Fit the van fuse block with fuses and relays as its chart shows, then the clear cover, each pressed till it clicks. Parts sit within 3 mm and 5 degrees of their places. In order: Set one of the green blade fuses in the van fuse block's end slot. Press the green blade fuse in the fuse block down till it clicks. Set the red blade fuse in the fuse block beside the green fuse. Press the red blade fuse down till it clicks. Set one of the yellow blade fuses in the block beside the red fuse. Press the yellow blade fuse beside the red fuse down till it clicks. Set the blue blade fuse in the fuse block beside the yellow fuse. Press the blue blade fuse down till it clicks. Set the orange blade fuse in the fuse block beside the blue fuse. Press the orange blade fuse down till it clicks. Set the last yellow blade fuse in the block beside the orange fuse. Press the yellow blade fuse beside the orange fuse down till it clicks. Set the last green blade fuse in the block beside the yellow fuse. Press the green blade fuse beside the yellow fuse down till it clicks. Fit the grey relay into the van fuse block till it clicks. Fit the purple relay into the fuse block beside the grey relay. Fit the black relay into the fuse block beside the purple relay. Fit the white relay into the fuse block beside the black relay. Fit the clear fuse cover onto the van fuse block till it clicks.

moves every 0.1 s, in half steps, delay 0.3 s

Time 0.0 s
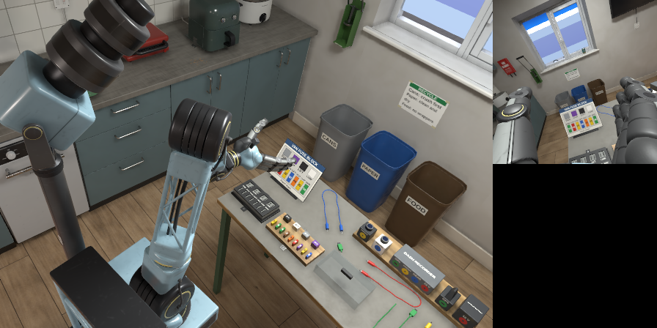C544 R558742526580508559552541425152t500408676i530590678m500590678r470590678e495642418

hold
B500500502
B500500507
B500500514
B500500522
R498500501 B500500529
B500500536
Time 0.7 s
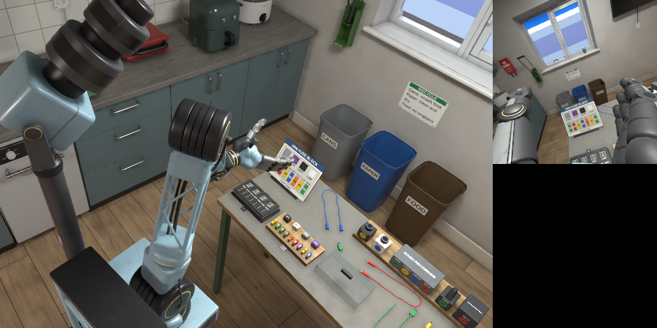C544 R556742527579508560553541425152t500408676i530590678m500590678r470590678e495642418

R498500501 B500500543
B500500550
B500500556
R498500501 B500500561
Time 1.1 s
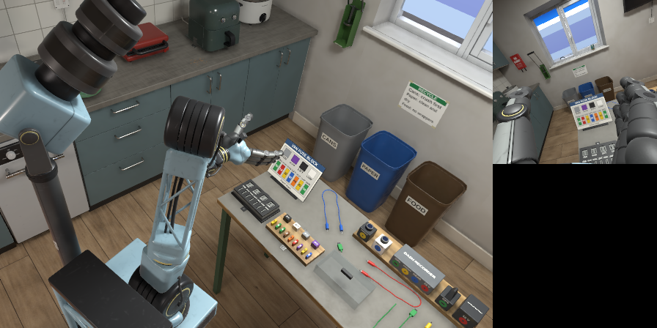C544 R543742534574508567559541430152t500408676i530590678m500590678r470590678e492642420

B500500566
B500500571
B500500575
R499498498 B500500578
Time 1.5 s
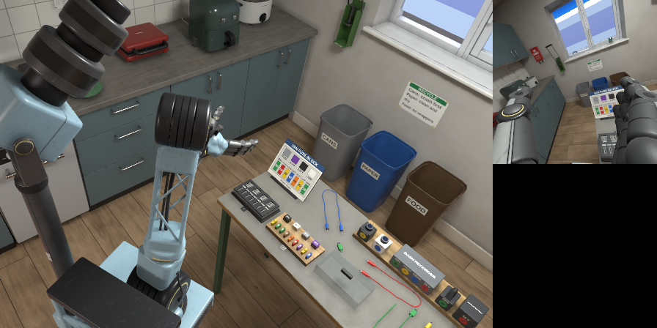C544 R517742544563508578569541440152t500408676i530590678m500590678r470590678e485642424

B500500581
B500500584
R500500500 B500500586
B500500587
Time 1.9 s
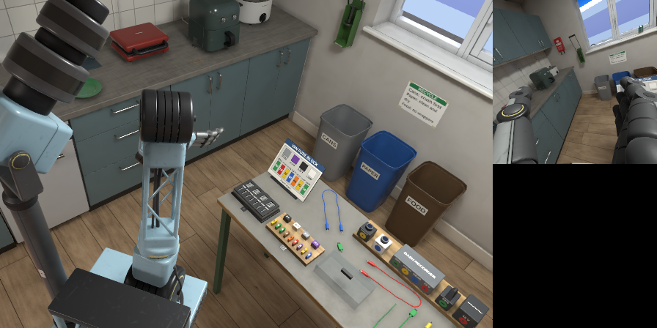C544 R481742551545508589580541456152t500408676i530590678m500590678r470590678e476642427

B500500587
B500500587
B500500586
R500500500 B500500584
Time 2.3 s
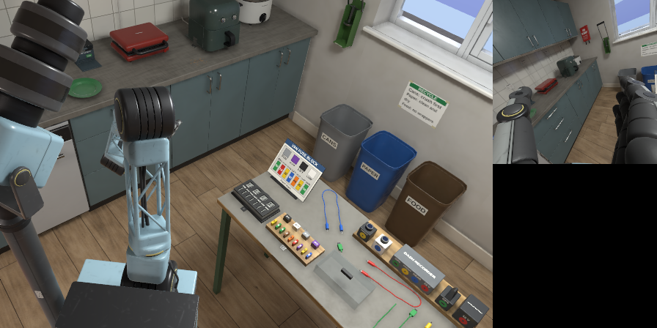C544 R434742549520508598589541479152t500408676i530590678m500590678r470590678e461642427

B500500582
B500500579
B500500576
B500500572
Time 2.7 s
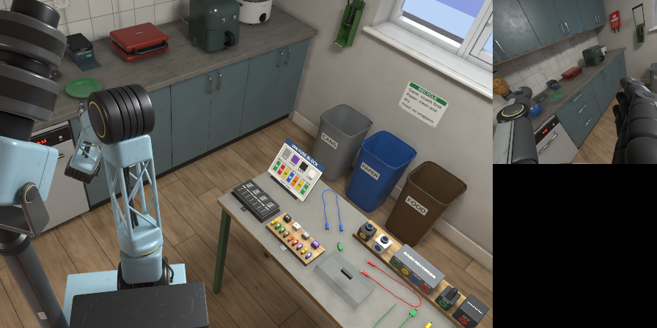C544 R395742537496508600591541500152t500408676i530590678m500590678r470590678e449642425

B500500568
B500500562
B500500556
R503500501 B500500550
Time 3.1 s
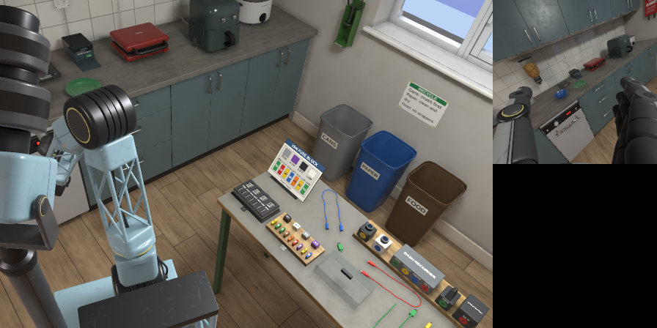C544 R367742522478508597590541517152t500408676i530590678m500590678r470590678e442642422

B500500545
B500500538
B500500531
R501500502 B500500523
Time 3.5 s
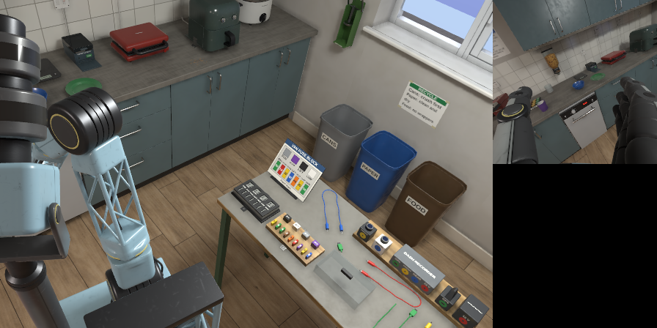C544 R346742505464508593586541530152t500408676i530590678m500590678r470590678e435642417

B500500516
R503500503 B500500508
B503500503
B511500500
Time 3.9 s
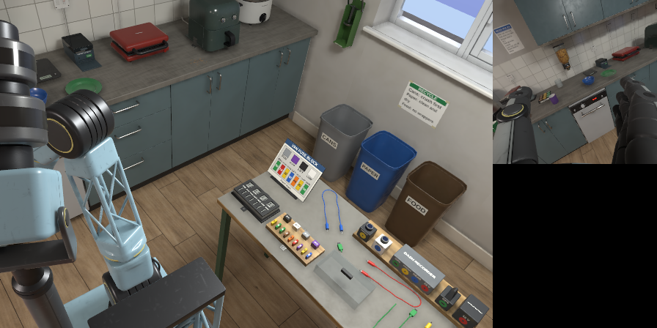C544 R336742494456508589583541538152t500408676i530590678m500590678r470590678e431642414

B523500499
B535500499
B546500500
R499500503 B555500500
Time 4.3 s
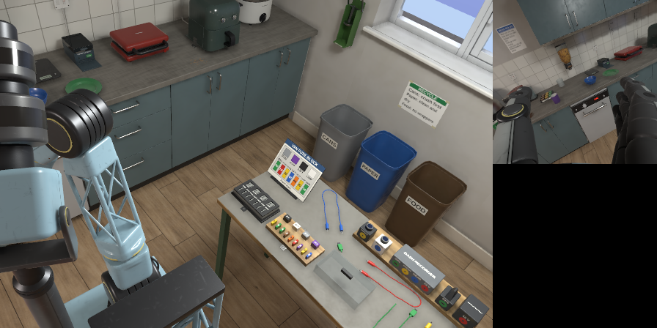C544 R335741495455507589583541538152t500408676i530590678m500590678r470590678e430642415

B563500500
B568500500
B571500500
B572500500
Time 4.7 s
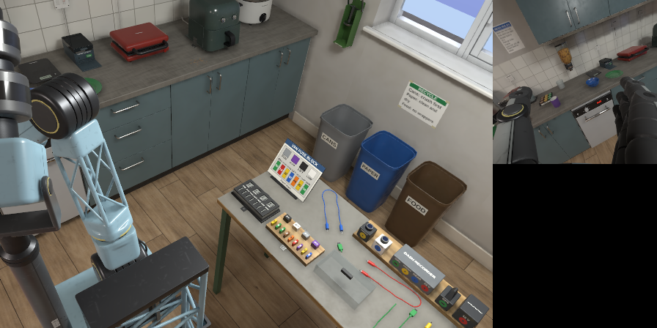C544 R323742511455508589583541538152t500408676i530590678m500590678r470590678e420642428

B571500500
B568500500
B562500500
B555500500
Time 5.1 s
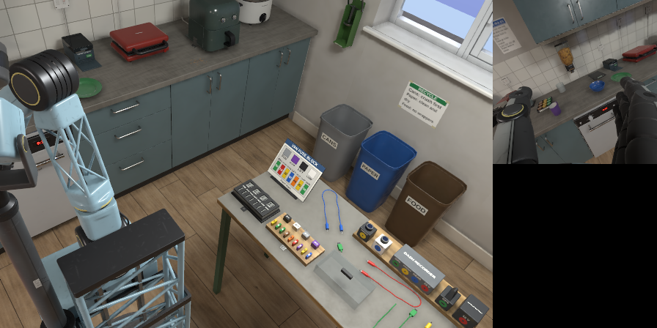C544 R305742533455508589583541538152t500408676i530590678m500590678r470590678e403642450

B545500500
B535500500
B523500500
hold
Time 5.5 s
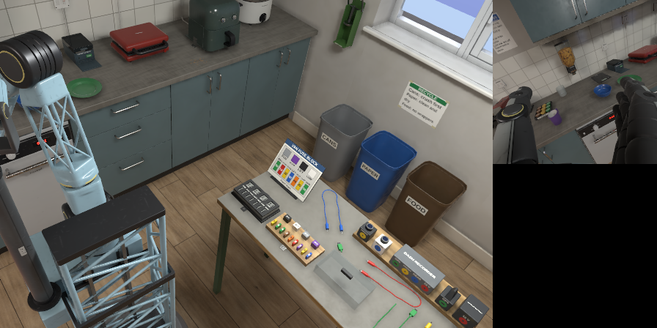C544 R289742554455508589583541538152t500408676i530590678m500590678r470590678e385642474

B503500496
B502500489
B504500480
B506500472
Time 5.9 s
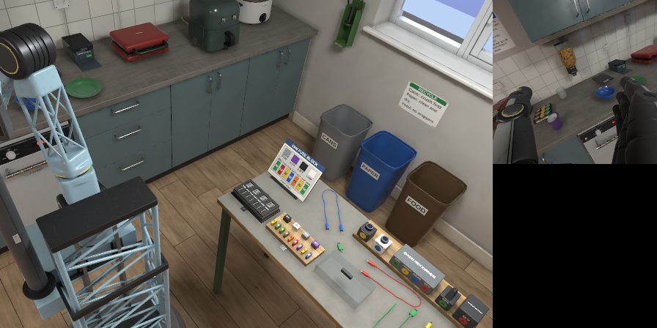C544 R285742559455508589583541538152t500408676i530590678m500590678r470590678e381642478

B508500463
R503498501 B509500455
B511499447
R503500503 B513499441
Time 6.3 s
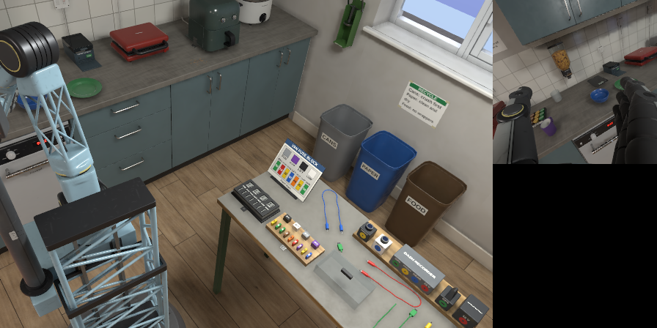C544 R291742567461508592585541533152t500408676i530590678m500590678r470590678e382642481

B514499435
B515499430
B516499425
B518499421
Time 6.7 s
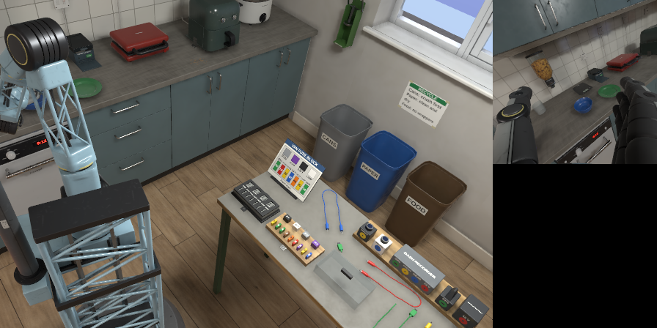C544 R309742589475508597589541520152t500408676i530590678m500590678r470590678e385642489

B518499418
R503500501 B518498416
B518498415
B519498415
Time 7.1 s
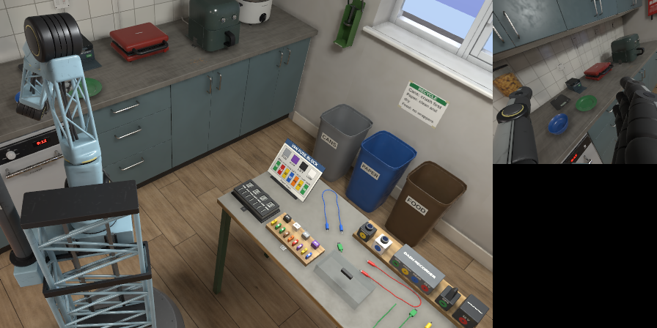C544 R339742613496508600591541501152t500408676i530590678m500590678r470590678e392642499

B519498417
B518498419
B517498422
B516499425
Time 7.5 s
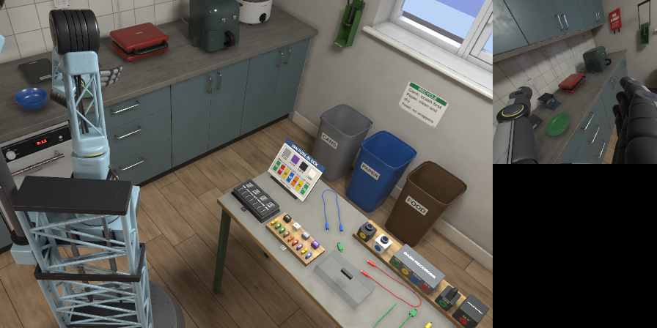C544 R378742633519508598589541479152t500408676i530590678m500590678r470590678e403642509

B515499430
B514499435
R497500499 B513499440
B511499447
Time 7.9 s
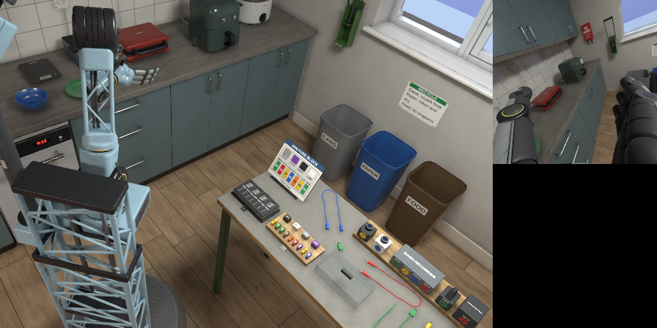C544 R421742643542508590582541459152t500408676i530590678m500590678r470590678e417642518

B510499455
R499498498 B508499463
B506499472
R498500501 B504499480
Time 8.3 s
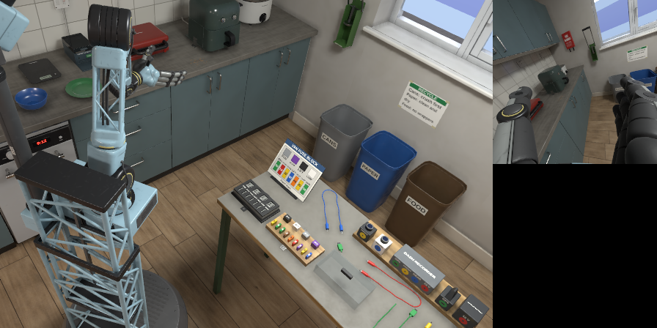C544 R448742644555508583574541447152t500408676i530590678m500590678r470590678e426642521

B502499489
R496500502
hold
hold
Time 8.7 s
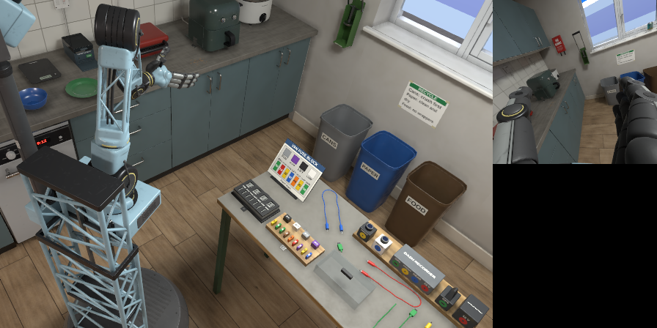C544 R459742643560508580571541443152t500408676i530590678m500590678r470590678e429642521

R502500499
hold
hold
hold
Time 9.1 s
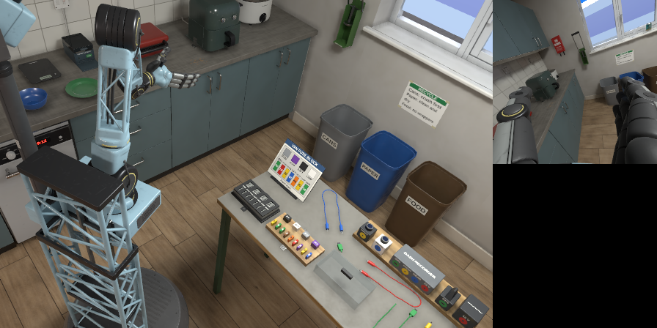C544 R459742643560508579571541442152t500408676i530590678m500590678r470590678e429642522

hold
Ri500502499r500502499 B500500500
Ri500511495r500511495
Ri500517491r500517491
Ri500523487r500523487
Ri500521487r500521487
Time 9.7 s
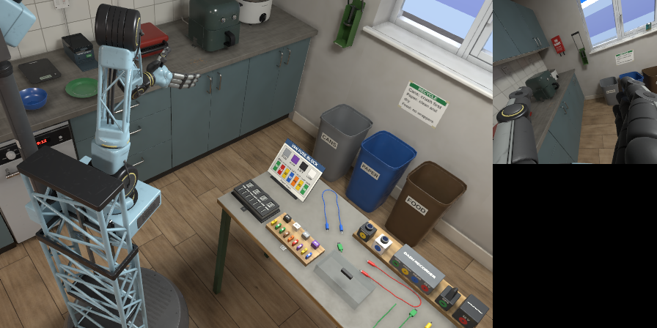C544 R459742643560508579571541442152t500408676i530591678m500590678r470591678e429642522

Ri500518487r500518487
hold
hold
Ri500503497r500503497
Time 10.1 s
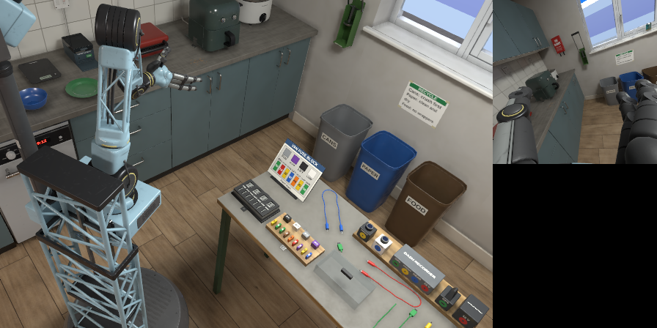C544 R459742643560508579571541442152t500407676i530614665m500590678r470614665e429642522

R505502496498502501500t500504500m500497500
R513508485496504502500t500507500m500493500
R528520470492512501500t500509500m500491500
R548534450486520504500t500510499i500503497m500490499r500503497
R561546435481526506500t500510499m500490499
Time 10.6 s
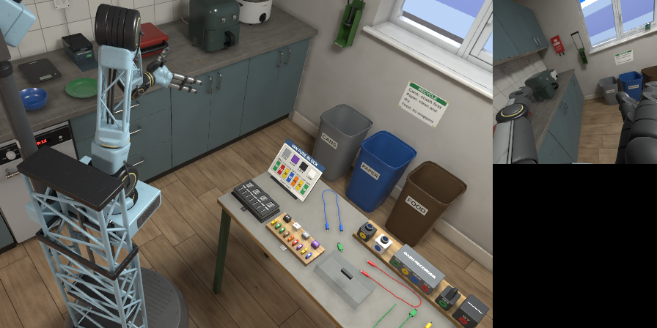C544 R460742642561509579570540441152t500411676i530622660m500586679r470622660e429642521

R568550428480528509500t500508500m500490500
R571550424480530509500t500507500m500490500
R570552427481532511500t500506500m500489500
R570554427482532513500t500507500m500489500
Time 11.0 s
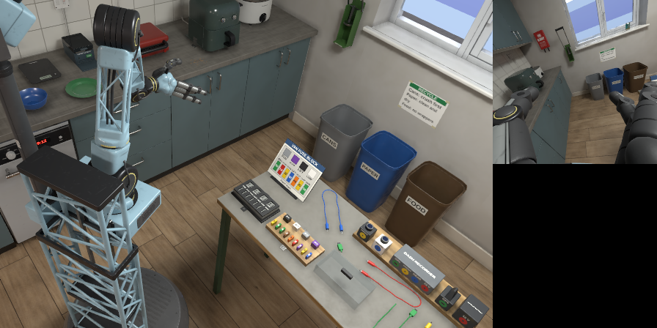C544 R469749632570518569560536429129t500422676i530621660m500574678r470621660e429641520

R571554429482534514500t500507500m500489500
R571554429482534514500t500508500m500489500
R569554430484534514500t500508500m500488500
R569556430485536515500t500509499m500488500
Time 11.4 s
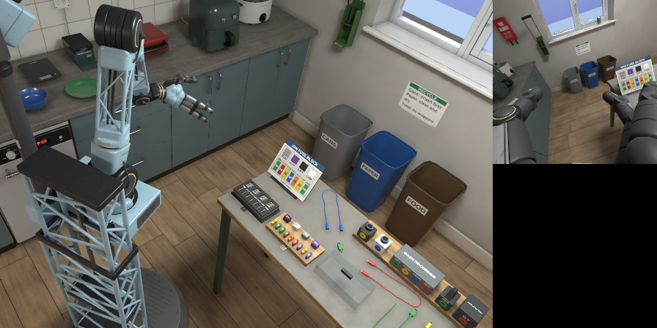C544 R484760616581531550542530414109t500429676i530621660m500562678r470621660e430641519

R570558431486536517500t500509499m500488500
R571558433488536516500t500509500m500489500
R568558432489536516500t500509500m500489500
R568558432489538516500t500509500m500488500
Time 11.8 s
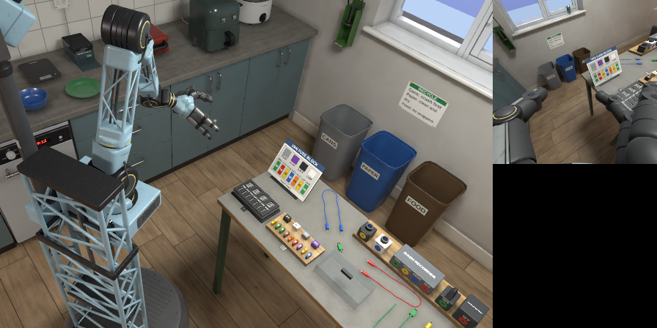C544 R498772602586543526517523404086t500438676i530621660m500548678r470621660e435643522

R567560435489538516500t500510500m500489500
R569562434491538515500t500511500m500495500e563528533
R569562434493538514500t500512500m500496500
R568564432493538514500t500512500
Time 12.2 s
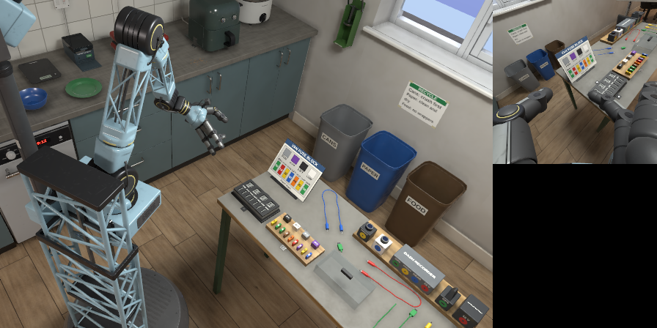C544 R513785586584555498487515402060t500449676i530621660m500532678r470621660e445647530

R568564432493538514500t500512500
R567566435495538513500t500501500m500498500
R569566434496536511500t500508498i500502498m500484496r500502498
R569568434497536508500t500502500i500504496m500499500r500504496
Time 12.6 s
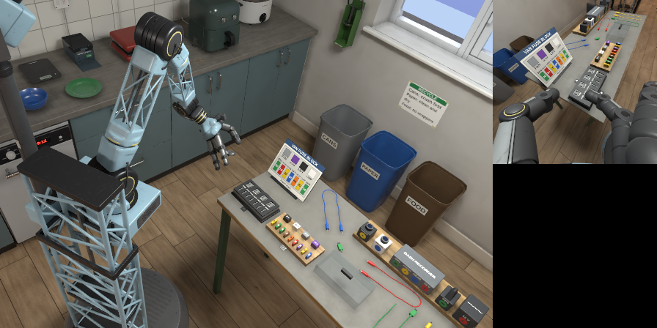C544 R527798572574562474461508408043t500462676i530621660m500529678r470621660e459654537

R569568434496534506500t500505500i500504496m500503501r500504496
R566566433496534506500t500501500m500506501
R565566434498530505500t500503501m500504501
R554556445499526503500t500502500e567548503
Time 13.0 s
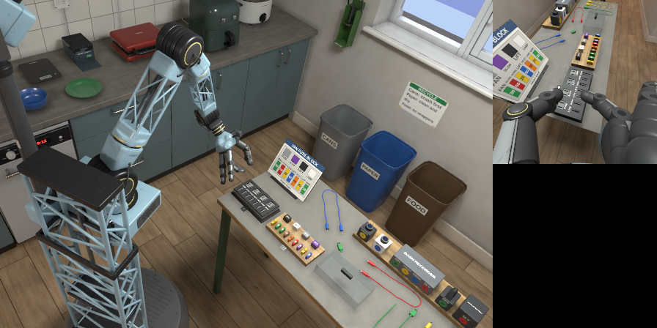C544 R539810560563565457441503419032t500467675i530620661m500522677r470620661e470661541

R537540461498516501500
R521522479500508500500t500501500
R507510492
hold
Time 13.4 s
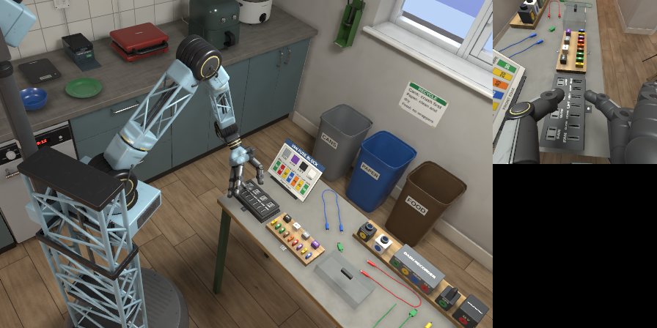C544 R551823547550566443425500433035t500469676i530620661m500528678r470620661e487674544

R498500501500500500500
hold
R500500500
hold
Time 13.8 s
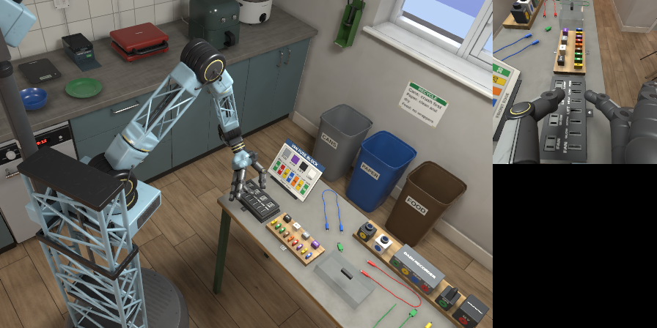C544 R552825546550566443425500434035t500470676i530620661m500528678r470620661e489675544

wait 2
R512506484
R528512464
R545522438
R556526425
R563530415
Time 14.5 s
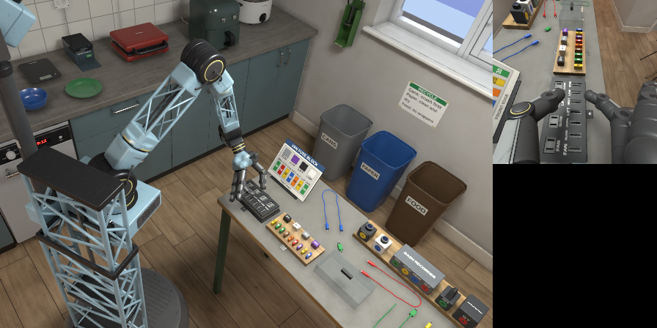C544 R554825544549566443424500434035t500470676i530620661m500528678r470620661e489675544

R565532414
R564532417
R559528421503500501500
R547522439
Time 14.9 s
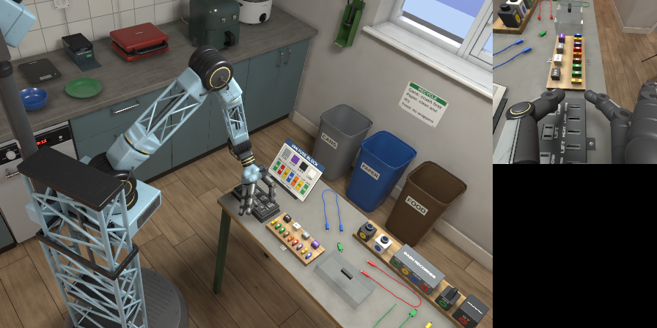C544 R565831529549566443424500435035t500470676i530620661m500528678r470620661e495678540

R533514457
R515508480
R504504494
R500502500
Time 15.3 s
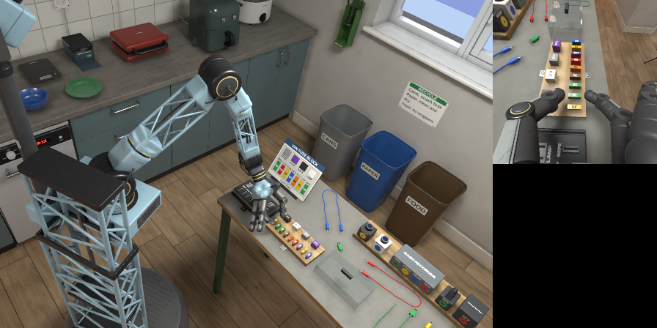C544 R576836515549567443424500435035t500470676i530620661m500528678r470620661e503682534

hold
hold
hold
R498510501
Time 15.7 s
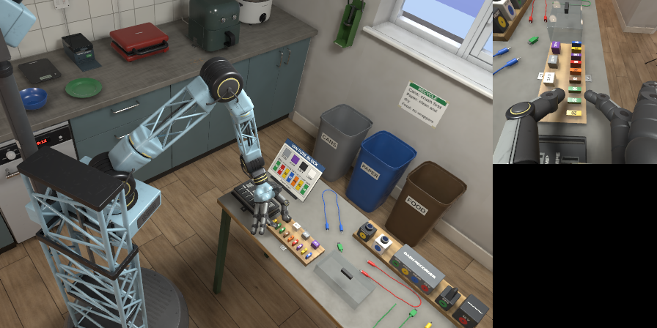C544 R577837514549567444424500435035t500470676i530620661m500528678r470620661e504683533

R496520502e514516502
R496528502
R498526501t500502500m500498500
R498524501m500496499
R500516500t500507498i500502498m500488496r500502498
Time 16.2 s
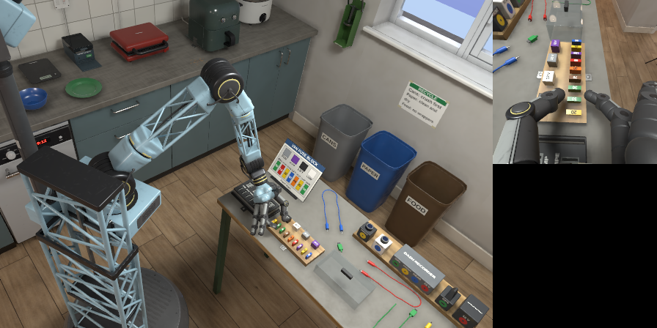C544 R577840514549567444424500435035t500470676i530620661m500528678r470620661e507686534

R500508500t500501500i500505496m500497499r500505496
Rm500503501
Ri500505496m500505502r500505496
Rt500505499m500493499
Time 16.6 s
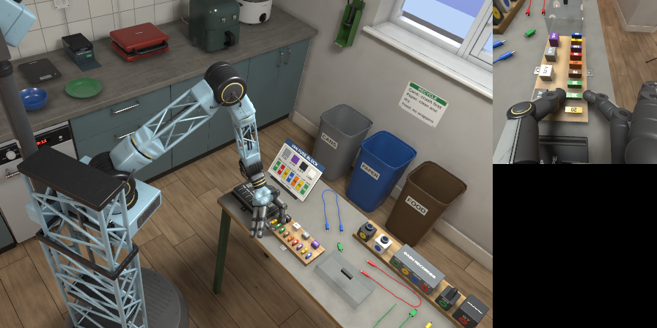C544 R577844514549567444424500435028t500472675i530620662m500523677r470620662e508688535

Rt500520493i500499501m500470488r500499501
R500500500t500532485i500494505m500452473r500494505
Rt500535482i500492507m500450468r500492507
Rt500535483i500492506r500492506
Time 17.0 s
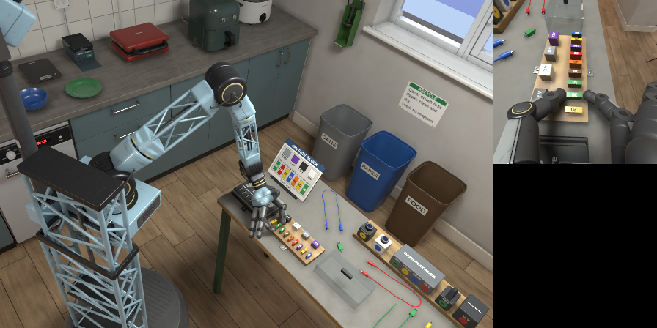C544 R576844514549567444424500435029t500473676i530623658m500524678r470623658e508689535

R500500500i500492506m500450469r500492506
Ri500492506r500492506
Ri500492505r500492505
hold
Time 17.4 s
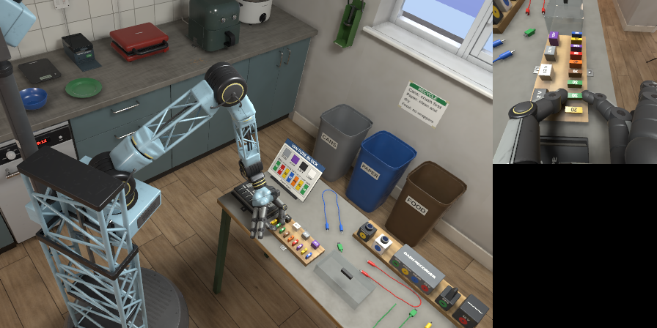C544 R577844514549567444424500435022t500476674i530615665m500521677r470615665e508689535

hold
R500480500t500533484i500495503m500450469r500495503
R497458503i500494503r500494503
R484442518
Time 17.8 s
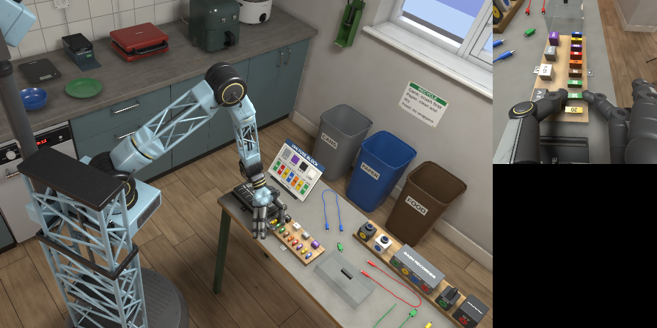C544 R577844514549567444424500435022t500476674i530606671m500521677r470606671e508689535

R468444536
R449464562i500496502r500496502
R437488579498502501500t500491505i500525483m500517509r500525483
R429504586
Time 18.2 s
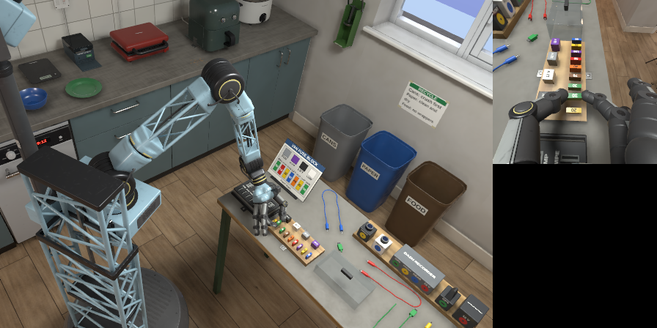C544 R576838515549567444424500435022t500476674i530600674m500521677r470600674e505683533

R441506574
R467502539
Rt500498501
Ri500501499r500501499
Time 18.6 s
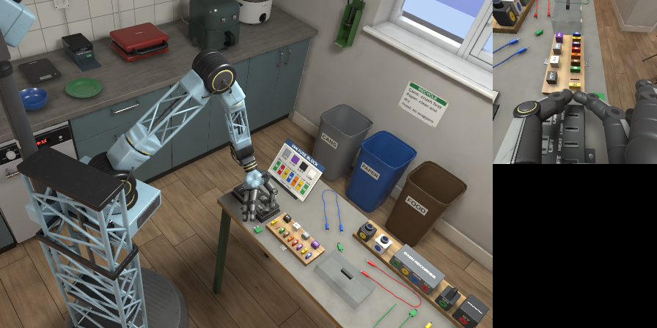C544 R564833529548567443424500435006t500482674i530618663m500511675r470618663e498680539

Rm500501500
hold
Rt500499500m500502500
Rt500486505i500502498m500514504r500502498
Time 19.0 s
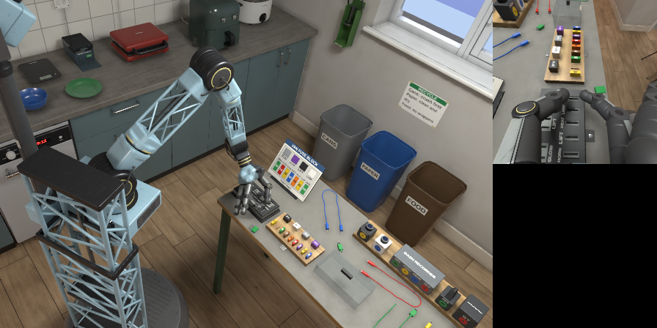C544 R560834534548566443424500435018t500478676i530624658m500519678r470624658e496680542

Rt500462507m500538506
Rt500445504m500557502
Rt500443496m500555496
Rt500460492m500536493
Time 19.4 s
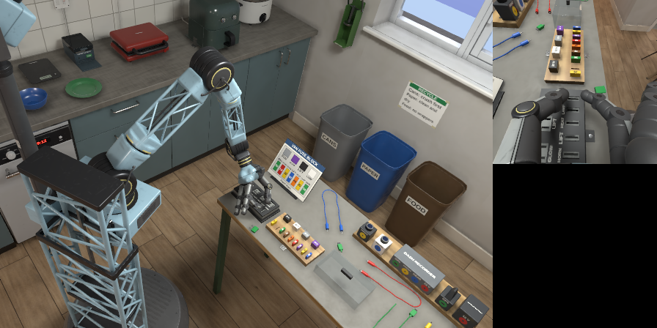C544 R560834534548566443424500435033t500471678i530623659m500528681r470623659e496680542

Rt500477493
hold
Rt500496498
Rt500502500i500502498m500498500r500502498
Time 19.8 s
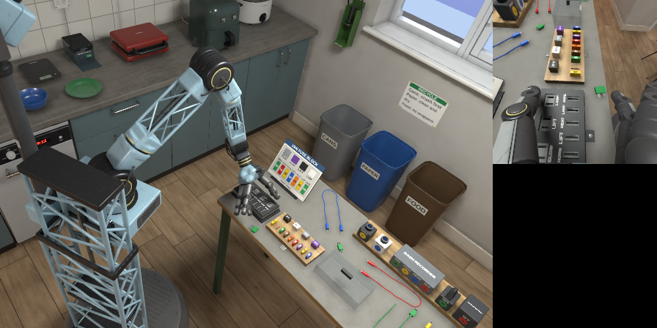C544 R560834534548566443424500435151t500413678i530623659m500587679r470623659e496680542

R499498498501500502500t500506500m500494500
R498498496503500503500t500508500m500491500
R499496494507498506500t500510500m500490500
R498494490511498510500t500510499m500490499
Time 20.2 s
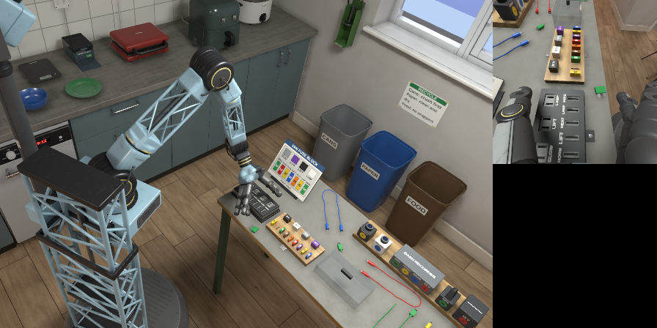C544 R560834534548566443424500435152t500408676i530623659m500590678r470623659e496680542

R499490487513498514500t500509499m500490499
R499490483516498517500t500507500m500490500
R498492481519496518500t500506500m500490500
R497490477521496521500t500506500m500489501
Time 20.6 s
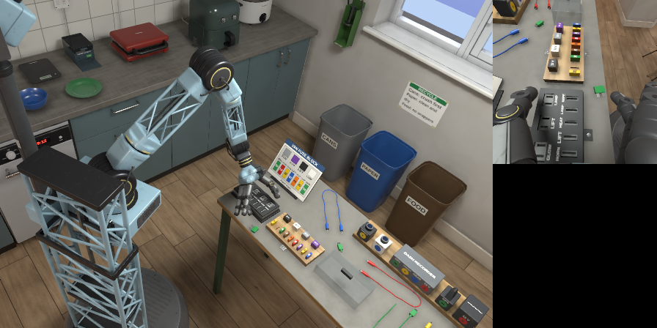C544 R560833533546571446425499434134t500420677i530622659m500577678r470622659e496677538

R496490476523496522500t500507499m500489500
R497490477524496524500t500508499m500488500
R498492477524496524500t500508500m500489500e501476419
R498494477524496524500t500508500m500489499e504482417
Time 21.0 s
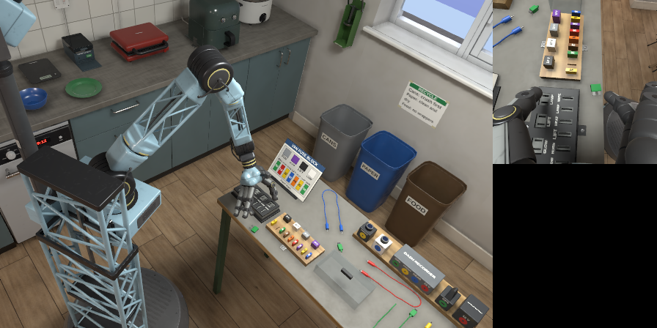C544 R559831529536583457426497432111t500429676i530622659m500563678r470622659e495669522

R498496477523498522500t500509500m500489494
R498500477523498522500t500509500m500488489
R498502477523496522500t500510500m500489486
R498504475524496524500t500509500m500490488e521510401
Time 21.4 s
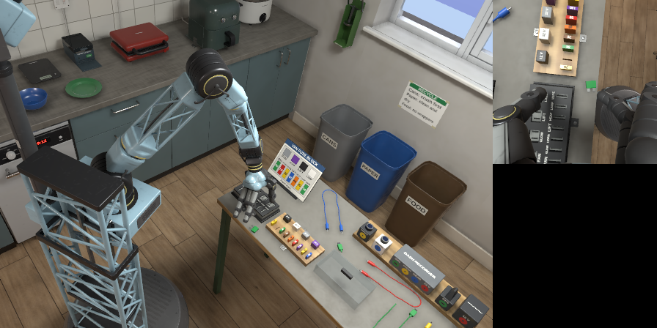C544 R558830525523593472429497430088t500437676i530622659m500549677r470622659e496665506

R497506473525496526500t500509498m500491493e521516401
R498508475525496526500t500510492m500497497
R498510477524496524500t500511487m500498499
R497512477523496522500t500511484m500498499
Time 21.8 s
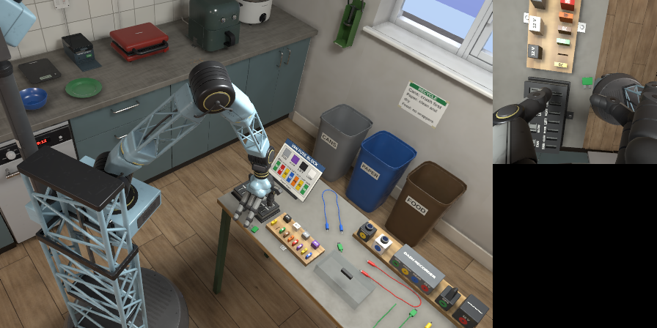C544 R557831521509599487431497428063t500448676i530622659m500534662r470622659e499667488

R497514477524496524500t500510489
R496516476524496524500t500507497
R498516475524498524500t500503504i500500499m500488496r500500499e527570379
R497516479522498521500t500495503i500503497m500499500r500503497e522576378
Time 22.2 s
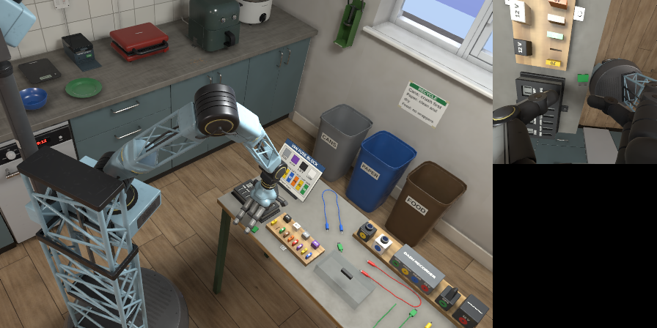C544 R556833517493600503433497426045t500462662i530622659m500530660r470622659e505674467

R498514481519498518500t500498498m500502501e518574393
R498512486515498515500t500501496e512560424
R497510488515498513500t500503497i500504496r500504496e509546448
R498508490511498510500t500503499e509534465
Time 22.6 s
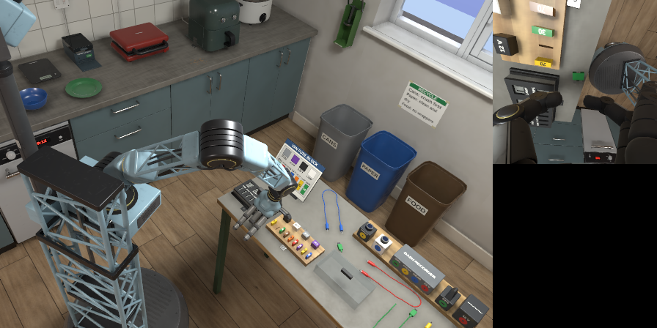C544 R556835513479596516435498424035t500466662i530620661m500523658r470620661e509684450

R499506494507498506500
R499504498503500503500t500502500i500505496r500505496
R498502501501500502500
hold
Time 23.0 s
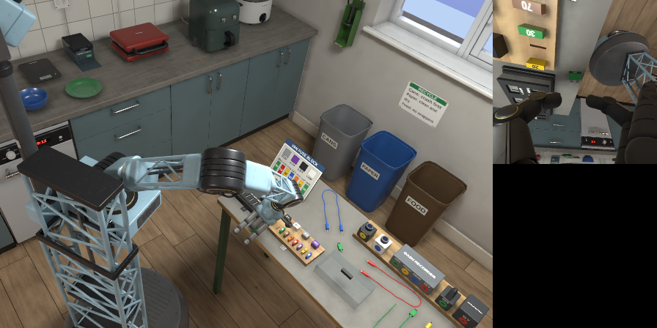C544 R555837510470592525436500423039t500466658i530620661m500529660r470620661e511694438

R500500500t500501500
hold
hold
R493510503498502496500t500502500m500499500
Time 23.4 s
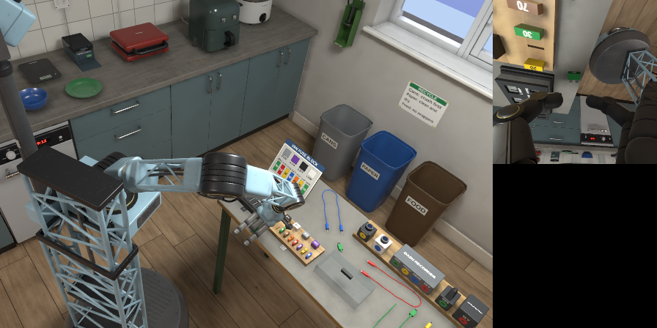C544 R555837510469591526436500423037t500468658i530623659m500529660r470623659e511695437

R487520506498502495500t500503499i500501499m500496499r500501499
R486532502495502494500t500501500m500499500
R489538496495502494500t500502499m500496499
R495544494t500501500i500503497m500501500r500503497
R497544497t500501500i500503497r500503497
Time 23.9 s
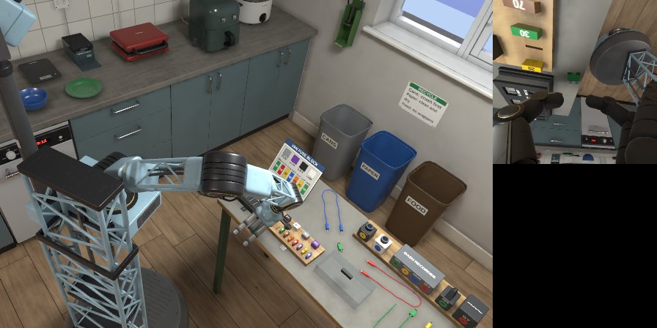C544 R554839511470592525436500423035t500470658i530623658m500528660r470623658e511695438

R504536505t500499500m500502501
R506528508
R508518507
R504512505
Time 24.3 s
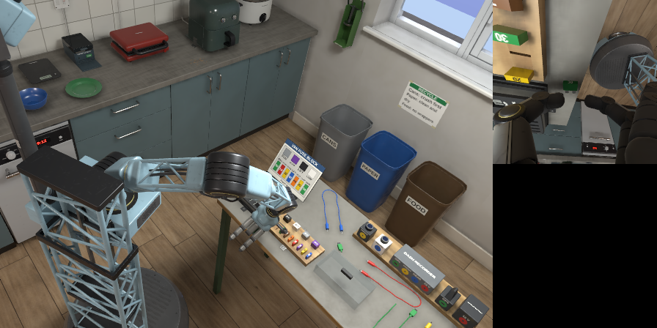C544 R552849510473593524435500424033t500471658i530622659m500527659r470622659e515699439

R503506503
hold
hold
hold
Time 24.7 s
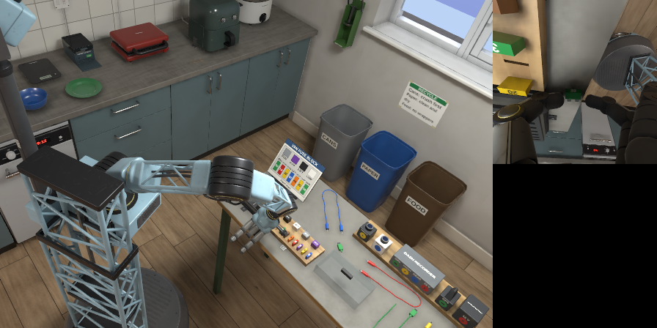C544 R554852511473593524435500424034t500470658i530622659m500528660r470622659e517702440

hold
R498504501
R499508503
R501512502
R500512500
R500510500
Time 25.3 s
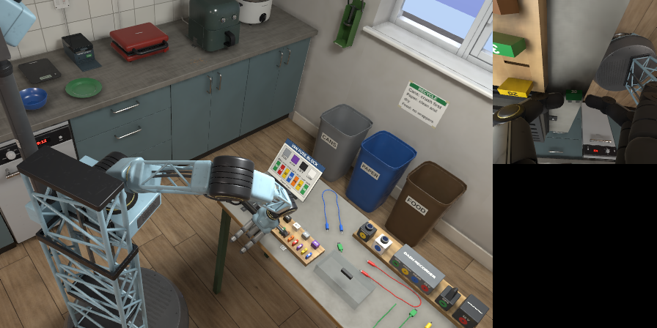C544 R554853511473593523435500424035t500470658i530622659m500528660r470622659e517702440

R500508500t500501500
R500510500
hold
Rt500500501
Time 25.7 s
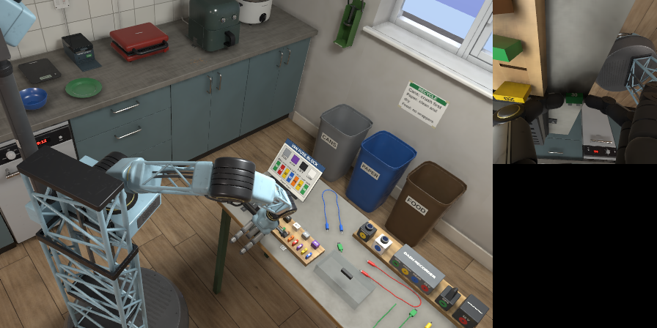C544 R554854512473593524435501424034t500470658i530622659m500527660r470622659e518703440

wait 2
R498504501496500502500m500501502
R498500501494500505500
Rt500500501m500501502
Rt500500502
hold
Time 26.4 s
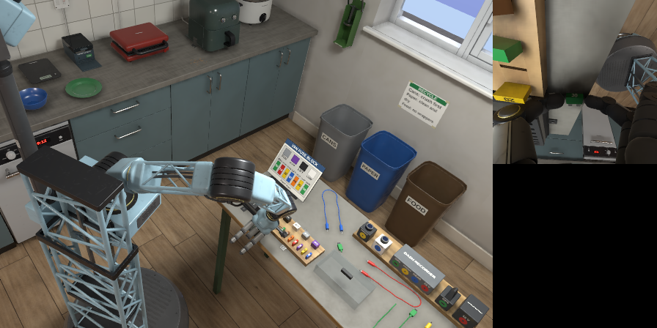C544 R554854512473594523434500424034t500470657i530622659m500527660r470622659e518702442

Rt500504500m500496499
Rt500505500m500494499
Ri500503497m500494499r500503497
Rt500504500m500495500
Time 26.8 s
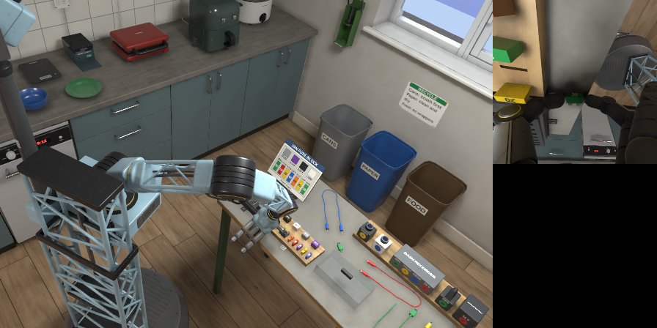C544 R554854512472594522434498425034t500471658i530622659m500528661r470622659e518703442

Rm500495500
Rt500501499i500502498m500495498r500502498
Rt500501498i500500499r500500499
Rt500503498i500499500m500494497r500499500
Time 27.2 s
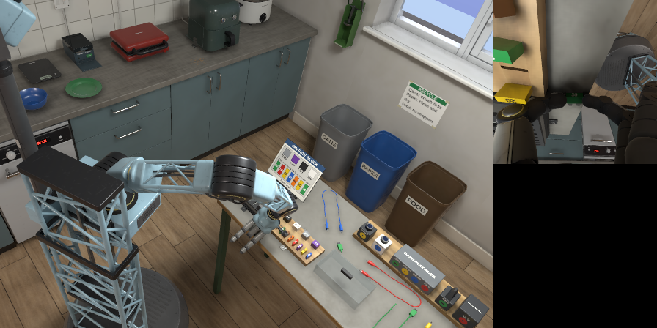C544 R554854512472594522434498425024t500474658i530621660m500522661r470621660e519703442

R498502501t500503499m500495498
Ri500502498r500502498
hold
hold
R498498501
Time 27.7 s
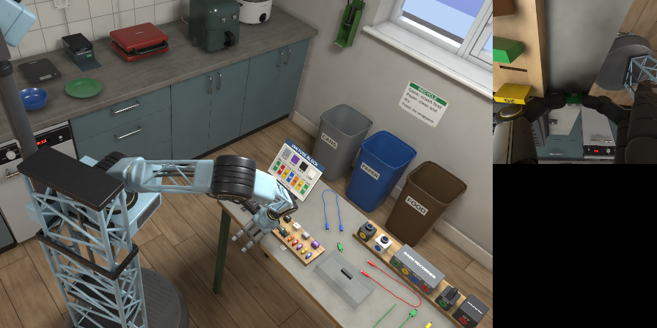C544 R554854512472594521435497424023t500474657i530615665m500521660r470615665e519703442

R497494499
R497488499
R497482497t500503499i500504497r500504497
R497476497t500504499i500503498m500495498r500503498
R498472496i500500499m500494498r500500499
R499466498t500505498i500497502r500497502
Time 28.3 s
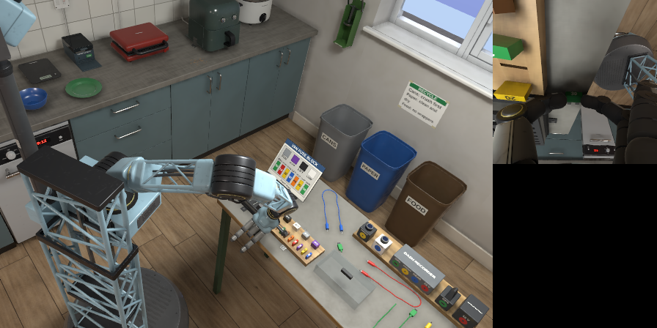C544 R554853511472594521435497424022t500475658i530615665m500520659r470615665e518701442

R500464500i500494504m500492497r500494504
R501464502t500506498i500492505r500492505e485474505
R499470503i500492505r500492505
R499480503i500492505r500492505
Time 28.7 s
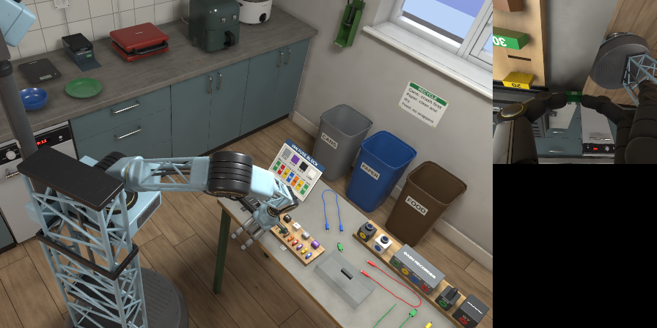C544 R553848511472594521435497424021t500475658i530615665m500520660r470615665e515698441

R500488500i500492505r500492505
Ri500492504m500491496r500492504
hold
Ri500496502r500496502
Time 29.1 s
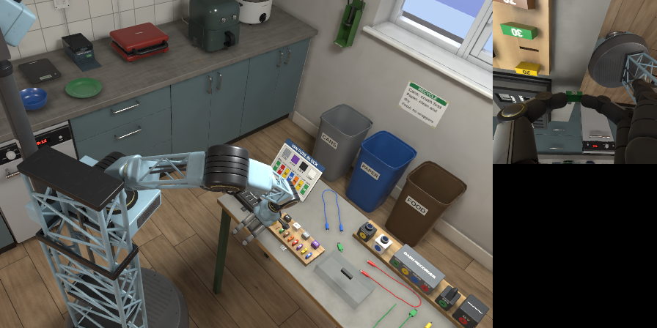C544 R553842511472594521435497424021t500475658i530605671m500520660r470605671e512693442

Ri500496502r500496502
hold
hold
R502498504497500497500
R501496508495500494500
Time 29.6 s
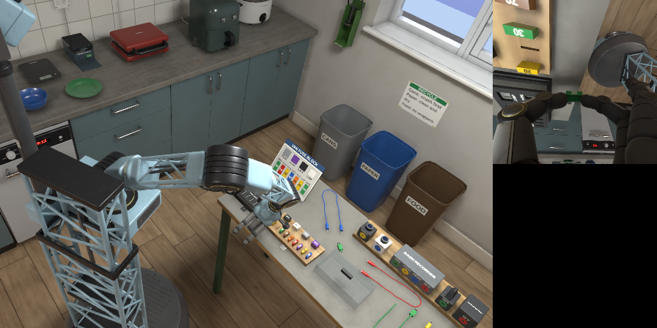C544 R553841511472594521435497424021t500475658i530596676m500520660r470596676e512694442

R503490516489500490500
R505486522485502485500e491460552
R509482529479502477500t500506497e487450569
R509482535475502474500e484442592
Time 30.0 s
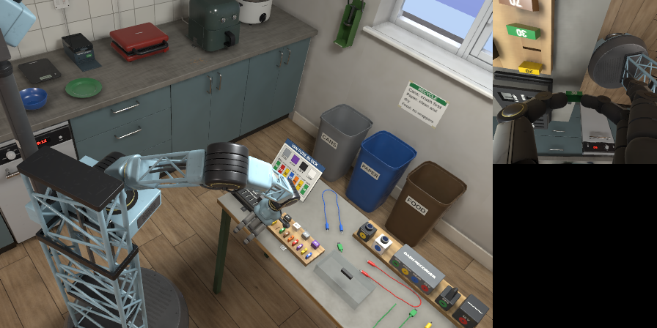C544 R554841512473594520435497424021t500475658i530595676m500520660r470595676e512692444

R508478542472502471500e484440610
R508480547472502471500t500507496m500489495e484448612
R502480549472502471500t500508496m500487494e484458610
R499482551472502471500t500509495m500486493e484466610
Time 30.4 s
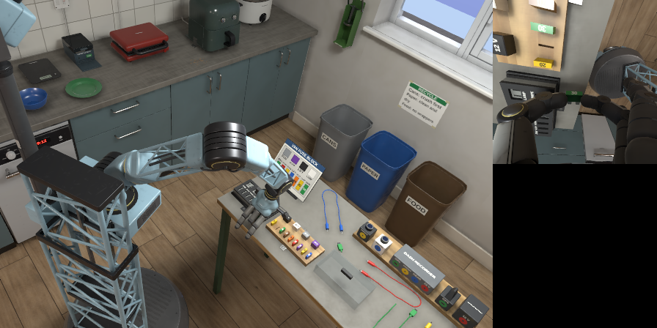C544 R556838517487599507433497426021t500475658i530595676m500520660r470595676e510683457

R492484556472502471500t500510495m500484492e485476609
R484488558472502471500t500511494m500482491e490486605
R477494556472504471500e498498597
R473498556472504471500e506510592
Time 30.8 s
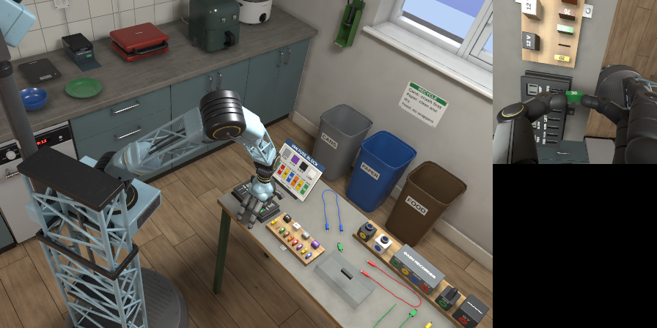C544 R557834525506599489431496427021t500475658i530595676m500520660r470595676e507674478

R470500555472502471500e512522591
R466502552472502471500e509526599
R468504551474502470500
R468506551474502470500
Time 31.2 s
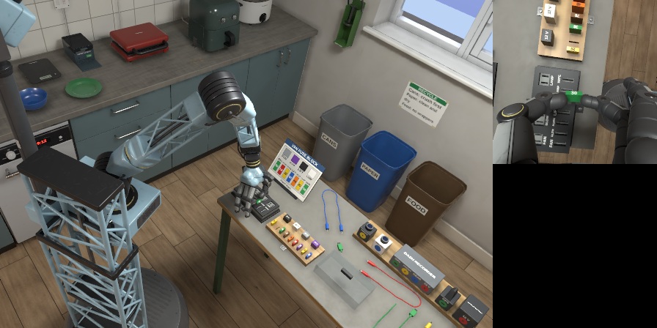C544 R553833536524592471429496430021t500475659i530595676m500520660r470595676e506673497

R467506550472502471500
R467508548473504473500
R468508545473504473500
R469512543472504471500
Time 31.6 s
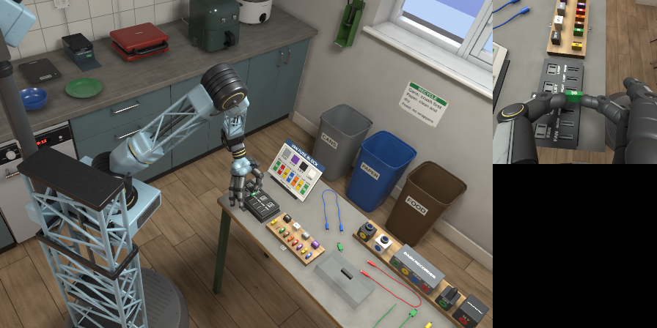C544 R547833547543577453428498431021t500475659i530595676m500520660r470595676e507681524

R471514539472502471500
R472516536473502473500
R475514528476502476500t500510495i500499500m500485492r500499500
R480512524479502479500t500511494m500483491
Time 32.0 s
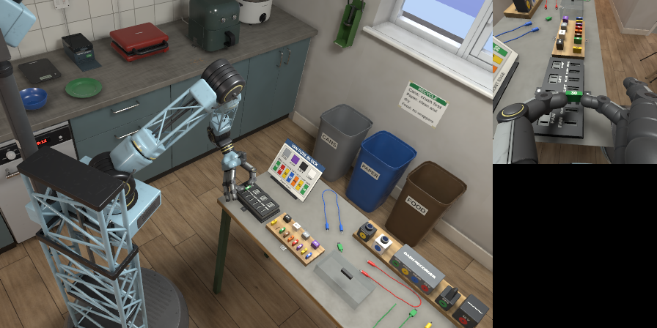C544 R542834555553560441426499433021t500475659i530595676m500520660r470595676e506690541

R487510515485502485500t500510495m500485492e493548549
R491508509491500489500t500507496i500499500m500490495r500499500
R497504503496500495500t500506497m500492496
Ri500501500r500501500
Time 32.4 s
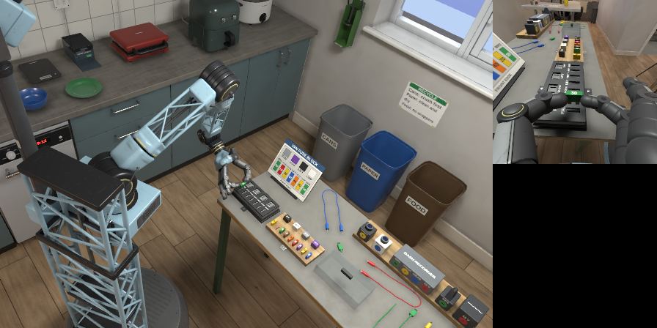C544 R537836561561540432425501434021t500475659i530594677m500520660r470594677e502703560

Ri500501500r500501500
hold
hold
hold
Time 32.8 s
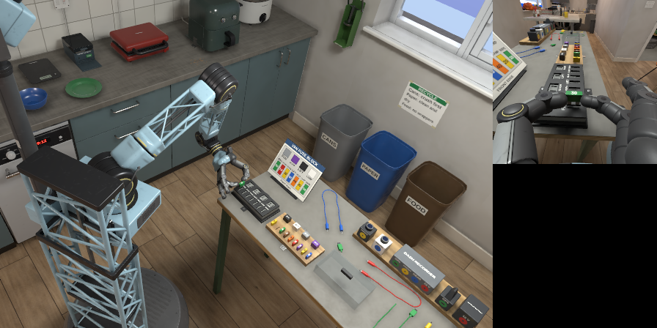C544 R536837562563534430425502434021t500475659i530593677m500520661r470593677e502707564

R500504500
R498510501
R498512501
R499512498
R499510498
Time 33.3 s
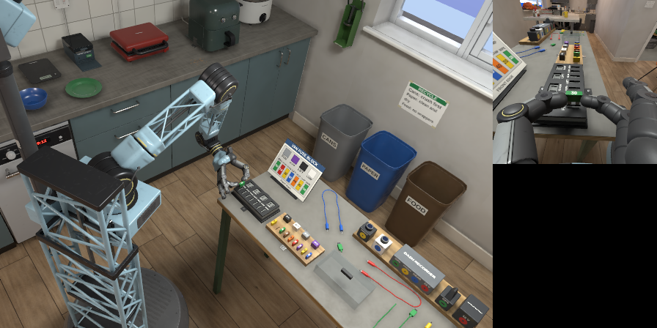C544 R536837562563534430425502434021t500475659i530594677m500520661r470594677e502708564

R500508500
R501506502
R500506500
hold
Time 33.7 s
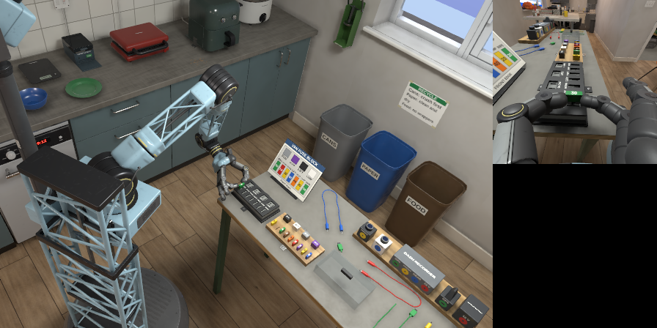C544 R536840562563534430425502434021t500475659i530594677m500520661r470594677e502710565

R500504500
hold
hold
Rt500507496m500490495
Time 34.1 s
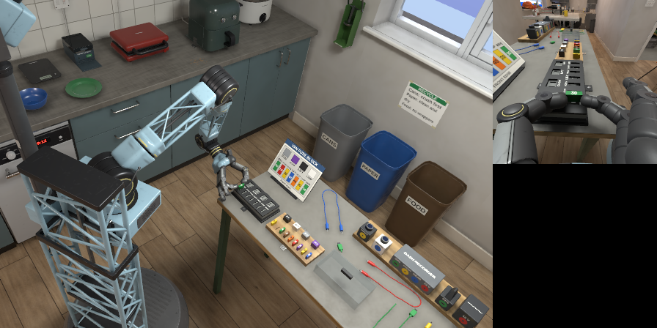C544 R536841562563534430425502434021t500475659i530594677m500520661r470594677e503711565

Rt500508496m500488494
Rt500509495m500487493
R500502500t500511494m500484491
R500504500t500512494m500482491
hold
R500506500
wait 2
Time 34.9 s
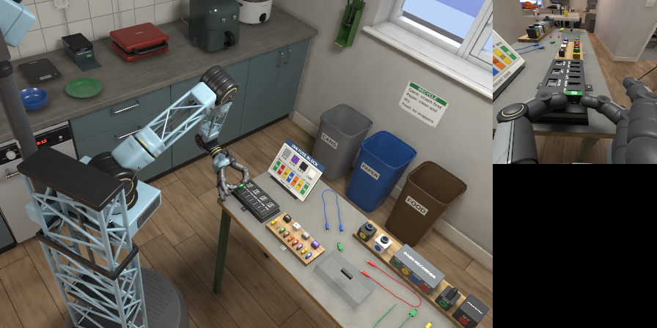C544 R536841562563534430425502434021t500475659i530594677m500520660r470594677e503711565

hold
R502504499
hold
R503506501
hold
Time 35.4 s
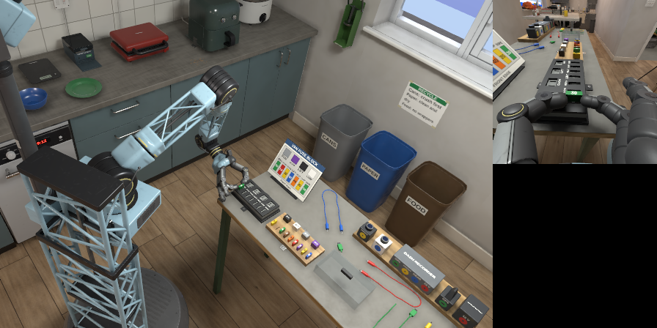C544 R536841562563534430425502434021t500475659i530594677m500520660r470594677e503711565

R502508499
hold
hold
R500502500
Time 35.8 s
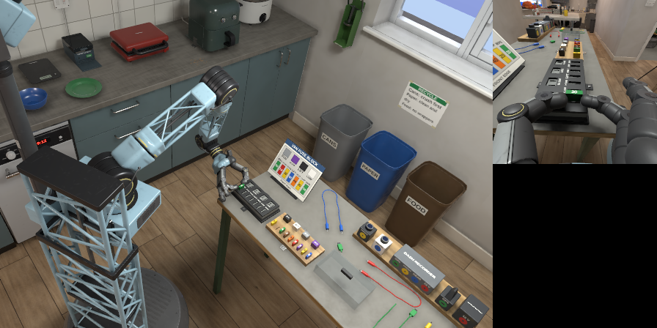C544 R536842562563534430425501434021t500476659i530594677m500520661r470594677e503712566

hold
Rt500508495m500487493
Rt500505497i500499500m500491496r500499500
R500500500499500498500t500504497m500493496
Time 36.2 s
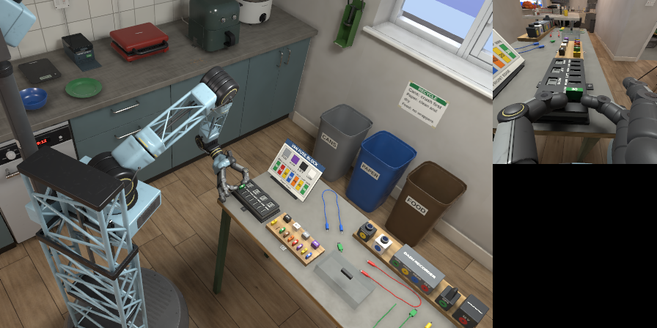C544 R536843562563534430425502434021t500476659i530594677m500520661r470594677e503712566

R500502500497500497500i500501500r500501500
R499502503496500495500t500503498i500503499m500494497r500503499
R497502503493500494500i500505498m500495497r500505498
R497502503492500493500i500505497m500495498r500505497
R497502503490500491500i500506497m500496498r500506497
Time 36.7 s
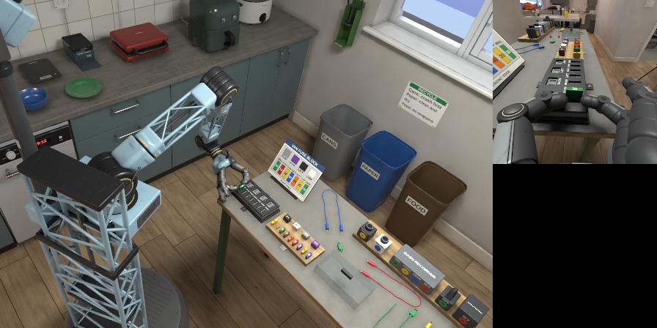C544 R536843562563532429425502434021t500475658i530594676m500520661r470594676e503714567

R497502503490500491500i500506497r500506497
R496502502492500493500i500506497r500506497
R498500501495500494500t500502499i500505497r500505497
R500500500i500504498r500504497
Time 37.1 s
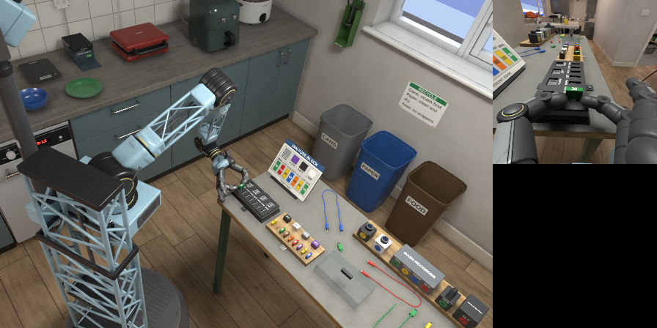C544 R536843563564526428425502434021t500475658i530599674m500520661r470599674e501717570

Ri500503498r500503498
hold
hold
Ri500502499r500502499
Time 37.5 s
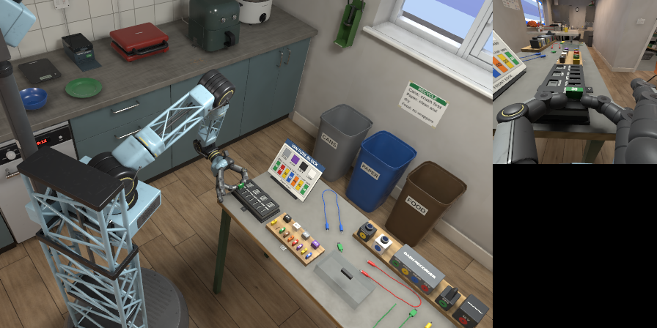C544 R535843563565521427425502434021t500475658i530606671m500520661r470606671e500720573

R501500497i500501499m500497499
Rt500501500i500499500m500499500r500499500
Rt500499500m500501500
hold
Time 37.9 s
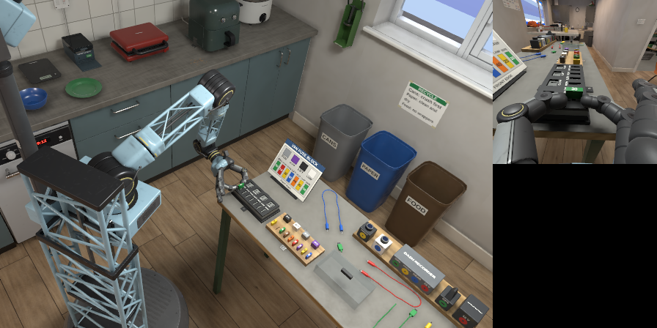C544 R535843563565521427425502434021t500475658i530608669m500520660r470608669e500720573

Rt500498500m500502500
Rt500497500i500507496m500505500r500508496
Rt500498500i500513492m500504500r500513492
Ri500514491r500513491
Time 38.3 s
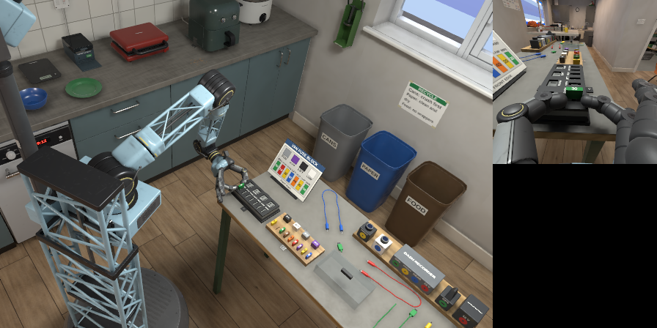C544 R536843563565521427425502434022t500475658i530607669m500520661r470607669e500720573

hold
Ri500503497
Ri500502498
Ri500504497
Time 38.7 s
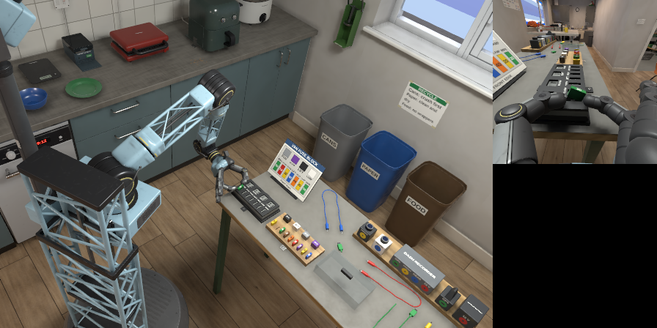C544 R536843563565521427425502434028t500473658i530619662m500524661r470618662e500720573

hold
Ri500503497
R497500503t500498500m500503500r500501499
R493498508r500502498
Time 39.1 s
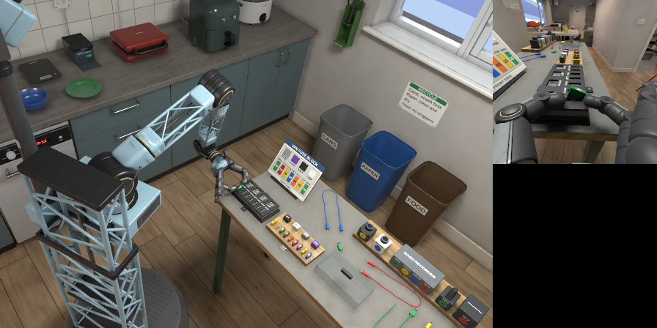C544 R536843563565521427425502434029t500473658i530620661m500525661r470622660e500720573

R490492511t500498500i500501499
R490480513t500496500m500504500r500502498
R491466509502500504500t500498500i500501499m500502500e498468486
R493452503505500506500t500495500m500505499
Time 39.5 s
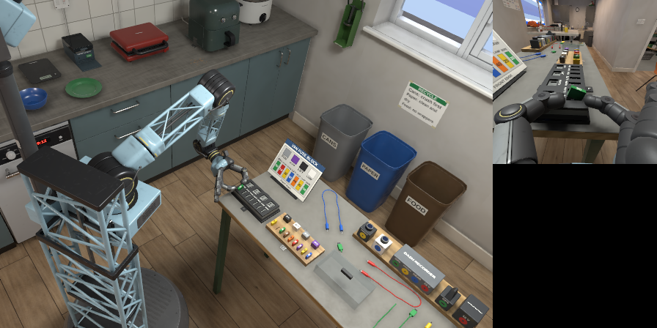C544 R535843563565521427425502434032t500471658i530623658m500527661r470622659e500720573

R497450497510500509500t500498500m500501499
R499458494514500511500t500495500m500504500
R499474494511500510500t500495501m500504501
hold
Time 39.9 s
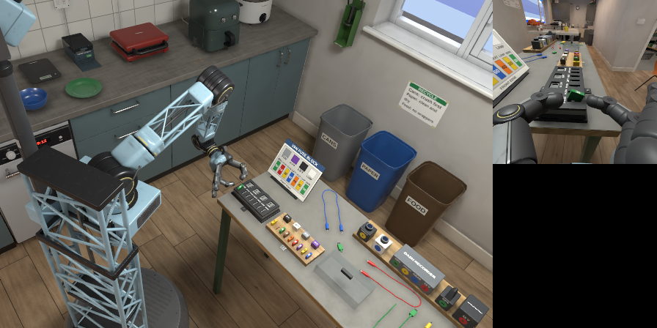C544 R533837565565523428425501434038t500469658i530624657m500530661r470624657e499714571

hold
R501500502500502500500
hold
hold
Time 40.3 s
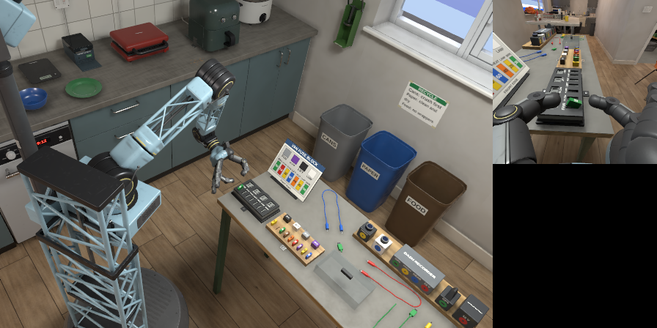C544 R533831564564532430425501433048t500463659i530624657m500534661r470624657e499704565

hold
Rt500498502m500502502
Rt500489511m500512510
Rt500473517m500530517
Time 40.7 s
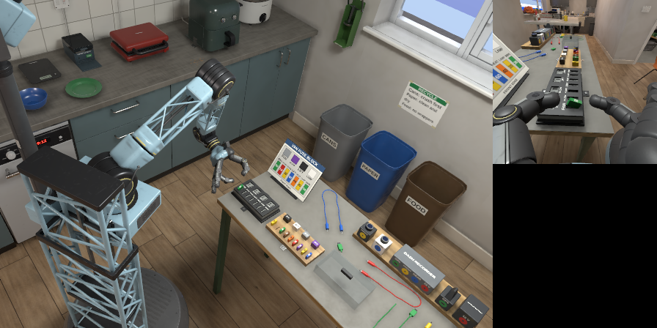C544 R533831564563532429425502434049t500463659i530624657m500535661r470624657e499704564

Rt500456516m500545515
Rt500457507m500540506
Rm500525500
Rt500486497
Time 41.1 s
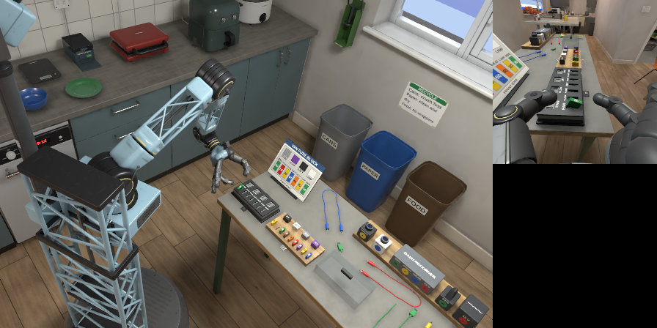C544 R533831564563532429425502434074t500452669i530624657m500549672r470624657e499704564

hold
hold
hold
R499500498502500499500t500501500m500499500
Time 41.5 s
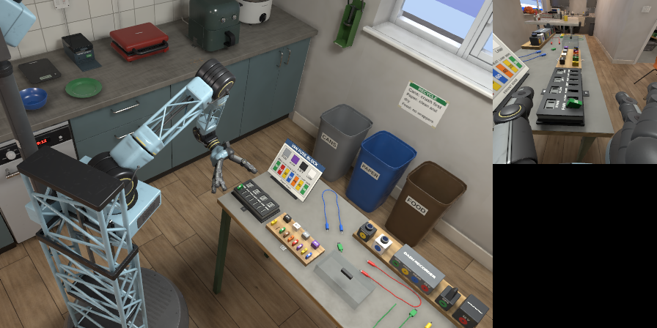C544 R533831564563532429425502434152t500410676i530624657m500590678r470624657e499704564

R499500498503500501500t500505500m500495500
R499500498504498500500t500508500m500492500
R501500497507498501500t500510500m500491500
R500500496509498500500t500510500m500490500
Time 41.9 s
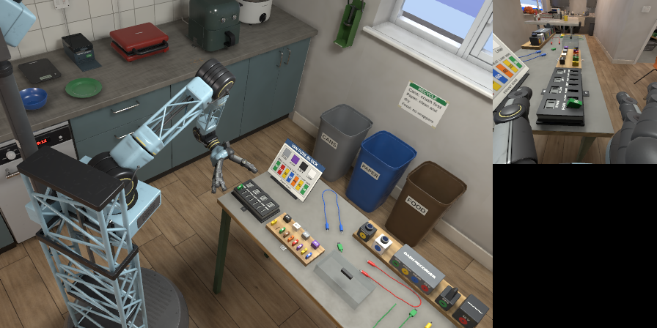C544 R533831564563532429425502434152t500408676i530624657m500590678r470624657e499704564

R500500496509500500500t500509500m500490500
R498502496512500501500t500507500m500490500
R500500496512498501500t500506499m500490499
R501498493513498501500t500506499m500490499
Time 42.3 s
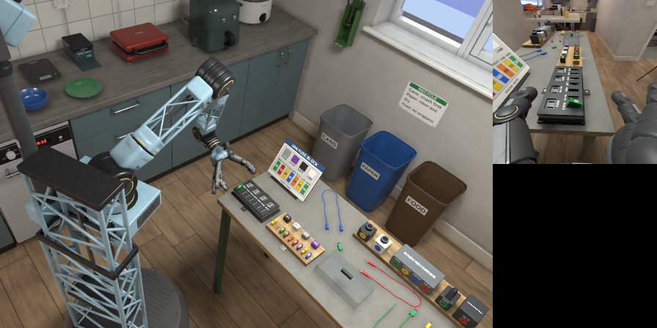C544 R533831564564536431426504433136t500419676i530624657m500579679r470624657e499702563

R499500492515498500500t500507500m500490500
R499502494516498502500t500508500m500489500
R499500494516498502500t500508500m500489500
R501498493516498502500t500509500m500488500
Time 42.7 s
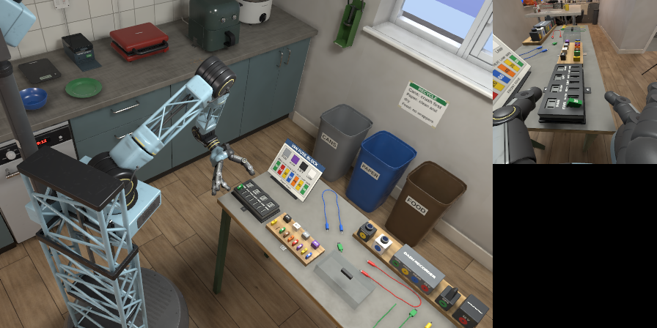C544 R533832563564541435426509433115t500427676i530624657m500566678r470624657e499698559

R499500492516498502500t500509500m500489500
R499500492516498502500t500509500m500488500e506478469
R500500491518498501500t500509500m500488500
R501502493516498502500t500509500m500488500
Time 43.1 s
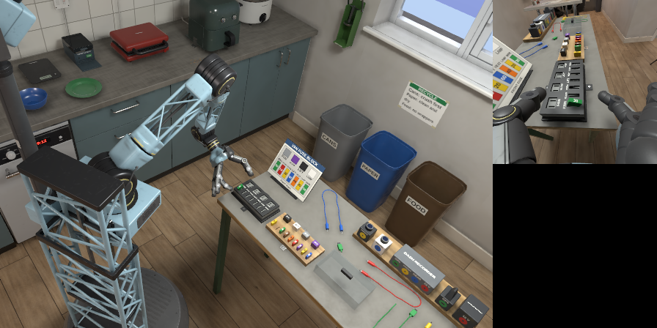C544 R533832562564548441427517434094t500436676i530624657m500553678r470624657e499693555

R501500493516498502500t500509500m500489500
R499500494514498502500t500510500m500489500
R501500493513498501500t500510500m500495500
R499502494512498501500t500511500m500496500
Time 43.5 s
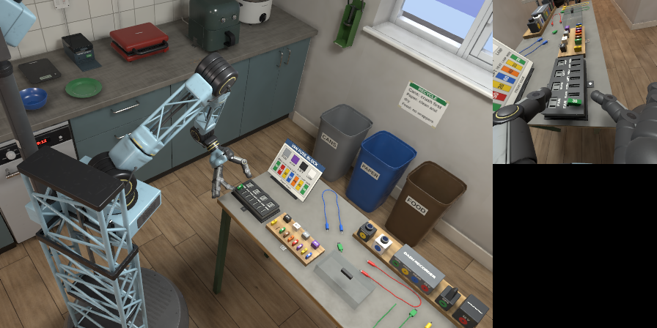C544 R533832560565555448428523435070t500445676i530624657m500539678r470624657e500689549

R500500496512498501500t500512500
R500500496509498500500t500512500
R501500497507498501500t500504499m500493498
R499500498504500500500t500514496i500495504m500477492r500495504
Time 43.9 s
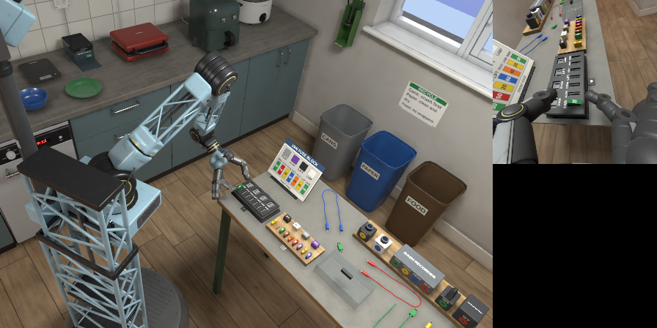C544 R533833559565561455428529437048t500458676i530624657m500529678r470624657e500685544

R499500498504500500500t500503500i500501500m500501501r500501500
Rt500503500i500501500m500501501r500501500
Rt500499502i500503498m500513504
Rt500500501
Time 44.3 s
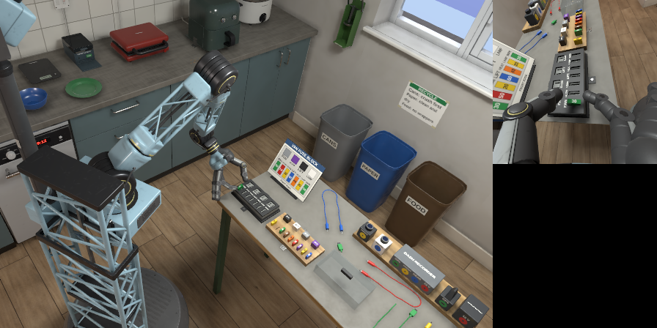C544 R533833559565563458429532438023t500470674i530622659m500516674r470622659e500683542

Rm500505501r500500499
hold
Rr500503497
Rr500503497
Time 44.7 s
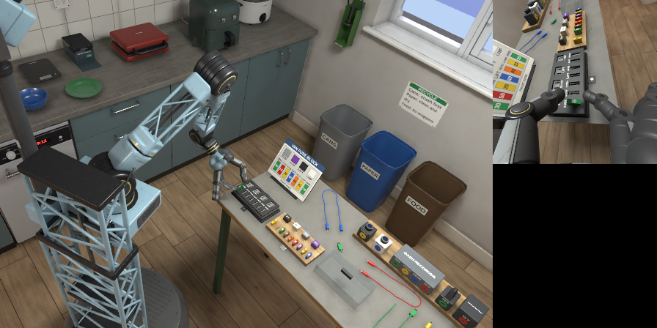C544 R533833559565563459429533438033t500470676i530625657m500526678r470623658e500683542

R501504502501500497500r500503497
R498514505506500493500r500503497
R500522509507500492500r500503497
R501526508r500503497
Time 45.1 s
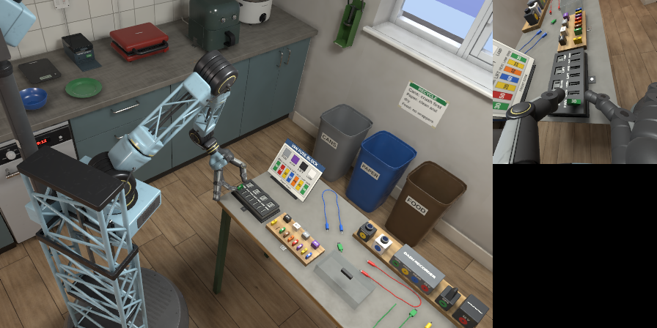C544 R533833559566563459429533438034t500470676i530625657m500528678r470620661e500683542

R503524507r500503497
R504518505r500503497
R503512503t500502500m500498500r500507494
R503506501t500507498i500498502m500490497r500505495
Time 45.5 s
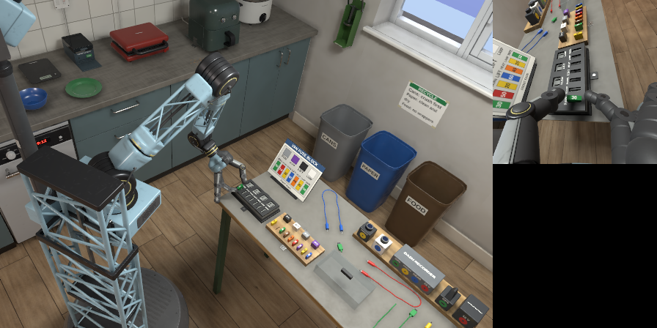C544 R533837560568562461430538439034t500470676i530625657m500528678r470618663e501687545

Rt500502499i500499500m500497499r500507494
Rt500500501m500501500
Rt500507498i500499500m500489497r500503497
Rt500520493i500499501m500470488r500498502
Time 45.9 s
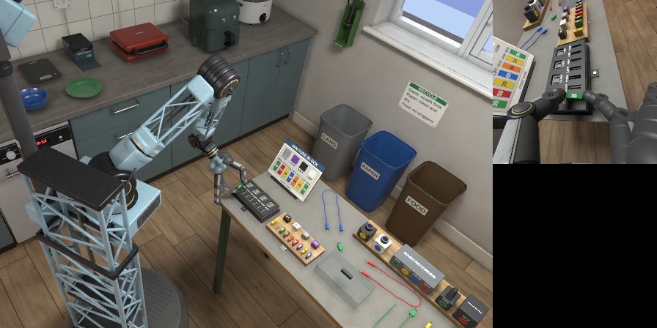C544 R534840561568562461430537439029t500473675i530624657m500524677r470620661e502689546

Rt500532485i500497502m500453474r500493505
R501502502t500534483i500495504m500448468r500492506
Rt500534483i500494505m500449469r500492506
Rt500530486i500495504m500455475r500492505
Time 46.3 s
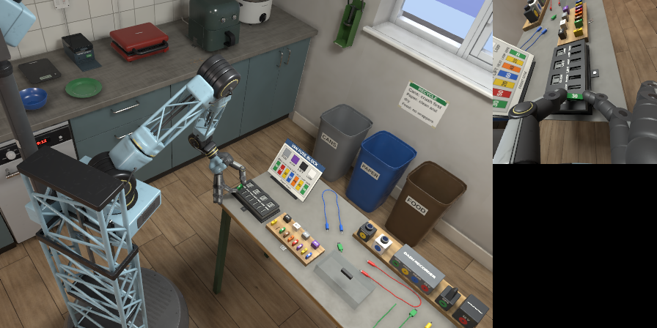C544 R534839561568562461430537439025t500476675i530618663m500524677r470622660e502689546

Rt500528488i500496503m500459478r500492505
Rt500531486m500454474r500492505
Rt500534483m500450469r500492505
R501500502500500500500
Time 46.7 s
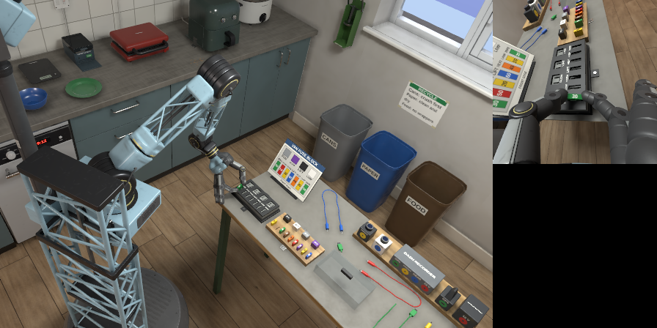C544 R534839561568562460430537439022t500476674i530609669m500521677r470615665e502689546

R503498503495500504500i500499500r500492505
R504494505490500511500r500492505
R507490506483500521500i500499500r500492505
R508486507479500527500i500495503r500492505e509496481
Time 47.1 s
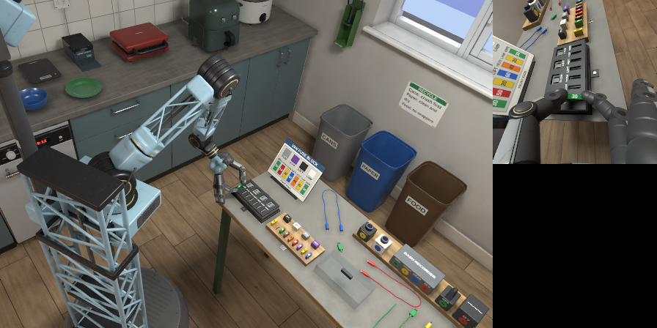C544 R534839561567562460430536439022t500476674i530608670m500521676r470614665e502689546

R510482507475502528500i500493504r500493504e513500481
R511482506476502526500r500493504
R512486501481504522500r500493504
R513490499486506517500i500498501r500494503
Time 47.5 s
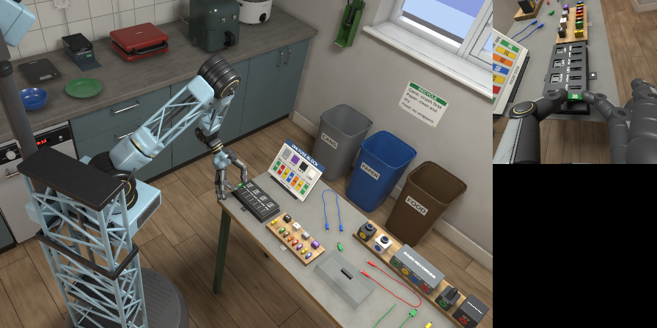C544 R535837562556566451426514435022t500476674i530603673m500521676r470603672e504688543

R511496495
R509498496497502503500
Rt500532484i500498501m500453472r500498501
R502498499499500498500t500527488i500496502m500459478r500495502
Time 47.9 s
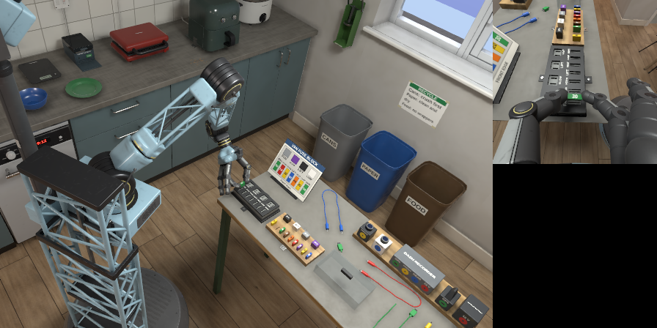C544 R537835562547567442423499436022t500476674i530600674m500521676r470596675e505689541

R500500500t500522491i500494503m500466484r500491504
Rt500517494m500473489r500493503
Rt500515495i500498501m500476491r500499501
Ri500500499r500503499
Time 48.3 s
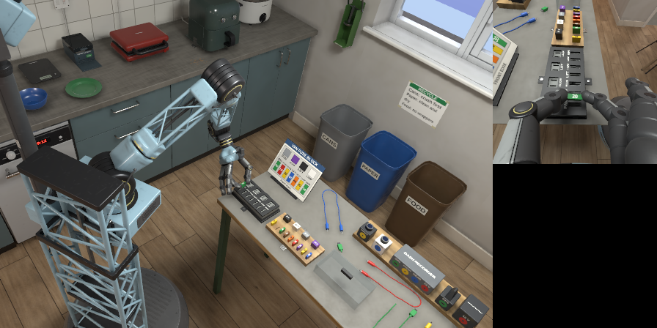C544 R538835561546567442423498437022t500476674i530597676m500521677r470592677e506689541

Ri500502499r500505498
Ri500501499
hold
hold
R496502502499498507500i500499500r500502499
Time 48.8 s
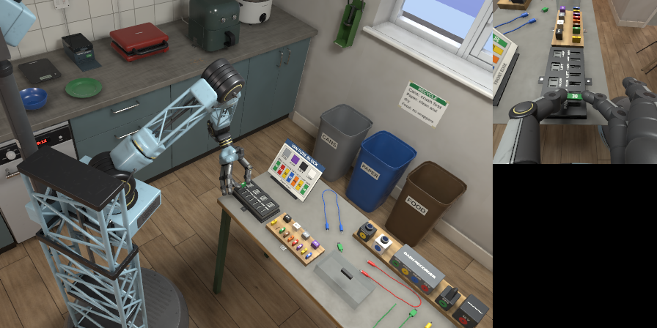C544 R538835561547567442423498436023t500475675i530594677m500522677r470591678e506690541

R494504505499496513500
R495504504500496515500
R496504502500496511500
R497502499501498506500
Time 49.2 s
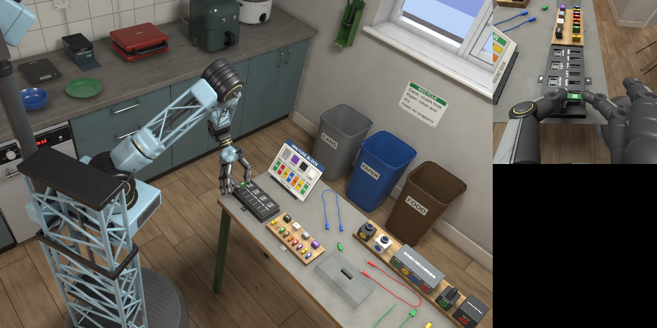C544 R537835562544568442424495435023t500475675i530594677m500522677r470594677e506690540

R498502501
hold
hold
hold
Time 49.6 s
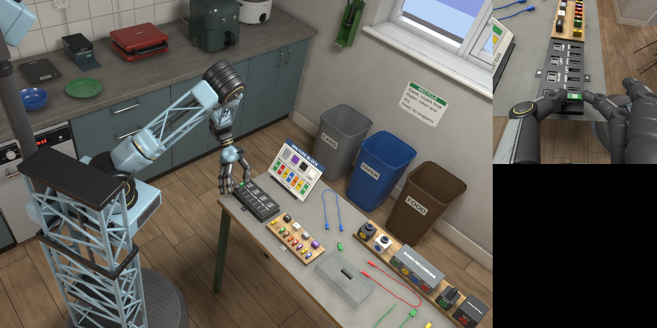C544 R536836562542571443425491434023t500475675i530594677m500522677r470594677e507689539

hold
R498500501
R498504501
R498508501
R500512500
R500510500
R500510500
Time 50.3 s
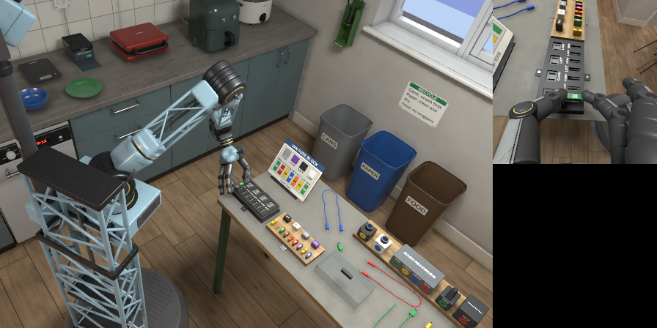C544 R536837562542571443425491434023t500475675i530594677m500522677r470594677e507690539

R500510500
R500508500
R500506500t500517494i500501500m500473489
Rt500521492m500468485
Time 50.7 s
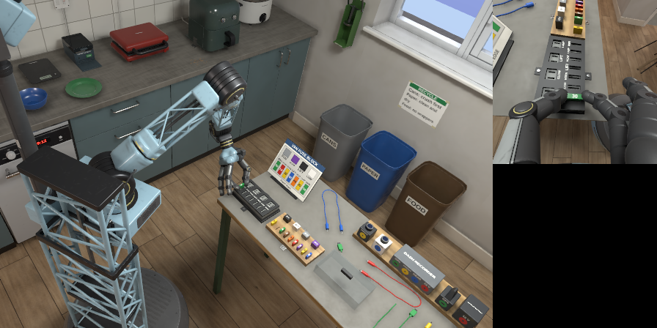C544 R536838563542571443425491434023t500475675i530594677m500522677r470594677e508691540

Rt500524490m500463482
Rt500528488m500459478
Rt500531486m500454474
Rt500533484m500451470
hold
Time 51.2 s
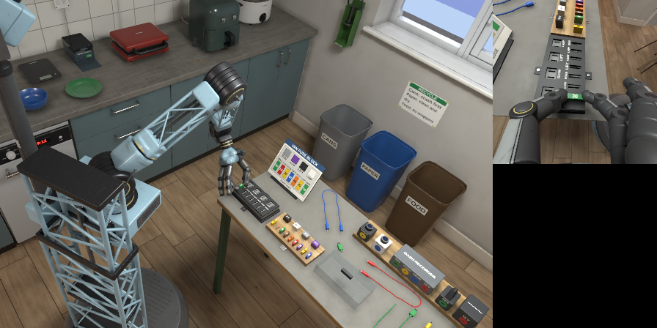C544 R536839563542571443425491434022t500476675i530595676m500522677r470594677e508692540

R501506497t500532484m500452471
R501508497
R499510498
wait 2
Rm500451470
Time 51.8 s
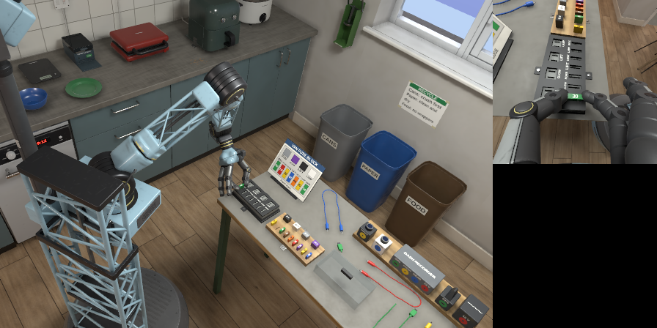C544 R536840563542571443425491434022t500477674i530595676m500522677r470594677e508692540

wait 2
R499510498
R500512500
R500512500
Rt500525489m500460480
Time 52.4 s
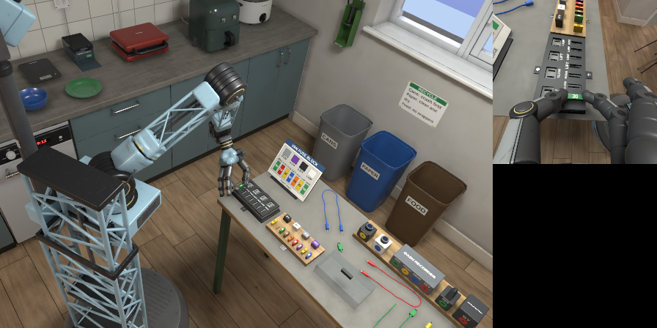C544 R536840563542571443425491434022t500477674i530595676m500522677r470594677e508692541

R499508498t500509497m500485495
R499502498t500499500m500499500
R501500497m500499500
R501496497t500499500m500499500
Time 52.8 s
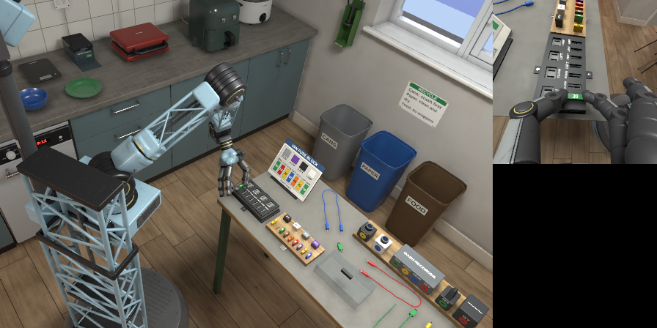C544 R536840563542570443425491434022t500477674i530595676m500522677r470594677e508693541

R502486499m500500499
R500476500t500498500m500502500
R500472500
R503474503t500498500i500505497m500502500r500506497
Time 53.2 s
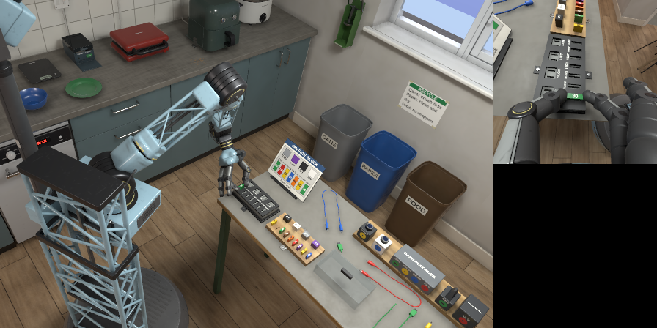C544 R536840562542571443425491434027t500474675i530595676m500524678r470594677e508692540

R512482512t500498500i500517491m500502500r500516491e500496491
R521490521t500497501i500522486m500502501r500520488
R524500524i500518488m500502501r500520488
R525506522i500514490r500515489
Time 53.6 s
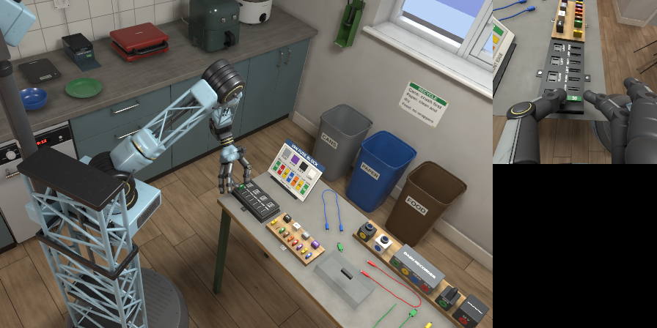C544 R537834563542571443425491434030t500472675i530597675m500526677r470597675e506689539

R515512513i500509493r500510492
R506518504
R501520502t500499500i500503498
R498520501r500502499
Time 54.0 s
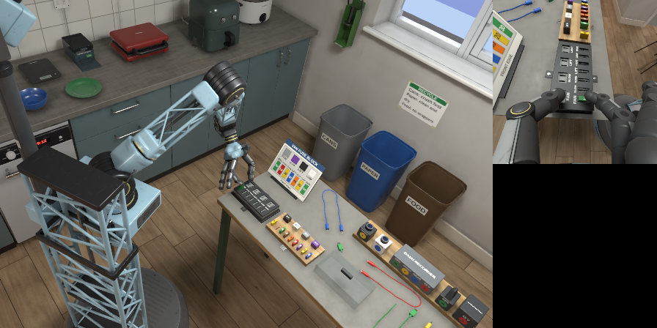C544 R541834567541571443425491434034t500470676i530621660m500528678r470620661e508691539

R498524501
R500532500
R500532500i500502498m500501501
hold
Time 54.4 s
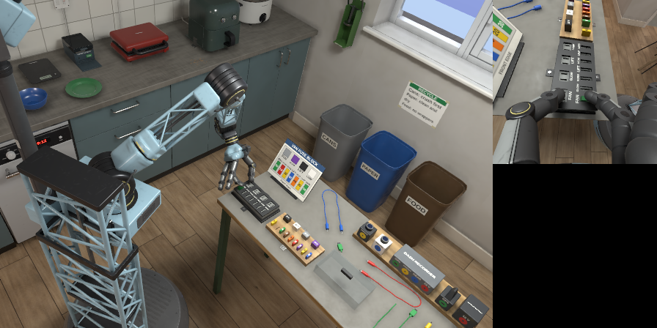C544 R541837568542570442425490434035t500470676i530624658m500528677r470625657e509693541

Rm500501502
hold
Rm500502503
R500508500i500502498m500500502
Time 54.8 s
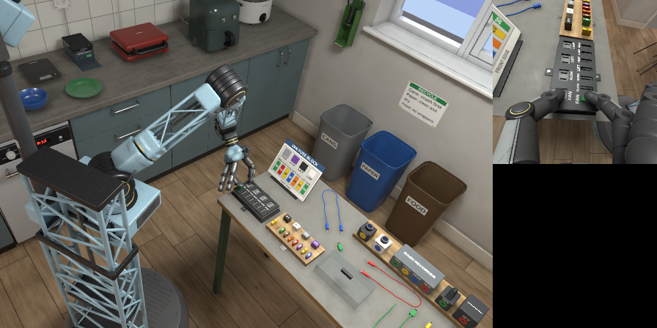C544 R542839567541570441426489434035t500469676i530623659m500528676r470625657e510695542

R502486495t500504499i500501499m500496500r500499501
R518476472t500511497i500498502m500486496r500495504
R544474437504500494500t500517495i500494505m500477492r500492506e503466448
R563486411t500497501i500504496m500505502r500501499
R569498399502500495500i500505496r500505496
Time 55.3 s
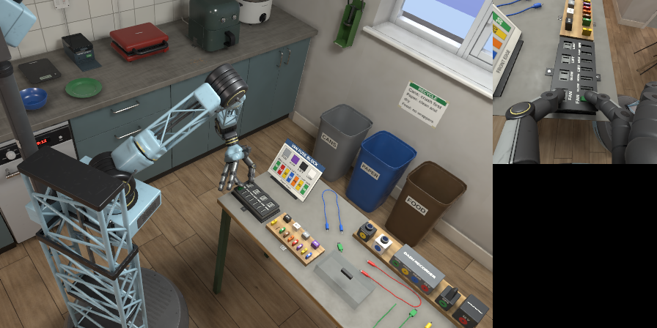C544 R543837566541570442426490434027t500473675i530621660m500523676r470623658e509692540

R570502401501502493500i500505496
R568502402i500505496
R570502401500500496500i500502498e517494444
R570502401499500494500e518496442
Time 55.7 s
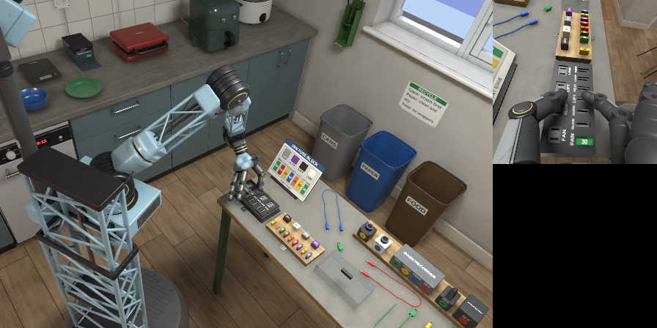C544 R556835547544570443425494434031t500472675i530623659m500526678r470625657e511688528

R569502399499500494500
R568504402499500494500
R568502402
R568502402500500496500
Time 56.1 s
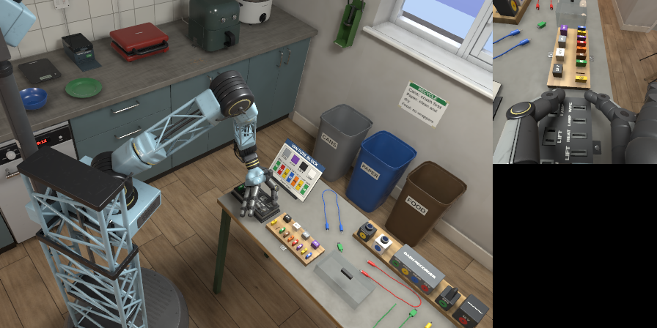C544 R568836530546568443424496435034t500470676i530624657m500528678r470625657e514687519

R568502402500500496500e515504445
R567502404501500493500e515506445
R559502417e512508453
R543502439e508506468
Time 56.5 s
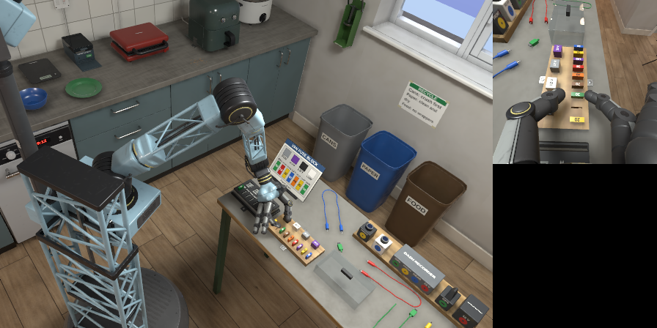C544 R582836510547567443424498435034t500470676i530625657m500528678r470625657e516687509

R526502464499498498500e505504482
R511502486
R501504497
hold
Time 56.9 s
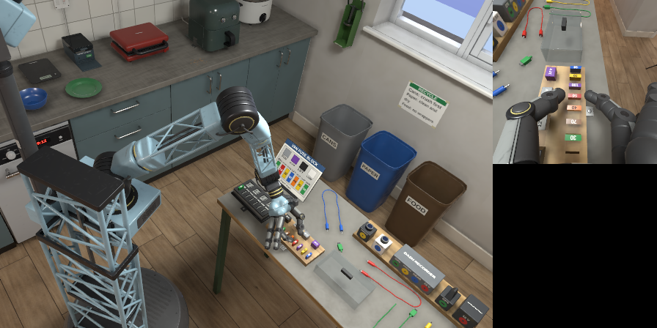C544 R593837495549566443424500435034t500470676i530625657m500528678r470625657e519688499

hold
hold
R498510501
R498522501
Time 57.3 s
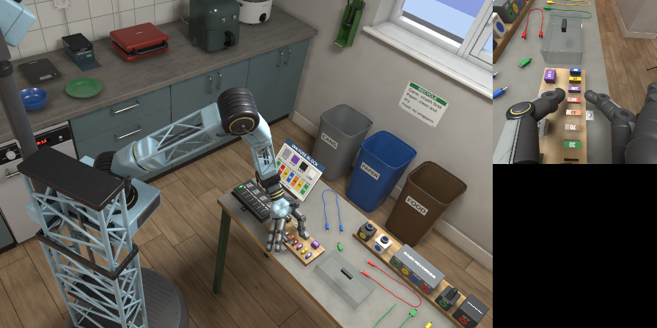C544 R594837494550565443425500434034t500470676i530625657m500528678r470625657e519688499

R498530501
R500528500t500501500m500498500
R498522501t500503499i500499501m500496499r500499500
R498518501t500509498i500495504m500487496r500497503
Rt500501500i500499500m500498500r500500499
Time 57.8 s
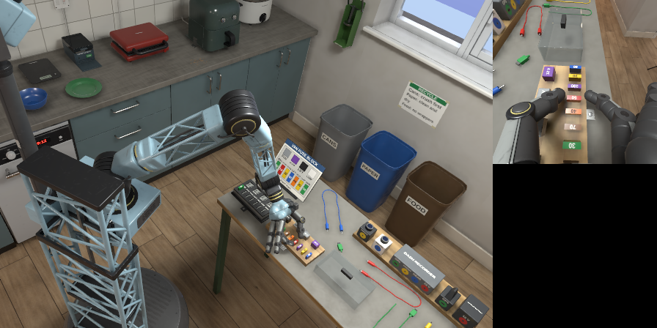C544 R593841494550565443425500434034t500470676i530625657m500528678r470625657e521691500

Rt500499501i500501499m500503501
Rt500498501m500504502r500501499
Rt500512497i500499501m500482494r500502498
Rt500527489i500493506m500461481r500499501
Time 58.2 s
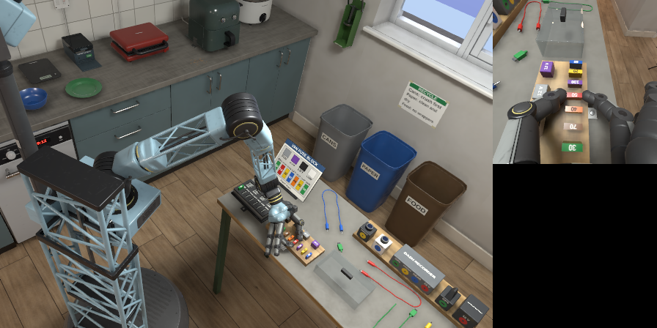C544 R593845495550565443425500434026t500473675i530621660m500523677r470624658e523694501

R500500500t500537482i500493506m500449468r500495504
Rt500535482i500492506m500451469r500493506
Rt500535482i500492506m500450469r500492506
Rt500534483i500492506r500493505
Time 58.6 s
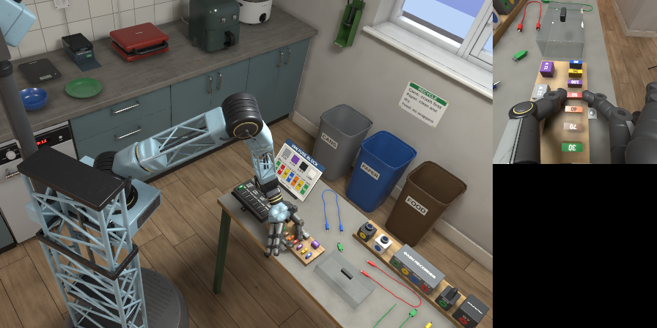C544 R593844494550565443425500434023t500475675i530622659m500521677r470620661e523694501

Ri500492505
Ri500492505r500499501
Ri500492505
R500496500i500492505r500501499
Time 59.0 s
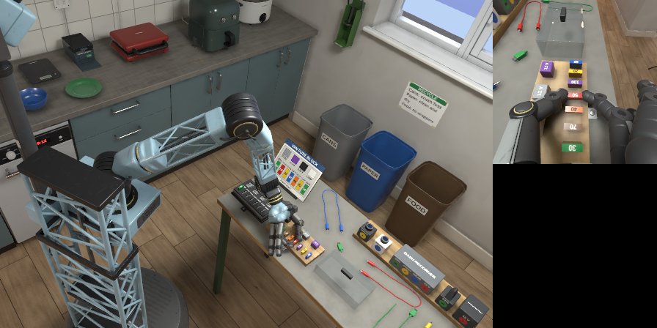C544 R593845494550565443425500434022t500476675i530611668m500521677r470608670e523694501

R500478500
R495456504
R479440522i500498501r500497502
R459444547e464456514
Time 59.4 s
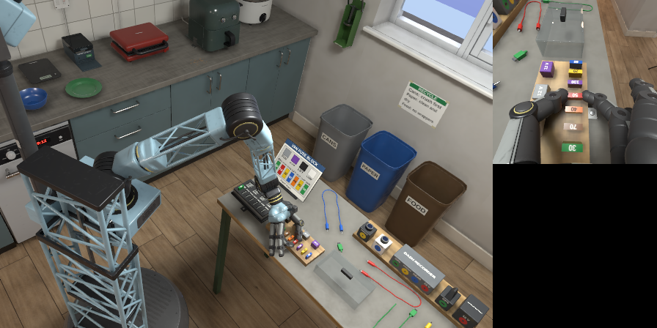C544 R593844494550565443425500434022t500476675i530601674m500521677r470607671e522693500

R440466573e472470530
R429490586e483488545
R424504595498502501500e490500557
R422504596
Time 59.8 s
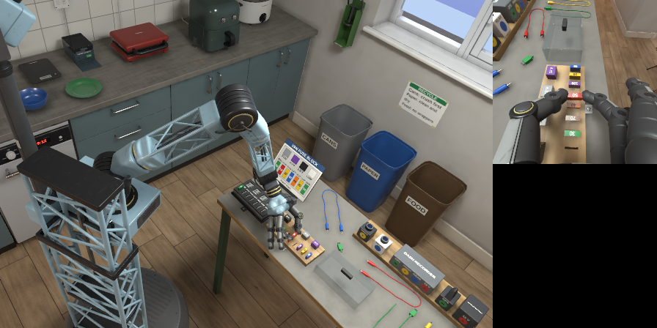C544 R590835499550565443425500434022t500476675i530599675m500521677r470606672e517686501

R420504595
R422504594499502503500
R422504596
R424504595499504503500e491514559
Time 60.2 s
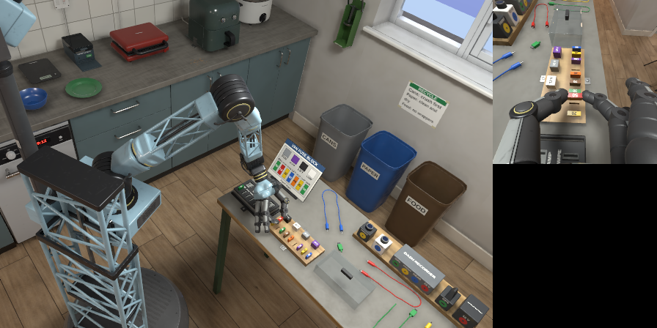C544 R575833516550565443424500435022t500476675i530599675m500521677r470604673e514684511

R422504594e491518559
R424504591e489518560
R432504583498502501500e488516556
R443502569
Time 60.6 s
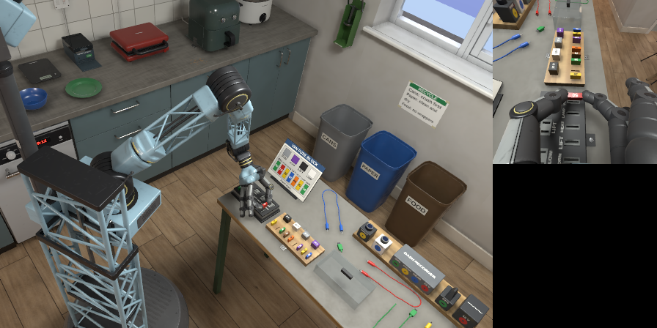C544 R559834535548565442424499436022t500476675i530599675m500521677r470604673e511686524

R458504549
R473502534
R486500517
hold
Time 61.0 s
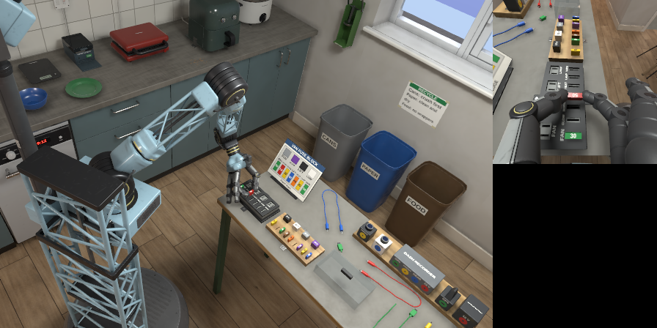C544 R545835552547565440423498437022t500476675i530599675m500521677r470604673e508689535

R498500501
hold
hold
hold
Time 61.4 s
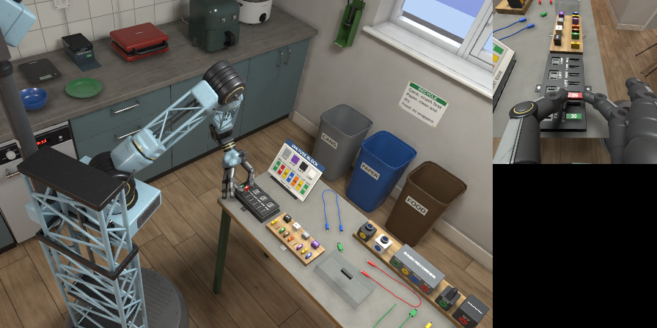C544 R541835556547565440423498437022t500476675i530599675m500521677r470604673e507690539

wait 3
R498504505
R495508509
R495512509
R495512504
R498512501
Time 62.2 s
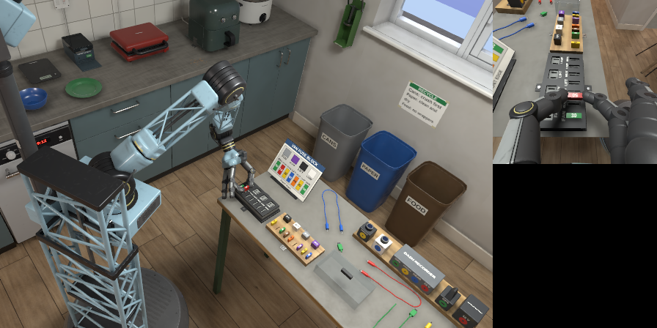C544 R541835557547565440423498437022t500476675i530599675m500521677r470604673e507690539

R500510500
R500510500
R499510498
R500510500
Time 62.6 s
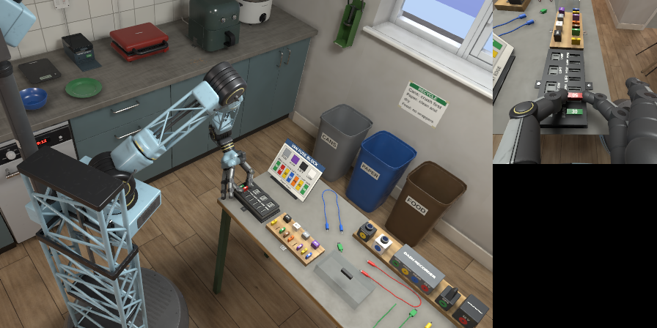C544 R540838558547565440423498437022t500476675i530599675m500521677r470604673e508692541

R500510500
hold
hold
hold
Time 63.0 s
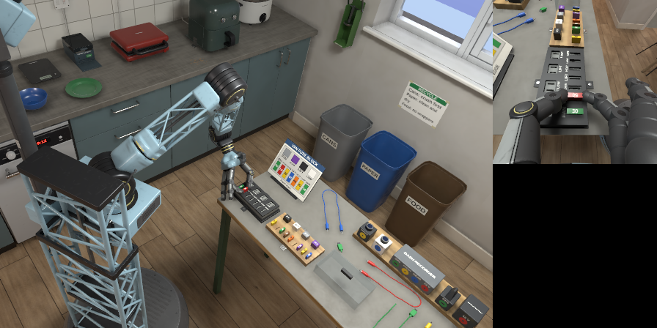C544 R540839558547565440423498437022t500477674i530599675m500522677r470604673e509693541

hold
R500506500
R499510498
hold
Rt500526488i500499500m500459479
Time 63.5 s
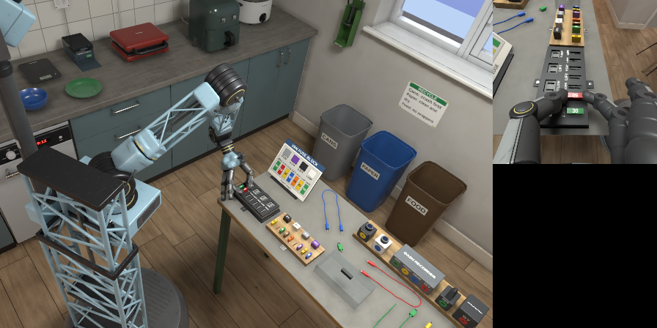C544 R540840558547565440423498437022t500477674i530599675m500522677r470604673e509694542

R500506500t500509497m500485495
R500502500t500499500i500501500m500499500
R500500500i500501500m500501500
R499496498t500499500
R499486498
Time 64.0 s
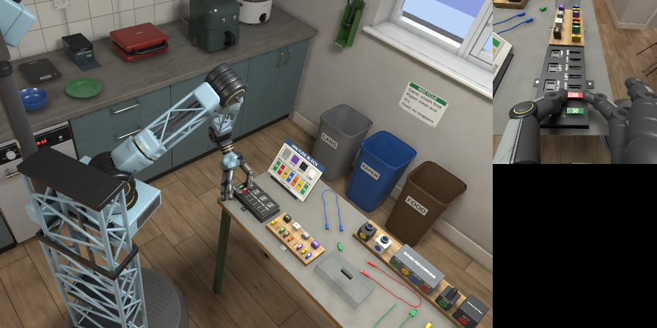C544 R540840558547565440423498437022t500476674i530597675m500522677r470604673e509694542

R499476498t500498500m500501500
R500470500t500498500
R503470503i500501499m500502500r500501499
R514480511t500498500i500513492m500503500r500510493e500492489
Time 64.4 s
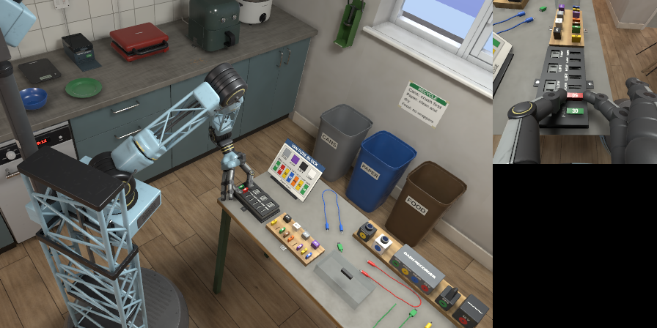C544 R540839558547565440423498437027t500474675i530599675m500524677r470604673e508693541

R523490518t500498501i500515490r500515489
R527500521t500498501i500516489m500502501r500515488
R525504522t500498501i500515489r500511491
R515512513r500507494
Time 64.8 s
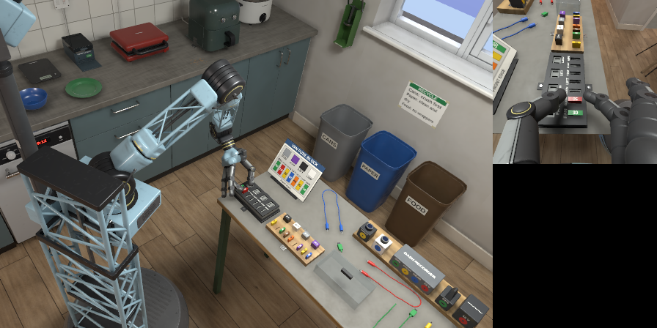C544 R542834559547565440423498437031t500472675i530605671m500526677r470609669e507690539

R507518506i500507494
R500520500r500502498
R500520500
R500524500m500501500r500501499
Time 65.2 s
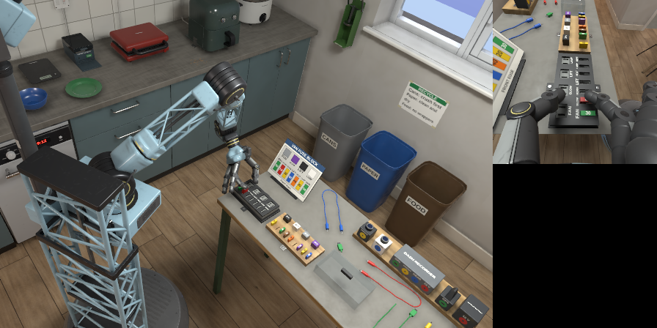C544 R546835563547565440422498437035t500470676i530622660m500528678r470622659e508692540

R500532500
R501532502
hold
R499522503m500502503
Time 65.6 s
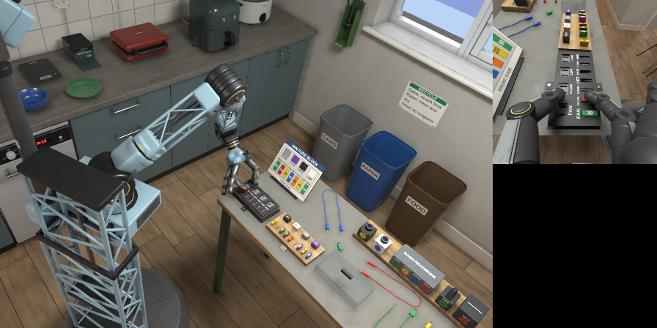C544 R546838562547565440423497437035t500470676i530624657m500528677r470624657e510696542

hold
hold
R502500499m500501502
R507482490t500503499i500500501m500499501r500499501
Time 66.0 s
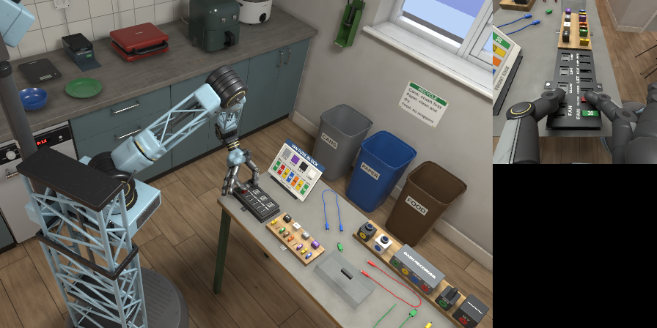C544 R546838562546564439423495437034t500470676i530624657m500528676r470624657e510696543

R526476455507500497500t500499500i500501500m500501501r500501500
R544480421505498498500t500499500e507464438
R556494400504498498500t500499500e517472431
R559504401502498499500e519482435
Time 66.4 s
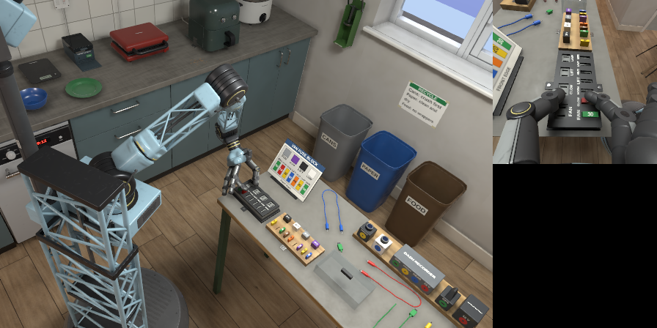C544 R547837561547565440423497436034t500471676i530625657m500528678r470624657e509694541

R559504401502498499500
R558504400502498499500i500502498
R557504402
R553506408502498499500
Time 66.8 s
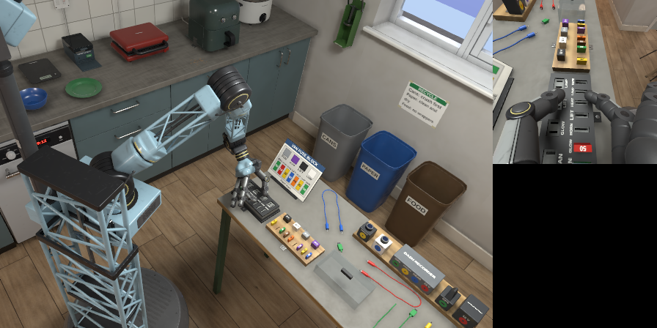C544 R558836543548566442424499435035t500470676i530623658m500528678r470625656e511689529

R541504429
R528502450e509498465
R515502476
R505504491
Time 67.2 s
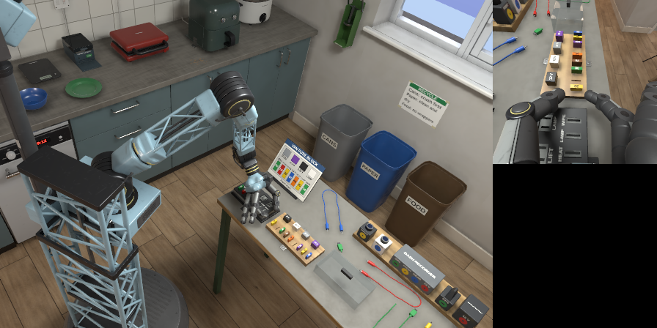C544 R570837522549566443424500434035t500470676i530623659m500528678r470625657e514686516

R500504500
hold
hold
hold
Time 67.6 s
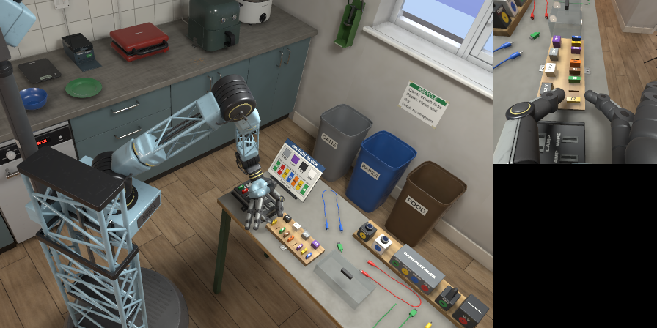C544 R572837519549566444425500434035t500470676i530623659m500528678r470625657e515686513

R500510500
R502520499
R503528501
R501528502t500501500i500502498m500499500
R498524501t500502499m500496499r500499501
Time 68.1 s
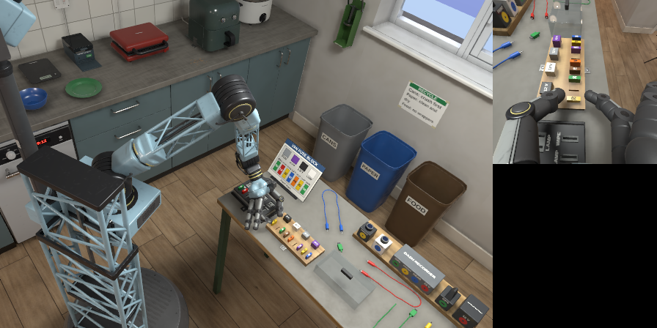C544 R572838519549566443425500434035t500470676i530623659m500528678r470625657e515687514

R500516500t500509498i500499501m500485496r500496503
R500510500t500501500i500502498m500498500r500499500
Rt500508498i500500499m500490497r500498502
Rt500498501i500503497m500505502r500503498
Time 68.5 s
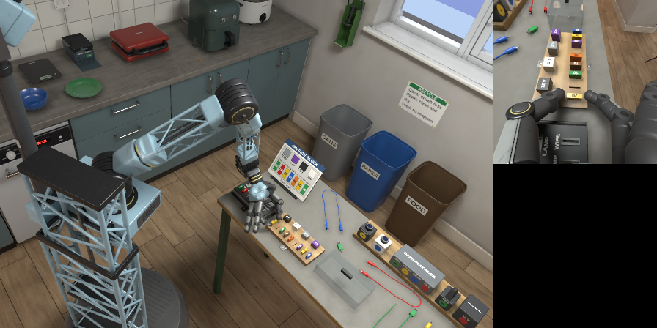C544 R572844519549566443424500434031t500471675i530622659m500526677r470625657e518692515

Rt500504500i500503497m500494499r500501500
Rt500518494i500502498m500473489r500497502
Rt500531486i500498502m500453474r500493506
Rt500535482i500494504m500450468r500492506
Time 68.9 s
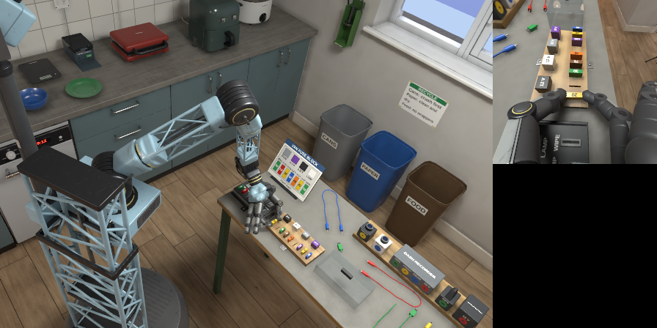C544 R572845519549566443425500434026t500473675i530619662m500523677r470624658e519692516

Rt500535482i500493505m500450469r500492506
Rt500534484i500493505m500451470r500492506
Ri500492505r500492505
Rt500533484i500492505r500492505
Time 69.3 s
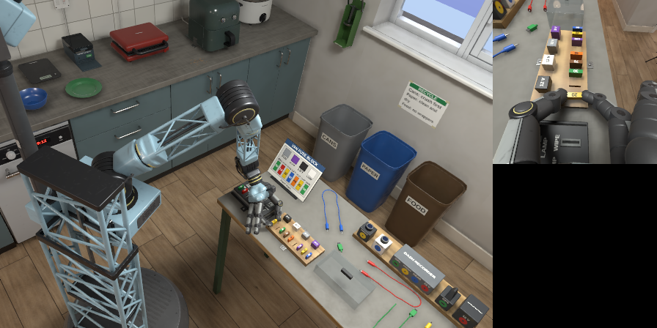C544 R572845519549566443425500434022t500476675i530615665m500521677r470617663e519692515

Ri500493504r500492505
Ri500493504r500492505
R500488500r500492505
R500468500
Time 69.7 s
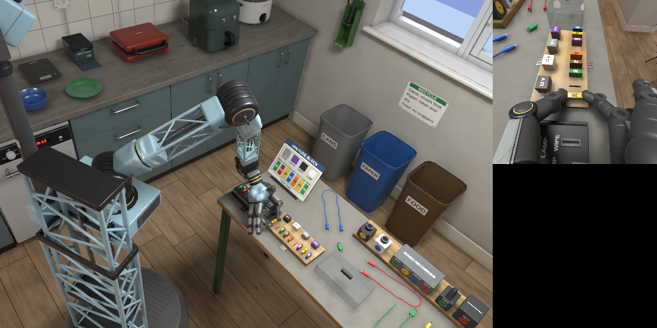C544 R572845519549566443425500434022t500476674i530607671m500521677r470608669e519692515

R490448511i500497501
R472442530
R453454556i500497501e469468518
R439478575498502501500i500496501e480492539
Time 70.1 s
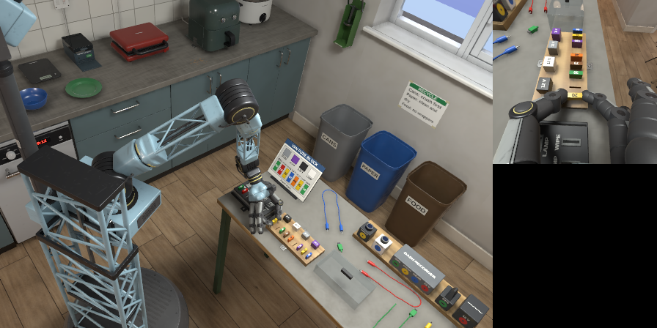C544 R572842519549566443425500434022t500476674i530600674m500521677r470599675e517690515

R430500588e490510555
R427508592498504501500e491518563
R431506586498504501500e491518559
R440506573
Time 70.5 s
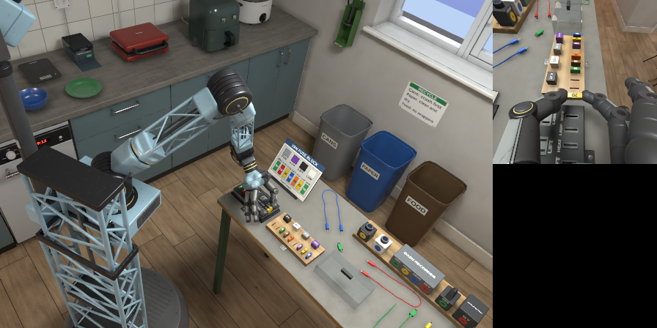C544 R564833529549566444425500434022t500476674i530596676m500521677r470598675e511684518

R455504557499502503500
R468504541
R480502524
R489502509
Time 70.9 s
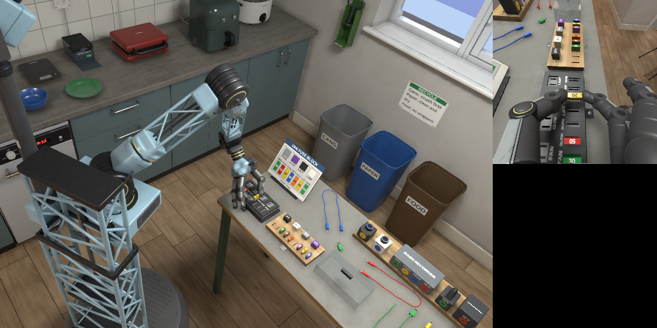C544 R551834545548566442423499436022t500476674i530594676m500521677r470598675e509687530

hold
R500500500
hold
hold
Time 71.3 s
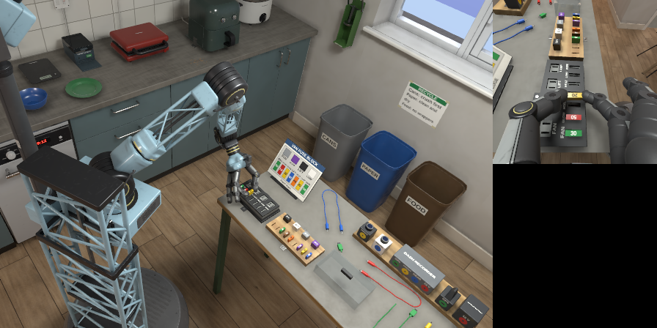C544 R546835551547566441423498436022t500476674i530594676m500521677r470598675e508688534

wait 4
R495504504500502500500
R491508509500506500500
R491510510
R496510506
R499510503
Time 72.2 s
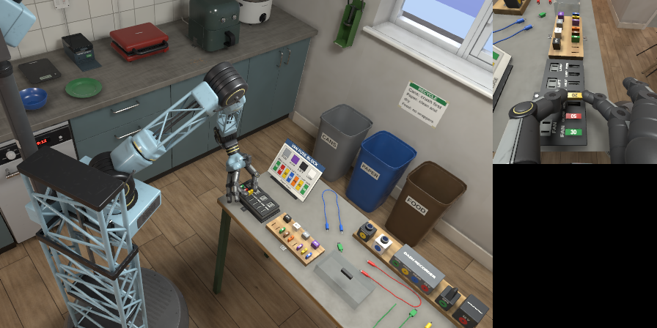C544 R545835552546566441422498437022t500476674i530594676m500521677r470598675e508688534

R498510501
R500510500
R499510498
R500510500
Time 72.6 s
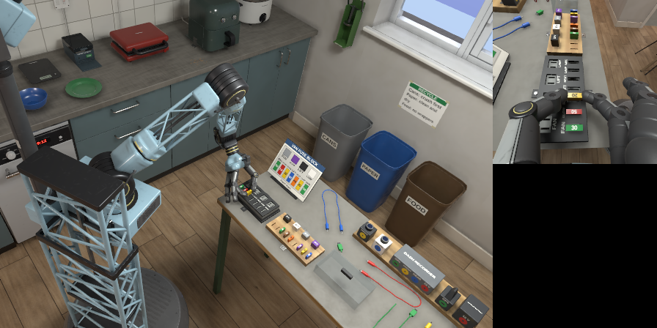C544 R544837553545566440421498438022t500476674i530594676m500521677r470598675e509691536

R500510500
hold
hold
hold
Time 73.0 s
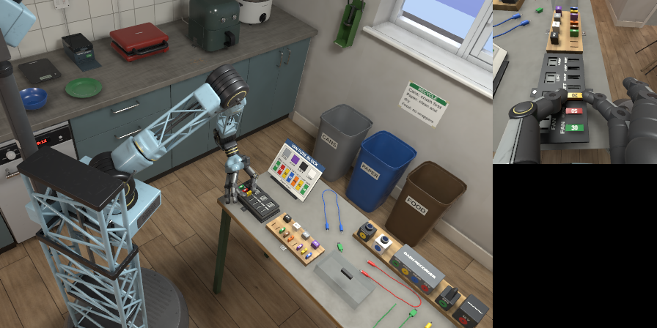C544 R544840553545566440421498438022t500476674i530594676m500521677r470598675e510692537

hold
R500504500
R500508500
hold
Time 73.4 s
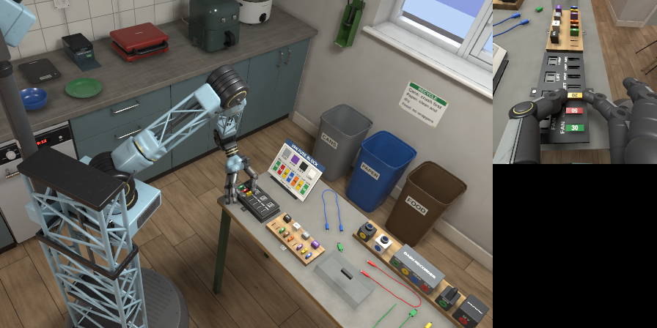C544 R544840553545566440421498438022t500476674i530594676m500521677r470598675e510693537

Rt500525489m500461479
R499502498t500509497m500485495
R499500498t500499500m500500501
R499498498m500500499
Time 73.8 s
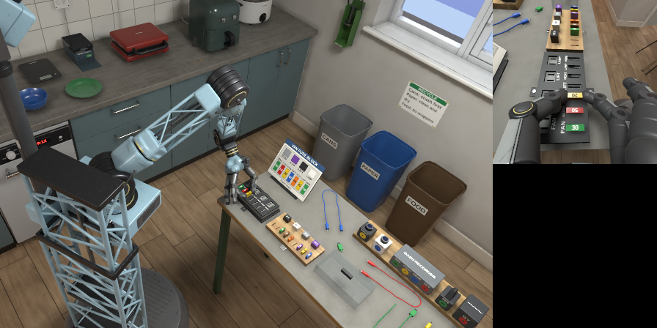C544 R544840553545566440421498438022t500476674i530594676m500521677r470598675e510693538

R499494498t500499500m500500499
R500484500
R500474500t500498500i500502499m500502500r500502499
R501468502t500498500m500503500e492480486
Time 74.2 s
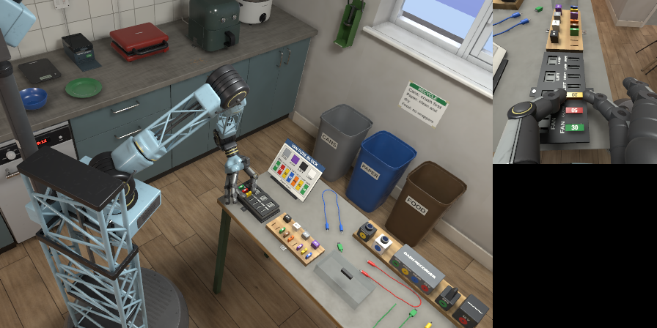C544 R544840553545566440421498438026t500474675i530594676m500523677r470598675e510693538

R503472503i500507497m500504500r500506497
R515480509i500514492r500514491
R523490518t500498501i500521487m500502501r500514491
R528498523i500519488r500513491
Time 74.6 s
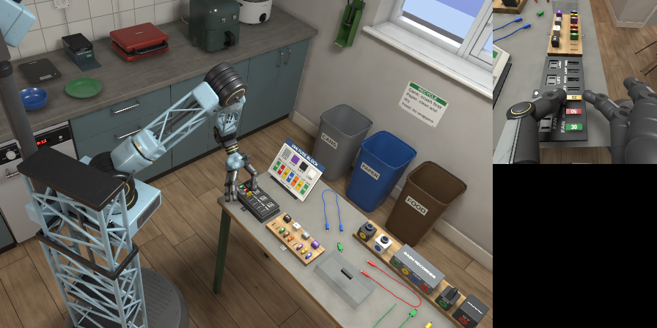C544 R544835553545566440421498438030t500472675i530596675m500525677r470600675e509690536

R527506521i500511493r500513490
R516512512i500507495r500510492
R507516506i500506495r500507494
R500520500
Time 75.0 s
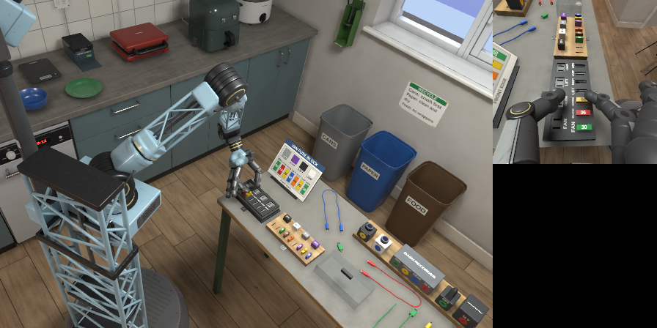C544 R549834556545566440421498438035t500470676i530617663m500528678r470616665e509689535

R499520498
R500524500
R499530503m500501500
R501530502m500503501
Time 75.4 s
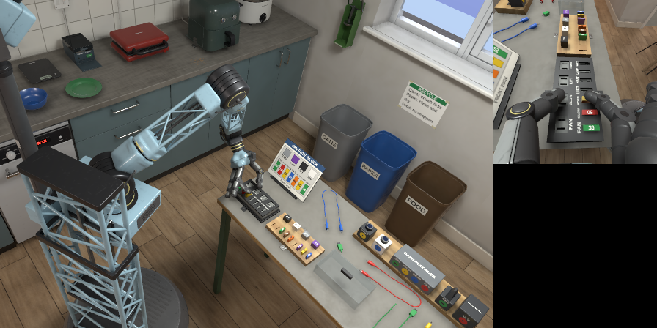C544 R550837557545566440421498439035t500470676i530624658m500528678r470624658e510693537

hold
R499520503504500498500m500502503
Rm500503503
Rm500503504
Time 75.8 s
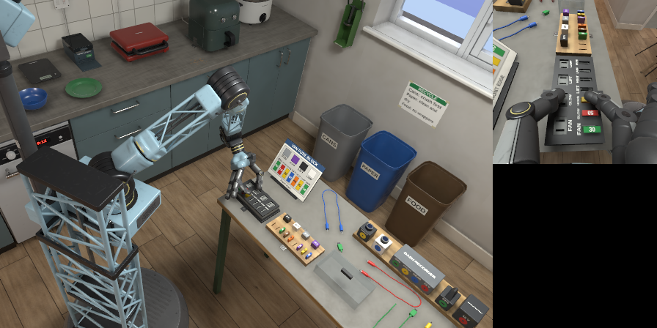C544 R550838557545565439421496438034t500470676i530624657m500527676r470623658e511695539

R496508502m500501502
R491484504507498497500t500503499i500499501m500498500r500501499
R468476512507496497500t500500501i500501500m500501501r500502498e482470493
R430482525507494497500t500499500m500502501e476476511
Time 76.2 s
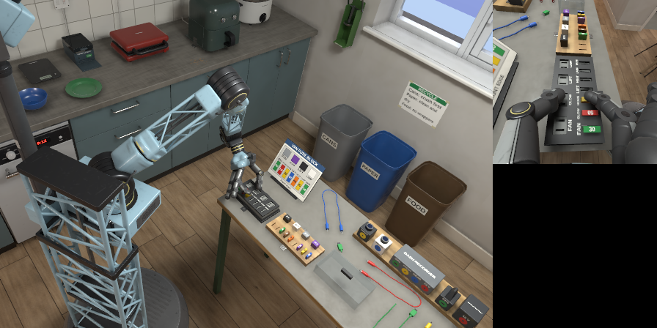C544 R550838557545565439422496438034t500470676i530624657m500527677r470623658e511695539

R416506529504494498500t500499500m500502501e482494528
R438526523502494499500
R470528511502498499500
R490522502
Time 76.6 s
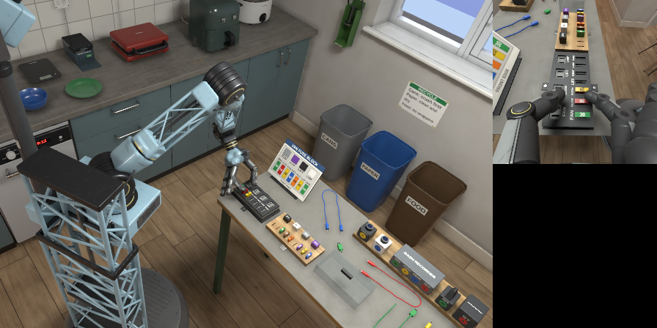C544 R541836561547567443424499435035t500470676i530625657m500528678r470623659e508691538

R498512501
R500506500
hold
Rt500501500m500498500r500502498
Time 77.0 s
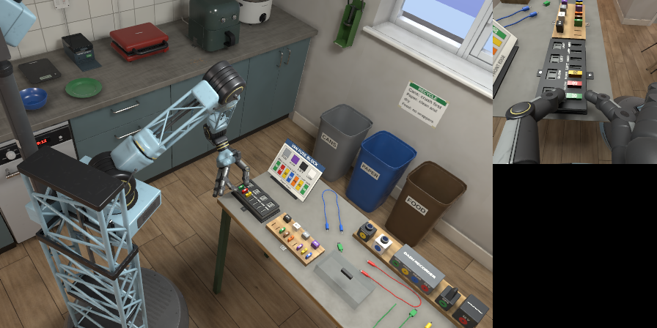C544 R535840563549567444425500434035t500470676i530625657m500528678r470623659e507693543

Rt500502500i500499501m500496499r500501499
R500502500t500509498i500496504m500485496r500499501
Rt500516495i500493506m500476491r500496503
Rt500521493i500492507m500471488r500492506
Rt500530486i500492506m500458476r500492506
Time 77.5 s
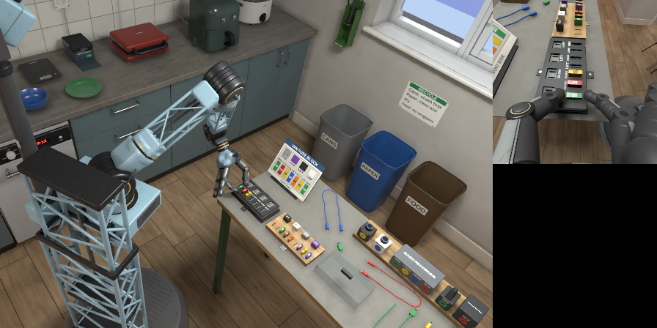C544 R535841563549567444425500434028t500472675i530624658m500523677r470622660e507693544

Rt500534483i500494505m500452470r500492506
Rt500535483i500494504m500451470r500492505
Ri500493505r500492505
Ri500494504r500492505
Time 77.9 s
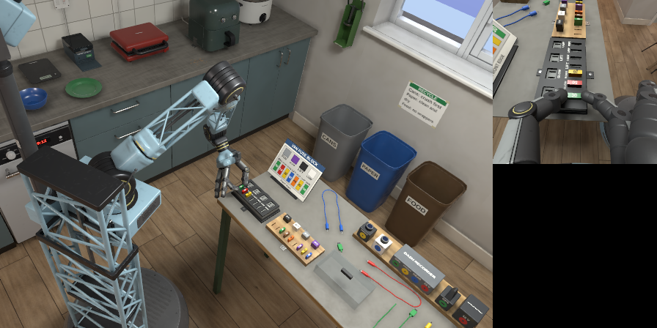C544 R536841563549567444425500434022t500475675i530614666m500521676r470614665e507693544

Ri500495503r500492505
Ri500499501r500493504
Ri500498501
R500496500
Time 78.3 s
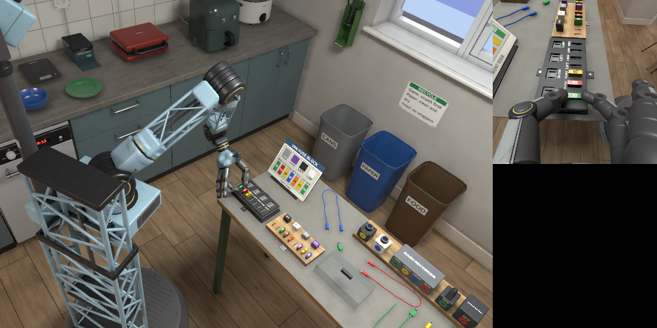C544 R536841563549567444424500434022t500476674i530606671m500521676r470603673e507694544

R500494500i500499500r500498501
Ri500498501m500451469
hold
Ri500496502r500499500
hold
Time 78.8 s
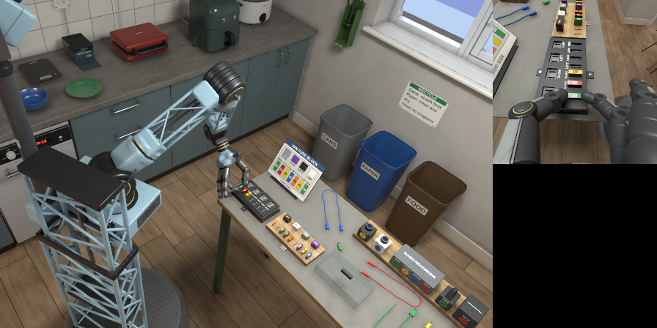C544 R536841563549567444424500434022t500476674i530604672m500521676r470599675e507693543

R498496501t500526488i500499501m500461479
R498500501t500509497i500502499m500485495
R498502501t500499500m500500501r500501500
Rm500501500
R500496500
R502478495t500500499m500500499
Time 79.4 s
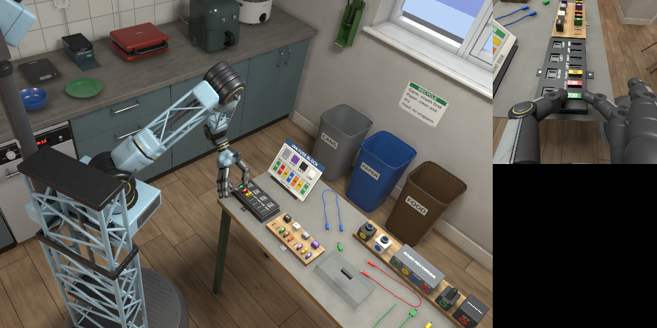C544 R536841563549567444424500434023t500475675i530602674m500521677r470597675e507693544

R510460487t500499500m500500499
R532462459t500499500
R558482433499500498500t500498501i500511493m500503501r500513492e511478447
R574496415t500498501i500514490m500504501r500519488e520488441
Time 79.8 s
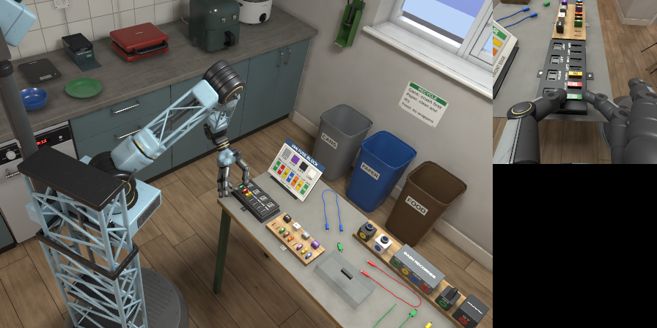C544 R536838562549567444425500434026t500474674i530602673m500523677r470598675e507692543

R576502411t500498501i500514490m500504501r500520487e522492442
R574502410t500498501i500513490m500503501r500514489e519492444
R575502412497500499500i500509493r500508493e518494446
R575502412i500506495r500505495e518496446
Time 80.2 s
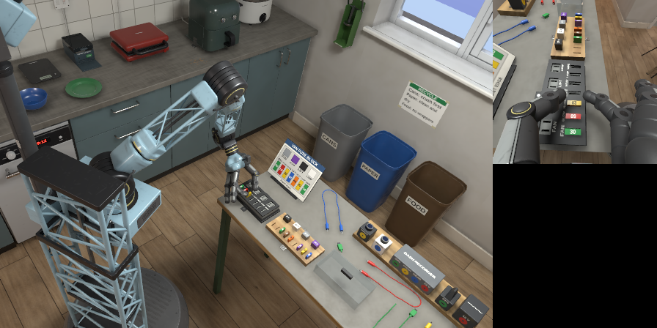C544 R547834549549567444425500434030t500472675i530613666m500526677r470612667e508687533

R573502413t500499500
R574502410
R575504412r500501499
R575502414499498498500
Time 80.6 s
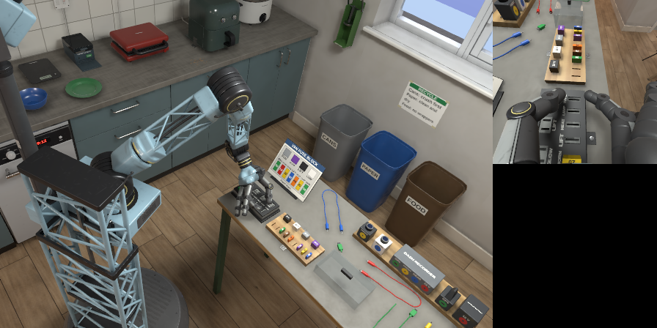C544 R562835532549566443424500435034t500471676i530623658m500528678r470623658e511686522

R575502412r500501500e516506447
R573502413499500498500e518508446
R574502410e518510446
R575502414499500498500e516510451
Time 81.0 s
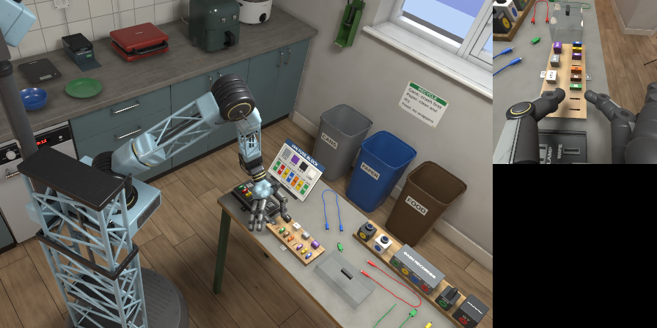C544 R578836514550566443425500434034t500470676i530624657m500528678r470624657e515686512

R575502412e516512451
R572502415e515514454
R567502420499498498500e514514459
R553502437e511514466
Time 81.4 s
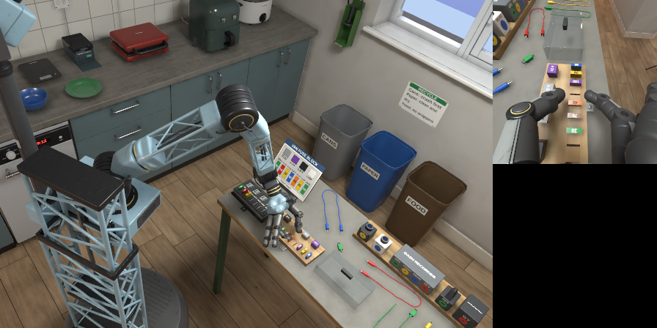C544 R594837494550565442424500435034t500470676i530624657m500528678r470625657e519688500

R536500458
R517500479
R506502493
hold
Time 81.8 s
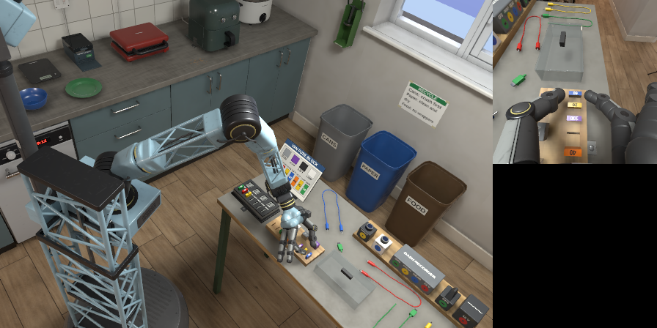C544 R606837481550565442425500434034t500470676i530624657m500528678r470625657e521691492

hold
hold
R497510499
R497522499
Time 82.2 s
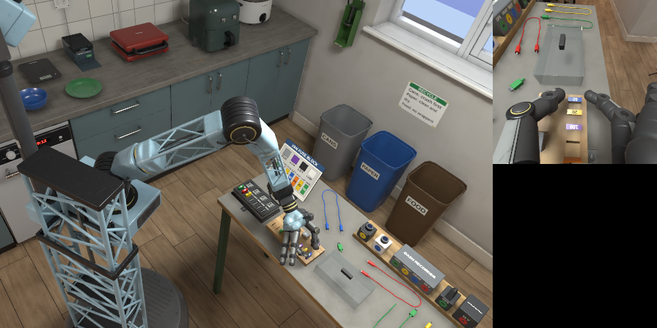C544 R607837480551564443425500434034t500470676i530624657m500528678r470625657e522691492

R499530498
R500528500t500502500m500499500
R500522500t500503499m500496499r500499500
R498516501t500509497i500495504m500487496r500497503
Rt500501500i500501500m500499500r500500499
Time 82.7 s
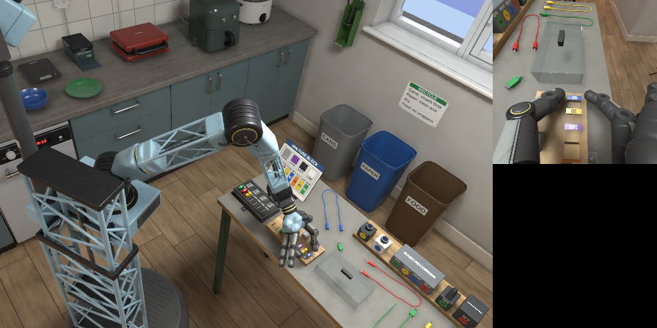C544 R606842480550564443425500434034t500470676i530624657m500528678r470625657e524695492

R498502501t500499501r500504496
Rm500504502r500503497
R500502500t500512497i500498502m500482494r500499501
Rt500526489i500494505m500461481r500494505
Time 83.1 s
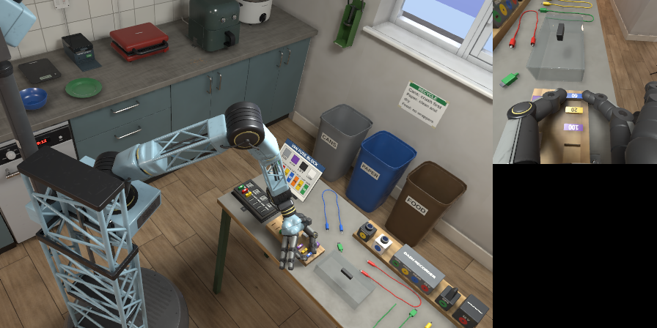C544 R606844480551564442425500434026t500473675i530622659m500523677r470622660e525697493

Rt500536482i500493506m500449468r500493506
Ri500492506m500451469r500492506
Ri500492506m500450469r500492506
Rt500534483i500492506r500492506
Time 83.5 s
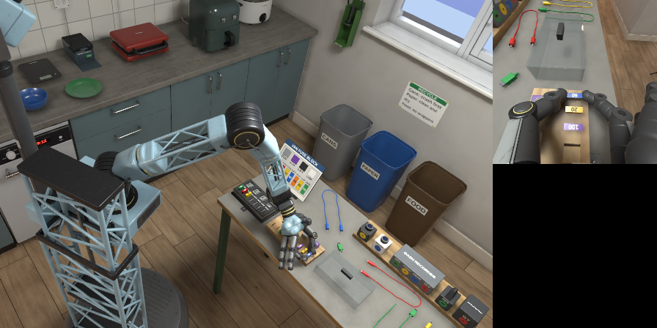C544 R606845480551564443425500434023t500475675i530622659m500521677r470622659e525697493

Ri500492505r500492505
Ri500492505r500492505
Ri500492505r500492505
R500496500i500492505r500492505
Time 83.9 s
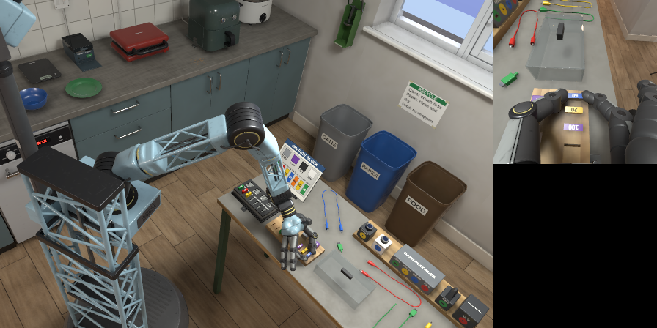C544 R606845480551564443425500434022t500476674i530612667m500521676r470613666e525697493

R500478500i500492504r500492504
R497456503
R482442519r500495502
R463442540i500497501r500496502
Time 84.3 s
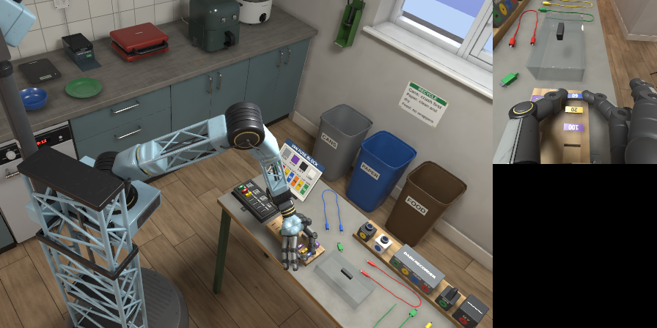C544 R606844480551564443425500434022t500476674i530601674m500521676r470602673e524696493

R446464566
R433486580e481480537
R425502588e489492544
R424504591498502501500e492496550
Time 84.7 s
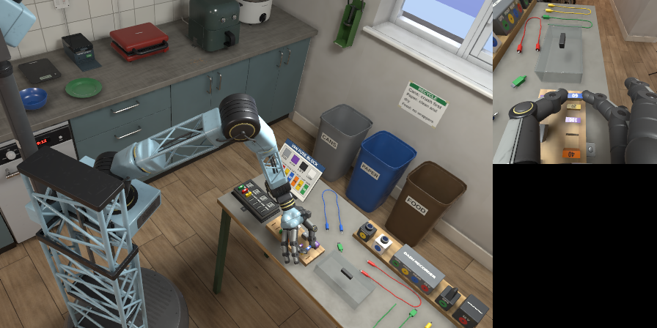C544 R602834485551564443425500434022t500476674i530596676m500521676r470595676e518687496

R424504591498504501500
R424506591
R425506588
R426504590499502503500
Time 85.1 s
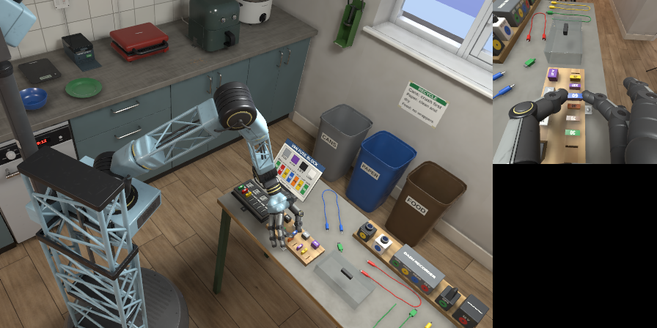C544 R589833500551564443425500434022t500476674i530595676m500521676r470594677e516685503

R424504591e491506552
R424504591e491510552
R425504588498504501500e490512555
R429502586e489512558
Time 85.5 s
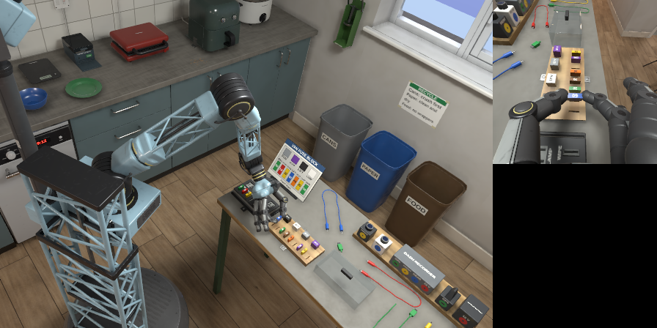C544 R574834518550564442424500435022t500476674i530595676m500521676r470594677e514685514

R438502578
R448502565
R461502546
R473502532501500502500
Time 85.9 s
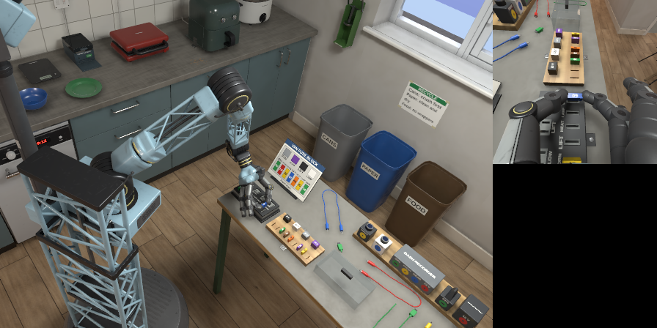C544 R559835535548564440423498436022t500476674i530595676m500521676r470594677e511687525

R487500515
R495500504
hold
hold
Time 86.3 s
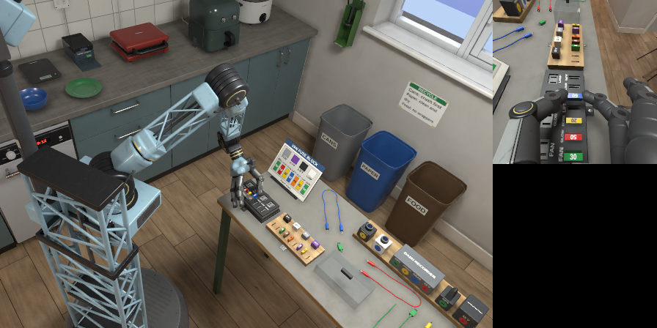C544 R550835546548564440423498436022t500476674i530595676m500521676r470594677e509688533

R500500500
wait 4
R497504503
R494508507
R493512508498500501500
R495512504
R499510503
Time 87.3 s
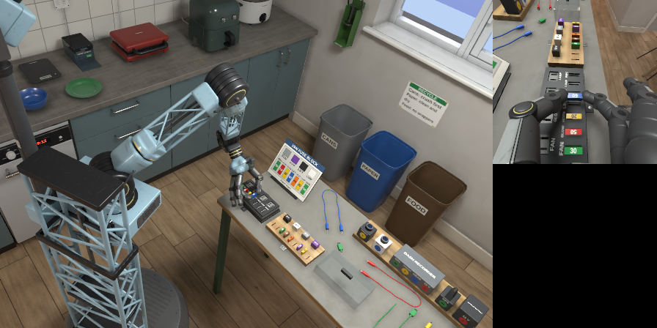C544 R550835547548564440423498436022t500476674i530595676m500521676r470594677e509689533

R501510502
R500510500
R500510500
R500510500
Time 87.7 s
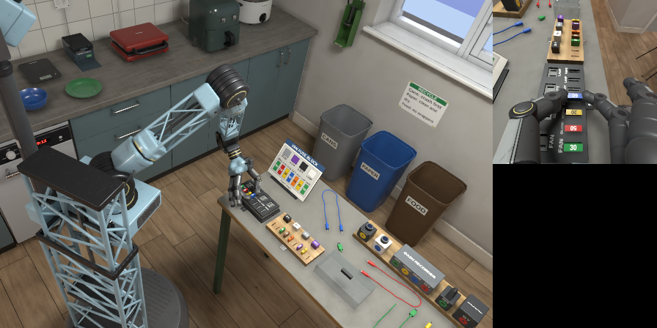C544 R549837548547564439423497437022t500476674i530595676m500521676r470594677e510691535

R500510500
hold
hold
R500502500
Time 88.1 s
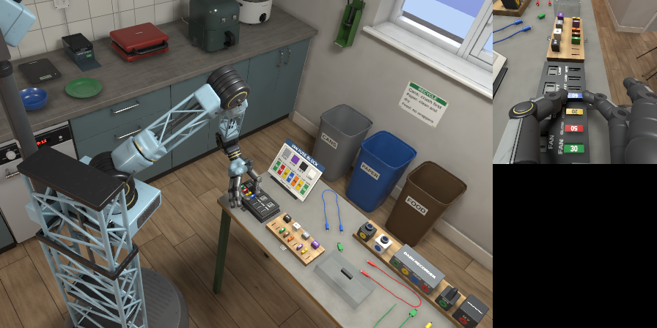C544 R549839548548564440423497437022t500476674i530595676m500521676r470594677e511692536

hold
hold
R500506500
R500508500
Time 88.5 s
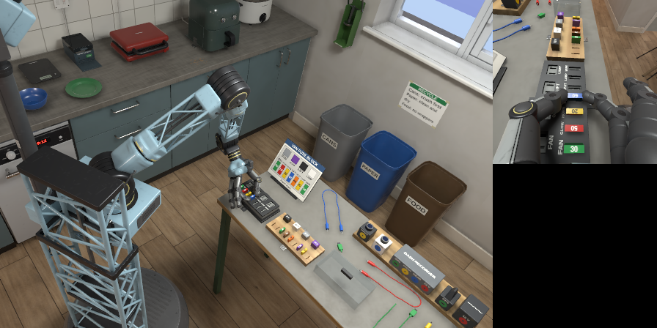C544 R549840548548564440423497436022t500476674i530595676m500521676r470594677e511693536

R500510500
Rt500526489m500460479
R500504500t500509497m500485495
R500500500t500499500m500499500
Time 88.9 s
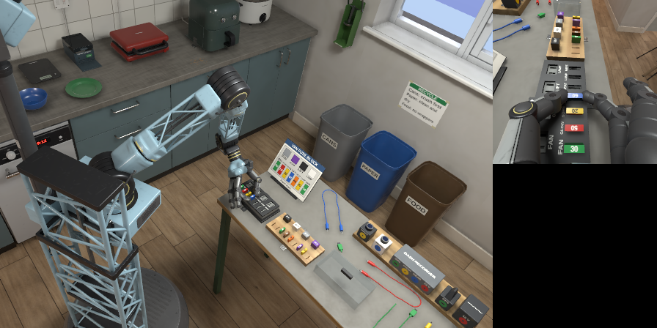C544 R549840548548564439423498436022t500477674i530595676m500521676r470594677e511693536

R499498498m500500501
R499496498t500499500m500499500
R500486500m500500499
R500476500t500499499m500501499
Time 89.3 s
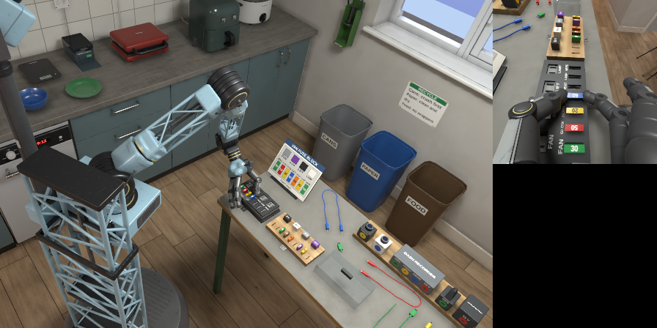C544 R549840548548564439423497436025t500475674i530595676m500523677r470594677e511693536

R500468500e490476483
R503470503t500499500i500504498m500502500r500504498
R514478511t500498501i500515492m500503501r500516491
R523490518t500497501i500520489m500503501r500523487
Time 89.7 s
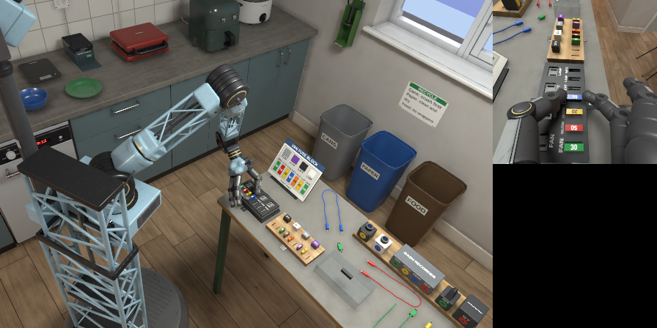C544 R549836548548564440423497436028t500473674i530595676m500524677r470594677e509690535

R526500524t500497501i500519488r500520488
R524506520t500498501i500515489m500502501r500514489
R515512513i500510492r500507494
R507516506t500499501r500506495
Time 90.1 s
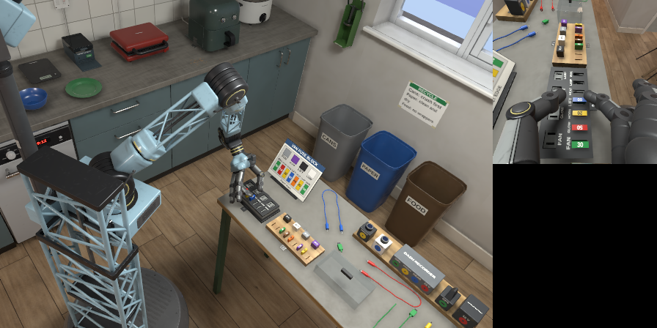C544 R552834551547564440423497437033t500471675i530614666m500527677r470616665e509689534

R501520502i500503497
R500520500i500502498
R499524498
R498532501
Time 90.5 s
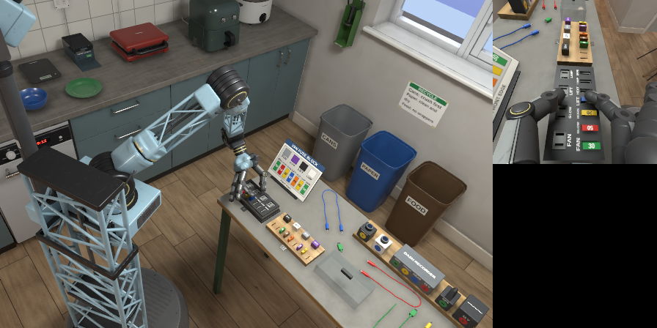C544 R554836553547564439423497437035t500469676i530623658m500528678r470624657e511693536

R498530501
hold
Rm500502502
hold
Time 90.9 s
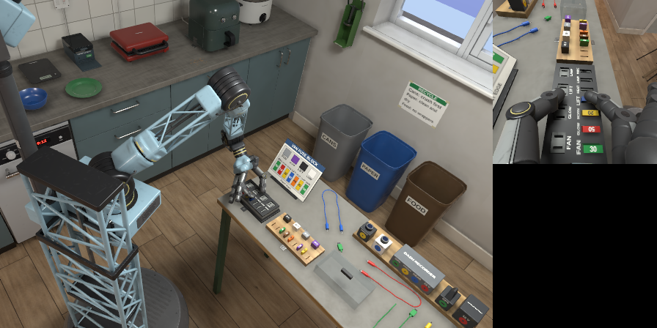C544 R554838553547563439423496436035t500469676i530624657m500528677r470624657e512695537

hold
R501498497t500501500
R508478488t500504499i500499501m500497500r500499501
R528474455507500497500t500508498i500494505m500490498r500496504e498466452
R548478422505498498500t500499500i500501500m500500501r500501499e507468438
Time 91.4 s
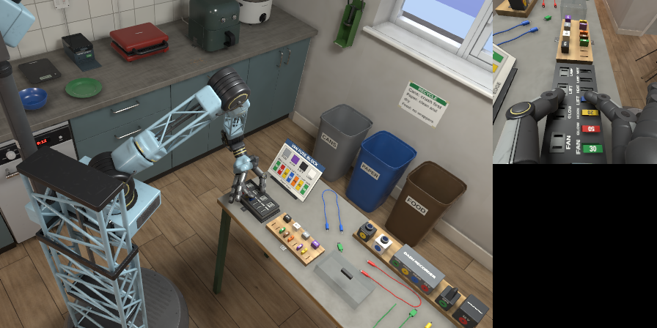C544 R554839553547563438423495436035t500469676i530624657m500527677r470624657e512695537

R563494402504498498500m500504501e515478432
R565502401t500496501e516486438
R563504402r500501499e515492441
R563504400502498499500e513492441
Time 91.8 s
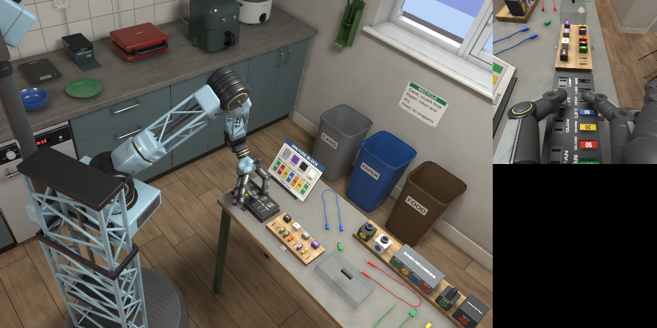C544 R559835545548564440423498436025t500474675i530622659m500522677r470622659e512690530

R564506399e512494440
R563504402502498499500e512496440
R562504404501498497500e513500441
R558504408
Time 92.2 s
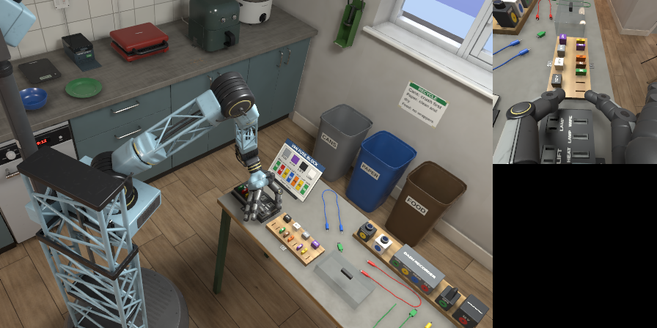C544 R572836525549565441424498435035t500470676i530625657m500528678r470625657e515688518

R546504427
R531502451502498499500
R516502477
R505502491
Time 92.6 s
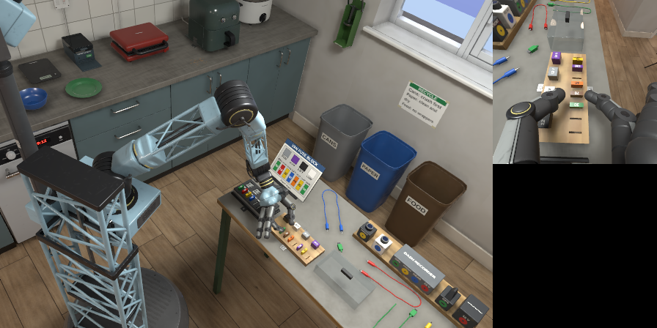C544 R586837504550565442424499434035t500470676i530625657m500528678r470625657e518688504

hold
R499502503
hold
hold
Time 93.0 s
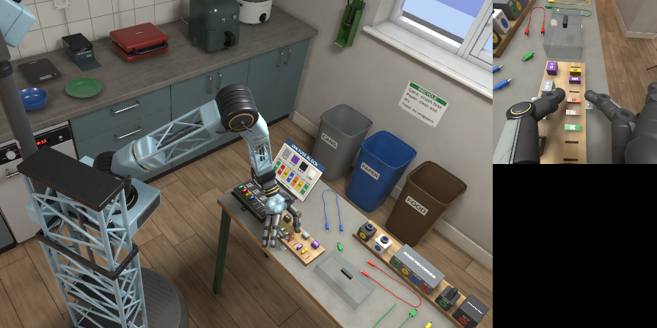C544 R589837499550565443425500434035t500470676i530625657m500528678r470625657e518688502

hold
R498510501
R497522499
R497530499
R500528500t500502500m500499500
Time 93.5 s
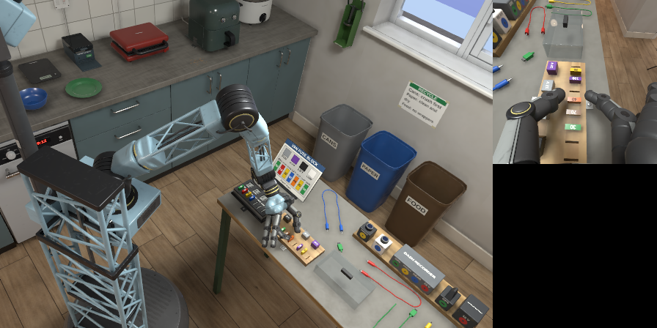C544 R589837499550565443425500434035t500470676i530625657m500528678r470625657e518688503

R500522500m500497499
R500516500t500509497i500495504m500487496r500496504
Rt500501500i500501500m500498500r500500499
R500502500t500506499i500498502m500493499r500498502
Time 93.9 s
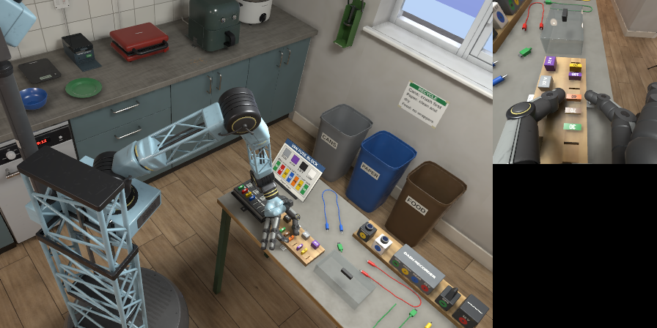C544 R589843499550565443425500434034t500471676i530625657m500528678r470625657e521692504

Rt500504499i500502499r500501499
Rt500518493i500495504m500473489r500496504
R499502498t500530486i500493506m500456475r500494505
Rt500534483i500491507m500451470r500492506
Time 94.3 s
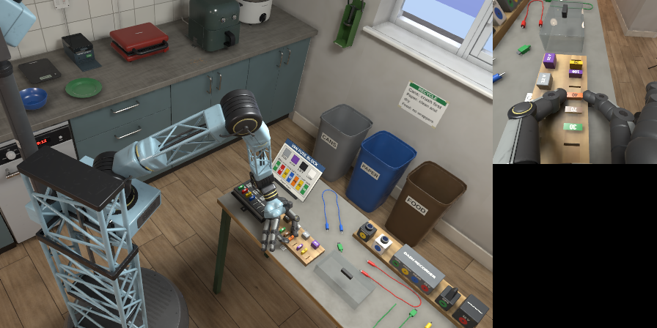C544 R589844499550565443425500434027t500474675i530623658m500524677r470623658e522693504

Rt500535483i500494504m500451470r500492506
Ri500496503r500492506
Ri500499501r500492505
Ri500501499r500492505
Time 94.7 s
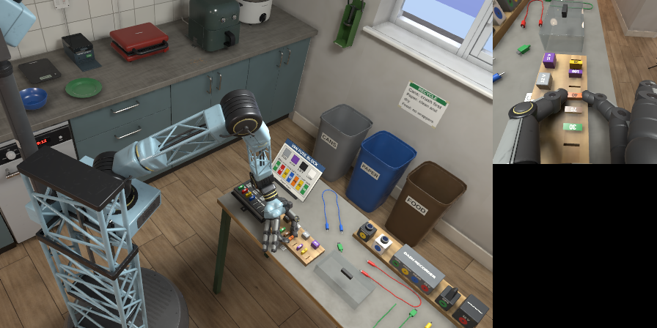C544 R589845499550565443425500434022t500476674i530614666m500521676r470617663e522693504

hold
Rr500493504
R500488500i500496502
R500466500i500495503m500450469
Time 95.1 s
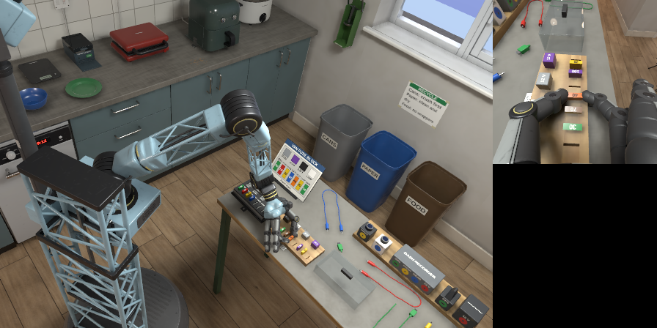C544 R589845499550565443425500434022t500476674i530609670m500521676r470607670e522693504

R490448511i500494503r500497501
R471440533i500495503r500497501
R453454561500502500500e469464523
R437478581i500496502r500496501e480484538
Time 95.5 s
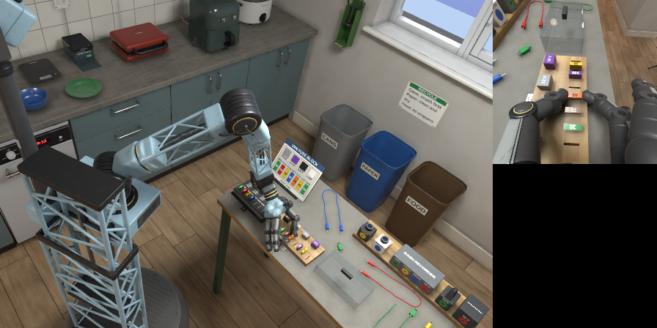C544 R589841499550565443425500434022t500477674i530605672m500521676r470600674e519689504

R427500592498504501500e491502552
R424506595
R424506595497504503500
R425506593i500498500
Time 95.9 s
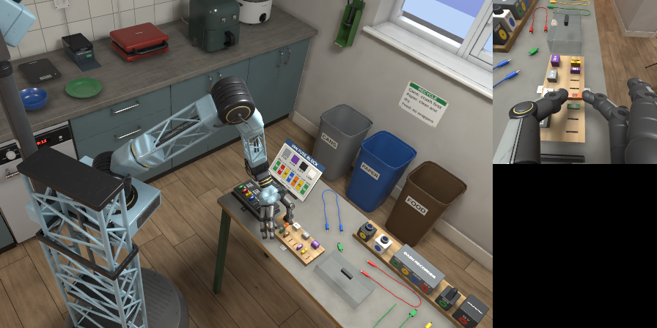C544 R581833509550565443425501434022t500477674i530600674m500521676r470597675e514684507

R431506586
R438504576498502501500i500497501e493512547
R452502559
R467504543
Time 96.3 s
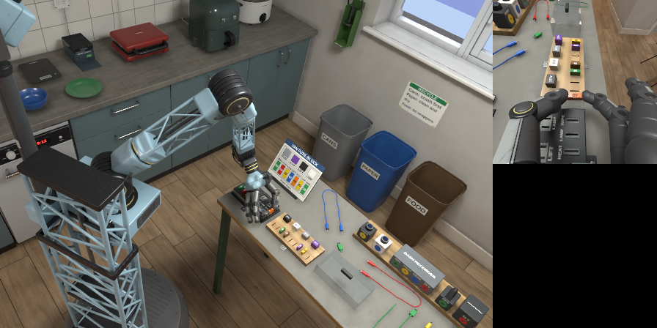C544 R566834528548565441423499436022t500477674i530597675m500521676r470594676e512685520

R480502524
R490500511
R497500503
hold
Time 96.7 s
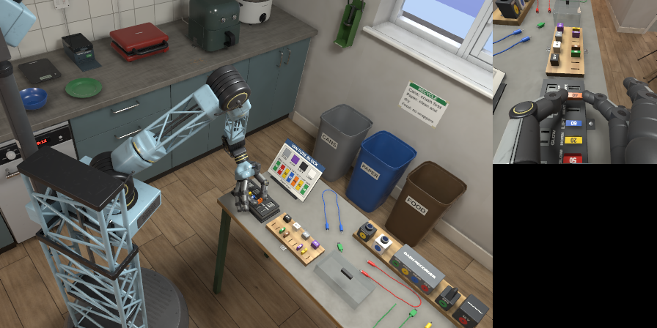C544 R555835540548564440423498436022t500477674i530595676m500521676r470594676e511688528

hold
hold
hold
hold
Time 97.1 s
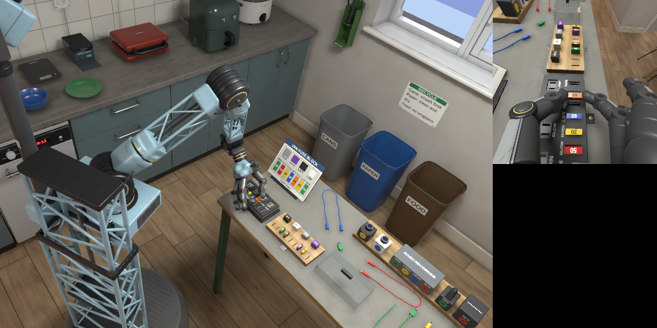C544 R554835542548565440423498436022t500477674i530594676m500521676r470594676e510688529

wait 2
R497504503
R494508507
R493512508
R495512504
R498510501
R500508500
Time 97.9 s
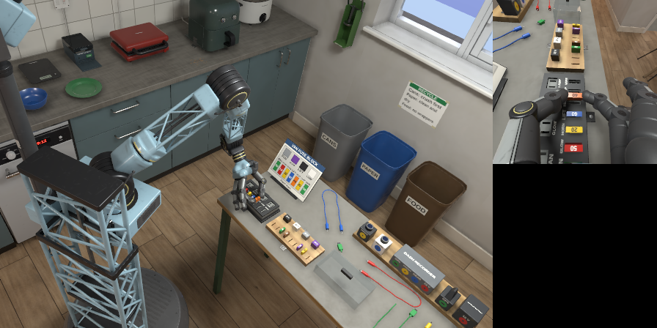C544 R553836543548565440423498436022t500477674i530594676m500521676r470594676e510688530

R500510500
R500510500
R500510500
R500510500
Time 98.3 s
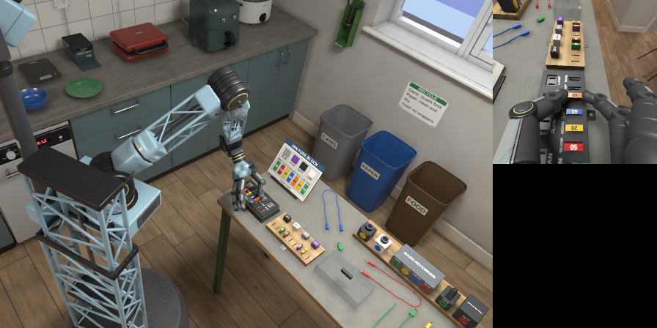C544 R553838543548565440423498436022t500477674i530594676m500521676r470594676e511690531

hold
hold
R499504498
hold
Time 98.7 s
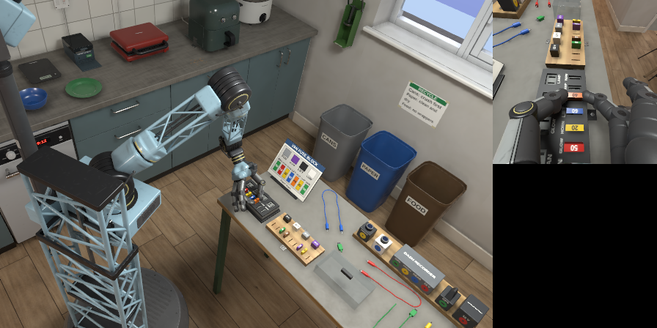C544 R553840543548564440423498436022t500477674i530594676m500522676r470594676e512691532

hold
R499508498
R499510498
R499512498
Rt500526489m500460479
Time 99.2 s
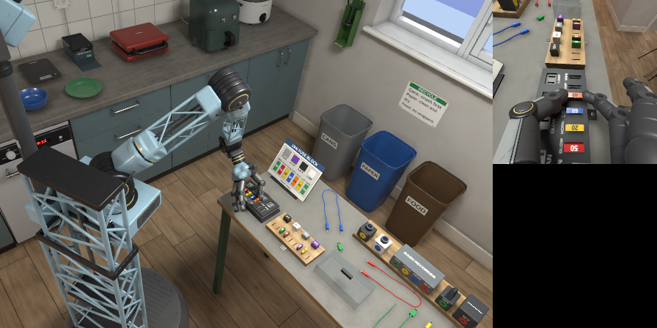C544 R553840543548564440423498436022t500477674i530594676m500522676r470594676e512692532

R499506498t500509497m500485495
R499502498t500499500m500499500
R499500498m500500501
R499496498m500500499
R500486500t500500499m500500499
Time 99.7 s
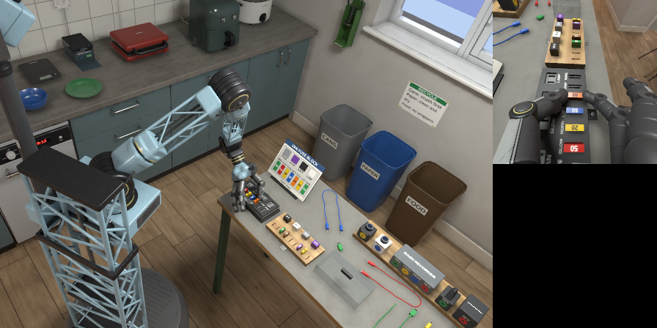C544 R553840543548564440423498436022t500476674i530594676m500522676r470594676e512692532

R500476500t500498500i500502499m500502500r500502499
R500468500
R503470503i500508496r500508496
R513478510t500498501i500518490m500502501r500515492
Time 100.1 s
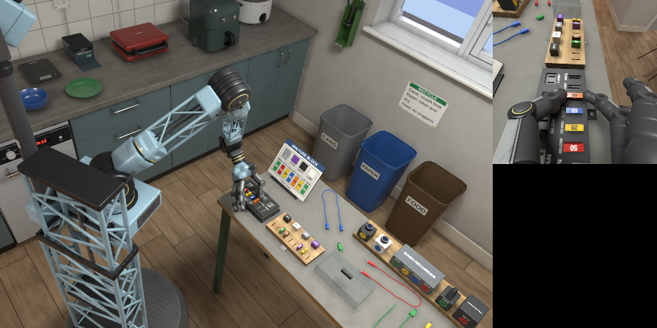C544 R553839543548565440423498436027t500474675i530594676m500524677r470594676e512691532

R523490518t500497501i500520488m500503501r500521488e506504495
R528500523i500518488r500516490
R527506521i500512491r500512491
R516512512i500508493r500509493
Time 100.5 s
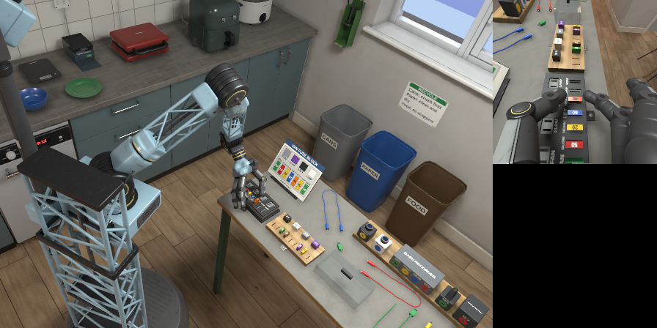C544 R554833544548565440423498436031t500472675i530607670m500526677r470606670e510687530

R507516506i500505496
R500520500
R498520501
R498524501
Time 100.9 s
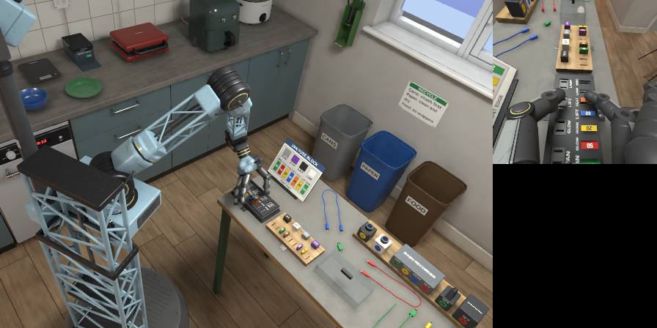C544 R559835548547565440423498437034t500470675i530622659m500528678r470623658e512691531

R498530501m500501501
R500530500
Rm500503502
hold
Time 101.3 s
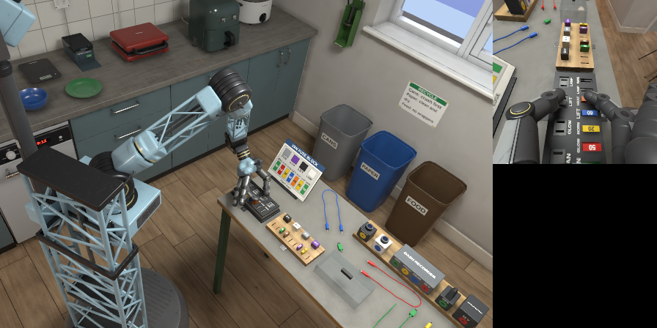C544 R559837548548564440423498436033t500470675i530625657m500527677r470624657e513693533

Rm500503503
Rm500503503
R501508497m500503502
R504488494t500503499i500499501m500497500r500499501
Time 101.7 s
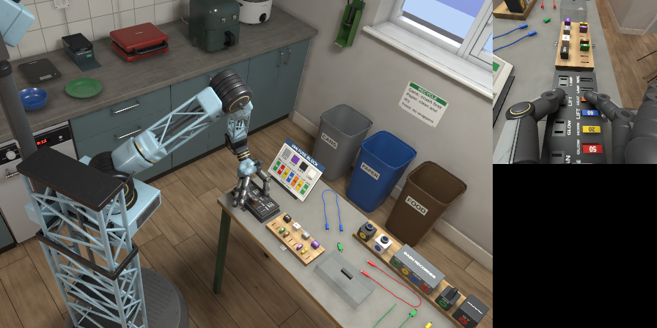C544 R559838548547564439423496436034t500470675i530625657m500527676r470624657e513694533

R518476472t500509498i500496504m500489497r500496504
R540474438t500513496i500492507m500481494r500492507
R558486410504500498500t500497501i500501499m500504502r500502498e509478437
R567498400502498499500i500504496r500504496e516486434
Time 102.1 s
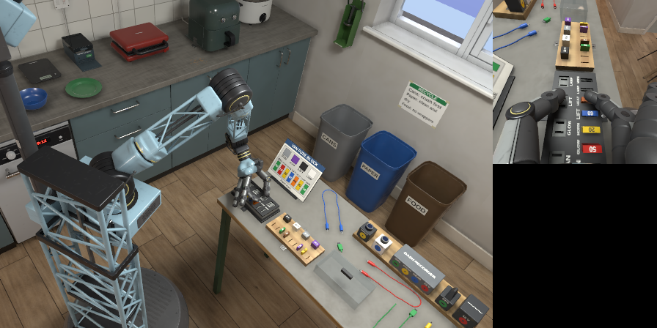C544 R560836546547564440423497436028t500473675i530623658m500524676r470623658e512691531

R567502400e516492438
R566504403501498497500i500504496r500505496e514496443
R568504402i500503497r500503497e514500443
R567504400501498497500r500503497e514500443
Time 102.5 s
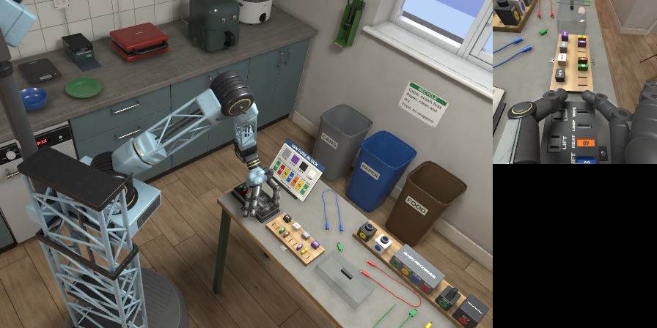C544 R572835528548565441423498436031t500472675i530621660m500526678r470621660e515688519

R568502402e514502443
R566504403i500503497e514504443
R566504403
R564504403499498498500
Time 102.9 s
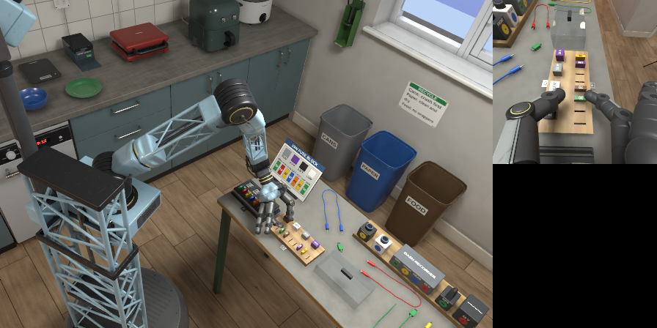C544 R584836510549565442424499435034t500470676i530620661m500528678r470624657e517688510

R554504419i500503497
R540502438501498497500
R524502465i500503497
R511502484i500503497
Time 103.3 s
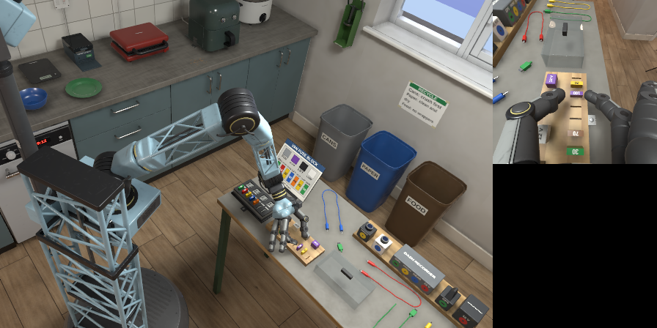C544 R599837489550564442424499435034t500470676i530619662m500528678r470624657e520690498

hold
hold
hold
Ri500506495
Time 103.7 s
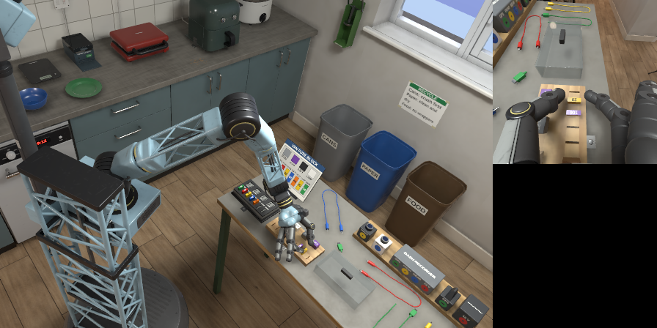C544 R602837485551564442425500434034t500470676i530616664m500528678r470624657e521690495

hold
hold
R497512499i500505496
R497522499i500505496
R500530500i500505496
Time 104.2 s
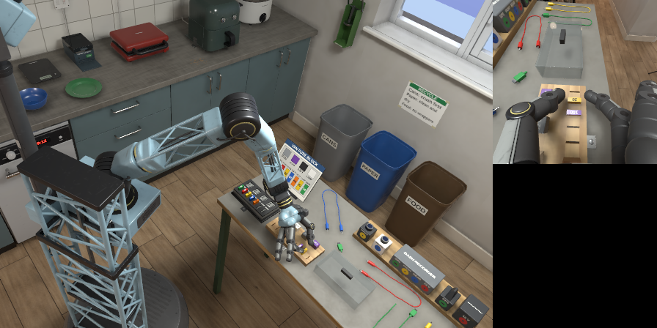C544 R602837485551564442425500434034t500470676i530618663m500528678r470624657e521690495

R500528500t500501500i500504496m500498500
R498524501t500502500m500495499r500499501
R498516501t500508498i500498501m500487496r500495504
R500508500t500501500i500501499m500498500r500501500
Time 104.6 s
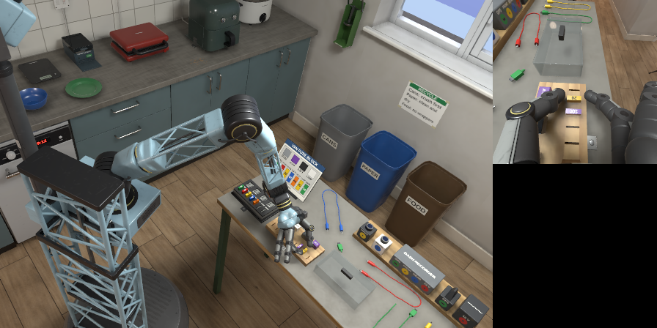C544 R602841484551564442425500434034t500470676i530622660m500528678r470624657e522693496

R500504500m500504501
Rt500499501
Rt500512496i500498502m500481493r500498502
Rt500526490i500493506m500460481r500493506
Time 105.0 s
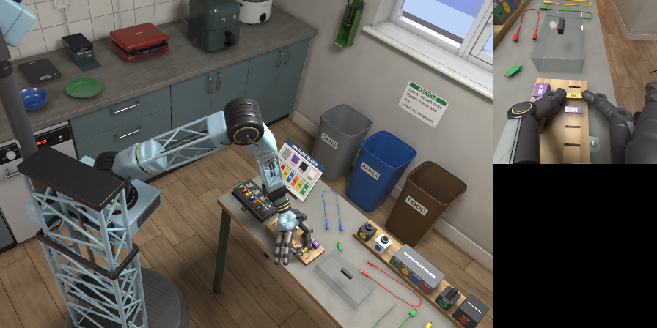C544 R602844485551564442425501434026t500473675i530622659m500522677r470622659e524696496

Rt500536482m500449468
Ri500492506m500451470r500492506
Rt500535482i500492506m500450469r500492506
Rt500534483i500492506r500492506
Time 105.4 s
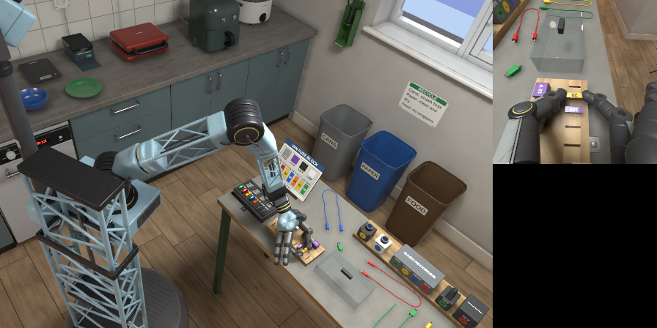C544 R602845485551564442425500434022t500475675i530620661m500520676r470620661e524696496

Ri500492505r500492505
Ri500492505r500492505
Ri500492505r500492505
R500496500i500492505r500492505
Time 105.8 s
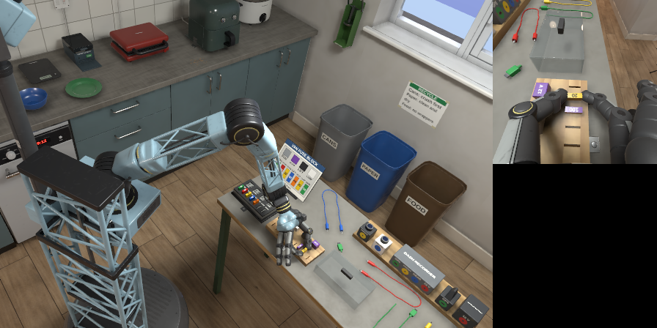C544 R602845484551564442425500434022t500476674i530612667m500521676r470612667e524696496

R500478500r500493504e491484491
R495456504e480468489
R479442522
R461442546
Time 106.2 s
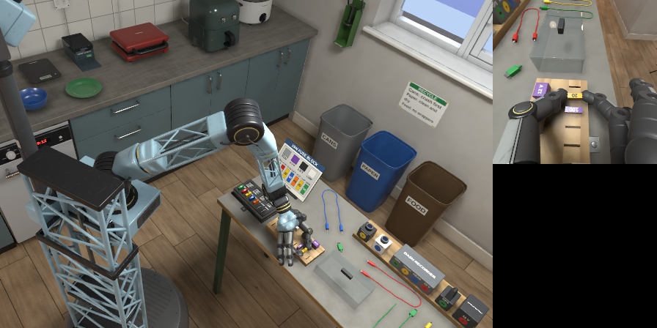C544 R602845484551564442425500434022t500476674i530602673m500521676r470603673e524696496

R442464572
R429488586498502501500
R423504592
R422506596499504503500e491502554
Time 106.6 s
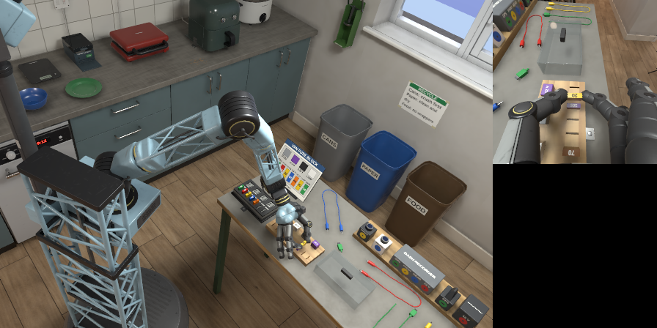C544 R598835489551564443425501434022t500476674i530599675m500521676r470598675e519688497

R422506596e493504553
R423506593499504503500e492506556
R423506593e490508561
R425504593498502501500e489510560
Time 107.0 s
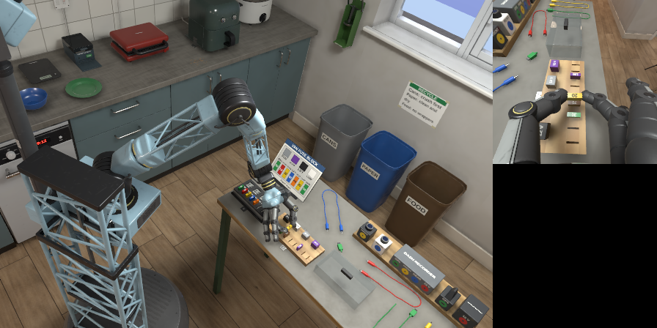C544 R584833506550564442424500435022t500476674i530599675m500521676r470598675e515685507

R432504583498502501500e491510554
R443504569
R458502549
R471502533
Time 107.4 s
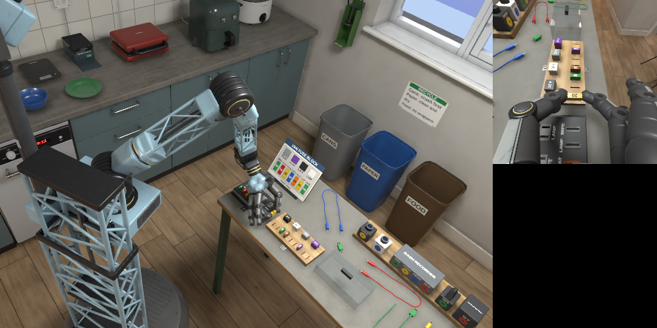C544 R568834525549564441423499436022t500476674i530599675m500521676r470598675e513686518

R486500517
R495502509
hold
hold
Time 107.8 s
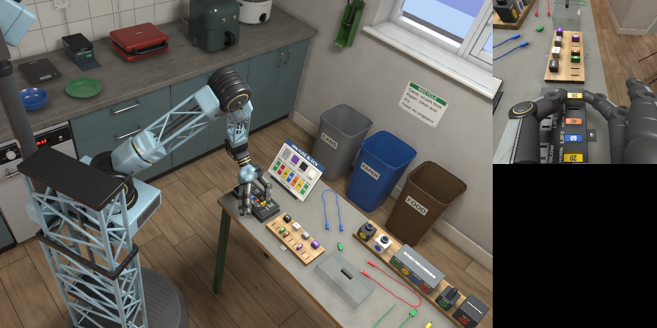C544 R559835536548564440423499436022t500476674i530599675m500521676r470598675e511687526

hold
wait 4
R495504502498502501500
R492506506
R493510508
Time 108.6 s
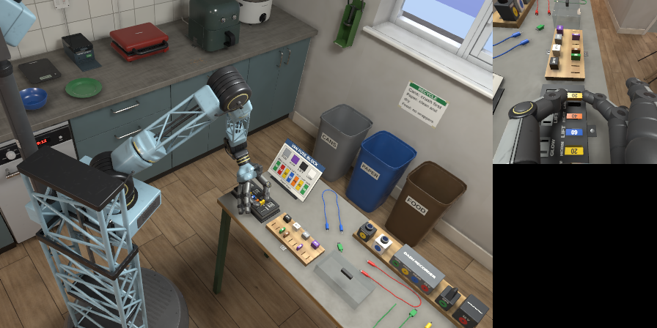C544 R558835537548564440423498436022t500476674i530599675m500521676r470598675e511688527

R495512504
R498512501
R500510500
R500508500
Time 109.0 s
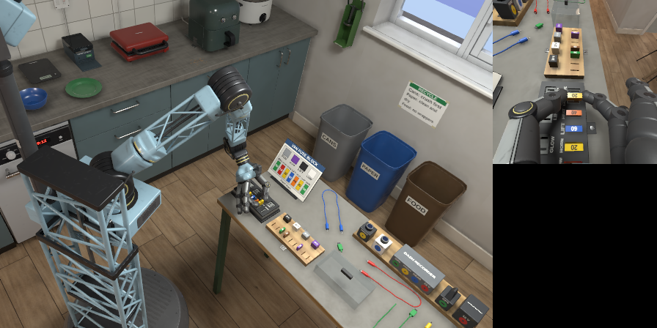C544 R557836538547564439422498437022t500476674i530599675m500521676r470598675e512689528

R500510500
R500510500
R500510500
R500506500501500502500
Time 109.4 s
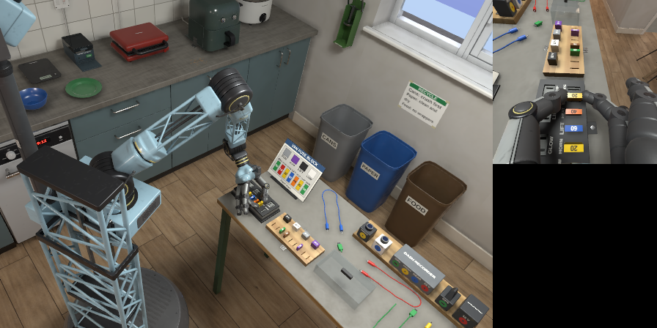C544 R557839538547564439422498437022t500476674i530599675m500521676r470598675e513691529

R500506500
hold
hold
R500510500
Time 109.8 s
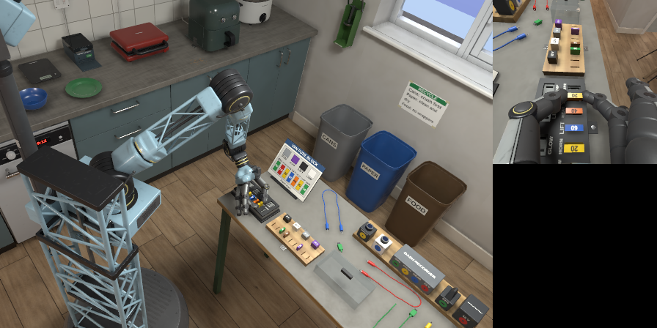C544 R557840538547564439422497437022t500476674i530599675m500521676r470598675e513691529

R500514500
R500514500
Rt500526489m500460479r500499500
R499504498t500509497m500485495
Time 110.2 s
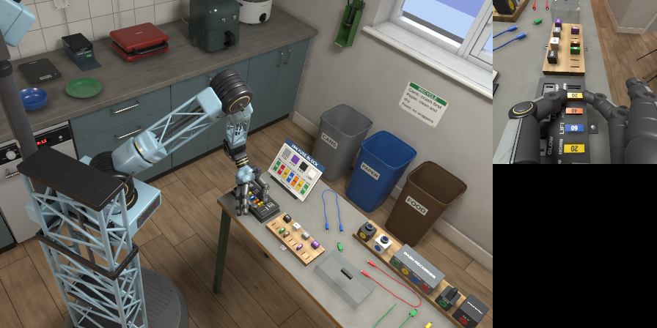C544 R557840538547564439422497437022t500476674i530599675m500521676r470598675e513692529

R501500497t500499500m500499500r500501500
R501498497m500500501r500501500
R500494500t500499500m500500499
R500486500m500500499
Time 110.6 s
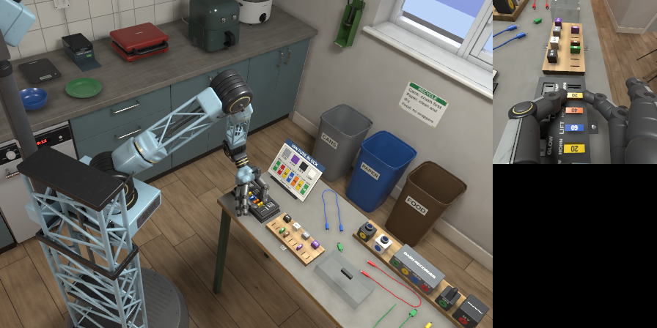C544 R557840538547564439422497437023t500475674i530599675m500521677r470597675e514692530

R500476500t500499499m500501499
R500470500e489480485
R503470503t500498500i500503498m500502500r500503498e490480487
R513478510t500498501i500514491m500503501r500514492e495492494
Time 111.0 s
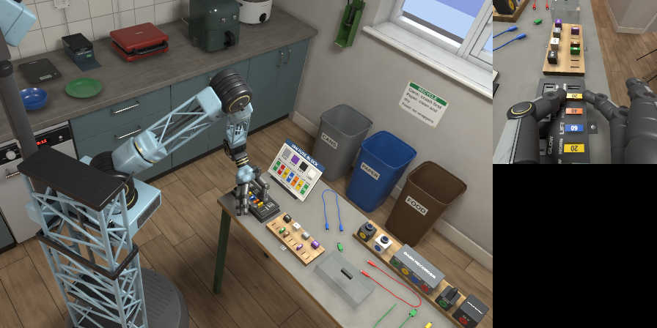C544 R557839538547564439422497437027t500473675i530599675m500524677r470599675e513691529

R523488518i500515490m500504501r500520487e501502502
R528500523t500498501i500516489m500503501r500518487e507514506
R527506521i500514490r500510492
R516512512t500499501i500510492r500509492
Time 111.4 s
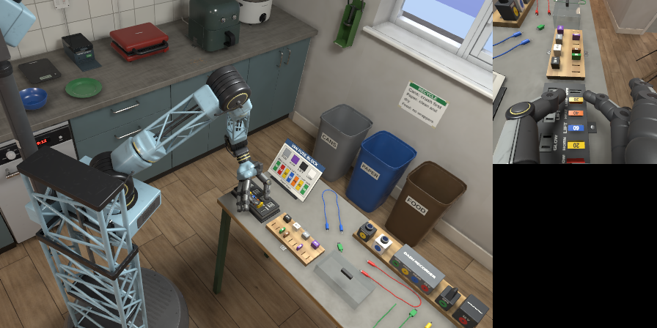C544 R559833539547564439422497437031t500471675i530607670m500526677r470607670e511687527

R505516506i500506495
R501518502r500505496
R500520500r500503497
R500526500r500505496
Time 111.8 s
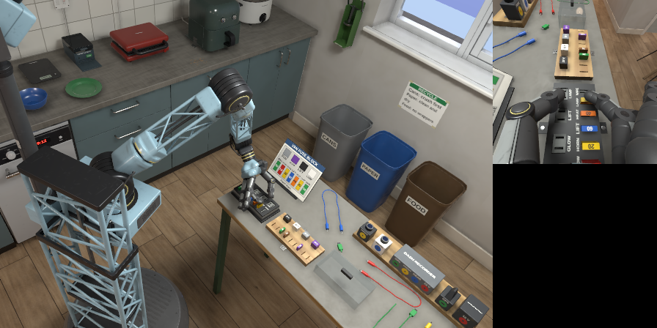C544 R563835543547564439422497437034t500470675i530622659m500528678r470619662e513690528

R498532501m500501501r500505496
R498530501m500502502
Rm500503502
Rm500503503
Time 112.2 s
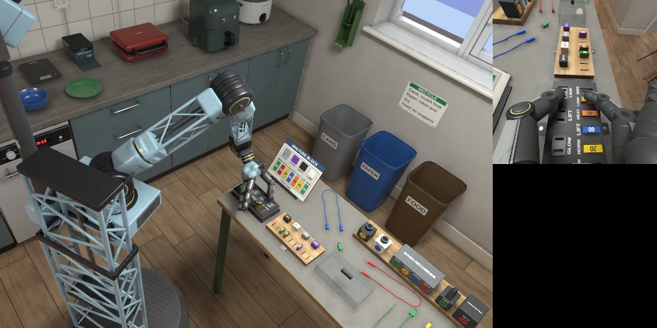C544 R563838543547563439422497437033t500470676i530624657m500526676r470620661e514693530

hold
Rm500504504
R500508500m500503502
R501488497505500498500t500504499i500498501m500498500r500498501
R513478475t500501500i500500499m500502501r500500499
R531476438505498496500t500499500i500501499r500501499
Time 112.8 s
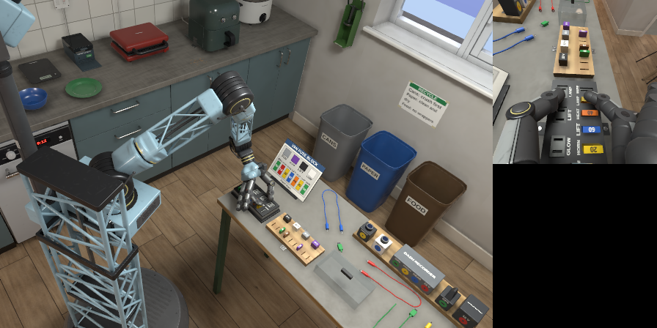C544 R563838542546563438422495437034t500470676i530624657m500527676r470625657e514694530

R547488409e507474438
R553500398504498498500t500499500e514482433
R552508400504496498500e513490437
R549508404e510492443
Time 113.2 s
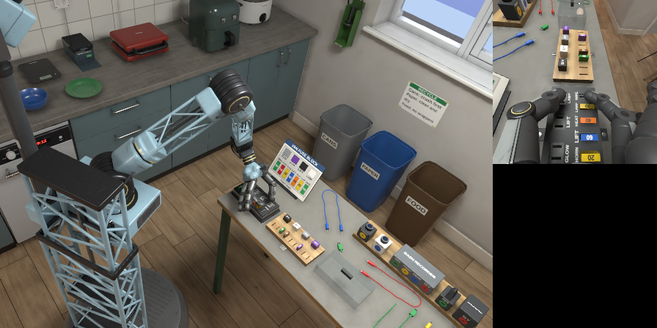C544 R566835538548564439423497437033t500471676i530624657m500528678r470624657e513690526

R542506418502496499500e508496450
R532504440
R519504463
hold
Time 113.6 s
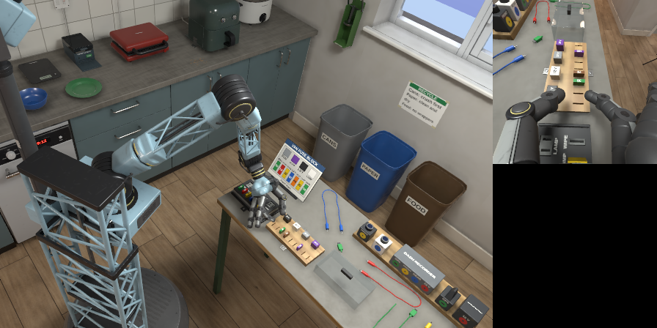C544 R576836518549565442424499435035t500470676i530625657m500528678r470625657e516687514

R501502497
hold
hold
hold
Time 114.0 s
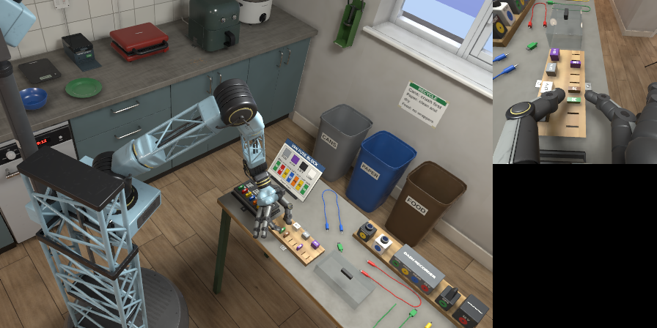C544 R581837509550565443425500434035t500470676i530625657m500528678r470625657e517687508

R501512502
R499522503
R499530503
R498530501t500501500m500498500
R500524500t500502500i500499501m500496499r500499501
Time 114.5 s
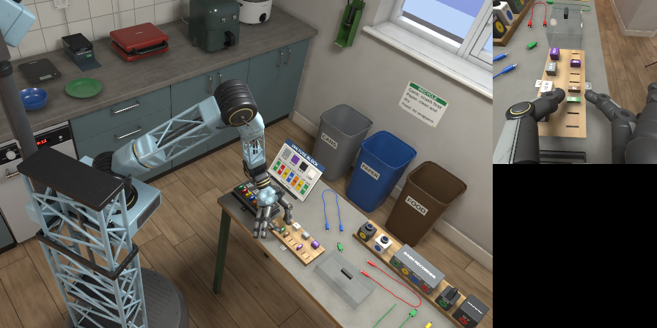C544 R581839509550565443425500434035t500470676i530625657m500528678r470625657e517688509

R500516500t500510497i500495505m500485495r500495505
R500508500t500501500i500500501m500498500r500500501
Rt500507498i500497503m500490497r500497503
Rt500498501i500502498m500504502r500502498
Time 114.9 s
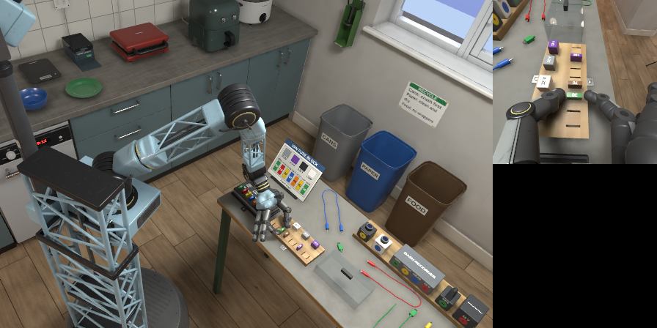C544 R581844509550565443425500434031t500471676i530624657m500526677r470624657e520692510

Rt500511497i500500499m500484495r500499500
Rt500525490i500498502m500464483r500497502
Rt500535482i500494505m500450468r500494505
R500502500i500493505m500451469r500494504
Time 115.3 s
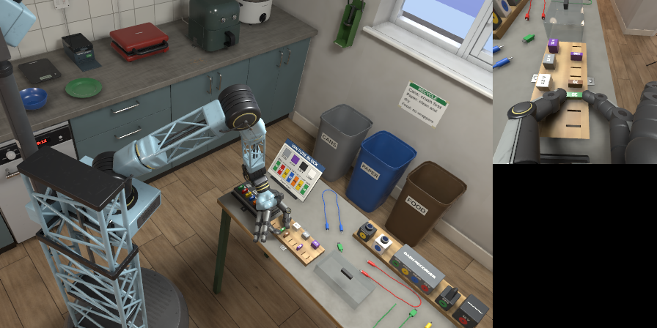C544 R581845509550565443425500434027t500473675i530622659m500523677r470622659e520693511

Rt500535483i500492506m500450469r500495503
Ri500492505r500496502
Ri500492505
Ri500493504r500503498
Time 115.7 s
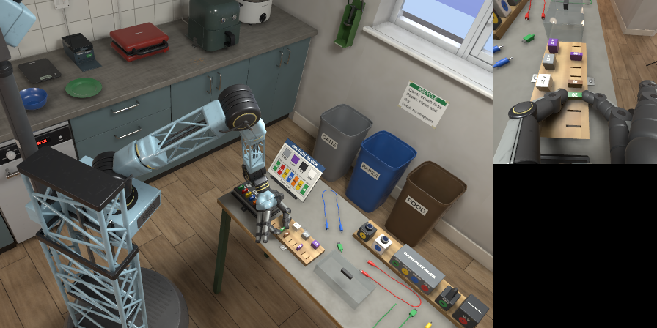C544 R581845509550565443425500434022t500476674i530614666m500521676r470611668e520693510

Ri500492504m500449468r500504497
R500496500
R500478500i500493503
R496458502i500493503r500505497
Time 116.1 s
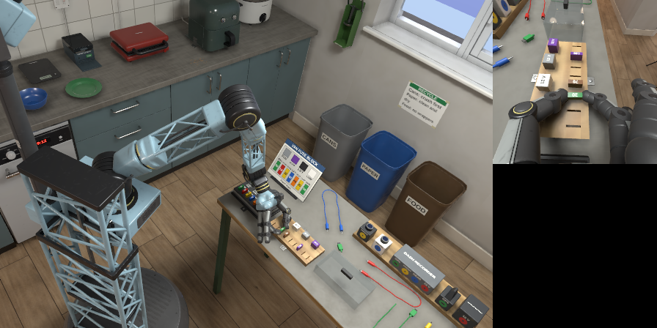C544 R581845509550565443425500434022t500476674i530605671m500521677r470604673e520693511

R482442519
R468444541500502500500
R449466567e475478528
R437492579498504501500e488500542
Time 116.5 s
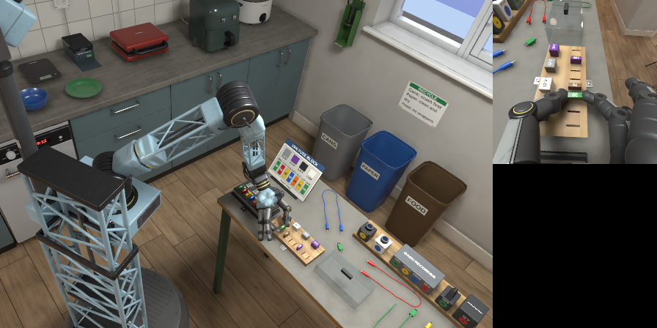C544 R580839510550565443425500434022t500476674i530597675m500521677r470604673e518690510

R438506578497504503500e495512548
R449508567e496514545
R462506548e499510531
R474504531
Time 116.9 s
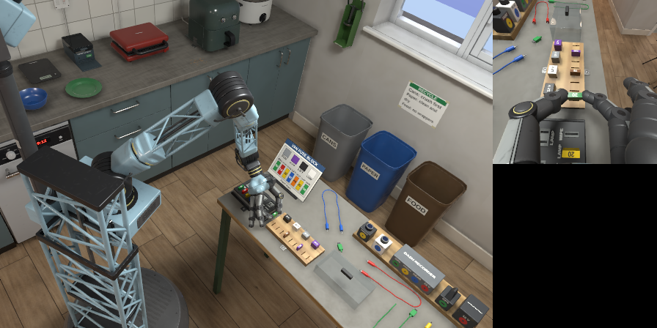C544 R570834522549565442424500435022t500476674i530595676m500521677r470608670e513685515

R489502516
R495500509
R499500503
hold
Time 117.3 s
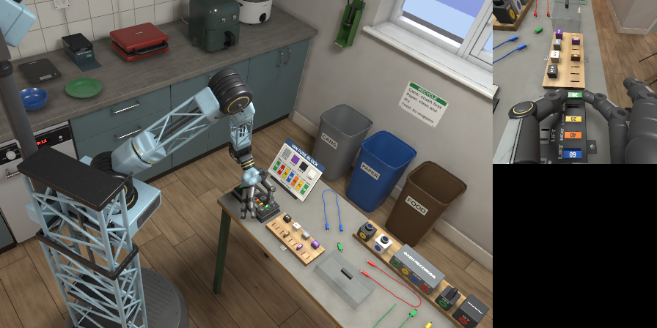C544 R563835532548565441423498436022t500476674i530595676m500521677r470608670e512687522

hold
hold
hold
hold
hold
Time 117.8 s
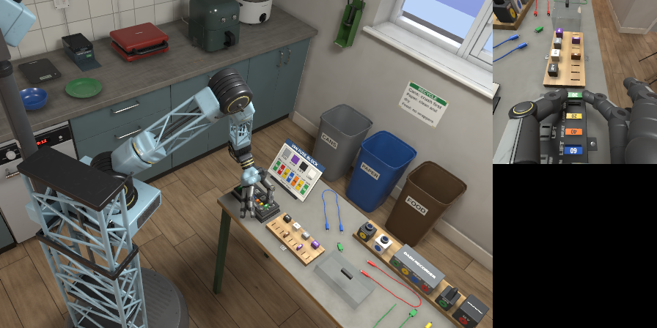C544 R563835532548565441423498436022t500476674i530595676m500521677r470608670e512687522

R495504504498504501500
R493508508498506501500
R493512508
R495512504
R498512501
R500510500
R500510500
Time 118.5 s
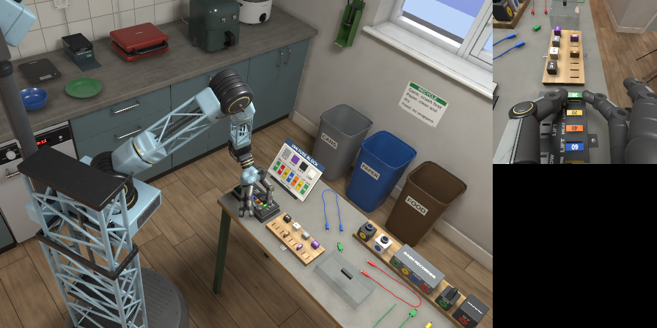C544 R561836533546565439421498438022t500476674i530595676m500521677r470608670e513688524

R500508500
R500510500
R500508500t500533484m500449467
R499508498
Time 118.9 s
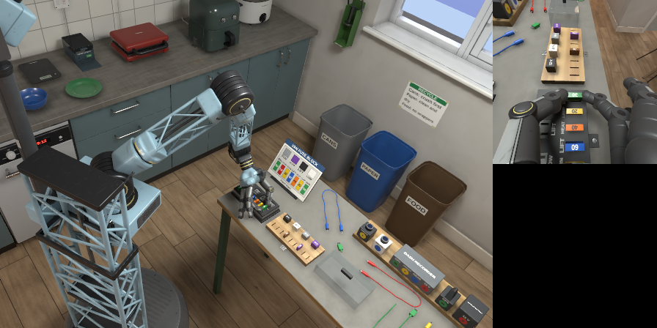C544 R561839533546565439421498438022t500476674i530595676m500521677r470608670e514691525

hold
hold
hold
R500504500
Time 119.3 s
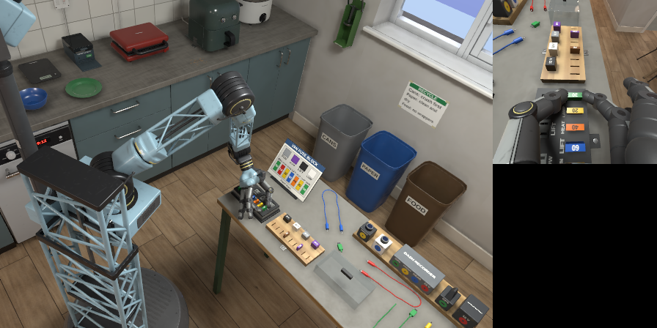C544 R561840533546565439421498438022t500476674i530595676m500521677r470608670e515691525

R500506500
R499508498
R499506498t500525489m500459477
R497502499t500509497m500485494
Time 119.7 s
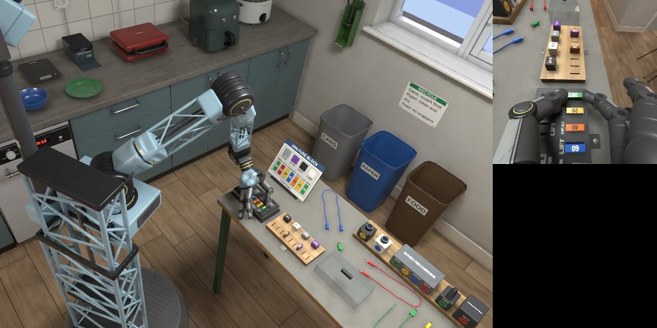C544 R561840533546565439421498438022t500476674i530595676m500521677r470608670e515691525

R499500498t500499500m500500501
R499498498m500501500
R499494498t500499500
R499486498
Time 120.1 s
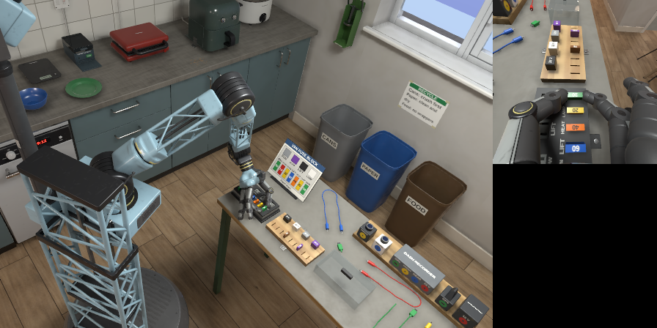C544 R561840533546565439421498438023t500476674i530595676m500522677r470608670e515692526

R500476500t500499500m500501500
R500468500t500499500m500501500
R503468503t500498500i500504498m500502500r500502499
R513478510i500515492m500503500r500508494
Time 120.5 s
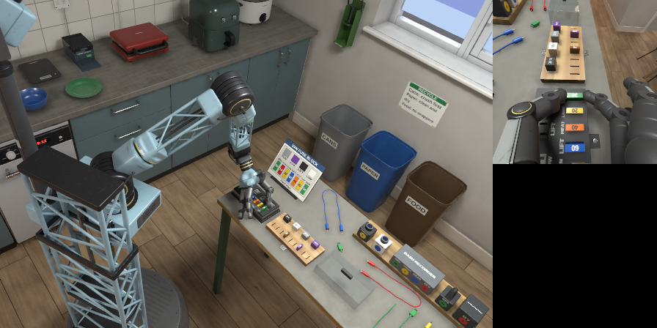C544 R561839533546565439421498438027t500473674i530595676m500524677r470608670e514690525

R523490518t500498501i500517491r500507495
R528500523t500498501i500520487m500503501r500512490
R527506521t500498501i500516489r500510492
R516512512i500511491r500509493
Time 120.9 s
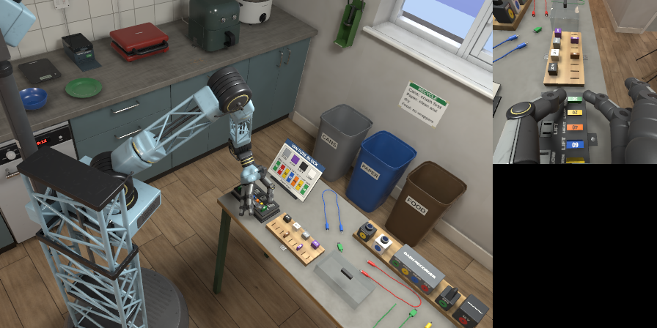C544 R562834534546565439422498438030t500472675i530600674m500526677r470609670e512687524

R507518506i500506495r500509492e513518501
R500520500r500505496
R500520500i500505496r500504497
R500524500
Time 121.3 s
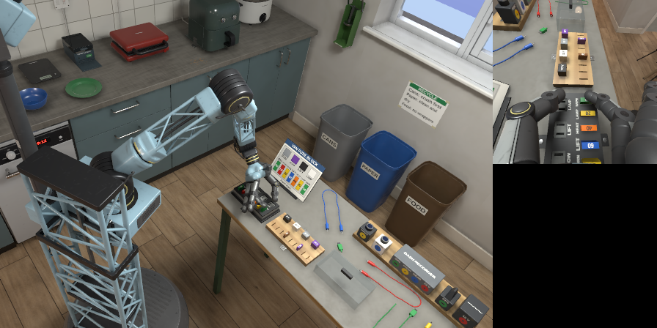C544 R567835538546565439421497438035t500470675i530622659m500528678r470620661e514690526

R498532501t500499500i500504496
R498530501i500501499
hold
Rm500502502
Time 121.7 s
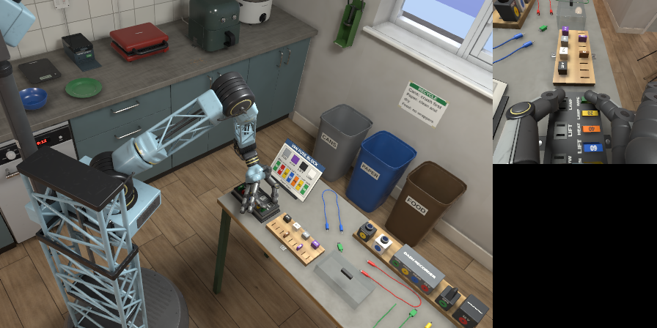C544 R567837538546564439421497438034t500470676i530624658m500528677r470624657e515692526

hold
Rm500503503
R500508500t500502500m500500502
R503486497t500503499i500499501m500498500r500501499
R523476479505500496500t500514496i500496504m500481494r500498501
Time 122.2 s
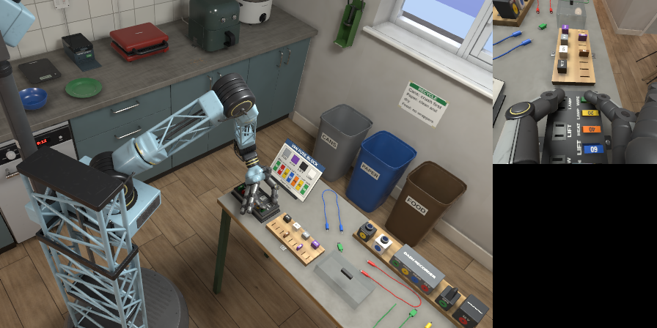C544 R567838538546564438422495438034t500469676i530625657m500527676r470623658e516694527

R553474452t500524491i500493506m500466485r500495504
R575486432503498497500t500524491i500492507m500467485r500492506
R588496423501496497500t500491504i500504496m500516507r500508493e518500446
R587502424501496497500e521508449
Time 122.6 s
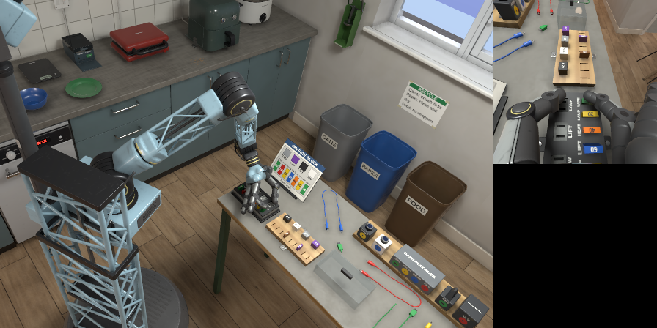C544 R569836537546564439422497438026t500473675i530624658m500522676r470622660e515691525

R586504422500496496500e522512451
R587504424i500505496r500504496
R583504426499496498500i500503497
R573502437499496498500i500504496m500501500
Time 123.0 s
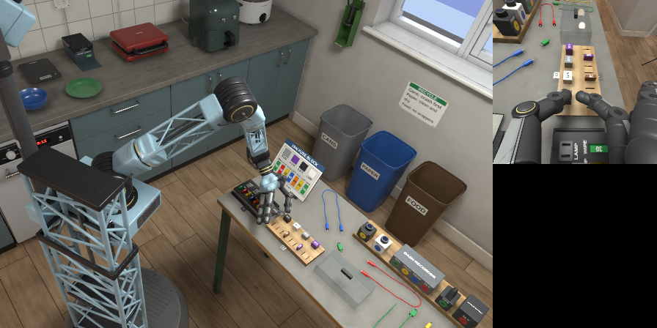C544 R585835522548564440423498437015t500479674i530620661m500517676r470621661e517691515

R551502453t500499500i500502498r500504497
R532502473501498497500r500503497
R513504490r500503497
hold
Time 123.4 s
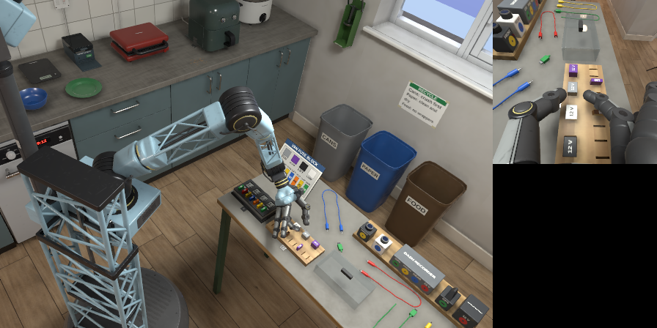C544 R601836508550563441424499435030t500472676i530623658m500526678r470621660e521694507

hold
hold
R500500500
hold
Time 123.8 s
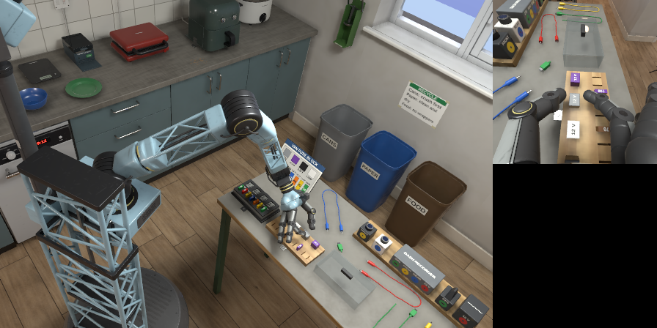C544 R606836505551563441424500435031t500472676i530625657m500526678r470624657e522695505

hold
R499512498500502500500
R498524496500504500500
R499532498
R500530500t500502500m500498500
R500522500t500504499i500499501m500494499r500499501
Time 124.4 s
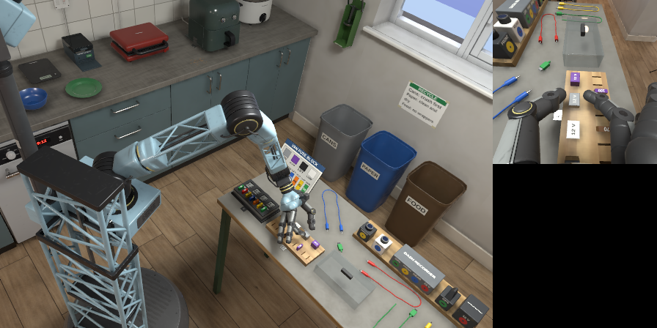C544 R605838504551563441424500435031t500472676i530625657m500526678r470624657e523695506

R499516498t500502500i500500501m500498500r500501500
R500508500
hold
Rm500501500
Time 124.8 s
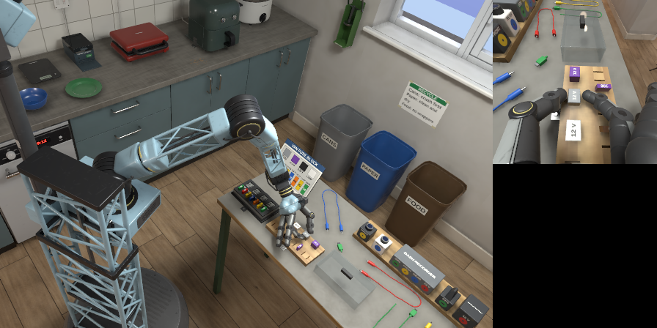C544 R606843504550563440423500436026t500474676i530624657m500523678r470624657e525700507

Rt500502500i500501499m500498500
Rt500505500m500495500
Rt500505500
Rt500505500i500502498m500495500
Rt500507497i500501499m500489496r500499500
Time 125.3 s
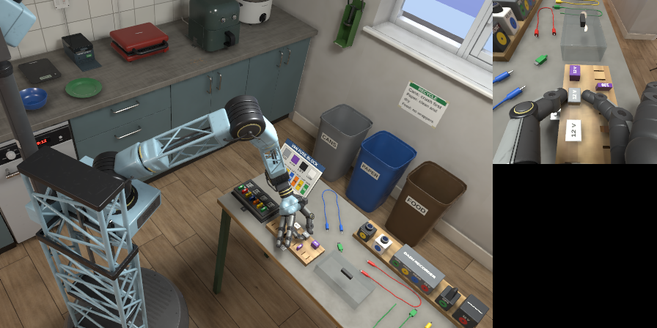C544 R605844504550563440423500436025t500475676i530623659m500523678r470624658e526700507

Rt500520491i500498501m500469485r500497503
Rt500530484i500495504m500455472r500493505
Rt500527486i500492506m500458475r500492506
Rt500528487i500494505m500457475r500492506
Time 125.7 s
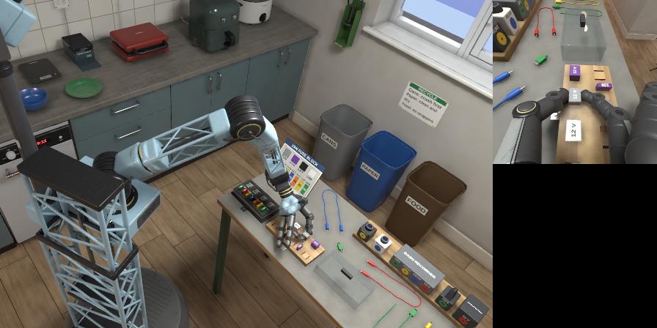C544 R605844504550563440423500436018t500478676i530622660m500520678r470622660e525700507

Rt500529486i500496503m500454473r500492505
Ri500498501m500453472r500492505
Rr500492505
R500490500m500454472r500492505
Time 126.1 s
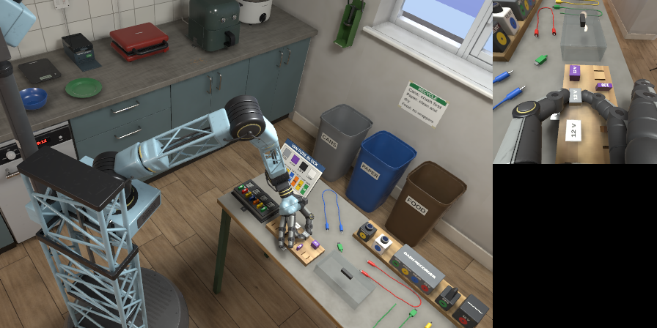C544 R606844504550563440423500436016t500480675i530610669m500519678r470613666e526700507

R500470500i500496502r500492505
R489450509i500495503r500493503e479462492
R473440527i500494503r500496502e471454500
R453452552i500495503r500497501e471460518
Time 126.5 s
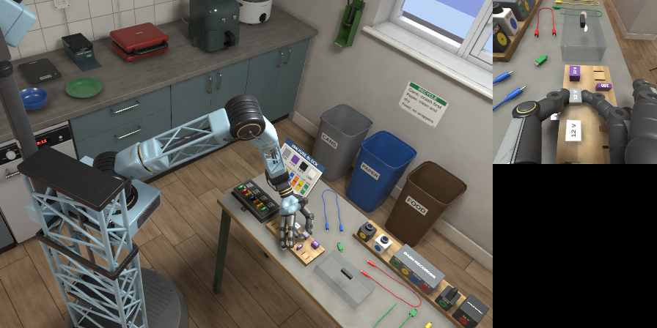C544 R606843504550563440423500436016t500480675i530608670m500519678r470603672e525700507

R437476574i500496502r500497501e477476537
R426496585i500496502
R425502588
R425502586
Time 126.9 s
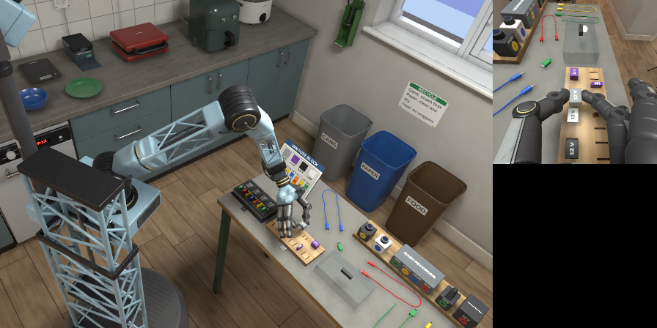C544 R599833511550563441424501435016t500480675i530601674m500519678r470597675e520692507

R423504587499502503500i500498501
R424504589e488506551
R425504588e488510551
R425504586e486510552
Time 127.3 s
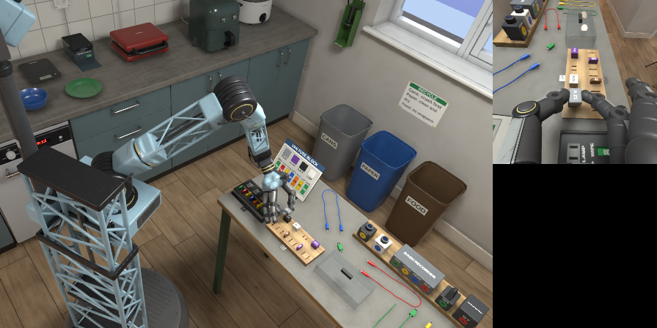C544 R584833528550563441424500436016t500480675i530598675m500519678r470595676e517690517

R425504586e483510556
R425502586499502503500e483512556
R425504586e483514556
R430502579e483514551
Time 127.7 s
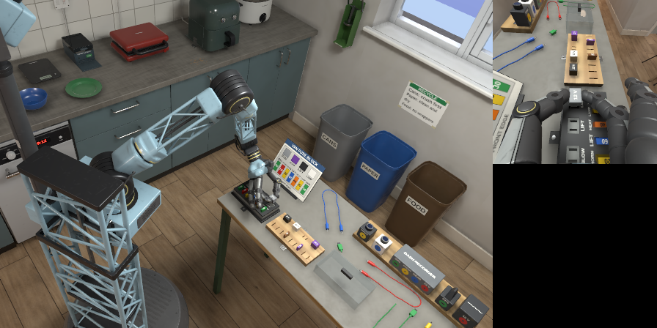C544 R567834548549563440423500436016t500480675i530597676m500519678r470595676e513692531

R441502570
R456500553
R468502536
R479502522
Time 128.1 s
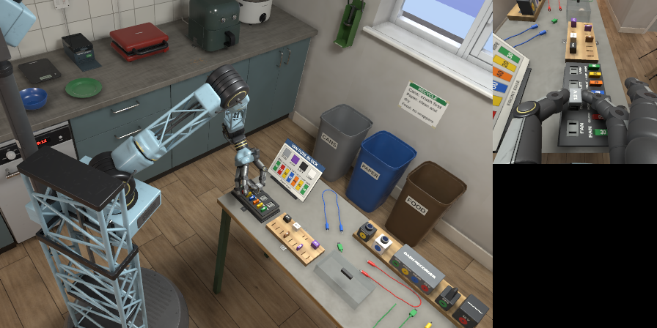C544 R554834562548563439423499437016t500480675i530597676m500519678r470595676e510694539

hold
R497500503
hold
hold
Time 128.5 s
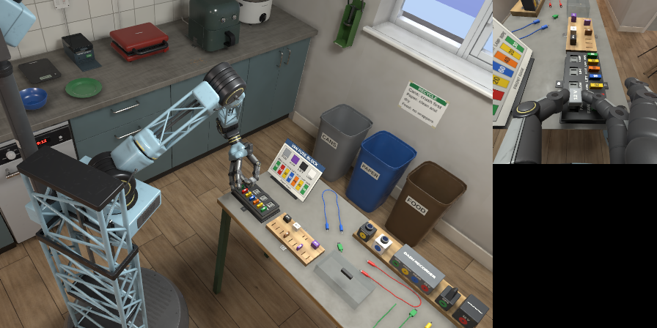C544 R548834569548563439423498437016t500480675i530597676m500519678r470595676e508695545

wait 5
R498502505500502500500
R497506508
R497510508500502500500
R500514504
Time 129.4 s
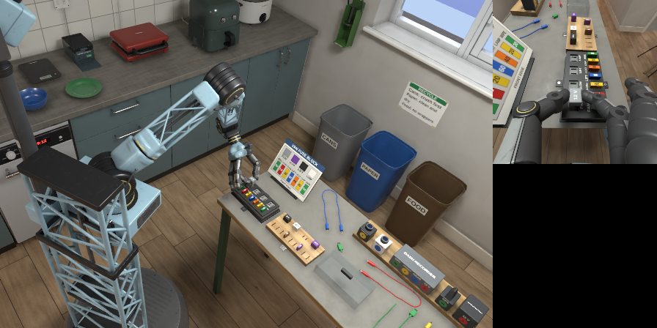C544 R548834569548563439423498437016t500480675i530597676m500519678r470595676e508695545

R499512503
R498512501
R500510500
R500510500
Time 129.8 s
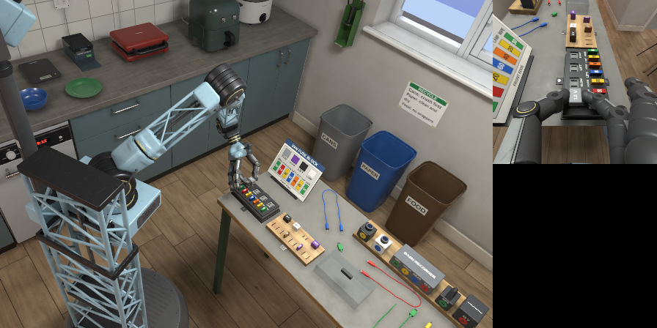C544 R548837571547563439422498438016t500480675i530597676m500519678r470595676e508697547

R500510500
R500508500
hold
hold
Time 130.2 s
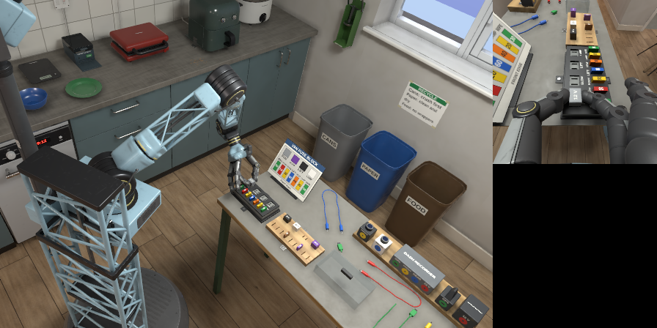C544 R548838571547563439422498438016t500480675i530597676m500519677r470595676e509699547

Ri500499500m500453471
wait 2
R500510500i500498500
R500514500
R500518500
R500520500
R499524498t500530485m500454472
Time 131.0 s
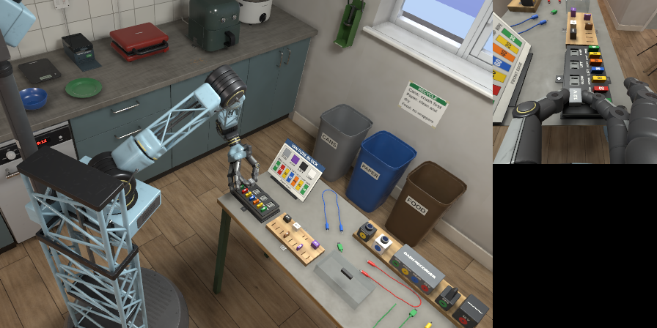C544 R548839571548563439422498438016t500480675i530595676m500519677r470595676e509700548

R499528498
R501526497m500453471
Rt500531484m500452470
hold
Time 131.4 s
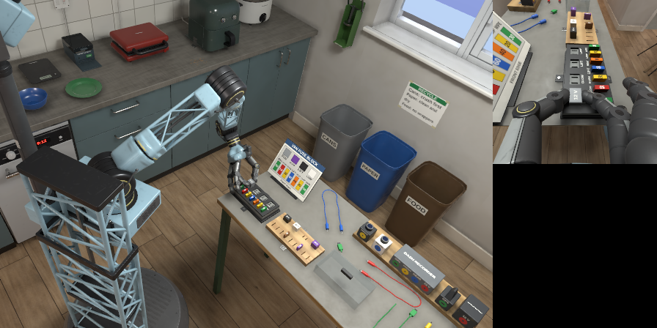C544 R547840571548563439422499438015t500480674i530594676m500519677r470595676e509701549

hold
R501512497t500516493m500473488
R501502497t500499500m500499500
R501498497m500501500
R501492497
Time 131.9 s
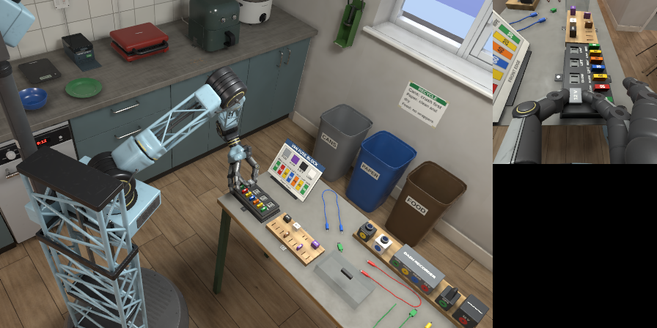C544 R548841571547563438422497438015t500480674i530594676m500519677r470595676e509701549

R506474493t500500499e499482483
R512458484t500499500i500502499m500501500r500502499
R535462456t500496500i500504498m500504500r500504498
R559480430i500513493r500514493
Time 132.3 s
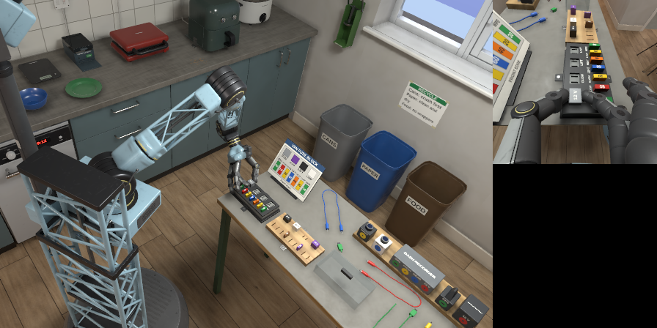C544 R548840571547563439422498438020t500478675i530594676m500521678r470595676e509700548

R578496410499500498500t500495501i500516491r500520488
R579502408499498498500i500520488r500519488
R577502408m500501500r500515489e524492441
R578502410i500509494r500510492e525494438
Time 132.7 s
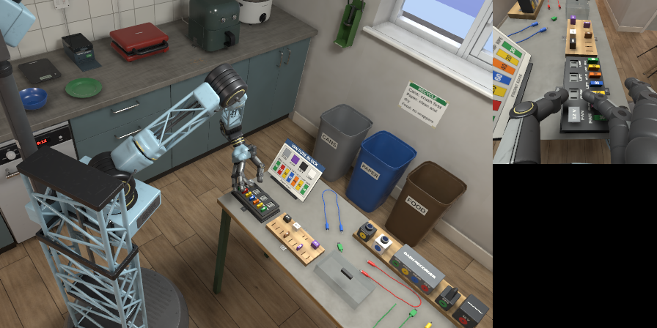C544 R554834563547563439422498438026t500475675i530599674m500524678r470600674e509694541

R581504407500498500500i500507494r500506495e522496442
R579504408499498498500i500506495e519498445
R576500411501498497500i500505496e518498446
R577502408501498497500r500501499e518500446
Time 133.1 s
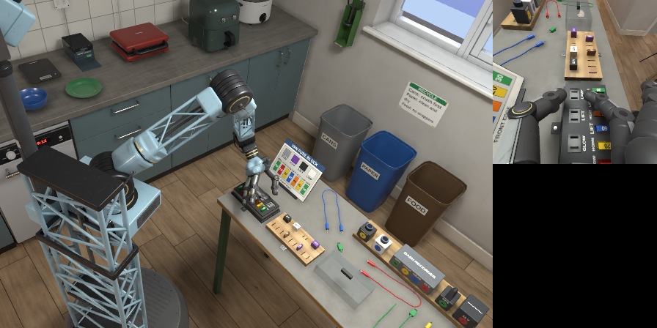C544 R572834542548563439422499437030t500473675i530619662m500526678r470622659e515692526

R579502408e518502446
R577504408499498498500e518506446
R578502410499496498500
R577504408
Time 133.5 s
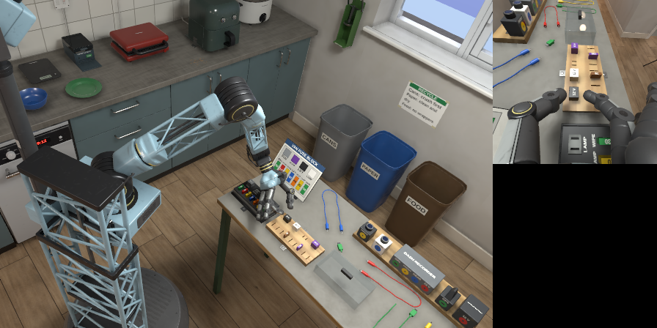C544 R586835527549562439423499436030t500473675i530625657m500526678r470624657e518692518

R576502411
R572502415501498497500
R556502433
R539502454
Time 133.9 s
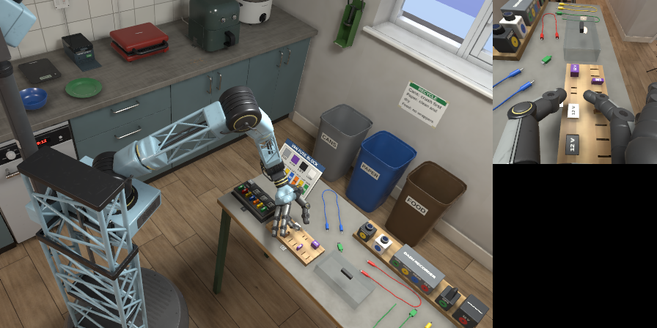C544 R602836508551562440424499435030t500473675i530625657m500526678r470624657e521694508

R520502480
R506502493
hold
R498500501
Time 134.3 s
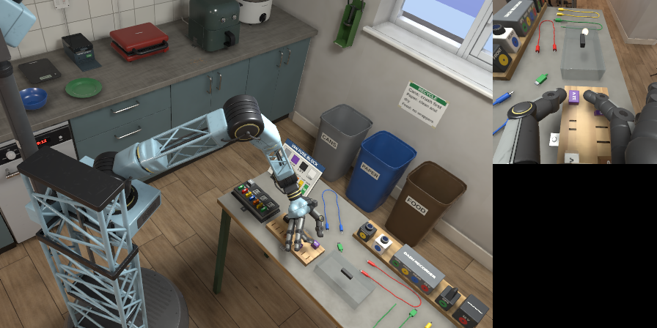C544 R614836495551562441424500435030t500473675i530625657m500526678r470624657e524696501

hold
hold
R500512500
R499522498500498500500e511516495
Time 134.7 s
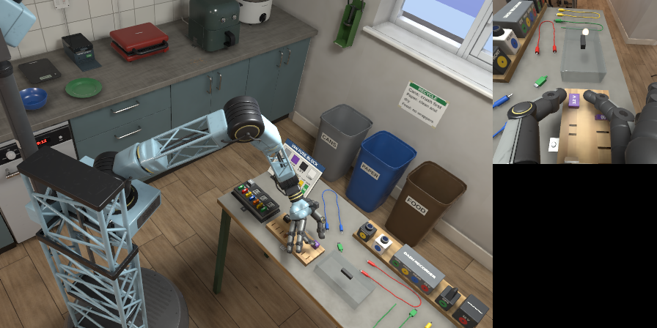C544 R615836494552562441424500434030t500473675i530625657m500526678r470624657e524697501

R499530498
R497528499t500501500m500498500
R498524501t500502500i500499501m500496499r500499501
R499516503t500508498i500494505m500487496r500495505
R500508500t500501500i500500501m500497499r500501500
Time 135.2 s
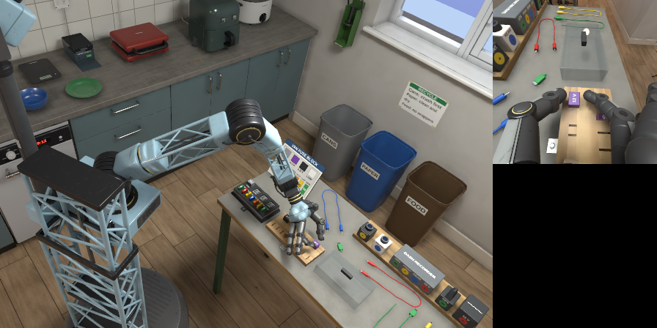C544 R615840493552562441425500434030t500473675i530625657m500526678r470624657e526699500

Ri500501499m500503501r500501499
Rt500497501i500503497m500506502
R499502498t500511496i500499501m500483494r500499500
Rt500526489i500494505m500461481r500497502
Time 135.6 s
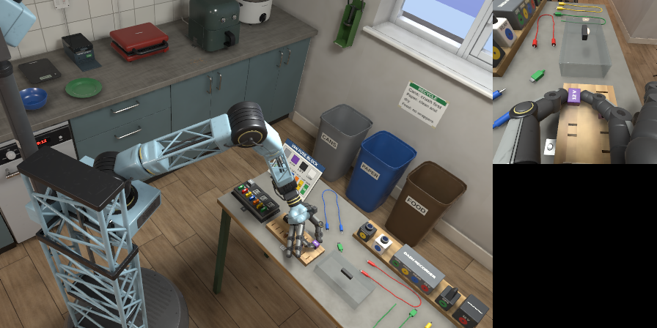C544 R615844494552562441425500434020t500476675i530621660m500519676r470623659e527702501

Rt500498501i500501499m500503501r500504496
Rt500511497i500499501m500484494r500505496
Rt500524489i500494504m500465481r500503498
Rt500535482i500492506m500451468r500497503
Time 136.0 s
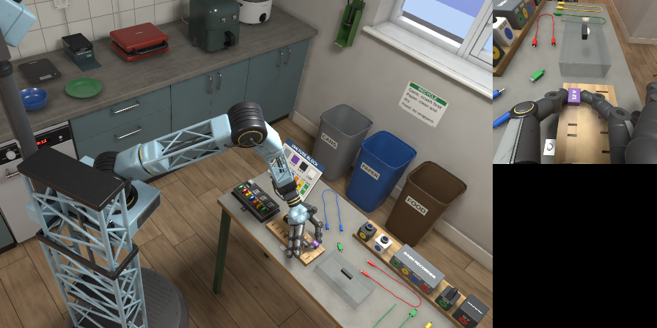C544 R614844493552562441425500434017t500478674i530622659m500518676r470618663e527702501

Rt500533482i500492506m500452469r500492506
Rt500534482i500492505m500451468r500491507
Rt500533483i500492505r500494504
Ri500492505r500498502
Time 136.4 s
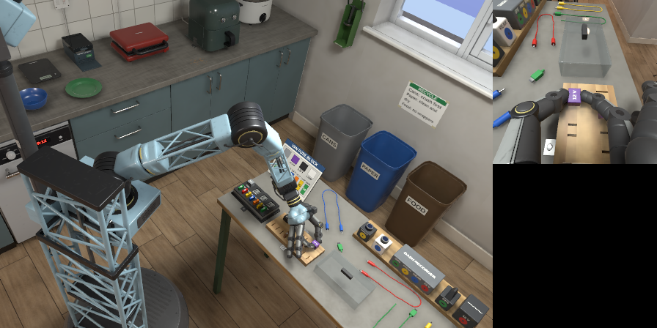C544 R614844493552562441425500434016t500479674i530617663m500518676r470619662e527702501

Ri500493504
R500496500i500493504r500498501
R500478500i500493504r500498501
R495458504
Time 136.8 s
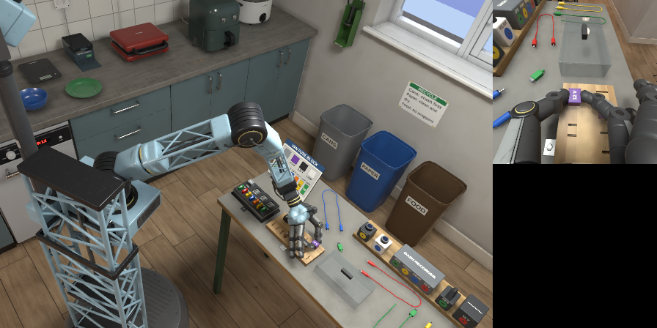C544 R614844493552562441425500434016t500479674i530608669m500518676r470609669e527702501

R481442522i500494503
R464442542
R444464567
R431488581e480480539
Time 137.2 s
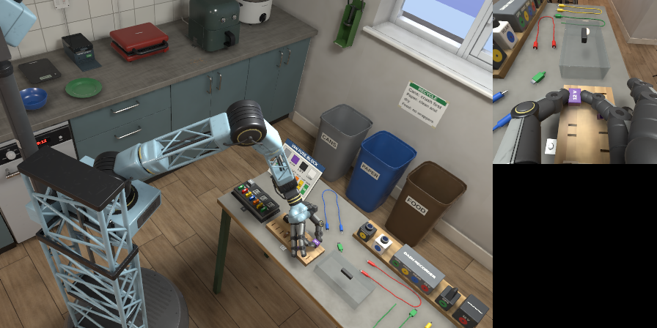C544 R614840494552562441425500434016t500479674i530600674m500518676r470603673e526699501

R424502589e487492545
R424504589499502503500
R424502589499504503500
R423504592
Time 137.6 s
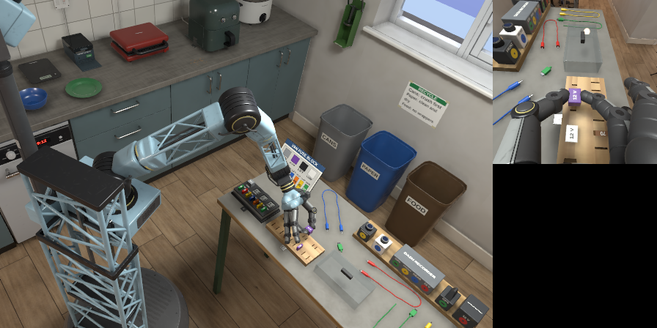C544 R604832505553562442425501434016t500479674i530596675m500518676r470603673e520691506

R423504592
R424504589499502503500e486506552
R425502588e486508552
R425502588499504503500e486510552
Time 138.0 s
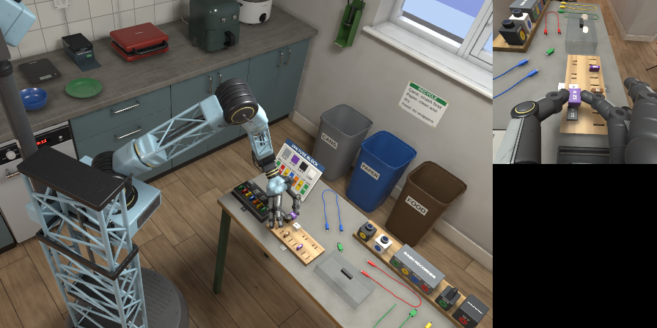C544 R589833523551562441424500435016t500479674i530596675m500518676r470603673e517690516

R424502589e486510557
R425504586e485514555
R436504577e487512550
R445502564e487512541
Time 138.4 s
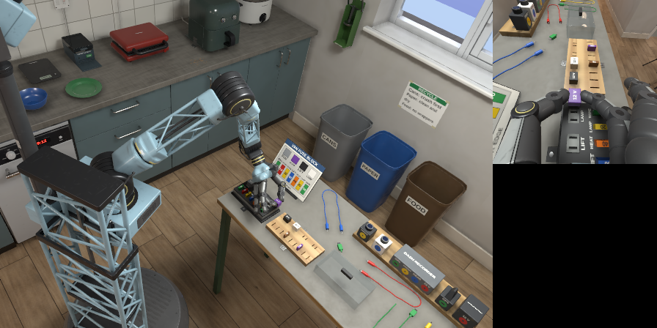C544 R572833543550562439423499436015t500479674i530596675m500518676r470603673e513692529

R461500546
R473502532
R487500515
R494500507
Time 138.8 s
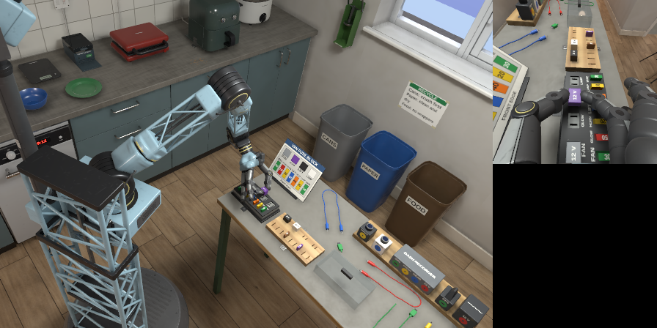C544 R559834557549562439423498436015t500479674i530596675m500518676r470603673e511694538

hold
hold
hold
hold
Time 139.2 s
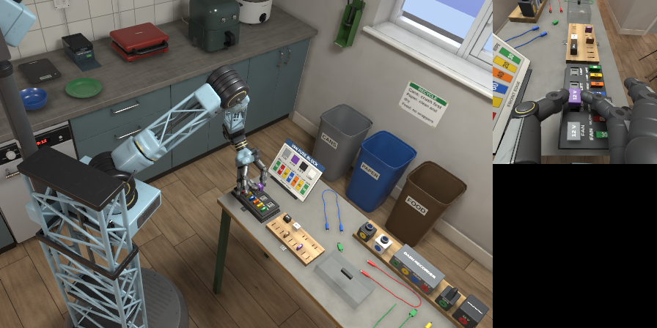C544 R556834560549562439423498436015t500479674i530596675m500518676r470603673e510694540

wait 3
R496504502
R492508506
R492512506498500501500
R495514504
R498514501
R500510500
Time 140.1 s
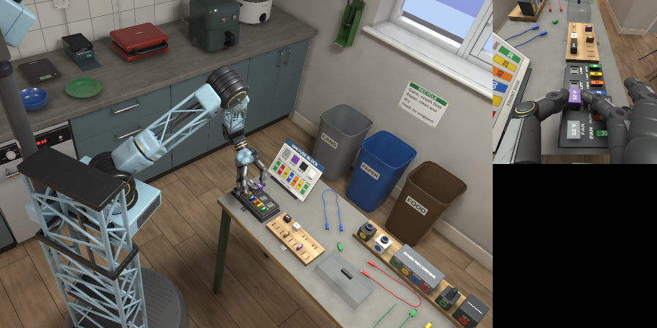C544 R556835561549562439423498436015t500479674i530596675m500518676r470603673e510695540

R500508500
R500510500
R500510500
R500510500
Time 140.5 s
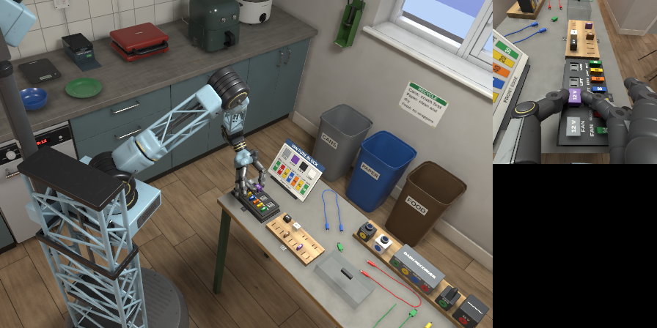C544 R555838561549562439423498436015t500479674i530596675m500518676r470603673e511697542

hold
hold
hold
R500508500
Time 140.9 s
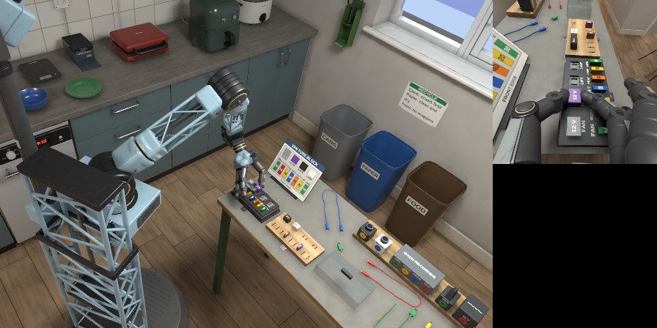C544 R555839561549562439423498436015t500479674i530596675m500518676r470603673e511698542

R500512500
R500518500
R500522500
R500526500
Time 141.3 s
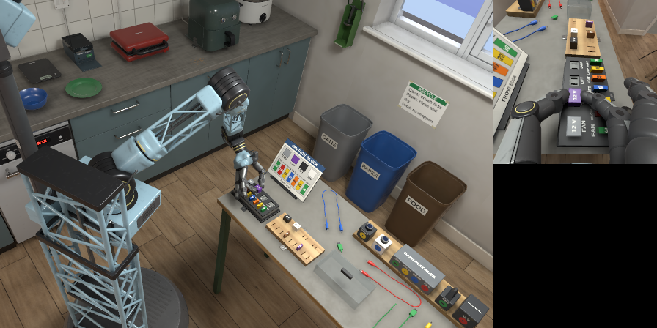C544 R555839561549562438423498436015t500479674i530596675m500518676r470603673e511699543

R499530498
hold
hold
R500512500t500525488i500499501m500461479r500505497
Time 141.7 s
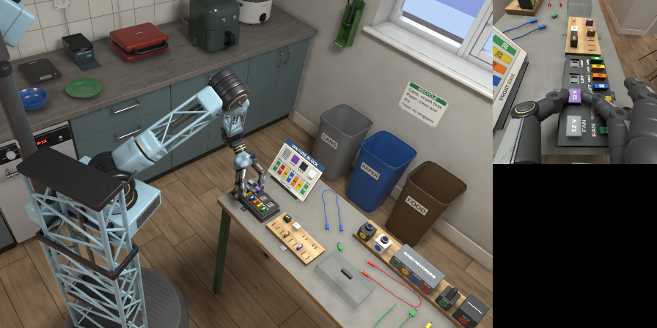C544 R555841561549562438423497436015t500480674i530596675m500518676r470606672e512700543

R500502500t500509497i500499500m500485495r500501500
R500498500t500499500i500500499m500499500
R501494497i500501500m500499500r500499501
R504476494i500501500m500500499r500499501
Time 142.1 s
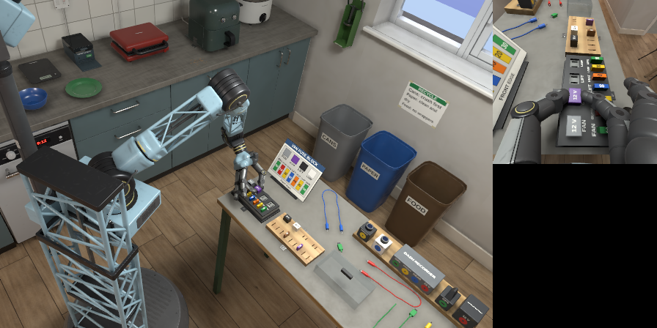C544 R555841561549562439423497436016t500479674i530595676m500518676r470606671e512700543

R510460489t500500499m500500499r500499501
R530464465502500499500t500498500i500501499m500502500r500501500
R554482439502498499500t500497501i500512494m500504501r500508495e512478449
R571498418t500496501i500517491m500505501r500513491e521488440
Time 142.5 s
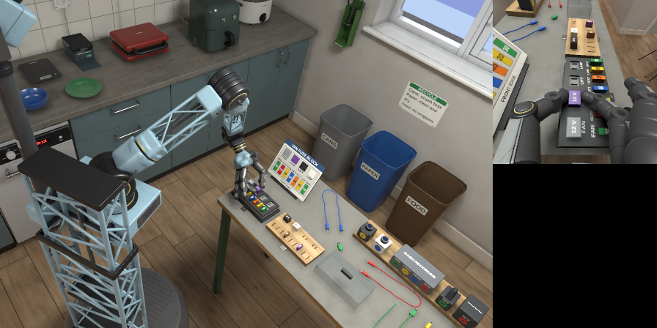C544 R556838561549562439423498436019t500477674i530596675m500520677r470606672e511698542

R574502415502498499500t500496501i500516490m500504501r500515489e522492442
R573504417t500497501i500516489e519494445
R571504418i500513490r500507494e518496448
R570504421502498499500r500504496e517498451
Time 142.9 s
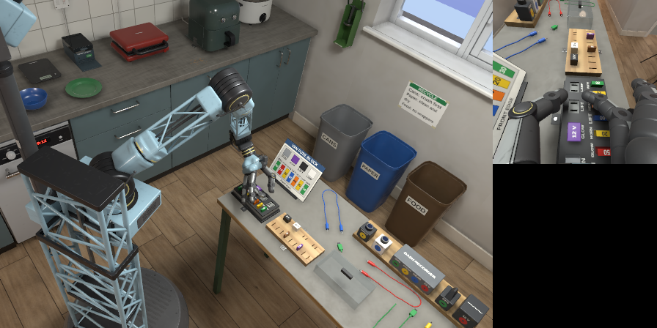C544 R566834549549562440424498436026t500475675i530609669m500524677r470614666e512693533

R565504425i500503497r500504496e516498453
R550502440i500504496r500504496
R536504458
R518504481
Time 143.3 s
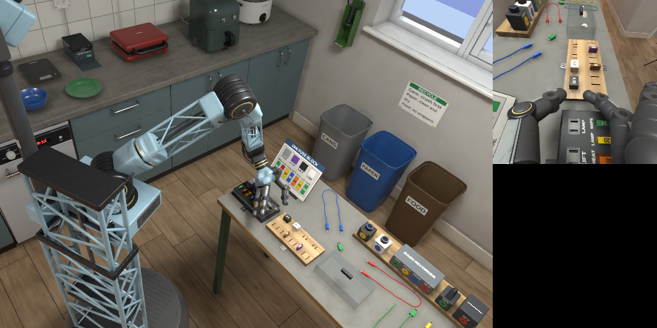C544 R581835533550563441424499435029t500473675i530621660m500525678r470621660e516692523

Ri500503497
R498502501
hold
Ri500503497
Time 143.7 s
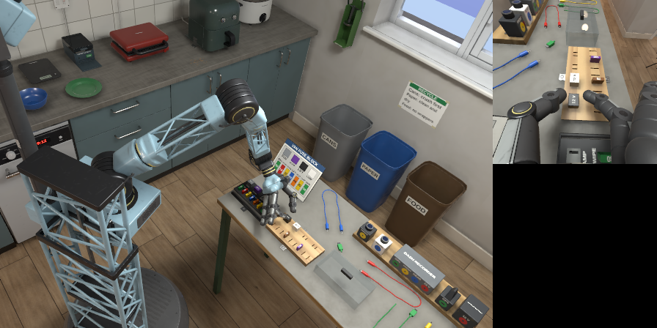C544 R587836525550563441424499435029t500473675i530621660m500525678r470621660e518692517

R500500500
Ri500503497
Ri500503497
Ri500503497
R500506500i500507494
R502518499502498499500
R501528497i500508493
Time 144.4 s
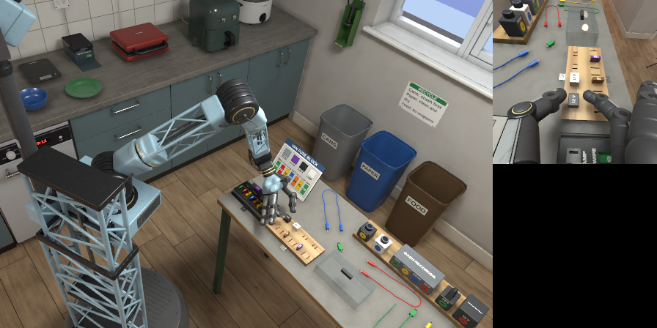C544 R587836525551563441424500435029t500473675i530618663m500525678r470621660e518693518

R501530497i500503497
R500526500r500504497
R500520500t500505499i500498502m500492498r500502498
R500512500t500500501i500500499m500500501r500503497
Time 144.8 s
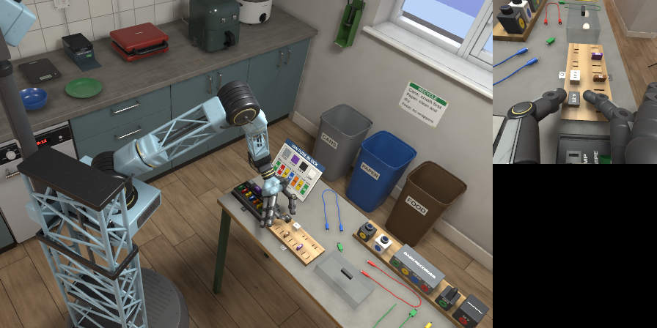C544 R587840525551563442425500434029t500473675i530625657m500525678r470621660e520694518

Rt500504499i500499501m500493498r500500499
Rt500499501i500500499m500502501r500502499
Rt500501501m500500501
Rt500504500i500503497m500498501
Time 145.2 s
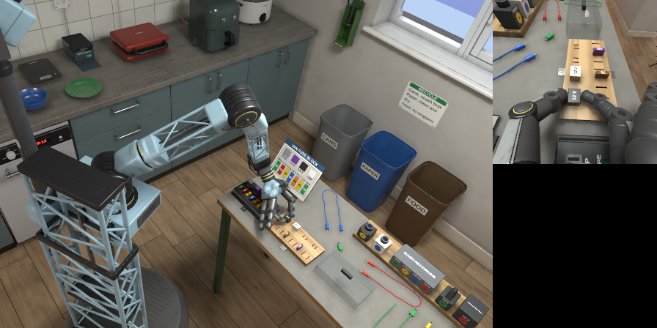C544 R587844525551563442425500434025t500474675i530623658m500522677r470623658e521698519

Rt500505500
Rt500505500m500495500
Rt500506498m500490497r500499501
Rt500519491i500501499m500469485r500494505
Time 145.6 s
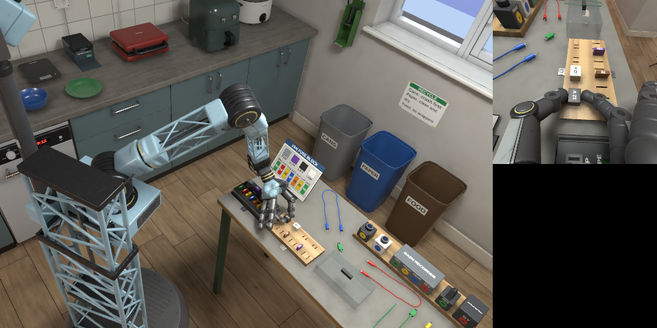C544 R587844525551563442425500434021t500477676i530620661m500521678r470625657e521698519

R500502500t500531484i500497503m500454471r500493506
Ri500493505m500455473r500492506
Ri500493506m500455473r500492506
Ri500492505m500454472r500492506
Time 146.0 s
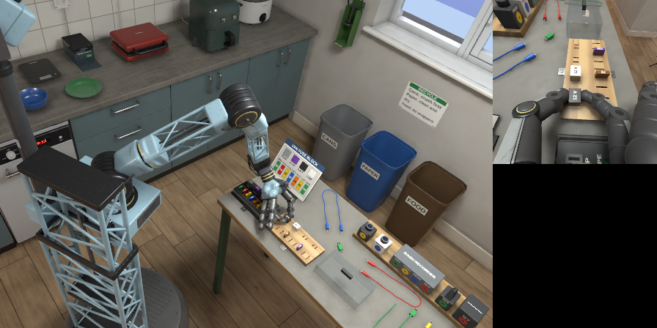C544 R587844525551563442425500434017t500479675i530619662m500519678r470622659e521698519

Rt500530485i500492505r500492505
Ri500492505r500492505
R498490501i500492505r500492505
R498472501i500492504r500492505
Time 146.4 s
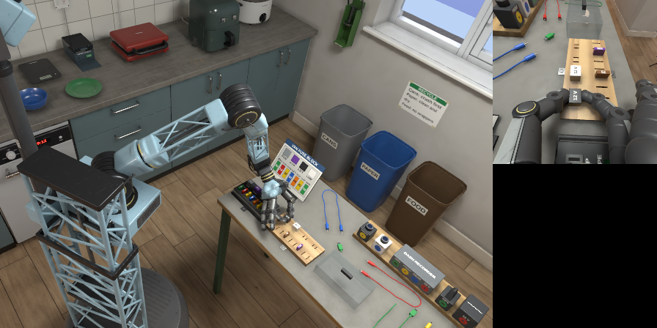C544 R587844525551563442425500434016t500480675i530610668m500519677r470612667e521698519

R493452508r500492505
R480440520i500496502r500492504
R463450540498502501500i500495502e474468510
R447474563
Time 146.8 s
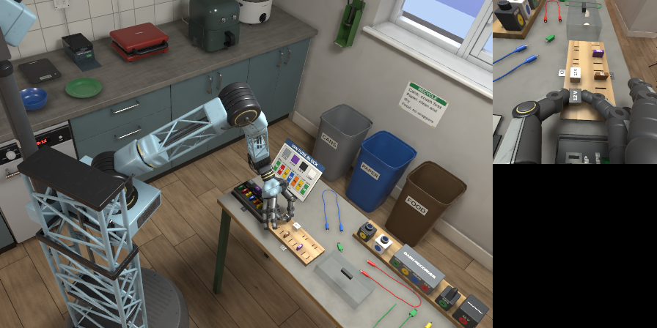C544 R587841525551563442425500434016t500480675i530600674m500519677r470602673e520696519

R436498577498504501500
R432506579499504503500
R437506570499504503500
R449506558
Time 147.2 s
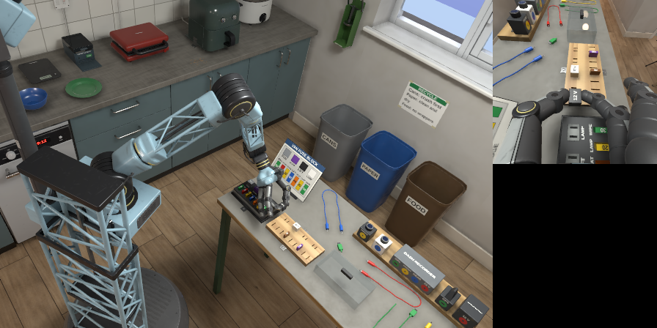C544 R578833536551563441424500435016t500480675i530595676m500519677r470596676e515690523

R461506546498502501500
R471504533
R482502519e501506506
R493500508
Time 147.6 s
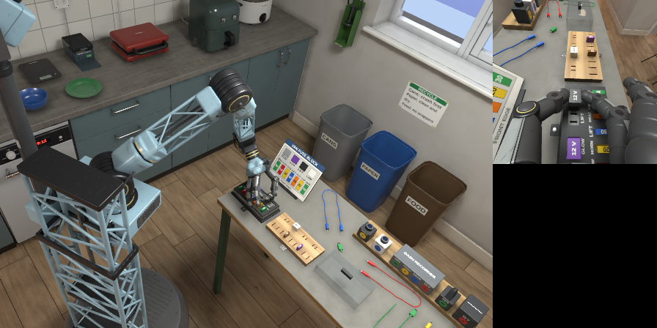C544 R567834547549563440423499436016t500480675i530595676m500519677r470596676e513691530

R499500503
hold
hold
hold
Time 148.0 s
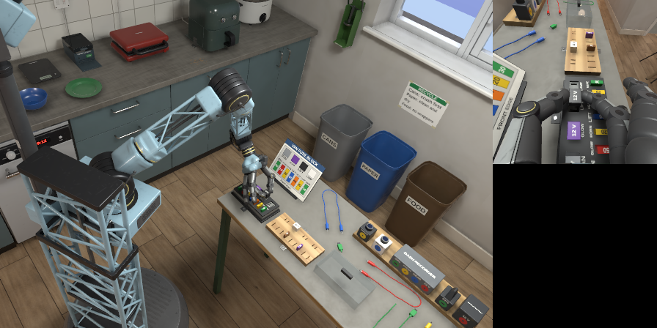C544 R564834551549563439423498436016t500480675i530594676m500519677r470596676e512693533

hold
hold
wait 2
R497502503
R494506507
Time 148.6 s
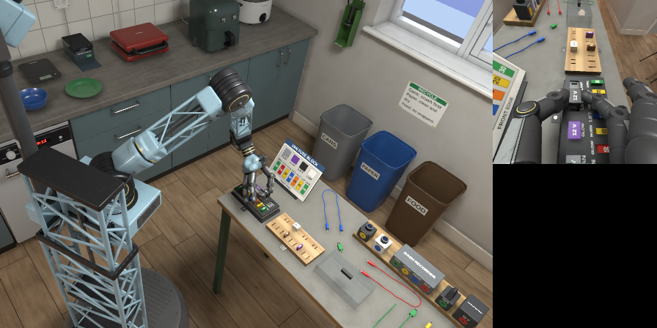C544 R564834551549563439423498436016t500480675i530594676m500519677r470596676e512693533

R494510507
R497514503
R498512501
R500510500
R500510500
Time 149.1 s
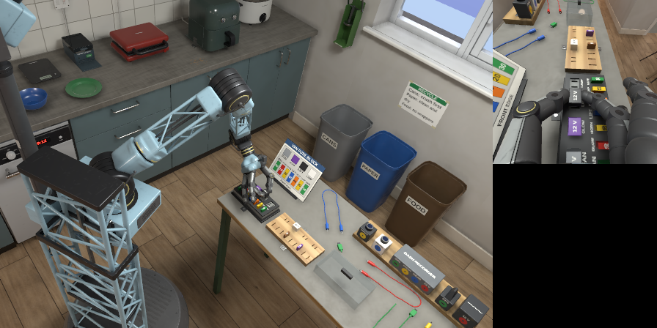C544 R563836552549563439423498436016t500480675i530594676m500519677r470596676e513694534

R499512498
R500510500
R500508500
hold
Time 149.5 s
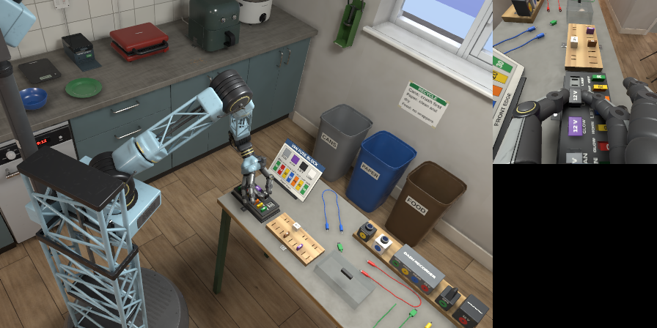C544 R563838552549563439423498436016t500480675i530594676m500519677r470596676e513696535

hold
Rt500529486m500453471r500499500
hold
hold
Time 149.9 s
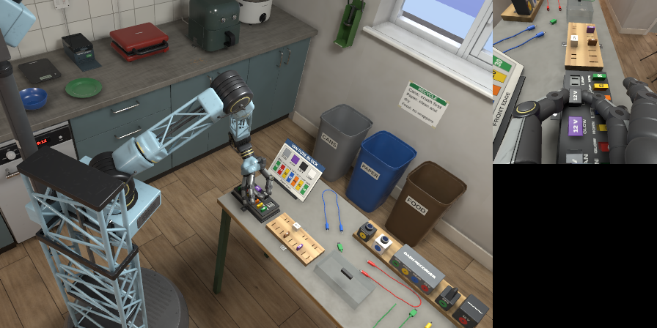C544 R563839552549563439423498436016t500480675i530594676m500519677r470596676e514696535

R500508500
R500514500
R500518500
R497520499501500502500
R499524498t500530485m500453472
R500528500
R500524500m500452471
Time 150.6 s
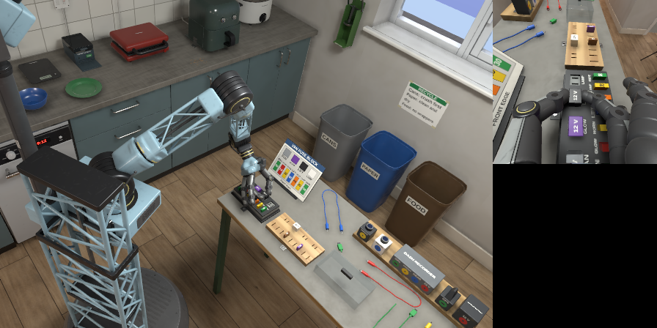C544 R563840552549563439423498436016t500480675i530594676m500519677r470595676e514697536

Rt500531484m500452470r500499501
hold
hold
R499510498t500517493m500472488r500499501
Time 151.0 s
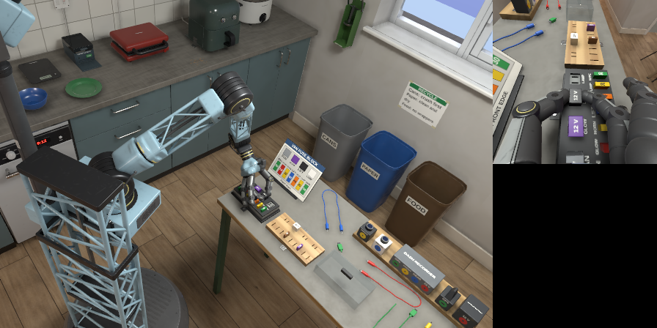C544 R563841552549563439423498437015t500480674i530594676m500519677r470596675e515698536

R499500498t500500501m500499500r500499500
R499496498t500499500m500500501
R499492498m500500499
R502476495t500500499m500500499
R510460487t500500499
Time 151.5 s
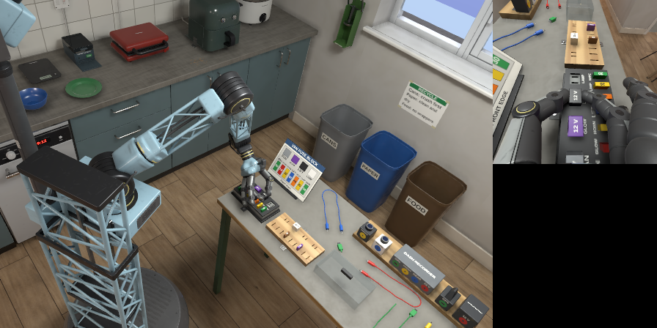C544 R563841552548563439423498436018t500479675i530594676m500521678r470596675e514697536

R533462461501500497500t500497499m500503500
R557482435499498498500t500496500i500513494m500505500r500512494e509482452
R574498416499498498500t500496501i500520489r500520489e519494445
R575504414t500497501i500523486r500517490e522500446
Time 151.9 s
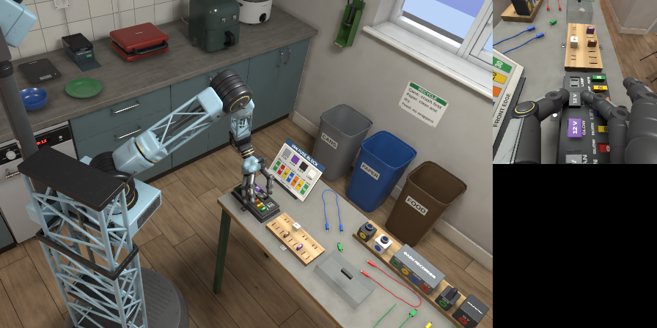C544 R564836551548563440423498436020t500478675i530594676m500521677r470596675e513694534

R575504414501498497500t500497501r500515489e519500450
R574506416i500510491m500501501r500511491e519502450
R573506417501496497500i500506495e518504452
R568504421i500505496r500505496e515506456
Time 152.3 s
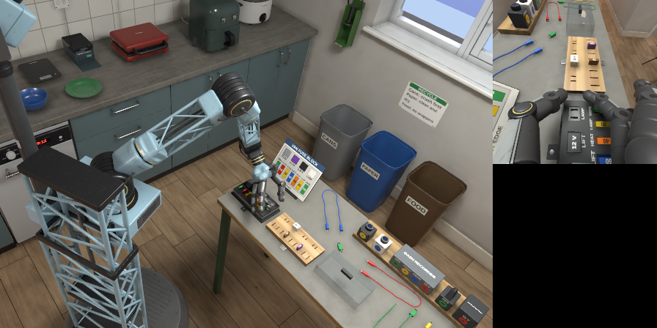C544 R577834537549563440423499436028t500474675i530613667m500525677r470612667e515692524

R554502439e511506466
R536502458499498498500e509506476
R518502481
R506504493
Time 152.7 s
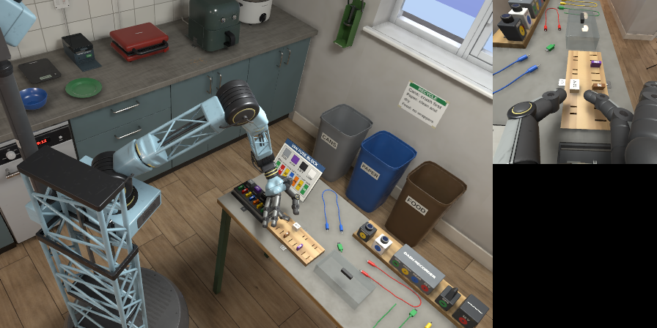C544 R592836520551562441424500435031t500472675i530622660m500527678r470623658e519693515

hold
R498502501
hold
hold
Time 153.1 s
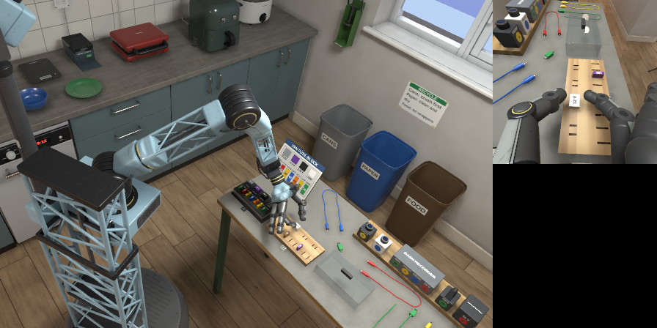C544 R597836515552562441425500434031t500472675i530624657m500527678r470625657e520694511

hold
R497512499
R497522499
R497530499
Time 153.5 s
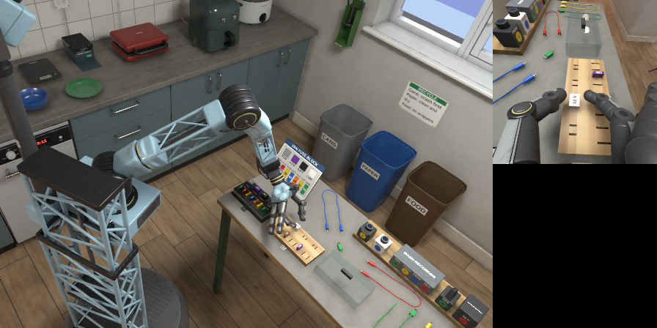C544 R597836515552562441425500434031t500472675i530625657m500527678r470625657e521694512

R498528501t500501501m500497500
R498524501t500502500m500495499
R501516502t500508498i500496503m500486496r500495504
R500508500t500502499i500500499m500497499r500500501
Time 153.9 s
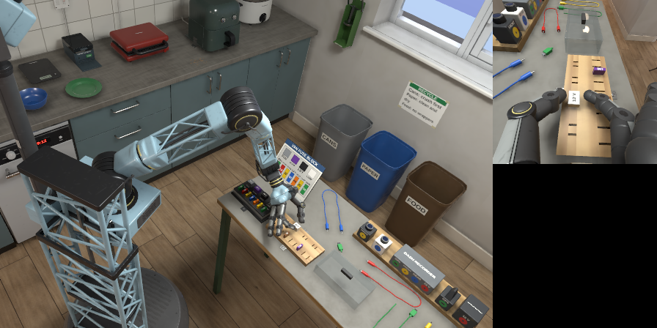C544 R596841515552562441425500434030t500472676i530625657m500526678r470625657e523697513

Rt500499501i500501499m500503501r500501499
Rm500506502
Rt500504499m500493498r500501500
R500502500t500520492i500494505m500470487r500495504
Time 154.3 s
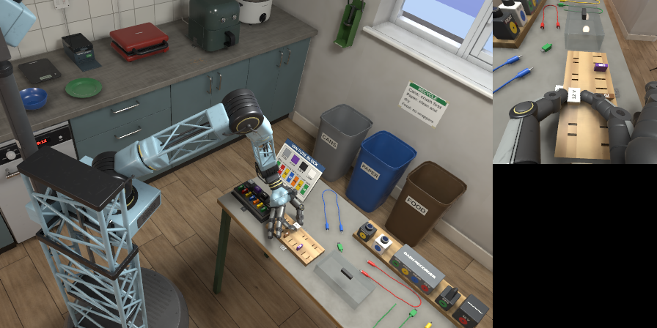C544 R596844515552562441425500434021t500475675i530622658m500520677r470622659e523699513

Rt500501500i500500501m500499500r500501500
Rt500508497i500499501m500489496r500499501
Rt500522491i500495504m500469485r500495504
Rt500535482i500492506m500452469r500492506
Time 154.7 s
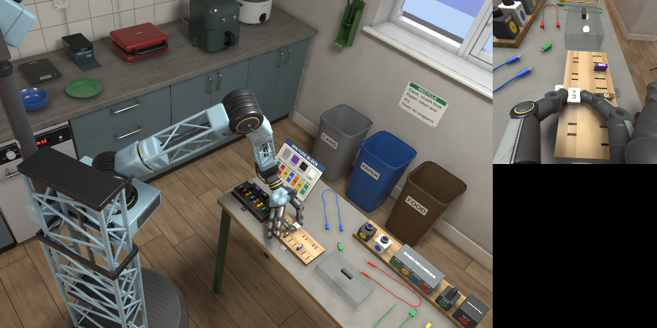C544 R596844515552562441425500434017t500477675i530622659m500518676r470622659e523699513

Ri500492506m500452468r500492506
Rt500534482i500492506m500451468r500492506
Ri500492505r500492505
Ri500492505r500492505
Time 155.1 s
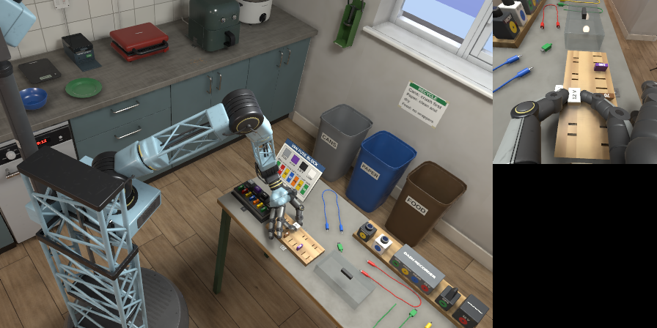C544 R596844515552562441425500434016t500479675i530617663m500518676r470617663e523699513

Ri500492505r500492505
Ri500492505r500492505
R498490501i500492505r500492505
R498472501i500492504r500491504
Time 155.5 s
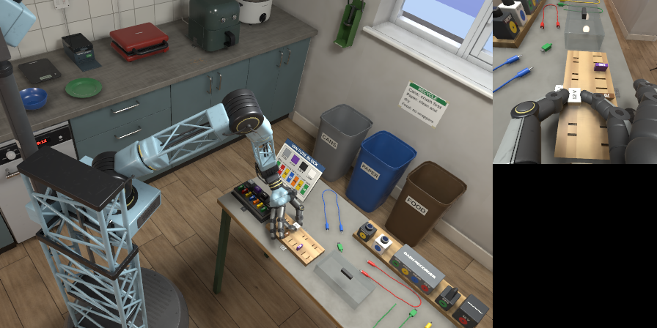C544 R596844515552562441425500434016t500479674i530606670m500518676r470607670e524699513

R493452508
R479440522
R460450544i500497501r500499501
R444474567499502503500
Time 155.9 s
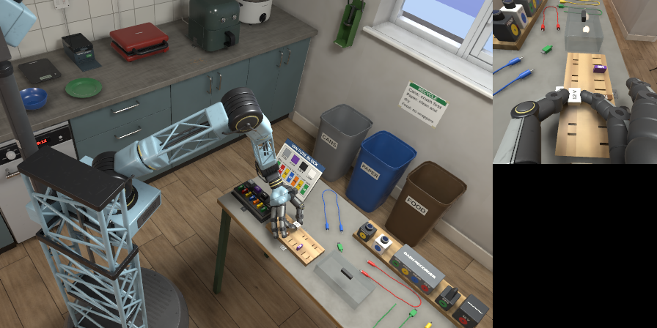C544 R596841515552562441425500434016t500479674i530598675m500518676r470597675e523697513

R432498579499504503500e488502542
R433506580e493510547
R438506572498504501500e494512544
R447504563499504503500
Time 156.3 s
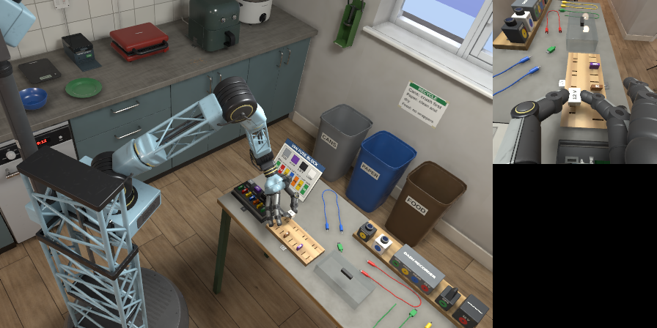C544 R587833525551562441425499434016t500479674i530594676m500518676r470595676e517690516

R458506549499504503500
R471504533
R482502519
R491500510
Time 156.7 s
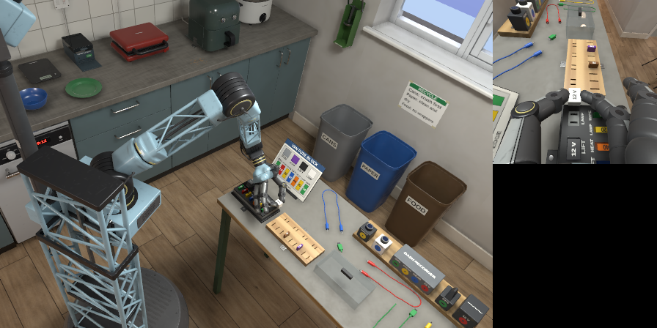C544 R575834539549562439423498436015t500479674i530594676m500518676r470595676e515691525

hold
hold
hold
hold
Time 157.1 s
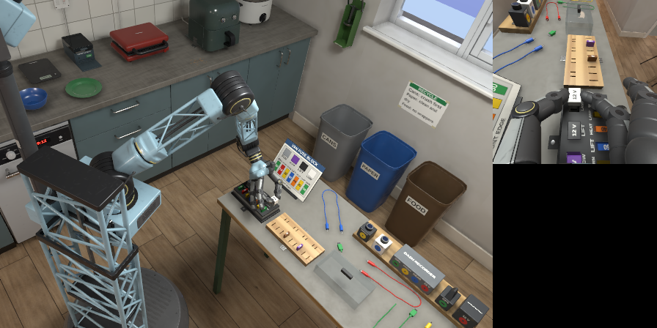C544 R572834542549562439423498436015t500479674i530594676m500518676r470595676e514692528

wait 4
R495502502
R489506505
R490512507
R495514504
R499514503
R498510501
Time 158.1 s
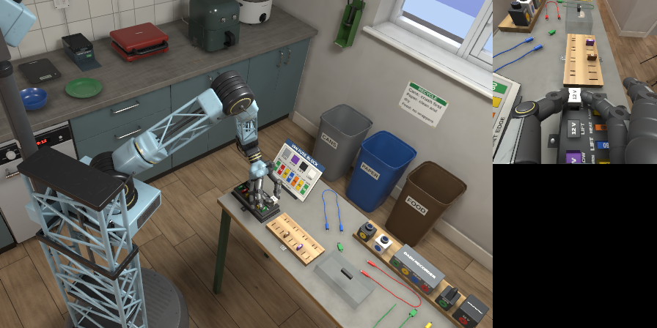C544 R571835543549562439423498437015t500479674i530594676m500518676r470595676e514693529

R498510501
R500510500
R502510499
R500508500
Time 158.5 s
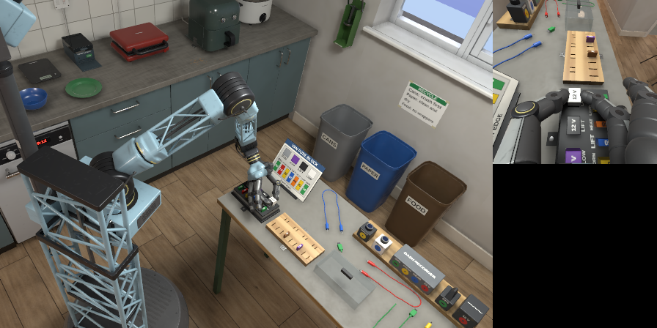C544 R570838543549562439423498437015t500479674i530594676m500518676r470595676e515695530

hold
R500506500
hold
hold
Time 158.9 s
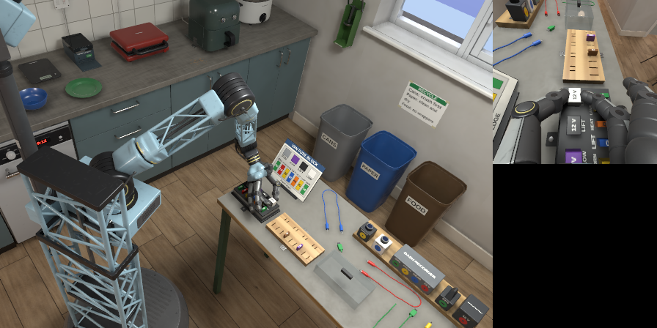C544 R571839543549562439423498437015t500479674i530594676m500518676r470595676e516696531

R500510500
R500514500
R500518500
R499520498
R499526498
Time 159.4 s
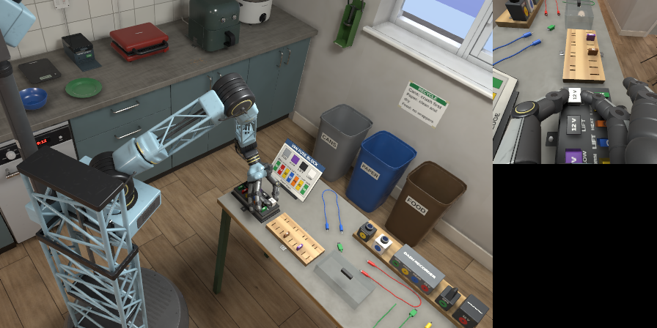C544 R571839543549562439423498437015t500479674i530594676m500518676r470595676e516696531

R499526498
R500522500
hold
hold
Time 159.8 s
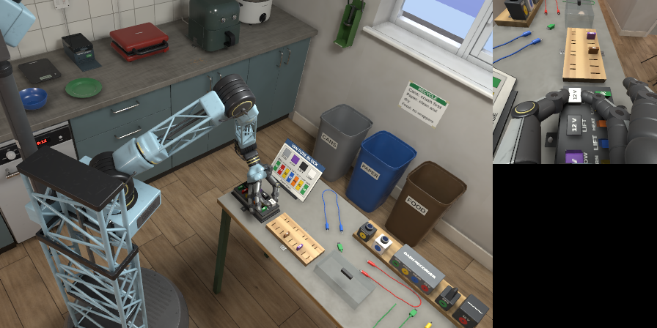C544 R571841543549562438423498437015t500479674i530594676m500518676r470595676e516697532

R499510498t500517493m500472487
R499500498t500499500m500499500
R499496498m500500501
R499492498m500499500
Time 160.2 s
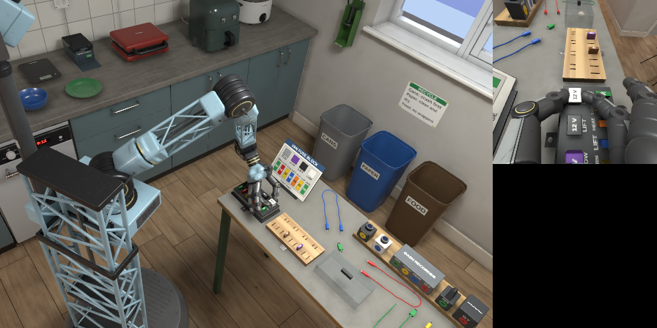C544 R571841543549562438423498437016t500479674i530594676m500518676r470595676e516697532

R503472497m500499500
R509450490t500501499m500499499e487464475
R529444463499500498500e490460458
R553458432499500498500t500499501i500513494m500502500r500512494
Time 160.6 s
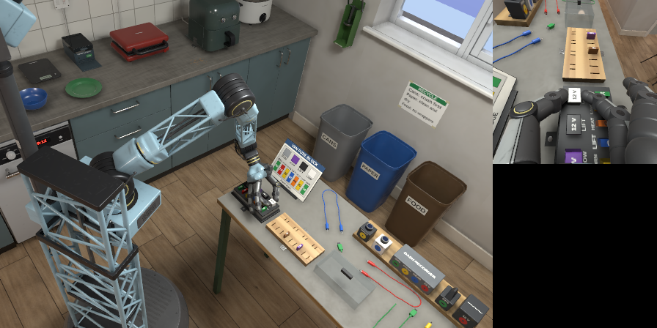C544 R570840543549562439423498436020t500477674i530594676m500520677r470595676e516696531

R572476411499500498500t500498502i500517491m500504501r500517491
R576486405498498496500t500497502i500517490r500517490
R574490406i500516489r500514490
R574492406497498497500i500514490r500511492
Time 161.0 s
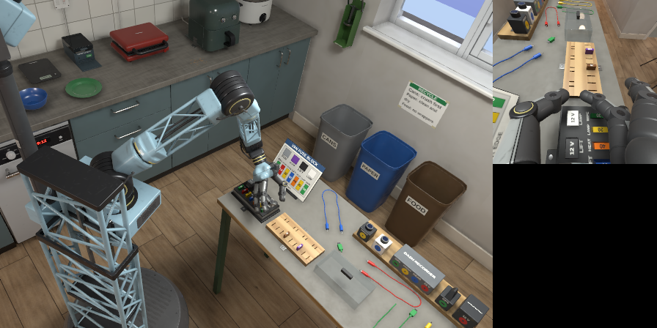C544 R578830534549562439423498436019t500477674i530601673m500520677r470601674e514690524

R576492405i500510492r500510492e516504447
R576494405498500496500r500507494e518506446
R576492405498500496500t500499500i500502498e516508447
R576492405498498496500i500505496
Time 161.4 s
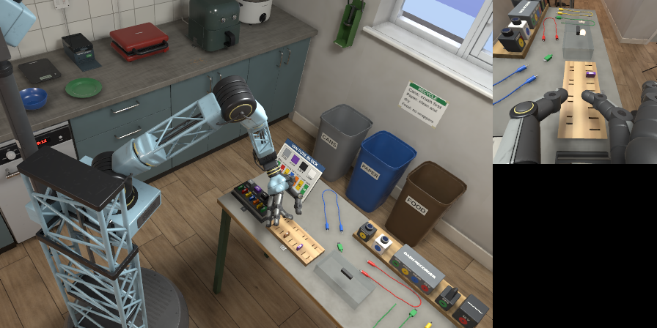C544 R595828513551560438423498436024t500475676i530623659m500523678r470621661e517688512

R575492407498498496500i500505496m500501500r500503497
R574490406498498496500i500503497
R576492405498498496500
R576494405498498496500
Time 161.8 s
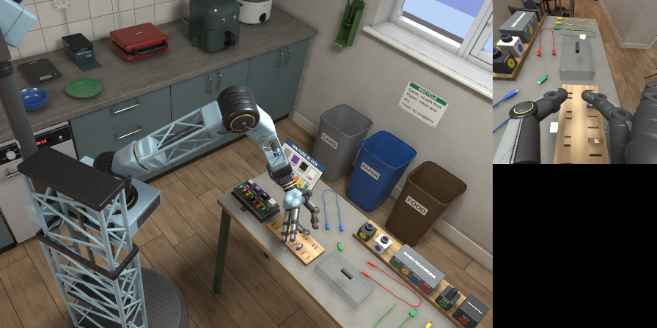C544 R609827497552558438423499436025t500474676i530624658m500523678r470622659e519690504

R574500406498498496500i500503497e521528453
R573506408498498496500e523534454
R568512413e525538458
R562516424498498496500e524538465
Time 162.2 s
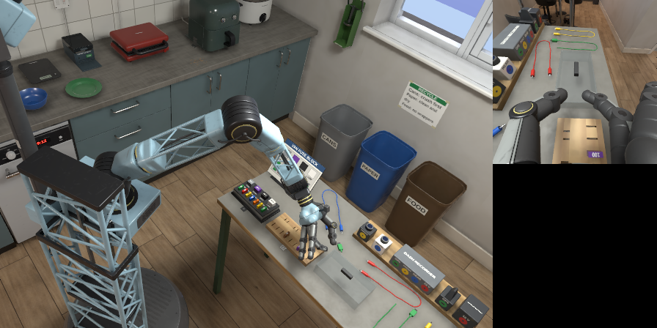C544 R624826477553557437424500435026t500474676i530622659m500523678r470622659e522693495

R547514444
R531512462
R514506483
R505504496
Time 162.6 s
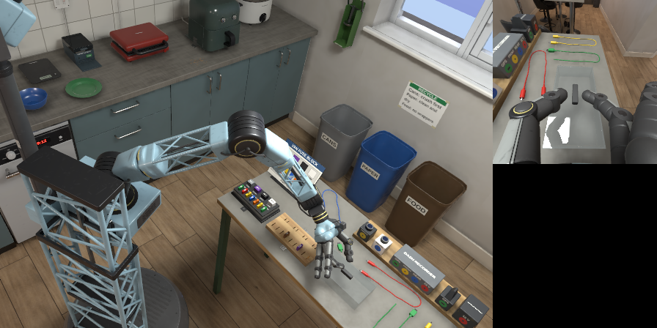C544 R637828461554555437424500435026t500474676i530622659m500523678r470622659e527700487

hold
R499502503
hold
hold
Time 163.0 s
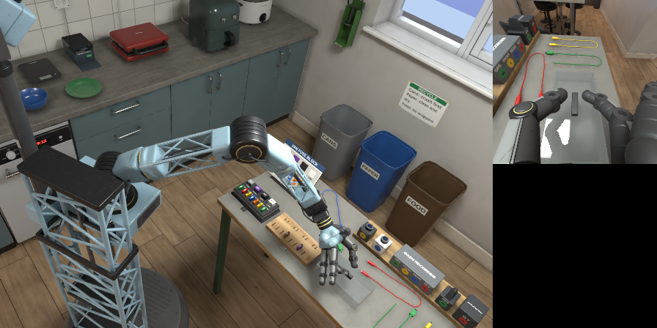C544 R640829457555555437424500434026t500474676i530622659m500523678r470622659e529703484

hold
R497512499500498500500
R496524500500496500500
R495532498
R497530499
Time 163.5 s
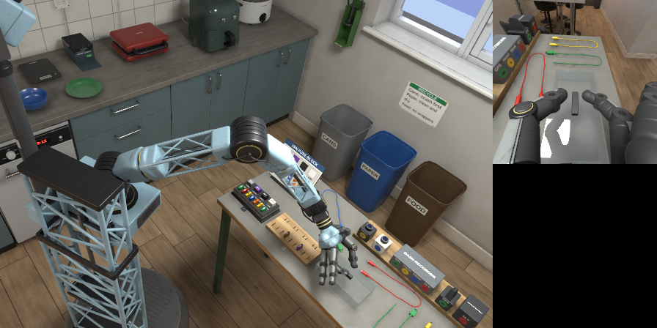C544 R640830457555555437425501434026t500474676i530622659m500523678r470622659e529703484

R500526500
R500520500
R500510500
hold
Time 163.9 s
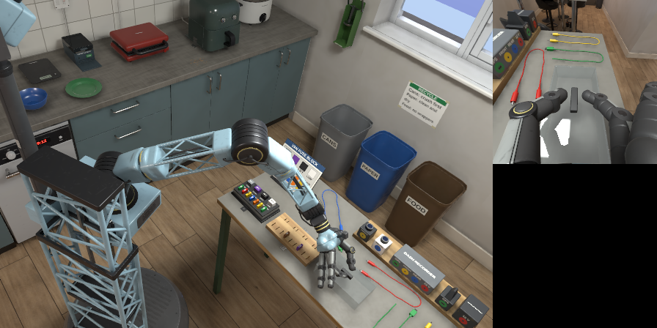C544 R640835457556555438426500433026t500474676i530622659m500523678r470622659e530706484

hold
Rt500501500i500502498m500499500r500503498
Rt500504500m500496500
hold
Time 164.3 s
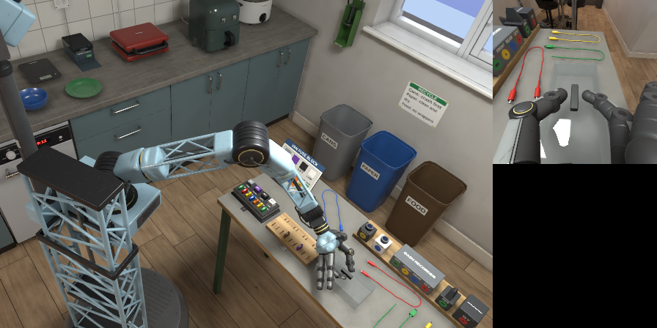C544 R640837457556554438426501433026t500474676i530622659m500523678r470622659e531708485

Rt500504500m500496500
R497504499499500503500t500505500m500496500
Rt500505500m500496501
Rt500506500m500496501
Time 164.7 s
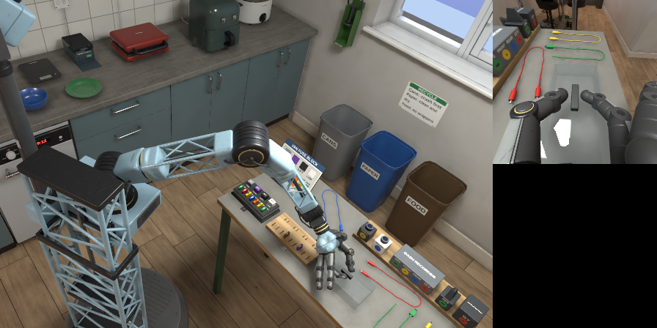C544 R640837457557554438426501433022t500475676i530621660m500520678r470624657e531708485

Rt500507499m500501500
Rt500507499m500501499
R499506498t500508499
hold
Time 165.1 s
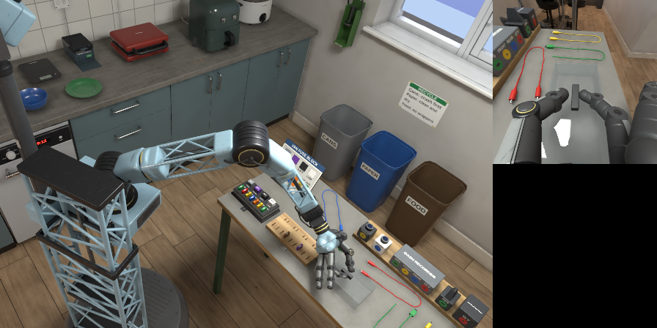C544 R640837458557554438426501433017t500477677i530621660m500517679r470625657e531708485

Rt500507499
Rt500507499
Rt500508499
hold
Rt500508499
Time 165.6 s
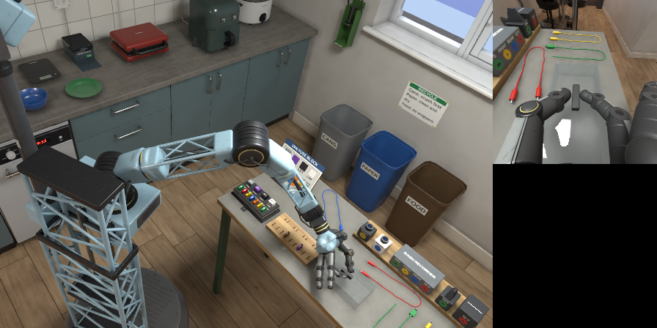C544 R640837458557554438426501433014t500482677i530621660m500519678r470625657e531708485

Rt500509496m500489496r500499501
Rt500522488i500499500m500468484r500494505
Rt500534479i500496503m500452469r500493506
Rt500536477i500493505m500449465r500492506
Rt500535478i500494504m500449466r500492506
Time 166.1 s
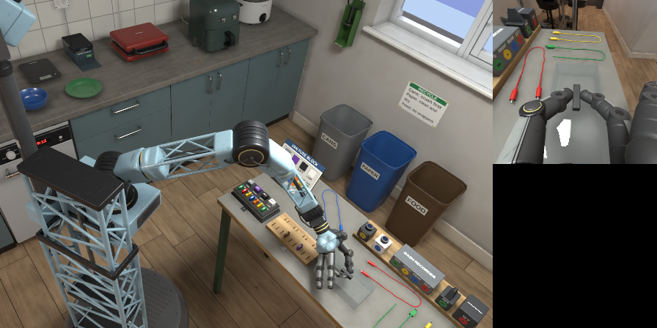C544 R640837458557554438426501433009t500486677i530621660m500518678r470624657e531708485

Rt500534479i500497502r500492506
Ri500499500r500492505
Rr500492505
Rr500492505
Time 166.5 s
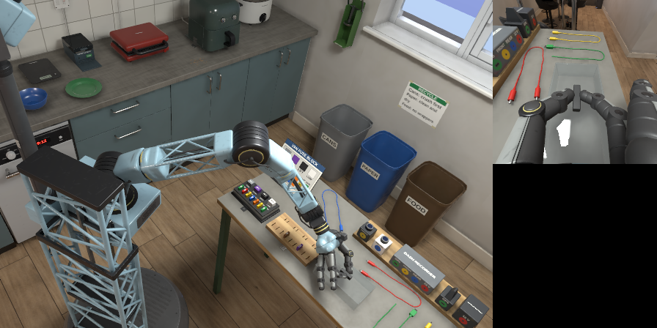C544 R640837457556554438426501433007t500488675i530608670m500517677r470614665e531708485

Ri500504497r500492505
Rr500492505
Rr500492504
R498502501
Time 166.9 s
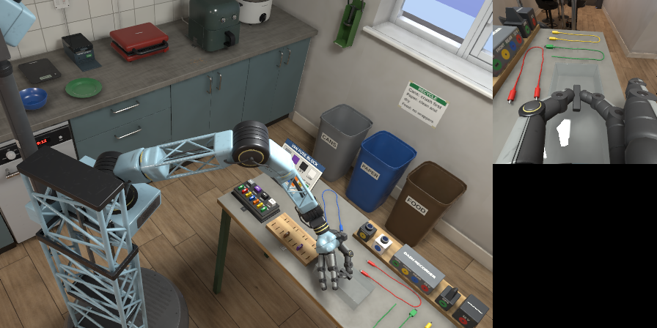C544 R640837457556554438426501433007t500488675i530603674m500517677r470605671e531708485

R498496501
R500488500
R500478500
R500472500t500531482m500453470r500498501
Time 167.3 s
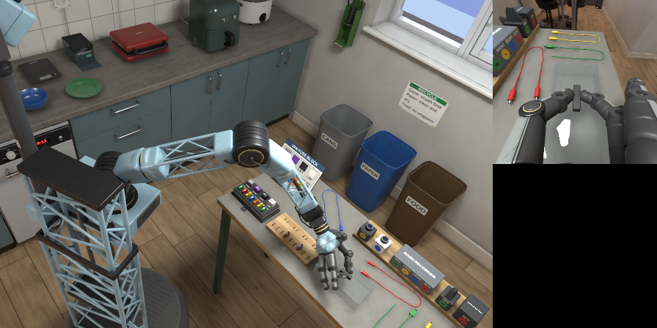C544 R640837457556554438426500433007t500488675i530602674m500517677r470596676e531708485

R498474501t500526485i500505497m500458476r500496501
R498482501t500521489i500503498m500465482r500494502
R500488500t500521490i500504498m500466483r500497501
Rt500524487i500504497m500461479r500501500
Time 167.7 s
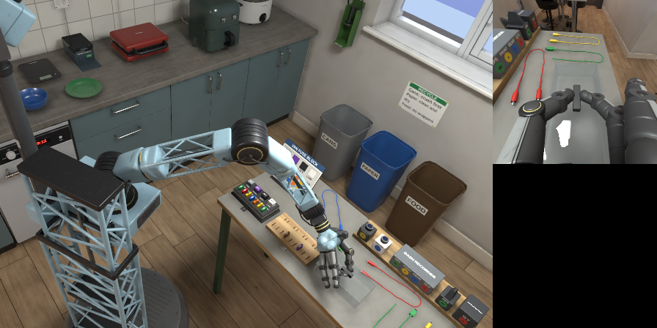C544 R640833457556555438426500433007t500488675i530602674m500517677r470595676e530705485

Rt500528485i500505497m500457475
Rt500531482i500503498m500453470r500502499
Rt500534479i500499500m500449465
Ri500500499r500501499
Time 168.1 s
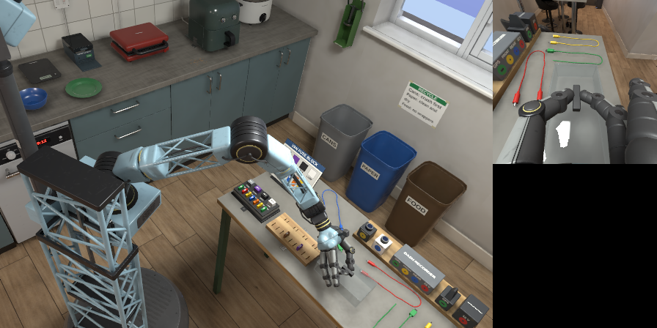C544 R640831457556555438426500433007t500487675i530605672m500517677r470592677e529704485

R498496501i500498501
R498480501i500495503r500501500
R497458503
R482438519
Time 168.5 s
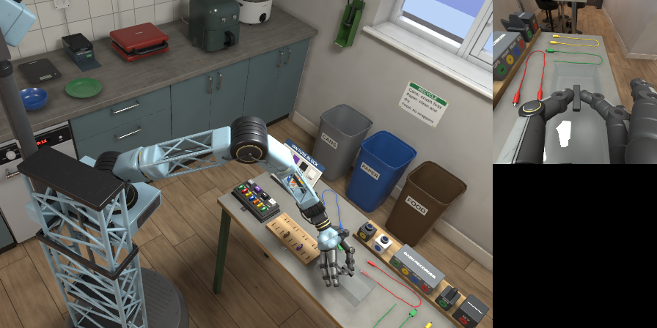C544 R640831457556555438426500433007t500487675i530605671m500517677r470593676e529704485

R463432540
R441448568e462442523
R427474583
R419496589
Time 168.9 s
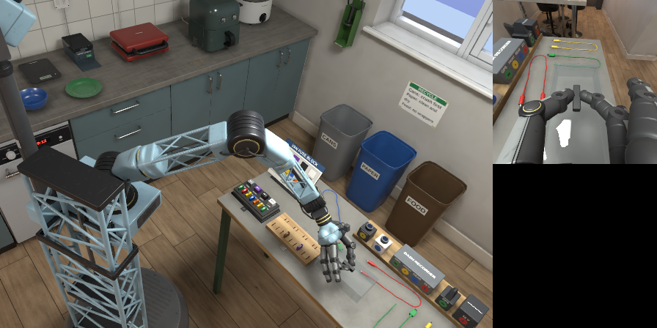C544 R637821461556555438426500433007t500487675i530600674m500517677r470594676e524695486

R421500592
R417502594
R416502592
R418504591500504500500e485486544
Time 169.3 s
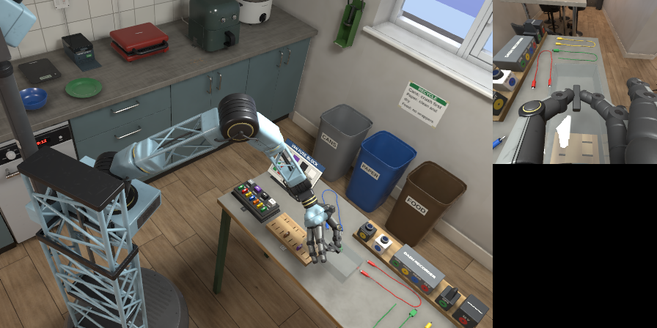C544 R622818478557555438426500433007t500487675i530600675m500517677r470594676e518687494

R419504593
R419504593
R417504594
R419502593
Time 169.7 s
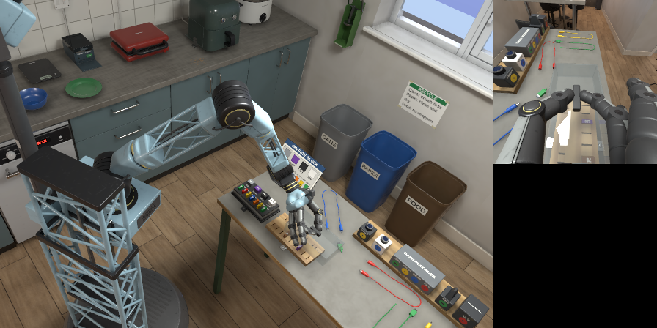C544 R607818494556554438425501434006t500487675i530600675m500517677r470594676e515684501

R418502591499502503500e484496549
R419502593499504503500e486500548
R418502591e487502550
R419502593
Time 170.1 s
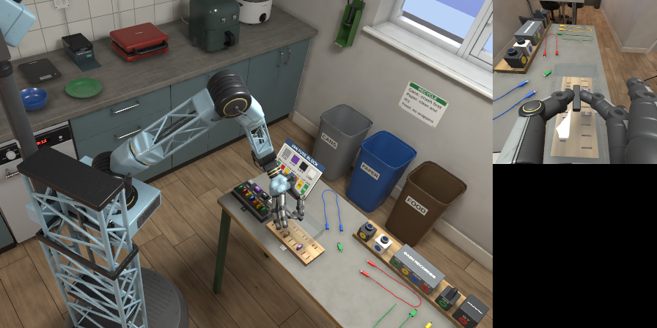C544 R591818512556554437425501434006t500487675i530600675m500517677r470594676e511681511

R419502593500502500500
R419502593
R422504590
R428502580e488512547
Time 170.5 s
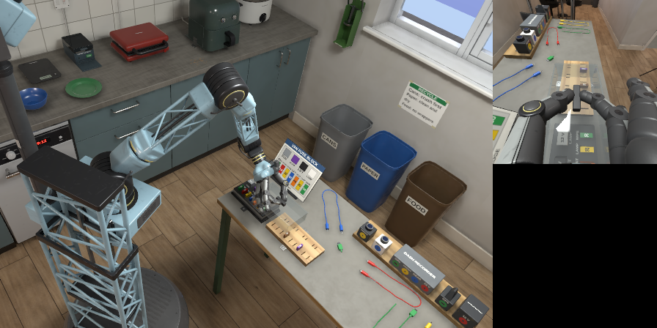C544 R575819530555555436424500435006t500487675i530600675m500517677r470594676e508681521

R440502566500502500500
R457502550
R472502535
R484500518
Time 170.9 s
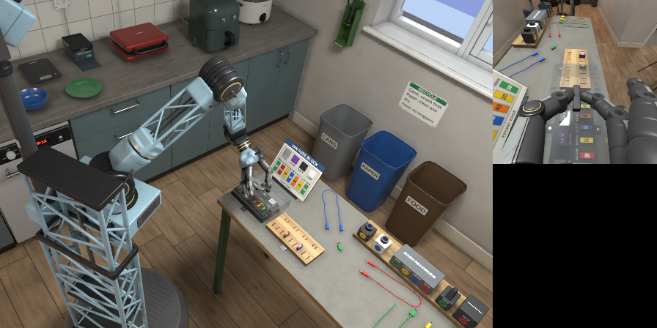C544 R560819547554554436424500435006t500487675i530600675m500517677r470594676e504682532

R493498508
hold
hold
hold
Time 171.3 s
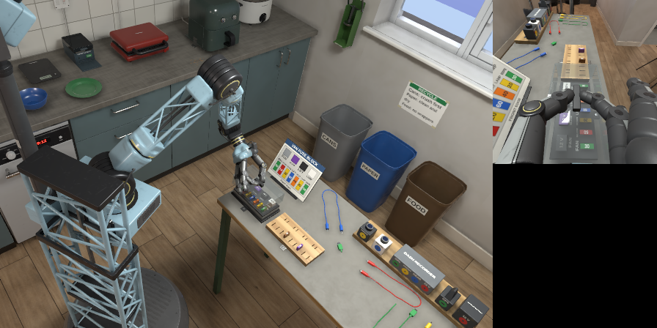C544 R554819553554554436423500436006t500487675i530600675m500517677r470594676e503684537

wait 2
R501506497500502500500
R502514495
R503528497
R502538499
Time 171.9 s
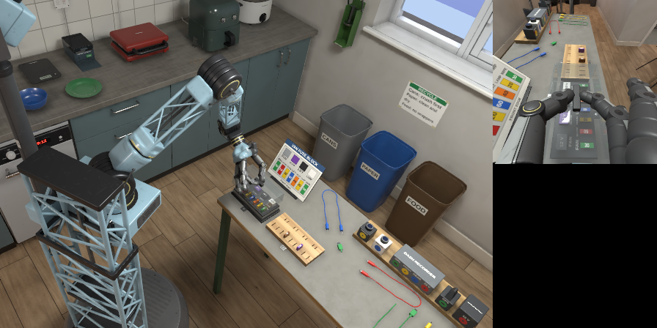C544 R554819553554554436423500436006t500487675i530600675m500517677r470594676e503684537

R500542500
R500538500
R497534499
R498530501
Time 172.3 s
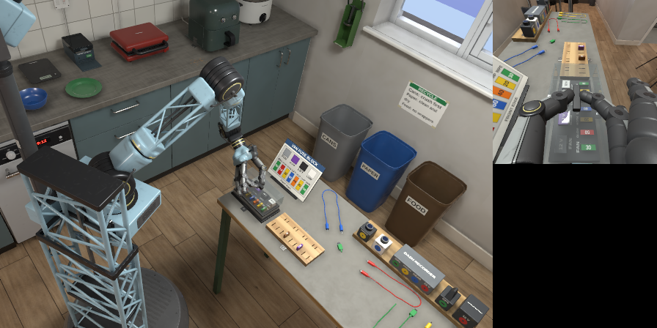C544 R555824553553554435423500437006t500487675i530600675m500517677r470594676e505687539

R498524501
R501518502
R500516500
R500516500
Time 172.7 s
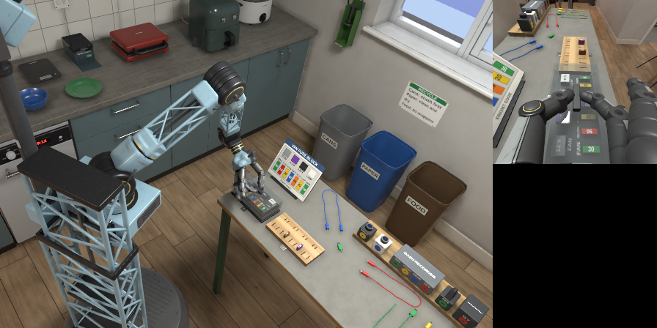C544 R554832553553554435423500437006t500487675i530600675m500517677r470594676e508693541

R499518498501500502500t500533480m500448464
R499524498
R499530498t500534479m500449467e515522500
R499534498
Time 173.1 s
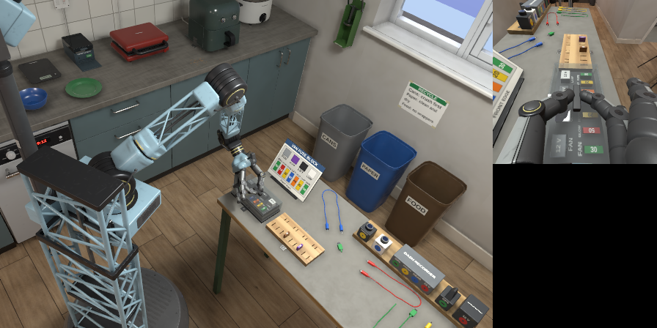C544 R555834553554554435423501437006t500488675i530600675m500517677r470594676e509695543

R499536498
hold
hold
R499522498
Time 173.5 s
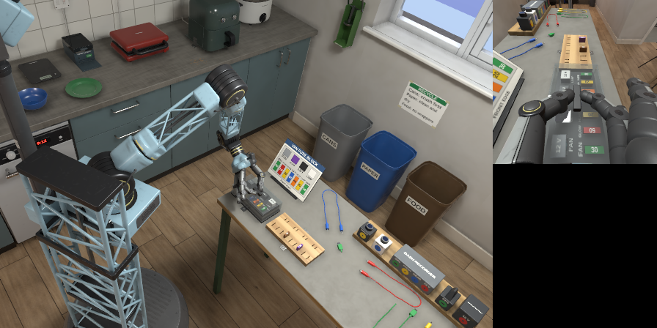C544 R555835553554553435423502437006t500488675i530600675m500518677r470594676e510696543

R499512498t500526486m500459478
R499506498t500509496m500485495
R499502498t500499500m500499500
R499500498m500501500
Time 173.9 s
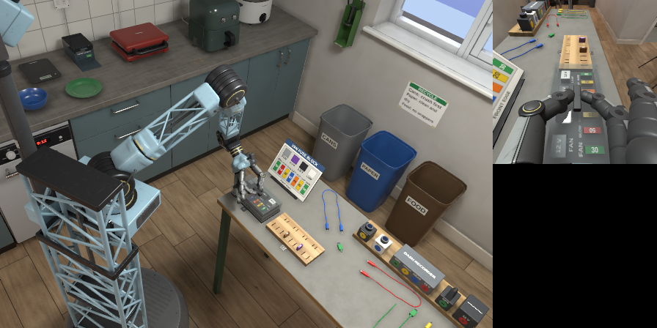C544 R555835553554553435423502437006t500488675i530600675m500518677r470594676e509696543

R499498498
R499496498t500500499
R500492500t500498499m500502500
R500476500t500492500i500508495m500506500r500510495
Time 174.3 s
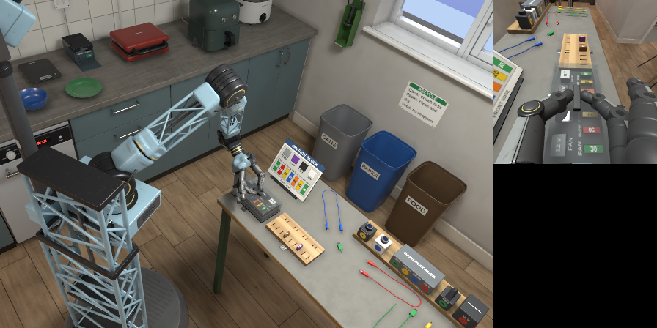C544 R554834553553554435423500437010t500486675i530600675m500520677r470594676e509695542

R497456499t500488500i500514491m500508500r500517491
R487432499t500491501i500518487m500505501r500517490
R472416497i500514490m500501501r500516489e461436471
R455416496i500511491m500498501r500515489e455434472
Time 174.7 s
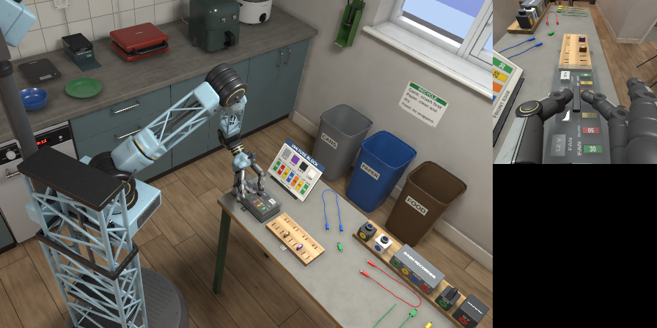C544 R555831553553555435423500437019t500481675i530604672m500523677r470599674e507691540

R446428496i500507494m500497500
R452448495r500506495
R466464498r500502498
R483482497
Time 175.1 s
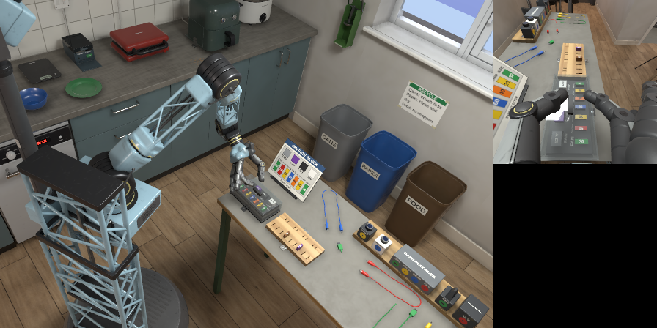C544 R550817552553555436423500436028t500475676i530620661m500526678r470618663e501681536

hold
hold
hold
hold
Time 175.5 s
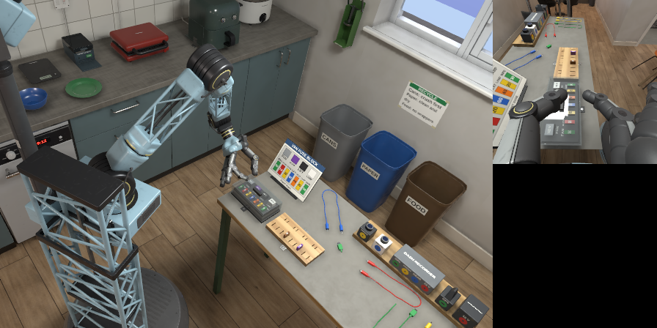C544 R542809552553555436423500436026t500475676i530624657m500524678r470624657e494674534

hold
hold
hold
hold
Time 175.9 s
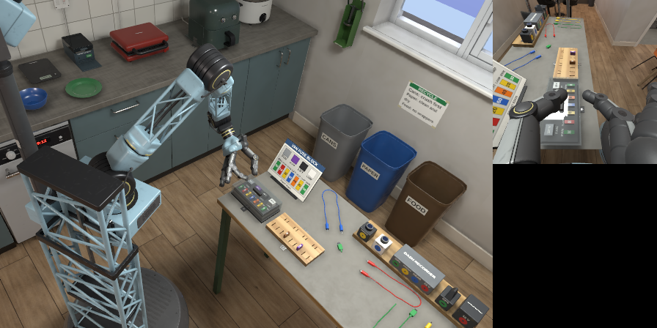C544 R542809552553555435423500437026t500475676i530624657m500524678r470624657e495674534

hold
hold
hold
hold
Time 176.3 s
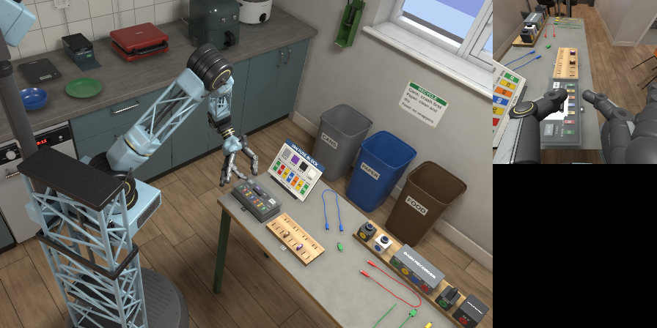C544 R542809552553555435423500437026t500475676i530624657m500524678r470624657e495674534

hold
hold
hold
hold
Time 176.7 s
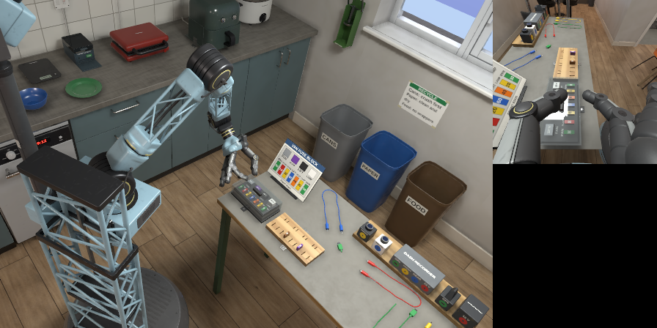C544 R542809552553555435423500437026t500475676i530624657m500524678r470624657e495674534

done
